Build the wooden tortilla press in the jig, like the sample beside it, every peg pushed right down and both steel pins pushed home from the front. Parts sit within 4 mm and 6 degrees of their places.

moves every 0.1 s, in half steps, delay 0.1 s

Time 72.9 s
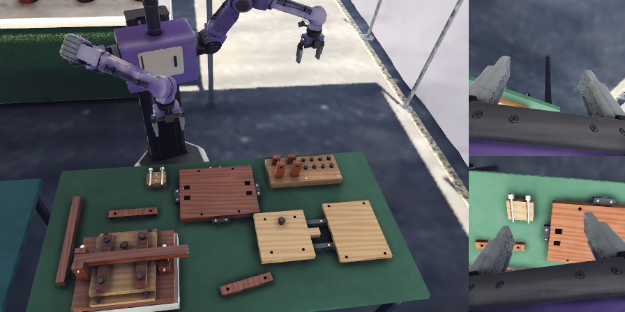C549 R443754505500600500593500536094e365680530 L595740616500600500593500536094e513666613

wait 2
R505500495496502499500
R512502486490504497500
R524502475485506494500
R533502466479508491500
R546500458472510486500e519506497
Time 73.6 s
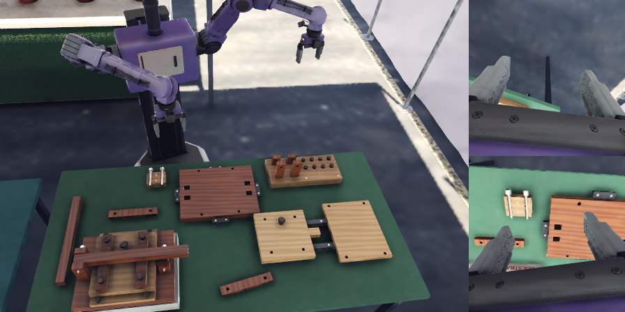C549 R445755503502600495594500534094e366680531 L595740616500600500593500536094e513666613

R559498454466510481500e523508495
R574494450463510475500e527508496
R588488450462510468500e533508497
R605478454461508462500e536510499
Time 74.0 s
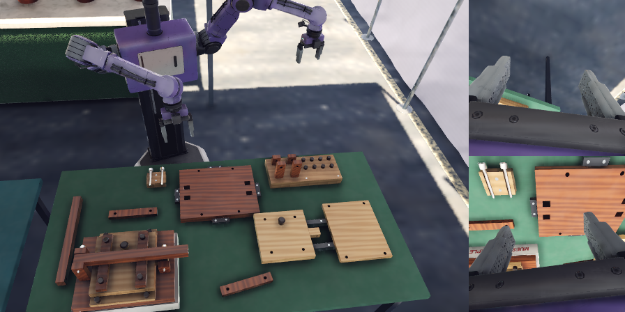C549 R455754495511596476596496529094e370681530 L595740616500600500593500536094e513666613

R622470465462506454500e540512500
R636462479465500447500
R649454501470494439500
R658450528479484434500
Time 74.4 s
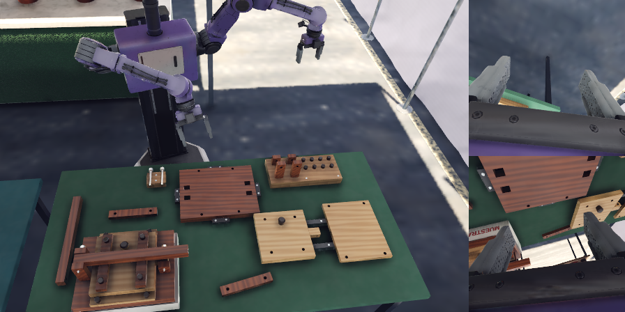C549 R472751488530585456594481527094e378683530 L595740616500600500593500536094e513667613

R664446555487476432500e548518503
R661440577498468431500e548518505
R646430585506462432500e542516504
R622420580513456437500e528518500
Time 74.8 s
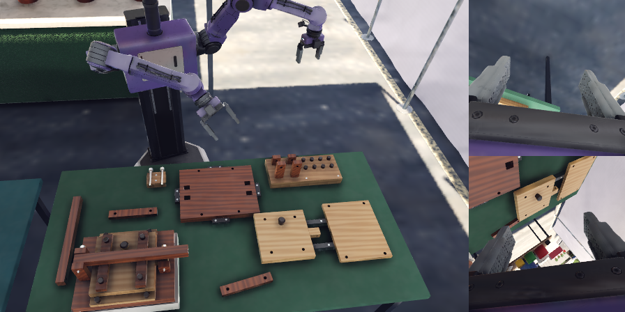C549 R505740495568557454573446541094e387686531 L595740616500600500593500536094e513666613

R597418574518450444500e520516499
R570430575522446457500e517518496
R547452583524442475500e515518494
R524478586525440493500e513520494
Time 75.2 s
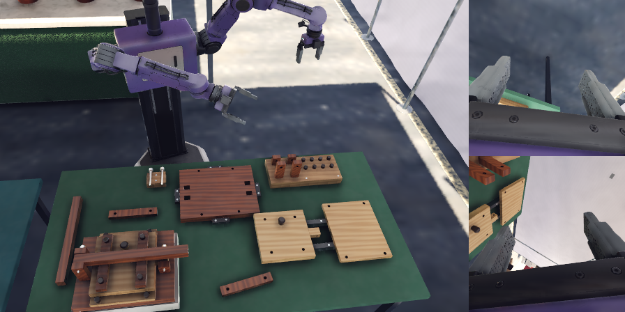C549 R524726510593531482536421550094e392688531 L595740616500600500593500536094e513666613

R505504581523442509500e515518496
R484532570520448527500e516518498
R466552552518456541500e516518498
R449570531513466554500e516516500
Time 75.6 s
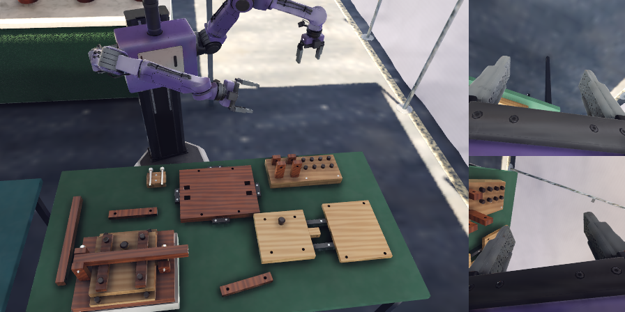C549 R527725523594532516521414547094e395691531 L595740616500600500593500536094e513666613

R436580509507478564500e516514500
R427584490500488569500e516512502
R421582471496498570500e514512502
R418576454490506569500e514512504
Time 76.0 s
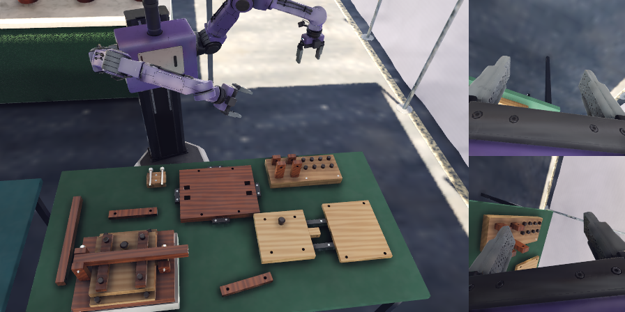C549 R516739528570562536543423547094e398694531 L595740616500600500593500536094e513666613

R415566442485514566500e514510502
R416554436481520562500e512510502
R421542432480522556500e512508504
R429530433479524550500e512510504
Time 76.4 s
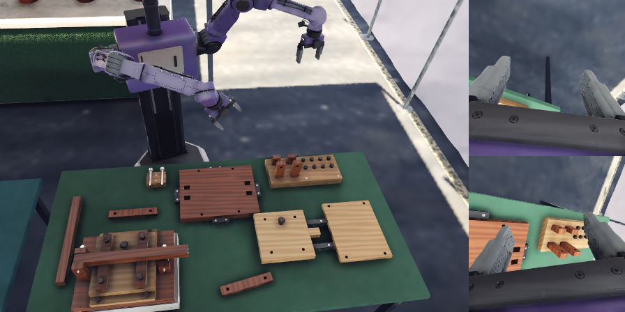C549 R502751519541587527573451548094e400696531 L595740616500600500593500536094e513666613

R436522438480522542500e510506503
R445514448481520534500e508506501
R456508455484516526500e506504503
R466504467487512520500e506504503
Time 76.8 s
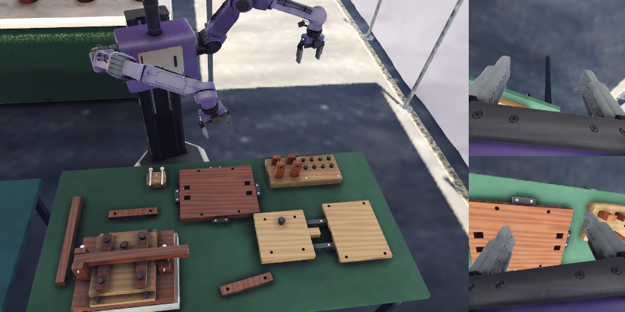C549 R490756508519598511589478541094e401697531 L595740616500600500593500536094e513666613

R479502479492508513500e504502503
R489502490e502500500
R497500495498502502500
hold
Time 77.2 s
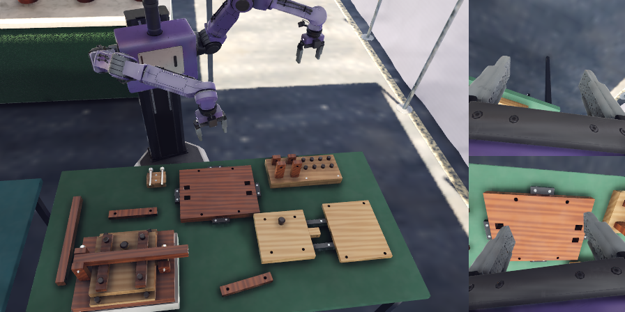C549 R485756503510599504592489536094e402698532 L595740616500600500593500536094e513666613

hold
hold
hold
L497504493500500502500
L491514480501498504500e502504498
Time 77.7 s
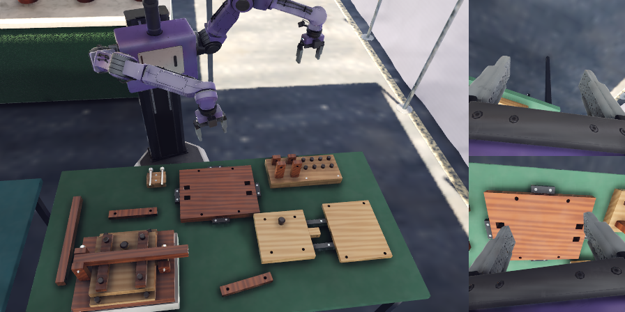C549 R485756503510599504593489536094e402697532 L595740616500600500593500536094e513666612

L483526465501494508500e506506499
L475540448502492512500e508508497
L463550430504490517500e513508496
L452558414507488519500e517510494
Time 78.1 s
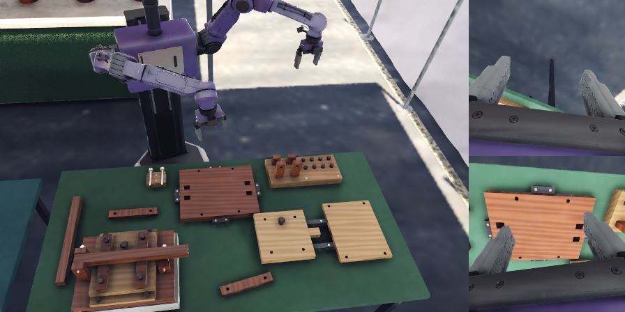C549 R485756503510599504593489536094e402697532 L592746609494600501592505539094e514667612

L439562401509486521500e517512494
L427564391509486521500e519516495
L414564383511486520500e521516495
L400558377514486518500e521516495
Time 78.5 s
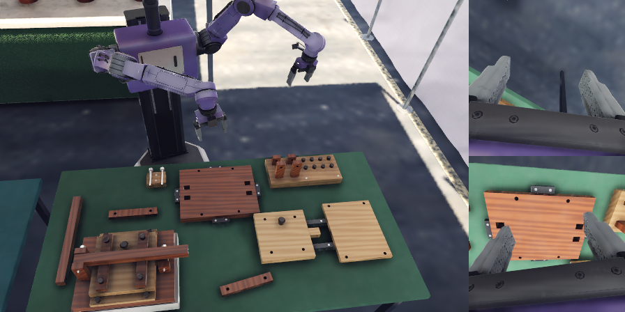C549 R485756503510599504593490536094e402697532 L581757591481598506587514548094e517669611

L390548375514486514500e521518495
L382536376515488510500e521520495
L380526380513494508500e525522495
L383516386510500503500e529526494
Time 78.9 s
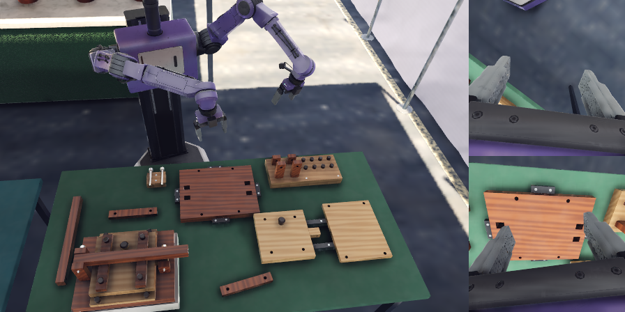C549 R485756503510599504593490536094e402698532 L564766571473595512582516555094e521673609

L394510394506508499500e531530494
L409504402501516496500e535536493
L426496409493520493500e537540495
L443490415487522492500e539542497
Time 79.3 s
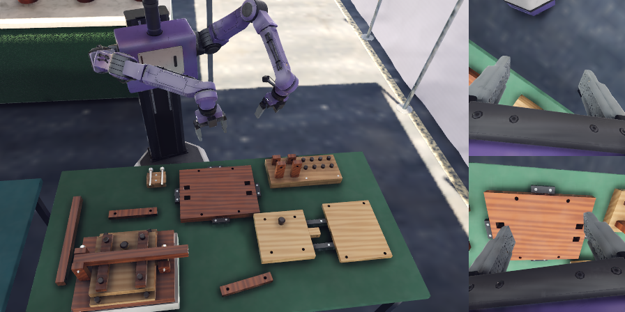C549 R485756503510599504593489536094e402697532 L544768551473594519584513553094e526678607

L461482420483520490500e536544499
L474476426479518489500e536542501
L485470431477512489500e532540504
L494466441479508491500e527536506
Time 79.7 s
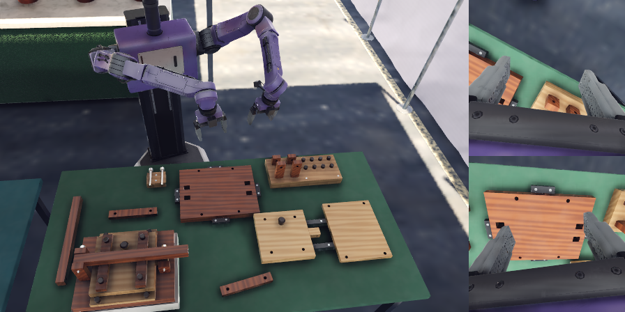C549 R485756503510599504593489536094e402697532 L535765534483598512591511539094e532685607

L501466452479504491500e523532507
L506468460481500491500e519526507
L506472469485498494500e515520506
L505478477488498496500e510514503
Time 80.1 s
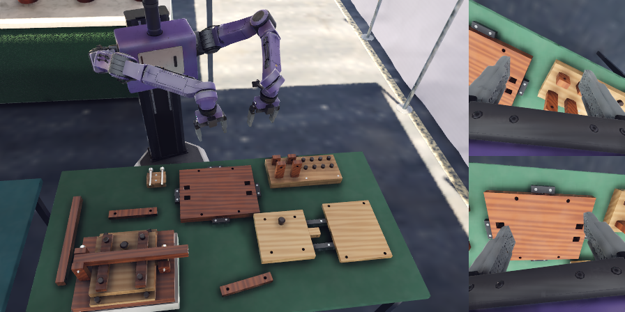C549 R485756503510599504593489536094e402698532 L536759525489599500593510536094e537691608

L504486486e508510503
L501494494496500497500
hold
hold
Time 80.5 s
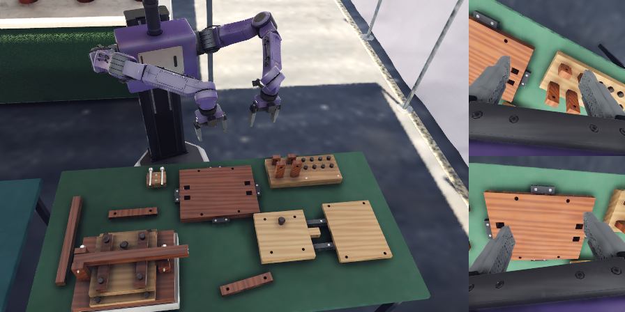C549 R485756503510599504593489536094e402697532 L537756523490599496593510536094e538693608

hold
L500500500
B502500504
B505500513
R500500500 B509500525
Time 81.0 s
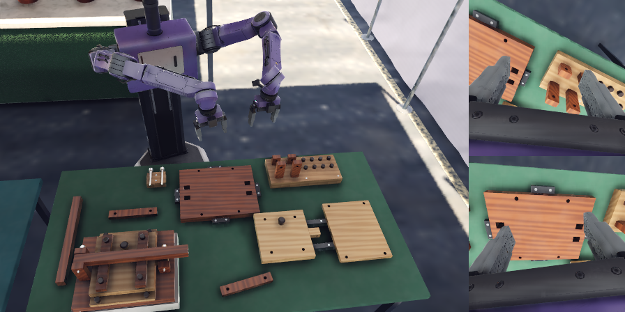C549 R486756503510599504593489536094e402697532 L537756523491599496593510536094e538693608

L504502501 B513500536
R504502501 B517501545
L504500503 B520501554
R504500503 B523501561
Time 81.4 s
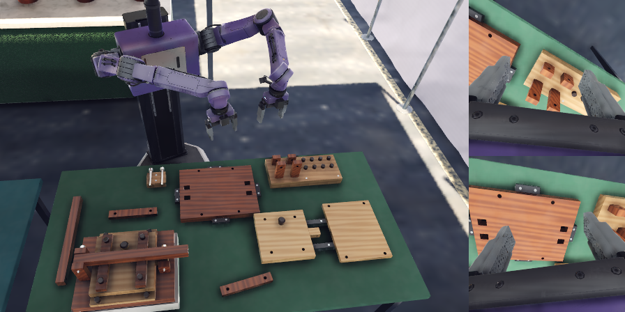C549 R499756505510599505589489545094e413697526 L548756530491599495589510545094e541693616

B526502567
B528502573
L502502502 B529502577
B530502580
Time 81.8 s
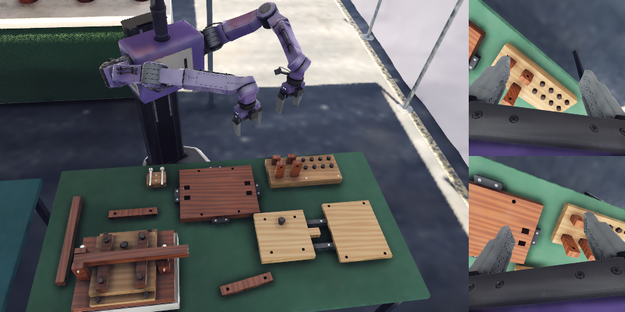C549 R525756515508599507578489561094e437697519 L568756549492599494578510561094e545693631

R500500502 B531503583
L500498502 B532503584
B531503581
B530502577
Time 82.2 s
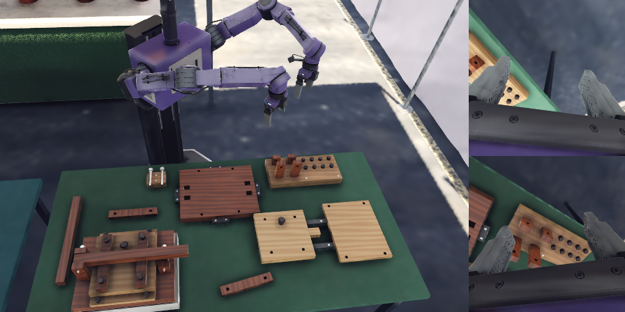C549 R554756534507599508561489578094e468697516 L588756577494599492561510578094e546693652

B529502574
B527502570
B524502565
L500500500 B521502556
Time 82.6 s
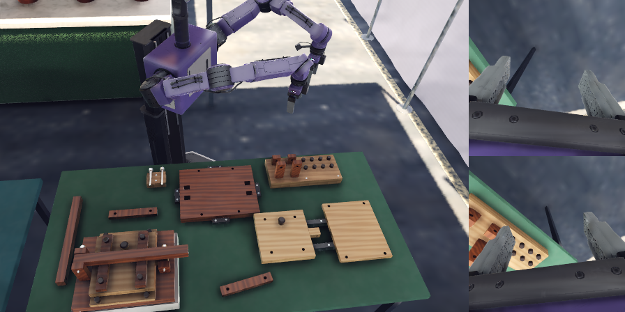C549 R577756556505599510542489590094e496697520 L600756606496599491543510590094e542693669

R498498500 B518501548
B515501538
R499498496 L499498496 B511501529
R499498496 L499498496 B507501519
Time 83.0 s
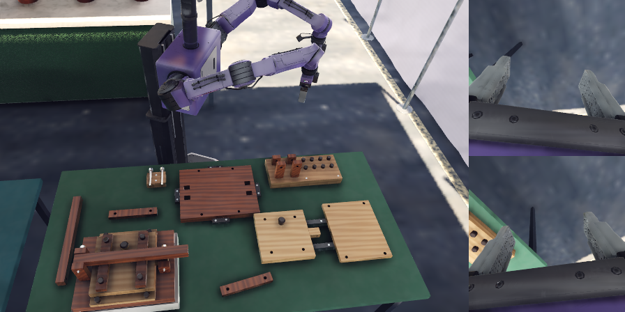C549 R588756573503599510529490595094e514697526 L604756626497599490529510595094e538693680

B503501509
R497498495 L497498495 B505501503
B513501501
B525501500
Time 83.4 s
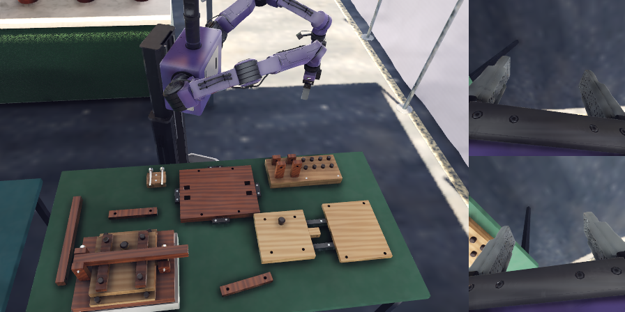C549 R591756577503599510526490596094e518697527 L605756630498599490526510596094e537693682

R508506499 L508504499 B535501498
L510506499500500502500 B545500496
B553500495
B560500496
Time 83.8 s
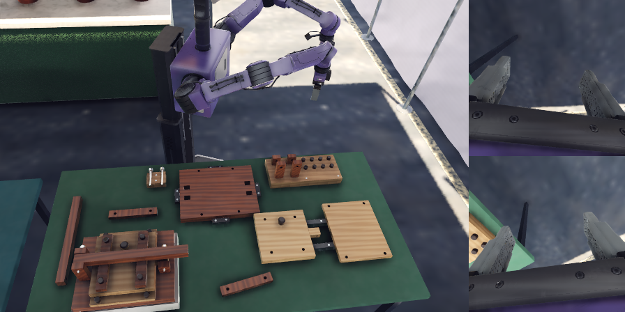C549 R604756575503599510525490596094e532697524 L618756628498599490525510596094e549693679

B564500498
B568500498
B569500498
B569499498
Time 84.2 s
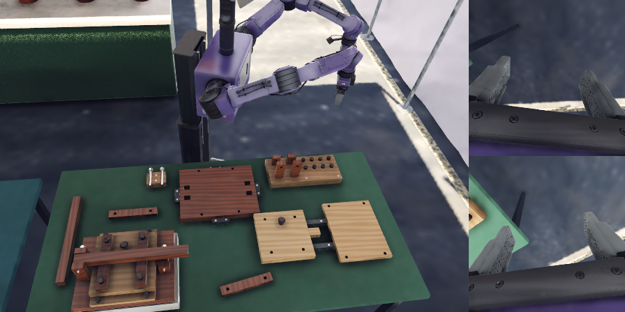C549 R630756568503599510525489596094e558697517 L643756621498599490525510596094e575693673

L500500500 B568499498
B564499500
B559500501
B551500501
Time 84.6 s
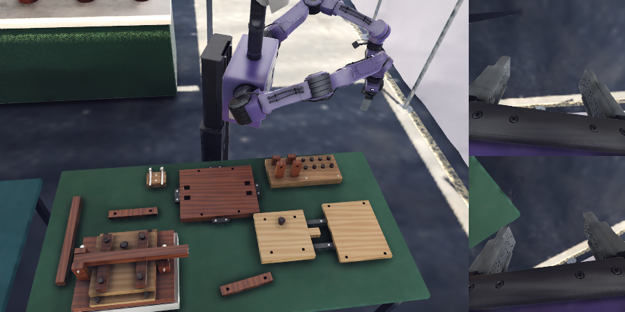C549 R658756560503599510525489596094e585697510 L672756614497599490525510596094e603693665

B543500500
B534499500
B524499500
B513499501
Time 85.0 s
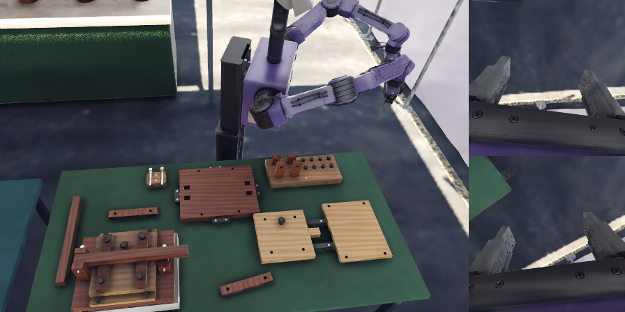C549 R676756556502599510525490596094e603697505 L690757609497599490525511596094e621693661

B504500500
B501500495
B501499485
B503499474
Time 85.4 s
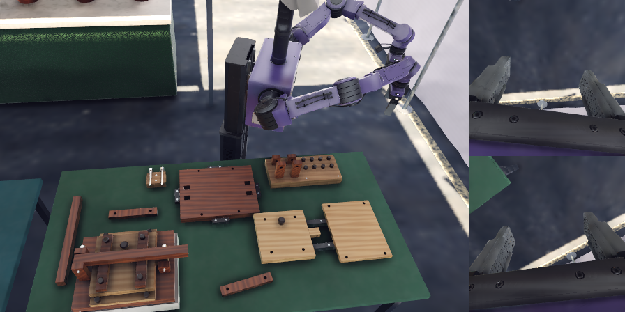C549 R679756554503599510526490596094e606697504 L693756607497599490526511596094e625693659

R503502494 L503502492 B504499464
B506499456
R499500496 B506499448
B507499441
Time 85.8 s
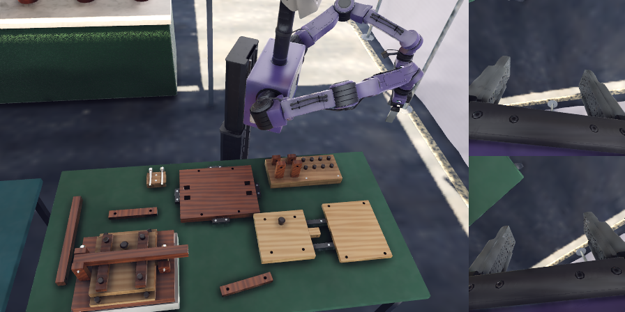C549 R679756540504599510535490593094e601697497 L698756591496599490535511593094e635693650

B508499435
L501500496 B509499430
R501500496 B509499425
B509499421
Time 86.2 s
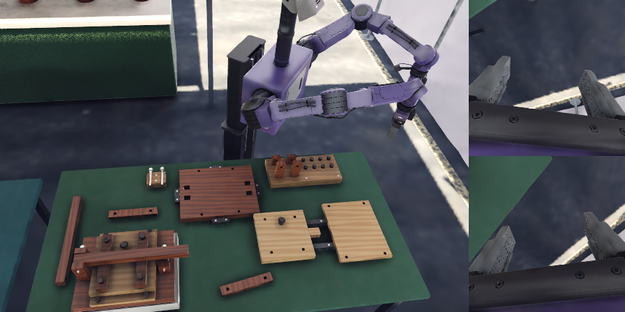C549 R674756513506599509552490585094e590697485 L702756560495599491552511585094e652693629

B510499418
B510499416
B510499415
B510499415
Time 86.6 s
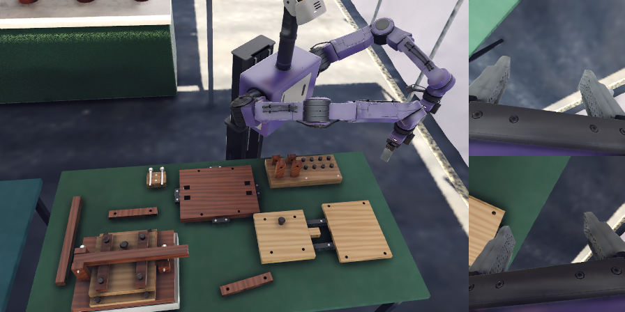C549 R661756481508599507570489570094e573697474 L700756520493599493570511570094e667693599

B510499417
B509499420
B509499423
B509499427
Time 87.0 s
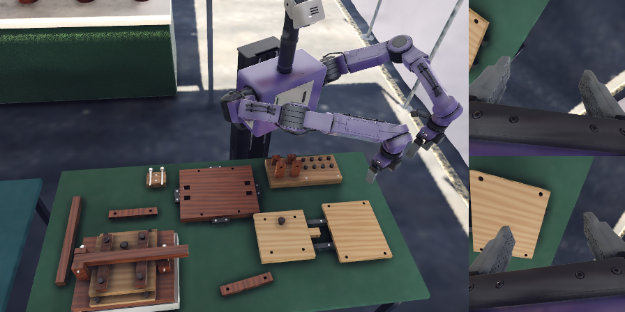C549 R640756452509599505585489551094e553697467 L687756480491599495585510551094e674693565

B508499432
B507499439
B506499446
B506499453
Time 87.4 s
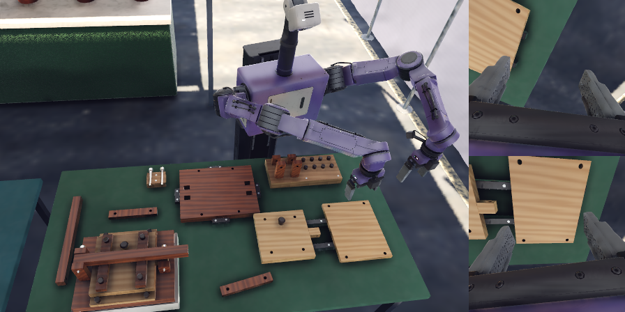C549 R618756433510599504594489533094e535697465 L670756451490599497594510533094e674693537

L501498504 B505499461
R502500502 B503499470
B502499479
R503498505 B501499488
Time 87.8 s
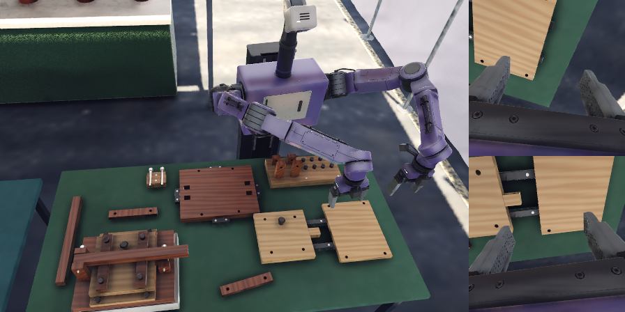C549 R603756424511599502597489522094e525697466 L657756436490599498597510522094e672693521

R504498503 L503500505
L504500503
hold
hold
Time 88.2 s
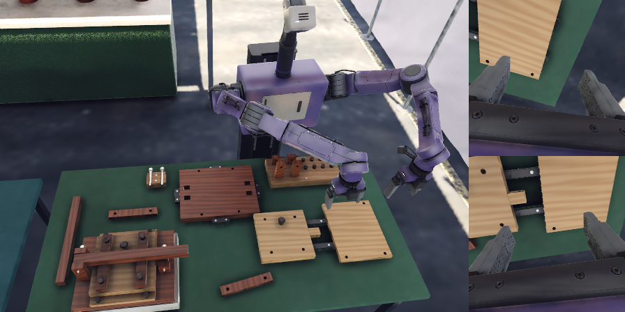C549 R601756423510599502597489520094e524697466 L655756434490599498598510520094e671693518

hold
R498520500500502500460 L501520496500502500460 B500500500
R496544499500504500460 L501542494500502500460
R494576497500506500460 L504576488500504500460
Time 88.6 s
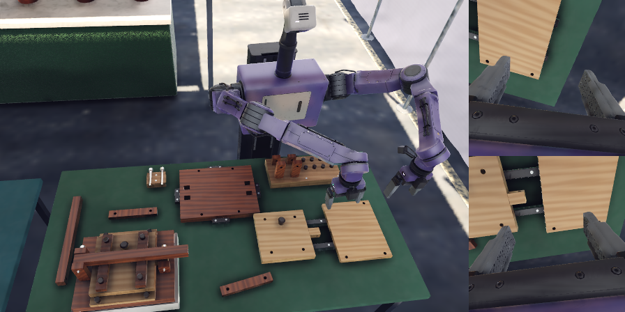C549 R601757423510599502598489519080e524697466 L655757434490599498598510519090e671693518

R493598495500506500460 L504598484500506500460
R491616495500508500460e495540481 L507616481500508500460e504548468
R488622496500508500484e497546479 L507620481500508500478e501554464
R490618497500508500500e499550482 L505618482498508500500e499554465
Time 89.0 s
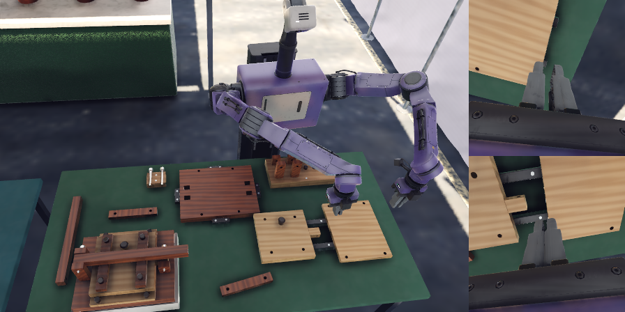C549 R600773423510599502598490516004e523702464 L656773432490599499598510516013e672699513

R492610499500506500500 L504610486498508500500e497550467
R496586499 L501588490
R498560500 L501562496
R498530500 L500532498
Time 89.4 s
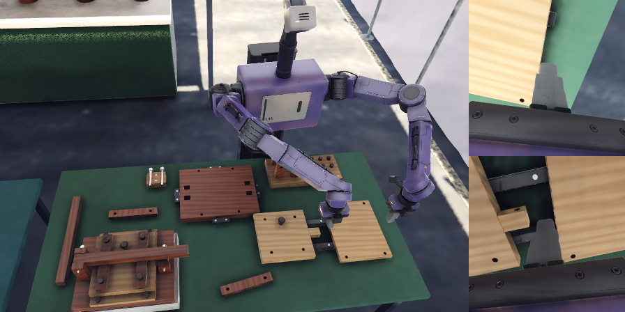C549 R598794422510599502599490511000e524711461 L657793429490599499599510511000e671708507

R498512502 L500512500
hold
hold
hold
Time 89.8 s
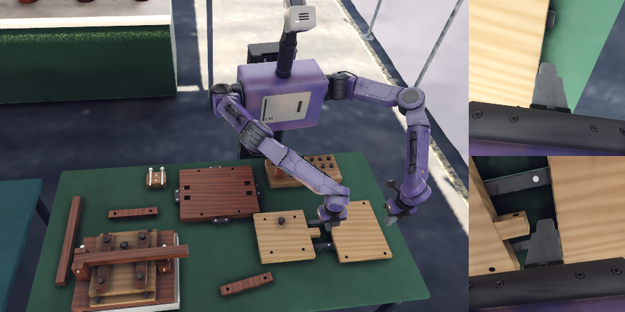C549 R598798422510599501599490511000e524713461 L657798429490599499599510511000e671710506

R502512500 L502512502
R502526502500502500500 L501526504
R502538502 L501538504
R502540502 L502538502
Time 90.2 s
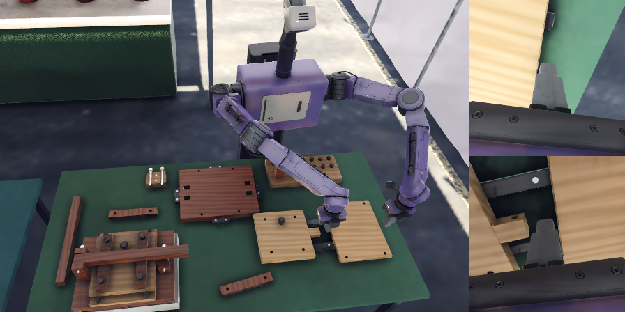C549 R598800422510599501599490511000e525714461 L657800429490599499599510511000e671711506

R500536500 L500536500
R500530500 L498528500
R506516501 L492518501
R514506502 L488508500
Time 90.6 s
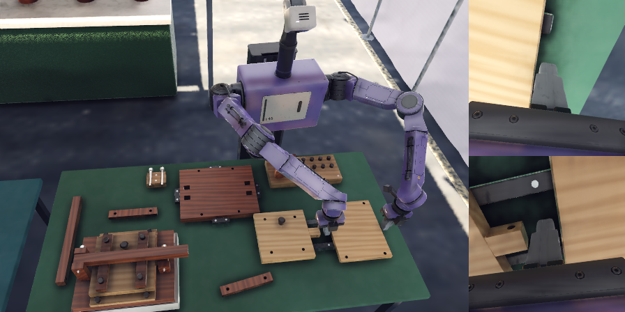C549 R599806422510599501599490511000e526718461 L657806429490599499599510511000e670713504

R516500502 L484502500
R516500502 L484498498
hold
R506500501500500498500 L490498499
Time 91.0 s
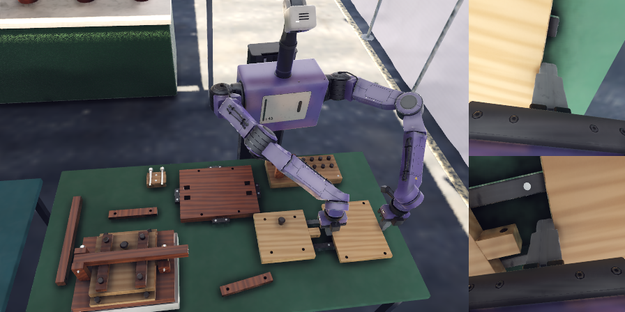C549 R601807423510600501599490511000e529720462 L655807429490600499599510511000e670713503

hold
hold
Le504506503
Le513524508
Le520536515
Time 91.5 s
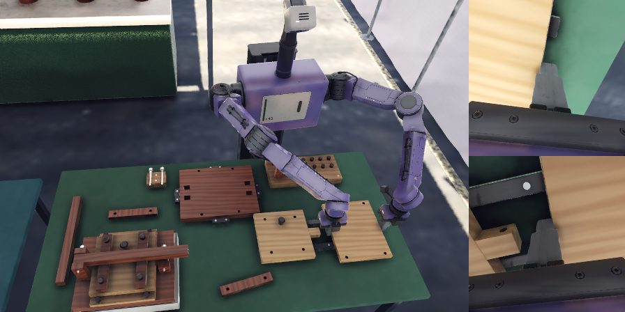C549 R601807423510600501599490511000e529720462 L655807429491600499599509511000e669713503

Le522542517
Le520544517
Le518546517
L492498499499500504500e516552514
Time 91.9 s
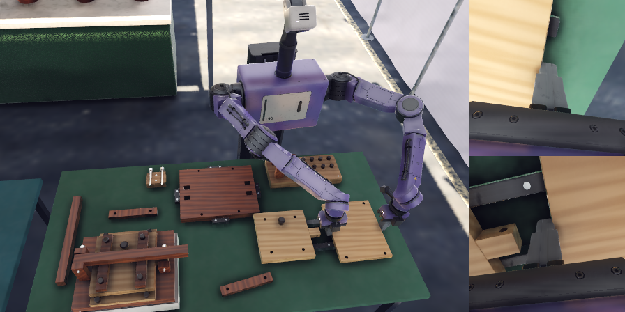C549 R601807423510600501599490511000e529720462 L655807429491600499599509511000e673720506

R506498503 L492496499e514544514
R506488503 L492488499e509524511
R506478503 L492478499e505506507
R506468503 L492468499e503496505
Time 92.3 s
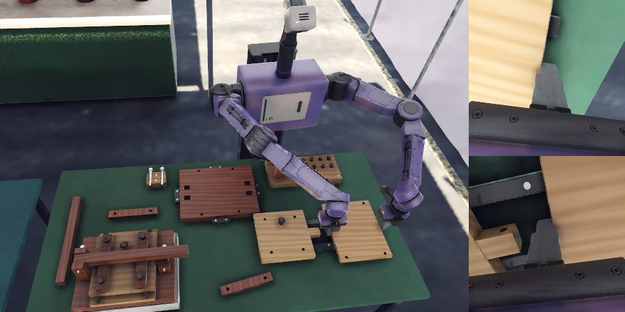C549 R601807423509600501599491511000e529720462 L655807429491600499599509511000e675727508

R503462505 L490460501
R491450509 L477448505
R472440514 L458440510
R442442522e427428488 L428442520
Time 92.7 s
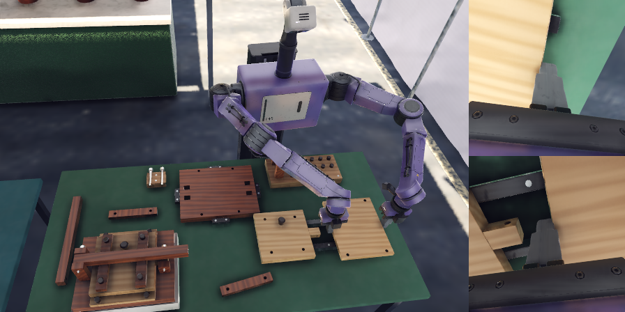C549 R600801423509600501599491511000e527715462 L654801429491600499599510512000e676725510

R421450531e411426489 L407450529
R408458535e402428494 L394460534
R406462537e403434502 L392464535
R406466537e404440509 L392466535
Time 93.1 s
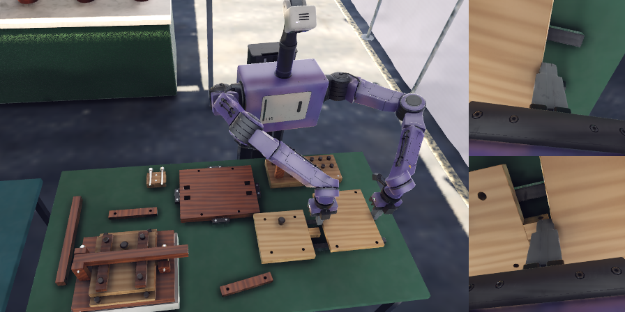C549 R587792427510600501599490511000e513702460 L641792433491600499599509512000e676721511

R406468539e405448515 L392468535
R404466539e404452521 L390468535
R404468537e403458527 L390468535
R404466537e403464531 L390466535
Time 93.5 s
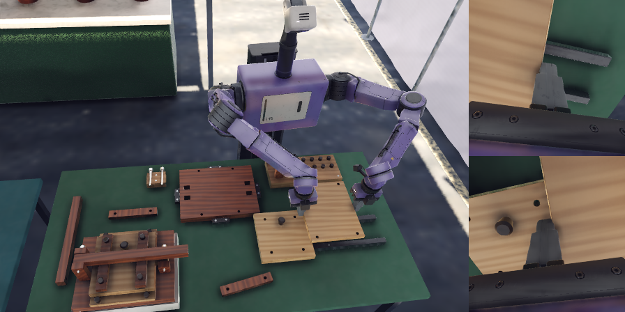C549 R569787433510600500599490511000e496692462 L623787439491600499599509512000e674716508

R404468537e402470537 L390466535
R406468537e399476540 L392466535
R404468539e399484546 L392468537
R404468537e398490552 L392468537
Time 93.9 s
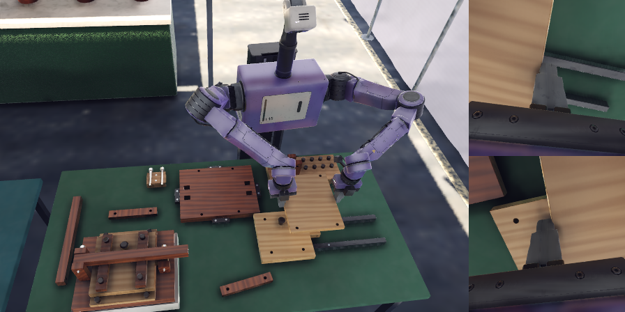C549 R550782439510600501599490511000e478686468 L604782445491600499599509511000e669712503

R404470537e397498558 L392470537
R404474537e398506564 L390472535
R402478539e397518570 L390478537
R402484539e397530574 L390484537
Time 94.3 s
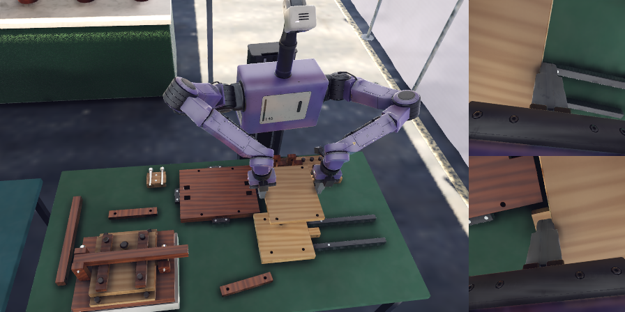C549 R532777445510600501599490511000e459684479 L586777451491600499599509511000e660706497

R402490539e398544578 L390490537e431484462
R402498539e392578580 L390496537e426488463
R404504537e388626579 L394500536e424492465
R421510533e401660569 L409506530e433496472
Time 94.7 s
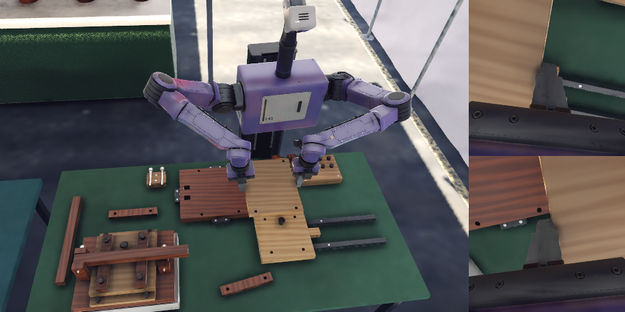C549 R513775451510599501599490511000e440692493 L567775458491600499599509511000e648703490

R438512528e427692556 L424510524e443500478
R450514523e461716547 L437512519e450506481
R448520523500498498500e490718557 L432518523
R434532527e506682586 L419528527
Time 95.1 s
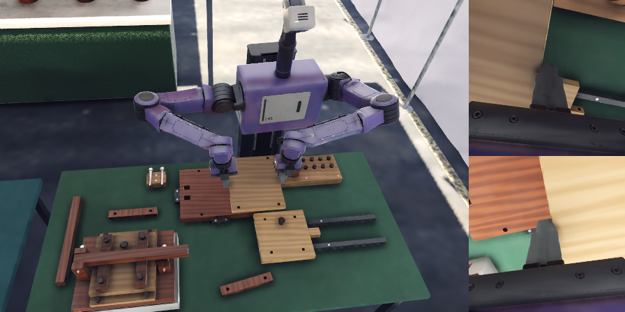C549 R499777456510599501599490511000e425726504 L553777462491600499599509511000e636702485

R416542535500500498500 L404538533
R408546537 L396542534
R410548538 L396544534e407526485
R412548536 L400544532e409532489
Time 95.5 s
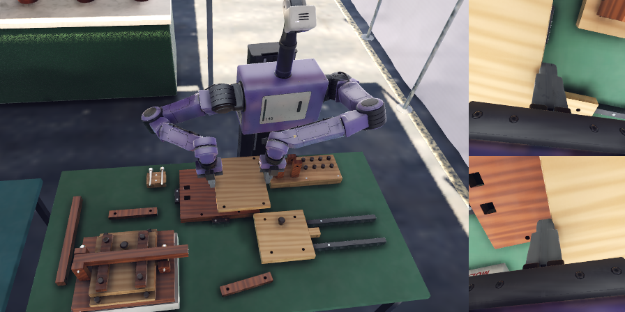C549 R485784461510599501599490511000e427755521 L538784467491600499599509512000e622704481

R423546532e531538595 L411544530e416534494
R436544527e521510580 L424542526e428532498
R455544520e510496558 L443542518e447530501
R476544513e509496538 L464542511e466528499
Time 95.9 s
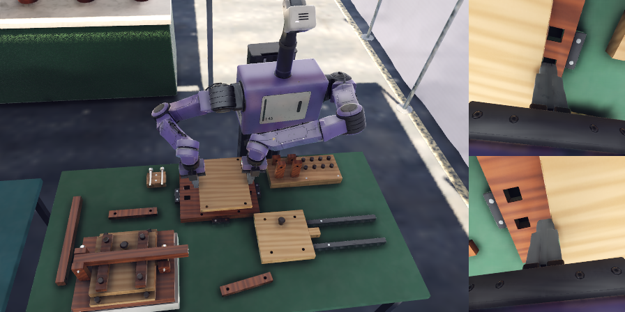C549 R469793466510599501599490511000e433764540 L523793472491600499599509511000e607710480

R493534507e503496521 L481534505e482522499
R504518503
hold
hold
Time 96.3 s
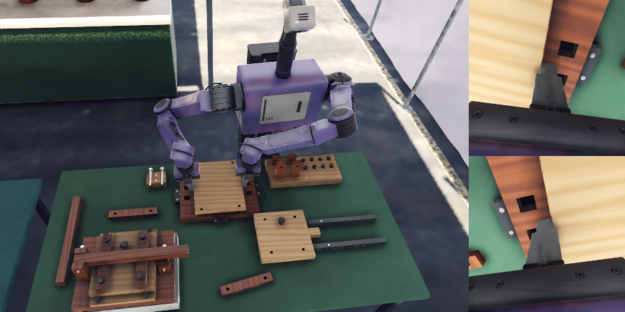C549 R465799468510600501599490511000e434763545 L519800474491600499599509511000e602714480

R508498503
hold
R508506503 L496504499
R508516503500502498500e499492506 L496516499
R508524503e497488510 L496524499500502502500
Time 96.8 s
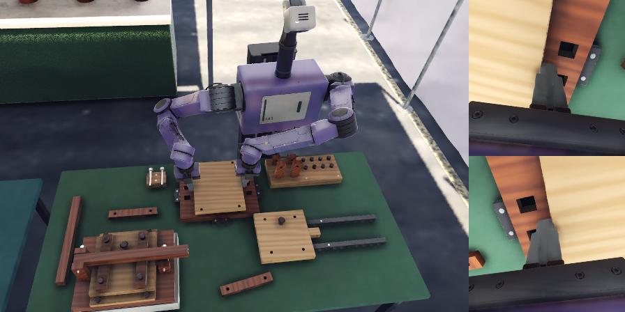C549 R465800468509600501599491511000e434763545 L519800474490600499599510511000e602714480

R508526503e495486509 L496524499
R508522503e497492508 L496520501
R508518503e497492506 L496516501
R508512503e495492503 L496510501
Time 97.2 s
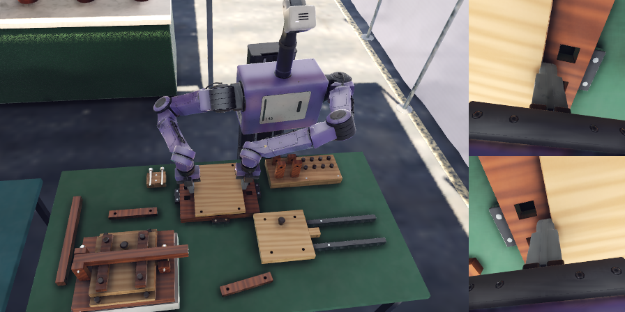C549 R465805468509600501599491510000e434762547 L519805474491600499599509510000e601716479

hold
hold
hold
R502502500 L500500500
R498500500 L504500501
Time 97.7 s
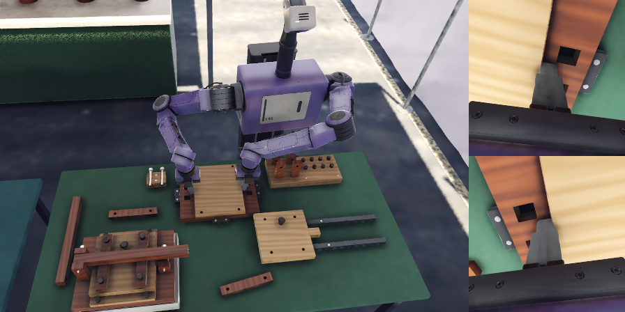C549 R465806468509600501599491510000e433760547 L519806474491600499599510510000e601717479

R492500501 L510498501
R488498500 L514496502
hold
L506498501
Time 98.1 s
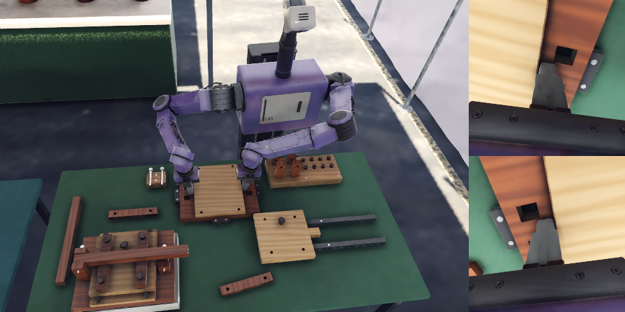C549 R464806468510599501599490510000e433760547 L520806474490599499599510510000e602716479

hold
hold
hold
R500490500 L500490500
R500478500 L500480500
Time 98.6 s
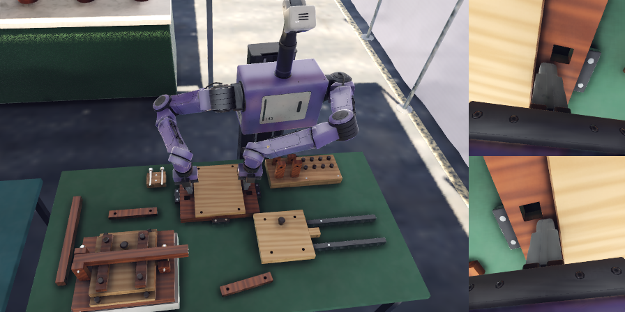C549 R463806468510599501599490510000e433760548 L521806474490599499599510510000e603716479

R500466500 L500466500e510484501
R507458497500502500500 L508458501e518480501
R539466481500504500500 L544460502e549474499
R578478465500508502500 L584468504500498498500e579464501
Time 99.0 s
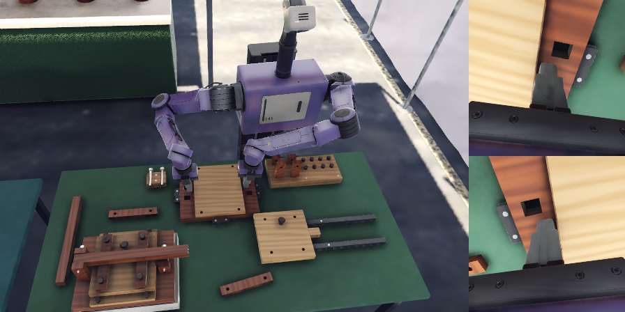C549 R463800468510599501599490510000e432758547 L521800474489599499599511510000e604713479

R604486452500510502500 L615476504e600460506
R614486448500510502530 L626476506501496496500e609462513
R614488449500510502500 L626478508e612468520
R612490451500510502500 L626478510501496496500e615476528
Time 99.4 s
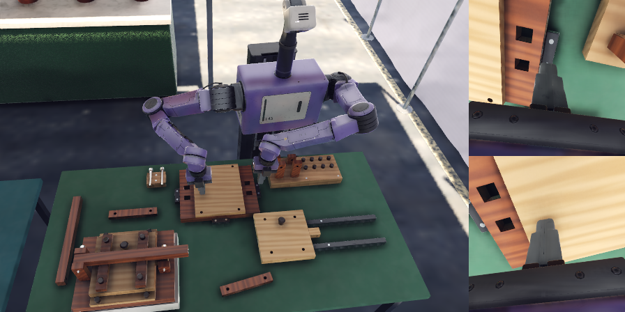C549 R479797460509600500599491505012e425749528 L539795475490600498599510511000e621707480

R610488451500512502500 L626478510501498496500e614476538
R610488449500512502500 L626478508503498496500e614480548
R612488447500512500500 L628476508503498494500e611482558
R614490448500512500500 L626476508e612488568
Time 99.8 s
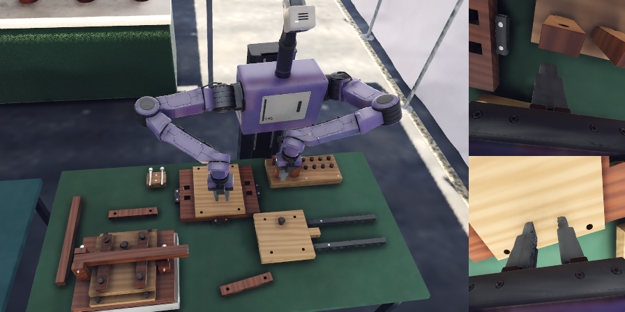C549 R499795452506600500600494498030e428721497 L561791477492600498599508513000e642702487

R614488448500512500500 L626476508501496494500e608496576
R614488448500510500500 L624476507
R616488448498510500500e612462419 L626478508501496496500
R616490448498510500500e609478431 L626478508503498496500
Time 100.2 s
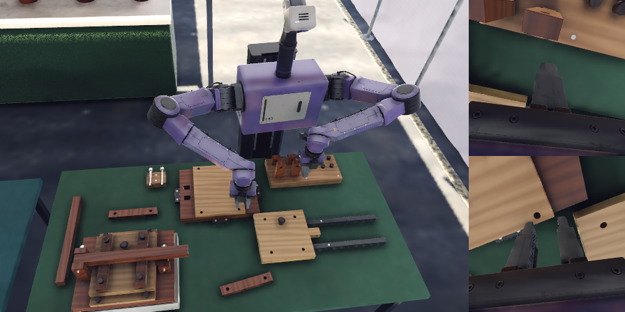C549 R517794444504600501599496491030e449703475 L581787478494600499599506515000e662701501

R616490450498512500500e609488441 L626478508503498496500
R614490449500512500500e614494448 L626476508503498494500
R614492448500512500500e613502455 L624476509501496494500
R614494448500510500500e616510462 L626476508
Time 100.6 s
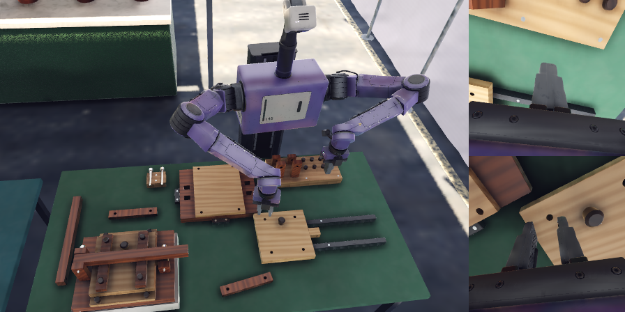C549 R540792433503600500599497483030e470699463 L607782479495600499599505516000e679705522

R614496448498510500500e613518470 L626478508501498496500
R614498448498510500500e616526476 L626478508503498494500
R614500448498512502500e615534484 L620478509
R612500447500512502500 L610480507503498494500
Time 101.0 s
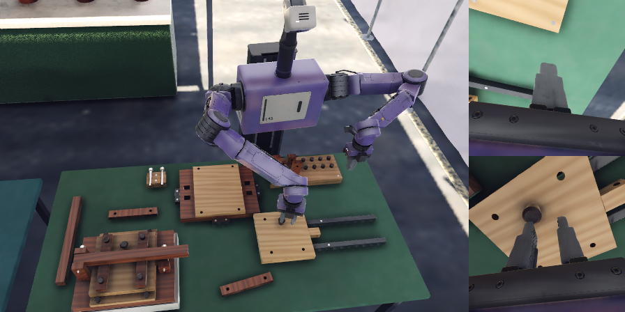C549 R558791425502600500597498477030e491702458 L626778481497600499598503518000e687716544

R606502448500510502500 L586484504501498496500
R598502453500510500500 L562490503
R578502463 L536494503
R554500473498506500500
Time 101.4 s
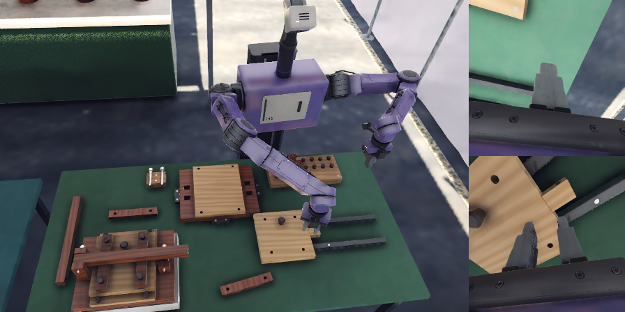C549 R581791416500600501595500470030e513710457 L646774482499600499598501519000e688725555

R529500484
L498500500
hold
hold
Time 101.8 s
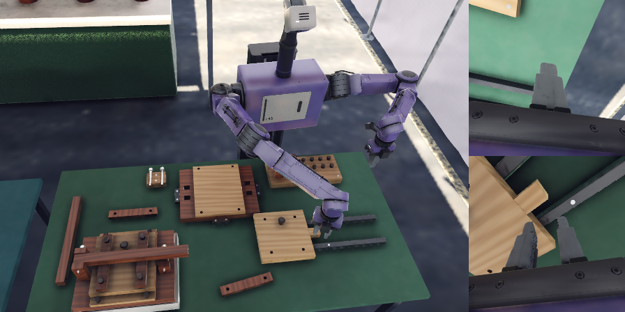C549 R588792412500600500595500468030e522715459 L648774483500600500598501519000e688726556

hold
hold
hold
B496500502
B484500509
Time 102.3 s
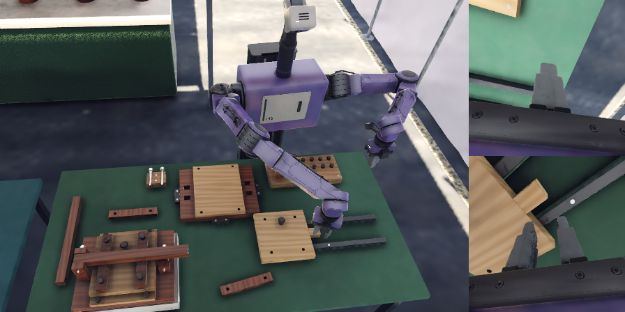C549 R588792412500600500595500468030e522715459 L648774483500600500598500519000e688726556

B468500518
B454499525
R500490512 L500494514 B447499529
R501494508 B447499529
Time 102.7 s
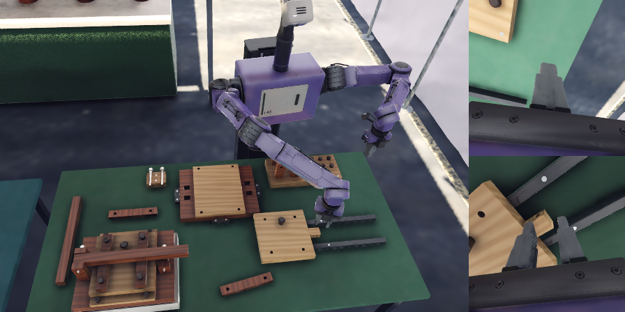C549 R593792428500600500596500473030e523715469 L649774502500600500597500525000e685726573

B455499524
B468499517
R499506492 L499504490 B485500508
B490500509
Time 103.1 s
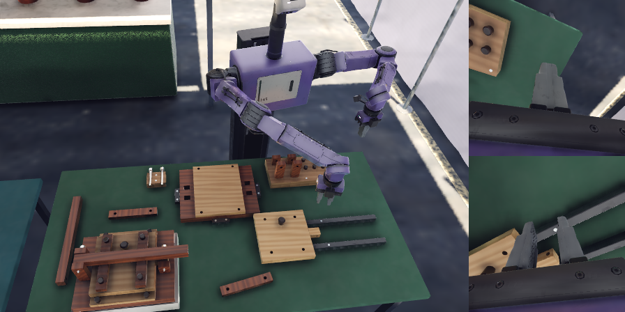C549 R597791449500600499598500479030e526715486 L648774526500600499595501531000e679726602

R499504492 B481499523
R500500500 L500500502 B464498542
R502490516 L499494518498498500500 B452497556
B445497563
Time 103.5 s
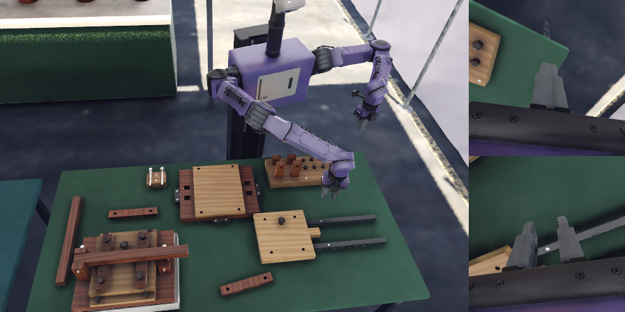C549 R605793460500600501599500487030e529715493 L650775541499600501592500539000e675726618

R496490516 B443497565
B447497560
B457498549
R502508488 B471499533
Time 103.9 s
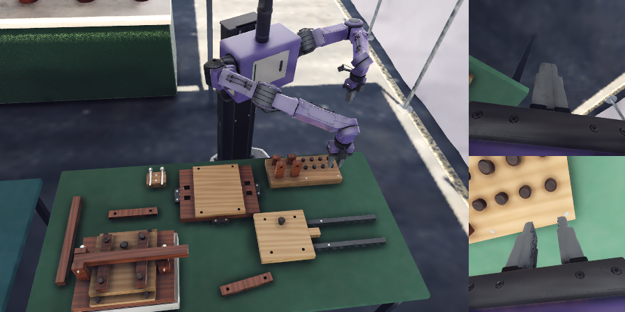C549 R617791498500600499600500506030e538715513 L645774586500600499583501556000e657726664

B486500515
R497502493 L501500494
L501502492502502500500
L501502492
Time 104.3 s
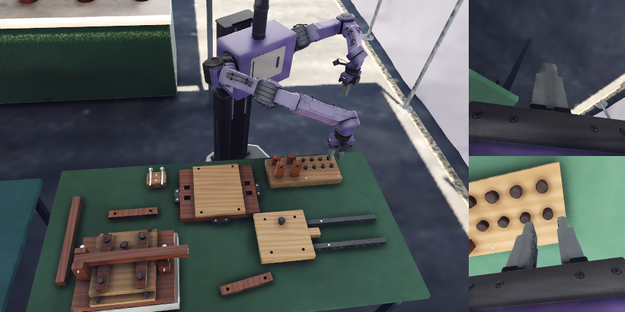C549 R618791505500600500600500510030e539715520 L644774594500600499581501559000e649726678

hold
hold
hold
hold
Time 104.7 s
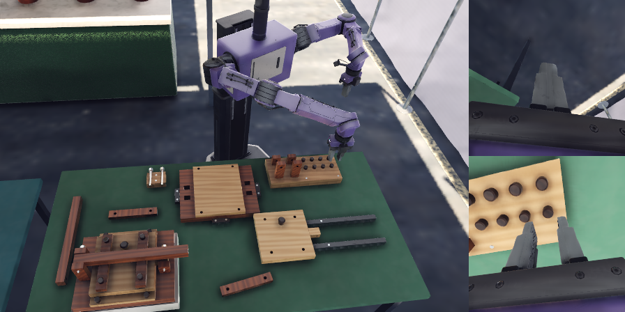C549 R618791505500600500600500510030e539715520 L644774594500600500581500558000e650725677

hold
R502514502
R503526505500498500500
R503534505
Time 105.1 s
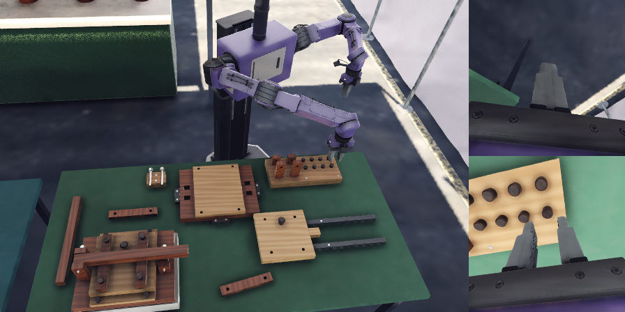C549 R619793505500600500600500510030e539715520 L644774593500600500581500558000e650725677

R502532500
R500522500
hold
hold
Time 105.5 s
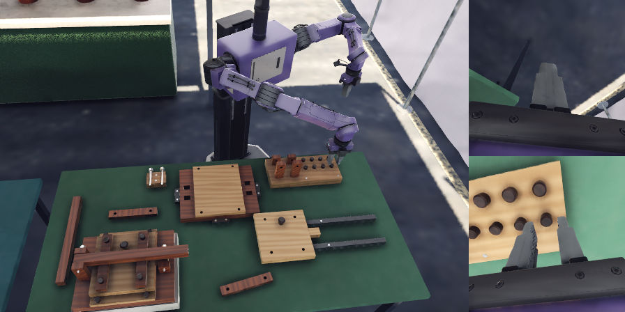C549 R619798505500600500599500511030e540718521 L644774593500600500581500558000e650725677

hold
hold
R500514500
R500528500500498500500
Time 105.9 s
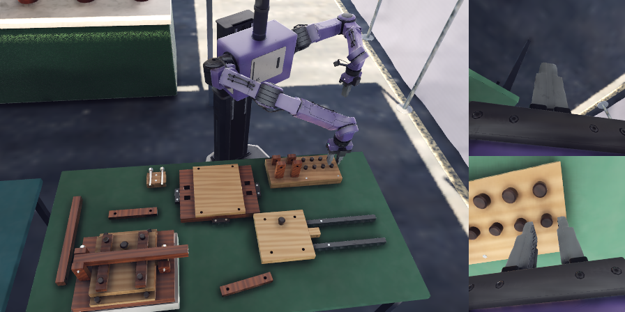C549 R619798505500600500599500511030e540718521 L644774593500600500581500558000e650725677

R500536500
R500530500
R500520500
hold
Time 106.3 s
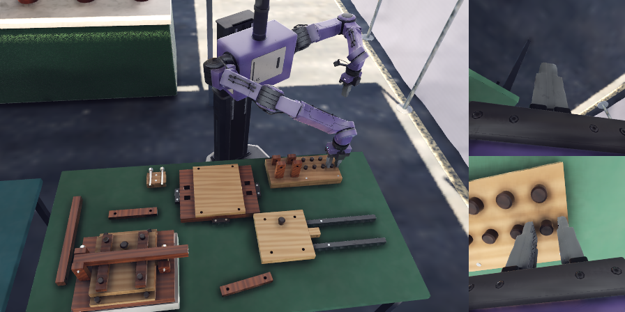C549 R619804505500600500599500512030e541722521 L644774593500600500581500558000e650725677

hold
R500500500500500500470
hold
hold
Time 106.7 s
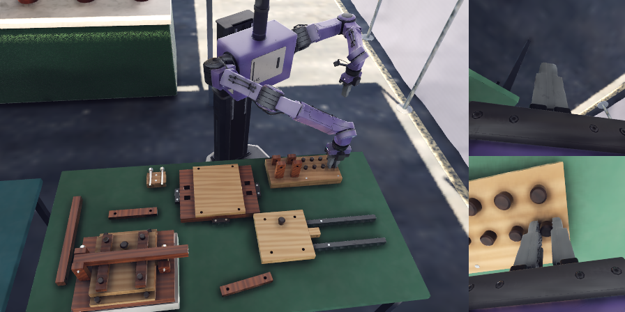C549 R619805505500600500599500512017e541722521 L644774593500600500581500558000e650725677

hold
R500496500
R500482500
R500462500
R498438500
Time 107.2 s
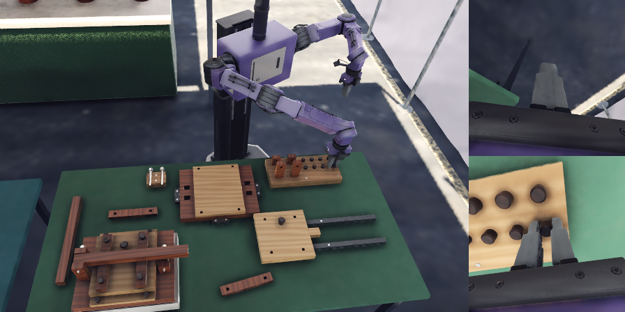C549 R619803505500600500599500512017e541722521 L644774593500600500581500558000e650725677

R492424497e482458487
R466424485
R435432473
R409438459
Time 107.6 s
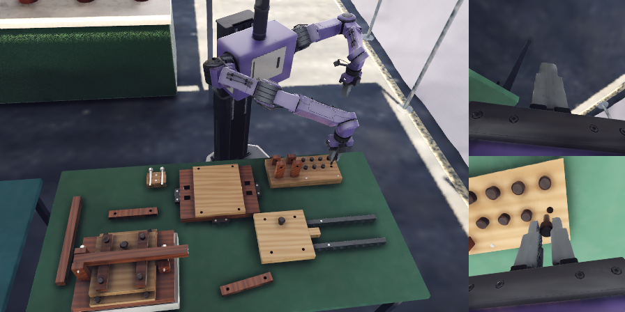C549 R616790504500600500599500512017e538714519 L644774594500600500581500558000e650725677

R397438455e402436452
R395436455e397444459
R395434455e396452467
R395436455e396456475
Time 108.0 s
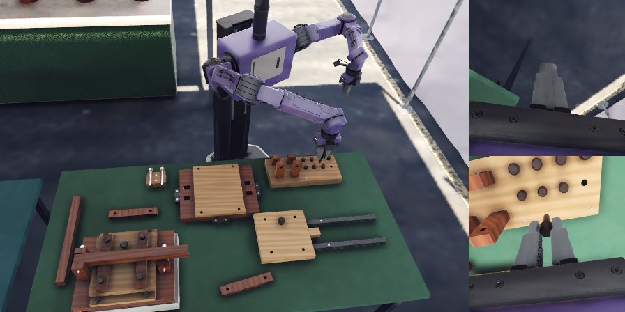C549 R598779496501600500599499512017e521702510 L644774593500600500581500558000e650725677

R393444455e398464481
R388464452e395476483
R382486449e395490483
R380504447e395502485
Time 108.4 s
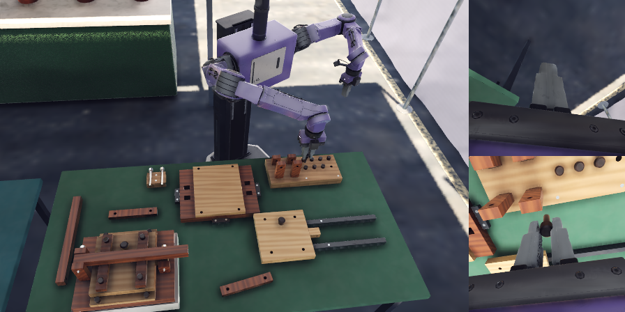C549 R579769487501600500599499512017e502695506 L644774594500600500581500558000e650726677

R380512447e396512489
R380516447e398520494
R380516447
R380518447
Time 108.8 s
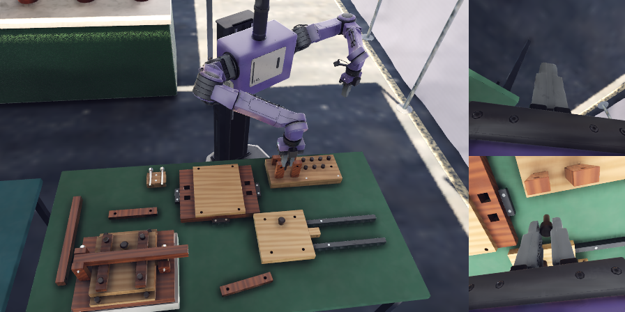C549 R558771477500600500599500512017e482696504 L644774593500600500581500558000e650726677

R380518449
R380518449e409534513
R380516449e413542516
R380516447e419544519
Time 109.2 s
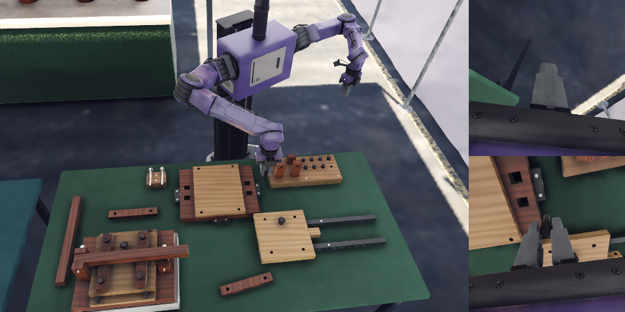C549 R536774468500600500599499512017e465701505 L644774593500600500581500558000e650725677

R380516447e426544522
R382516447
R382516447
R380516447
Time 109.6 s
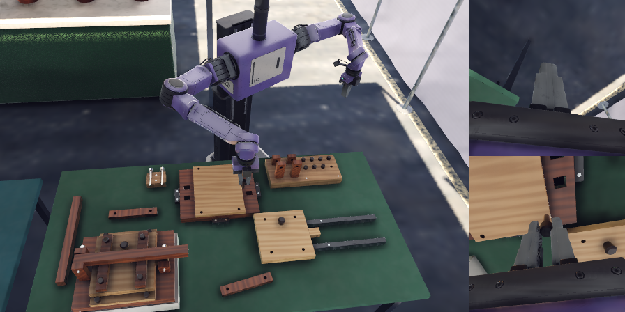C549 R515777458501600500599499512017e450709509 L644774593500600500581500559000e650726677

R380516449
R380516449
R382516449
R388520450
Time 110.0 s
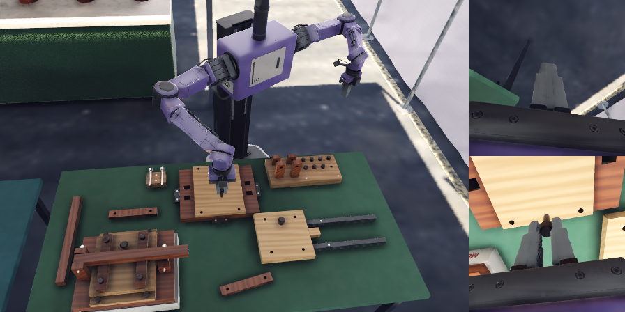C549 R493780448500600500599499512017e442716513 L644774593500600500581500558000e650726677

R401526456
R432534468
R462538483
R487528494
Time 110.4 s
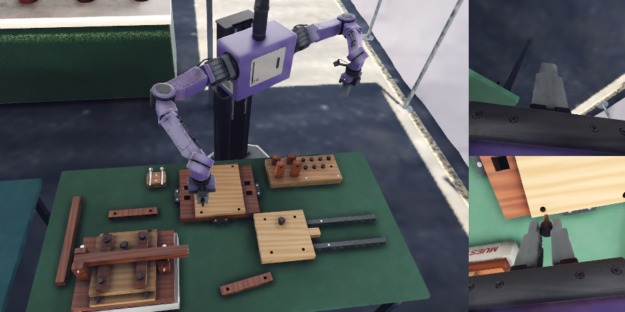C549 R477785441500600501599500512017e439720515 L644774593500600500581500559000e650726677

hold
R500502500
hold
hold
R500518500
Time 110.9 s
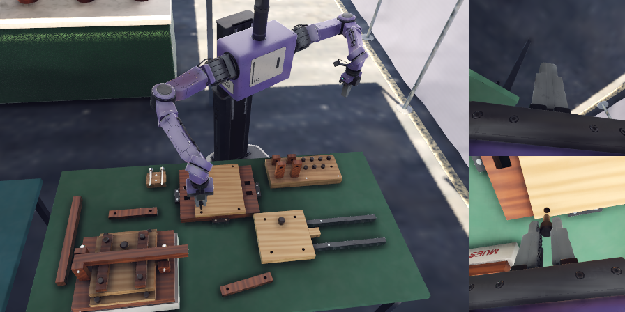C549 R476787441500600500599500512017e439720515 L644774593500600500581500558000e650726677

R500534500498502498500
R500538502
R500530500
R500524500
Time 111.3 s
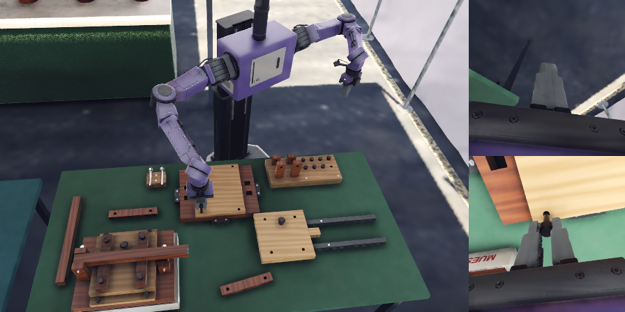C549 R476793441501600500599499511017e439721515 L644774593500600500581500558000e650726677

R500522500
R500522502
R500528500
R500532500
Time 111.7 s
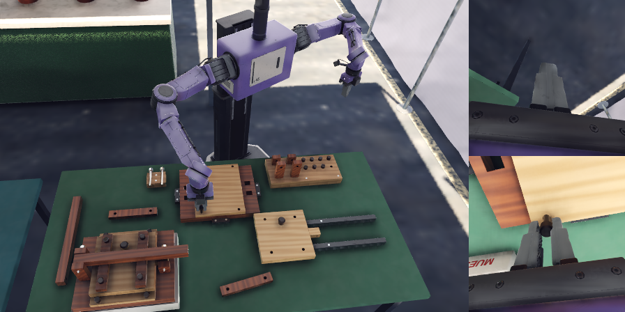C549 R476795441500600499599500511017e439721514 L644774594500600500581500558000e650725677

R500534500
R500534500
R500532500e505506495
R500532500e505508495
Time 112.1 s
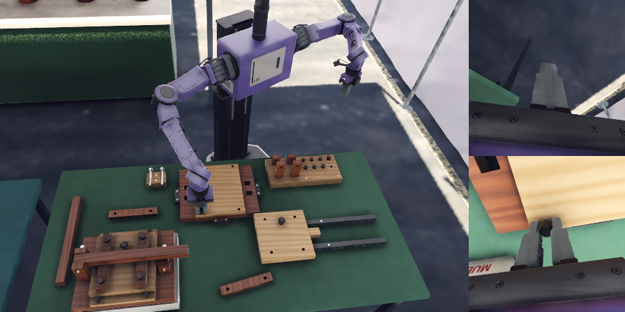C549 R476800441500600499599500511017e440721513 L644774594500600500581500558000e650726677

R500530500
hold
hold
hold
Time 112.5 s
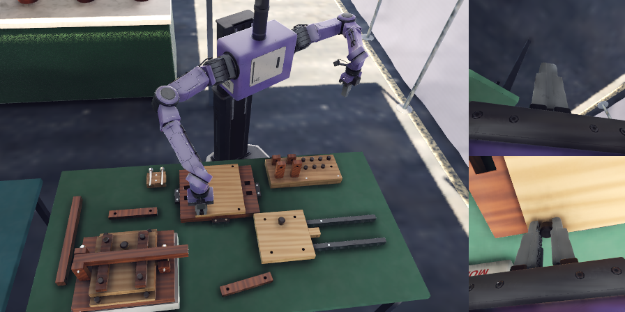C549 R476803441500600499599500511017e441722513 L644774594500600500581500558000e650726677

R500506500
R500502500500500498513
R500500500
hold
R500498500500500500500
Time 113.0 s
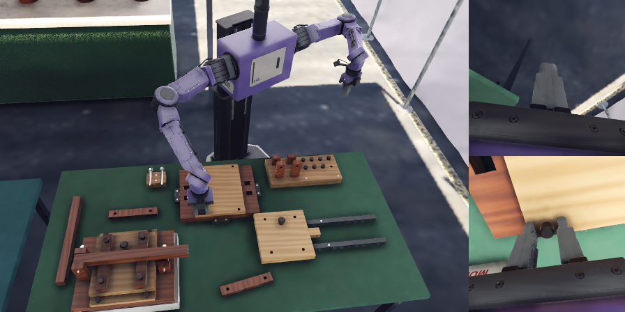C549 R476803441501600499599499511030e440722513 L644774593500600500581500559000e650726677

R500494500
R500476500
R508456503
R538448519
R573452539
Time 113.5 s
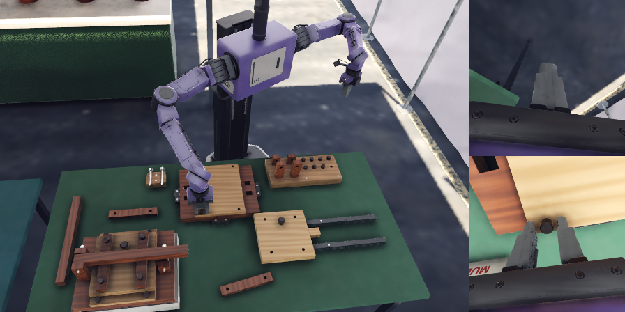C549 R477799441501600499599499511030e440722514 L644774593500600500581500559000e650726677

R600462552
R611470558
R613474560e525474483
R615474561e531470480
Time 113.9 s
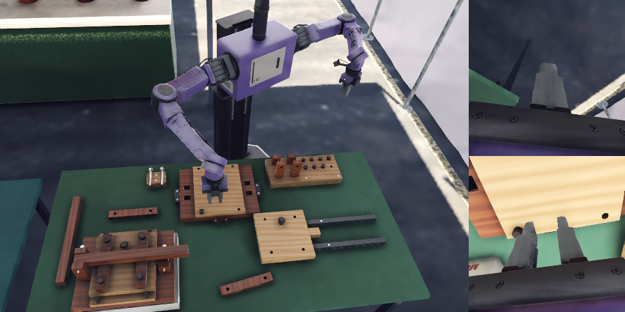C549 R489792448501600499599499511030e440719514 L644774594500600500581500559000e650725677

R613474560e538470477
R613476560
R613476560
R615474561
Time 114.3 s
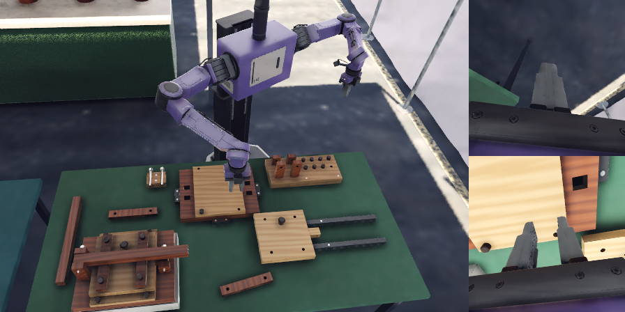C549 R513787460500600499599500511030e447713510 L644774593500600500581500558000e650725677

R613474560
R613474560e578456479
R613476560e581460481
R615476559e587464484
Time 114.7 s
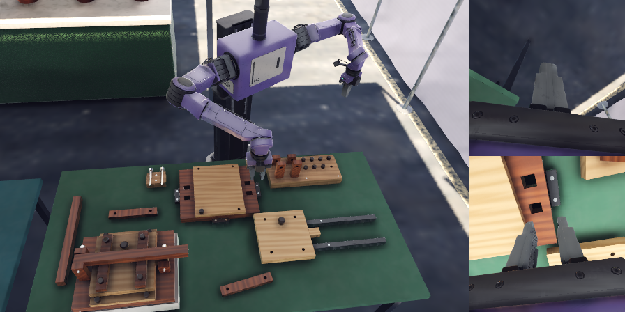C549 R533782471500600499599500511030e460704506 L644774593500600500581500558000e650725677

R615482559e595468487
R615488561502500498500e598472492
R615494561e602480494
R617496561e605484501
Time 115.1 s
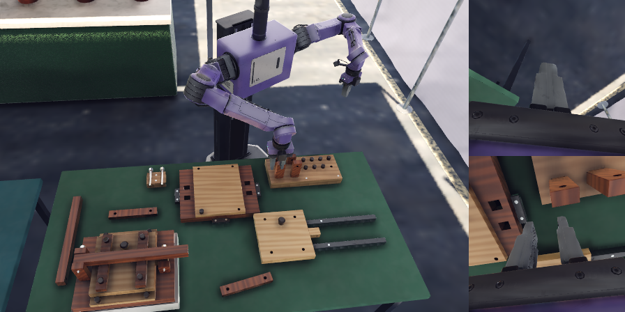C549 R554779482500600499599500511030e476698503 L644774593500600500581500558000e650726677

R617500559e608490505
R617502559e609496511
R615506559e609504515
R615514559e610514522
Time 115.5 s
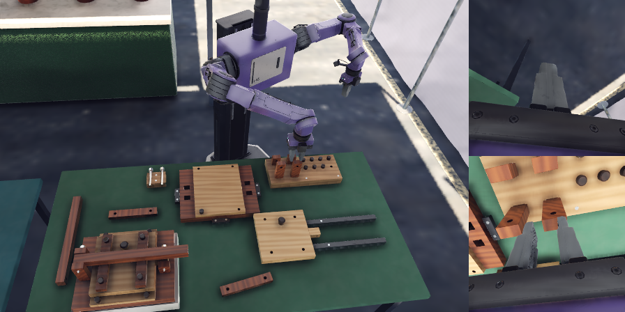C549 R575779494500600500599500511030e496695504 L644774593500600500581500558000e650725677

R613526558e609524526
R611536556e609534530
R609544556e606542535
R608546554e603550541
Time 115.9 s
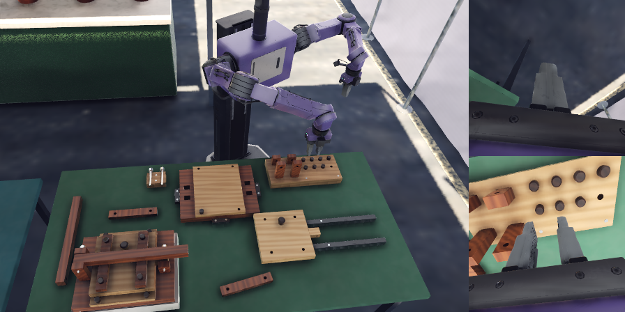C549 R595783505500600500599500511030e516699509 L644774594500600500581500559000e650726677

R602550551500500498500e595556546
R589552545e584558546
R561552529e560552535
R532546515
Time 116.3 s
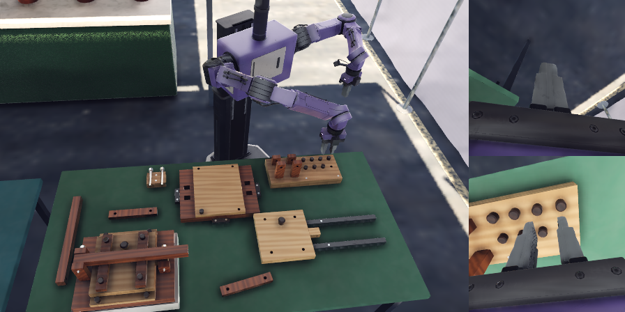C549 R614792515500600500599500511030e534709517 L644774593500600500581500559000e650725677

R512530502
R503514496
hold
hold
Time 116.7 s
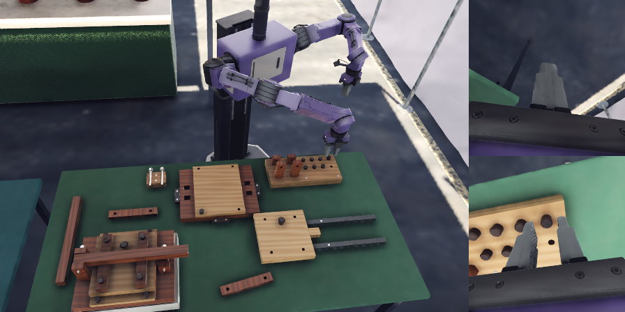C549 R618798517501600500599499510030e539714520 L644774593500600500581500558000e650726677

hold
R500514500500498502500
R498528498
R498536500
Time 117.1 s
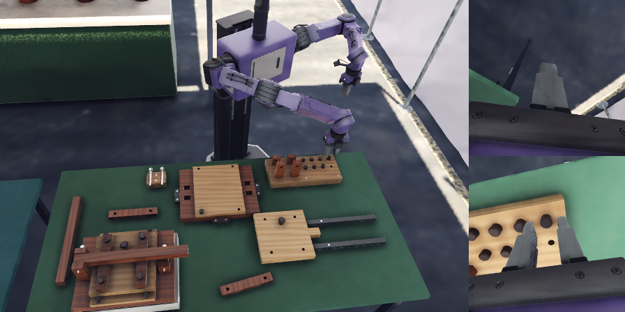C549 R618799517500600500599500511030e539714520 L644774594500600500581500558000e650726677

R500530498
R500520500
hold
hold
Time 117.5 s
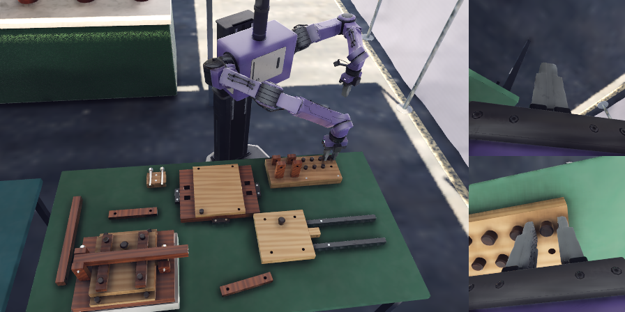C549 R618804516500600500599500511030e540718521 L644774593500600500581500559000e650726677

R500500500500500500470
hold
hold
hold
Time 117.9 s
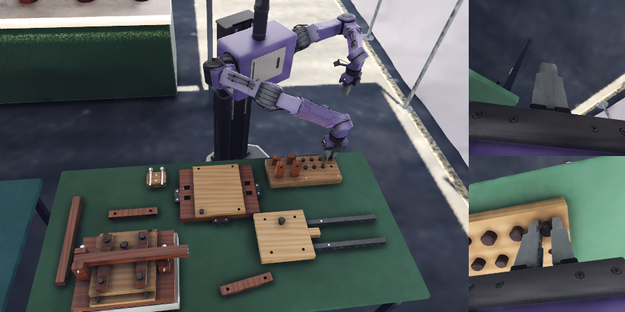C549 R618804516500600500599500511017e540718521 L644774593500600500581500558000e650726677

R500496500
R500480500
R500460500
R500440500e488468496
R494428497e483464492
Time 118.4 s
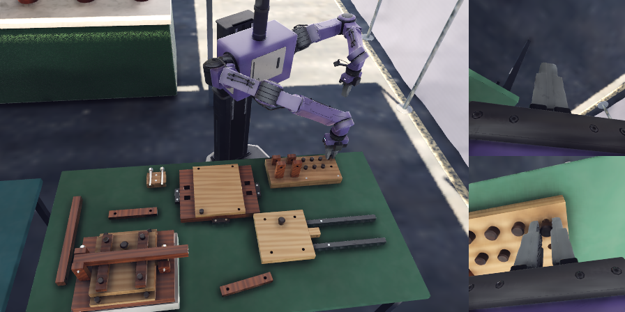C549 R618800516500600500599500511017e540716521 L644774593500600500581500558000e650726677

R471426480e463454477
R441434461e441446463
R419440446e421442457
R409442441e413448457
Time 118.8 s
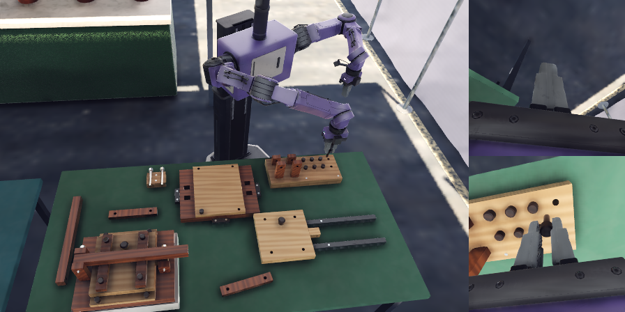C549 R612787512500600500599500511017e533708517 L644774594500600500581500558000e650725677

R408442438e411456461
R408442438e408462467
R408442438e409466473
R408446438e408470479
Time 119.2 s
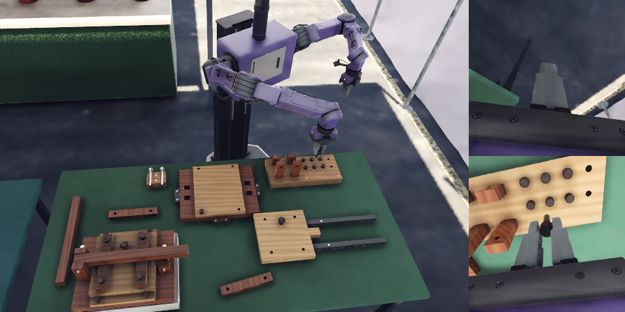C549 R595777501501600500599499511017e517699509 L644774593500600500581500558000e650725677

R404456436e410478481
R400470433e407490483
R397488431e409502483
R397504431e411510485
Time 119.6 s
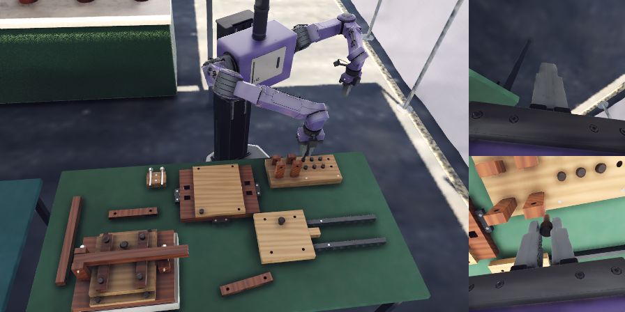C549 R578769489501600500599499511017e500694506 L644774594500600500581500558000e650725677

R397514431e415516488
R399520431e419522490
R399522431e418526494
R399522431e424528497
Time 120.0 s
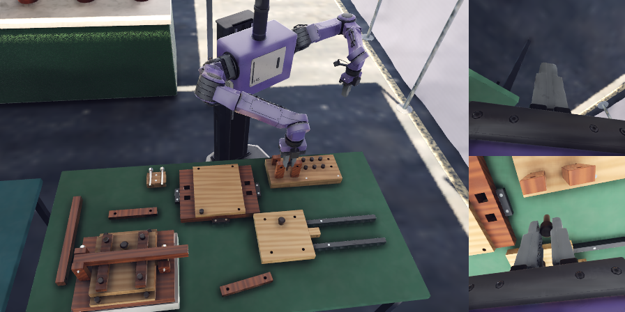C549 R560772477500600500599500511017e484697503 L644774593500600500581500558000e650725677

R398522433e429528500
R398522433e433528505
R399524431e439530505
R399524431e445532506
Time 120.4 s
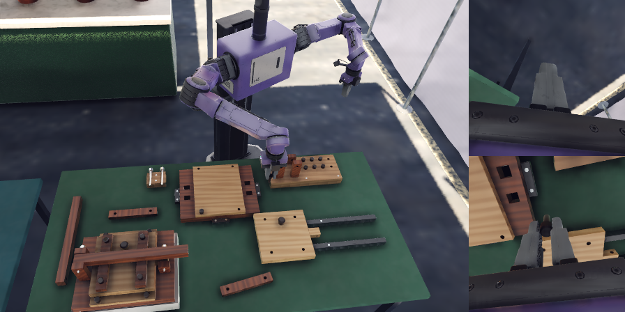C549 R541776464500600500599500511017e470702503 L644774593500600500581500558000e650725677

R399522431e451530507
R400524433e454528510
R408526438e462526509
R419532446e473528504
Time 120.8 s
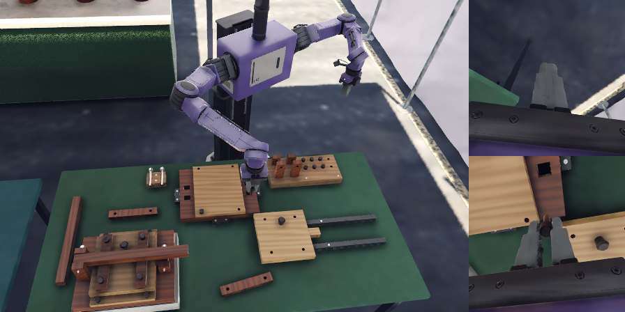C549 R523780451500600500599500511017e461708504 L644774593500600500581500559000e650725677

R446536464
R473538480
R491526493
hold
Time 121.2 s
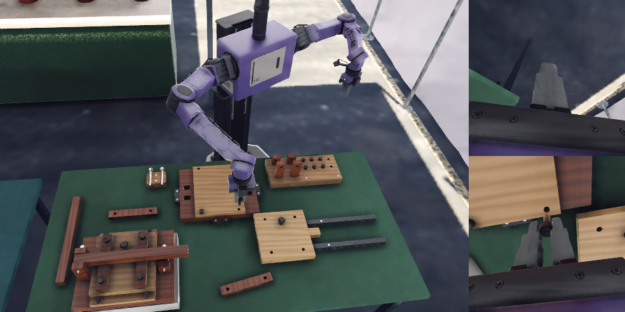C549 R514786445500600500599500511017e457712504 L644774593500600500581500558000e650725677

hold
R500500502
hold
R500504500
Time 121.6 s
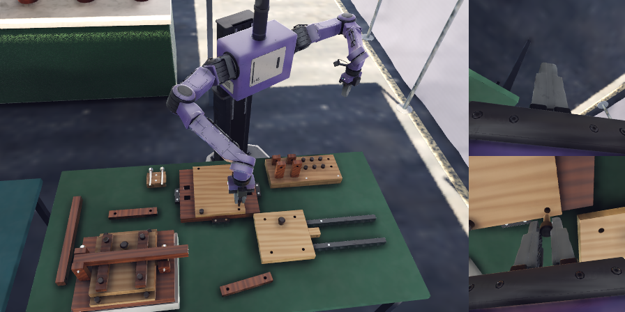C549 R513787445500600500599500511017e457713504 L644774593500600500581500558000e650725677

R502516500
R502532500498500500500
R502536502
R500532502
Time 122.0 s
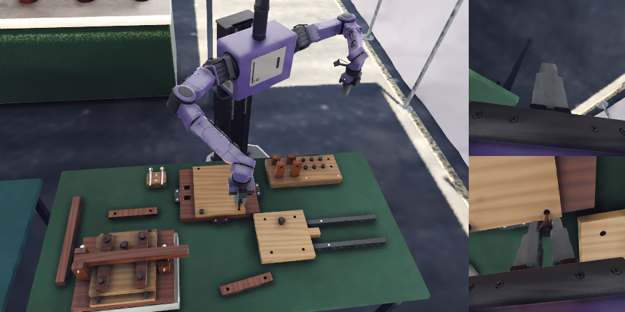C549 R514791445500600500599500511017e458713504 L644774593500600500581500558000e650725677

R500524500
R500522500
R500522500
R500528502
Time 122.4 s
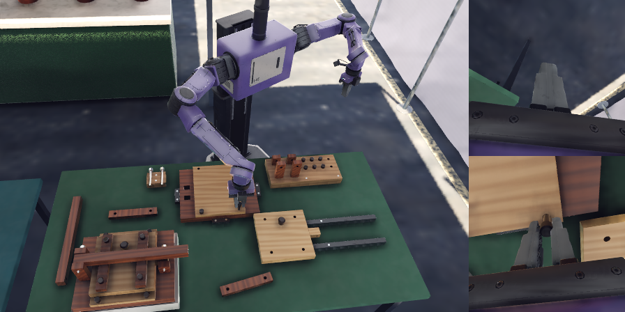C549 R514795445500600499599500511017e458714503 L644774594500600500581500558000e650725677

R498534500
R498536500
R498538498
R498536500
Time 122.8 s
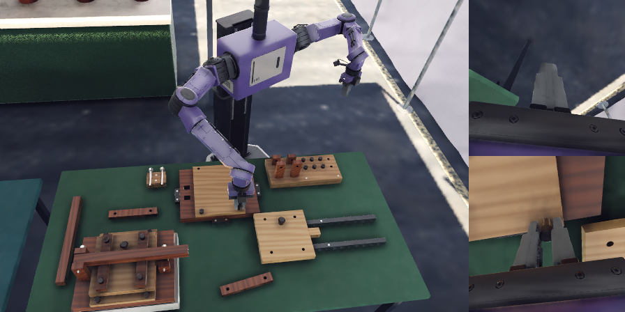C549 R514798445500600499599500511018e459715503 L644774594500600500581500558000e650725677

R498536500
R498534500
hold
hold
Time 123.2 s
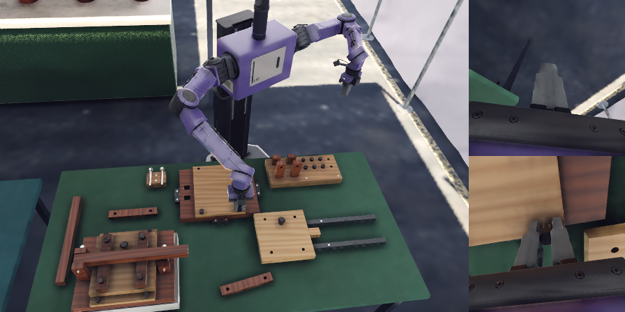C549 R514802445500600499599500511017e460716502 L644774594500600500581500558000e650725677

R500516500
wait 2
R500506500
R500500500500500500513
hold
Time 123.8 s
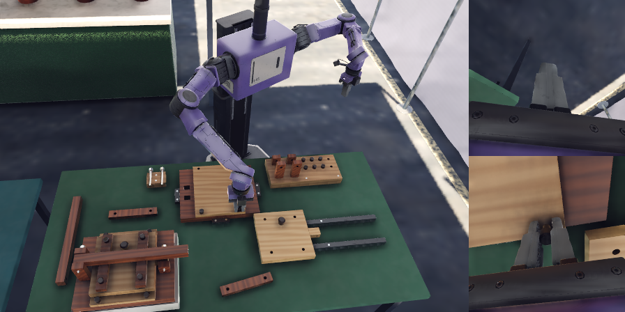C549 R514803445500600499599500511017e460716502 L644774594500600500581500558000e650725677

R500498500
hold
R500494502
R500482500
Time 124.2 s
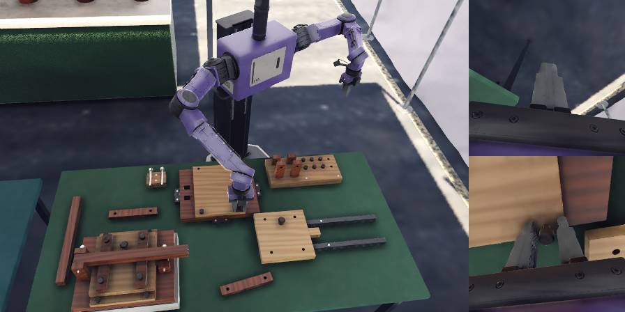C549 R514803445500600499599500511030e460716502 L644774593500600500581500559000e650725677

R500466500e489498505
R500456500502500500500e489494507
R500458500
R500472500
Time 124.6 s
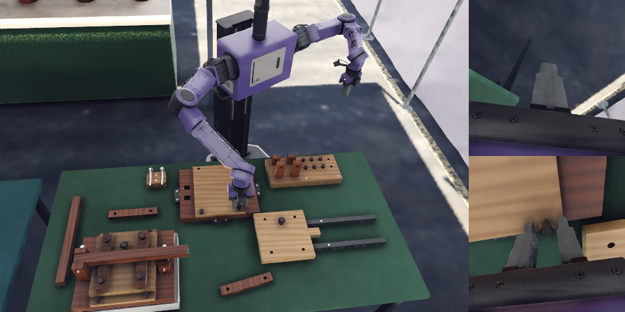C549 R514798445500600499599500511030e458716503 L644774593500600500581500558000e650725677

hold
hold
R500500500500500500470
hold
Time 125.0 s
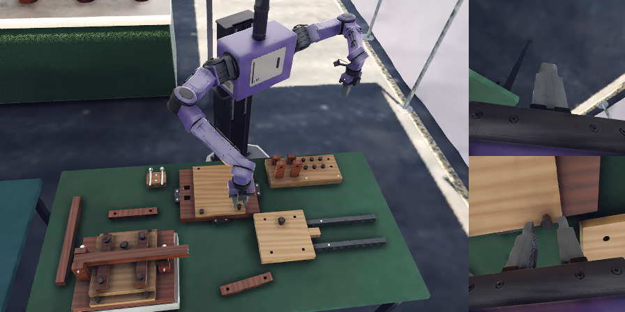C549 R514794445500600500599500511030e458714503 L644774593500600500581500559000e650726677

hold
hold
R500502500
R498512500
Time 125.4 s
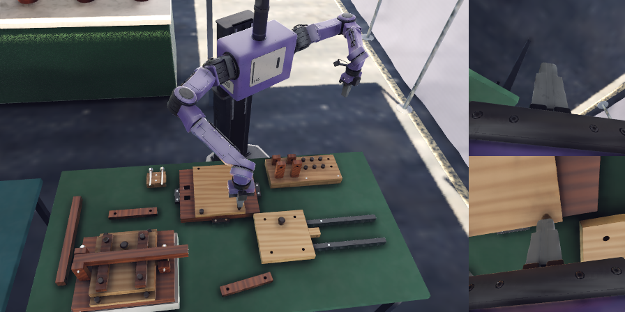C549 R514794445500600499599500511000e458714503 L644774593500600500581500558000e650726677

R498522500
R500528500
R500528500
R500534502
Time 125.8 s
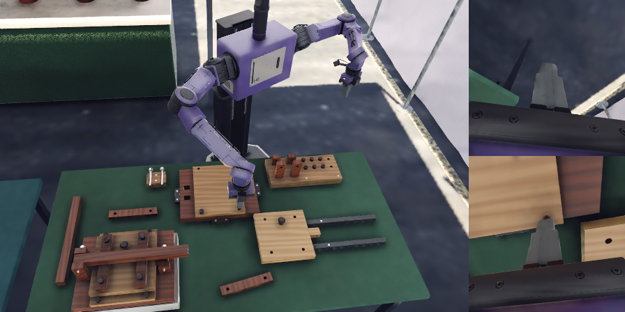C549 R514796445500600499599500511000e459715503 L644774594500600500581500558000e650725677

R498538500
R500532500
hold
hold
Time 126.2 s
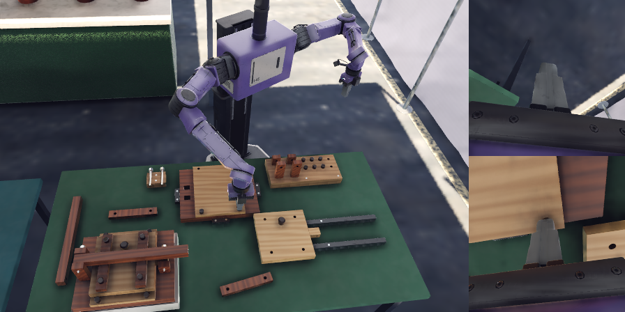C549 R514799445500600499599500511000e459716503 L644774594500600500581500558000e650726677

R500492500
R505470505
R537456521
R572456545e519478497
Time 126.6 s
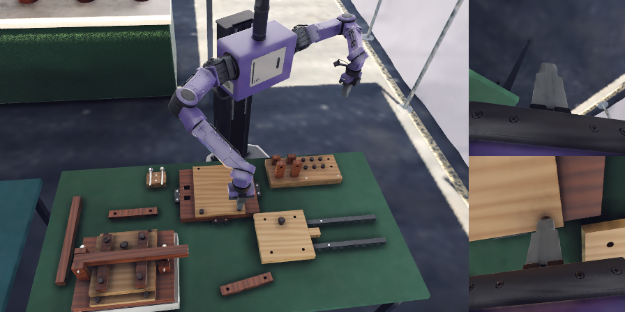C549 R514797445500600499599500511000e459715503 L644774593500600500581500559000e650726677

R600464563e536476491
R610468566502500500530e546474490
R610472566e556470490
R608470566e560470492
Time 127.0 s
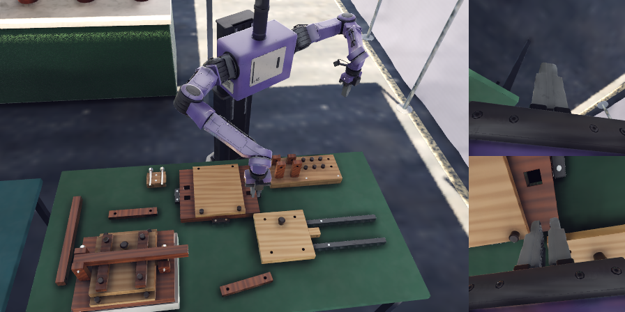C549 R532790456500600500599500511026e464711502 L644774594500600500581500559000e650725677

R608470568500500498500e566470493
R608468568e569470496
R610470566e575468500
R610470566e580472503
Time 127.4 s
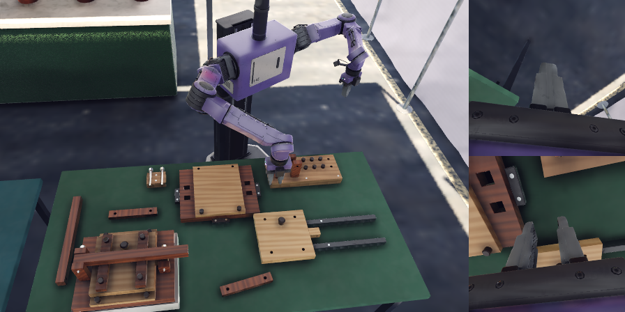C549 R551785469500600500599500511030e476705501 L644774593500600500581500558000e650725677

R608472566e584478506
R608472566e587480510
R610480568e591488513
R610490568e596494518
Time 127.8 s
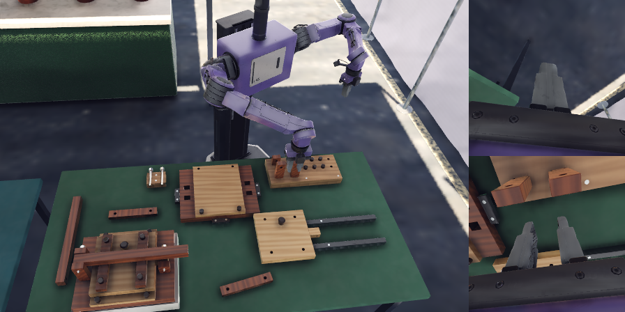C549 R571779481500600500599500511030e492700502 L644774593500600500581500558000e650725677

R610506568e598504520
R608522566e600514524
R604540563e599528526
R599556558e597540530
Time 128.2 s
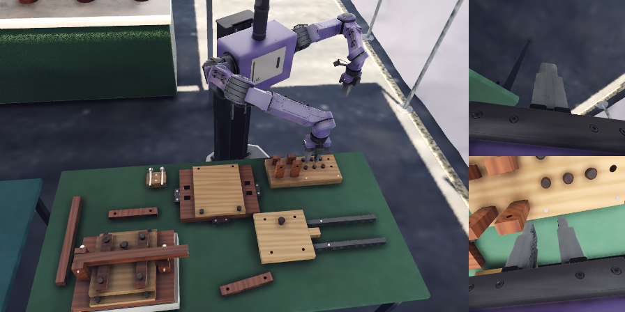C549 R591781493500600500599500511030e510700506 L644774593500600500581500558000e650725677

R589564553e591548531
R576568545e578550531
R552562532e553546522
R526554516
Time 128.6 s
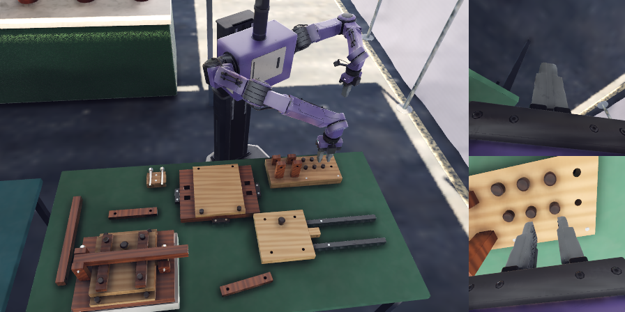C549 R607792503500600500599500511030e527708512 L644774593500600500581500559000e650725677

R508534503
hold
hold
hold
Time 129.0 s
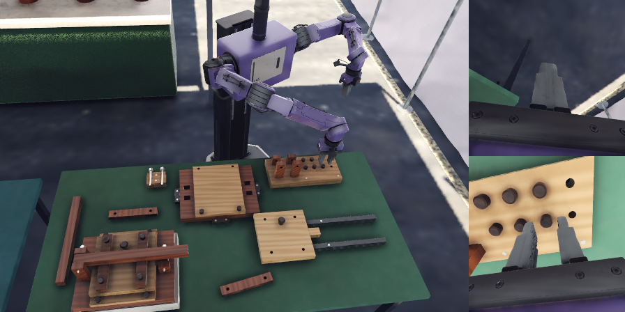C549 R609798504500600500599500511030e531713513 L644774593500600500581500558000e650725677

hold
R498514498
R498528498500500502500
R498536498
R500532500
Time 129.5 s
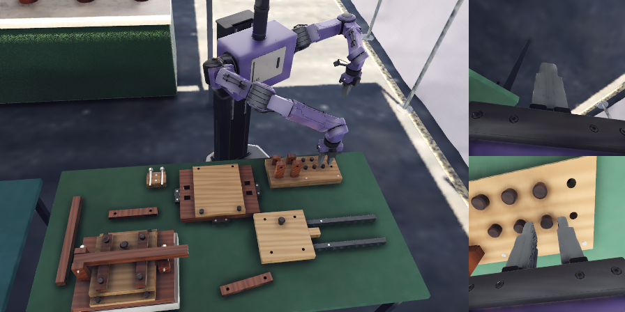C549 R609800504500600500599500511030e531714513 L644774594500600500581500558000e650725677

R500520500
hold
hold
R500500500500500500470
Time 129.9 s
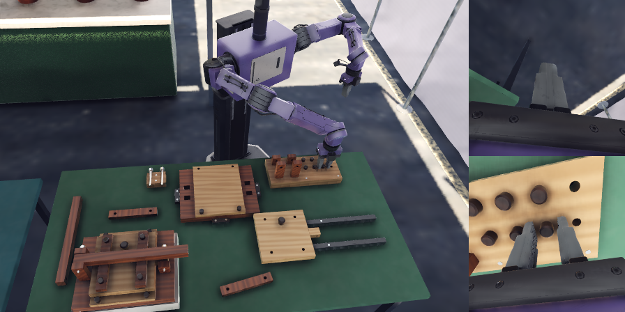C549 R609804504499600500599501511030e533717514 L644774593500600500581500559000e650725677

hold
hold
hold
R500496500
R500482500
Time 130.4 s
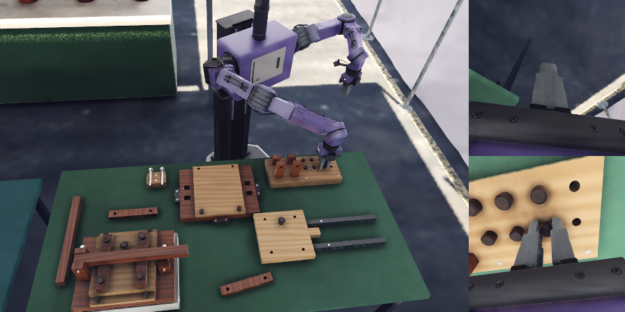C549 R609804504499600500599501511017e533717514 L644774593500600500581500558000e650725677

R500462500
R498440500e484470496
R492428501e479464493
R460432498
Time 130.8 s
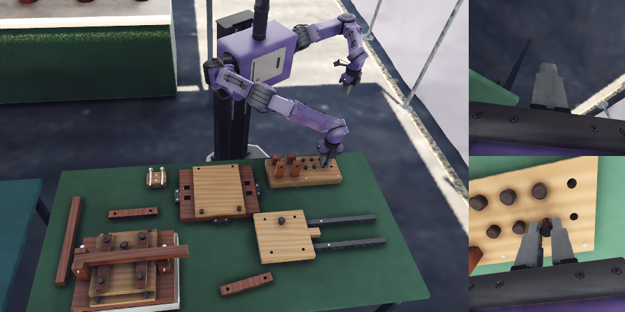C549 R609799504500600500599500511017e532713514 L644774593500600500581500558000e650725677

R422444495
R390460494
R376470495502500500500e386446466
R369478496e381460469
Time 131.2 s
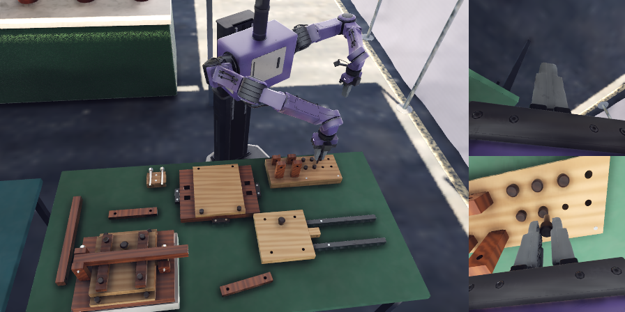C549 R598788503500600499599500511017e520703509 L644774594500600500581500558000e650725677

R370482494e378468477
R370482494e377474487
R370482494e376480495
R369484496e372490502
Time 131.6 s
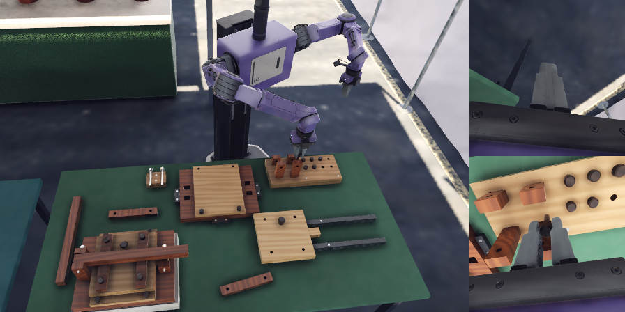C549 R575784502501600500599499511017e497696504 L644774593500600500581500558000e650725677

R370488494e370500508
R368494493e367512515
R368496493e363526523
R367500495e358542532
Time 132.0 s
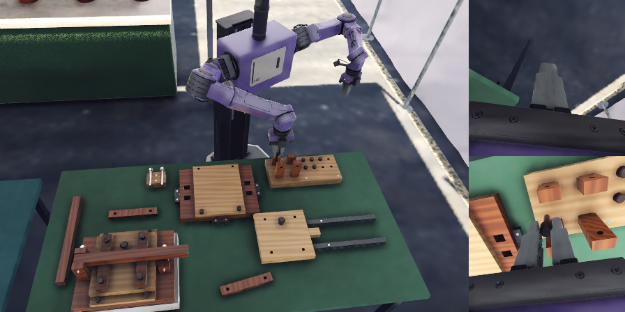C549 R551781501501600500599499511017e473695505 L644774593500600500581500558000e650725677

R367502495e361566541
R367504495e357594553
R369504496e366640564
R377504497e384688577
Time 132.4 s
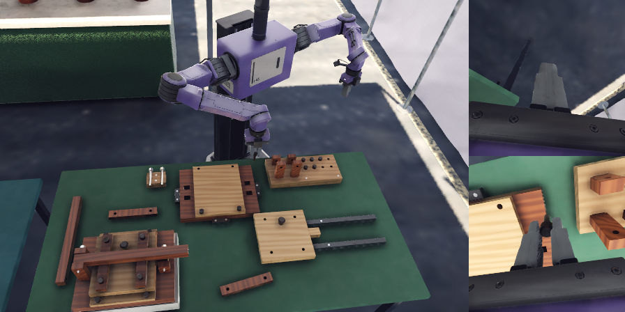C549 R527781499501600500599499511017e446707512 L644774593500600500581500558000e650725677

R385504498e417698587
R383504496e441674603
R374504492
R366504493
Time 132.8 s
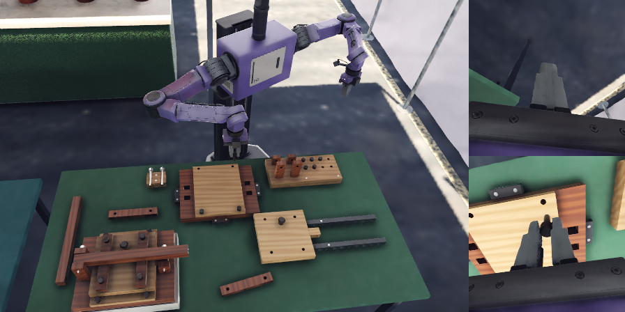C549 R506781499502600500599498512017e428741528 L644774593500600500581500559000e650725677

R363504495
R369508496e473528607
R380514495e474502595
R410524495e482498572
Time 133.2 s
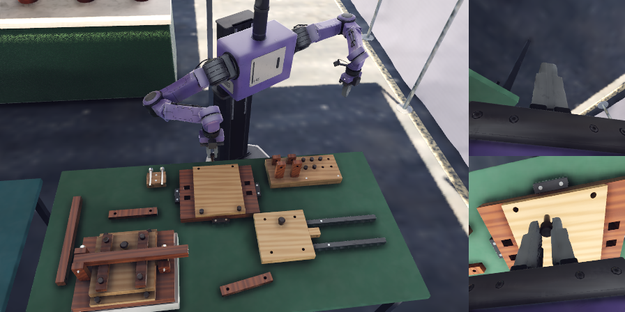C549 R482782497501600500599499511017e423756549 L644774593500600500581500559000e650726677

R444534496e493506548
R476530499e498508526
R492518499e498502512
hold
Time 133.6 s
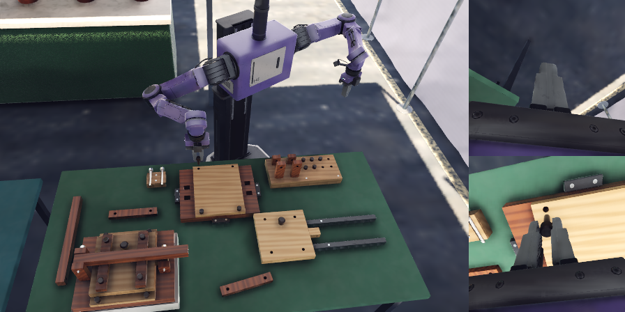C549 R470787496500600500599500511017e421756559 L644774594500600500581500559000e650725677

hold
hold
R500516502498500500500
R500532502
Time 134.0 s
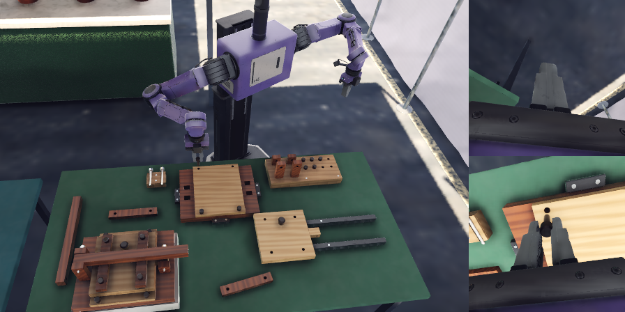C549 R470788496500600500599500511017e420756560 L644774593500600500581500558000e650725677

R502536502e504510515
R502530500e499500508
R500524500
R500524500
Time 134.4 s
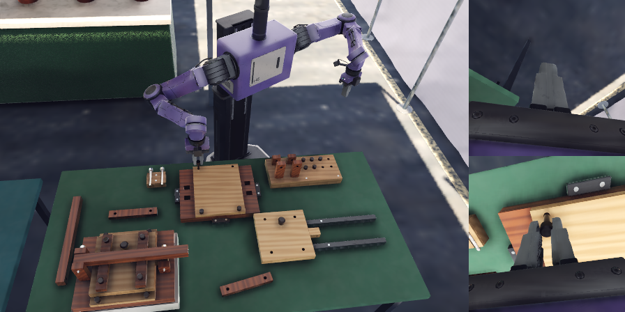C549 R470794497500600499599500511017e421758562 L644774593500600500581500558000e650725677

R500522500
R500526500
R498530500
R498534500e505508509
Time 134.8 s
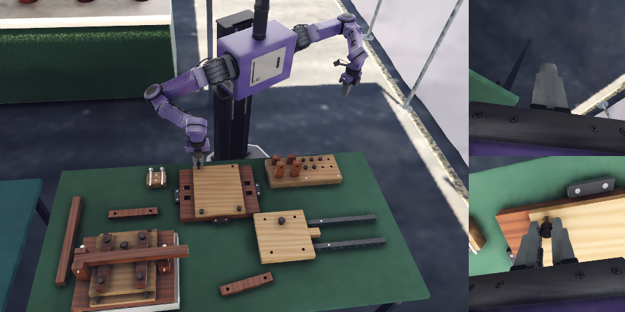C549 R470796497500600499599501512017e421759563 L644774594500600500581500558000e650725677

R498534500e501502508
R500534500e499498506
R500532500
R498530500
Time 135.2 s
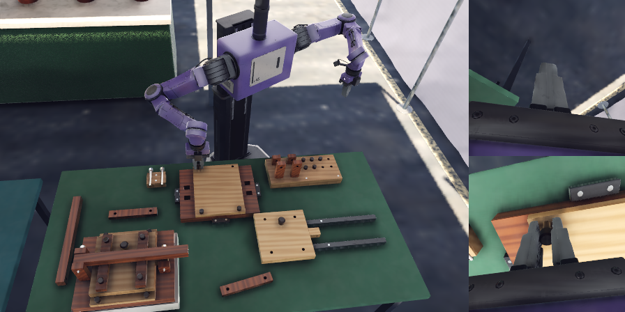C549 R470801497500600499599501511017e421759564 L644774594500600500581500558000e650725677

R498524500
hold
hold
hold
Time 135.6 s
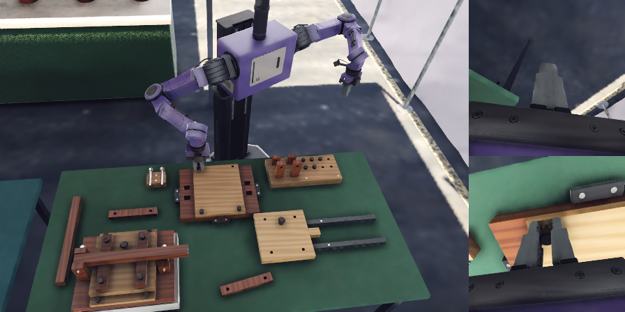C549 R470803497500600499599500512017e422760565 L644774594500600500581500559000e650725677

R500506500
R500500500500500500513
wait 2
R500498500
R500494500
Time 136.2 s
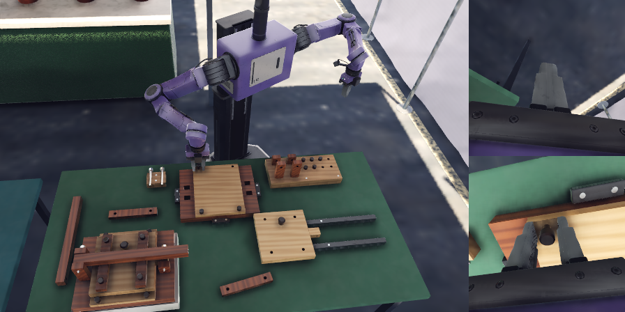C549 R470803497500600499599500512030e422760565 L644774593500600500581500559000e650725677

R500480500
R500466500
R500456500502500500500
R500458500e492480485
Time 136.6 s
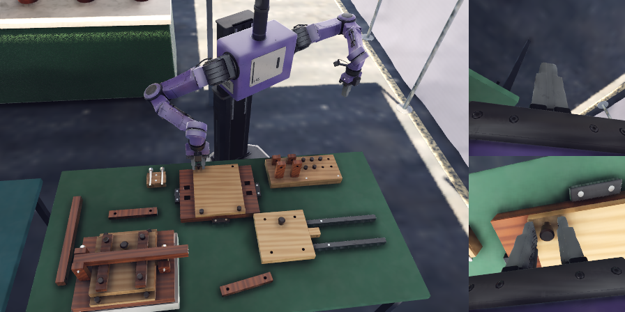C549 R470800497500600499599500512030e421758564 L644774593500600500581500558000e650725677

R500472500
R500488500
hold
R500500500500500500470
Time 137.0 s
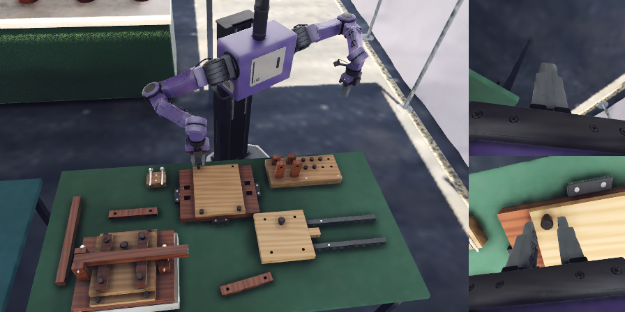C549 R470794497500600499599500511030e420755562 L644774593500600500581500558000e650725677

hold
hold
hold
R500502500
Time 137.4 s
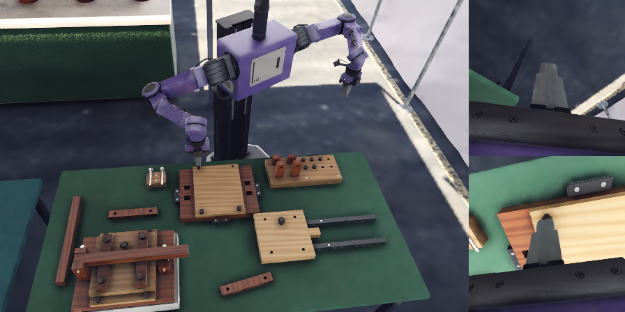C549 R470794497500600499599500511000e420755562 L644774593500600500581500558000e650725677

R500512500
R500522500
R500528500
R500526500
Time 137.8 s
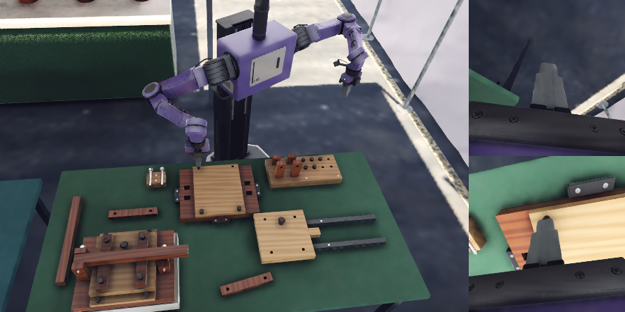C549 R470796497500600499599500511000e420756562 L644774594500600500581500558000e650725677

R500534502
R500534500
R500528500
hold
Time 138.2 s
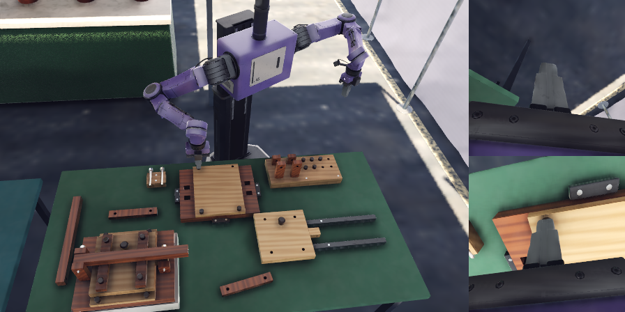C549 R470799497499600499599501511000e421757563 L644774594500600500581500558000e650725677

hold
hold
hold
R500506500
R500496500500500500500e502504502
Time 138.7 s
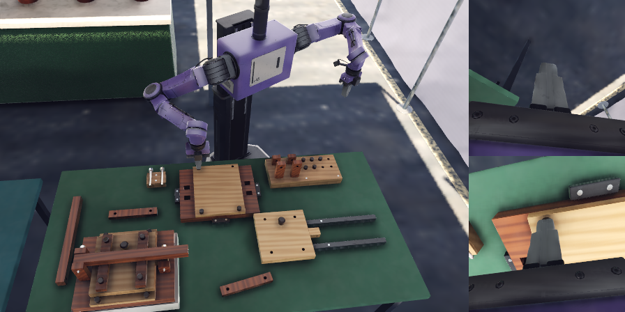C549 R470800497499600499599501511000e421757563 L644774594500600500581500558000e650725677

R500482500e498496498
R506468501500500500500e495486489
R543468508502500498500e493472463
R585478512502500498530e495464433
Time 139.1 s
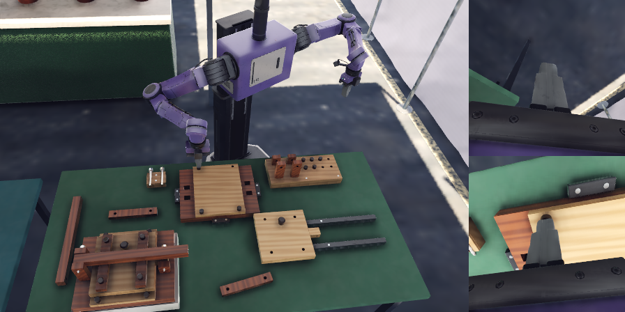C549 R471796497499600499599501511000e420757563 L644774593500600500581500559000e650725677

R617488515e501456405
R627492514e512446387
R629490516e526434374
R627490518
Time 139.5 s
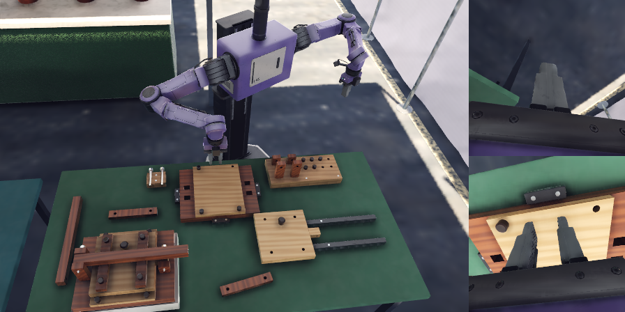C549 R491794499500600500599501511030e421749547 L644774593500600500581500559000e650725677

R627490518
R627490516
R627490516
R629490514
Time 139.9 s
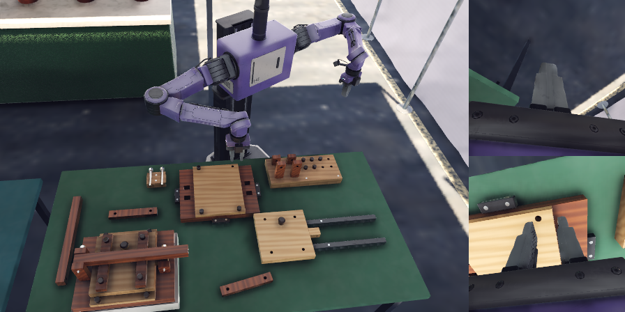C549 R511792502499600500599501511030e431731523 L644774593500600500581500559000e650725677

R629490516500500498500
R631490517e643418433
R629492516e640440451
R631494517e639460463
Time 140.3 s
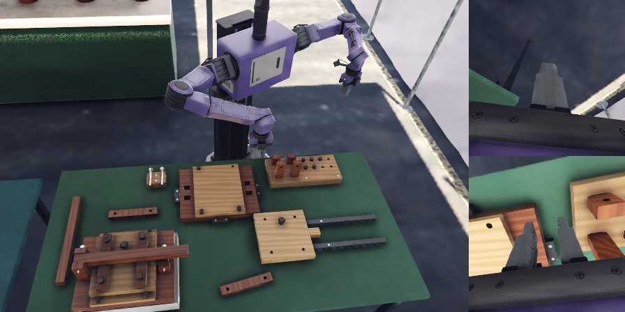C549 R537790506498600499599502511030e455709506 L644774593500600500581500558000e650725677

R631496517e637472475
R631498518e635484485
R631500518e630492494
R631500518e629498504
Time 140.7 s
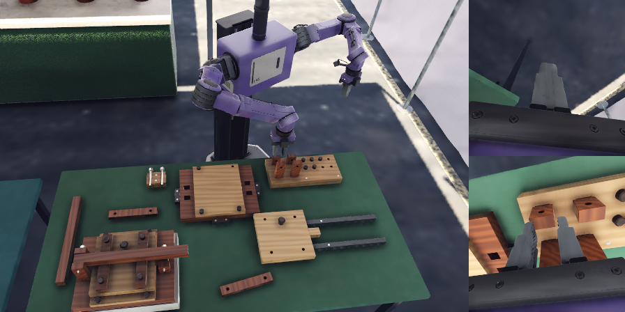C549 R560790509498600500599502511030e481703501 L644774593500600500581500558000e650725677

R631500517e624508511
R629502516e621514519
R629504516e618524525
R629510516e615530532
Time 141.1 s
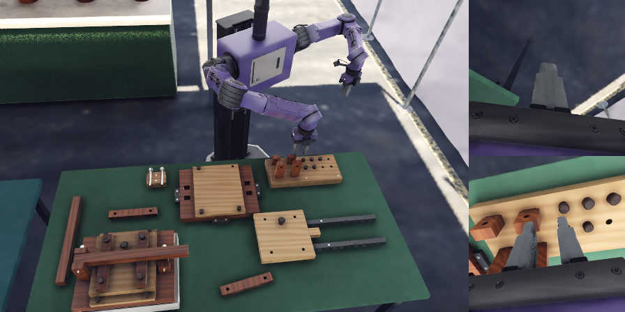C549 R584790512499600500599501511030e504703503 L644774593500600500581500559000e650726677

R623516515e608538537
R609524513e595542540
R575532511e567540530
R540538504e540536516
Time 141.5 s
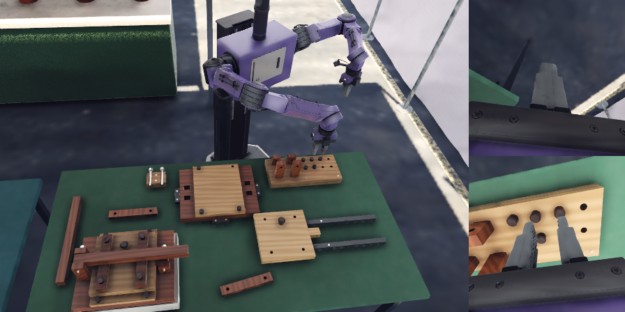C549 R605793515499600500599501511030e524710509 L644774594500600500581500559000e650725677

R514528500
hold
hold
hold
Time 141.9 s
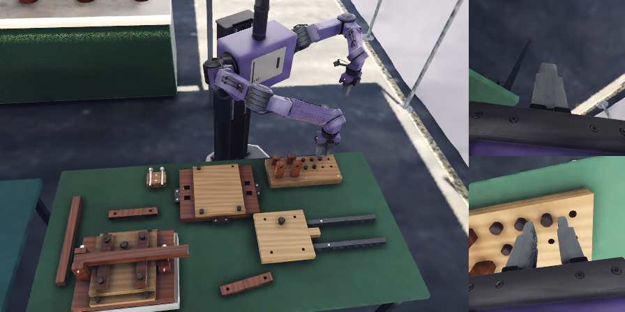C549 R608798515500600500599500511030e529714512 L644774593500600500581500558000e650725677

R500514500
R498528500
R498536500
R500532498500502498500
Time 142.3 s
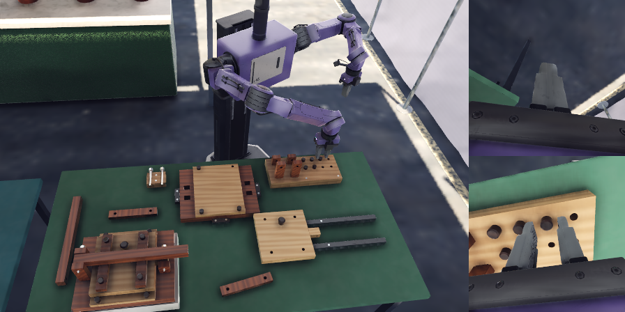C549 R608801515500600500599500511030e530715512 L644774594500600500581500558000e650725677

R500520500
hold
hold
R500500500500500500470
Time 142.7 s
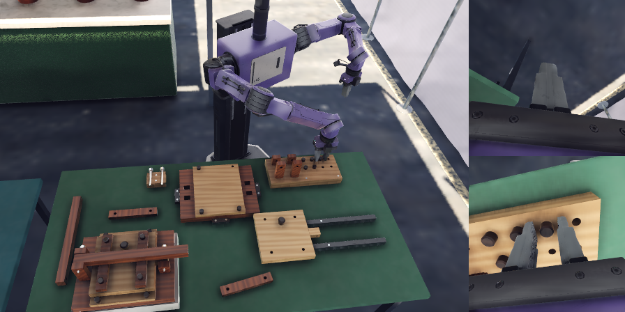C549 R608804515501600500599499510030e530717512 L644774593500600500581500559000e650725677

hold
hold
hold
R500496500
R500482500
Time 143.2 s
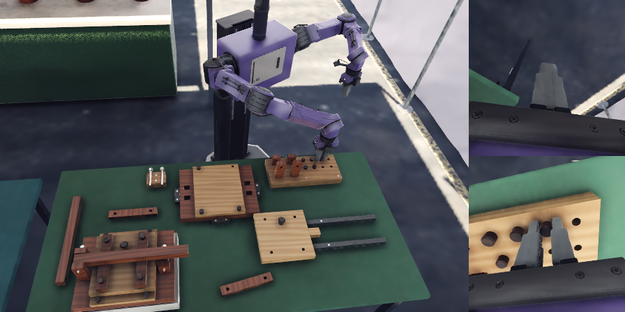C549 R608804515501600500599500510017e530717512 L644774593500600500581500558000e650725677

R500462500
R500440500e488470498
R492426499e481468493
R462428495
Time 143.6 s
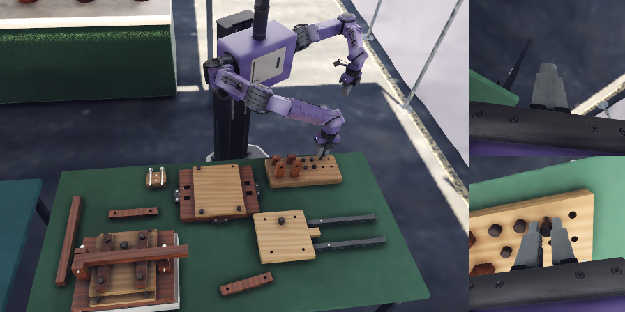C549 R608799515501600500599499510017e529714512 L644774593500600500581500558000e650725677

R425438489
R397448485
R383452483e391452468
R377460485e383466471
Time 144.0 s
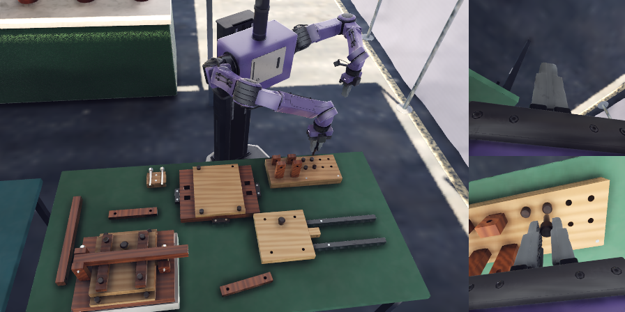C549 R595786513502600499599499510017e517705507 L644774593500600500581500558000e650726677

R375470482e378476477
R373484482e377484485
R371492482e376494493
R369498483e373502500
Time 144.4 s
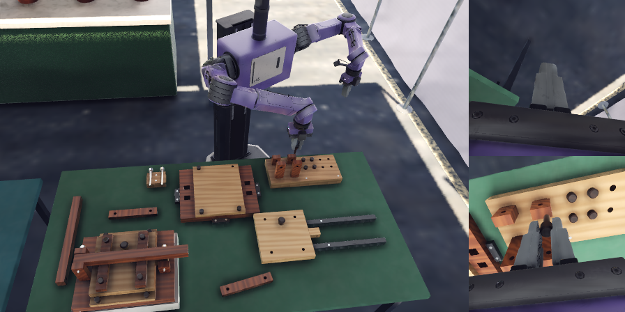C549 R572780510502600500599499510017e495699502 L644774593500600500581500558000e650725677

R369500483e370516506
R369502482e365526515
R371504482e367540524
R371506484
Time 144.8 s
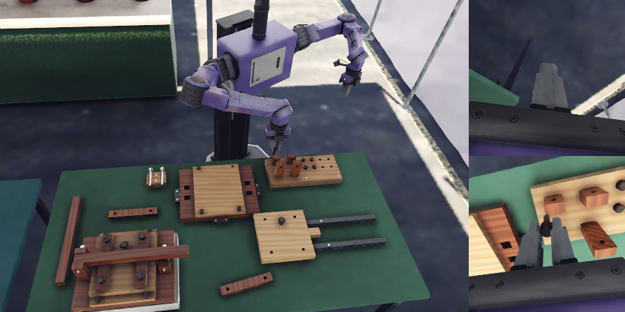C549 R549780507502600500599499510017e471701503 L644774593500600500581500558000e650725677

R371506484
R371506484
R373508484
R379512485
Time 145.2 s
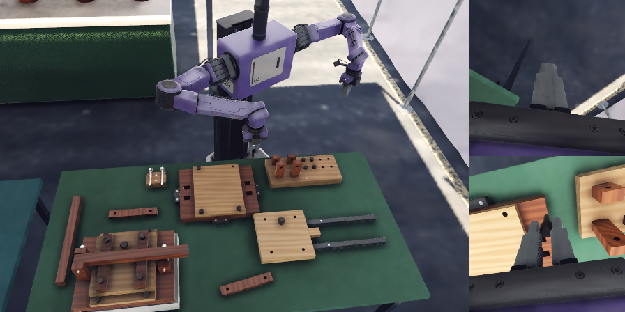C549 R526781503502600500599498510017e445713511 L644774593500600500581500558000e650725677

R391520487
R424530491
R458538494
R484530498
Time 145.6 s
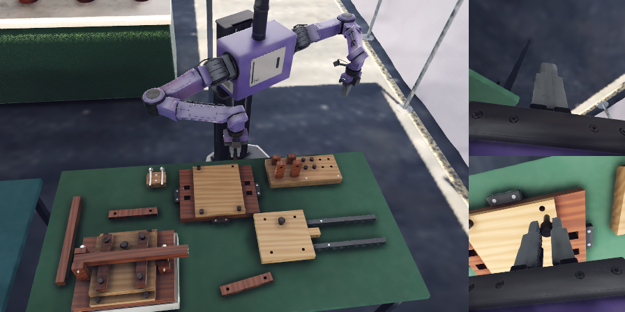C549 R508785501502600500599498510017e429735526 L644774593500600500581500559000e650725677

hold
hold
hold
R500516502500498500500
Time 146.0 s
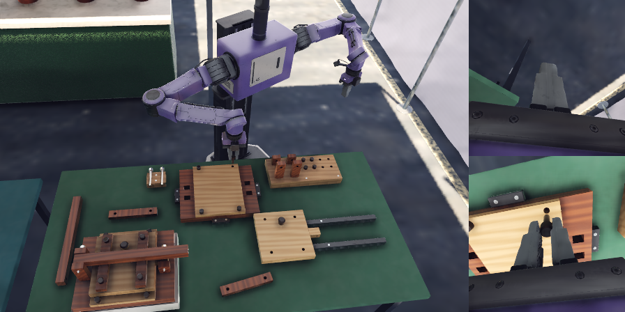C549 R507787501500600500599500510017e428737528 L644774593500600500581500559000e650725677

R500532500
R502538500
R500530500
R500524502
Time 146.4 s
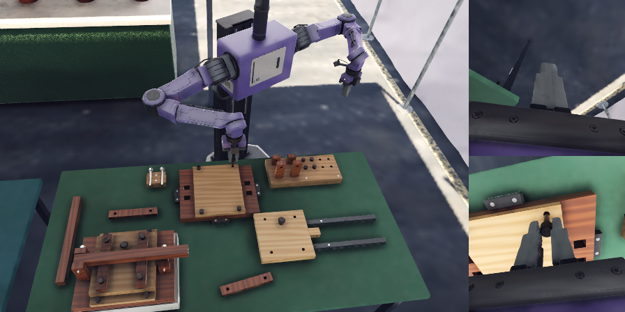C549 R507793501500600500599500511017e428737528 L644774593500600500581500558000e650725677

R500522500
R500524500
R500526500
R500530500
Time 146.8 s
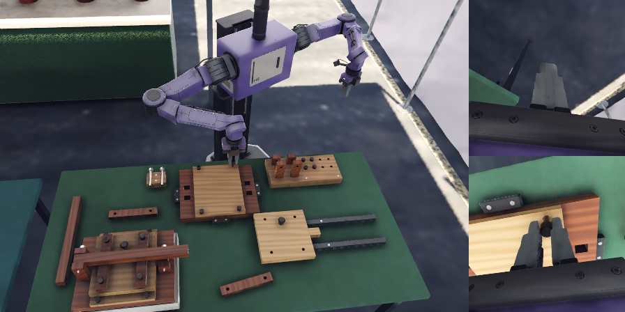C549 R507796501500600500599500511017e428737527 L644774594500600500581500558000e650725677

R500530500500500500500
R498532500
R498530500
R498530500
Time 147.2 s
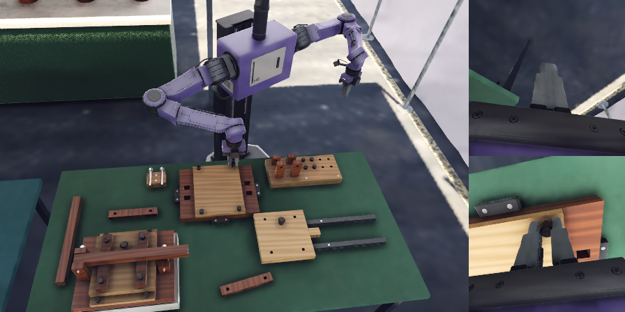C549 R507800501500600499599500512017e428737527 L644774594500600500581500558000e650725677

R500528500
R500522500
hold
hold
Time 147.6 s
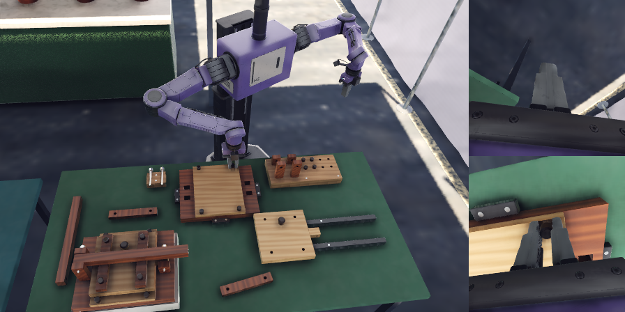C549 R507803501500600499599500511017e428736526 L644774594500600500581500558000e650725677

R500504500
R500500500500500500513
hold
hold
hold
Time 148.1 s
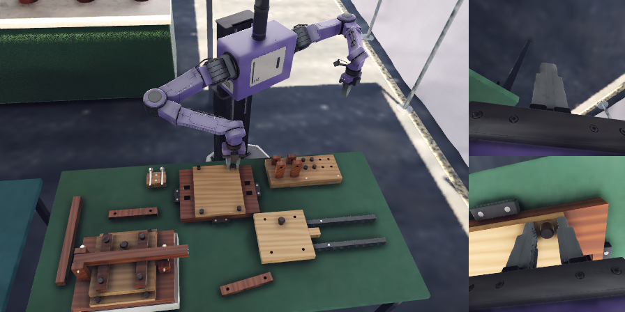C549 R507803501500600499599500512030e428736526 L644774593500600500581500559000e650725677

R500496502
R498476500
R504456501
R536446505
R571454512500500500522
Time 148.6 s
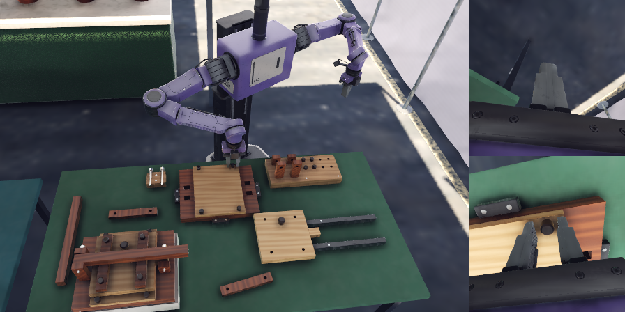C549 R507799501500600499599500511030e428737527 L644774593500600500581500559000e650725677

R597464514
R609472513e611372413
R613474516502500500500e623392427
R613476518e625416443
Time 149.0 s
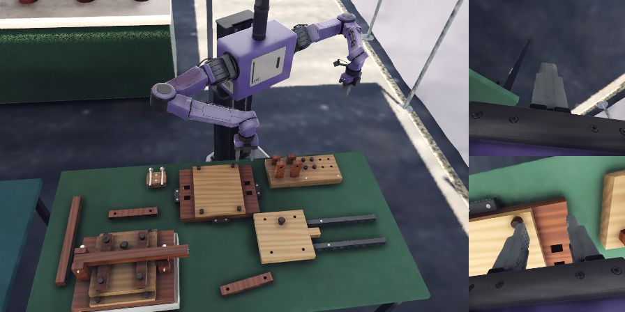C549 R520793503500600499599501511052e441717513 L644774593500600500581500559000e650725677

R613476518e623432457
R613478518e620448468
R607484517
R593496515
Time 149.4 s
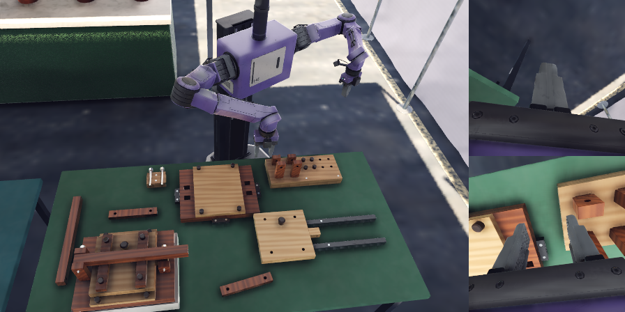C549 R542788506499600499599501511052e465703504 L644774593500600500581500558000e650725677

R563512509
R534524505
R512522500
R502512500
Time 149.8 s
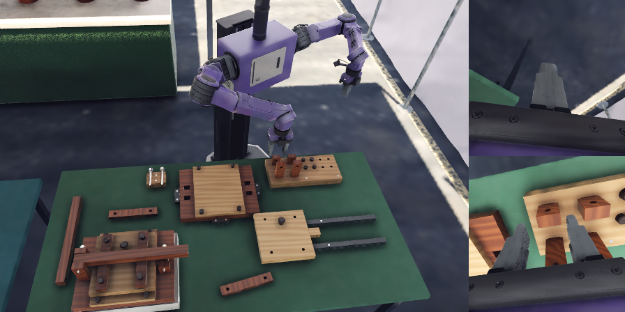C549 R555789508499600500599501511052e479700502 L644774594500600500581500558000e650725677

hold
hold
R500500500
R500502500
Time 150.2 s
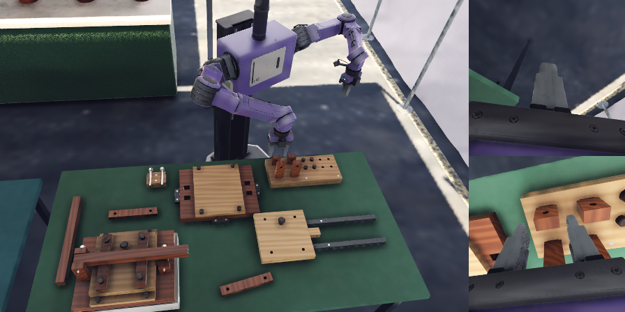C549 R556790509500600500599500511052e480700502 L644774594500600500581500558000e650725677

R500514500
R500526500502502498500e503520492
R500534500
R500534498
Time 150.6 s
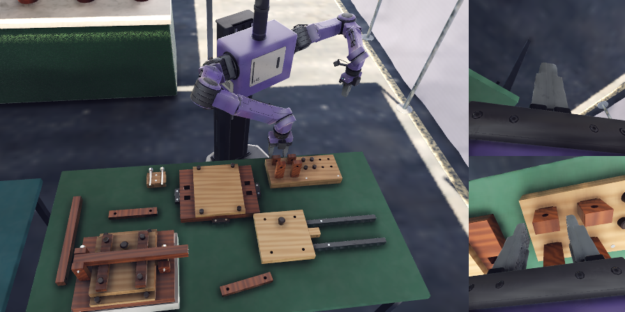C549 R556793509500600500599500511052e480701501 L644774594500600500581500559000e650725677

R500532500
R500526500
R498518502
hold
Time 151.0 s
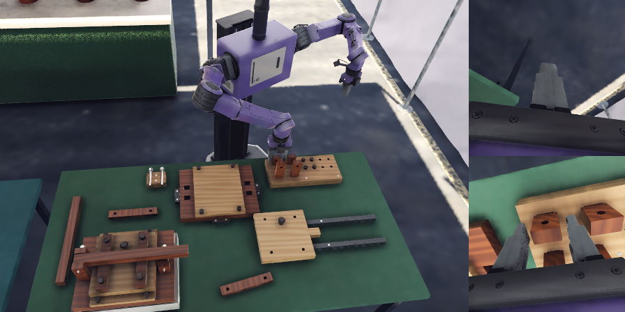C549 R556799509500600501599500511052e482704500 L644774593500600500581500558000e650725677

hold
R500498500500500500460
R500498500500500500460
R500498500500500500460
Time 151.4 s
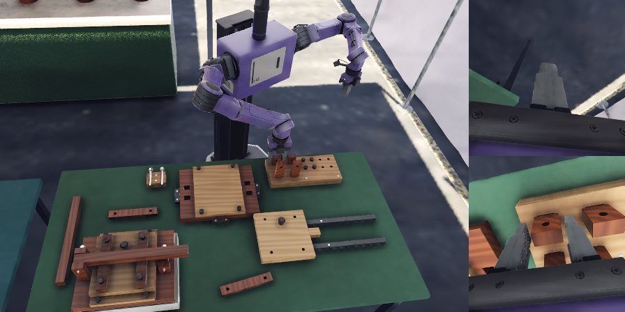C549 R556799509500600501599500511035e482705500 L644774593500600500581500558000e650725677

R500500500500500500490
R500498500500500500490
R500486498500500500490
R500468498
R500448500e485484508
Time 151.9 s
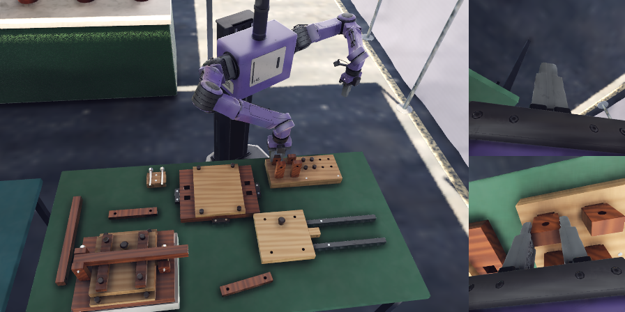C549 R556798508500600501599500511035e482704500 L644774593500600500581500558000e650725677

R496436497
R483424479
R466418455
R447420432e426494520
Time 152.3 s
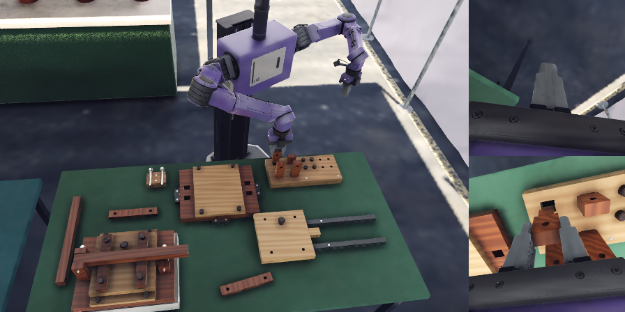C549 R554786506501600500599499511035e477700502 L644774594500600500581500558000e650725677

R437434418e423510517
R428464409e429524514
R425494403e438532511
R421520400e446538509
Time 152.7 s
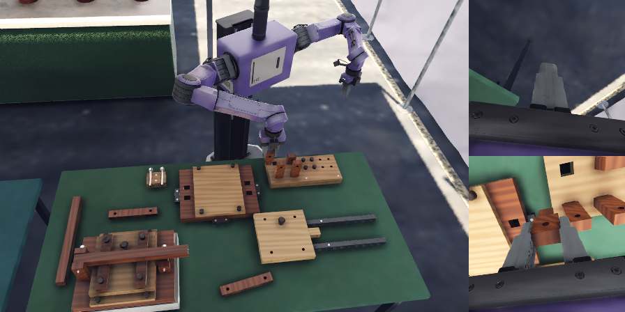C549 R543775492501600501599499511035e463701505 L644774594500600500581500558000e650725677

R421532400e454540508
R426542407e465538505
R435546418
R456548443
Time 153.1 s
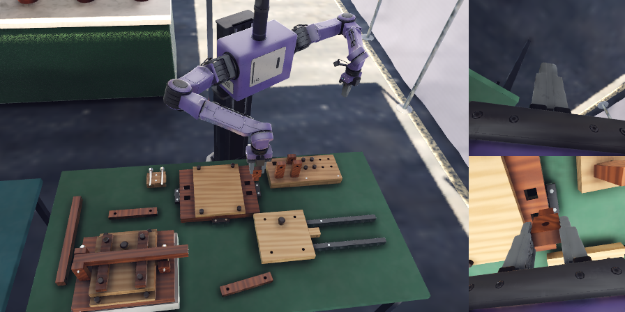C549 R529781474501600501599499511035e454708507 L644774593500600500581500559000e650726677

R476544468
R491530489
R498514498
hold
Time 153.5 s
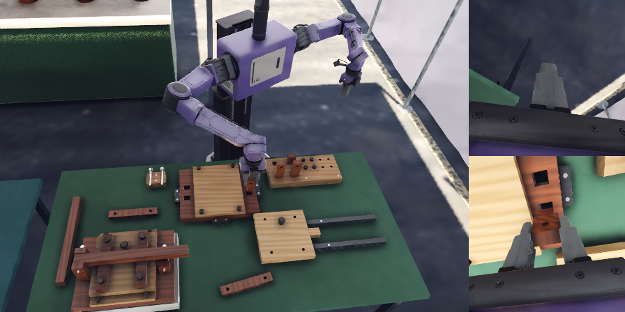C549 R525788468500600501599500511035e453711506 L644774593500600500581500558000e650725677

hold
hold
R498518500498498500500
R498534502
R498540502
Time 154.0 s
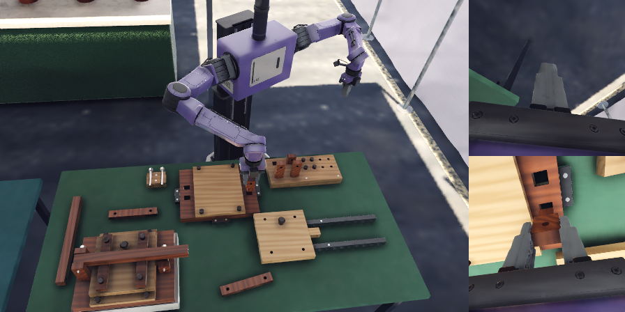C549 R525789468500600500599500511035e453712506 L644774593500600500581500558000e650725677

R500534502
R500530500
R500532500
R500534500
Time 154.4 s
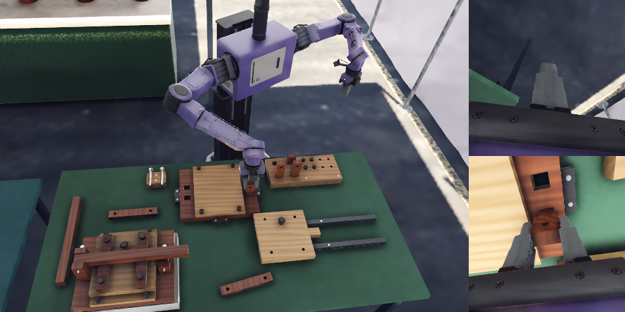C549 R525796468500600500599500511035e454713505 L644774593500600500581500558000e650725677

R500532500e505514495
R500522500
R500508500498500500500
hold
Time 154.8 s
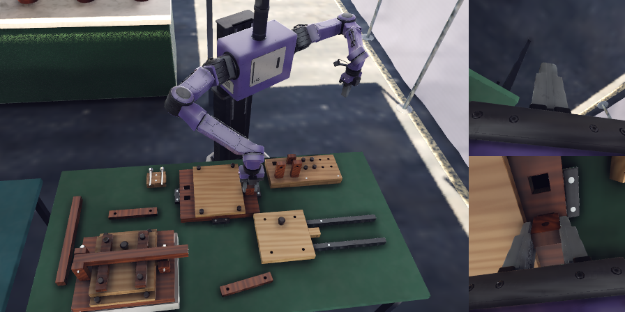C549 R525801468500600500599500512035e455715504 L644774593500600500581500558000e650725677

hold
hold
R500502500
R500500500500500500517
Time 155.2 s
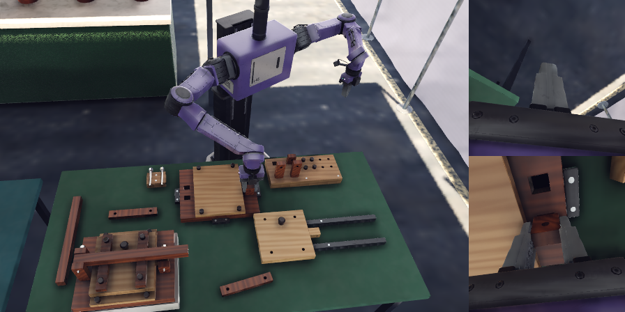C549 R525801468500600499599500512035e455715505 L644774594500600500581500558000e650725677

hold
hold
hold
R500496500
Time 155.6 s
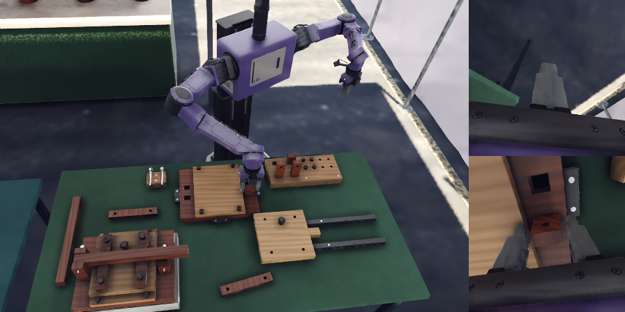C549 R525801468500600499599500512052e455715505 L644774593500600500581500559000e650725677

R500488500
R500476500
R500460502
R503446505
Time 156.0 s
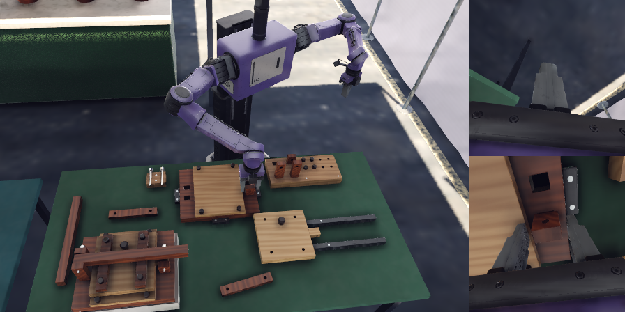C549 R525798468500600499599500512052e455715505 L644774593500600500581500558000e650725677

R527438524
R554434546
R576436565e540462491
R585442573e552460489
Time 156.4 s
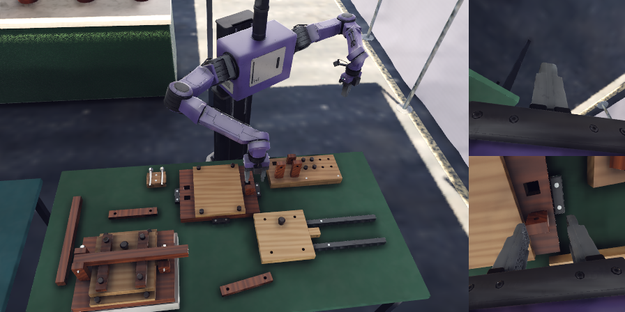C549 R531787473500600499599500512052e455710506 L644774593500600500581500559000e650725677

R590454577e562460489
R592468580e572458490
R595484582e582462489
R595496582e590468491
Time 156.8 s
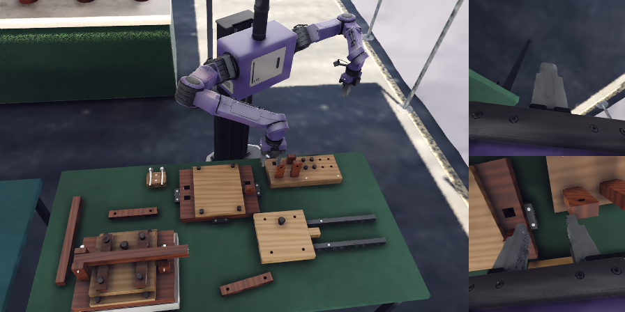C549 R547779488500600499599500511052e466703504 L644774593500600500581500559000e650725677

R597510582e598476494
R594522580e600486496
R586536575e599498498
R576544565502500498500e589508498
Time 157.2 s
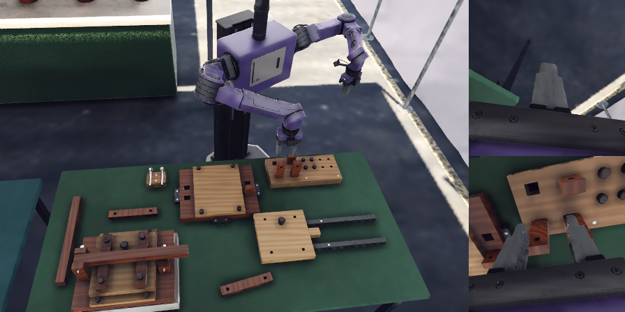C549 R564781503500600499599501511052e483697503 L644774594500600500581500559000e650725677

R550548543
R527546522
R507532505
hold
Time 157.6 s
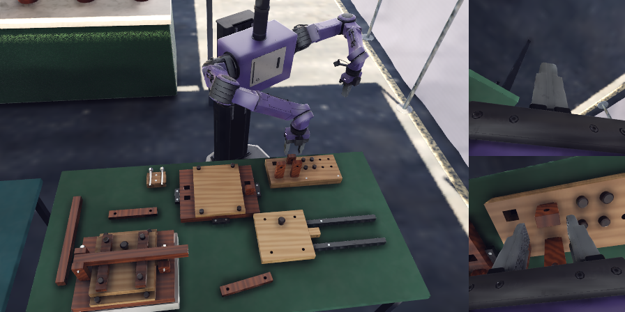C549 R573788510500600499599501512052e496699503 L644774594500600500581500558000e650725677

hold
hold
hold
R502512500
R502526500
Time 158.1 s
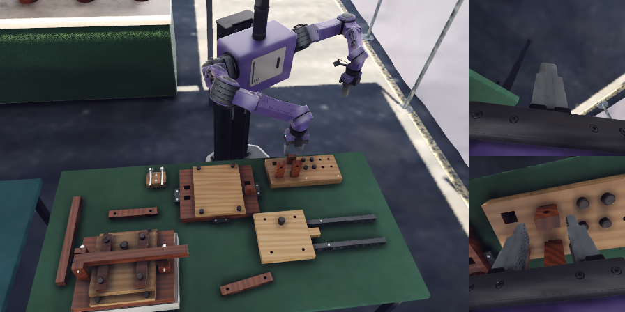C549 R573790510500600500599500512052e497700502 L644774594500600500581500558000e650725677

R500536500
R500536498e509522493
R500532500500502502500
R500526500
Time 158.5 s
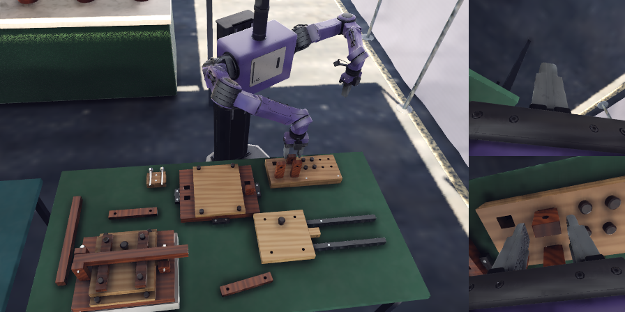C549 R573795510500600500599500512052e499702502 L644774593500600500581500559000e650725677

R500516502500500500500
hold
hold
R498500500500500500460
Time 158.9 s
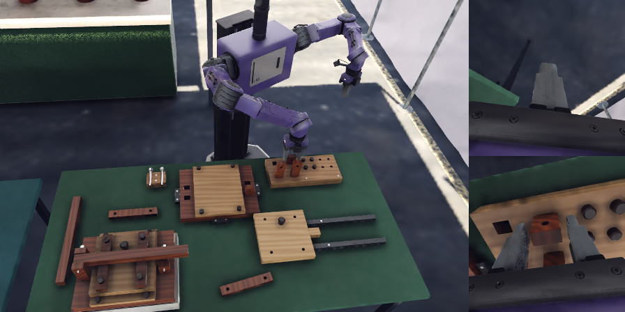C549 R573799510500600500599500511052e500704501 L644774593500600500581500558000e650725677

R500500500500500500460
R500500500500500500460
hold
hold
R500500500500500500462
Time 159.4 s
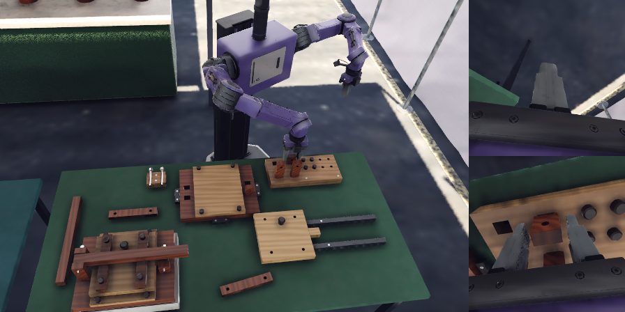C549 R573799510500600500599500511038e500704501 L644774593500600500581500559000e650725677

R500498500
R500484500
R500468500
R500448500
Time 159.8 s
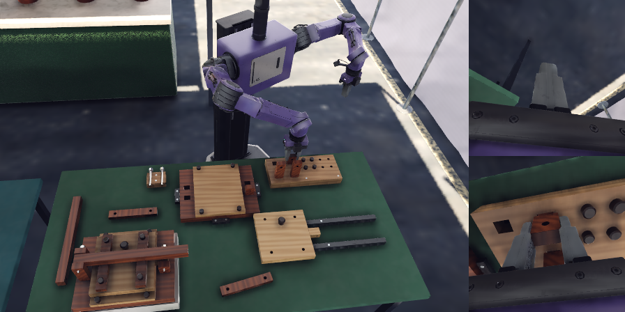C549 R573798510500600500599500511035e500704501 L644774593500600500581500558000e650725677

R494436497e477474507
R476430486e455472506
R452430471e431478502
R433430460e414480506
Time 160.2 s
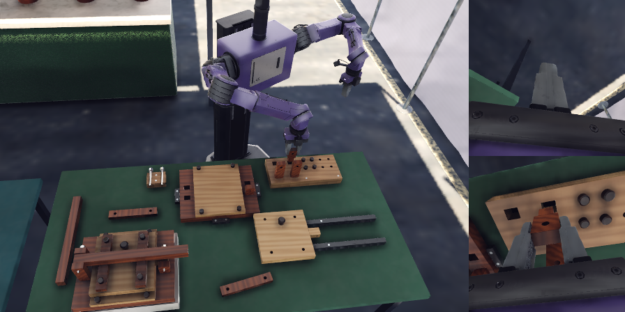C549 R571786509500600499599500511035e495699503 L644774594500600500581500558000e650725677

R425426457e408484509
R423426457
R421428457
R418450454
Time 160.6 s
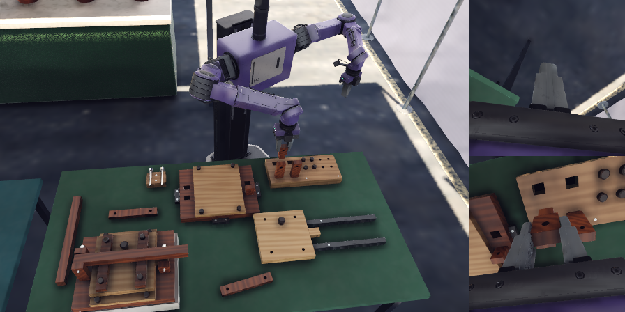C549 R558773501501600500599499511035e479696504 L644774593500600500581500558000e650725677

R414478451e413522514
R412514449e420542509
R413540447e424554507
R413556447
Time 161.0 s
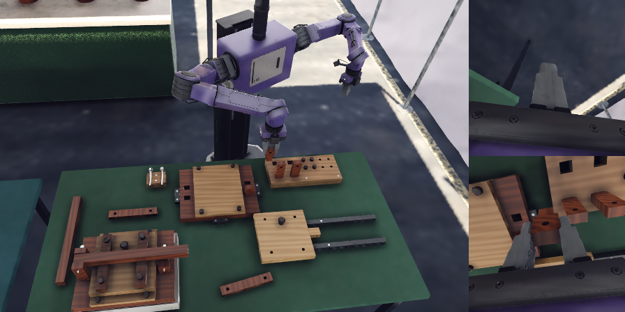C549 R542770492500600500599500511035e463699507 L644774594500600500581500558000e650726677

R414560449
R421562457
R434562464
R459554476
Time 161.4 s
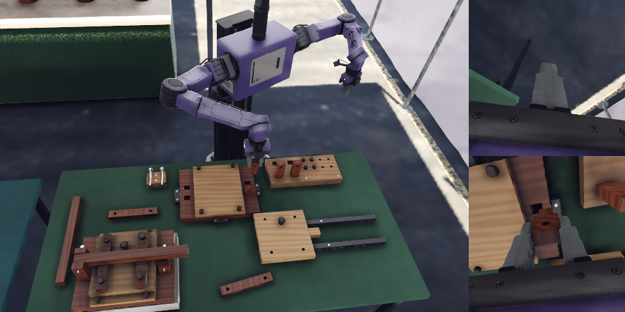C549 R527781483500600500599500511035e450709509 L644774593500600500581500558000e650726677

R480544487
R495526495
hold
hold
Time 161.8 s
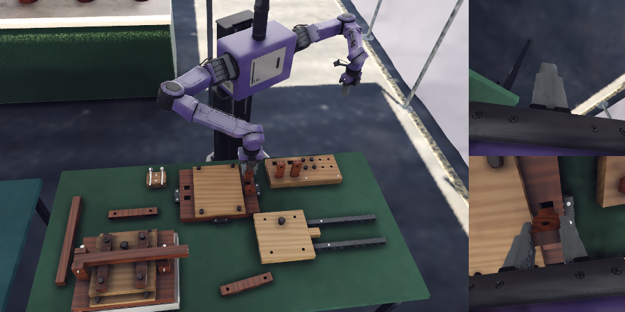C549 R524788481500600500599500511035e447713510 L644774593500600500581500559000e650726677

hold
R500516502
R500532502500500498500
R500540502
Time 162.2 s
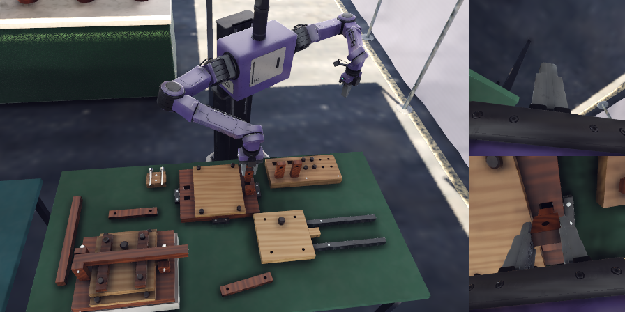C549 R523790481500600500599500511035e447713509 L644774593500600500581500558000e650726677

R500534502e501514496
R500530502
R500532502
R500534500
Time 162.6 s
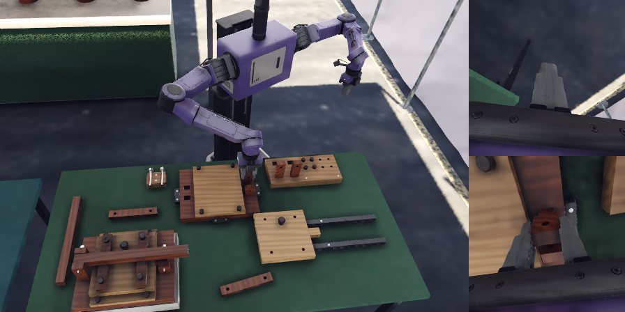C549 R523796481500600500599500511035e448715509 L644774593500600500581500558000e650725677

R500532500
R500520500
hold
hold
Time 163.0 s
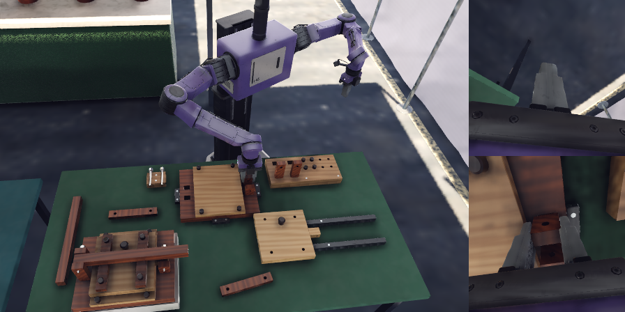C549 R523801481500600500599500511035e449716508 L644774594500600500581500558000e650725677

hold
R500502500
R500500500500500500517
hold
hold
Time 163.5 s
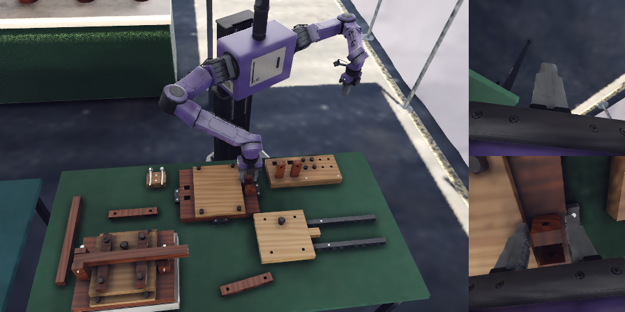C549 R523801481500600500599500511052e450716508 L644774593500600500581500558000e650725677

hold
R500496500
R500488500
R500476500
R500460500
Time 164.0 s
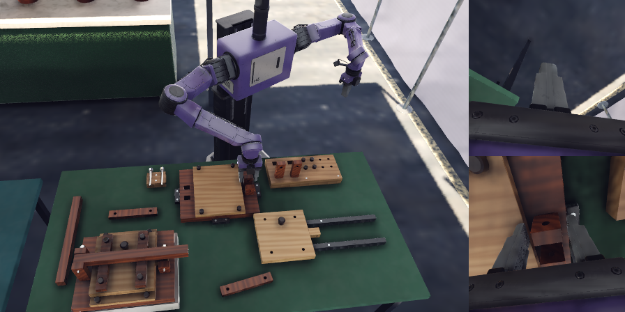C549 R523800481500600500599500511052e449716508 L644774593500600500581500559000e650725677

R504448503
R531438508
R561434515e543462484
R584436520e570452476
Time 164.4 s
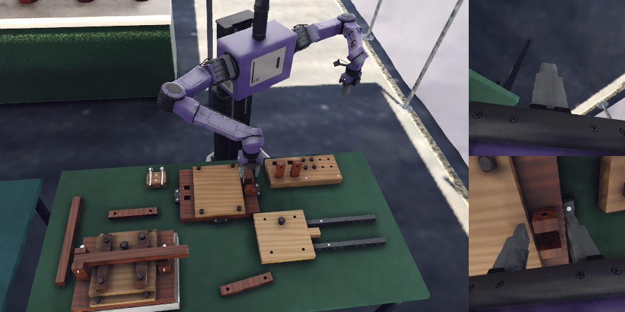C549 R525792482501600500599500511052e449713509 L644774593500600500581500558000e650725677

R594440523e578450477
R598446524e583448481
R600452524e589454484
R594466523e589464488
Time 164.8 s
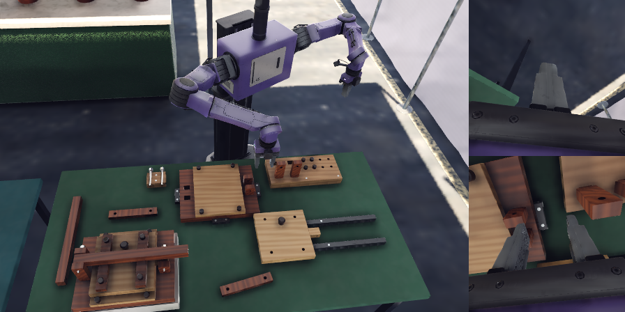C549 R541780486500600500599500511052e462704505 L644774593500600500581500559000e650725677

R586480520e580474491
R559504514
R531520506
R508522501
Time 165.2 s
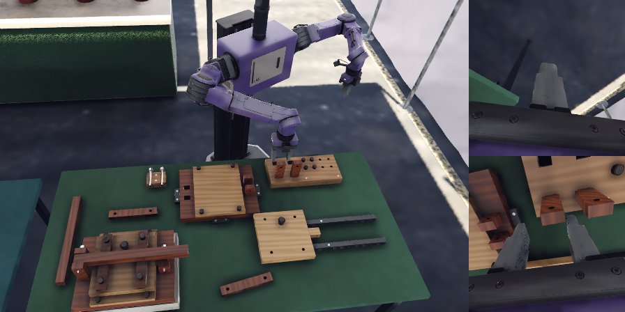C549 R557776490500600500599500511052e477698503 L644774594500600500581500558000e650725677

R500510498
hold
hold
hold
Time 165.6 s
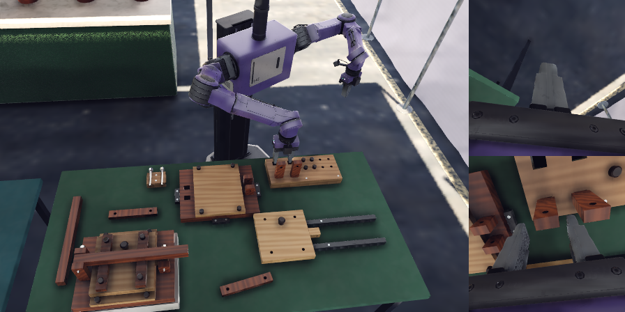C549 R558779490500600500599500511052e479699502 L644774593500600500581500558000e650725677

R500514500502500500500
R498526500
R498536500
R500534500
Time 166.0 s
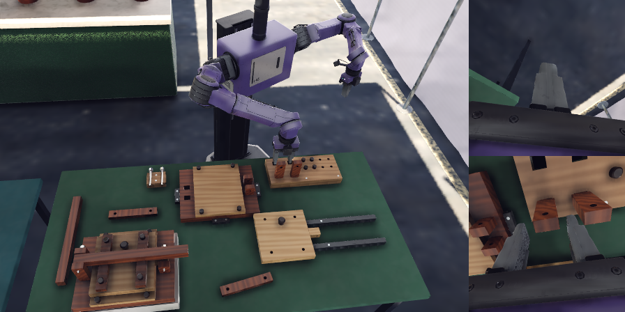C549 R558781490500600501599500511052e479700502 L644774594500600500581500558000e650725677

R500532500e505518493
R500526502
R500516500
hold
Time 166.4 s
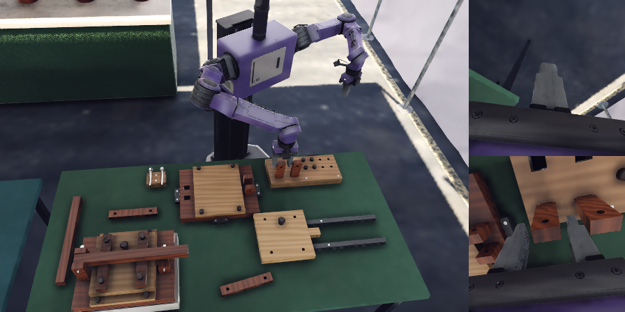C549 R558787490500600501599500511052e480703501 L644774594500600500581500559000e650725677

R500502500
R500500500500498500460
R500500500500498500460
R500500500500500500460
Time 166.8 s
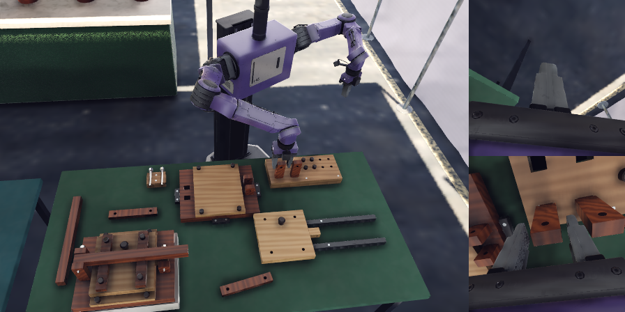C549 R558788490500600501599500511052e480703501 L644774593500600500581500559000e650725677

R500500500500500500490
R500498500500500500490
R500484500500500500490
R500468500
R500448500
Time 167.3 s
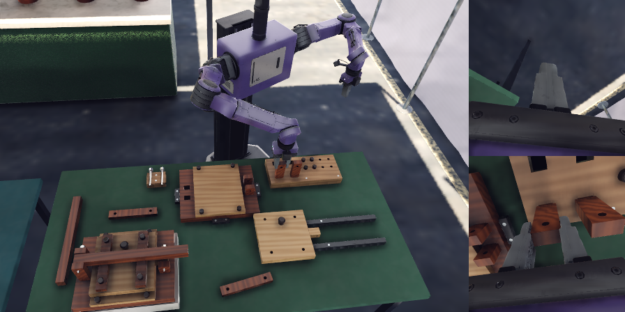C549 R558787490500600501599500512035e480703501 L644774593500600500581500558000e650725677

R494438499
R461440490e454486514
R426448479e421504515
R397456469
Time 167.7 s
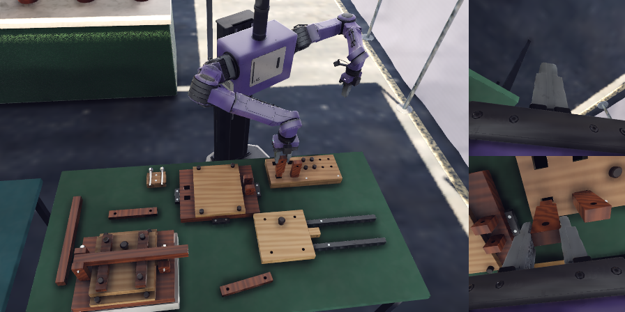C549 R556777489500600500599500512035e476699503 L644774594500600500581500559000e650725677

R384458465
R379464467
R379472469e398546536
R379484467e402562539
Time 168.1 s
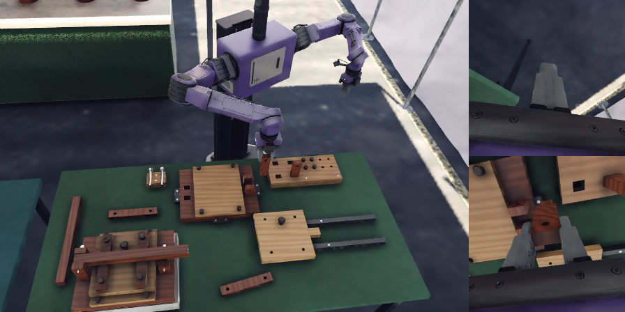C549 R536769483501600501599499512035e457702508 L644774593500600500581500558000e650725677

R376494464
R374504464
R374506464
R376508464
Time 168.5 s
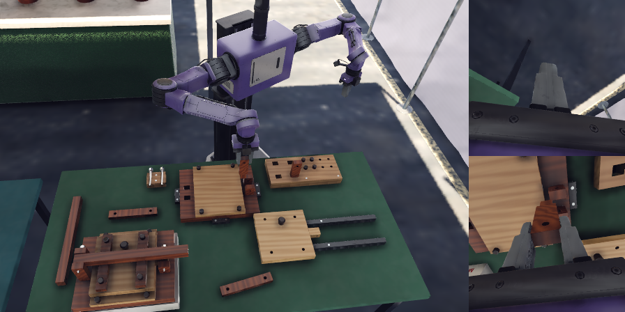C549 R514767477501600501599499512035e439715515 L644774593500600500581500558000e650726677

R376510464
R376512464
R376510464
R376510466
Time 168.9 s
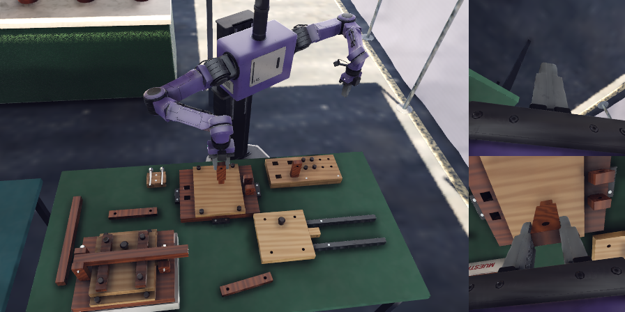C549 R492769470501600501599499512035e430732524 L644774593500600500581500559000e650726677

R376510466e483544538
R381516467e485530532
R393522471
R426532479
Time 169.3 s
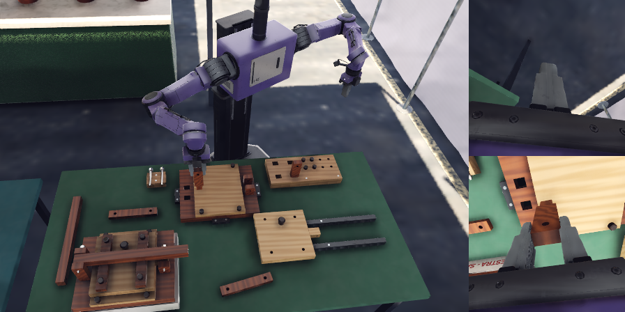C549 R470771464501600501599499512035e427742530 L644774593500600500581500559000e650725677

R459536488
R484526496
hold
hold
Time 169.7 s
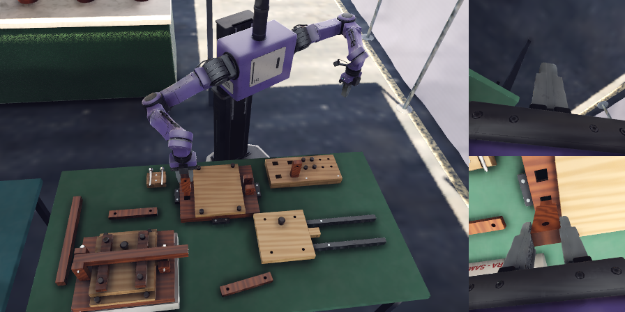C549 R460776461500600501599500512035e426746533 L644774593500600500581500559000e650726677

R500500500
hold
R500504500
R500516500498502500500
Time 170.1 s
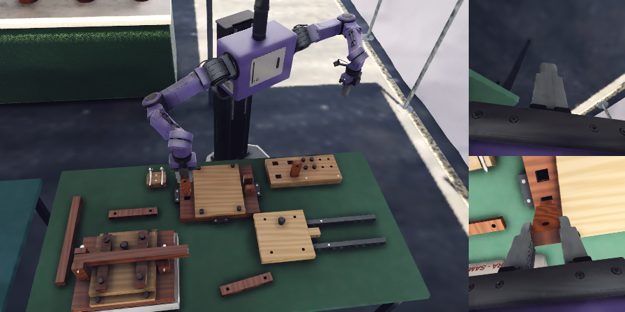C549 R460777461500600501599500512035e426746533 L644774593500600500581500558000e650726677

R500532502
R500538500e498512512
R500534500e497504510
R500530500
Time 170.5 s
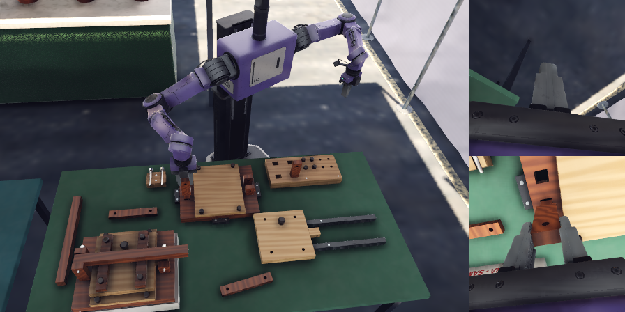C549 R460782461500600500599500511035e426748535 L644774593500600500581500558000e650725677

R500532502
R500534500
R500532500498500500500
R500520500
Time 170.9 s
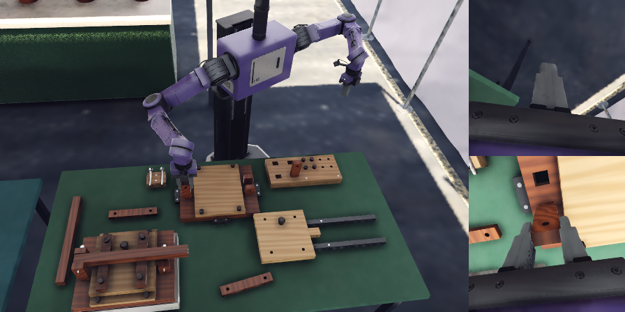C549 R460788461500600500599500511035e426749536 L644774593500600500581500558000e650725677

hold
hold
R500504500
hold
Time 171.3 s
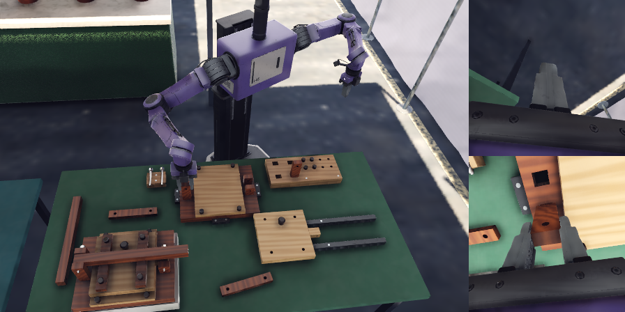C549 R460789461500600499599500511035e426751537 L644774594500600500581500558000e650725677

hold
R500502500
R500500500500502500517
hold
hold
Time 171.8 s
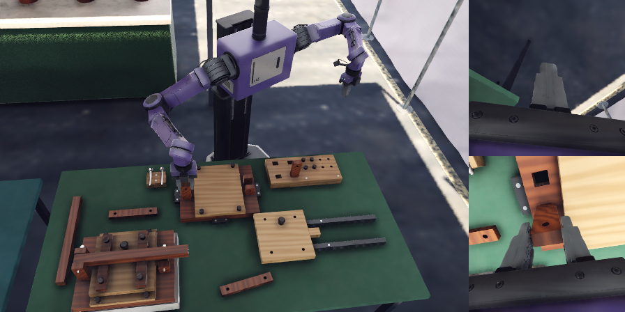C549 R460790461500600499599500511052e426750536 L644774594500600500581500558000e650725677

hold
R500498502
R500488500
R500476500
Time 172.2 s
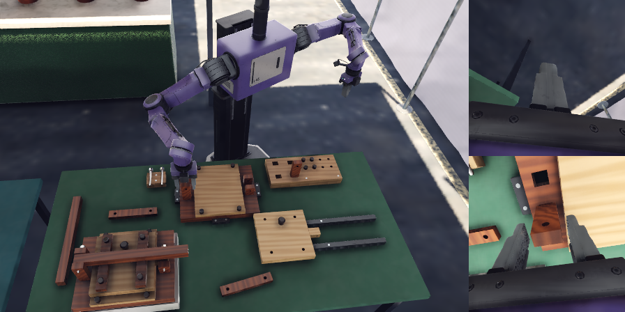C549 R460789461500600499599500510052e426750537 L644774594500600500581500559000e650725677

R500460500
R508450503
R543456512
R584468522e503468476
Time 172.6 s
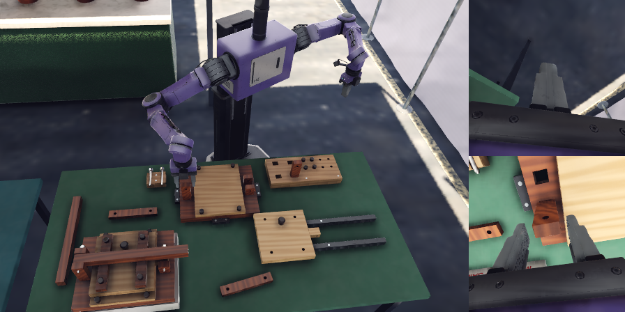C549 R461783461500600499599500510052e425748536 L644774593500600500581500558000e650725677

R615482528e509462467
R625488532e514454460
R629492532e519444454
R628494534
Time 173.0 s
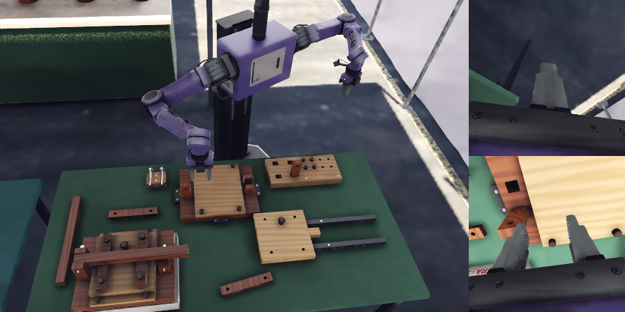C549 R478779466500600499599500510052e427741530 L644774593500600500581500559000e650725677

R628494534
R628494534
R629492532
R629492532
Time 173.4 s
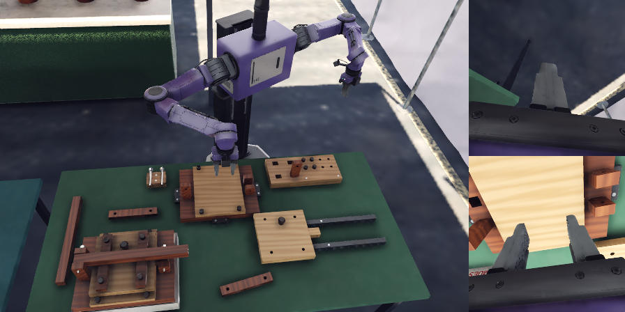C549 R501778472499600499599501510052e433726520 L644774593500600500581500558000e650725677

R629492532
R628494534
R629492532e605432456
R629492532500498498500e611446461
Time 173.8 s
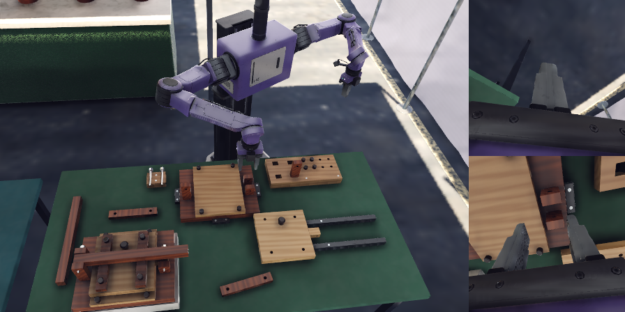C549 R524776478499600499599501510052e448708510 L644774593500600500581500558000e650725677

R629492532e614456468
R629492532e616462476
R629492532e619470485
R629494532500500498500e618478490
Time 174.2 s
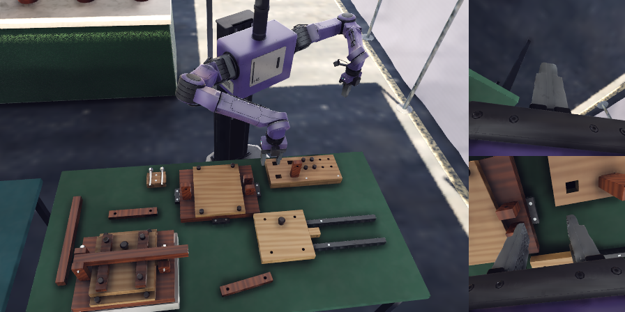C549 R547775484499600499599501511052e469699504 L644774593500600500581500558000e650725677

R623498532e616488496
R613504528e605496501
R580518517
R543530508
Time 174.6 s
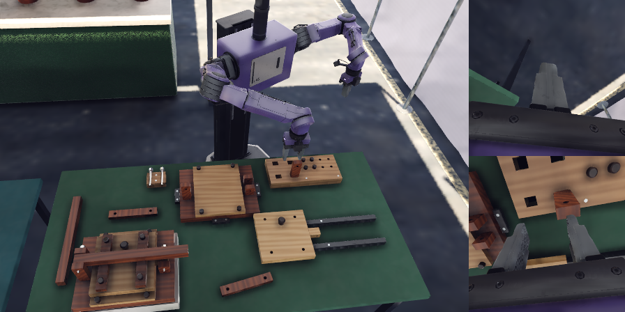C549 R569775490499600500599501511052e490696503 L644774593500600500581500558000e650725677

R516526502
hold
hold
hold
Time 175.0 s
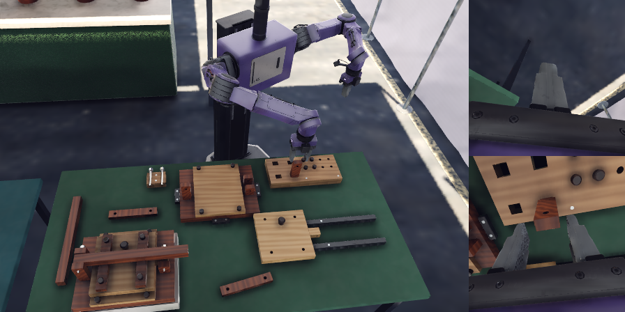C549 R575779492499600500599501511052e497698503 L644774593500600500581500558000e650725677

hold
R500512498
R500526498500502498500
R498536498
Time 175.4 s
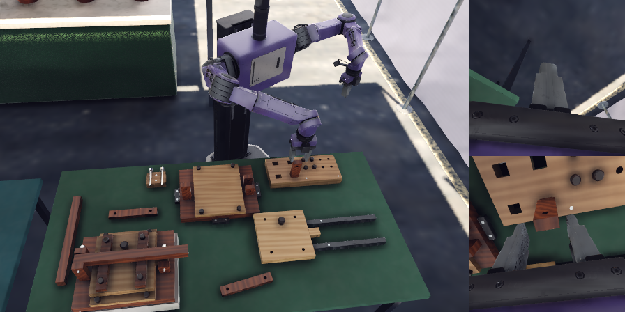C549 R575779492500600499599500511052e496698503 L644774594500600500581500558000e650725677

R500534500
R500532500
R500528500e503516494
Re501514494
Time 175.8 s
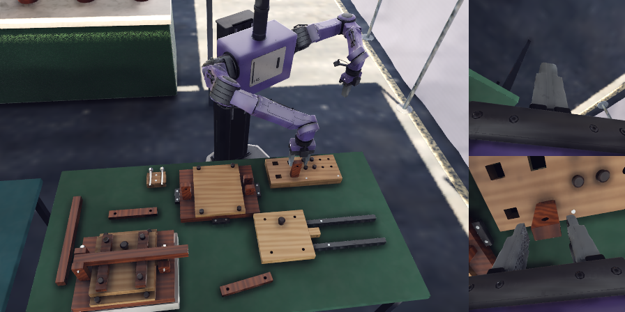C549 R575786492500600500600500510052e498700502 L644774593500600500581500559000e650725677

R500506500
hold
R500500502502500500460
R500500500502500500460
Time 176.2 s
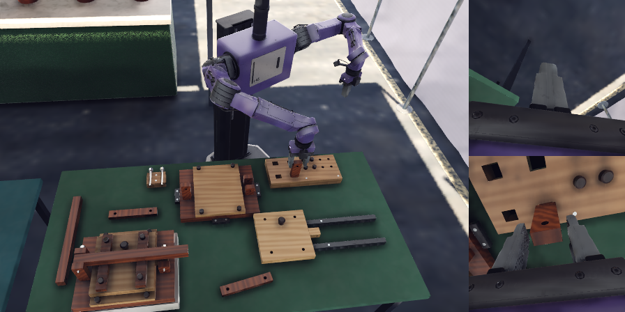C549 R575788491500600500600500510052e498702502 L644774593500600500581500558000e650725677

R500500500500500500460
R500500500500500500490
R500498500500500500490
R500484500500500500490
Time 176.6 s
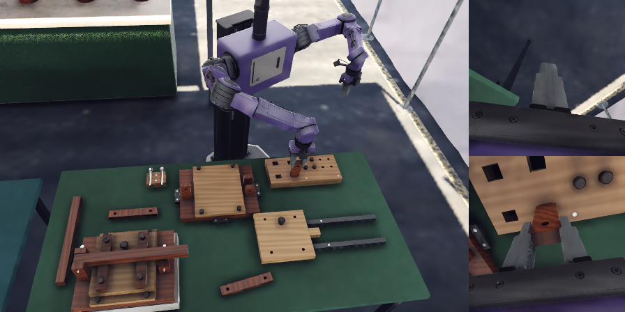C549 R575788492500600500600500510035e498702502 L644774593500600500581500558000e650725677

R500468500
R498448500
R492440499
R462444495e453480505
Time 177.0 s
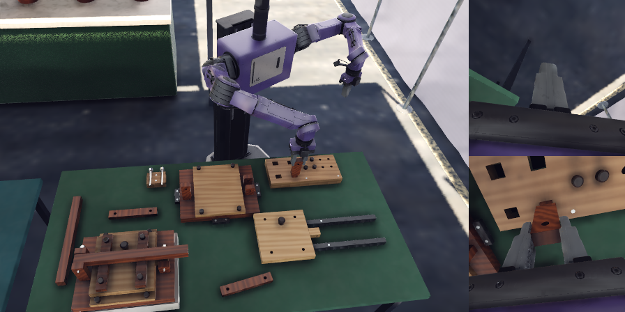C549 R575783492500600500600500510035e497699503 L644774593500600500581500559000e650725677

R427460490e421488501
R397470485e395494503
R383474483e386500508
R381474483
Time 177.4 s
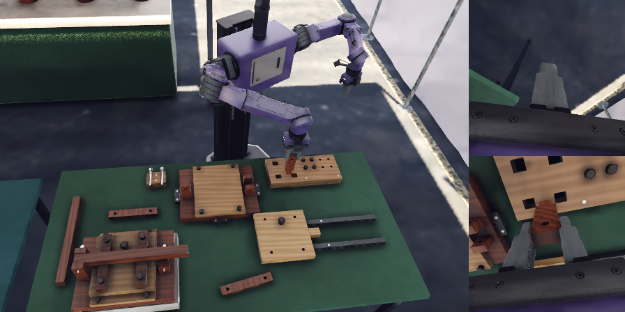C549 R565775490501600500600499510035e484696503 L644774593500600500581500558000e650725677

R381474483
R383474483500498502500
R381478483e389538531
R381482483e390554535
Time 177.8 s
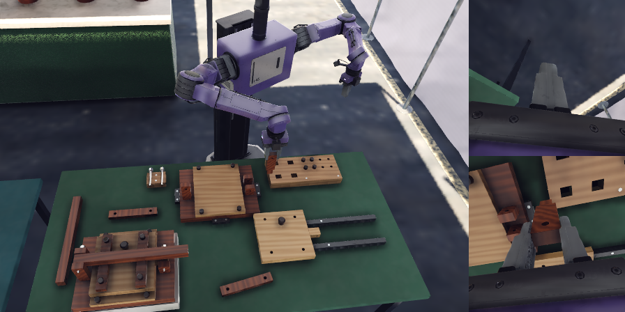C549 R543770487501600500599499510035e463698507 L644774593500600500581500558000e650725677

R379490483
R379496483
R379500483
R379504483
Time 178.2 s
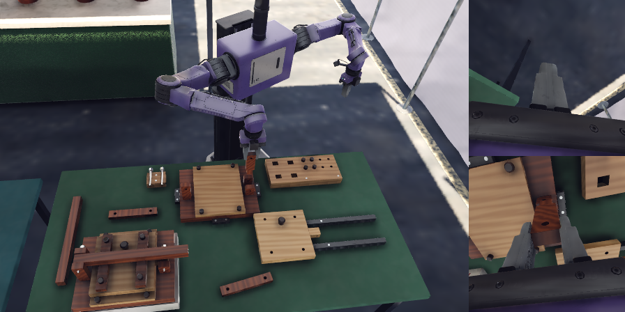C549 R522767483501600500599499511035e443710514 L644774593500600500581500558000e650726677

R379508483
R379510483e451618558
R379510481
R377510483
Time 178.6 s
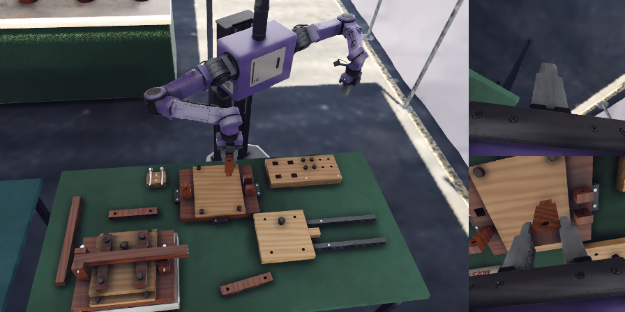C549 R500768480502600500599498511035e430733523 L644774593500600500581500558000e650726677

R377510483
R377510483e475540559
R379512483e473518559
R387516484e477504551
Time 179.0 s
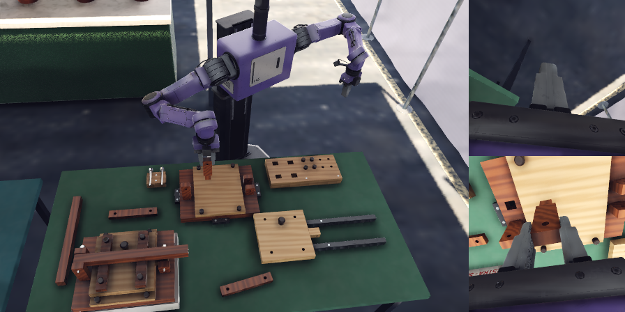C549 R479770477502600500599498511035e425746535 L644774593500600500581500559000e650726677

R401522486e482504544
R431530490
R462534495
R488524498
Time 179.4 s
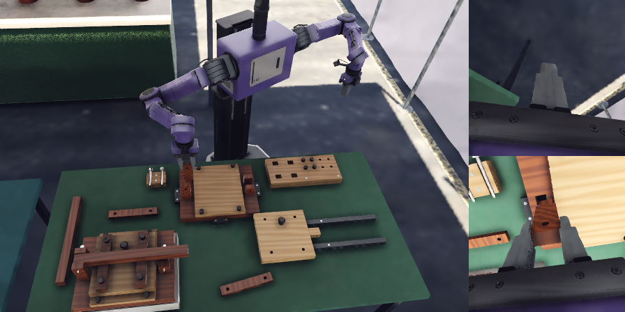C549 R461773474501600500599499511035e422747543 L644774594500600500581500558000e650726677

R498512500
R500502500
hold
hold
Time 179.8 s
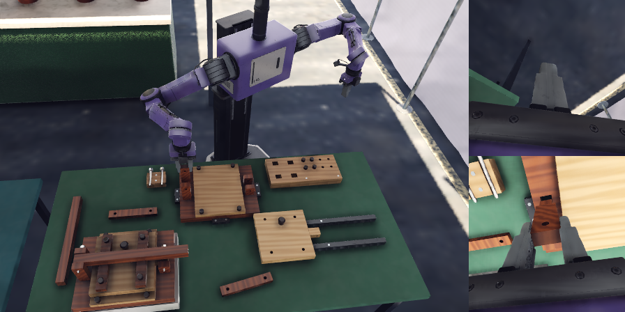C549 R459777474500600500599500511035e422749544 L644774593500600500581500558000e650726677

R500516500
R500534502
R500540502
R500534500498498500500
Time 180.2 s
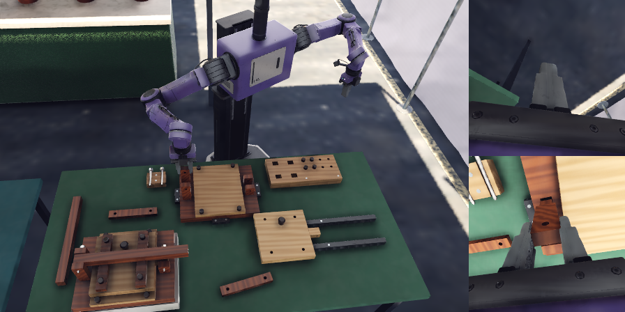C549 R459781474500600500599500511035e422750545 L644774593500600500581500558000e650726677

R500530500
R500532500
R500532500e507522507
R500530500e509524505
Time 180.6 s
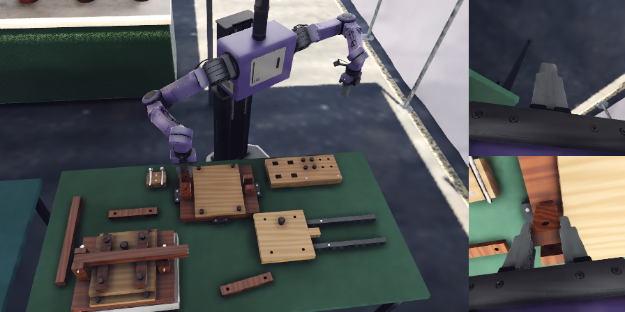C549 R459787474500600500599500512035e423754547 L644774593500600500581500558000e650726677

R500522500e505516505
Re502506502
hold
hold
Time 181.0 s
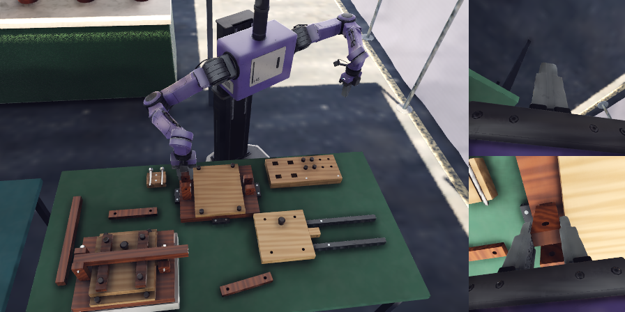C549 R459789474500600499599500512035e424756547 L644774594500600500581500558000e650725677

hold
R500502500
R500500500500500500517
hold
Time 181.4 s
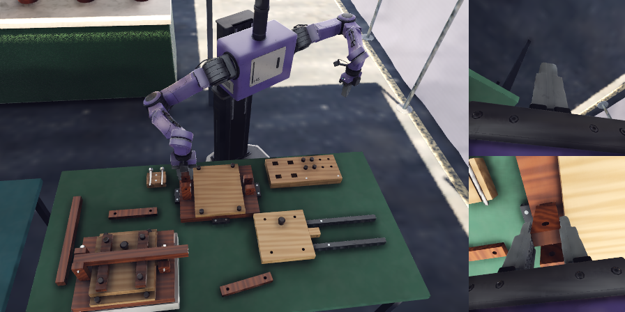C549 R459789474500600499599500512036e424756547 L644774594500600500581500559000e650726677

hold
hold
R500496502 L500500500500502500540
R500488500 L502502500500508500540
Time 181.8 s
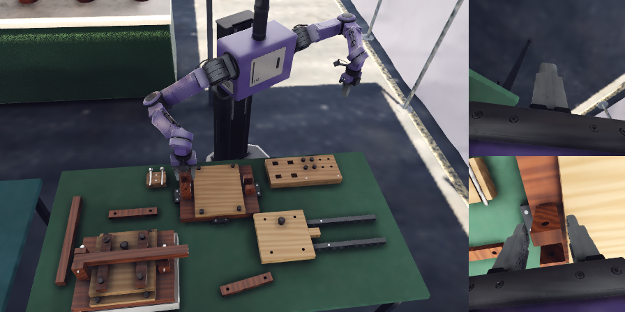C549 R459789474500600499599500512052e423756547 L644774593500600500581500558002e650726677

R500476500 L504506499500514500532
R500460500 L507512497500526500500
R506448499 L509516495500534500500
R533452493500504500500 L509518495500540500500
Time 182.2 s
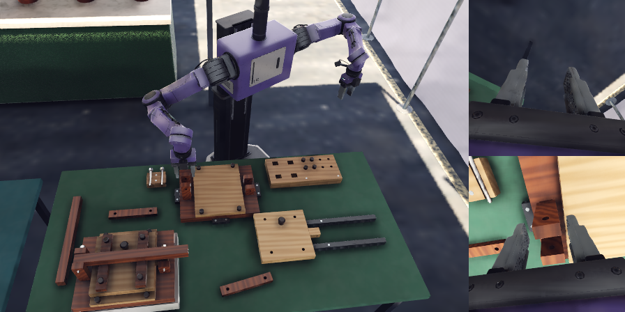C549 R459784474500600499599500512052e423754547 L645776593500600500587500549049e650725677

R569460485500506500500e505458450 L511518495500542500500
R594472481500508500500 L511518495500544500500
R602476480502510500500 L511518493500546500500
R596482481502510500500 L511518495500546500500
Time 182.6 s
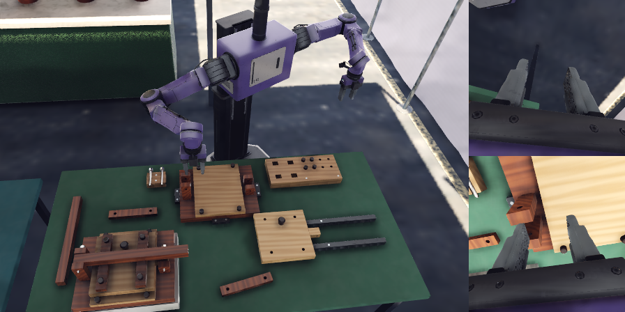C549 R471777471500600499600500508052e423746539 L646779592499600500597500524049e650725676

R585484484500508500500 L511518495498544500500
R566488487500506498500 L511518495498544500500
R548490491500504498500 L509518495500544498500
R525494495 L509518495500542498500
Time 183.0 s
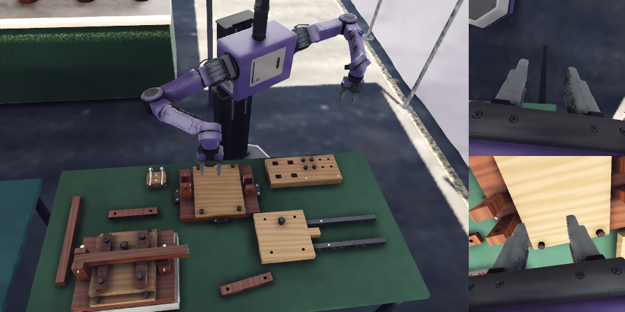C549 R486775469499600500600501503052e427735528 L649782591500600500600500495049e651725675

R510498497 L509516495500538498500
L507512497500530500500
R500500500 L504508499500522500500
L502504498500512500500
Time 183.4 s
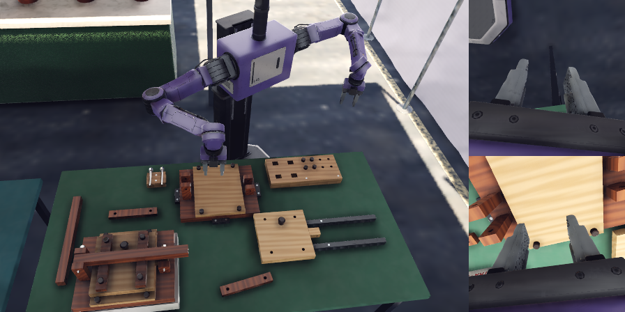C549 R488774468500600500600500502052e428733526 L650785591500600500596500473049e651724674

hold
L500500500
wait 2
B501500498
B503500492
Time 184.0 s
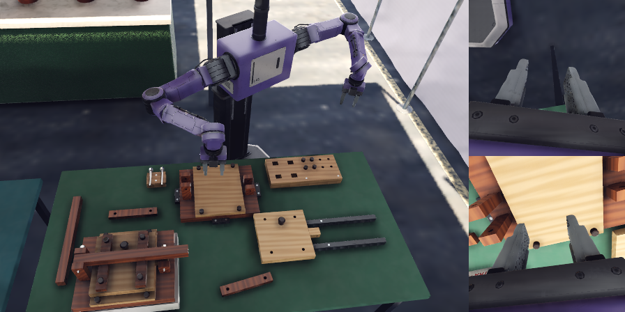C549 R488774468500600500600500502052e428733526 L650785590500600500595500469049e651724674

B507500483
B511500473
R498502498 L501500496 B515500463
R498502498500502500500 B518499454
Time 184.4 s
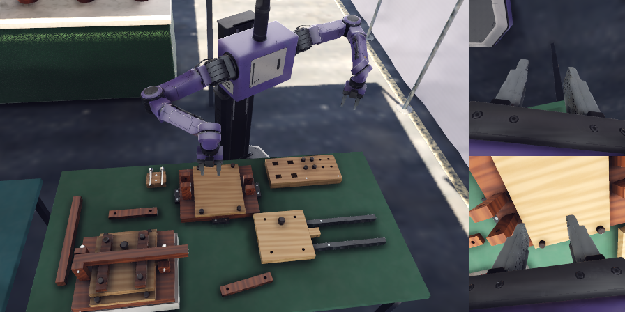C549 R484774468500600500600500498052e426733528 L650785584500600500594500466049e655724667

B521499446
R498500500 L498500498 B524499440
L498500498500502500500 B527498434
R498500500 B530498426
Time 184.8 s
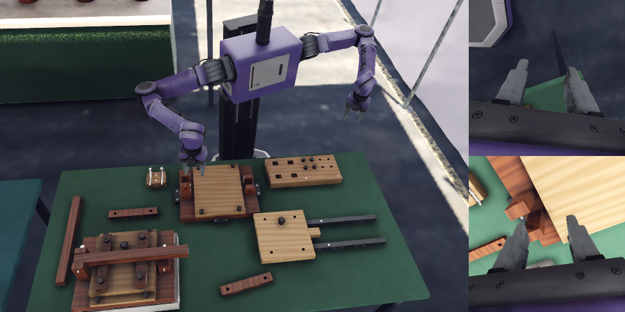C549 R467774468500600500599500483052e419733536 L649785559500600500588500453049e665724641

B532497421
B533497418
B534497416
R498500502 B535497415
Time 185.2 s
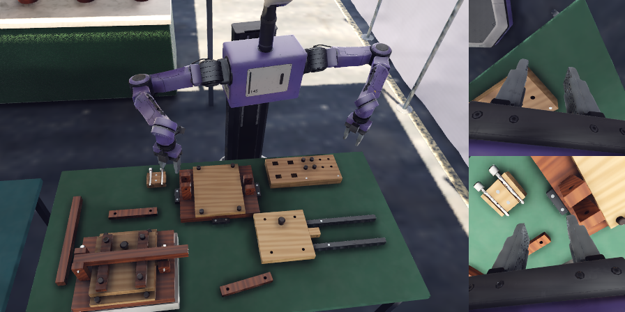C549 R442774474500600500593500462052e410734550 L639786522500600500575500434049e673724599

B536496413
B536496413
B536496416
B535497420
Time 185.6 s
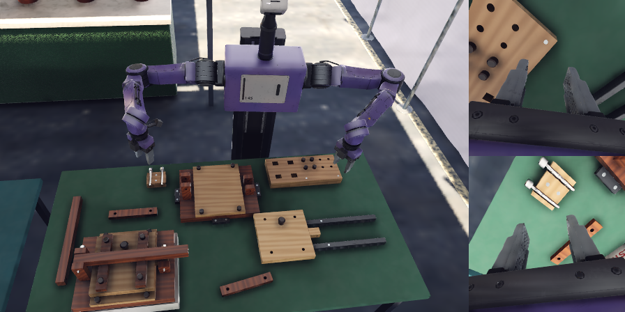C549 R415774487500600500580500440052e403734569 L619786484500600500556500417049e670724550

B533497422
B531497426
B530497430
R500500500 B528497437
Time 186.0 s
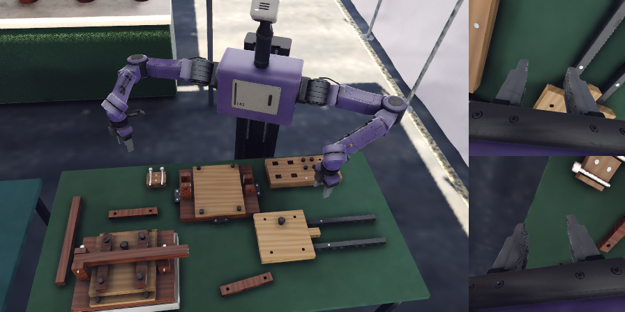C549 R394774504500600500564500423052e402734586 L591786454500600500536500407049e657724506

B525498443
B521498450
B518498457
B515498464
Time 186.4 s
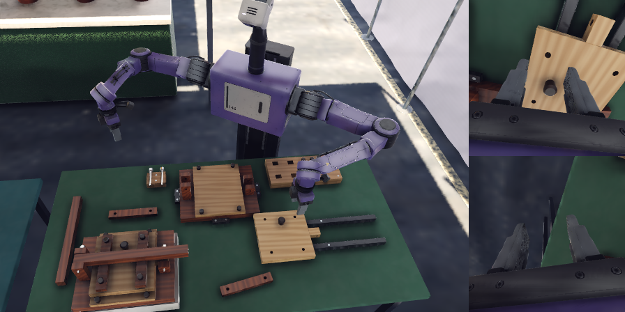C549 R381774519500600500550500413052e403734599 L567786436501600500519500402049e641724476

R502500500 L502500502 B512499473
L502500500 B508499482
L504500501 B504499490
R502498498 L504500501500498502500
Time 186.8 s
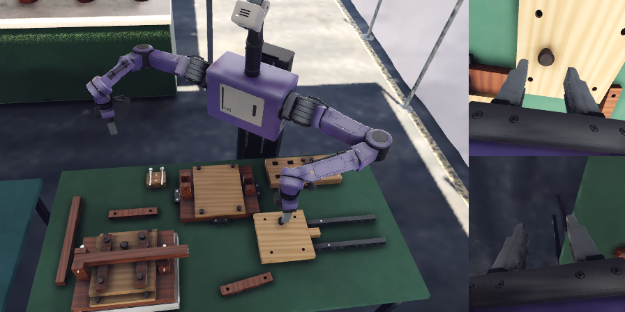C549 R376775527500600500542500409052e405733605 L554786429501600500511500401049e631724462

L504498503
hold
L500500500
hold
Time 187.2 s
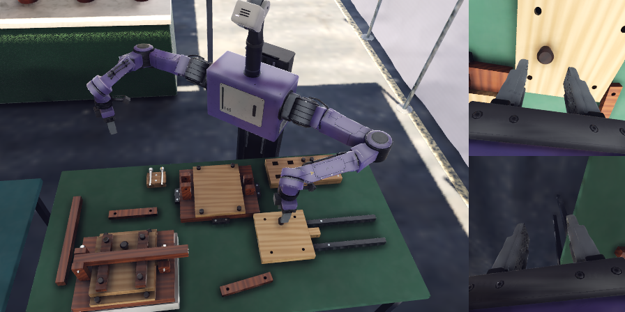C549 R376774527500600500542500409052e404733605 L554785429500600500511500401049e631724462

hold
hold
hold
L500502500 B500500500
L504512503
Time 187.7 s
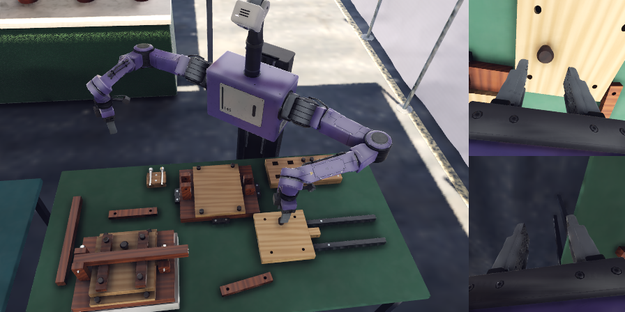C549 R376774527500600500542500409052e405733605 L554786429500600500511500401049e631725462

L505524507
L507532507
L503532505
L502520500
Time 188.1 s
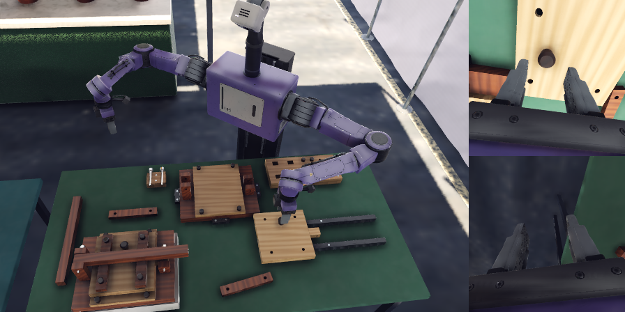C549 R376774527500600500542500409052e405733605 L554789430500600500511500401049e631726462

L500510500
hold
hold
hold
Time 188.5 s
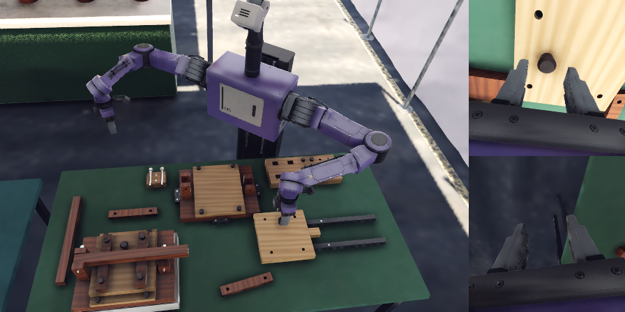C549 R376774527500600500542500409052e405733605 L554792430500600500511500401049e631726462

L500514500500498500500
L502530500
L502540502
L502540500
L500536500
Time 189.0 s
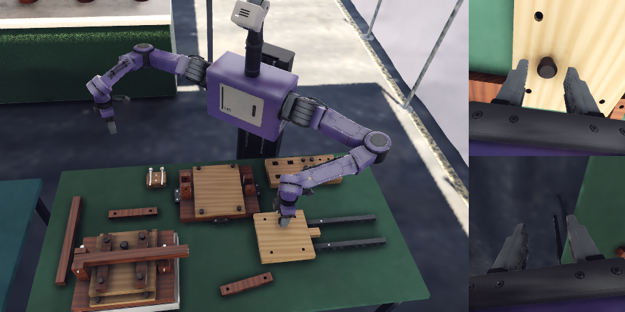C549 R376774527500600500542500409052e405733605 L555796430500600500512500401049e631726462

L500530500
L500520502
L500508500500500500500
hold
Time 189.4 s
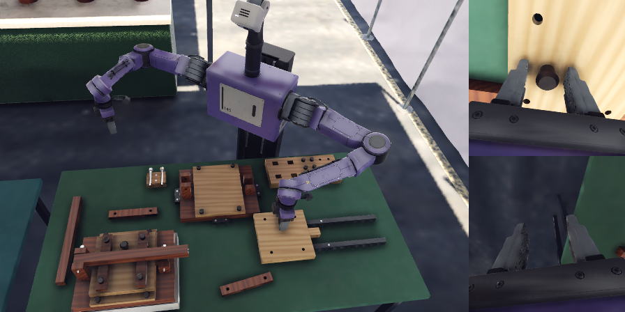C549 R376774527500600500542500409052e405733605 L555802430500600500512500401049e630726461

L500502500500500500460
L500502500500500500460
L502502500500500500469
hold
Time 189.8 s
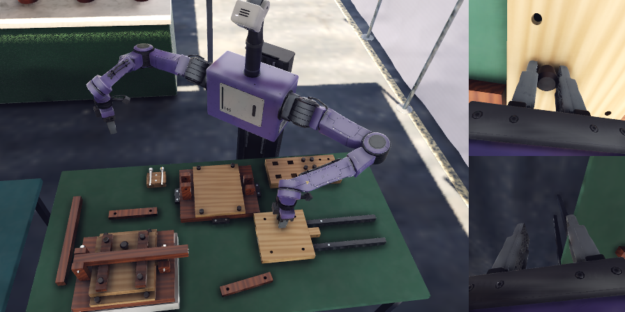C549 R376774528500600500542500409052e405733605 L555802430500600500512500401027e630726461

L500498500
L500484500
L500468500
L500456500
L500456500
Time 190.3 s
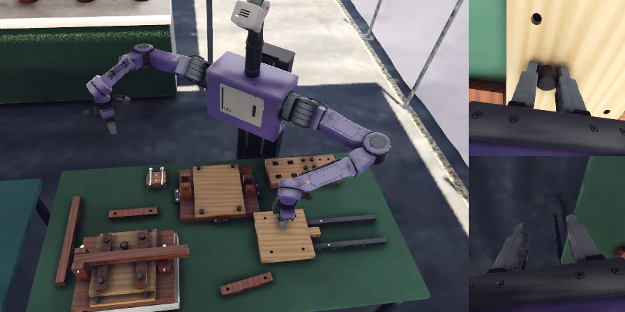C549 R376774527500600500542500409052e405733605 L555801430500600501512501401027e630726461

L500470500
hold
L498490500
hold
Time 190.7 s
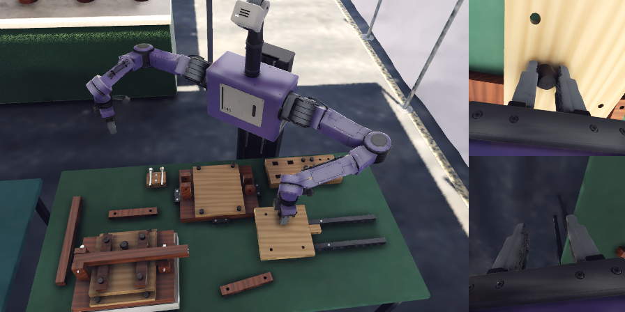C549 R376774527500600500542500409052e405733605 L555795430500600501512501401027e631726462

hold
L486486514
L470478528
L447468543
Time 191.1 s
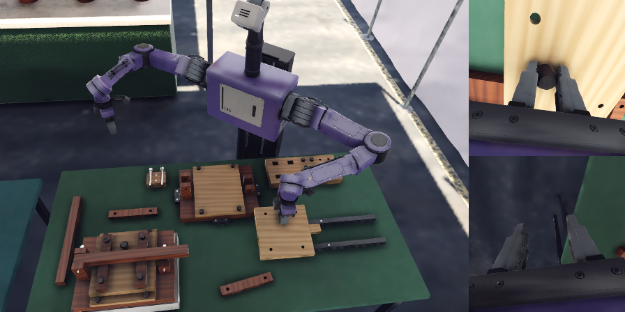C549 R376774527500600500542500409052e405733605 L554794430500600501512501401027e631726462

L434466555
L425466562498500500500
L424468566
L424470566e430446456
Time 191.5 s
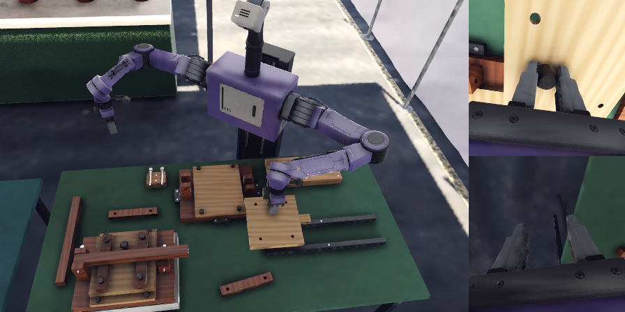C549 R376774527500600500542500409052e405733605 L543789439500600500512500401027e624718455

L424472566
L422474568
L422474568
L422474568
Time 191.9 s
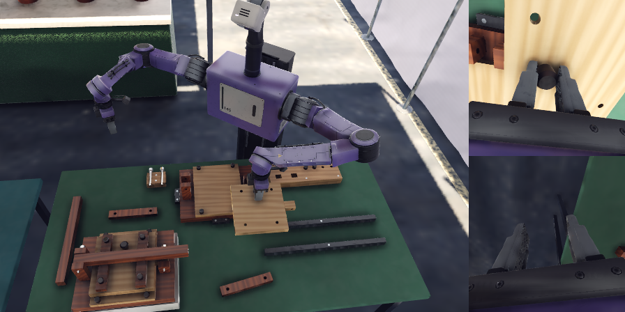C549 R376774527500600500542500409052e405733605 L529784451500600500512500401027e610707447

L422474566e400452482
L422474566e399458488
L422474566
L422474566
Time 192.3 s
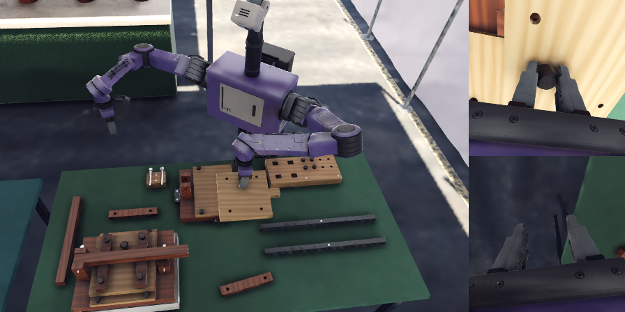C549 R376774527500600500542500409052e405733605 L515780463501600500512500401027e591698443

L422474566
L422476566e401472514
L424482564
L436510554
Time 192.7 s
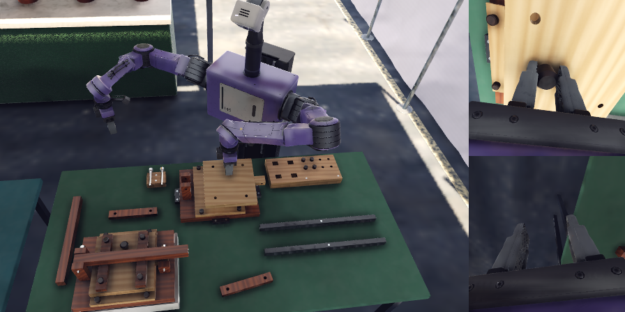C549 R376774527500600500542500409052e405733605 L501776475501600500512500401027e573691445

L452538538
L475554521
L491548507e469526494
L500530500e487520494
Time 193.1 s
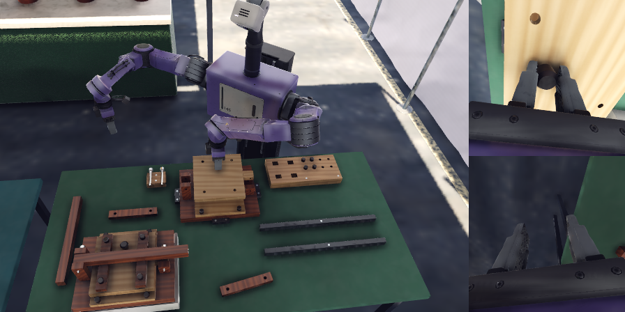C549 R376774527500600500542500409052e405733605 L491782483500600500512500401027e558692446

Le494510497
hold
hold
hold
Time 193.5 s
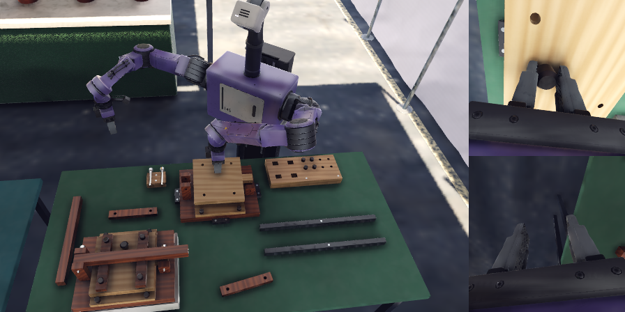C549 R376774527500600500542500409052e405733605 L491786483500600501512501401027e557695445

L500496498494500499500
L501496496490498499500
L501496496488498498500
L500496498488498498500
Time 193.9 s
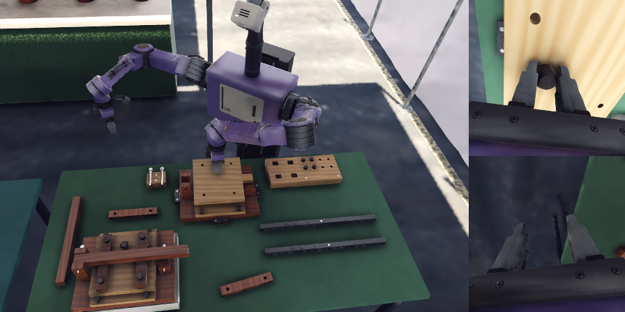C549 R376774527500600500542500409052e405733605 L491786483500600498512498401027e556694446

L500496498488500498500
L500496498488500500500
L500496498488500500500
L500496498490498499500
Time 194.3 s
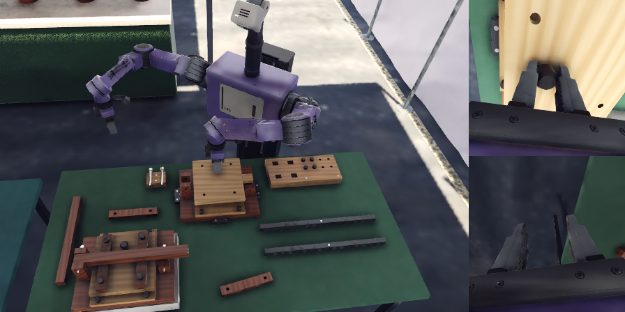C549 R376774527500600500542500409052e405733605 L491786482501600492513492401027e553691448

L500496498490498499500
L500496498490500499500
L500496498492500499500
hold
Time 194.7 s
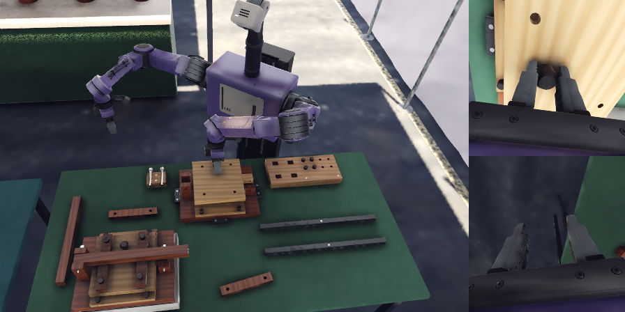C549 R376774527500600500542500409052e405733605 L491786482502599486514486402027e551689450

L500496500
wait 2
L502500502
L502506502498502502500
L502512502
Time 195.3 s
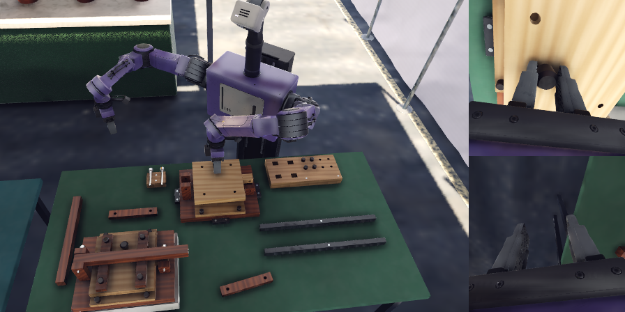C549 R376774527500600500542500409052e405733605 L491786482502599485514485402027e550689451

L500516500
L500520500
L500524500
L502526500
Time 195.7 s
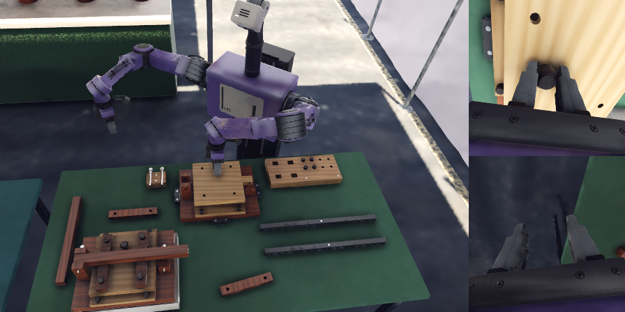C549 R376774527500600500542500409052e405733605 L491789482501599485513485402027e549690451

L502526500e489520492
L502522500e491520493
L500516500e493514495
L500508500e494502501
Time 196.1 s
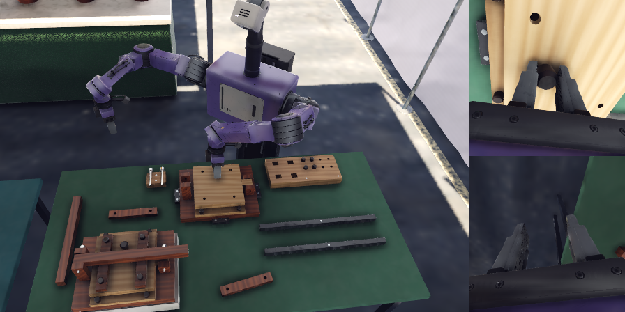C549 R376774527500600500542500409052e405733605 L491795482501599485513485402027e547694449

Le493498503
hold
hold
L500500500498500500500
L500500500500500500513
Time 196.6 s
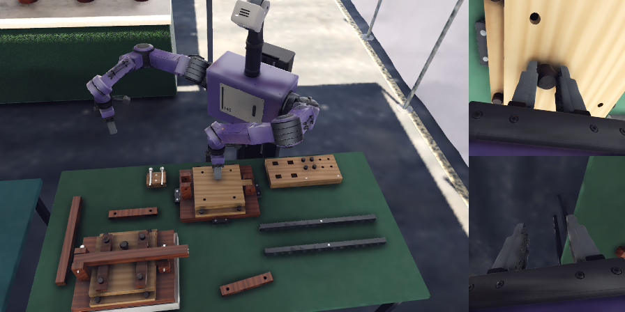C549 R376774527500600500542500409052e405733605 L491796482501599486513486402027e546695449

L500498500
hold
hold
L500498500
L500488500
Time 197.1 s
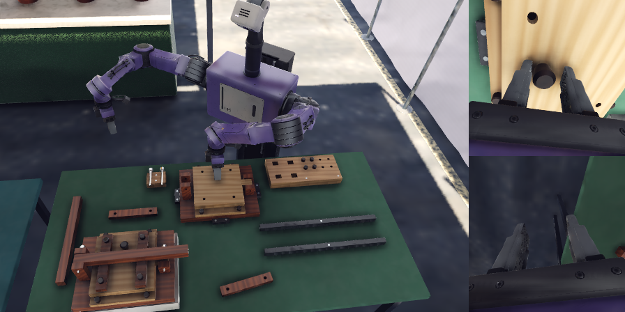C549 R376774527500600500542500409052e405733605 L491796482501599486513486402040e547694449

L500474500
L500454500
L503444494
L514452462502498502500
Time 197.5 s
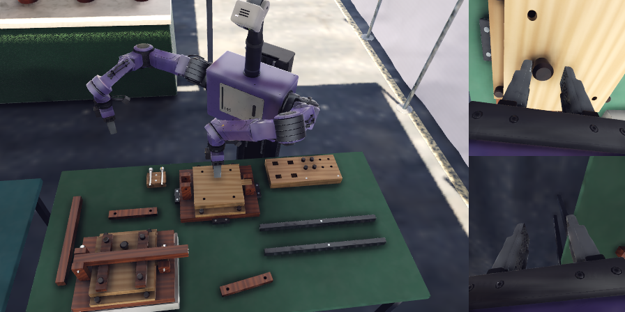C549 R376774527500600500542500409052e405733605 L491790482501599486513486402040e548692450

L525468425501498504518e585500472
L535490394503496507500e603520460
L539504382503494507500e604532462
L539516378503494507500e600540468
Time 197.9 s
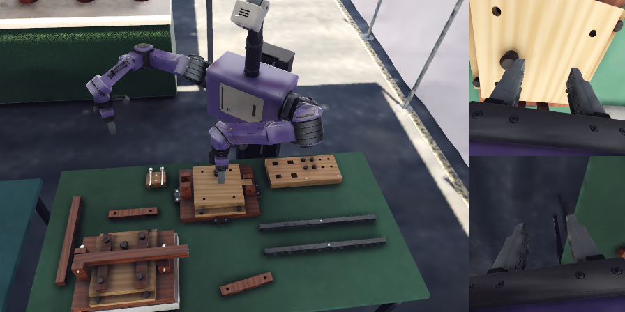C549 R376774527500600500542500409052e405733605 L495785468498599487515488402058e562691446

L539520380503494507500e594544475
L537520380501496506500e588546480
L539520380501496506500
L539520378501496508500
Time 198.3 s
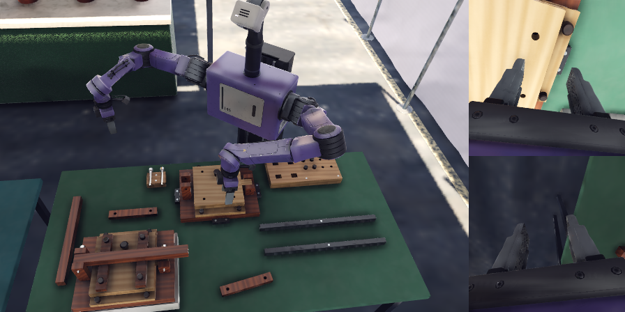C549 R376774527500600500542500409052e405733605 L502788447494599489519491402058e580699441

L539522380503494508500
L537520380503494508500
L537520380501494506500e541542498
L537520380501494506500
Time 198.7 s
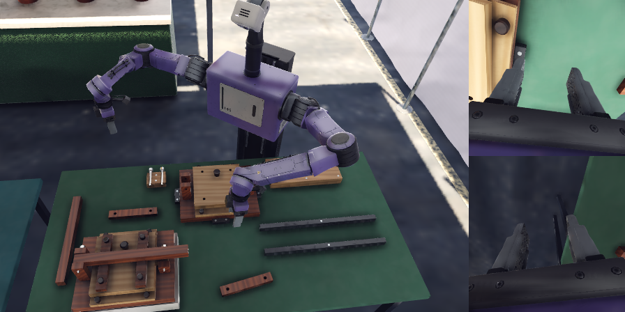C549 R376774527500600500542500409052e405733605 L510792425489599491522494403058e592706441

L537520380501494506500
L539520380501494508500
L537520380501496508500
L537520380501496508500
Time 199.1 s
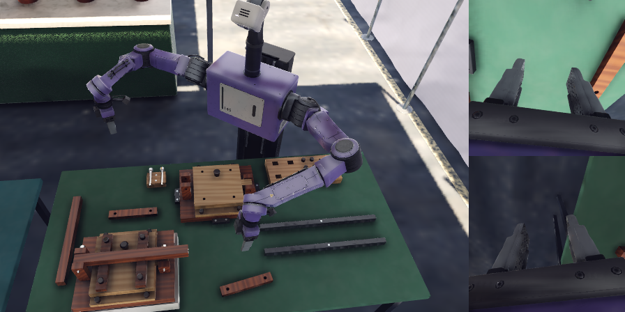C549 R376774527500600500542500409052e405733605 L517796403485599492526496403058e596712440

L535520382503496507500e485538490
L534524388503494507500e477538489
L530528399501496506500
L520534430499496504500
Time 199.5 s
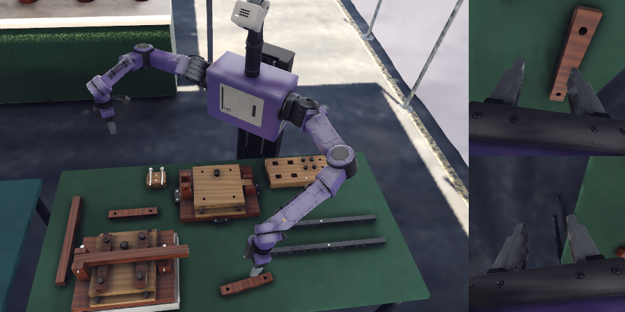C549 R376774527500600500542500409052e405733605 L524800382481598494529500404058e594719438

L509538463
L500528488
hold
hold
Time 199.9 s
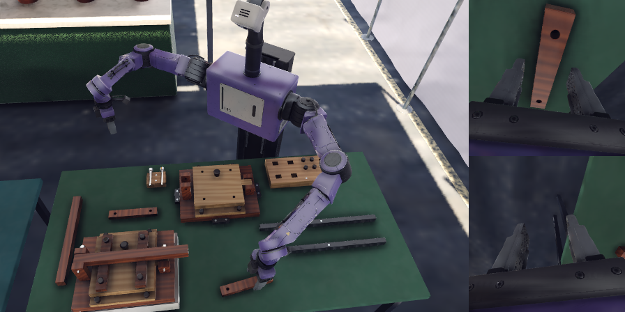C549 R376774527500600500542500409052e405733605 L526806375480598494530500404058e590723437

hold
hold
hold
L502514500
L502530500
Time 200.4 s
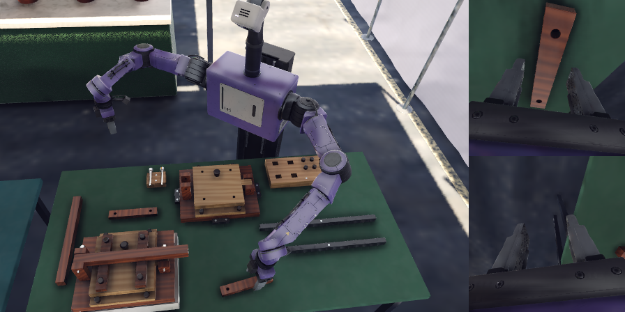C549 R376774527500600500542500409052e405733605 L526806375480598493530500405058e590723437

L502540500502502502500
L500536500
L500522500500500500500
hold
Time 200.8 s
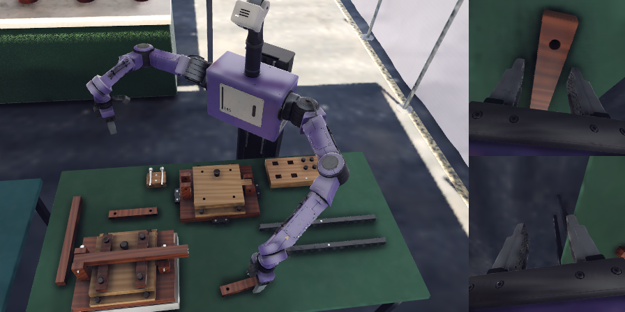C549 R376774527500600500542500409052e405733605 L526812375479598494529501404058e588726436

hold
L500498500500500500460
L500500500500500500460
L500500500500500500461
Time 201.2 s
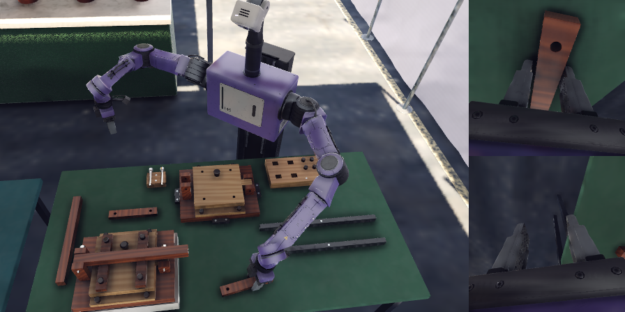C549 R376774527500600500542500409052e405733605 L526813375480598494529500404031e588726436

hold
L500498500
L500484500
L502468500
L502458500
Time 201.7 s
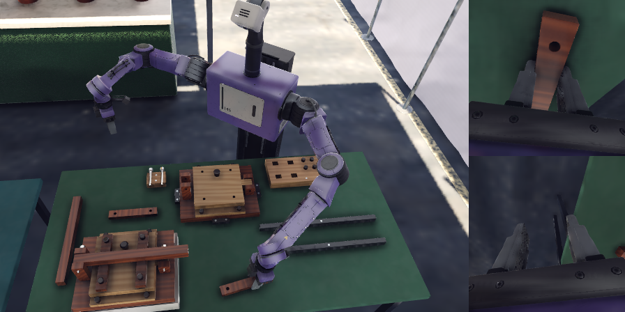C549 R376774527500600500542500409052e405733605 L526811375480598494529500404031e588726436

L502462500
L500474500
L498488500e504502501
hold
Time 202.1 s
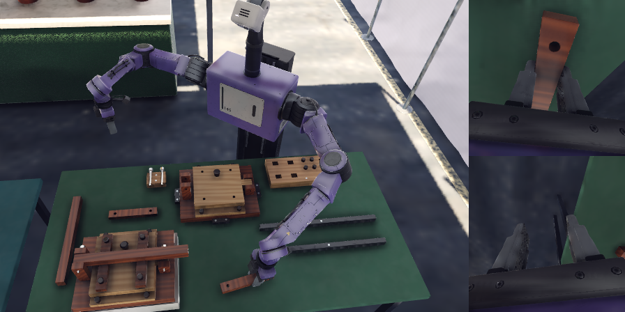C549 R376774527500600500542500409052e405733605 L526805375480598494529500404031e590723437

hold
L500498500500500502500
hold
hold
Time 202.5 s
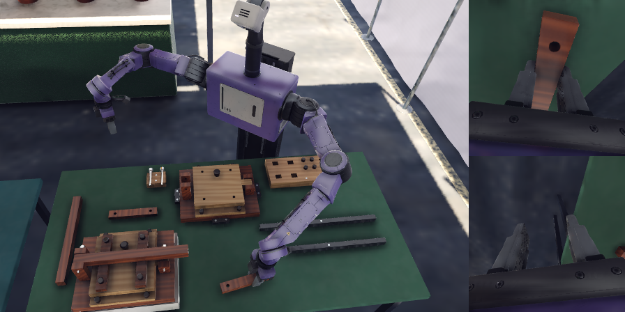C549 R376774527500600500542500409052e405733605 L526805375480598494529500404031e590724437

L492494517500494500500
L483490536500486500500
L469482564500476500500
L460476585500468500500
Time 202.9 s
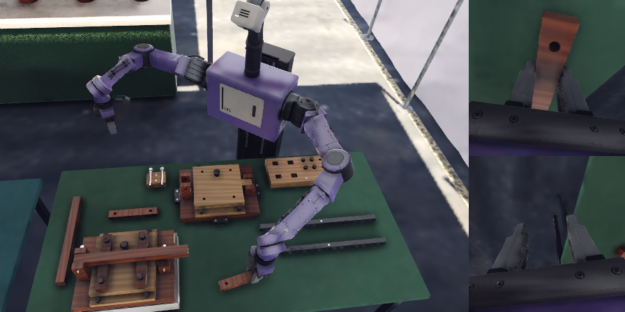C549 R376774527500600500542500409052e405733605 L524804379480598493534500406031e591722437

L451472600500462500500e511460508
L449472606502460500500
L448472608502458500500
L448472608502458500500
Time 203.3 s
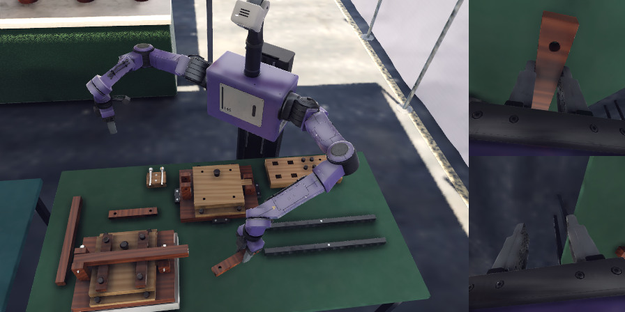C549 R376774527500600500542500409052e405733605 L515800396482598488555500417031e594715439

L448472608502458500500e469452506
L450472608502458500500e459452506
L450472608502458500500e451452507
L450472608500458500500e436446511
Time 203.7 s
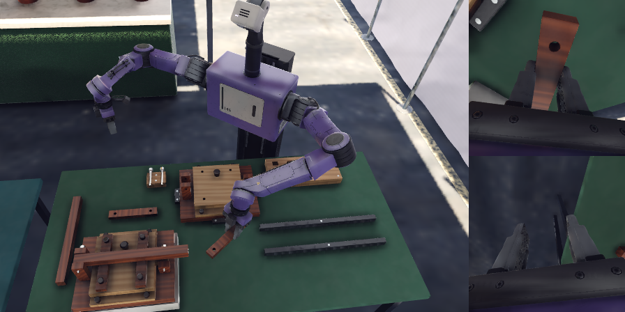C549 R376774527500600500542500409052e405733605 L506795416486598484575500434031e589706440

L448474608500458500500e425444516
L448474610500456500500e418444523
L448474610502456500500e413446528
L448476610502458500500e410448536
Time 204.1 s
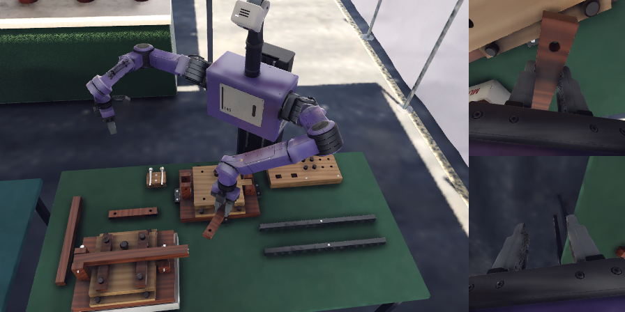C549 R376774527500600500542500409052e405733605 L496790436491598480590500457031e576695443

L448476608502458500500e407450543
L448480608500458500500e406456551
L448482610500458502500e407462560
L450486610500458502500e408470564
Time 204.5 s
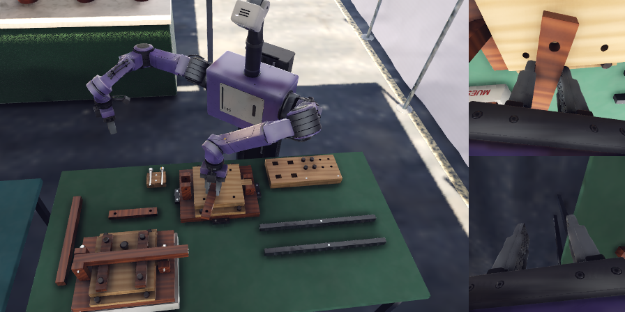C549 R376774527500600500542500409052e405733605 L486786455497598479598500483031e558686450

L453496604502460500500e412480564
L457508593502464500500e419492559
L471524565502476500500e438504542
L483530534500486502500e458512522
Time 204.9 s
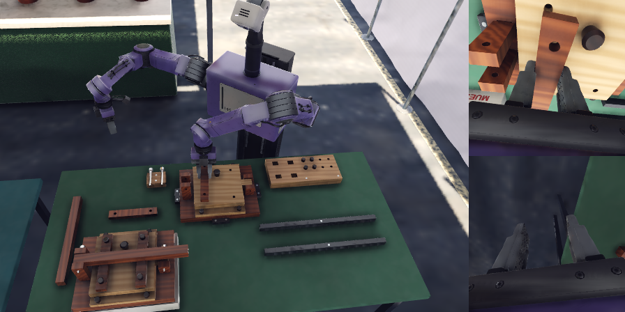C549 R376774528500600500542500409052e405733605 L477786474502598479600500507031e542682462

L495524509
L500512500
hold
hold
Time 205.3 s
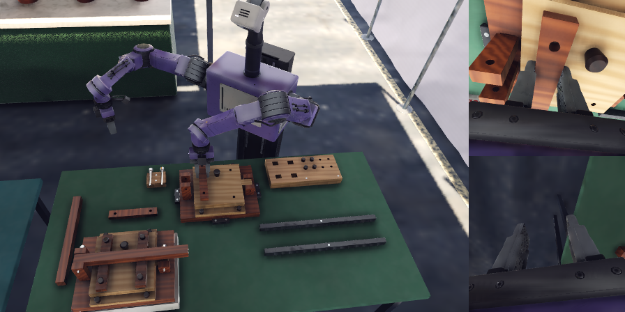C549 R376774527500600500542500409052e405733605 L476790476502598479599500511031e536683464

hold
L500506500
L498514500500502500500
L500522500
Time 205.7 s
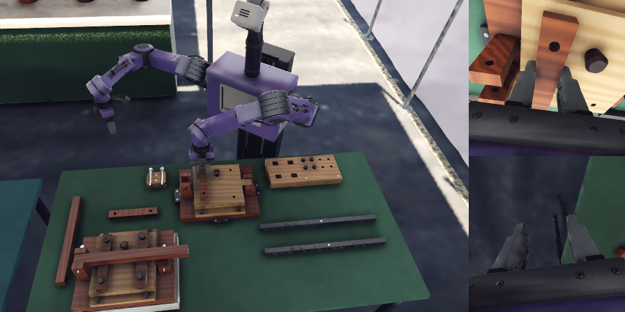C549 R376774527500600500542500409052e405733605 L476790476502598479599500511031e536683464

L500522500
L500520500
L500516500
hold
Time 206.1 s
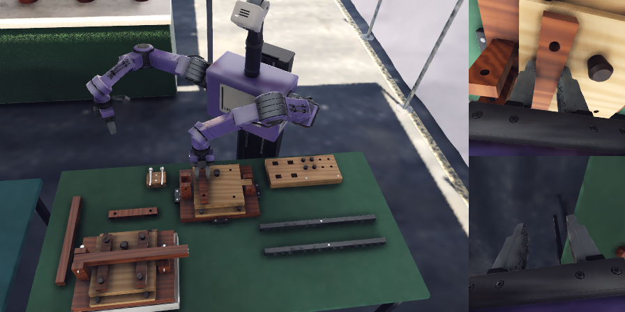C549 R376774527500600500542500409052e405733605 L476794476502598479600500510031e534685464

hold
hold
hold
L500500500500500500514
hold
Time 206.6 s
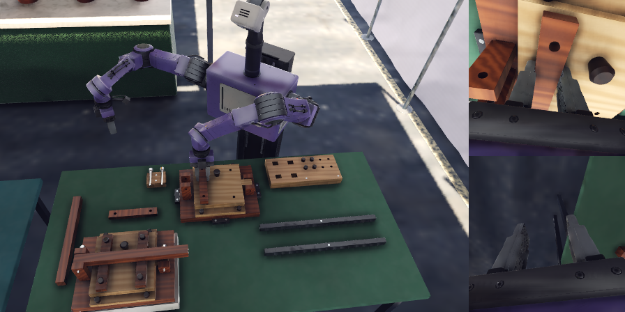C549 R376774527500600500542500409052e405733605 L476795476502598479600500510032e533686465

hold
hold
R500500500500498500506 L500498500
R500502498500492500500 L500490500
R501504494498486500500 L500480500
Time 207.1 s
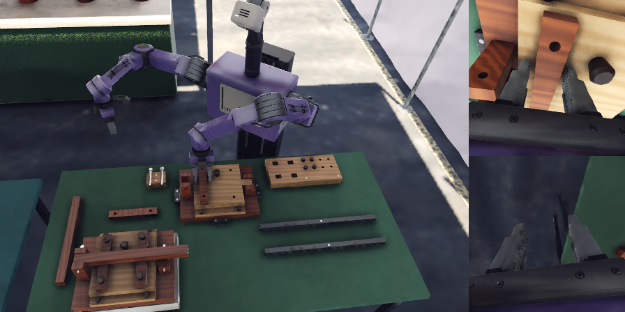C549 R376774527500600500543500410058e405733605 L476795476502598479600500510045e533686465

R501506490496474501500 L500466500e517486496
R502510486496466501500 L507458497500502500500e525482493
R504512486496458501500 L529452480502508498500e551478479
R504512484496456499500 L558454460502514498500e582476465
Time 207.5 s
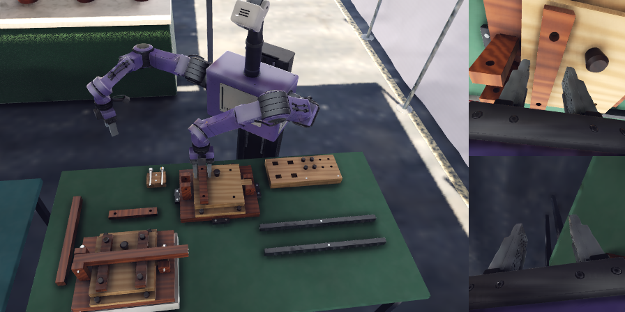C549 R376776526500600498557498418058e404733605 L476789476502598479600500509045e536683464

R502510484494456501500 L583464443504518499500e606482452
R505510482494456501500 L594476437506520499500e616492450
R504512484494456501500 L598484435507522497500e624504451
R502514484494456501500 L598486435507524497500e629512458
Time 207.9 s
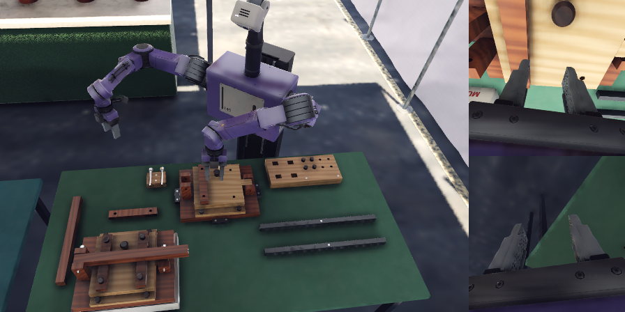C549 R377778523501600495578496437058e404733604 L491782466500598482600500498045e554680457

R502514484494456501500 L598486435507524497500e634520466
R504512484494456501500 L598486433507522497500e637526477
R504512484494456501500 L598486433507522497500e637536487
R504512484496456501500 L600486433507522497500e638544497
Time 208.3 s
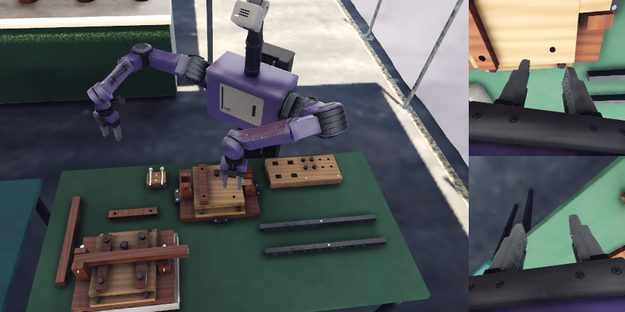C549 R377781520502600491592494462058e404732604 L509780455498599486599499483045e578683450

R502512484496456501500 L598486433505524497500e634552509
R502512484496456501500 L598486433505524495500e629560516
R502514486494456499500 L598486433505524495500
R504512486494456501500 L598486433507522495500
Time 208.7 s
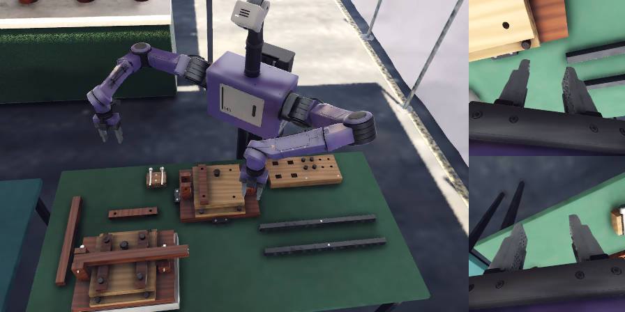C549 R378783517505599490599494489058e403731602 L526777443498600490595499468045e604692451

R504512484494456501500 L600486433507522497500
R504512484494456501500 L600486433507522497500e591592539
R502512484494456501500 L598486433507522497500e576606535
R502512486494456501500 L598488433505522495500e558604532
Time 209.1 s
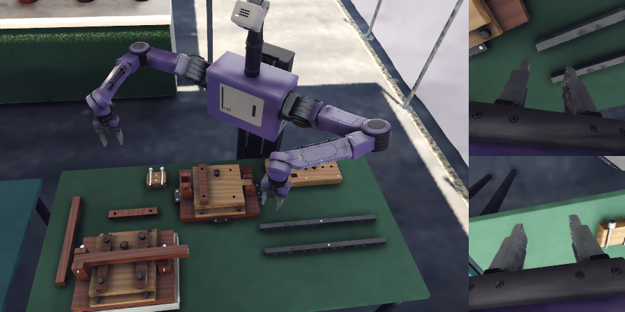C549 R378785514508599487598495517058e402729601 L544774431497600495589500455045e623707458

R504514486496456501500 L594488437505522495500e542586530
R504514486496456499500 L587490442505520495500
R504512486494456499500 L569490453505516497500
R502512484494456501500 L551494467503510496500
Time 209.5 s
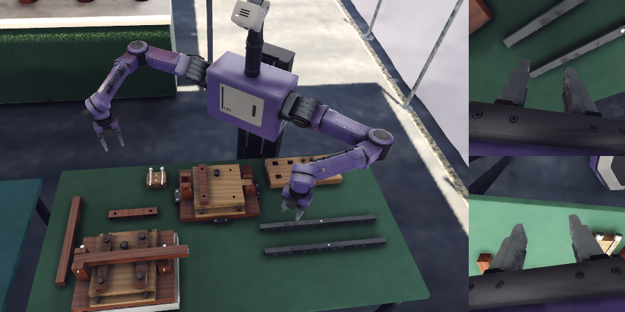C549 R379788512511599487590496544058e401727598 L561772420498600499582501443045e632724464

R502514486494456501500 L529496482
R502512486494456501500
R504512488494458501500
R504510488496462501500
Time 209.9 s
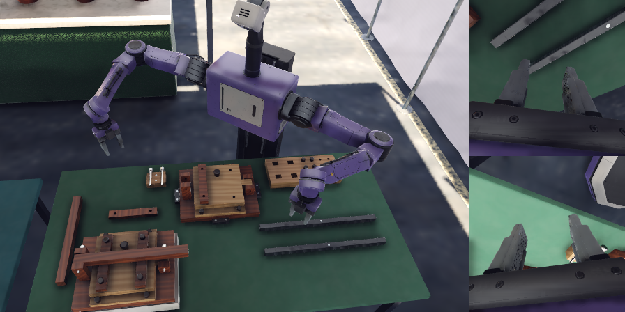C549 R380790509514598487574498568058e400724595 L566771417499600500581500441045e634728466

R503508490496468499500
R501506492498476500500
R501504496
hold
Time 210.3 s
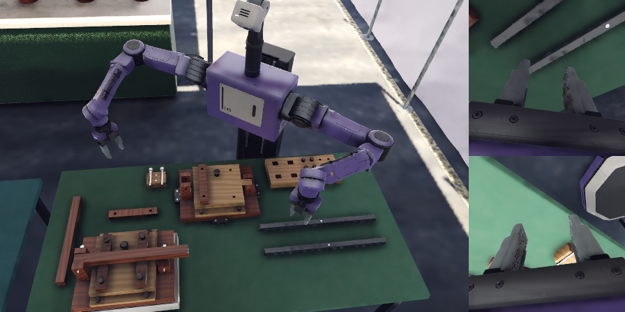C549 R380792507517598488559499580058e399722592 L566771417500600500581500441045e634728466

hold
hold
B497500494
B491500483
B485500469
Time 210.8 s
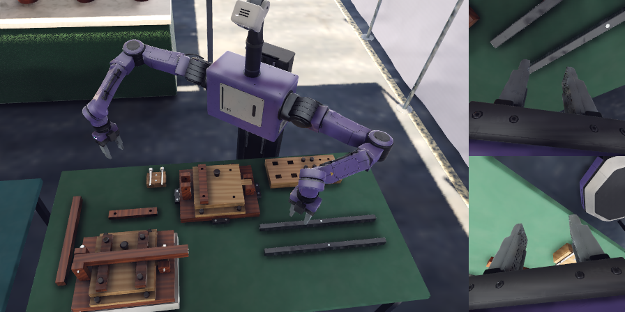C549 R380792508517598488559499581058e399721592 L565771417500600500581500441045e633728465

R501498506 L499496504500502500500 B479501456
B474501445
R499500506 L498498502 B469502437
B465502431
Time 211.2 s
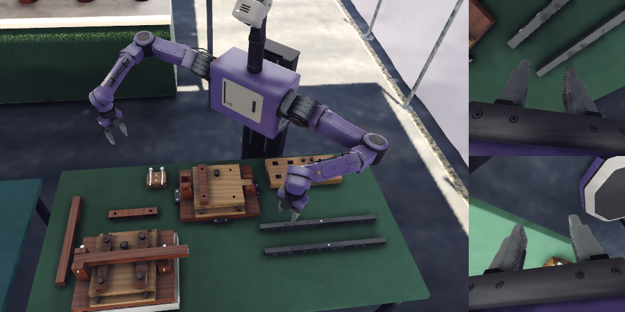C549 R380792533515598486568499573058e409722614 L553771421500600500573500431045e627727461

B462503425
B461503422
B461503421
B461503423
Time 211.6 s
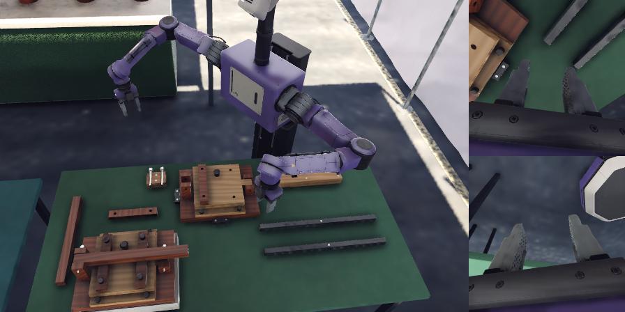C549 R388792579512598483582500557058e434722651 L533771431500600500556500417045e613727454

B462503425
B465502430
B469502438
B473502446
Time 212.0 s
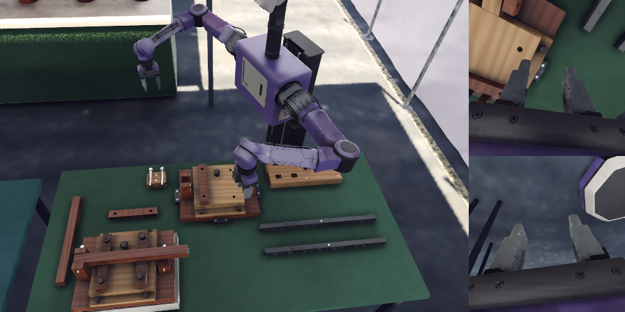C549 R407792622508598481593500537058e467722683 L516771447500600500536500407045e599727451

R499500496500500500500 B478501456
B484501469
L501502496 B490501481
R497500495 B496501491
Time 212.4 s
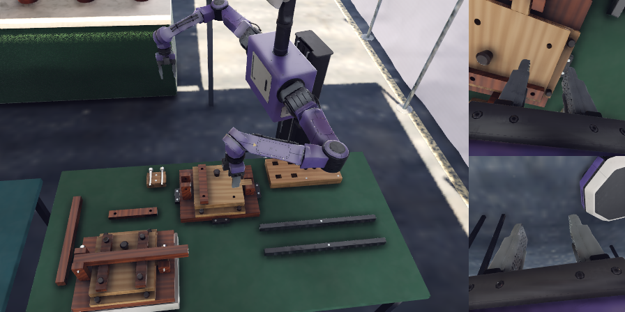C549 R422792645505598480597500524058e490722698 L507771457500600500524500403045e590727451

L501502496 B505500498
B514500500
B524500499
B533500499
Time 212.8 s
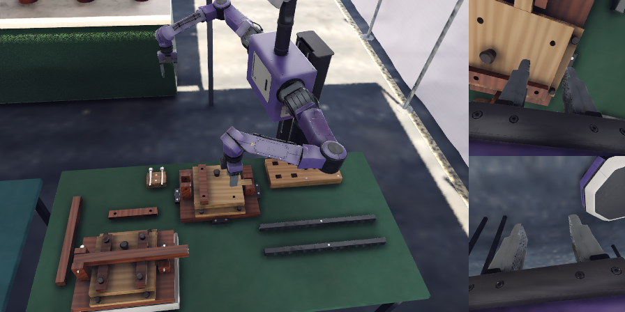C549 R422791646505598480597500523058e490722698 L505771457500600500522500403045e587727450

B542500498
B549500498
B556500499
B562500500
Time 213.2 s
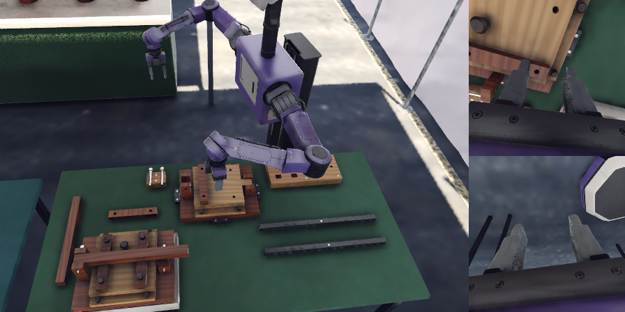C549 R406792641505598480597500523058e475722693 L489771452500600500522500403045e572728445

B566500500
B569500500
B571500500
B572500501
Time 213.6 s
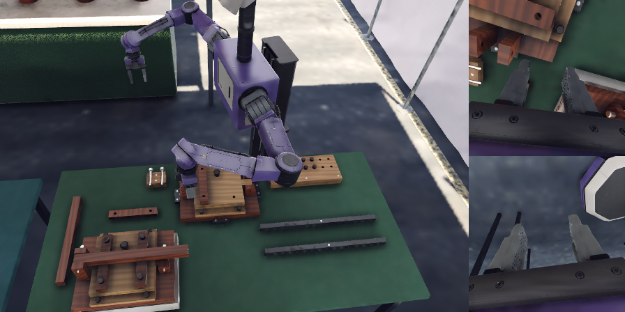C549 R380792632505598480597500523058e449722684 L463771442500600500522500403045e546727436

B572500501
B570500501
B566500501
B561500501
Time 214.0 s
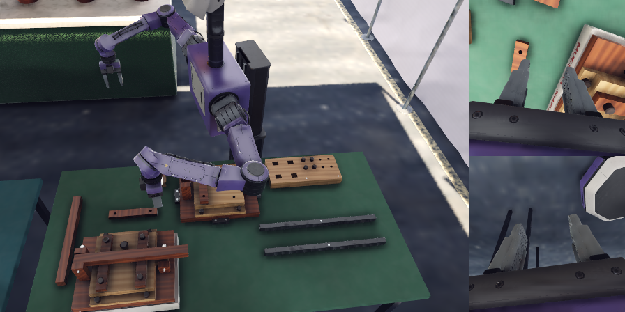C549 R352792621505598480597500523058e420722673 L435771432500600500523500403045e518727426

B555500501
B549500501
B541500500
B533500500
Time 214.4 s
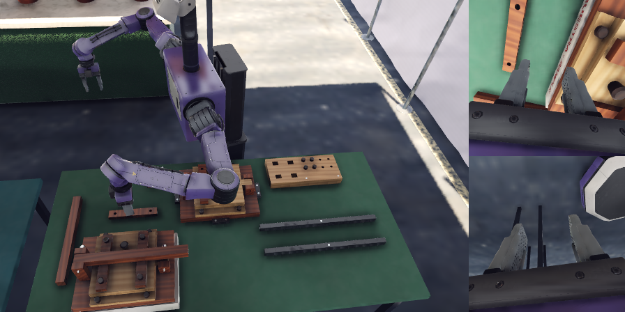C549 R329792613505598480597500524058e398722665 L413771424500600500523500403045e496727418

B524500500
B514500500
B505500501
B499500506
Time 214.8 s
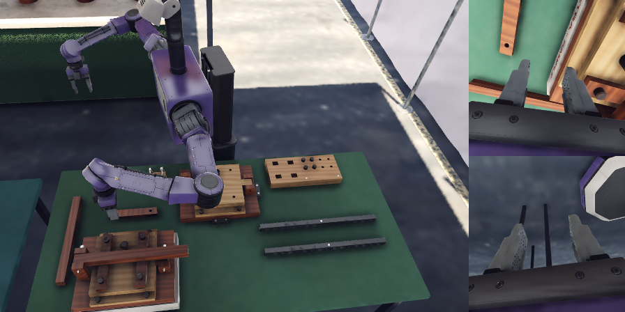C549 R319792609505598480597499524058e387722662 L402772420500600500523500403045e486727414

B497500513
B496500521
R498500498 B496500529
L500500498 B495500536
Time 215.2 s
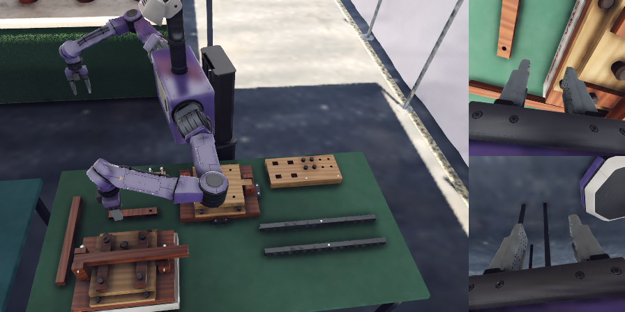C549 R318792606506598480596500526058e385722660 L407771419500600500526500403045e490727415

R500500498 L502500498500498500500 B493500542
B491500548
R502498498 B490500555
R500498498500498500500 B490500561
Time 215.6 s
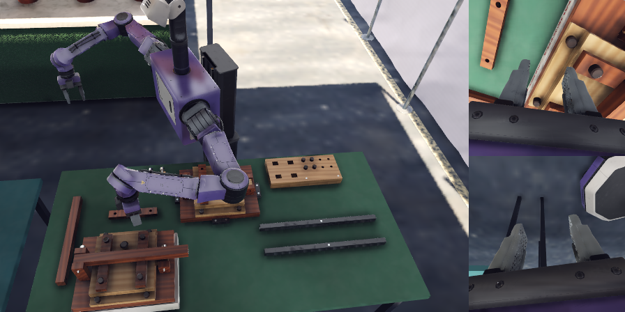C549 R315792589508598481593500537058e375721651 L425771414500600500537500407045e508728420

L502500500 B489500566
B488499571
B487499575
R502500500 B486499579
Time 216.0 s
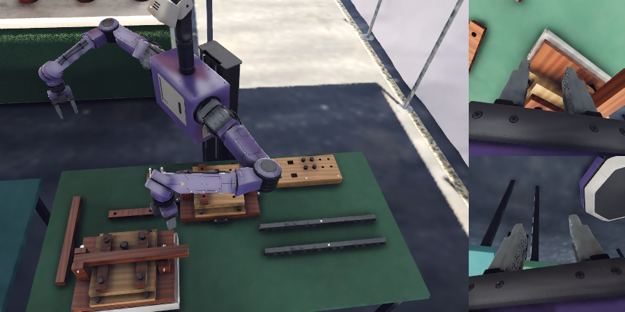C549 R314792562512598483584500555058e361721634 L455771411500600500554500416045e536728433

B486499582
B485499585
B485499587
B485499588
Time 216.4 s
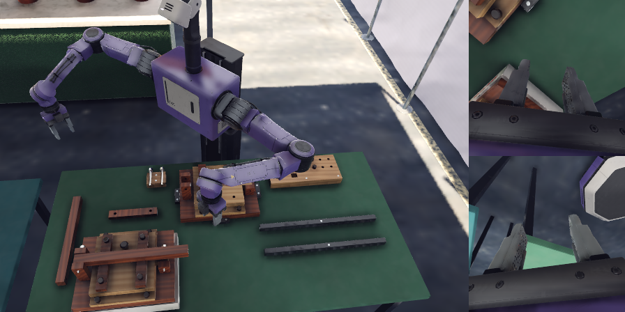C549 R320792529515598486568500573058e349721610 L493771416500600500572500431045e566728456

B485499589
B485499588
B485499587
B485499586
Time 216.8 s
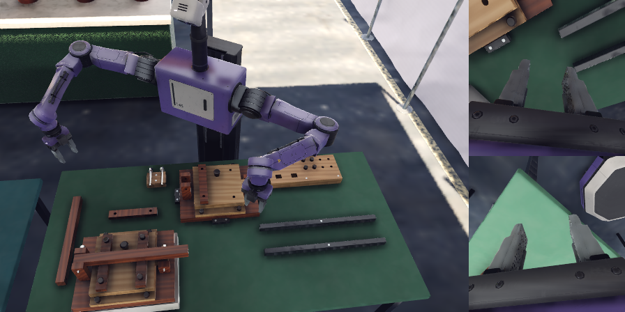C549 R335792497518598490548500588058e343721582 L531771431500600500587500451045e592728487

B485499584
B486499581
B487499577
B488499572
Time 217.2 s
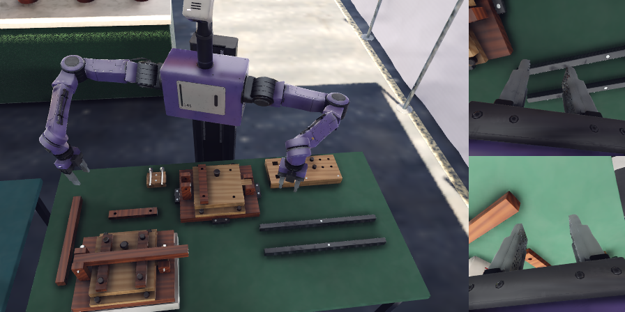C549 R357792470520598495525500597058e344721555 L563771453500600500596500474045e608728523

B488499567
B489499562
B490499556
B492499550
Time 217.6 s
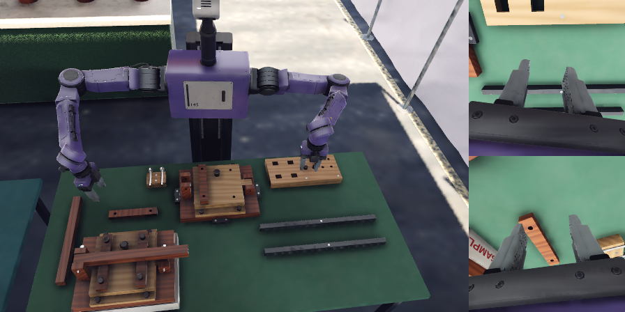C549 R379792452521598499506500600058e349721533 L584771477500600500600500493045e615728554

R498500500 L498500498 B493499543
B494499536
R498500502 B494499528
B496500521
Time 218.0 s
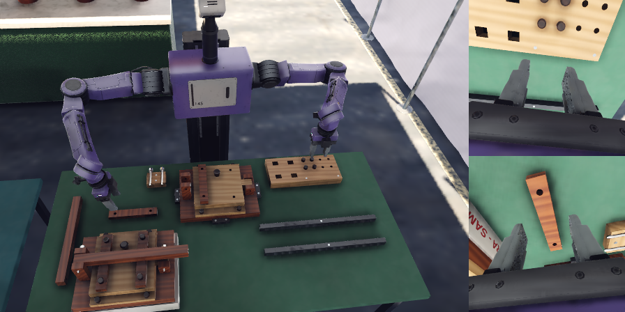C549 R395792443521598502492500600058e355721519 L595771494500600500600500507045e616728575

B497500514
R498500500 L498500498
L499500496
hold
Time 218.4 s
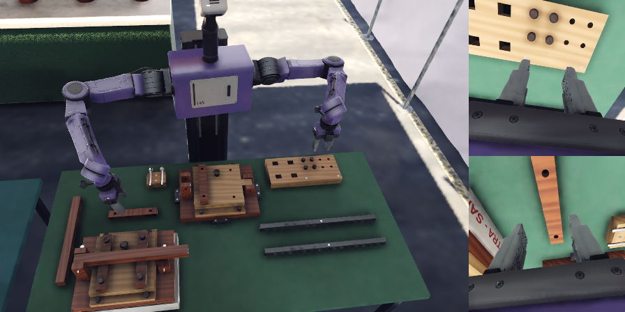C549 R401792441520598503488500599058e357721516 L598771501500600500599500511045e615728583

hold
hold
hold
R501514504
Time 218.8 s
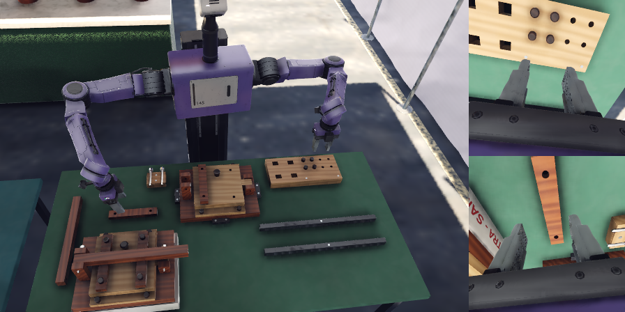C549 R401792441521598503488500599058e357721516 L598771501500600500599500511045e615727582

R501532508
R502554512
R502564512500502500500
R501558510
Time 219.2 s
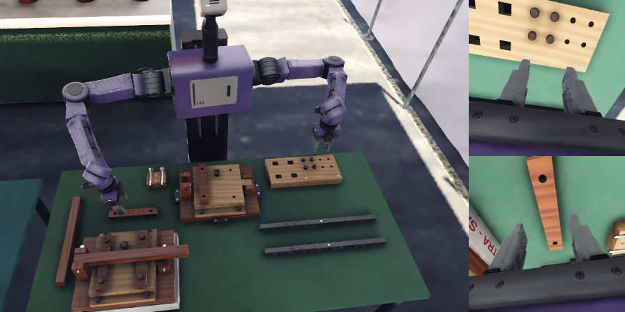C549 R401798443521598503488500599058e357722516 L598771501500600500599500511045e615727582

R499544504
R500524502
hold
R500502500
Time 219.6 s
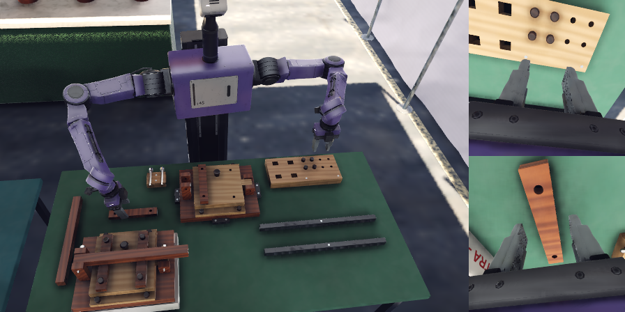C549 R401806444521598503489500599058e358723514 L598771500500600500599500511045e615727582

hold
hold
R498516500
R498530500
R498538500
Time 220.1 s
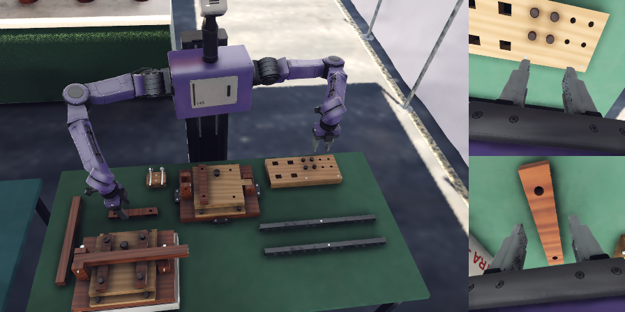C549 R401807444521598503489500599058e358723514 L598771501500600500599500511045e615727582

R500532500
R500522500
hold
hold
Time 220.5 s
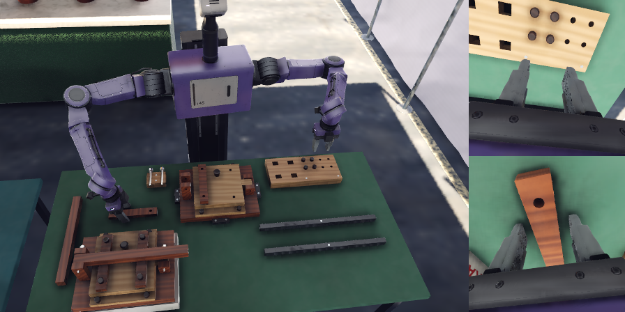C549 R401813444521598503489500599058e359722512 L598771500500600500599500511045e615727582

R500500500498500500460
R500500500500500500460
R500500500500500500460
R500498500500500500490
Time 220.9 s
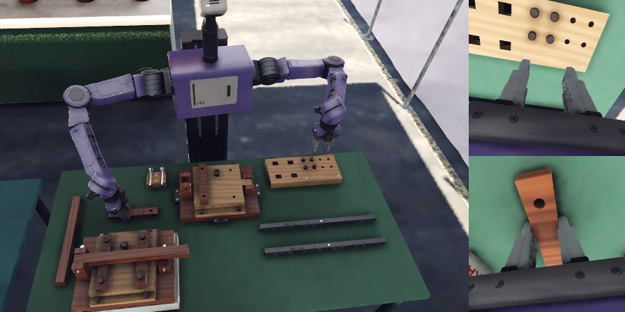C549 R401813444521598502489500599031e359723512 L598771501500600500599500511045e615727582

R500496500500500500490
R500484500500500500490
R500468500
R500460500
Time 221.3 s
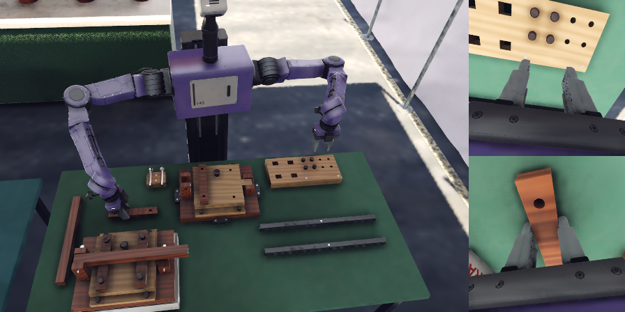C549 R401811444521598502489500599031e359723512 L598771500500600500599500511045e615727582

R500460500
R500474500
hold
R500498500
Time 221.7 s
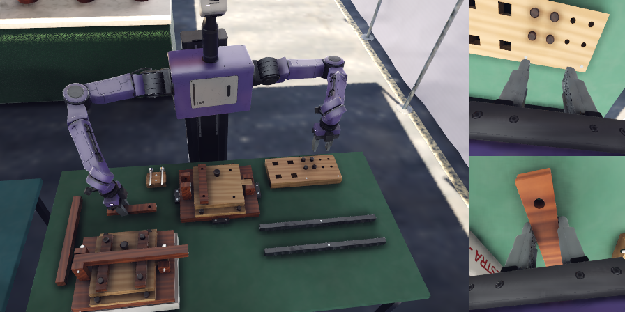C549 R401805444521598502489500599031e358723515 L598771501500600500599500511045e615727582

hold
hold
R517488506500506500500
R537476513500514500500
R562460521500526500500
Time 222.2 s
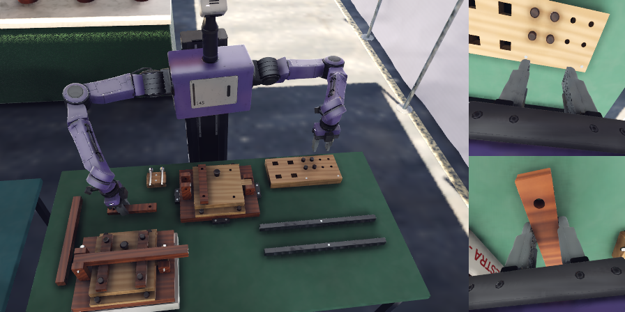C549 R402804444521598502491500600031e358722515 L598771500500600500599500511045e615727582

R581448526500534500500
R595438530500540500500
R600434532500542500500
R602434535500544498500e510476485
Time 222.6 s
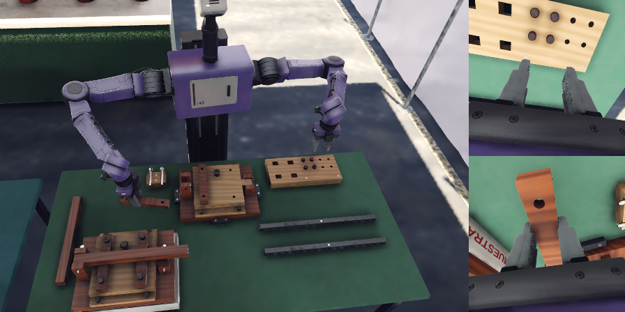C549 R417795449520598497513500599031e357721516 L598771501500600500599500511045e615727582

R602434535500544498500
R602440535502544498500
R602446535502544498500
R604458535500544498500
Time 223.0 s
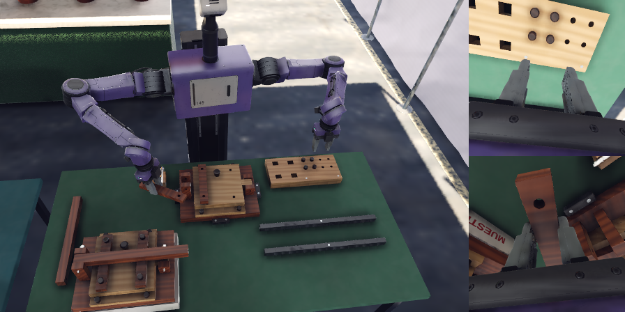C549 R435783455518598492539500592031e360715512 L598771501500600500599500511045e615727582

R604470535500544498500e560430450
R602484533500542498500e572430448
R602494533500542498500e584430445
R602498533500544498500e596430449
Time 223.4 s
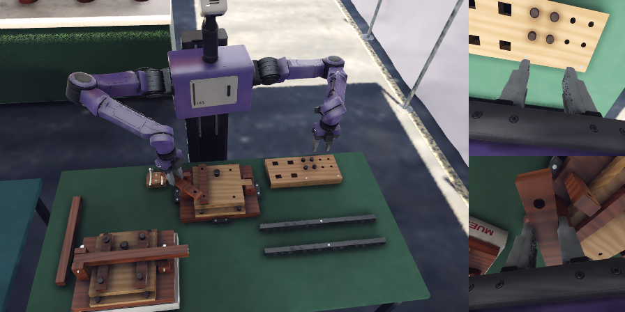C549 R454778461515598487563500578031e371701503 L598771501500600500599500511045e615727582

R602500535500544498500e608434453
R602504535500544498500e617440458
R602506535500544498500e626446465
R602510533500544498500e633454474
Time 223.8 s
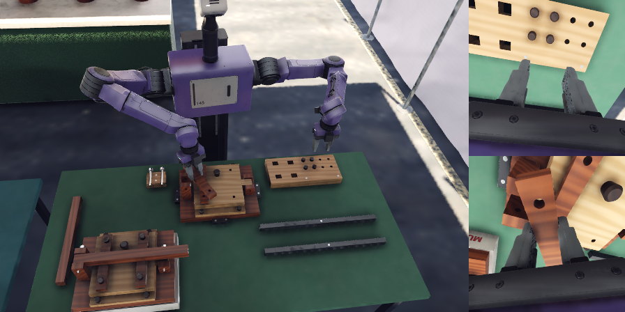C549 R472779468511598483582501557031e390689494 L598771501500600500599500511045e615727582

R604512535500544498500e638462483
R604516535500544498500e639472491
R602518535500544498500e637482499
R598524532500542498500e630494506
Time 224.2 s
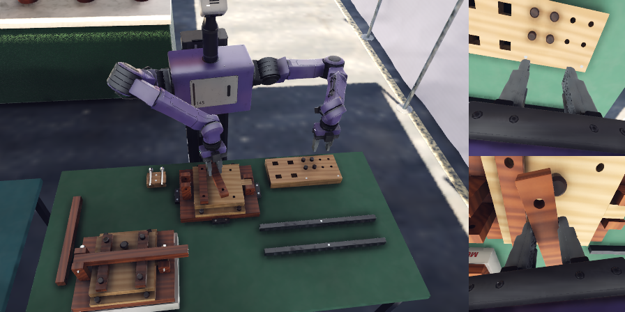C549 R491781474506598481595501532031e415681491 L598771500500600500599500511045e615727582

R589528529500536498500e618504509
R562534519500526498500e586512506
R533536509e555514500
R512528502e525512497
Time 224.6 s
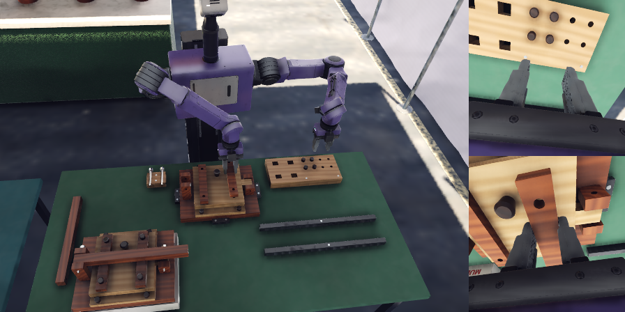C549 R504786479502598480599501513031e436681492 L598771501500600500599500511045e615727582

Re510506497
hold
R500498500
hold
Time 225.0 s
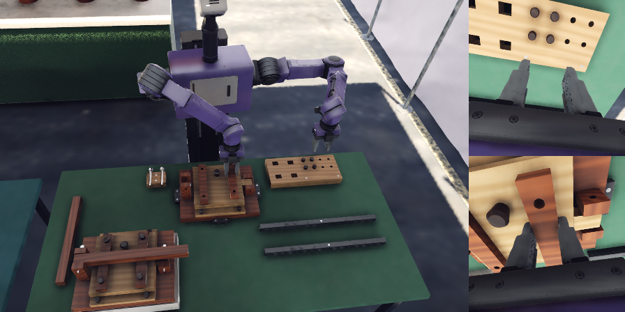C549 R506790479502598480599500511031e440682492 L598771500500600500599500511045e615727582

R500500500
R500506500498502500500
R500514502
R500522502
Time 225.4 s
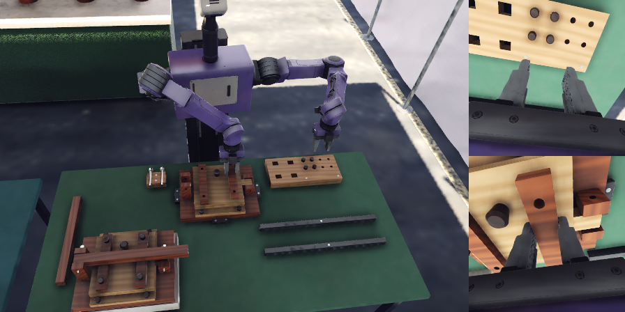C549 R506790479502598480599500511031e440682492 L598771500500600500599500511045e615727582

R502524502
R500522500e509514493
R500516500
hold
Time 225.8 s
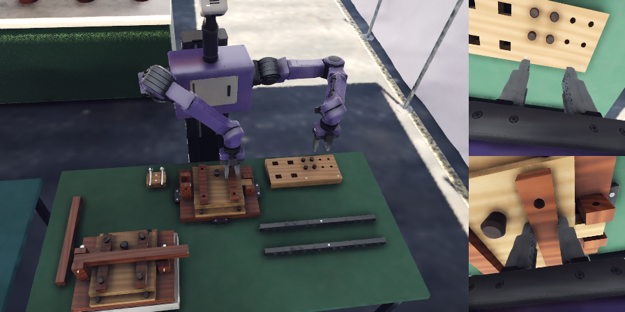C549 R506794480502598479599500510031e443684492 L598771501500600500599500511045e615727582

hold
hold
R500500500500502500500
R500500500498502500514
hold
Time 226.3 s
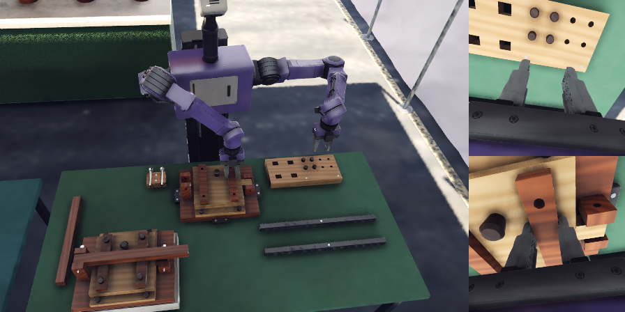C549 R506795480502598479599500510031e443684491 L598771501500600500599500511045e615727582

hold
R500498500
hold
R500490500
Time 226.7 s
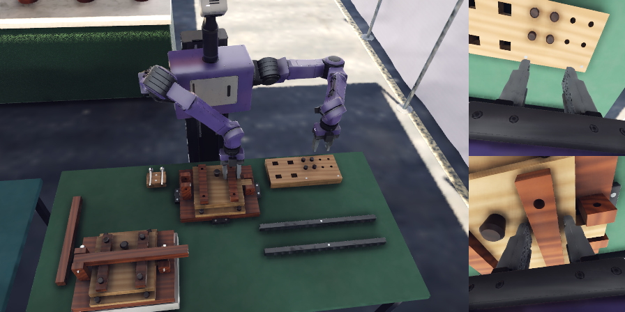C549 R506795480502598478600500510045e443684492 L598771501500600500599500511045e615727582

R500480500
R500466500
R494458501502500500500
R464458509506500501500e447480503
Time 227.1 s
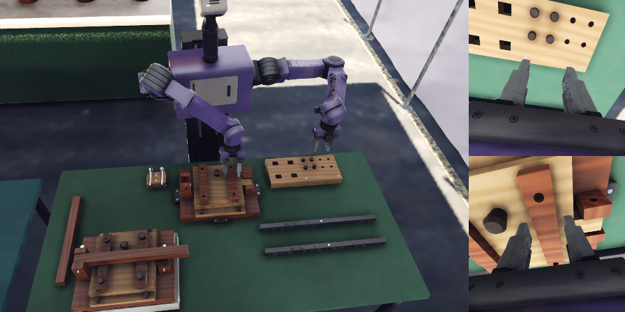C549 R506791480502598478600500510045e442682493 L598771501500600500599500511045e615727582

R433466517510500501500e423478501
R416486522510500501500e419486499
R422508521510500501500
R449530515
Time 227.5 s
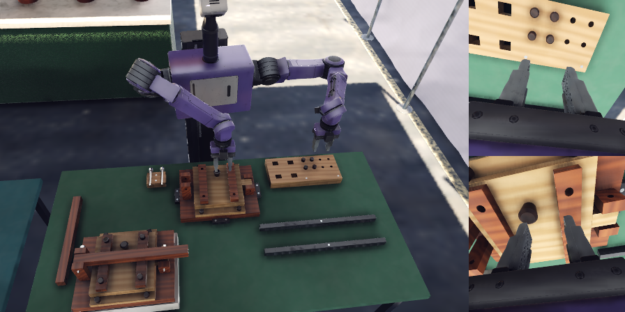C549 R495786482502599483600500510045e430679493 L598771501500600500599500511045e615727582

R479542507
R496544501
R500538500
R500522500
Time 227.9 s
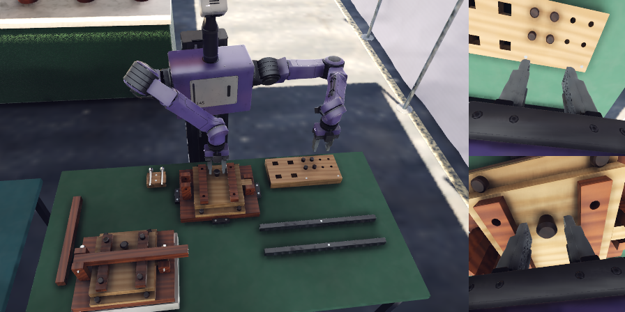C549 R491793484501599485600500510045e428680492 L598771500500600500599500511045e615727582

hold
hold
R500500500500500500460
R500500500500500500460
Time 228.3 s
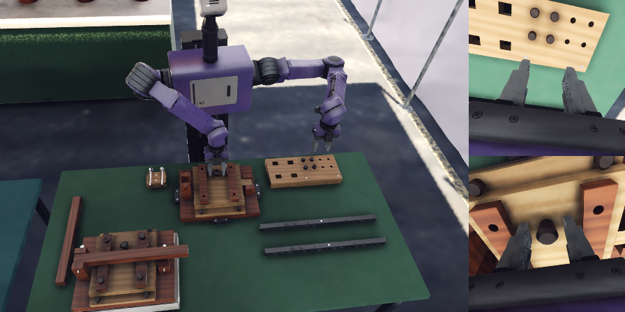C549 R490795484501599485600500510045e430681491 L598771501500600500599500511045e615727582

R500500500500500500465
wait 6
R501500496
R501500492500498500500e493508491
hold
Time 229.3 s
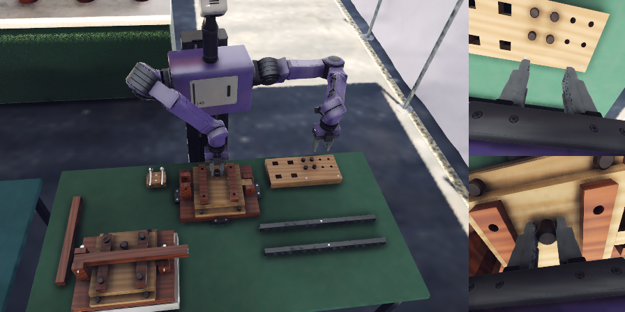C549 R491795484501599485600500510027e430681491 L598771501500600500599500511045e615727582

hold
hold
hold
hold
R500500500498502500515
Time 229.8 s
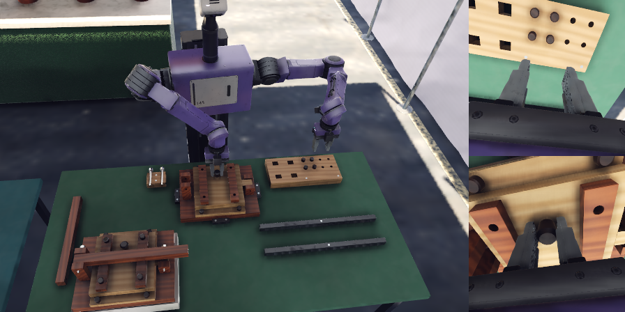C549 R491795483501599486599500510027e429682490 L598771501500600500599500511045e615727582

hold
hold
hold
R500496500 L500502500500500500485
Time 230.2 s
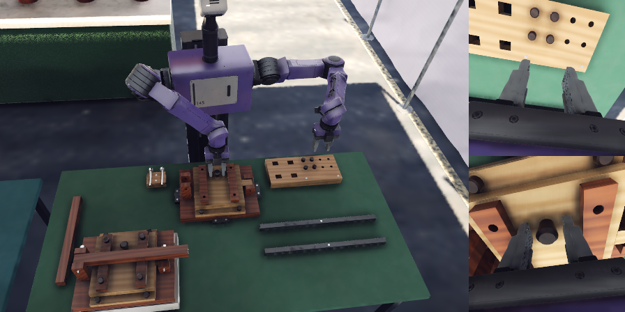C549 R491795483501599485600500510042e430682490 L598771500500600500599500511045e615727582

R500488500 L500518502
R500474500 L501538504
R500458500 L503566508
R494446497 L503586510
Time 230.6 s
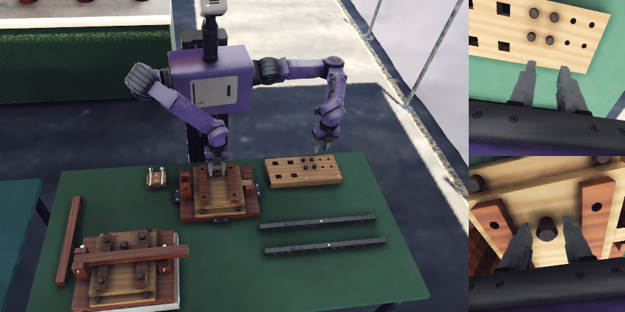C549 R491794483501599485600500510042e429681491 L598773501500600500599500511030e615728582

R462446483e431484515 L502596512
R424452465e399490516 L503594510
R396464451498500500500e378500519 L499574506
R387472446e377506527 L498552502
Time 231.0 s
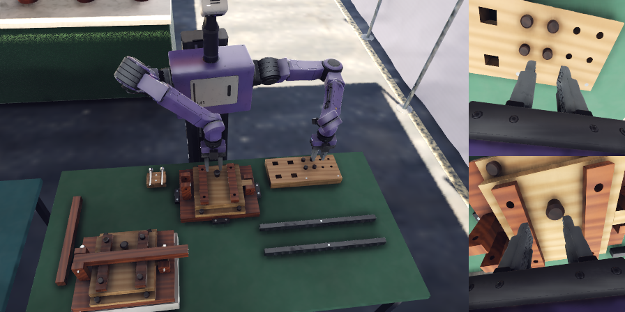C549 R485783480501599484600500510042e418677494 L599791503500600500599500511030e615733585

R385482445e379518529 L498528502e500494500
R385488445498500502500e382526534
R383494445496500501500e388534537
R383500445e393542539
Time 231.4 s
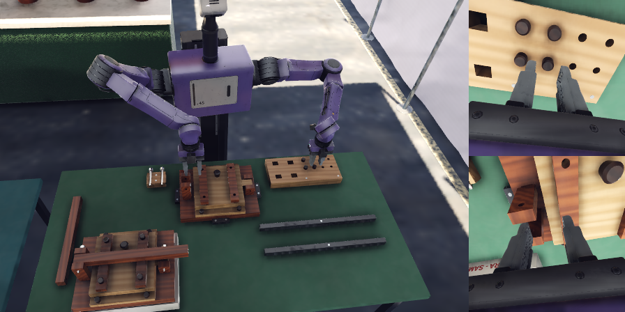C549 R465779470502599483600499510042e395680499 L599798503500600500599500511030e615733585

R381508445496500501500e401550543
R381514443e411556544
R383518443496500501500e419562543
R383520443e427564542
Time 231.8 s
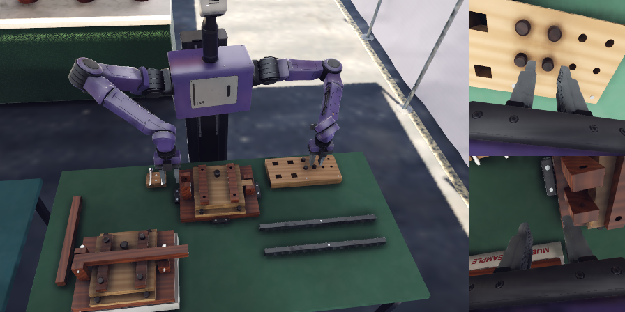C549 R443780460503598481599499510042e376689507 L599798503500600500599500511030e615733585

R383522445496500501500e433568545
R383522443e444570541 L500500500
R383522443495500503500e452572538
R383522443e461570533
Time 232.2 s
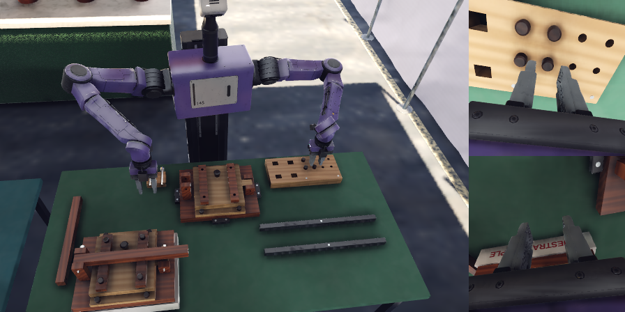C549 R423783450503598479599499511042e363702515 L599798503500600500599500511030e615733585

R381522445
R381522445498500502500
R381522445496500501500e481558522
R381522445496500501500e486560514
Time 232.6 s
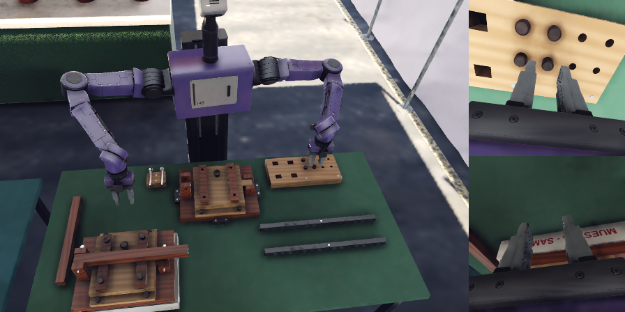C549 R402787439503598478599499511042e356714520 L599798503500600500599500511030e615733585

R381522445e494544501
R381522445498502502500e504510486
R381522443496502501500e512480473
R383520443e517470464
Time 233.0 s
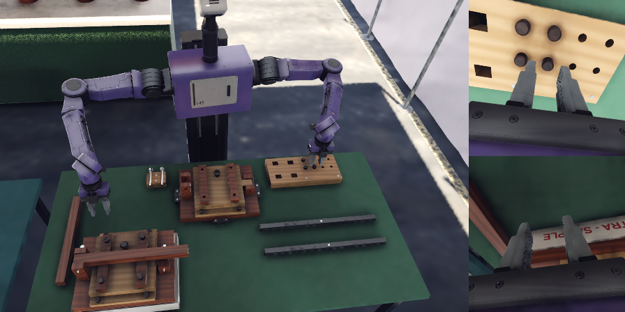C549 R381791429503597477599499511042e355722521 L599798503500600500599500511030e615733585

R387518446496500501500
R396518449496500501500
R415514458
R440508467
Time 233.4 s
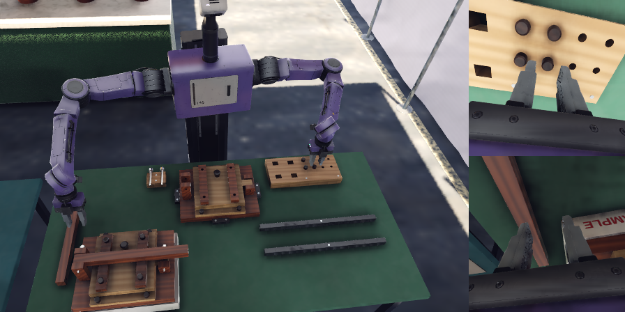C549 R361795420504597475599499511042e359717514 L599798503500600500599500511030e615732585

R466504481
R485500492498500502500
R496500497
hold
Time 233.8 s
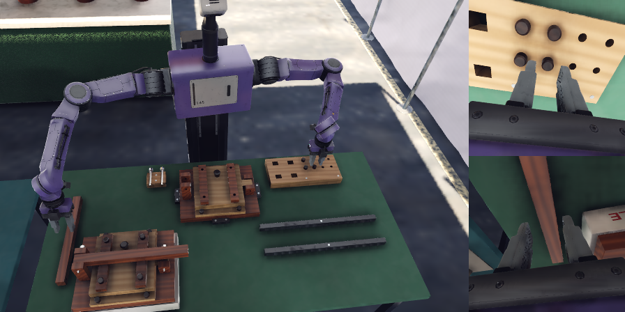C549 R353796416503597474599500511042e362716509 L599798503500600500599500511030e615732585

hold
L500514500
L502530500
L502538500
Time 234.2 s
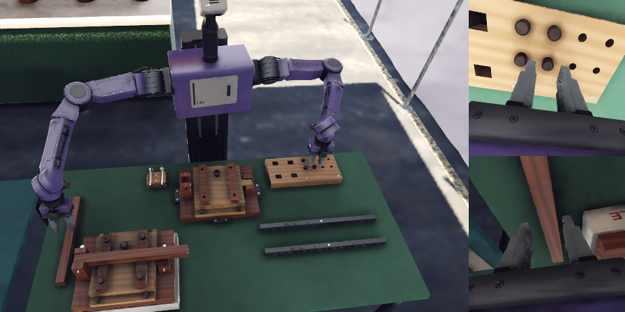C549 R353796415503596474599500511042e362716509 L599798503500600500599500511030e615732585

L502534500
L500520500
hold
hold
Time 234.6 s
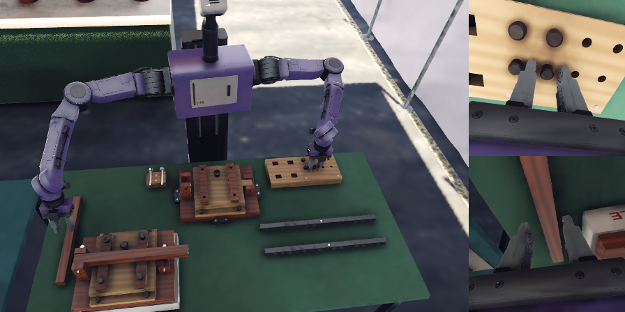C549 R353796415503596474599500511042e362716509 L599804503500600500599500511030e615731583

L500500500500500500470
hold
hold
hold
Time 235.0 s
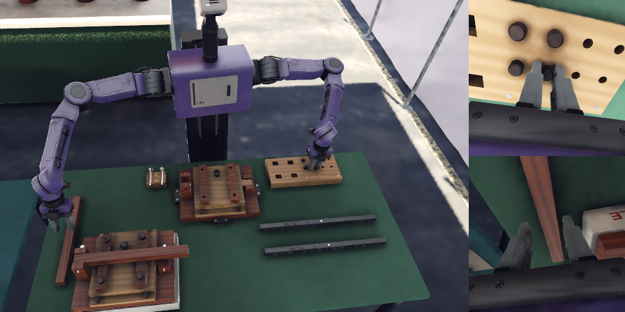C549 R353796415503596474599500511042e362716509 L599804503500600500599500511017e615731583

L500496500
L500482500
L500462500
L500440500
L494428499
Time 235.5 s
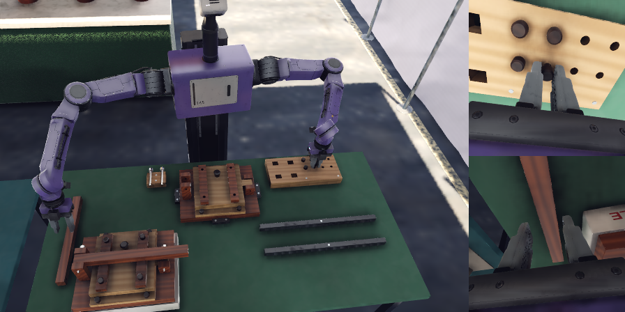C549 R353796415503596474599500511042e362716509 L599800503500600500599500511017e615732584

L465434487
L433448472
L405464460
L393474457
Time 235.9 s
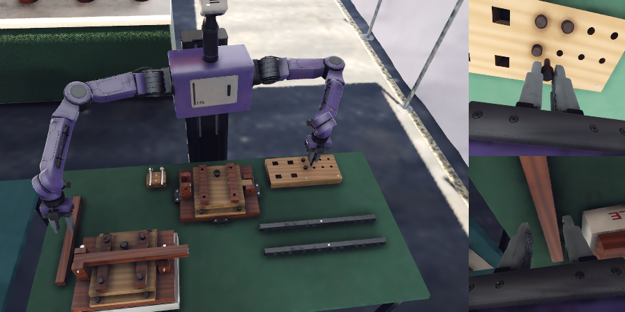C549 R353796416503596474599500511042e362716509 L592789500500600500599500511017e615728582

L387480454
L387482454
L385484453e460424397
L385484455e452438398
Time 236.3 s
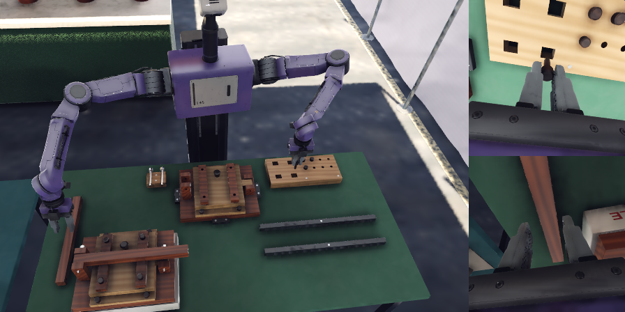C549 R353796415503596474599500511042e362716509 L572785492501600501599499511017e613708563

L385484453e445448401
L385482453e437452404
L385484453e430460407
L386484452e425468413
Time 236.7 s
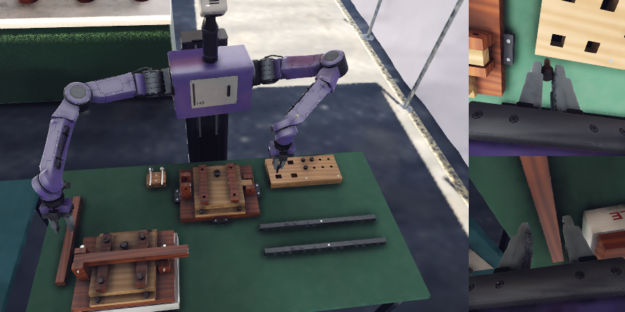C549 R353796415503596474599500511042e362717509 L551782483501600501599499511017e603697545

L386484452e423474418
L386484452e418480424
L385482453e415486429
L385482453e412492435
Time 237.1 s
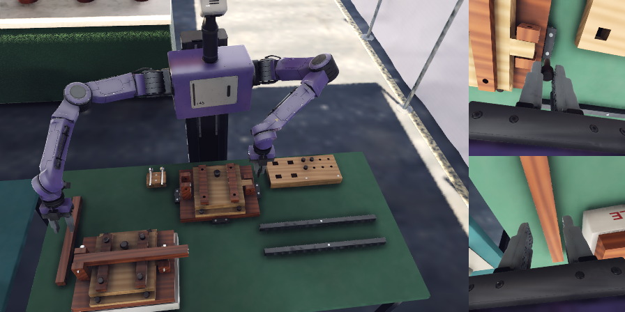C549 R353796415503596474599500511042e362717509 L531779474501600501599499511017e589692529

L386482452e410498439
L386484452e407502444
L386484452e404506450
L388484452e403512456
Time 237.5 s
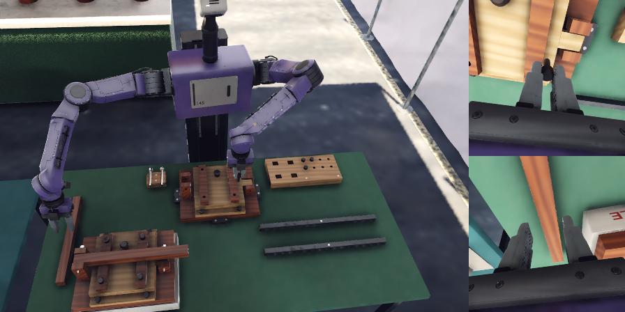C549 R353796415503596474599500511042e362717509 L510776466501600501599499511017e572691517

L388482452e400516462
L388484452e398524465
L393490455e399530472
L405500460e408536477
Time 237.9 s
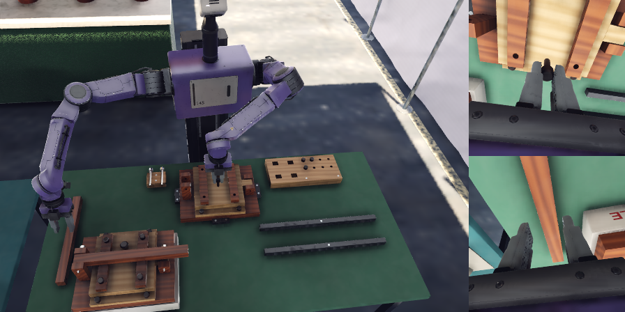C549 R353796415503596474599500511042e362717509 L490773457500600501599499511017e554693510

L435516473
L464526483
L489524492
hold
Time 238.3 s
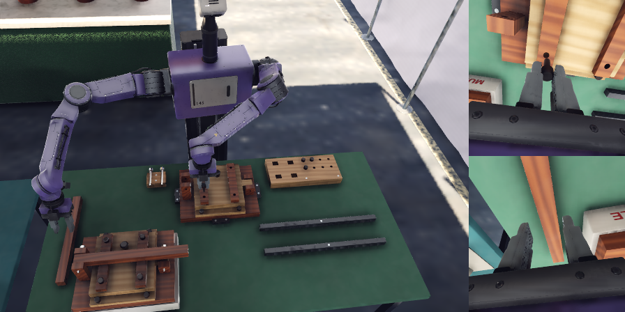C549 R353796415503596474599500511042e362717509 L479776453500600501599500511017e540699506

hold
hold
hold
L500516498
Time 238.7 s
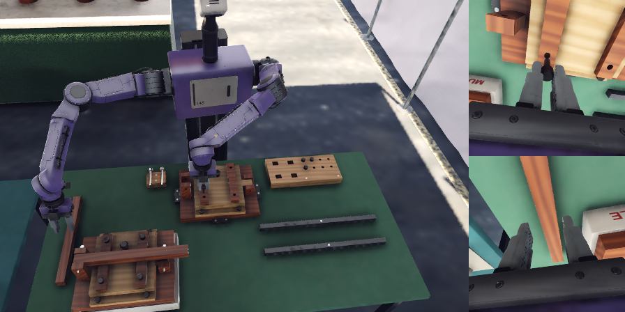C549 R353796415503596474599500511042e362717509 L479777452500600500599500511017e540700506

L502532498
L502538500
L500530500
L500524500
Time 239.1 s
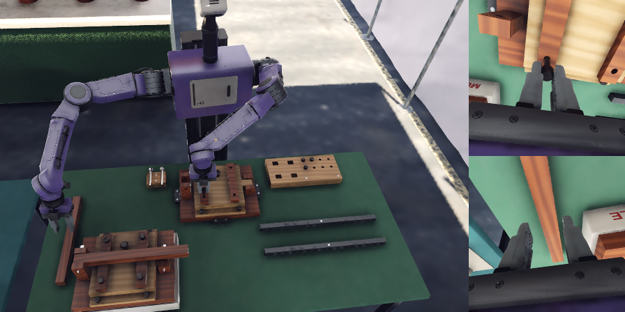C549 R353796415503596474599500511042e362717509 L479782452500600500599500511017e539702505

L500522500
L502522500
L500526500
L500532500
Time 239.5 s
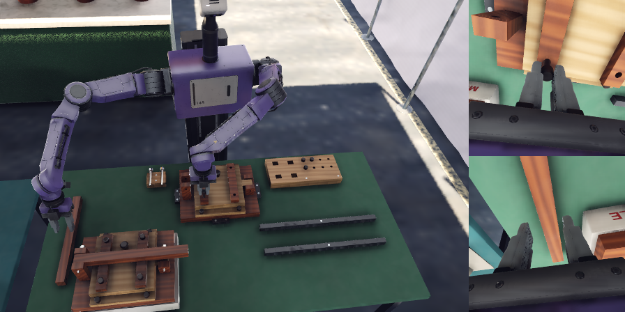C549 R353796416503596473599500511042e362717509 L479785452500600500599500511017e539703505

L500534500e501520494
L500536500e503520494
L500536502500500500500e501520494
L500534500
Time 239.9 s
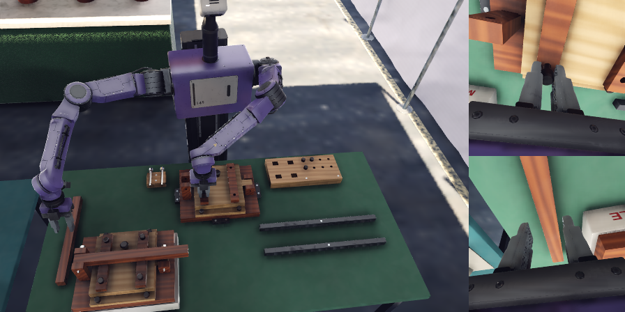C549 R353796416503596473599500511042e362717509 L479789452500600500599500511017e539706504

L500532500
L500524500
hold
hold
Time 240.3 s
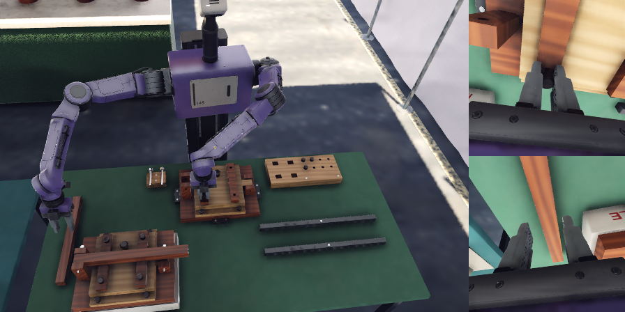C549 R353796416503596473599500511042e362717509 L479792452500600499599500511017e539708503

hold
L500506502
L500500500500500500513
hold
L500498500
hold
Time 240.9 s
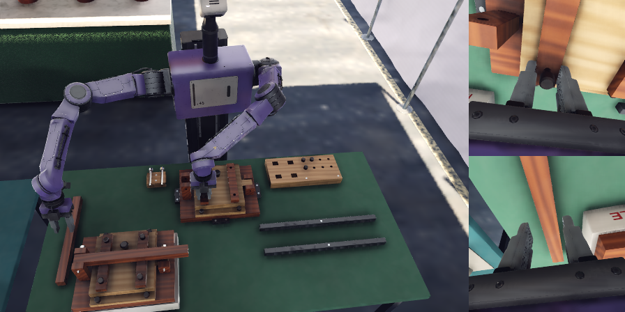C549 R353796415503596474599500511042e362717509 L479792452500600499599500511030e539707503

L502494502
L500482500
L500466500
L500456500502500500500
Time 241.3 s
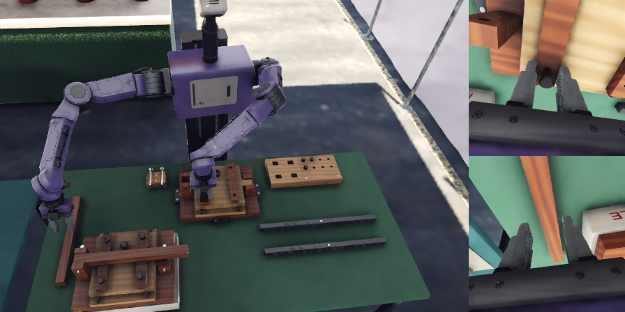C549 R353796415503596474599500511042e362717509 L479791452500600499599500511030e539707504

L500458502
L500472502
hold
hold
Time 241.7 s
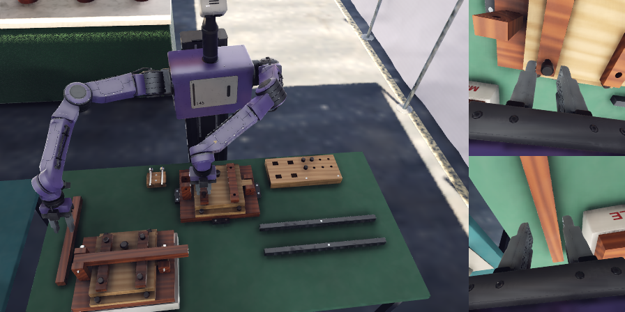C549 R353796415503596474599500511042e362717509 L479783452500600500599500511030e539703505

L502500500500500500470
hold
hold
hold
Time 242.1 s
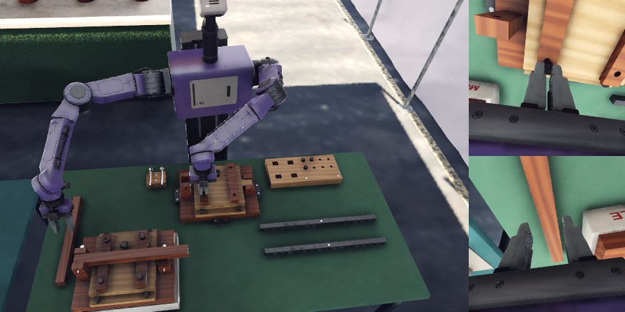C549 R353796415503596474599500511042e362717509 L479783452500600500599500511000e539703505

L500502500
L500512500
L500522500
L500528500e499516494
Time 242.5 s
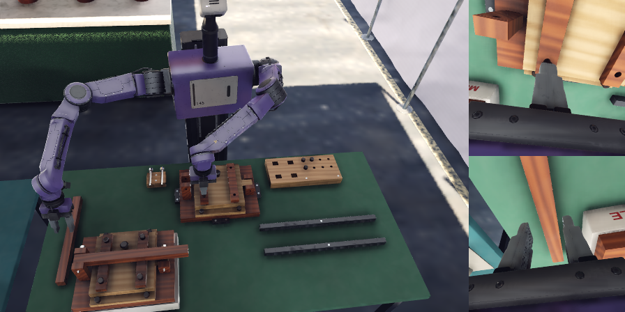C549 R353796415503596474599500511042e362717509 L479784452500600500599500511000e539703505

L500526500e501516494
L500534500e499522492
L500540500
L500536500
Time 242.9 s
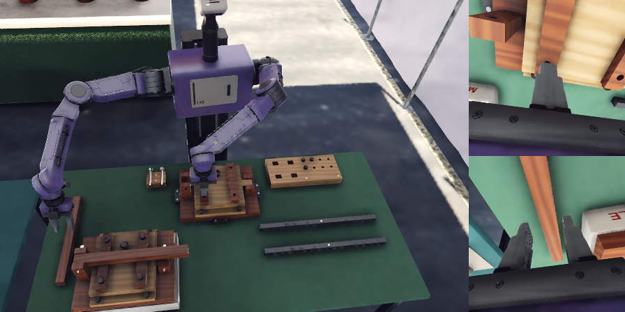C549 R353796416503596473599500511042e362716509 L479787452500600499599500512000e539705504

hold
hold
L500490500
L506470503
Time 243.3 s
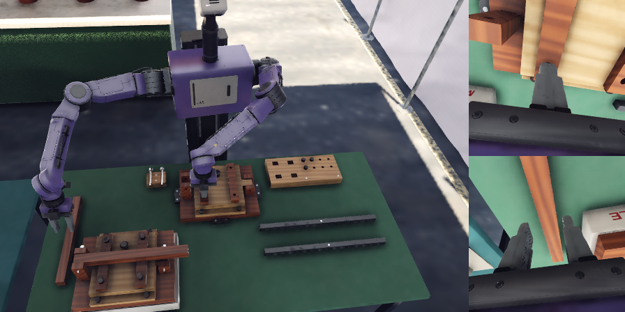C549 R353796416503596473599500511042e362717509 L479789452500600499599500512000e539706504

L538466517
L575480539e578456517
L603496555e602458522
L611502558500500500530e607464529
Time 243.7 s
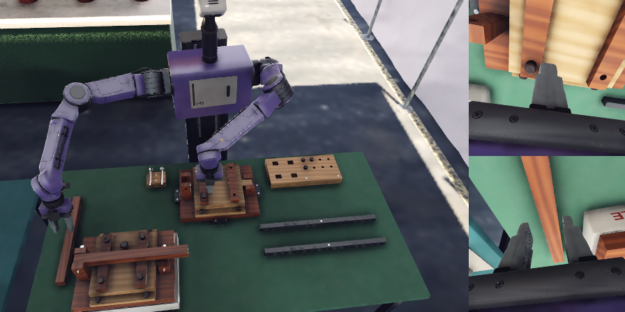C549 R353797415503596474599500511042e362717509 L487785456500600499599500511000e546700506

L611506558e602468537
L611508558e599474542
L611508558e596478548
L613508558e595484554
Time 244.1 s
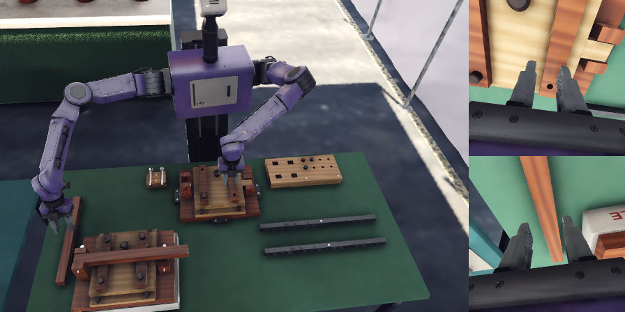C549 R353796415503596474599500511042e362717509 L507786467500600499599500511030e565694512

L613508558e593490560
L611508558e592496565
L611508556e589502571
L611508556e586508579
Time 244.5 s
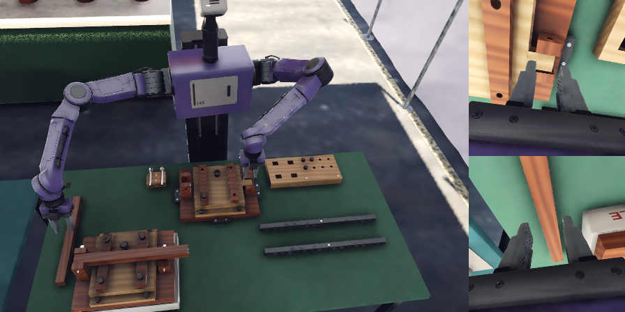C549 R353796415503596474599500511042e362717509 L525787476499600499599501511030e582692523

L613508558e585514587
L613508558e582522594
L613508558e577530602
L613510556e571542609
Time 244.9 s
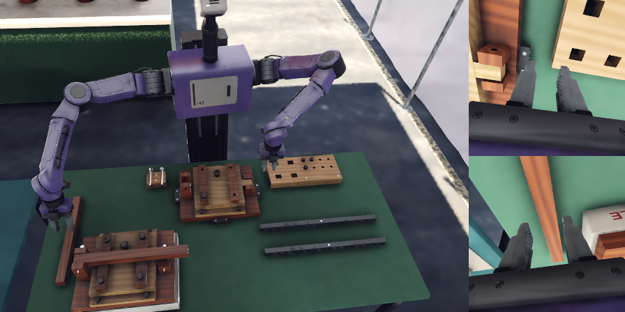C549 R353796415503596474599500511042e362716509 L547788488499600499599501511030e598694539

L613508556e566552618
L613508558e557570623
L611508558e550594632
L607508556e538640633
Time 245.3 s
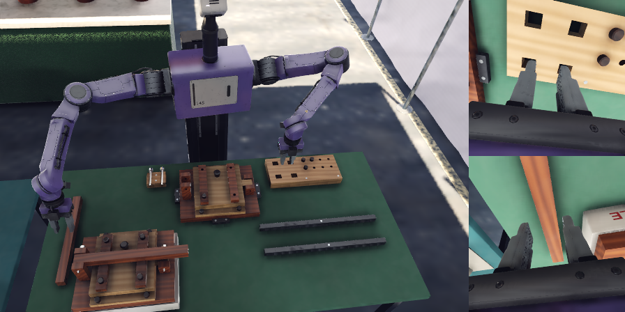C549 R353796415503596474599500511042e362717509 L567790498499600499599501511030e611704561

L596508550
L587510545e491688604
L585512544e472650585
L590516547e461610575
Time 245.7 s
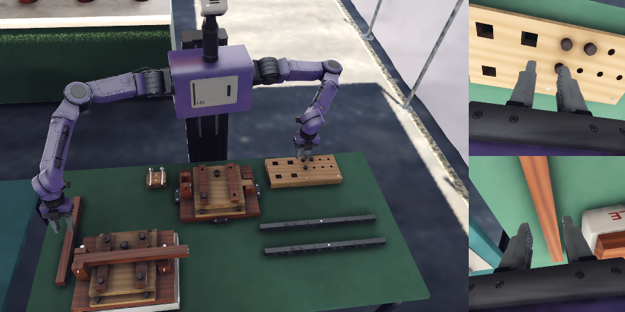C549 R353796415503596474599500511042e362716509 L584791507498600499599502511030e615734584

L585522544
L560532531
L532536517
L513526506
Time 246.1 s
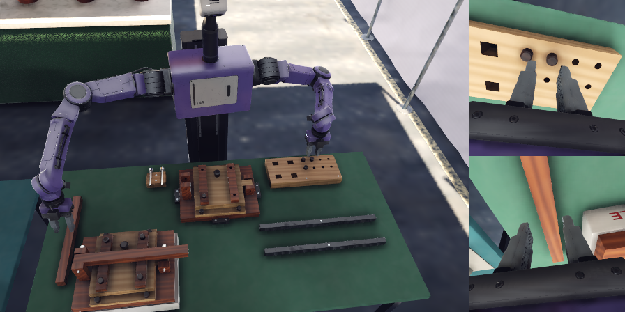C549 R353796416503596474599500511042e362716509 L597795514499600499599501511030e608751596

hold
hold
hold
L500514502
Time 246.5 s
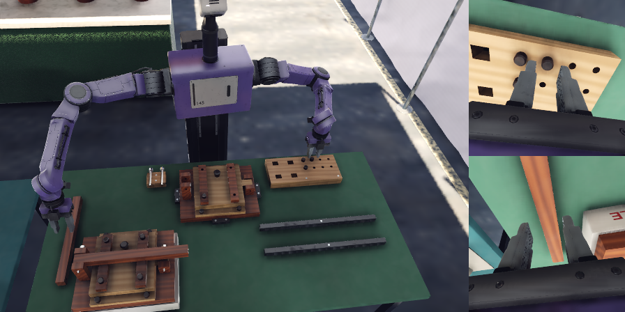C549 R353796415503596474599500511042e362716509 L598798514500600500599500511030e607753597

L500530502
L500538502e492518503
L500532500e492518501
L500520500e494512499
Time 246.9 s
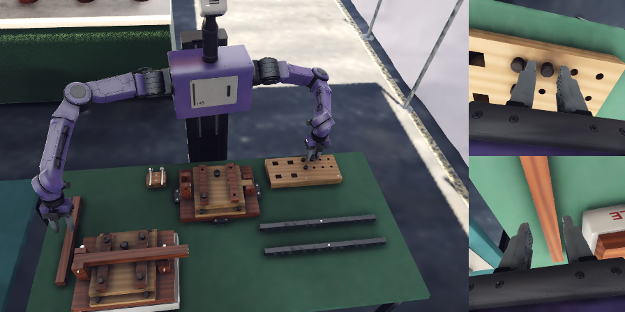C549 R353796415503596474599500511042e362717509 L598803515500600500599500511030e606754598

Le498502500
hold
L502500500500500498470
hold
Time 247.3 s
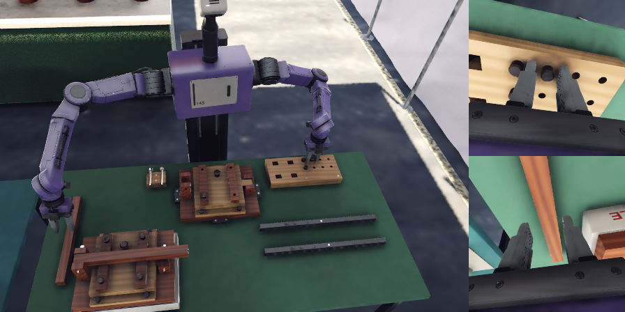C549 R353796415503596474599500511042e362717509 L598804515500600500599500511030e606755598

L500500500
hold
L500496500
L500482500
L500462500e507488497
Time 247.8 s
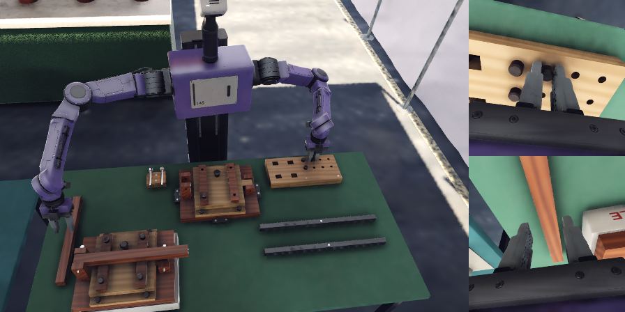C549 R353796415503596474599500511042e362717509 L598804514501600500599499511017e606755598

L500440500e511478495
L494428497e516470488
L470432482e529446468
L439446461e541418441
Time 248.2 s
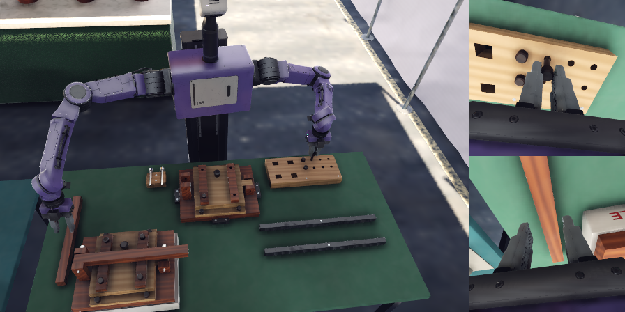C549 R353796415503596474599500511042e362717509 L597793514501600500599499511017e607752597

R500500500 L415462444
L404472436
L402476436500500502500
L402478436
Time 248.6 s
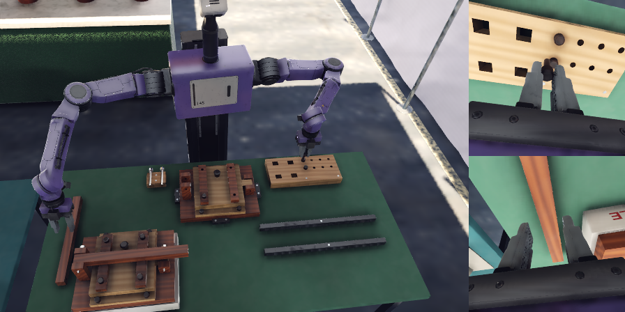C549 R353796415503596474599500511042e362717509 L582786504502600501599498511017e615731583

L398480435
L396480433e452400380
L396480433e446426385
L398480433e440444393
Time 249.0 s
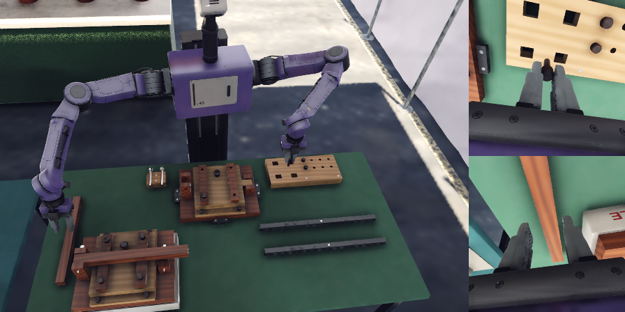C549 R353796415503596474599500511042e362717509 L564782492502600501599498511017e610702560

L398480433e433454400
L396480433e429464405
L396480433e424472410
L398478433e423478418
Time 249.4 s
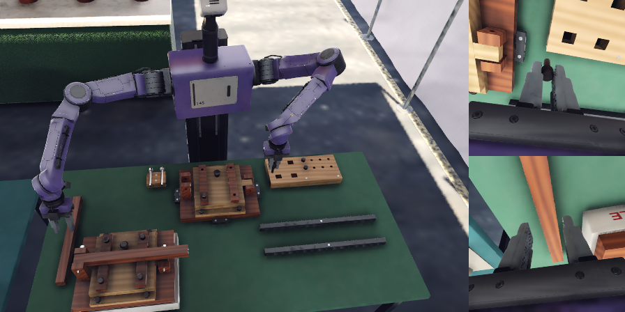C549 R353796415503596474599500511042e362717509 L546779480501600501599499511017e598693541

L400480433e420486424
L400480433e417494430
L398480433e414500433
L400480433e412504439
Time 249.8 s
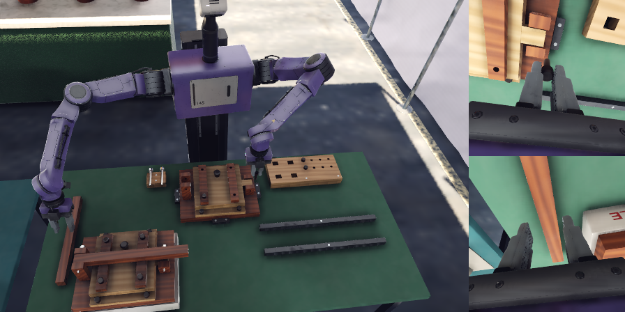C549 R353796415503596474599500511042e362717509 L528775468501600501599499511017e583689526

L404486436e415510446
L415496442e422516453
L443512460e446520464
L471526478
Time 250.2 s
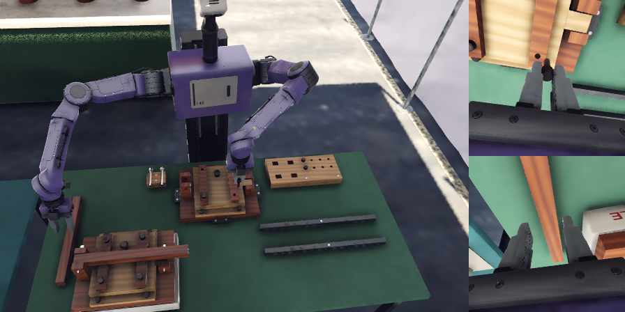C549 R353796415503596474599500511042e362717509 L511773457501600501599499511017e567691515

L493522491
L501512496
hold
hold
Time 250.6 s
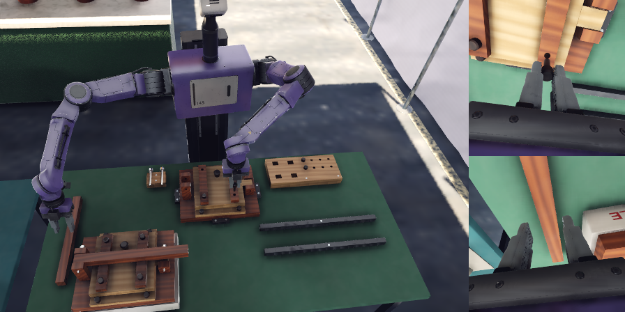C549 R353796415503596474599500511042e362716509 L509777456500600500599500511017e564693512

hold
L502516500
L502530500500500502500
L502536500
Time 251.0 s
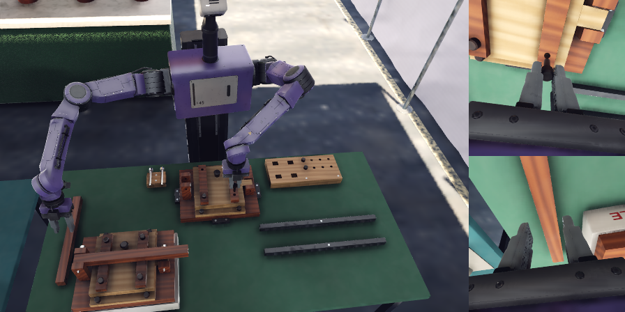C549 R353796415503596474599500511042e362716509 L509778455501600500599499511017e564694512

L500530500
L500524500
L500524500498500500500
L500522500
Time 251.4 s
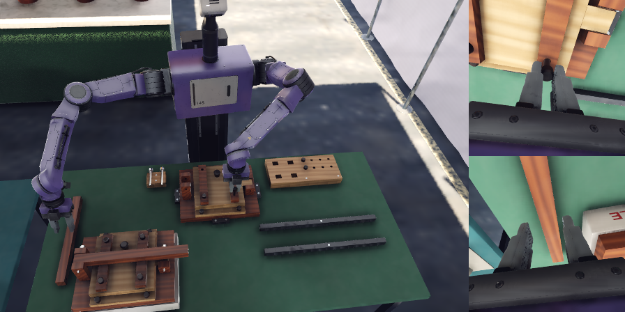C549 R353796415503596474599500511042e362716509 L509784455500600500599500511017e563696511

L500526502e501514494
L500530500e501520492
L500534500
L500534500
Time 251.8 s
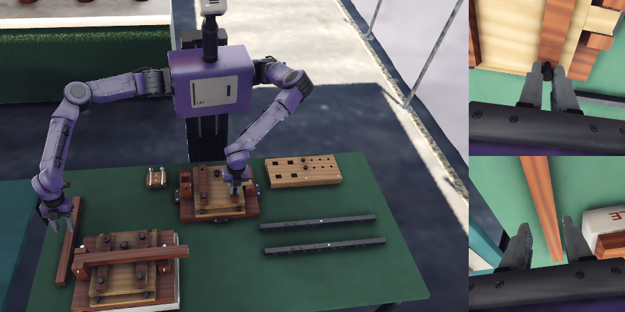C549 R353796416503596473599500511042e362716509 L509787455500600499599500511017e563698510

L500532502
L500532502
L500530502
hold
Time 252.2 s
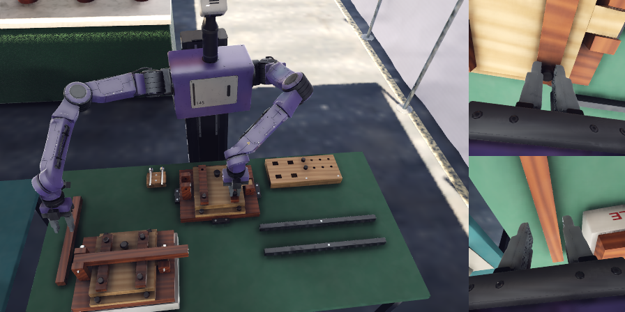C549 R353796416503596473599500511042e362717509 L509791455500600499599500511017e563700509

hold
hold
L500506500
L500500500500500500513
hold
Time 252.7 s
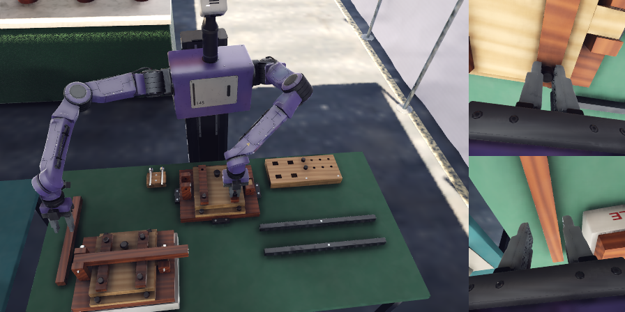C549 R353796416503596474599500511042e362717509 L509792455500600499599500511018e563700509

hold
L500496502
L500494502
L500476500
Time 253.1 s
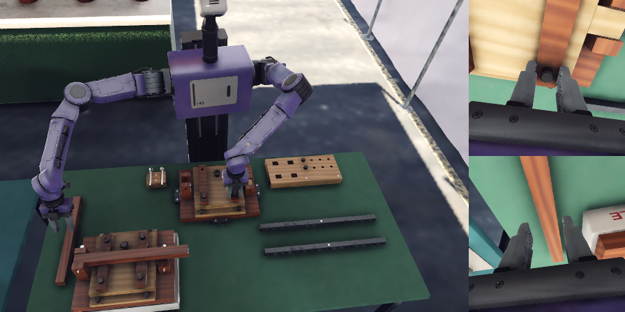C549 R353796415503596474599500511042e362717509 L509792455500600499599500511030e563700509

L508458503
L537456521e542472528
L573472543e575474543
L603490557e593480554
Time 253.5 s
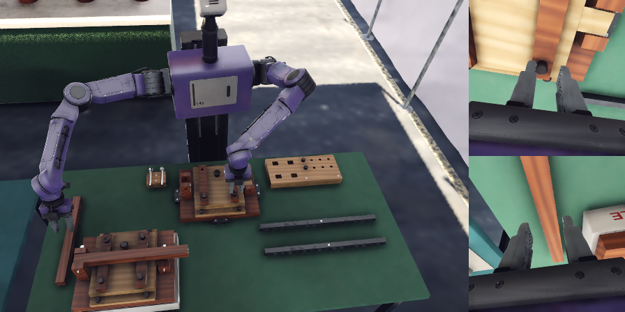C549 R353797415503596474599500511042e362717509 L512785457500600499599500511030e565696511

L612504562e596484562
L614510565e593492568
L612514566e591500573
L614512567e589508581
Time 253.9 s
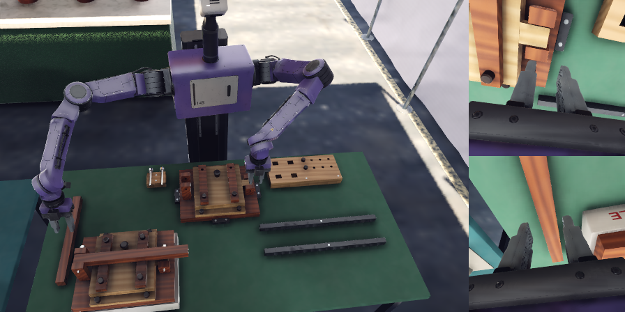C549 R353796415503596474599500511042e362716509 L532786469499600498599501511030e582693522

L614514567e585514587
L616514565e580520592
L616514565e573528597
L614514565e570538605
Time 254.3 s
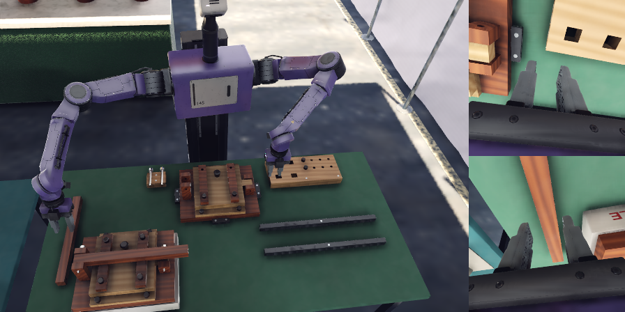C549 R353796415503596474599500511042e362717509 L553788481499600498599501511030e598695538

L614514567502500498500e565548614
L614514567e558566619
L614514565e549584624
L608520562e537604622
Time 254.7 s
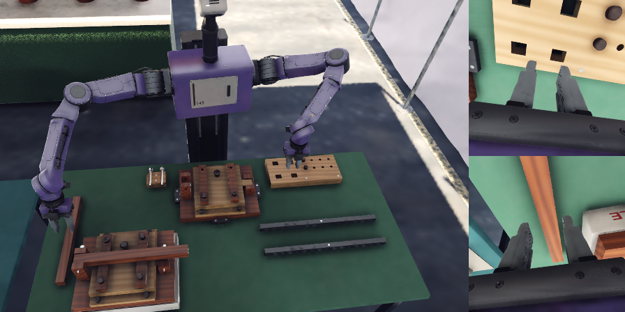C549 R353796415503596474599500511042e362717509 L573790493499600498599501511030e611704559

L595526556e521624608
L563536539e508602572
L535540521502500498500e501558533
L515530508e499514508
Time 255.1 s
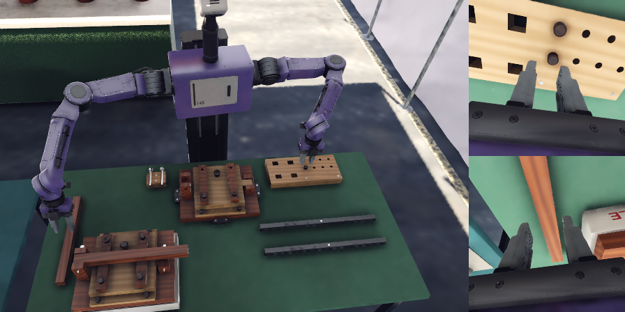C549 R353796416503596474599500511042e362717509 L587794501499600498599501511030e616725580

Le502498498
hold
hold
hold
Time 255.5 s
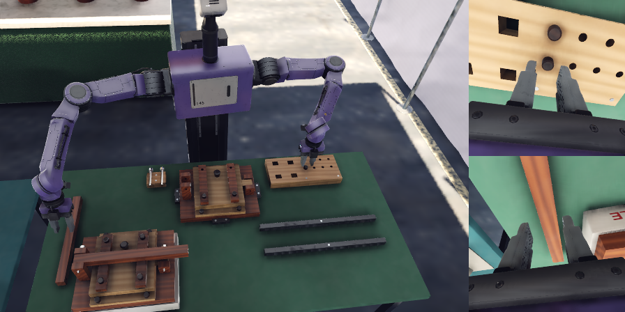C549 R353796415503596474599500511042e362717509 L589798502500600499599500511030e615727580

L502514502502500500500e503494494
L502530502e502490488
L500538502e502488486
L500532500e500490486
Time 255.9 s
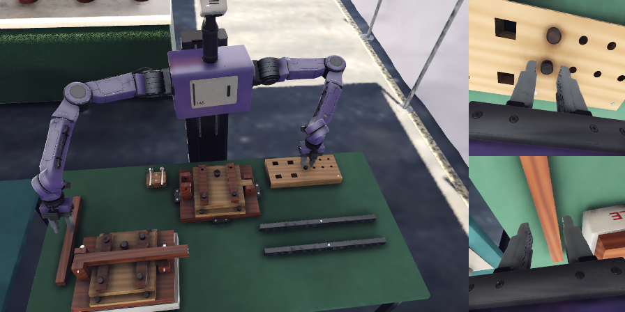C549 R353796415503596474599500511042e362717509 L589801502500600500599500511030e616726580

L500520500e501496494
hold
hold
L500500500500500500470
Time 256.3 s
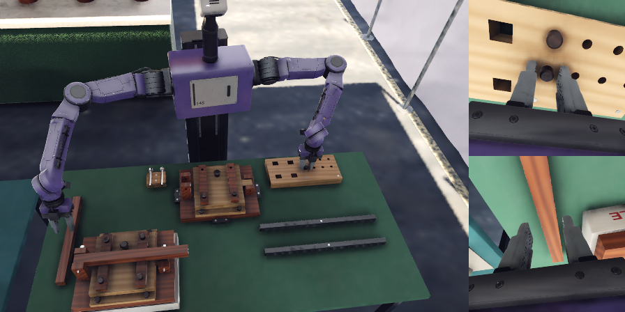C549 R353796415503596474599500511042e362717509 L589804502500600500599500511030e616724578

hold
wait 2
L500496500
L500482500
L500462500
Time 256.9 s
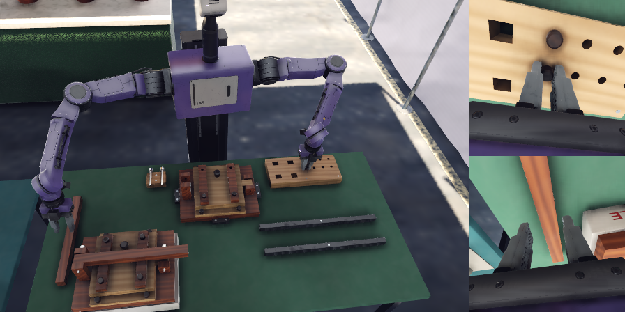C549 R353796415503596474599500511042e362717509 L589804502500600500599500511017e616724578

L500440500
L494428499
L458440494
L419460490
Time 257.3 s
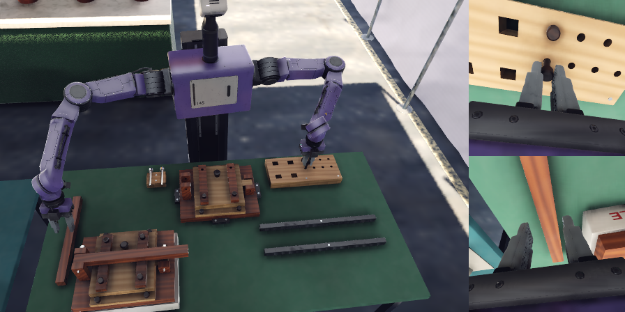C549 R353796415503596474599500511042e362717509 L589795502500600500599500511017e615728581

L389474486
L377478485e477394408
L373478484e464406400
L371478486e455416401
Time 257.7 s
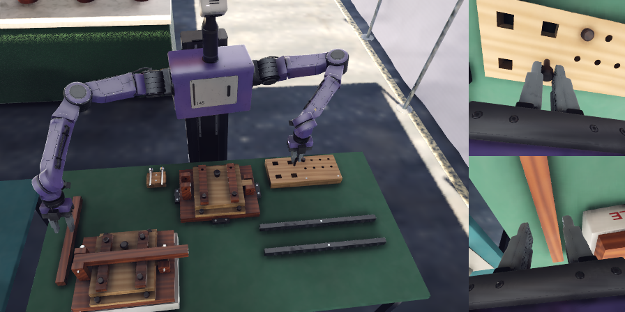C549 R353796415503596474599500511042e362717509 L572788500501600501599499511017e614710568

L371478486e446426399
L371478486e437436402
L369478485e427444403
L369478485e420450410
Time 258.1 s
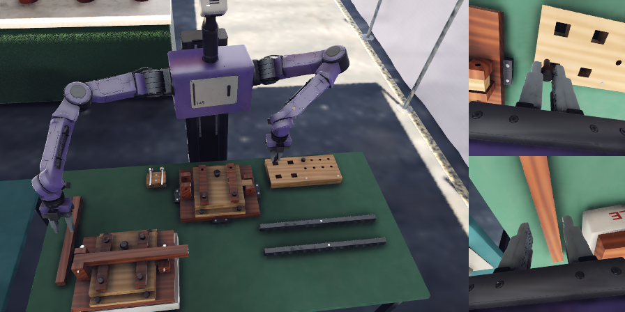C549 R353796415503596474599500511042e362716509 L549784497501600501599499511017e604695550

L371478484e413458415
L371478484e408464422
L371478484e405472428
L371478486e402476436
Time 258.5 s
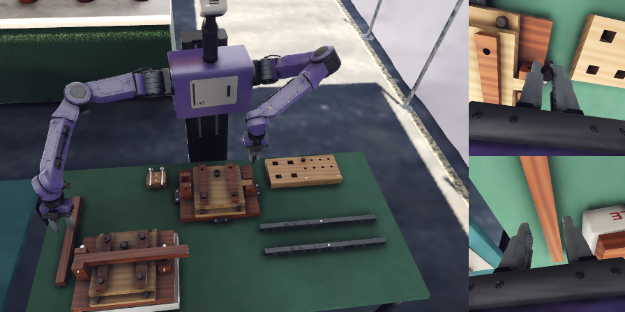C549 R353796415503596474599500511042e362717509 L526780494501600501599499511017e588687534

L371478484e399484441
L371476484e398488449
L371476484e395494455
L371478484500500502500e396498463
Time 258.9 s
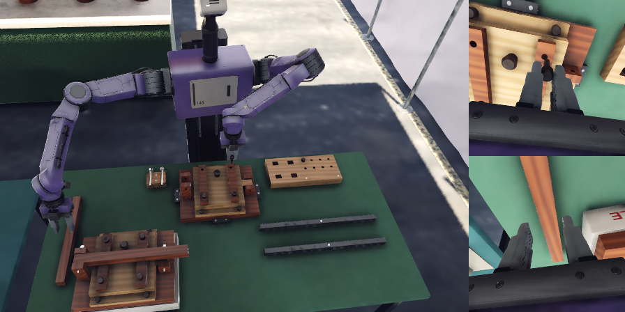C549 R353796415503596474599500511042e362716509 L503776491501600501599499511017e570683522

L377484485e398506467
L387492486e407512473
L421510491
L456526494
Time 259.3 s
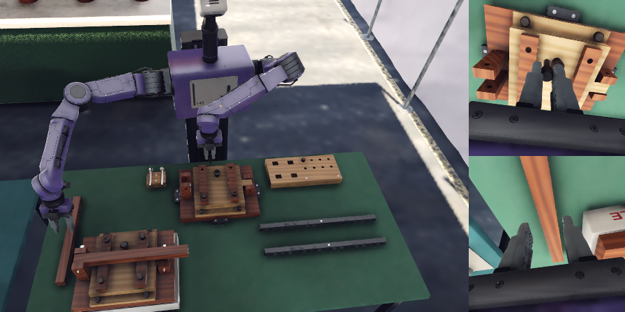C549 R353796415503596474599500511042e362717509 L481773488501600501599499511017e551683516

L484524498
L496512497
hold
hold
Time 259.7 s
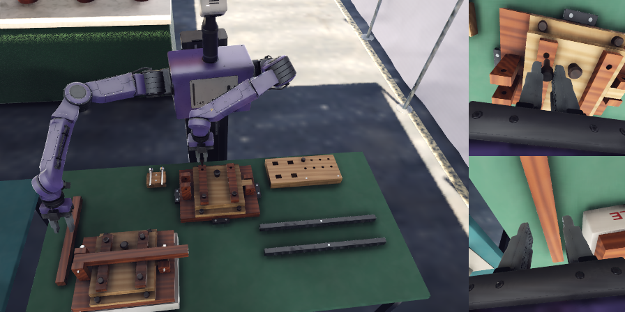C549 R353796415503596474599500511042e362716509 L475777487500600501599500511017e546685514

hold
L500516500
L500530502498500500500
L500536502
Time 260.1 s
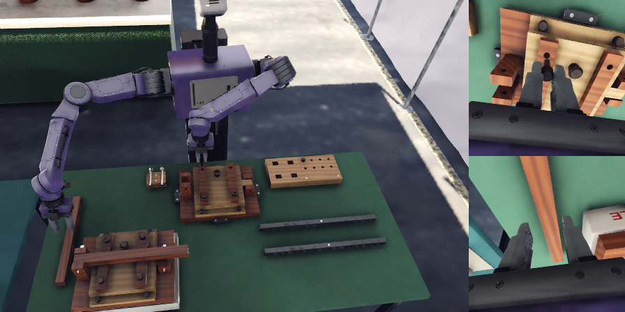C549 R353796415503596474599500511042e362716509 L475777487500600500599500511017e546685514

L498530502
L500524500e497514492
L500522500
L500522500
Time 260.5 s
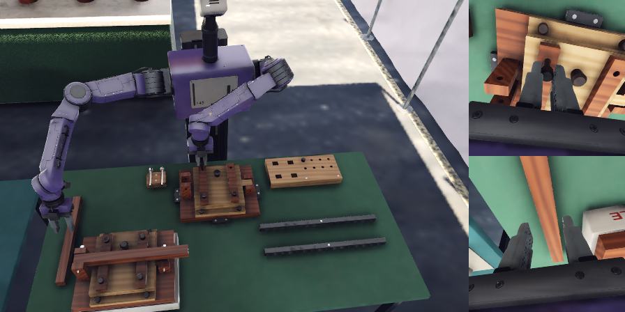C549 R353796415503596474599500511042e362716509 L475783487500600500599500511017e544687512

L500526500
L500530500
L500532500
L500534500
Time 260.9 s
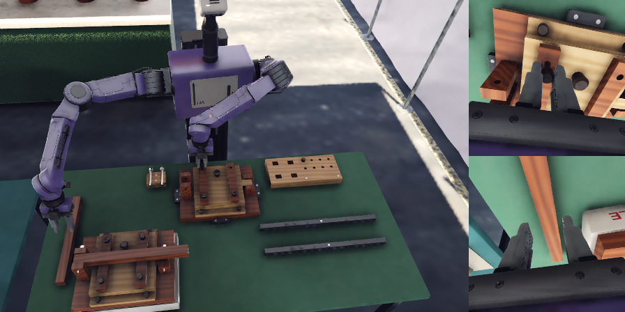C549 R353796416503596473599500511042e362717509 L475786487500600499599500511017e543689511

L500534500
L502532500
L500530500
hold
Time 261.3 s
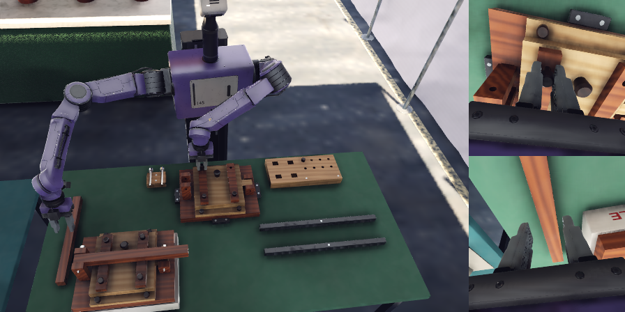C549 R353796416503596473599500511042e362717509 L475790487500600499599500511017e542690511

L500516500
hold
hold
L500506500e505506497
L500500500500500500513e505504497
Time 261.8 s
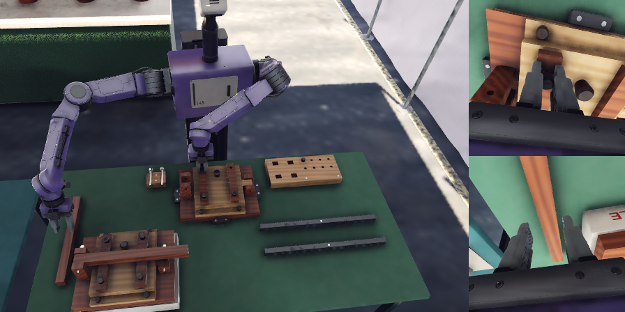C549 R353796416503596473599500511042e362717509 L475792487500600499599500511017e541691510

hold
hold
hold
L500496502
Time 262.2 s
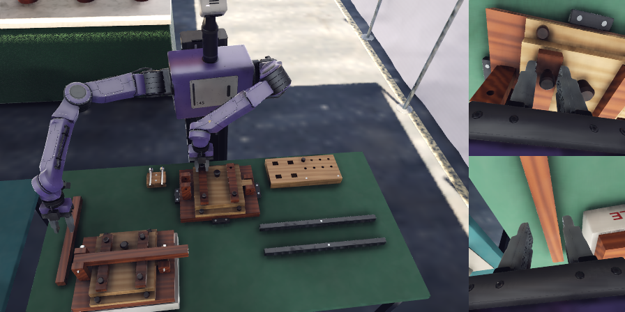C549 R353796415503596474599500511042e362716509 L475792487500600499599500511030e542692510

L500480500
L500464498
L500456498
L502460500
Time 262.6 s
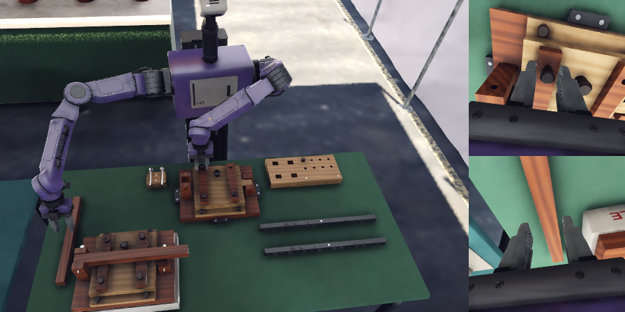C549 R353796415503596474599500511042e362716509 L475788487500600499599500511030e543690511

L502474500
L500488500502500500500
hold
L500500500500500500470
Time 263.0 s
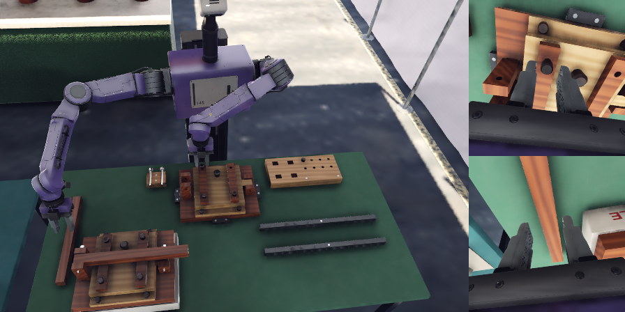C549 R353796415503596474599500511042e362716509 L475783487500600500599500511030e544687512

L500500500500500500500
hold
hold
L502502500
L502512500
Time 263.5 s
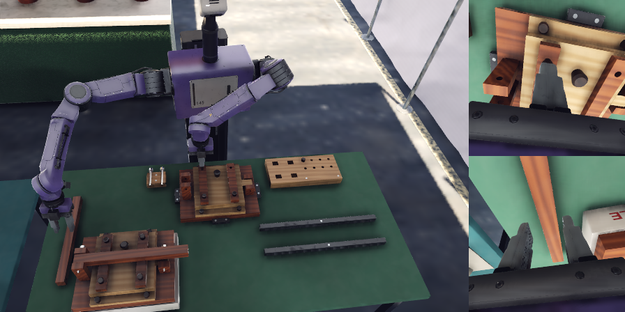C549 R353796415503596474599500511042e362716509 L475783487500600500599500511000e544688512

L500522500e499514492
L500526500
L500526500
L500534502
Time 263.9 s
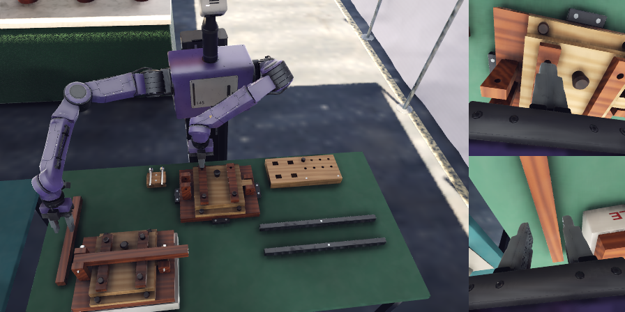C549 R353796416503596474599500511042e362716509 L475785487500600500599500511000e544689511

L500542502
hold
hold
L500516502
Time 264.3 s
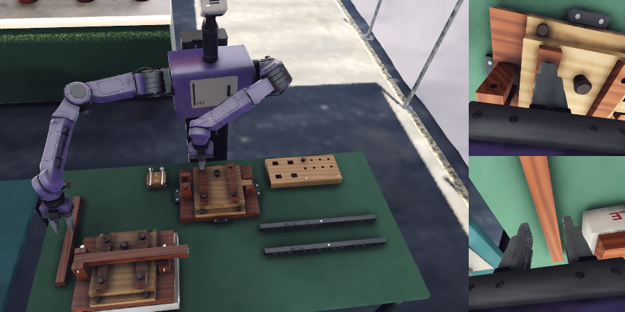C549 R353796416503596474599500511042e362717509 L475789487500600499599500511000e543690511

hold
hold
L500492502
L508472503
L543468510e550478515
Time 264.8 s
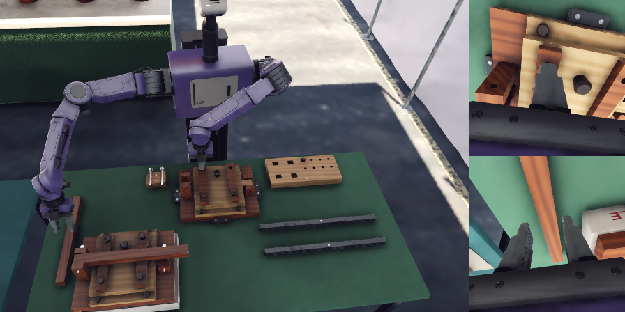C549 R353796416503596474599500511042e362717509 L475789487500600500599500511000e542690511

L586480520e582476522
L617496529e601478528
L627504528500500500530e604482535
L625508528e605488541
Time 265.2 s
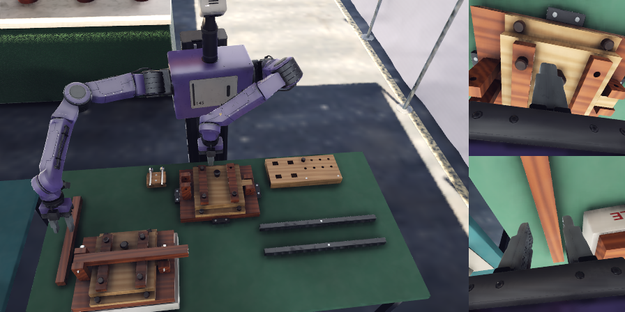C549 R353796416503596474599500511042e362717509 L487785490500600500599500511000e555686515

L625510528e604494547
L625510528e603498557
L627510528e604504565
L627510528e603512573
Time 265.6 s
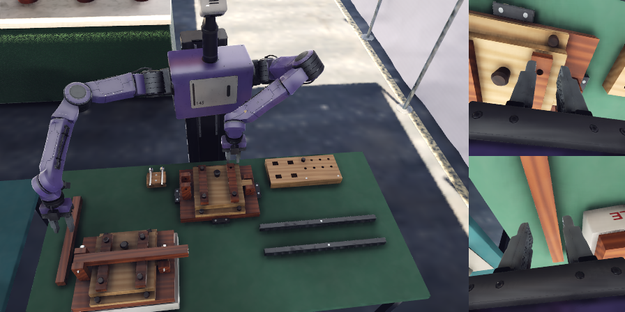C549 R353796415503596474599500511042e362716509 L510786495499600499599501511030e574684523

L627510528e602518581
L627510528e598526591
L627510528e593534602
L627510528e587544611
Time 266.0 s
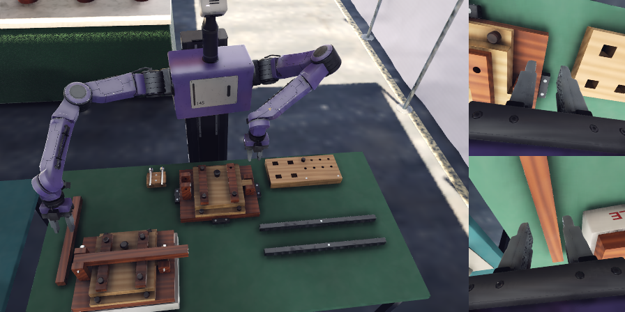C549 R353796415503596474599500511042e362716509 L533788500499600500599501511030e593688538

L627510528e580558620
L627510528e573570629
L621510529e558586629
L592508523e539576598
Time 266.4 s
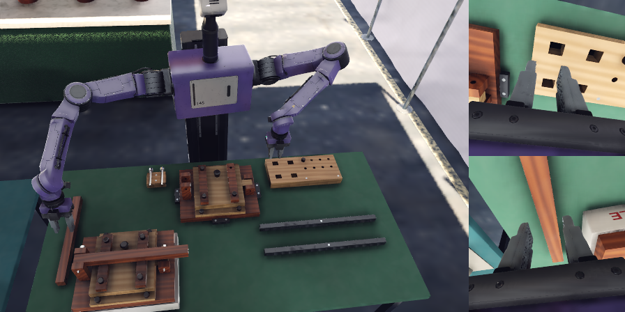C549 R353796415503596474599500511042e362717509 L556790505499600499599501511030e608698561

L559506514
L537502507e511544536
L531502506e508548531
L527500508502500498500e513598540
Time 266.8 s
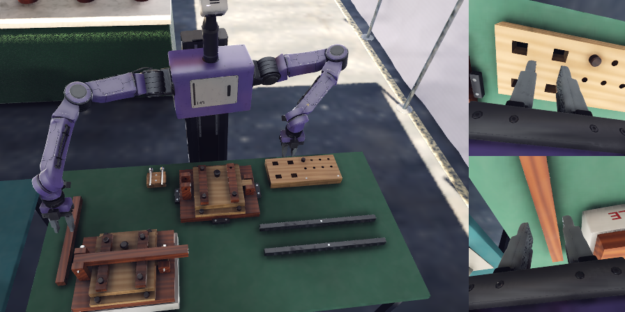C549 R353796416503596474599500511042e362716509 L569791509499600500599501511030e614711575

L527502510e504670545
L529502506500500500500e486708544
L532504504e475660535
L535506507e476590529
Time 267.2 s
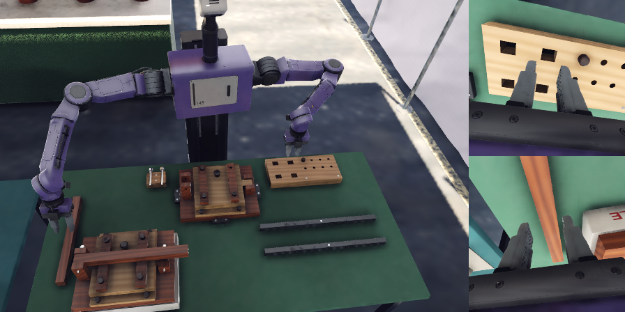C549 R353796416503596474599500511042e362716509 L573791510499600500599501511030e615737583

L557512512e480544542
L576518519e476536553
L568530518
L543536512
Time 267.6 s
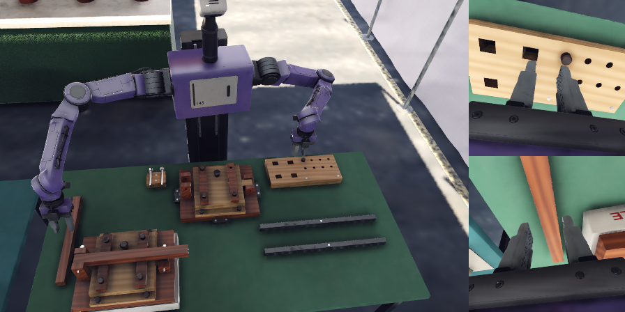C549 R353796415503596474599500511042e362716509 L582793512499600500599501511030e610751591

L516528504
L504514501
hold
hold
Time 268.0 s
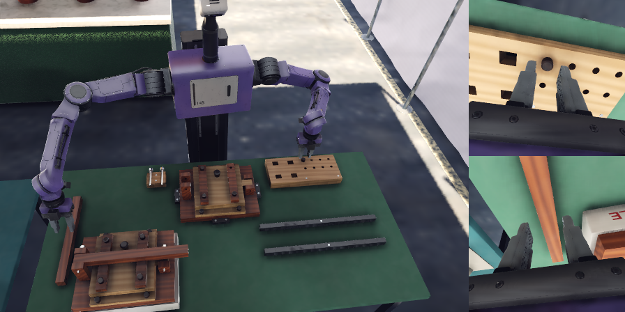C549 R353796415503596474599500511042e362716509 L588798513500600500599500511030e607755594

L500500500
L500502500
L500514498
L500528500
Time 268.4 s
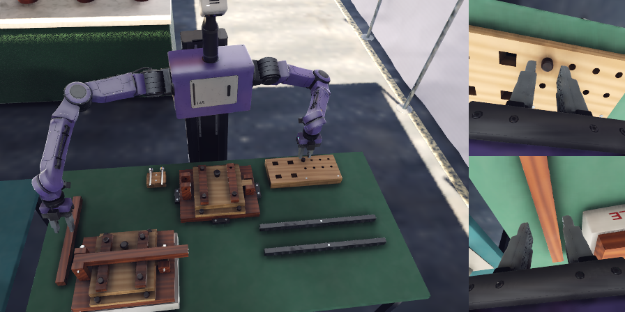C549 R353796415503596474599500511042e362716509 L588798513500600500599500511030e607755594

L502534500498500498500e487524506
L502532500e487524506
L500520500e492516503
L500508500500500500500e496508501
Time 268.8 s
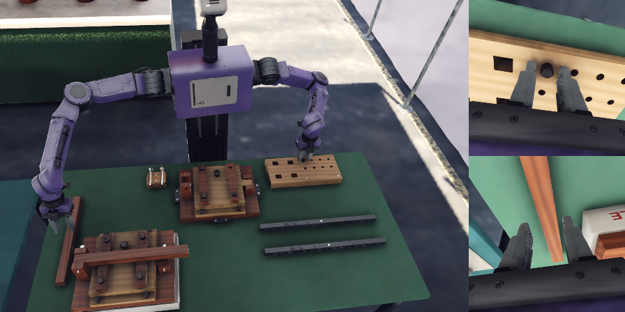C549 R353796415503596474599500511042e362716509 L588803513500600500599500511030e605758595

Le498502500
L500500500500500500470
hold
hold
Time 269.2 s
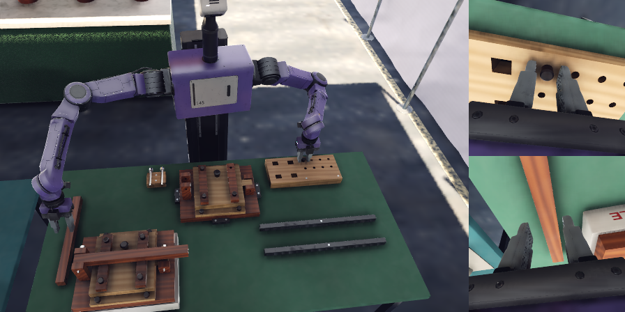C549 R353796415503596474599500511042e362716509 L588804513501600500599500511023e605759595

hold
L500498500
L500482500
L500462500
L500440500e520466491
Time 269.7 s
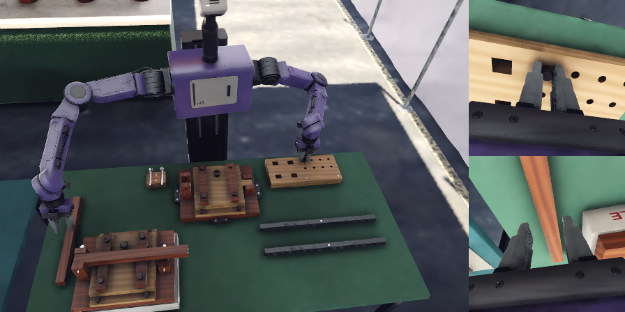C549 R353796415503596474599500511042e362716509 L588804513501600500599500511017e605758595

L494428499
L463436491e537418469
L426454479e547372440
L397468471
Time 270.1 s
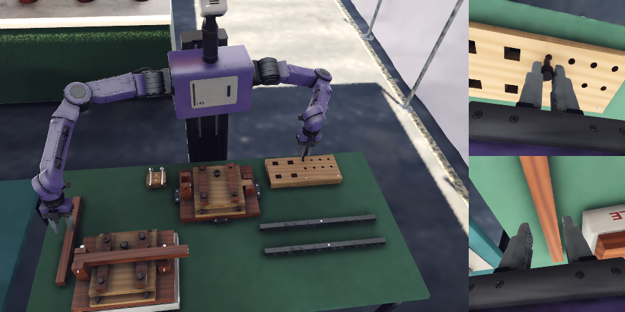C549 R353796416503596474599500511042e362717509 L586792513501600499599499511017e610750593

L387472470e523310394
L385472470e494314384
L383474469e469340378
L381472469e449366378
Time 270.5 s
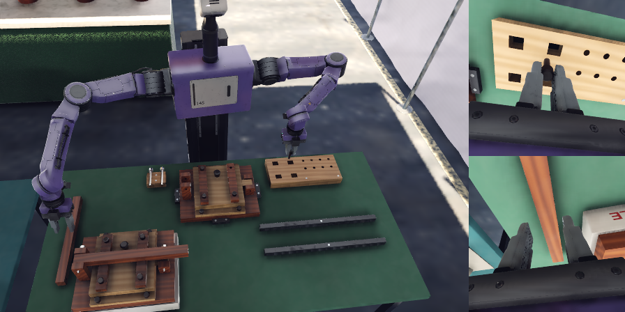C549 R353796415503596474599500511042e362717509 L570787508502600500599498511017e615716574

L381472467499500504500e436394384
L381472467e428416393
L383472467e423434400
L383470469e418446410
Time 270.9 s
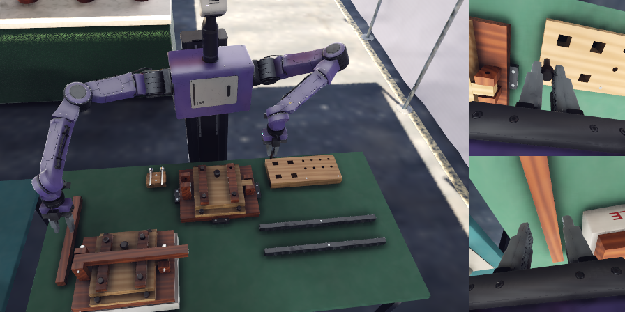C549 R353796415503596474599500511042e362717509 L546781501502600500599498511017e604694552

L383470469e415454417
L381472467e410464423
L383472467e409470431
L389478468e412480439
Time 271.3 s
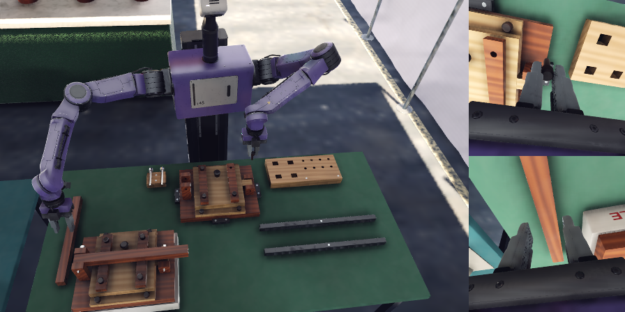C549 R353796415503596474599500511042e362716509 L525776496501600500599499511017e588684536

L401486472e420488448
L430506480e441502459
L463522487e466508471
L489522494e488510484
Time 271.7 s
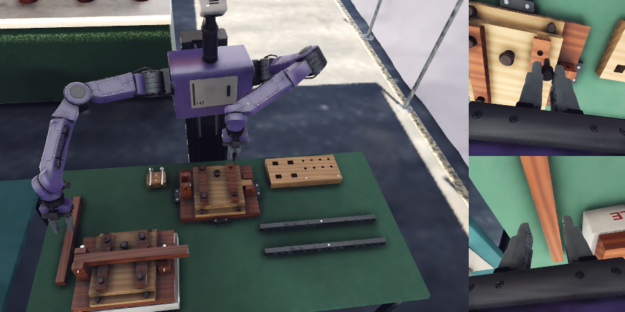C549 R353796415503596474599500511042e362716509 L507774491501600500599499511017e573682525

L499512496
hold
hold
hold
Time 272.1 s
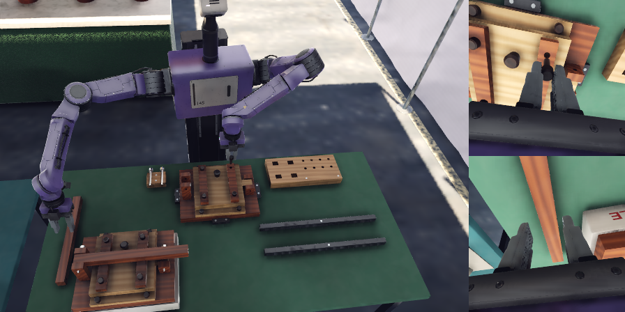C549 R353796415503596474599500511042e362717509 L505777490500600500599500511017e572683523

L502514500
L502530500
L502536500
L500530500
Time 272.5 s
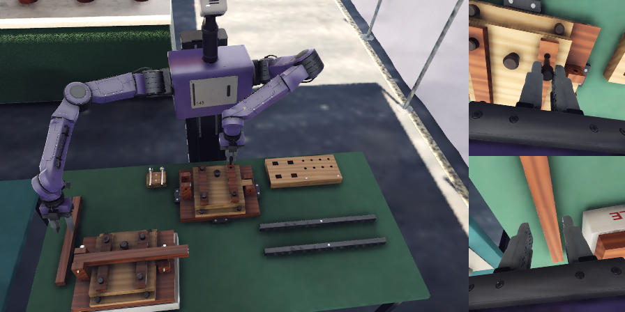C549 R353796415503596474599500511042e362717509 L505779490500600500599500511017e571684522

L500524498
L500522500
L500522500
L500526502e499512490
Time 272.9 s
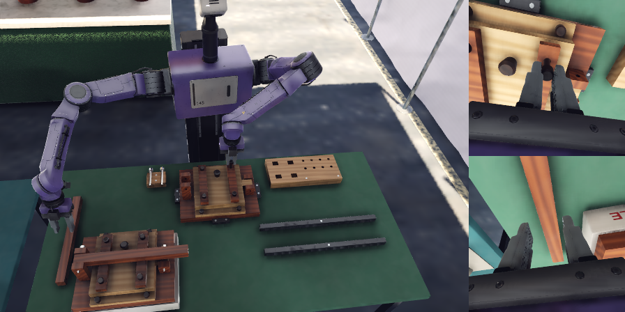C549 R353796415503596474599500511042e362716509 L505784490500600500599500511017e570685520

L500530500e500518486
L500532500
L500532500
L500532500
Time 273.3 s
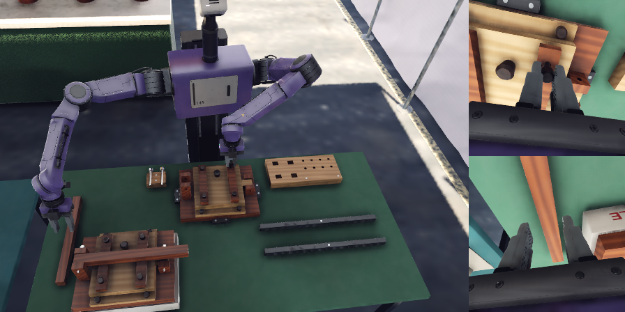C549 R353796416503596473599500511042e362716509 L505787490500600499599500511017e570687519

L502532500
L502530500
hold
hold
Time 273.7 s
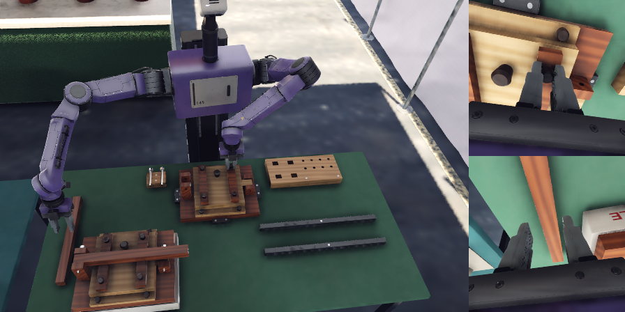C549 R353796416503596473599500511042e362716509 L505791490500600499599500511017e569688517

hold
L500510502
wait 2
L500504500
L500498500500500500513
hold
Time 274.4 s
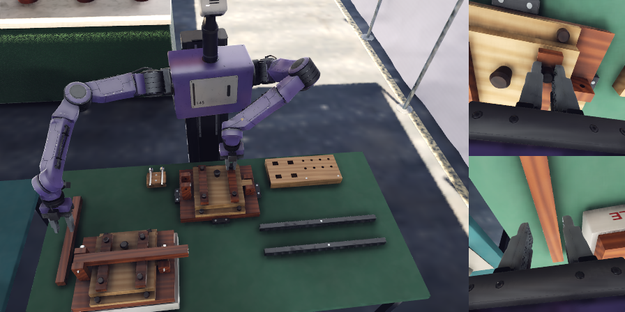C549 R353796416503596474599500511042e362716509 L505792490500600499599500511017e568689517

hold
hold
L500496500
L500488500
L500476500
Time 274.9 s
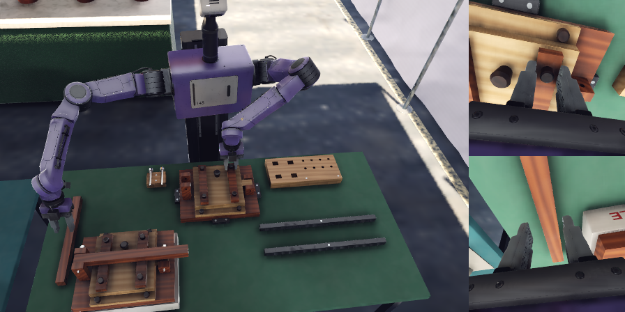C549 R353796415503596474599500511042e362716509 L505792490500600499599500511030e568688517

L500470502
L502472502502500500500e513494510
L502482502
hold
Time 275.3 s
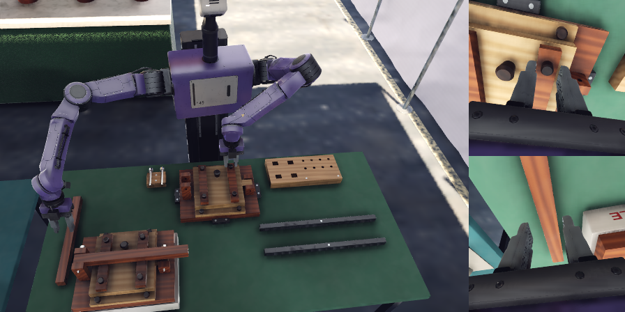C549 R353796416503596474599500511042e362716509 L505787490500600500599500512030e569686519

hold
L500500500500500500470
hold
L500500500
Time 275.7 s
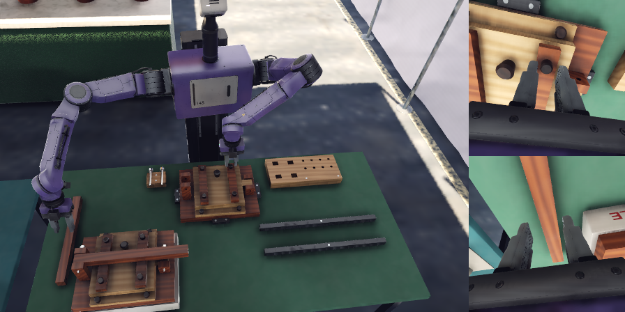C549 R353796415503596474599500511042e362716509 L505786490500600500599500512010e570687519

hold
L500502500
L500510500
L500516500
L500520500
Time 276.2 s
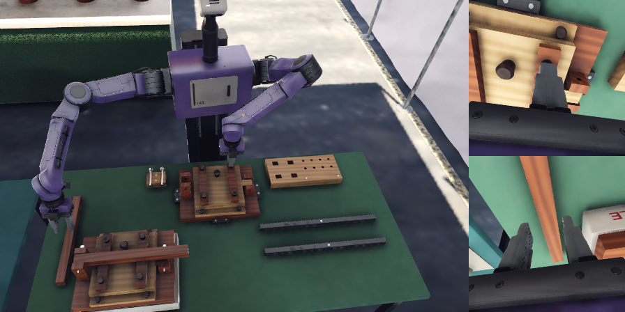C549 R353796415503596474599500511042e362716509 L505787490500600500599500512000e570687519

L500520500
L502518500
L502524500
hold
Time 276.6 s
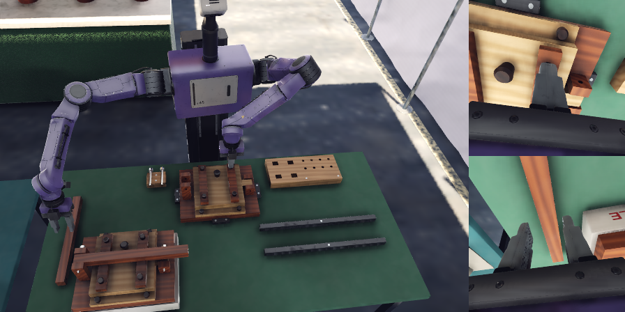C549 R353796416503596473599500511042e362716509 L505789490500600500599500512000e569687518

hold
hold
R500514498500500500514 L500512500500500500500
R502526498 L500502500
R502534500 L500484500e507496507
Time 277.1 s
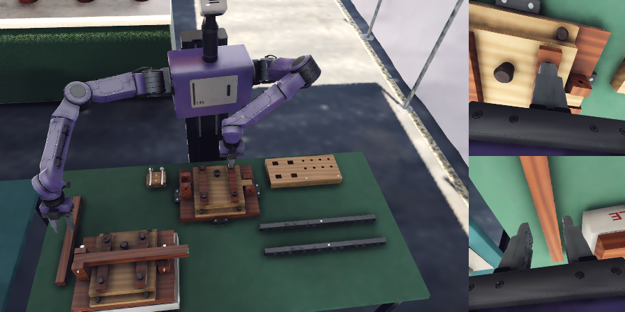C549 R353796416503596473599500511043e362717509 L505789490500600499599500512000e569687518

R500530500 L508468501
R500518502 L540464504500498500500
L578470507e570492548
L606478509500496500500e588502561
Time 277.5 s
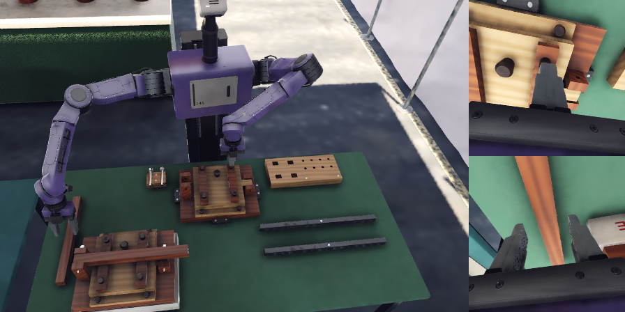C549 R353802416503596474599500511056e362718508 L507785490500600499599500512000e572686521

L616482508502494500500e593508570
L616484508502494500500e588512575
L614482508500494500500e582516580
L614482508500494498500e577522584
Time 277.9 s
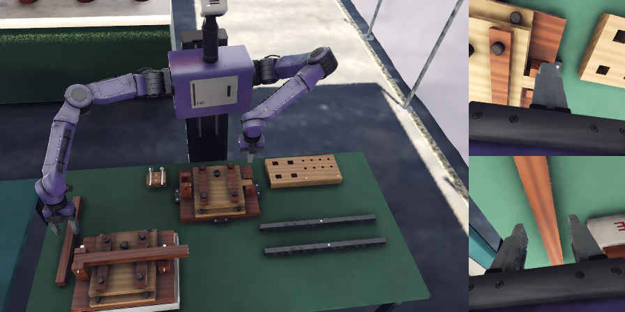C549 R353802416503596473599500511056e362718508 L527781492499600500599501515000e588687534

L616482508e571528587
L616482508500494498500e562536588
L614482508e554540586
L608484507500494498500e547542581
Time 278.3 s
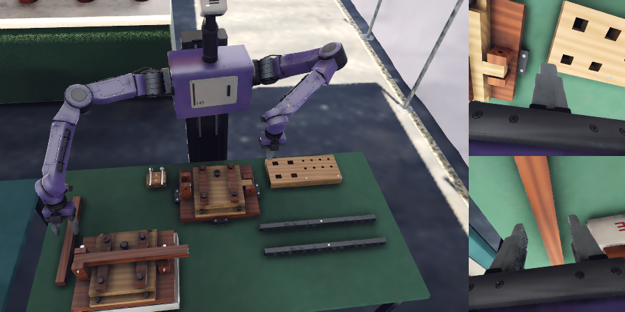C549 R353802416503596473599500511056e362718508 L547777493499600499598501518000e602692550

L598484508e537542570
L576488505502496498500e527534552
L556492504
L530496500500498498500
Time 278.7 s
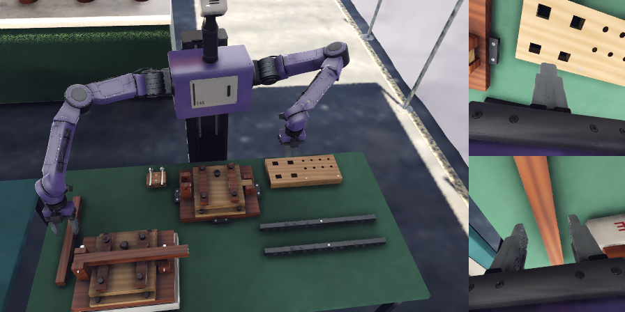C549 R353802416503596473599500511056e362718508 L565775495499600499598501521000e610700564

L514498500
hold
hold
hold
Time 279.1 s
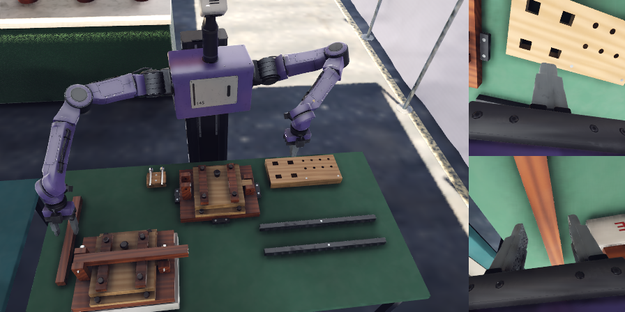C549 R353802416503596473599500511056e362718508 L569774495500600500598500522000e611702566

R500514500502498500500
R500528500
R500536500
R500536500
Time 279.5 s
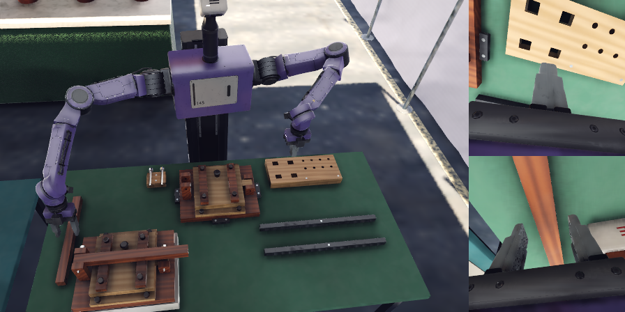C549 R353805416503597474599500512056e363718506 L569774495500600500598500522000e611701566

R500532500
R500528502500500502500
hold
R500506500
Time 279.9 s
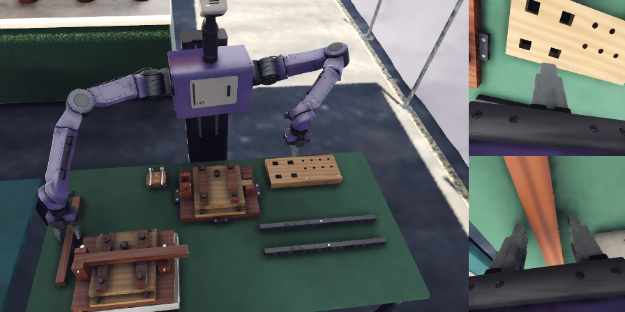C549 R353811416503597474599500512056e364720504 L569774495500600500598500522000e611701566

hold
R500500500500500500460
R500500500500500500460
R500500500500500500460
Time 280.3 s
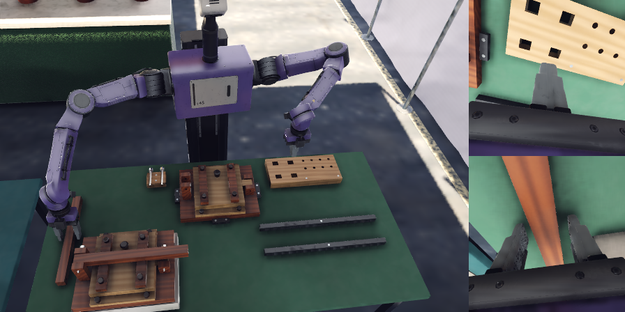C549 R353811416502597474599501512040e365720504 L569774495500600500598500522000e611701566

R500500500500500500471
R500498500
R500484500
R500468500
R502458500
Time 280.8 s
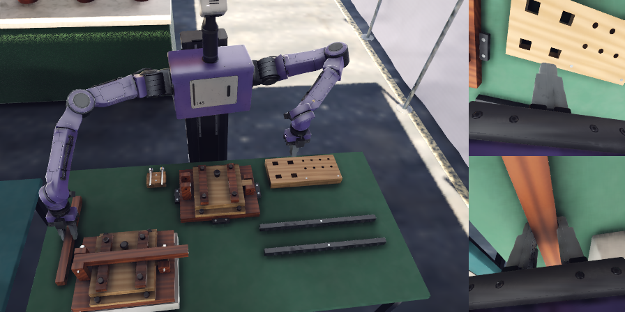C549 R353810416502597474599501512030e364720504 L569774495500600500598500522000e611701566

R502458500
R500470500 L500500502
R500486500
hold
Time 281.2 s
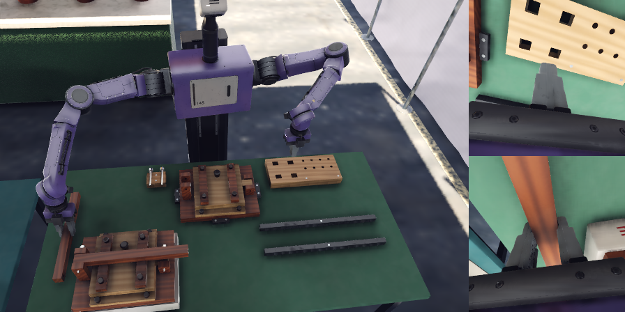C549 R353804416502597474599501512030e363718506 L569774495500600500598500522000e611701566

hold
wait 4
R502496500
hold
hold
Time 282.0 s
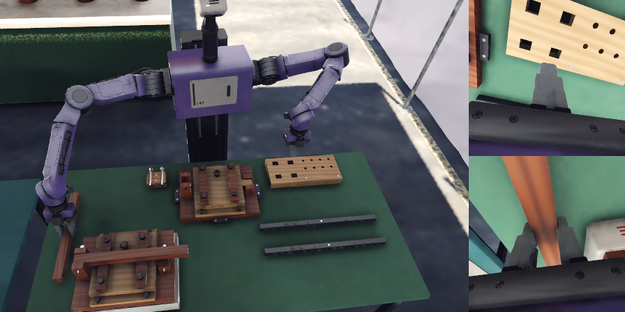C549 R353804416502597474599501512030e363717506 L569774495500600500598500522000e611701566

hold
R511480506500504500500
R523462509500508500500e486490524
R542432514500512500500e481484538
R555416522500516500500e477484545
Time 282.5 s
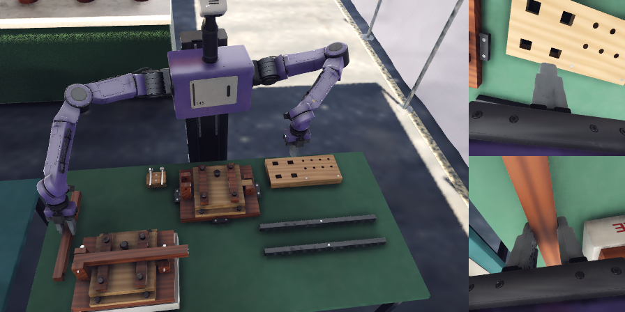C549 R355801416502597474600501509030e362716508 L569774495500600500598500522000e611701566

R565400523500518500500e480484544
R569396526500520500500e482488540
R569394526500520498500e485496532
R571394526500520498500e488504525
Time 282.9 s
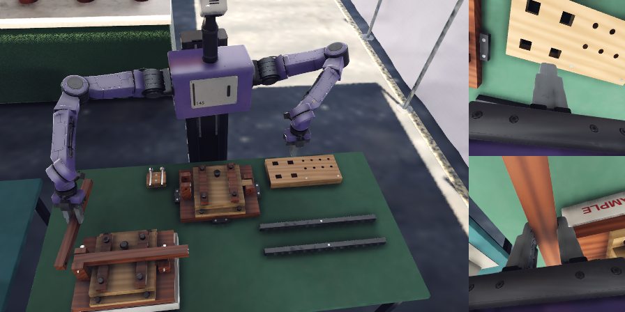C549 R366785420499597474600501498030e358714516 L569774495500600500598500522000e611701566

R575400529500522500500e492510515
R582408532502524500500e497506504
R596434536502530500500e503500492
R608460539500532500500e508492485
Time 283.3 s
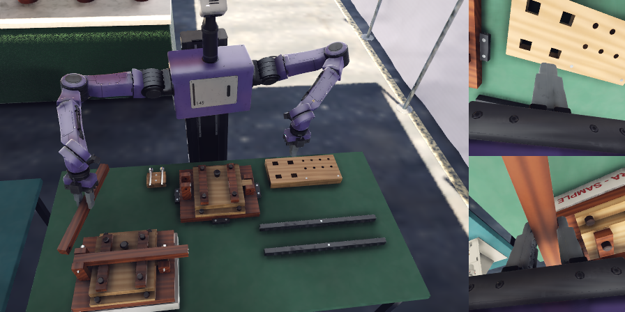C549 R377769425496597474599500486030e356715520 L569774495500600500598500522000e611701566

R615486543500534500500e513482480
R619498545500534498500
R621508545500536498500
R623510546500536498500
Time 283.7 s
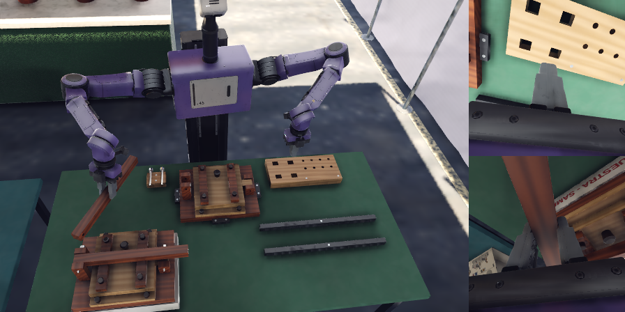C549 R399762433490597476593501463030e359712516 L569774495500600500598500522000e611701566

R623512546502536498500e555426455
R623512548502534498500e566426451
R623512548502534498500e576428450
R623514548500534500500e594420453
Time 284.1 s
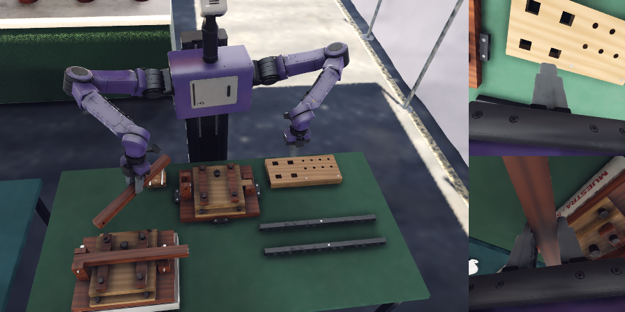C549 R420764441485597479582500442030e368698509 L569774495500600500598500522000e611701566

R623514548500536498500e605424456
R623512548500536498500e613434457
R623512548500536498500e616448462
R623512546500536498500e620458464
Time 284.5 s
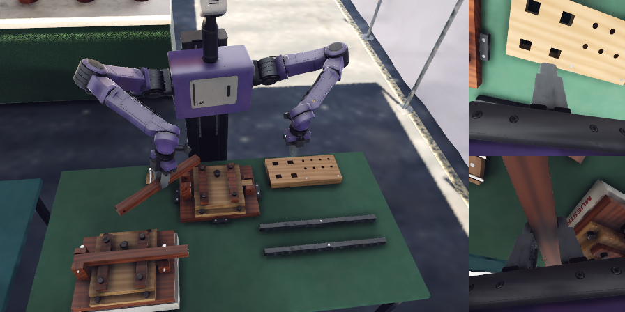C549 R442767449480597483567500425030e386684501 L569774495500600500598500522000e611701566

R623512548502536498500e632458478
R623512548502536498500e650452499
R623512548502536500500e665450521
R625512548500536500500e668460538
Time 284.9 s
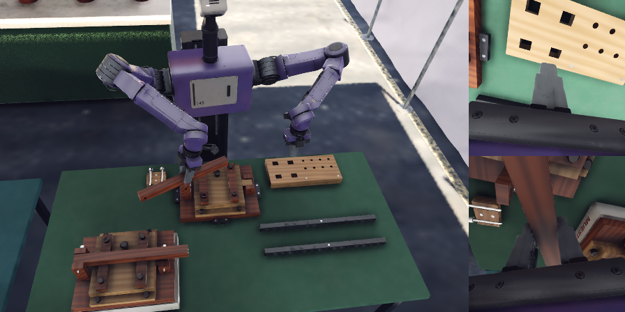C549 R464769458477597488548501412030e410676497 L569774495500600500598500522000e611701566

R625510548500536500500e665474548
R623512548498534498500e654492552
R617516543500532498500e630510541
R606524539500530498500e604526523
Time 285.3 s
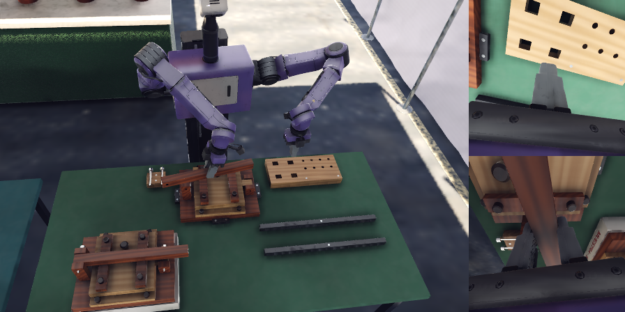C549 R485771466474596494526501404030e440670505 L569774495500600500598500522000e611701566

R573534528500522498500e570530504
R540538516
R515528506
R506514503
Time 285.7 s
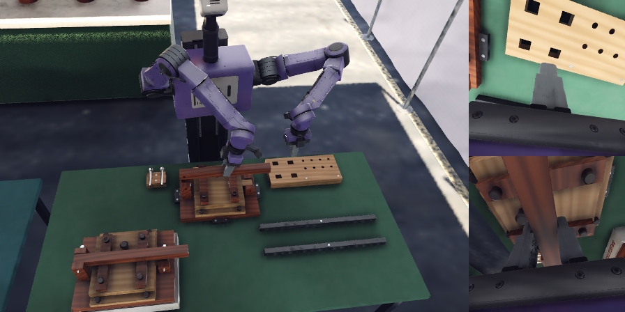C549 R500776471474596497512500401030e454675507 L569774495500600500598500522000e611701566

R502502502
hold
hold
R500504500500502498500
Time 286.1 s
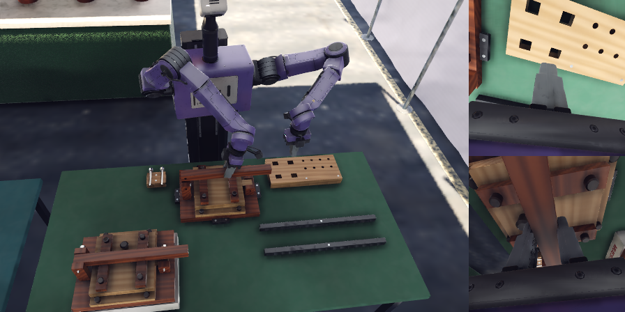C549 R500778472475597497512500401030e455676507 L569774495500600500598500522000e611701566

R498510500
R498516502500502498500e497506490
R500520502e496510485
R500524500
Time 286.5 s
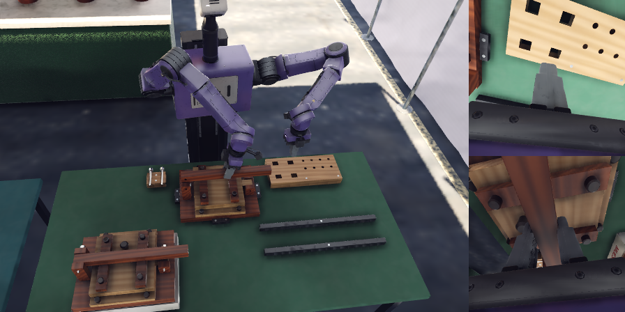C549 R500780472475597497511500401030e455676506 L569774495500600500598500522000e611701566

R500528500
R500530500
R500530502
R500526500e506514489
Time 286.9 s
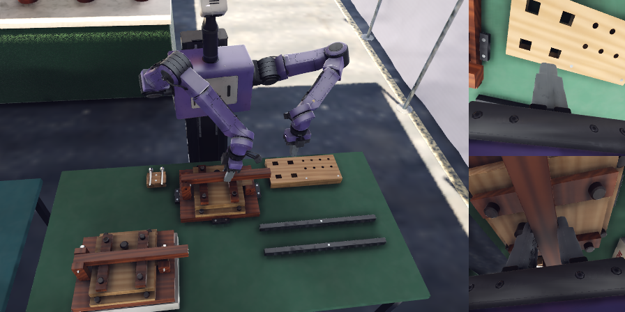C549 R500785472476597498511500401030e456679504 L569774495500600500598500522000e611701566

R500520500
R500512500
hold
hold
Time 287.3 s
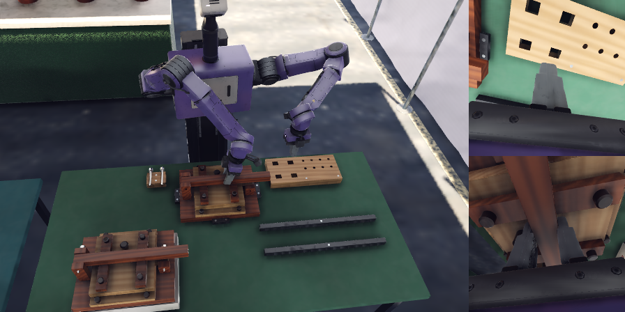C549 R500789472475597497511500401030e458681503 L569774495500600500598500522000e611701566

R500502502500500498500
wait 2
R500498500
hold
R498496502
hold
R498500502
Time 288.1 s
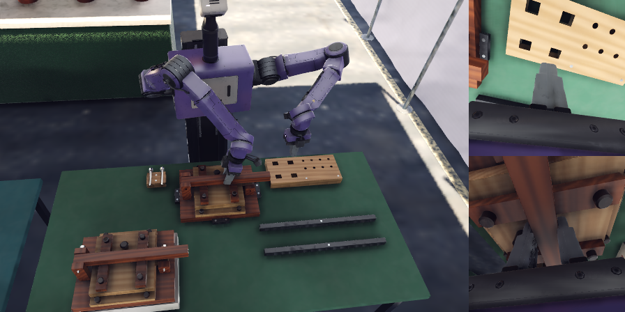C549 R500789472476597497511500401030e457681503 L569774495500600500598500522000e611701566

hold
hold
hold
hold
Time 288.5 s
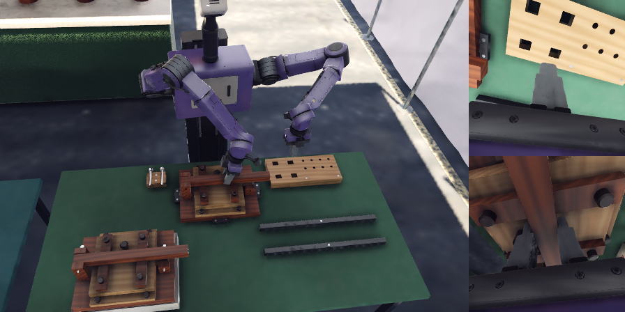C549 R500789472475597497511500401030e457681503 L569774495500600500598500522000e611701566

R500500500500500500513
hold
hold
hold
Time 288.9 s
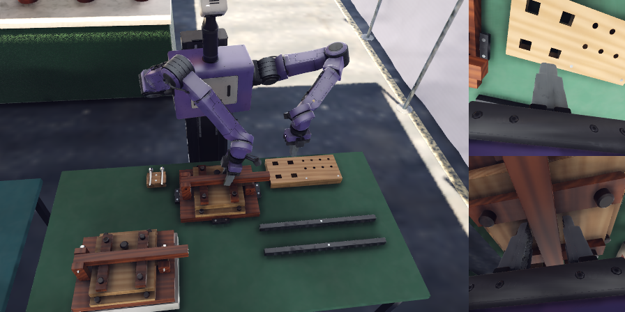C549 R500789472475597497511500401043e458681503 L569774495500600500598500522000e611701566

R500498500 L504500501
R500488500 L518500503
R500476500 L539500508
R500458500 L567498513e522562547
R498448500500498500500 L590498519e526600558
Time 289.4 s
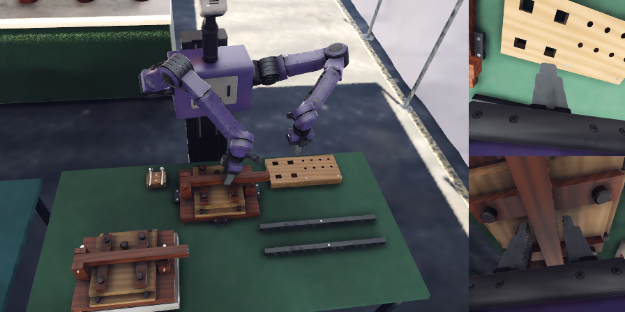C549 R500786472475597497511500401043e457680503 L573774496500600500598500522000e612703568

R489456494498486500500 L608500521e522618562
R475476490498472502489 L616502522e512612558
R466490485495462503500 L620502523e503594549
R462496481495458505500 L618500523e496574542
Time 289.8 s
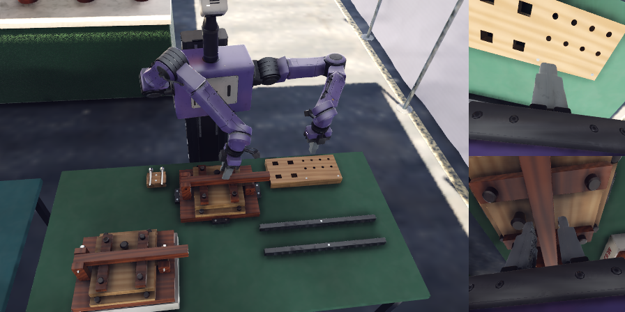C549 R498780471476597493522499402032e453675505 L593774500499600499598501522000e615723579

R464496481493458503500 L614500524e493554533
R464498481493458503500 L604500523e493540521
R466498483493458503500 L582500518
R464498483495458505500 L559498510
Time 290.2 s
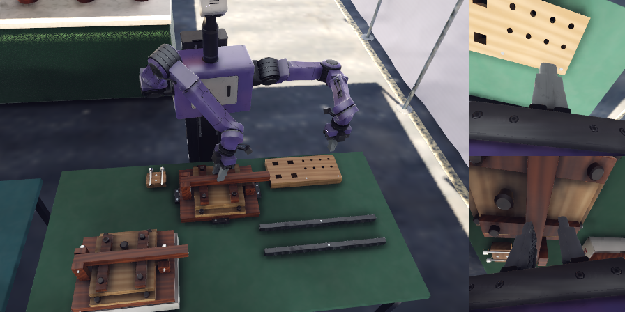C549 R491779467477596483547496412032e447673505 L612774504499600499598501522000e614735586

R464498483495458505500 L532498504
R464496481495458503500e460490496 L514498502
R466496481493458503500e456490496
R466496483493458503500
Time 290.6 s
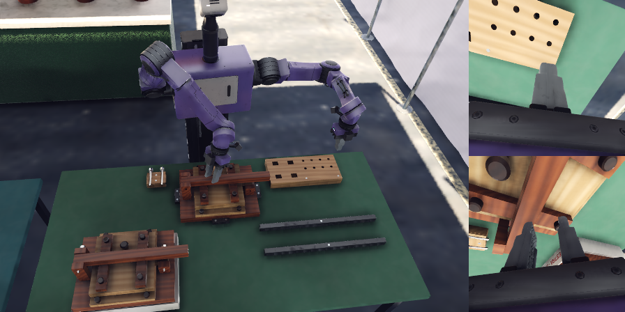C549 R485779464480595474569495428032e441670505 L618774505500600500598500522000e614736587

R466498483493458503500
R468498483495458503500
R468498483495458503500
R468496483495458503500e450496497 L498500500
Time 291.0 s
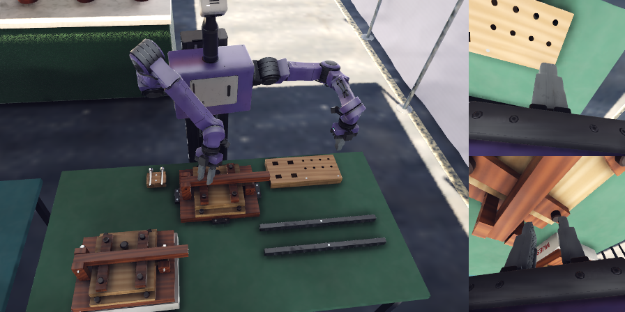C549 R479778461486593466586494449032e433669505 L618774505500600500598500522000e614737587

R466498483493458503500e446498496
R466498483493458503500e444502496
R468498485493458503500e444502498
R468496485495458503500e439506500
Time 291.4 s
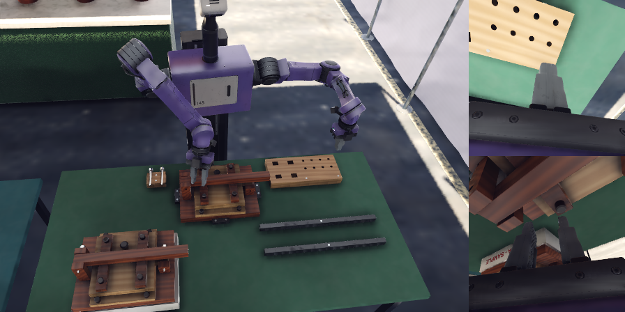C549 R473778457495592460596494474032e423668504 L618774505500600500598500522000e614737587

R468496485495458505500e437508499
R468498483493460503500e435512501
R468498485493458503500e433514501
R470498486493460503500e431518502
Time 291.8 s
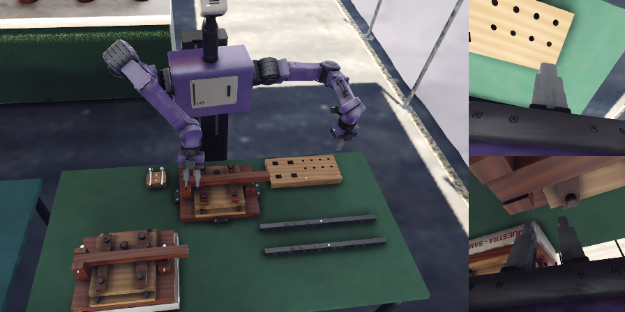C549 R467777454504590457600496500032e412669504 L618774505500600500598500522000e614737587

R469498488495460503500
R473498488495464503500
R477498491495472503500
R485498492496480501500
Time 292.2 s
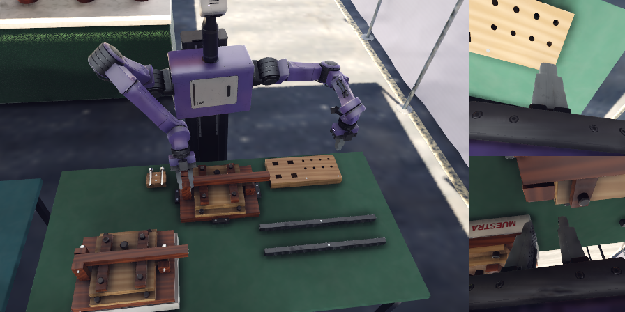C549 R462777452513589456597499525032e399673505 L618774505500600500598500522000e614737587

R492498497498488502500
hold
R498500500
hold
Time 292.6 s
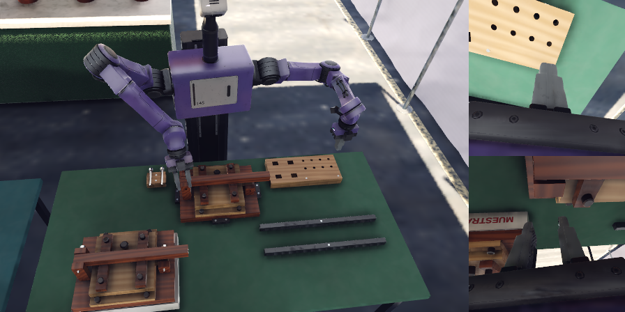C549 R460777452515588456595500532032e394675506 L618774505500600500598500522000e614737587

hold
R500500500
hold
B496500497
B485500490
B470501478
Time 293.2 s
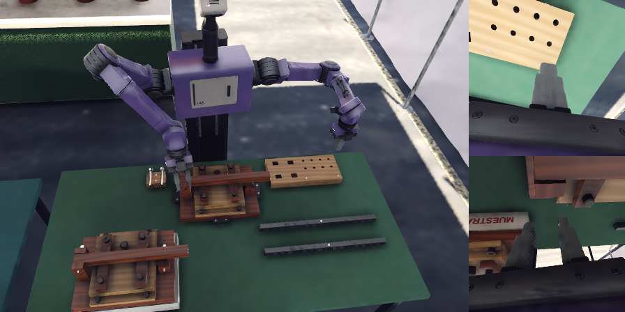C549 R460777452515588456595500532032e394674506 L618774505500600500598500521000e614737587

B456501468
R494494511 L495492507 B446502461
B441502459
L500500500 B442502458
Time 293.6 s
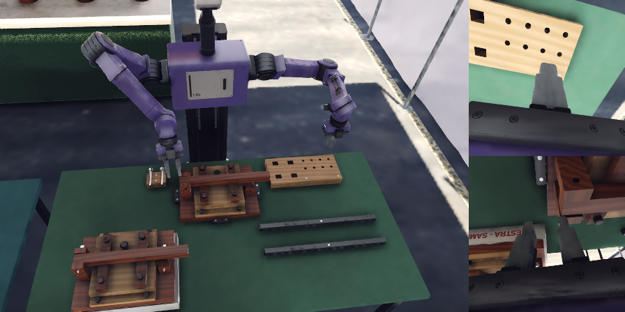C549 R447777470511588455597500524032e386675530 L608774510500600500599500513000e611736592

B448502463
B458501470
B472501480
L501502496 B488500492
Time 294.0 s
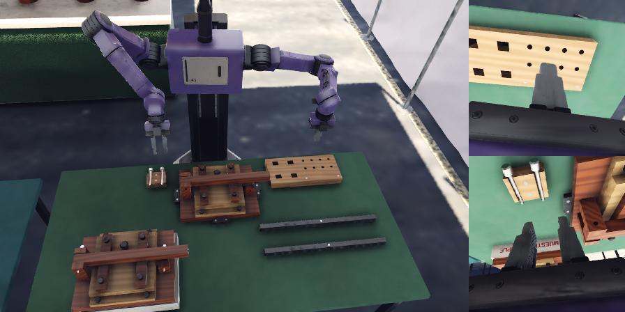C549 R431776497506588453599500513032e377675562 L596774518500600499600500502000e609736599

R503504492 L503504494
hold
hold
hold
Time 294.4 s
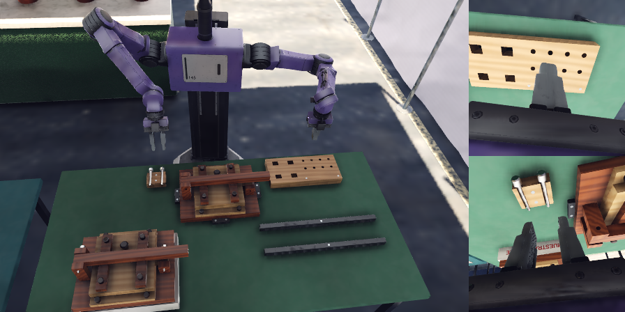C549 R430777500506588453599500511032e377674566 L595774519500600500600500501000e608737601

hold
hold
hold
hold
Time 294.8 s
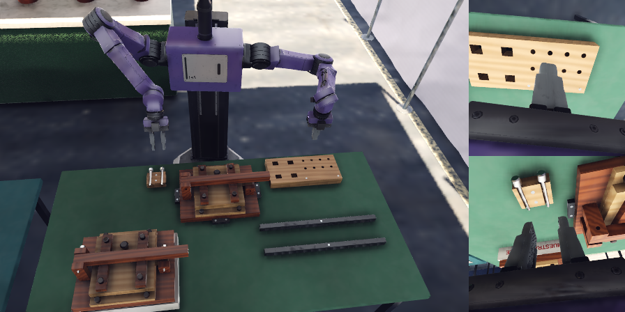C549 R430777500505588453599500512032e377674566 L595774519500600500600500501000e608737600

hold
hold
R500516502
R500538500
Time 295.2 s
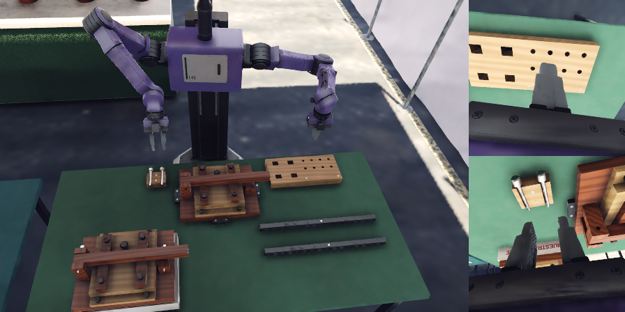C549 R430777500505588453599500511032e377674566 L595774519500600500600500501000e608737600

R500566500
R500582500e504542444
R500592502
R499590504
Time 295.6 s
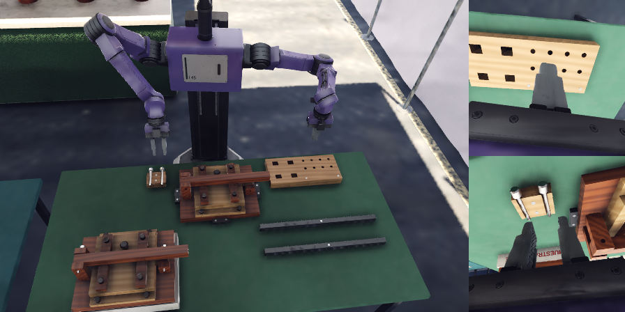C549 R430787500505588454599500511032e379678560 L595774519500600500600500501000e608737600

R498572502
R500552502
R500526500498500500500
hold
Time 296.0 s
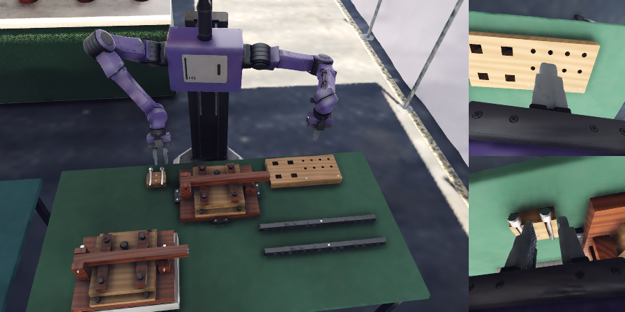C549 R430801500505588454599500511032e378688551 L595774519500600500600500501000e608737600

hold
hold
hold
R500516500
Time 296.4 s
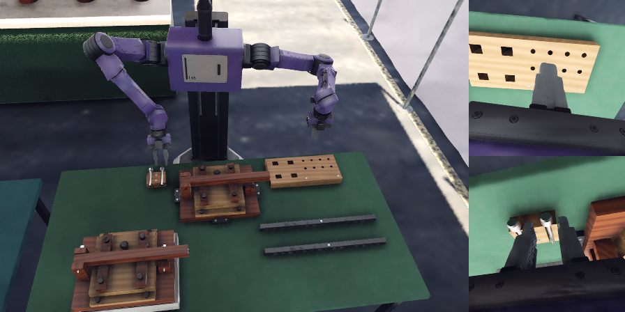C549 R430802500505588453599500511032e378690550 L595774519500600500600500501000e608737600

R500532500
R500540500
R498536498
R498522500
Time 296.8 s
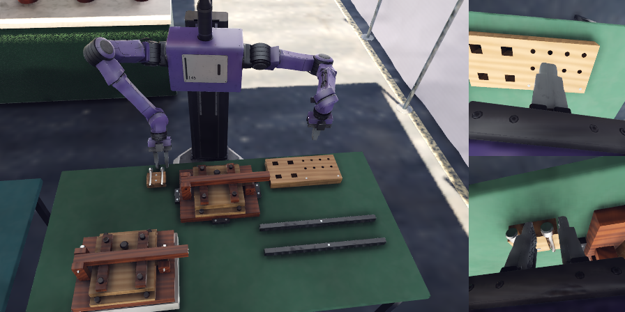C549 R430807500505588453599500511032e378693547 L595774519500600500600500501000e608737600

R500510502
hold
R500500500502500500468
R500500500
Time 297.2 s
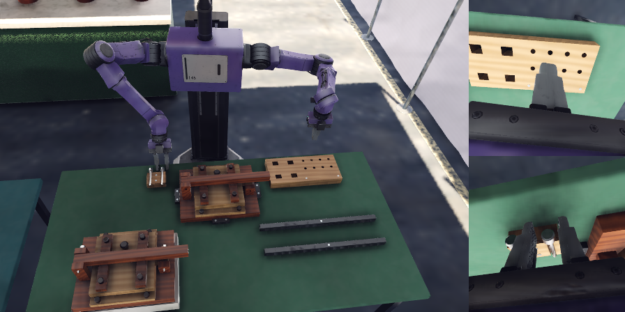C549 R430809500505588453599500512032e377696546 L595774519500600500600500501000e608737600

hold
hold
R500498500
R500480500
R504462501
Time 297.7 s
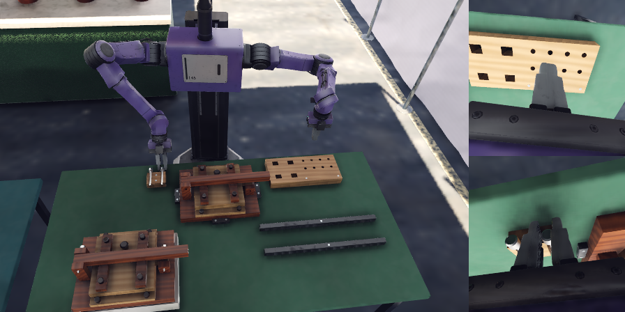C549 R430809500505589454599500511016e378695546 L595774519500600500600500501000e608737600

R528452504
R556454506
R586454508
R602450510
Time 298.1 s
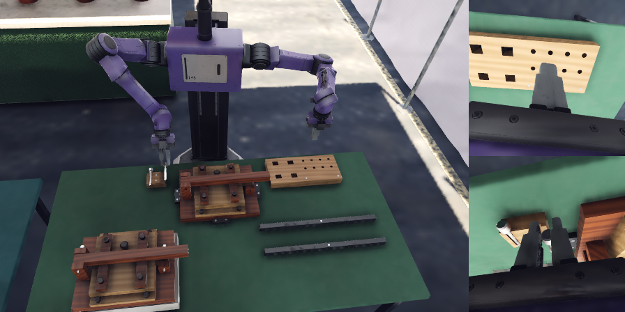C549 R436801501505588454599500511016e381689548 L595774519500600500600500501000e608737600

R611446512
R611446512
R613450512e583474496
R615456512e581482495
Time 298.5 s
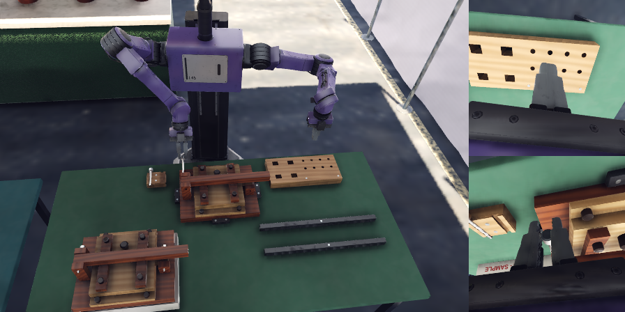C549 R453793503505589454599500511016e397682546 L595774519500600500600500501000e608737600

R619468513e586494492
R621480513e592504493
R621490513e594512491
R623496513e594520493
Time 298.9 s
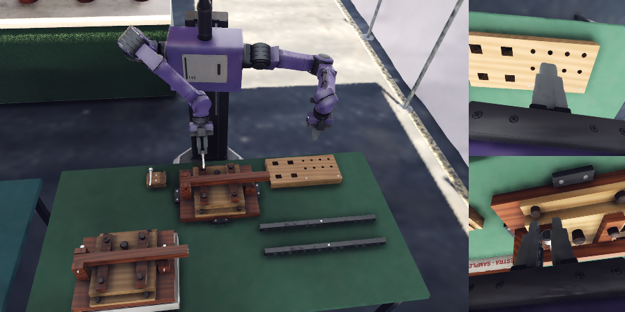C549 R478786505505589454599500511016e413680545 L595774519500600500600500501000e608736600

R623500513e594526495
R623504513e593534497
R619514513e591544497
R615530512e579570483
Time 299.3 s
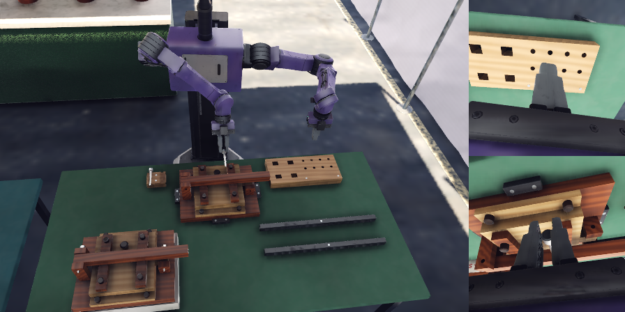C549 R500786508505589454599500511016e430685544 L595774519500600500600500501000e608737600

R602550510e561596468
R584560508e544610464
R554560504e525598469
R528550500e509576477
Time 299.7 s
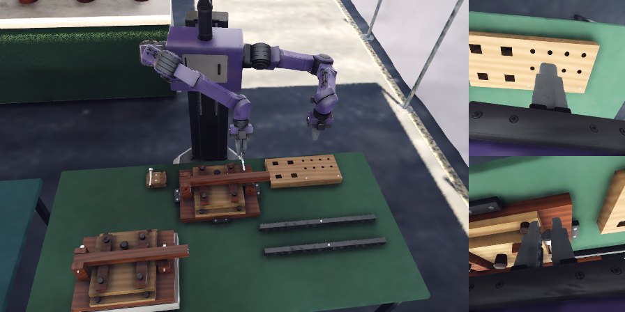C549 R518795510505589454599501511016e443700540 L595774519500600500600500501000e608736600

R508530499e500544486
Re497518493
hold
hold
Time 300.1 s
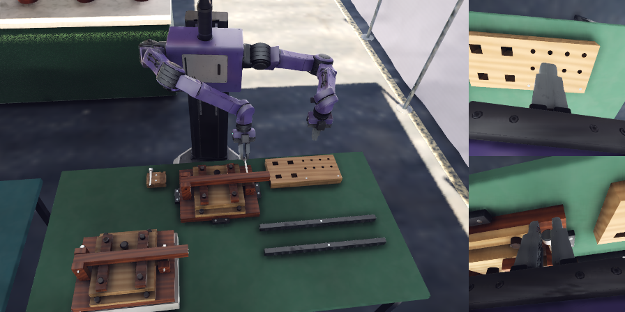C549 R520801510505589454599500511016e444710537 L595774519500600500600500501000e608737600

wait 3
R498500500
hold
hold
R499506490e497512495
R501510482e495524491
R501510478e491530489
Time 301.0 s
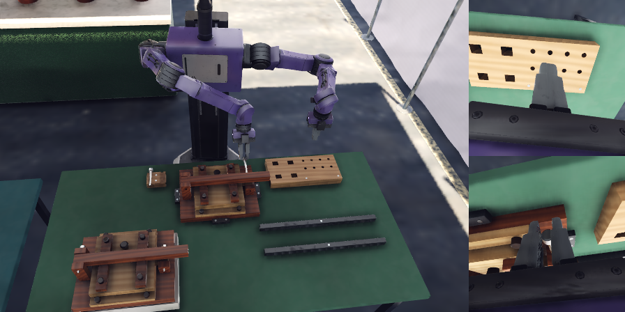C549 R520801510505588454599500512016e444711537 L595774519500600500600500501000e608737600

R501504480e491524491
R501500482e489524490
R500498484e491520493
R502498484e493524493
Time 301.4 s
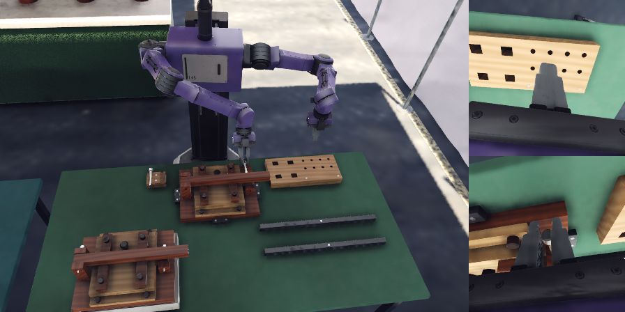C549 R520802506505589454599500512016e443716535 L595774519500600500600500501000e608737600

R502500484498500500500e493520495
R501500480e495516495
R499502478
R499500480
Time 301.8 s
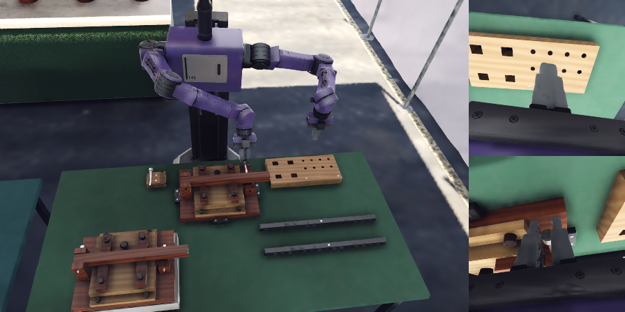C549 R521802505505589454599500512017e441719534 L595774519500600500600500501000e608737600

hold
hold
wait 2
R500500474
R502500460
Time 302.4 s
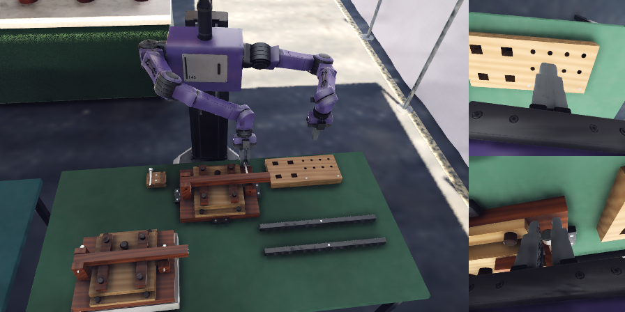C549 R521802504506589454599500512016e441720534 L595774520500600500600500501000e608736600

R501500448
R502500444
R502500444
R502500444e504520501
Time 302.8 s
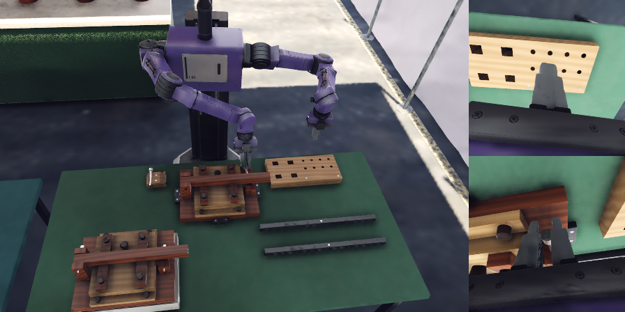C549 R522802498505589454599500512016e442721534 L595774520500600499600500501000e608736600

R502500446
R500500445
R501500452
R500500456
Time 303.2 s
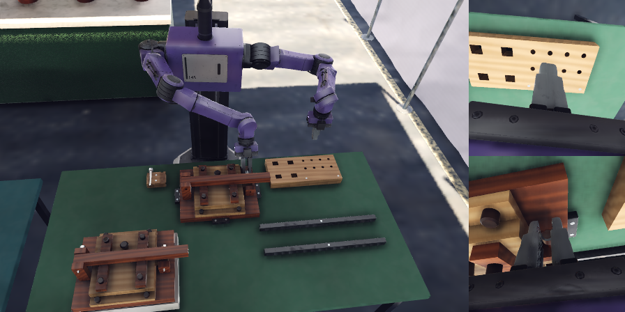C549 R522802491506589455599500512016e443725534 L595774520500600499600500501000e608737600

R499500462
R499500464
R498500471
hold
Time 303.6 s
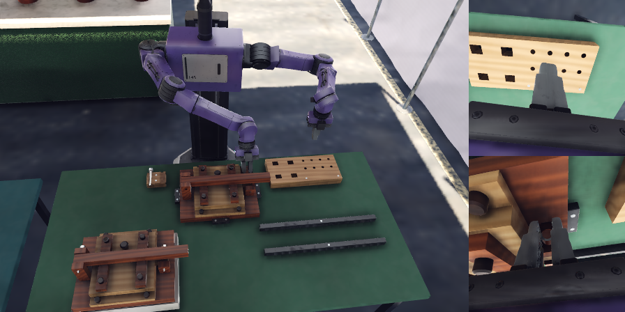C549 R523802486506589454599500512017e444726535 L595774520500600499600500501000e608737600

hold
hold
R496502487
R497502495
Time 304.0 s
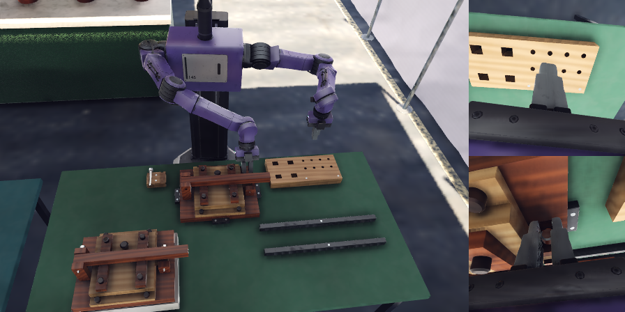C549 R523802485506589454599500512016e445726535 L595774520500600499600500501000e608737600

R495502503
R495502509498502500511
hold
R497500508
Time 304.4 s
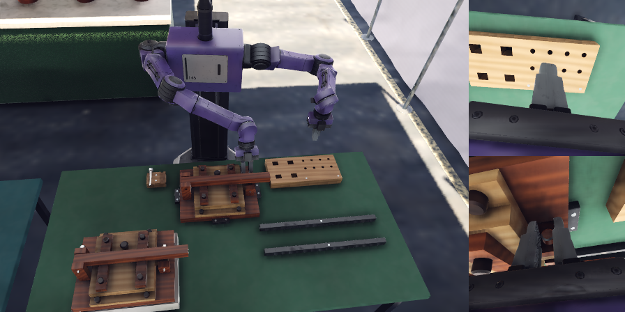C549 R523802486506588453599500511027e444725535 L595774519500600500600500501000e608737600

Re498508498
R497498504
R498492516
R496480528
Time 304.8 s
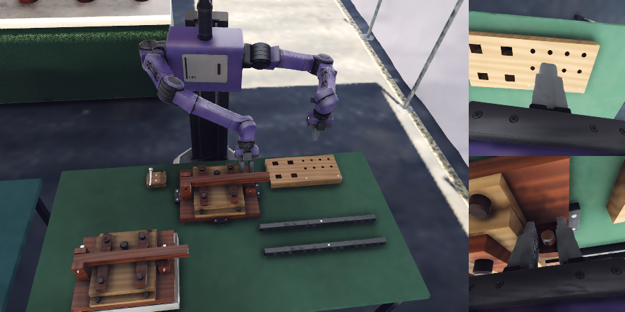C549 R522802487505588453599500511027e443726535 L595774519500600500600500501000e608736600

R496452526
R498426514
R499408504e486454500
R494408501502500500504e480456499
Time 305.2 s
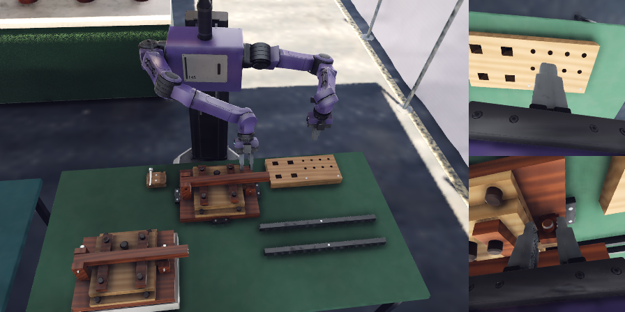C549 R522795491506588453599500511027e441720534 L595774519500600500600500501000e608736600

R459424504e449450493
R421446505e419448487
R390472509e393456485
R378488509e386464490
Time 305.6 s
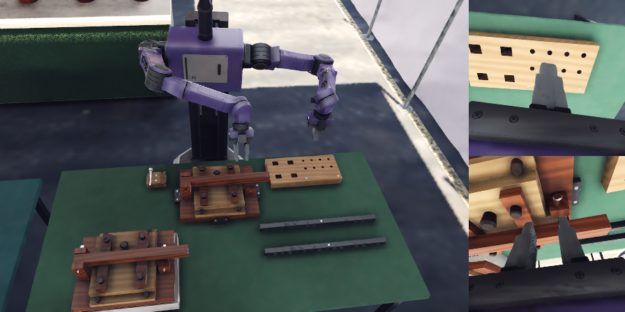C549 R514780491506588453599499511031e433710533 L595774519500600500600500501000e608737600

R375500511e383474496
R375504511500500502500e384480504
R375508513e385488510
R375510513e386492518
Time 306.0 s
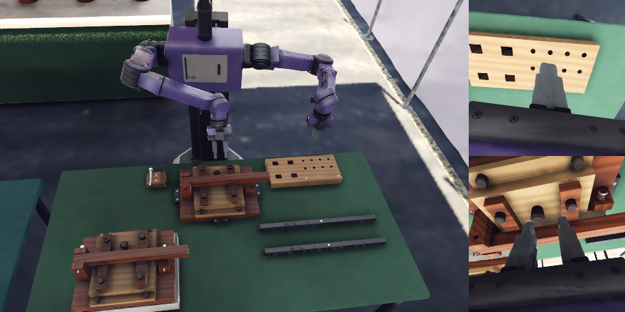C549 R491779493506588453599499512031e412705532 L595774519500600500600500501000e608736600

R375514511e387498524
R375516511e391506531
R377524511e390514537
R379530511e393520543
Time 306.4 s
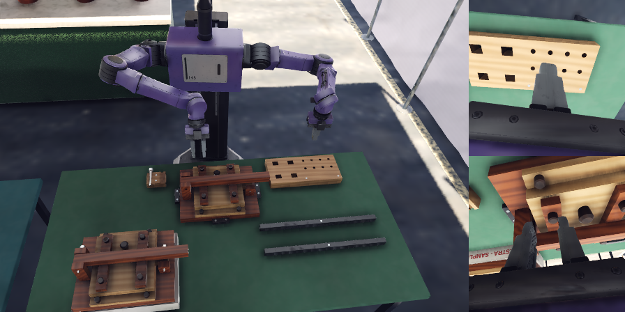C549 R469781495506588453599500512031e391704535 L595774519500600500600500501000e608737600

R379534511e394528552
R379536511
R379534511500502500500
R381534511
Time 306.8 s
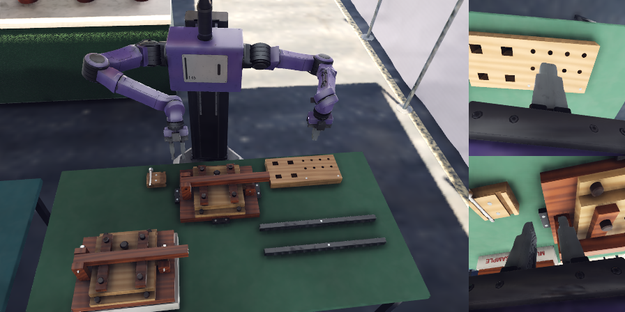C549 R447787496506588453599500512031e371709544 L595774519500600500600500501000e608737600

R381532511e413540585
R385534510e423546588
R398542508
R418548507
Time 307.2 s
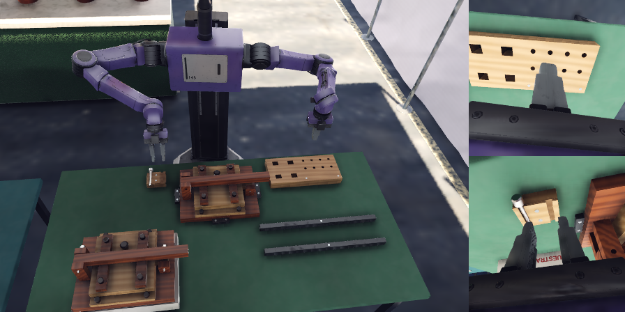C549 R425793498506588453599499511031e354716560 L595774519500600500600500501000e608736600

R451550505
R477544503
R496528499
R500514500
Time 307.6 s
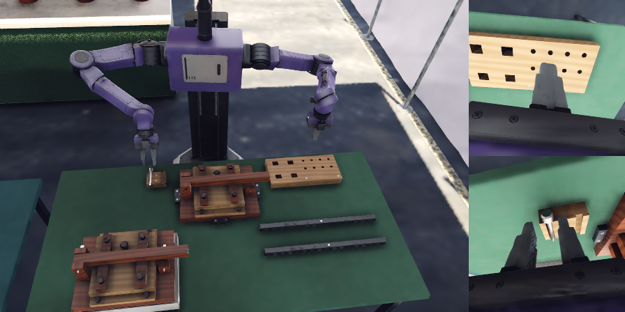C549 R417802499506588453599500511031e349721567 L595774519500600500600500501000e608737600

hold
hold
hold
R502514500
R502530500
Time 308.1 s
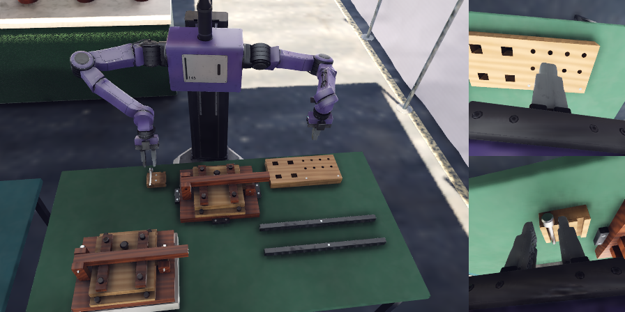C549 R417803499505588453599500511031e349721567 L595774519500600500600500501000e608737600

R502538500
R500534500
R500522500500500502500
hold
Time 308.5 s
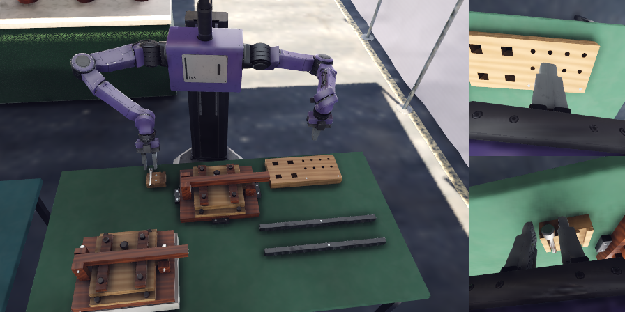C549 R417808499505588453599500511031e350723564 L595774519500600500600500501000e608737600

hold
R500500500500500500469
hold
hold
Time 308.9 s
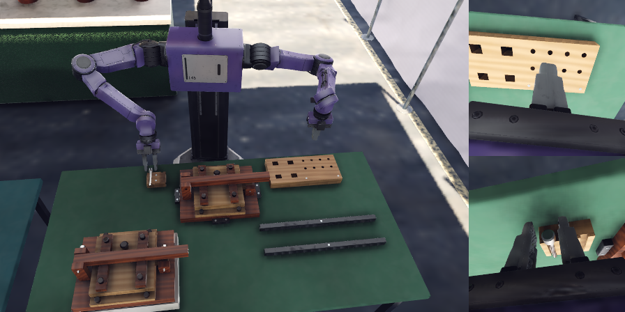C549 R417810499504588453599501511031e351723563 L595774519500600500600500501000e608737600

hold
R500496500 L498500500500502500540
R500480500 L491500495500506500540
R504462501 L480502487500514500540
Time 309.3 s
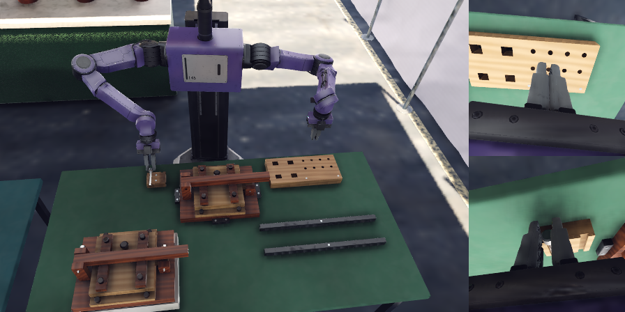C549 R417809499505588453599501511016e351723564 L595774519500600500600500500021e608737600

R528452504 L465502475500524500516
R556454506 L454502467500532500500
R586452508e540474443 L445504460500538500500
R602450508 L443506458500542500500
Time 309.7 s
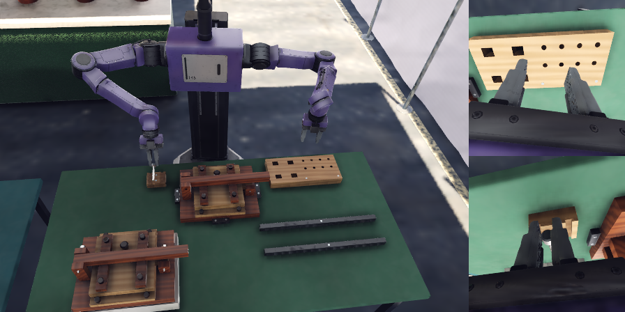C549 R423801500505588453599501511016e352720562 L588774514500600500599500485052e609730596

R610446509 L439504457500542502500e487432448
R611446512500500498500 L439502457498542502500e482438445
R607448511 L437504457498542502500
R598456510 L439504457498544500500
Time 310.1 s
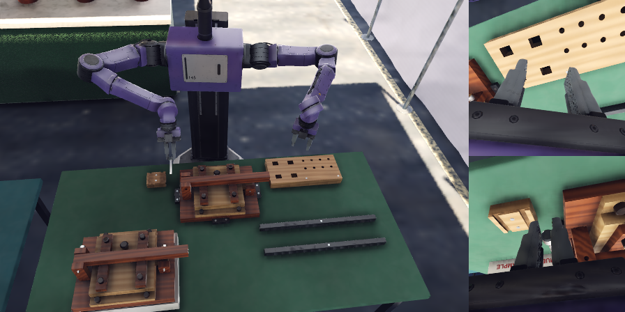C549 R443792502505588453599500510016e363713549 L578775507500600500591500459052e607717587

R572480508500500500500e562482460 L437504457500544500500
R546504506 L437502457500542502500
R520514503 L437504457500542502500
L437502457498542502500
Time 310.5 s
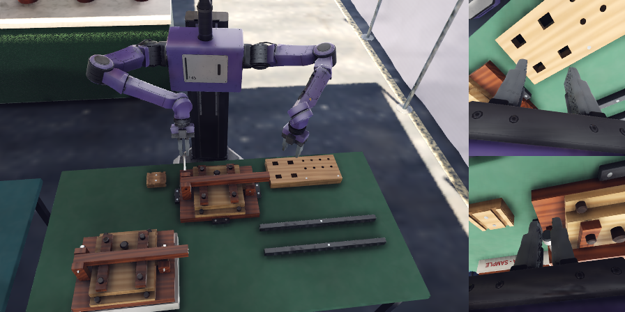C549 R456789503504588453599501510016e376708541 L567776499500600501577500437052e601708575

L439502457498542500500
L439504459500542500500
L439504459500542500500
R500500500 L439504457500542502500
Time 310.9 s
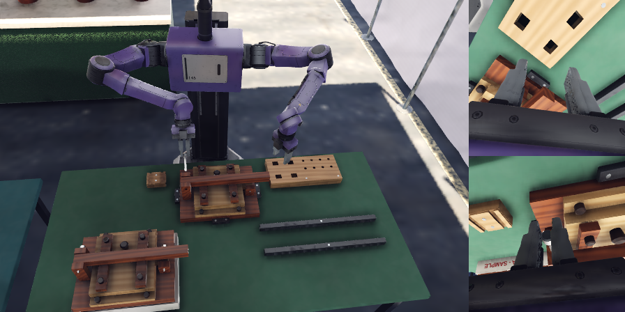C549 R456789503504588453599500510016e377709541 L556777491500600501558500418052e594704565

L439504457498542502500e463504450
L439504457498542502500e461508450
L439504459498542500500e458510452
L441506459500542500500
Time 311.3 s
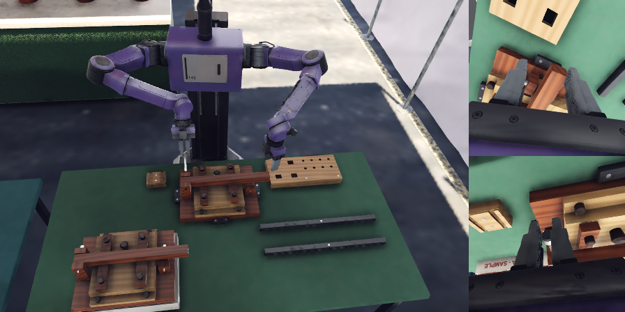C549 R456789503504588453599500510016e377709540 L545778483500600500534500406052e587704555

L447514462500538500500
L456526470498530500500
L474540482498518502500
L489548492
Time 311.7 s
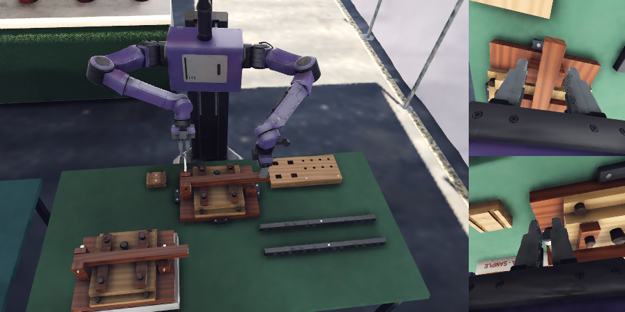C549 R456789503505588453599500510016e377709540 L535781476500600500512500401052e578706546

L500550498
L502544500
L500526500
hold
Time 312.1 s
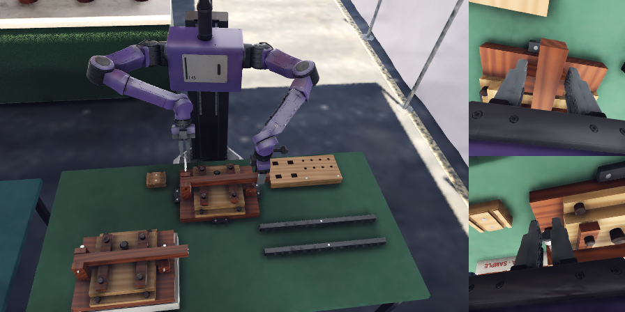C549 R456789503504588453599500510016e377709541 L535789476500600500510500400052e577709544

L500500500
L500500502500500500476
hold
L500500500
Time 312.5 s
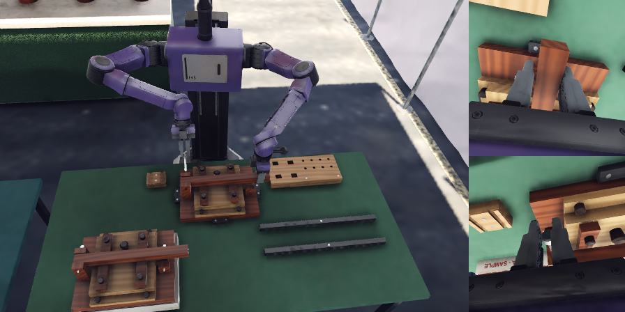C549 R456789503505588453599500510016e377709541 L535790476499600500510500401030e577710544

hold
hold
hold
R501504492500502500500
R502510484500502498500
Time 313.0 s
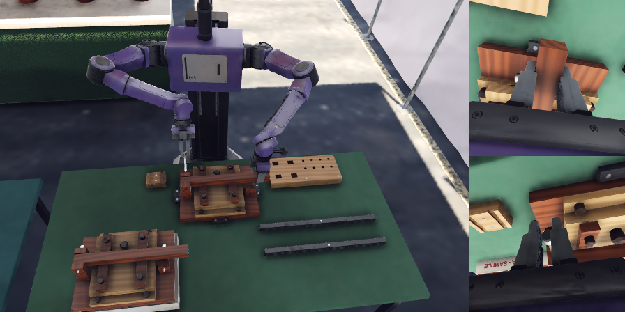C549 R456789503504588453599500510016e377709540 L535790475499600500510500401030e577710544

R503510480
R501506480
R501500482
R500498484
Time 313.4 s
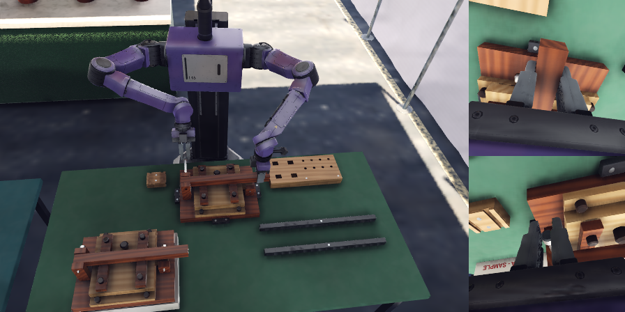C549 R456791499505588454600500509016e377710540 L535790475499600500510500401030e577710544

R502498486
R502500486
R502500484
R501500482
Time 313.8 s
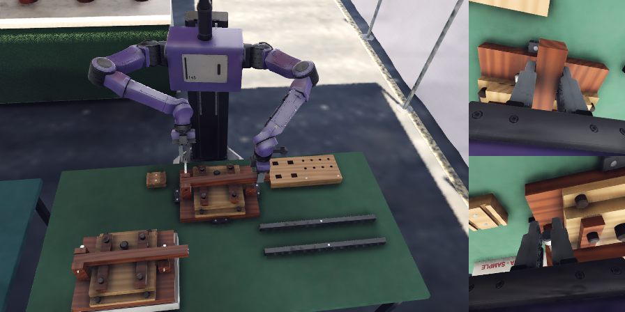C549 R457791497505589454600499510017e378710539 L535790476499600500511500401030e577710544

hold
R500500486
hold
hold
hold
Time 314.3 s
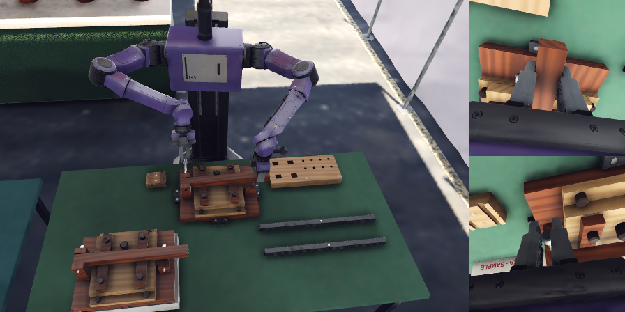C549 R457791496505589454600499510016e378710539 L535790476499600500511500401030e577710544

R501500478
R501500466e505510495
R502500456e507512493
R502500454e509508493
R502500454e513508492
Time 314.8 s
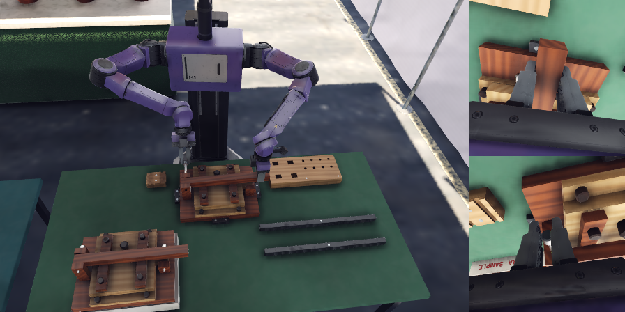C549 R457791493505589455600500510016e379711538 L535790476499600500511500401030e577710544

R503500452e513508492
R503500452e513508492
R502500454e513508492
R504498456e513506492
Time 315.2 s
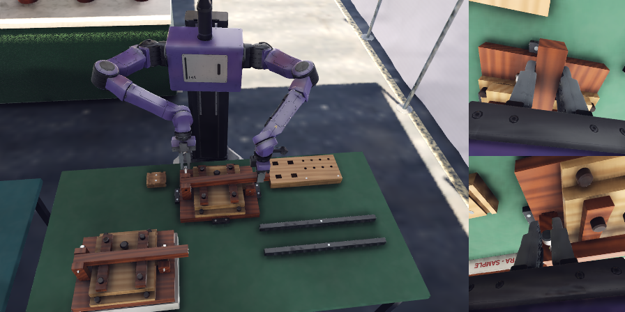C549 R458791486505589454600500510016e381712537 L535790476500600500511500401030e577710544

R504498460e513508492
R503498462
R503500466
R503500468
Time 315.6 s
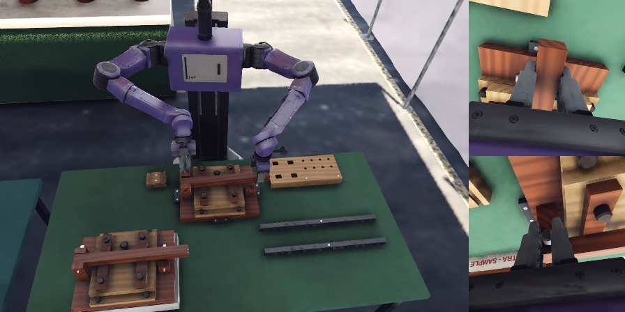C549 R458791481505589455600500510016e383713536 L535790476500600500511500401030e577710544

R502500470
hold
hold
R503500482
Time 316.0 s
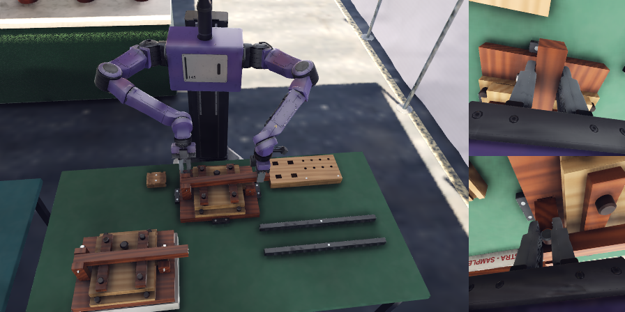C549 R458791478505589455600500510017e384714535 L535790476500600500511500401031e577710544

hold
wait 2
R501500496
R501500508
R501500510
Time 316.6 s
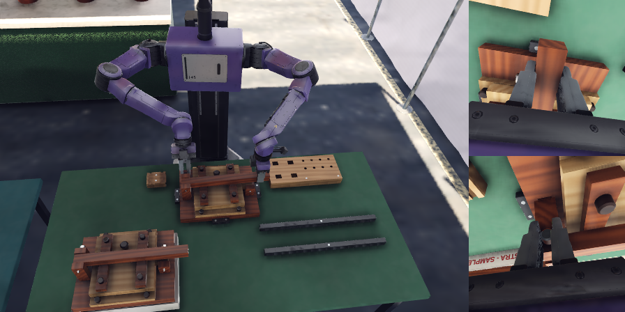C549 R458791478505589455600500510017e384713535 L535790476499600500511500401031e577710544

hold
R500500502500500500500
hold
hold
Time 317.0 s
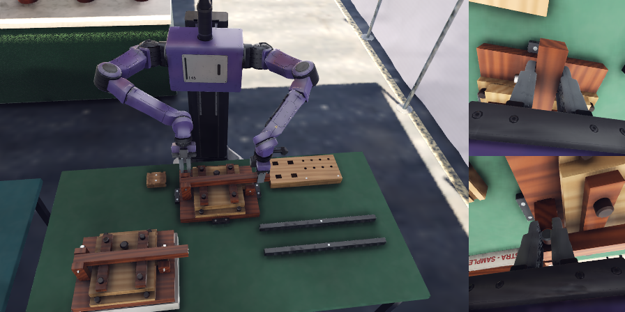C549 R458791479505588453600500509016e384713536 L535790475499600500511500401030e577710544

hold
R500500500500500500511 L500500502500502500516
hold
L500500500
hold
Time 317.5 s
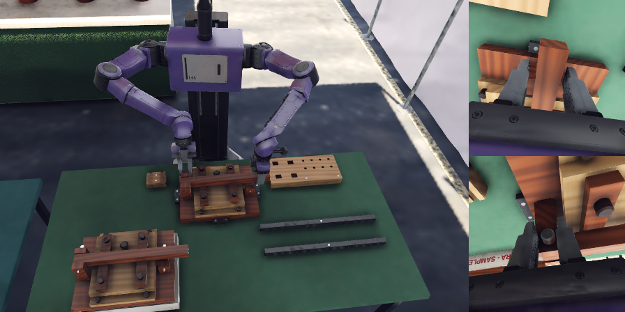C549 R458791479505588453600500509027e384713536 L535790476500600500510500400046e577710544

R499498504 L500498500
R498492516 L500488500
R496482528e487492508 L500474500
R496464526e484484512 L500456500
R498448516e488478512 L501444506
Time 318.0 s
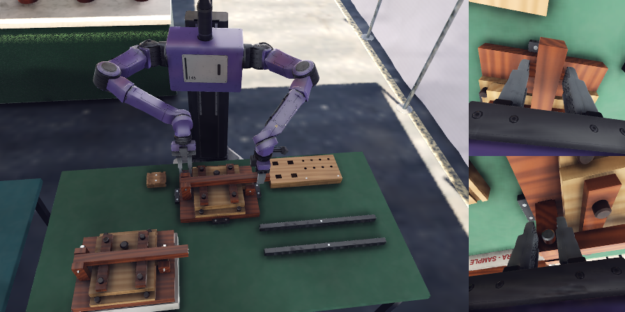C549 R458790481505588453600500509027e383712536 L535788475500600500510500400046e577709544

R499436504e492470513 L510442530
R495436503e490472515 L520446555e544476545
R464448509e464480527 L528450577e558480559
R427466518e433492545 L528454585e558484565
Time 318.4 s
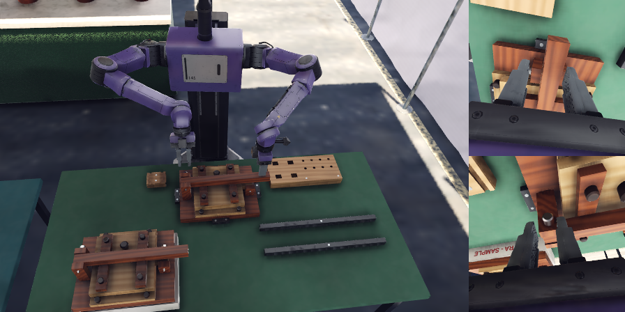C549 R458779483505588453600500509027e380707539 L536778480499600500510500400046e581705549

R400478524e413504560 L525458580e552490564
R391480527e411510570 L520464572502500498500e543494557
R391482527e414516577 L516472555
R393480525e420522582 L513482538
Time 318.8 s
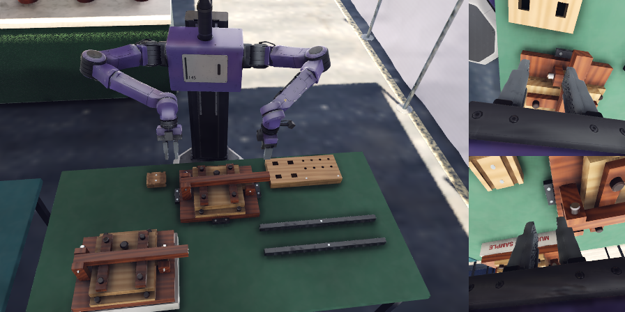C549 R442774487505588453600499509027e366707549 L541770494499600499510499400046e591702561

R395482526 L507492521
R395482526
R400484524
R410484522 L500500500
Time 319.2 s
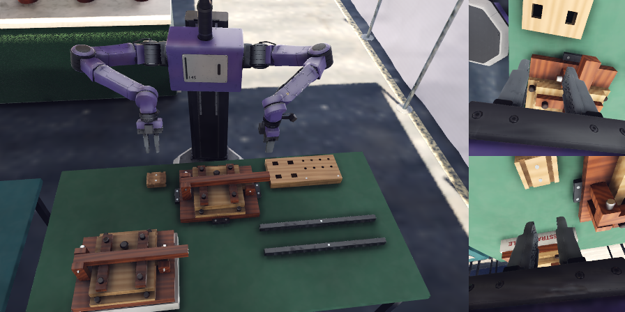C549 R423770491505588453600499509027e352711564 L543768499500600500510500400046e594702565

R431488517
R452492511
R473496506
hold
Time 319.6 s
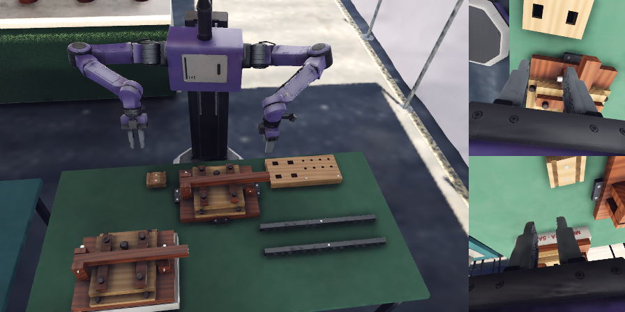C549 R410767494505588453600499510027e345717577 L543768499500600500510500400046e594702565

hold
hold
hold
hold
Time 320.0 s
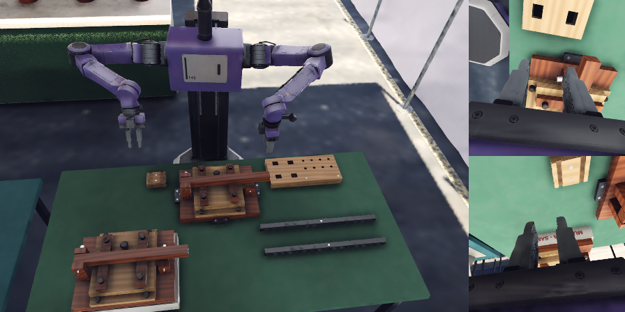C549 R408767495505588454600500509027e345717578 L543768499500600500510500400046e594702565

hold
hold
hold
hold
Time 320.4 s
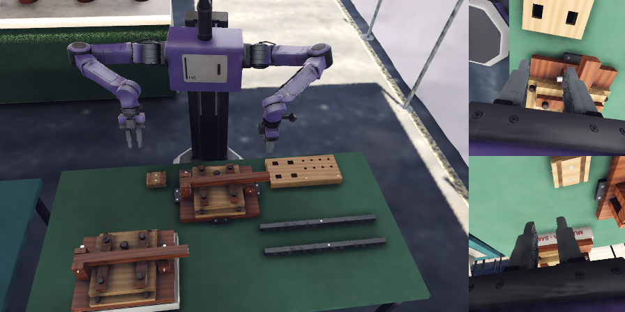C549 R408767495505588454600500509027e345717578 L543768499500600500510500400046e594702565

hold
hold
hold
hold
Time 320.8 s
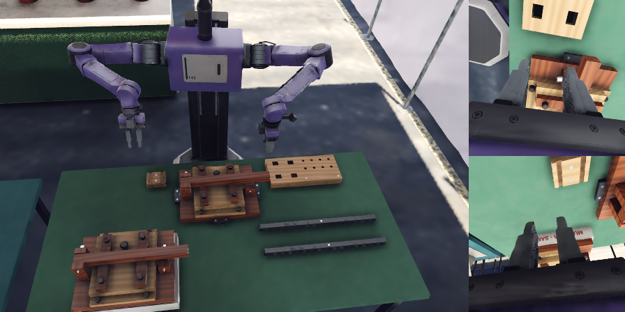C549 R408767495505588454600500509027e345717578 L543768499500600500510500400046e594702565

done
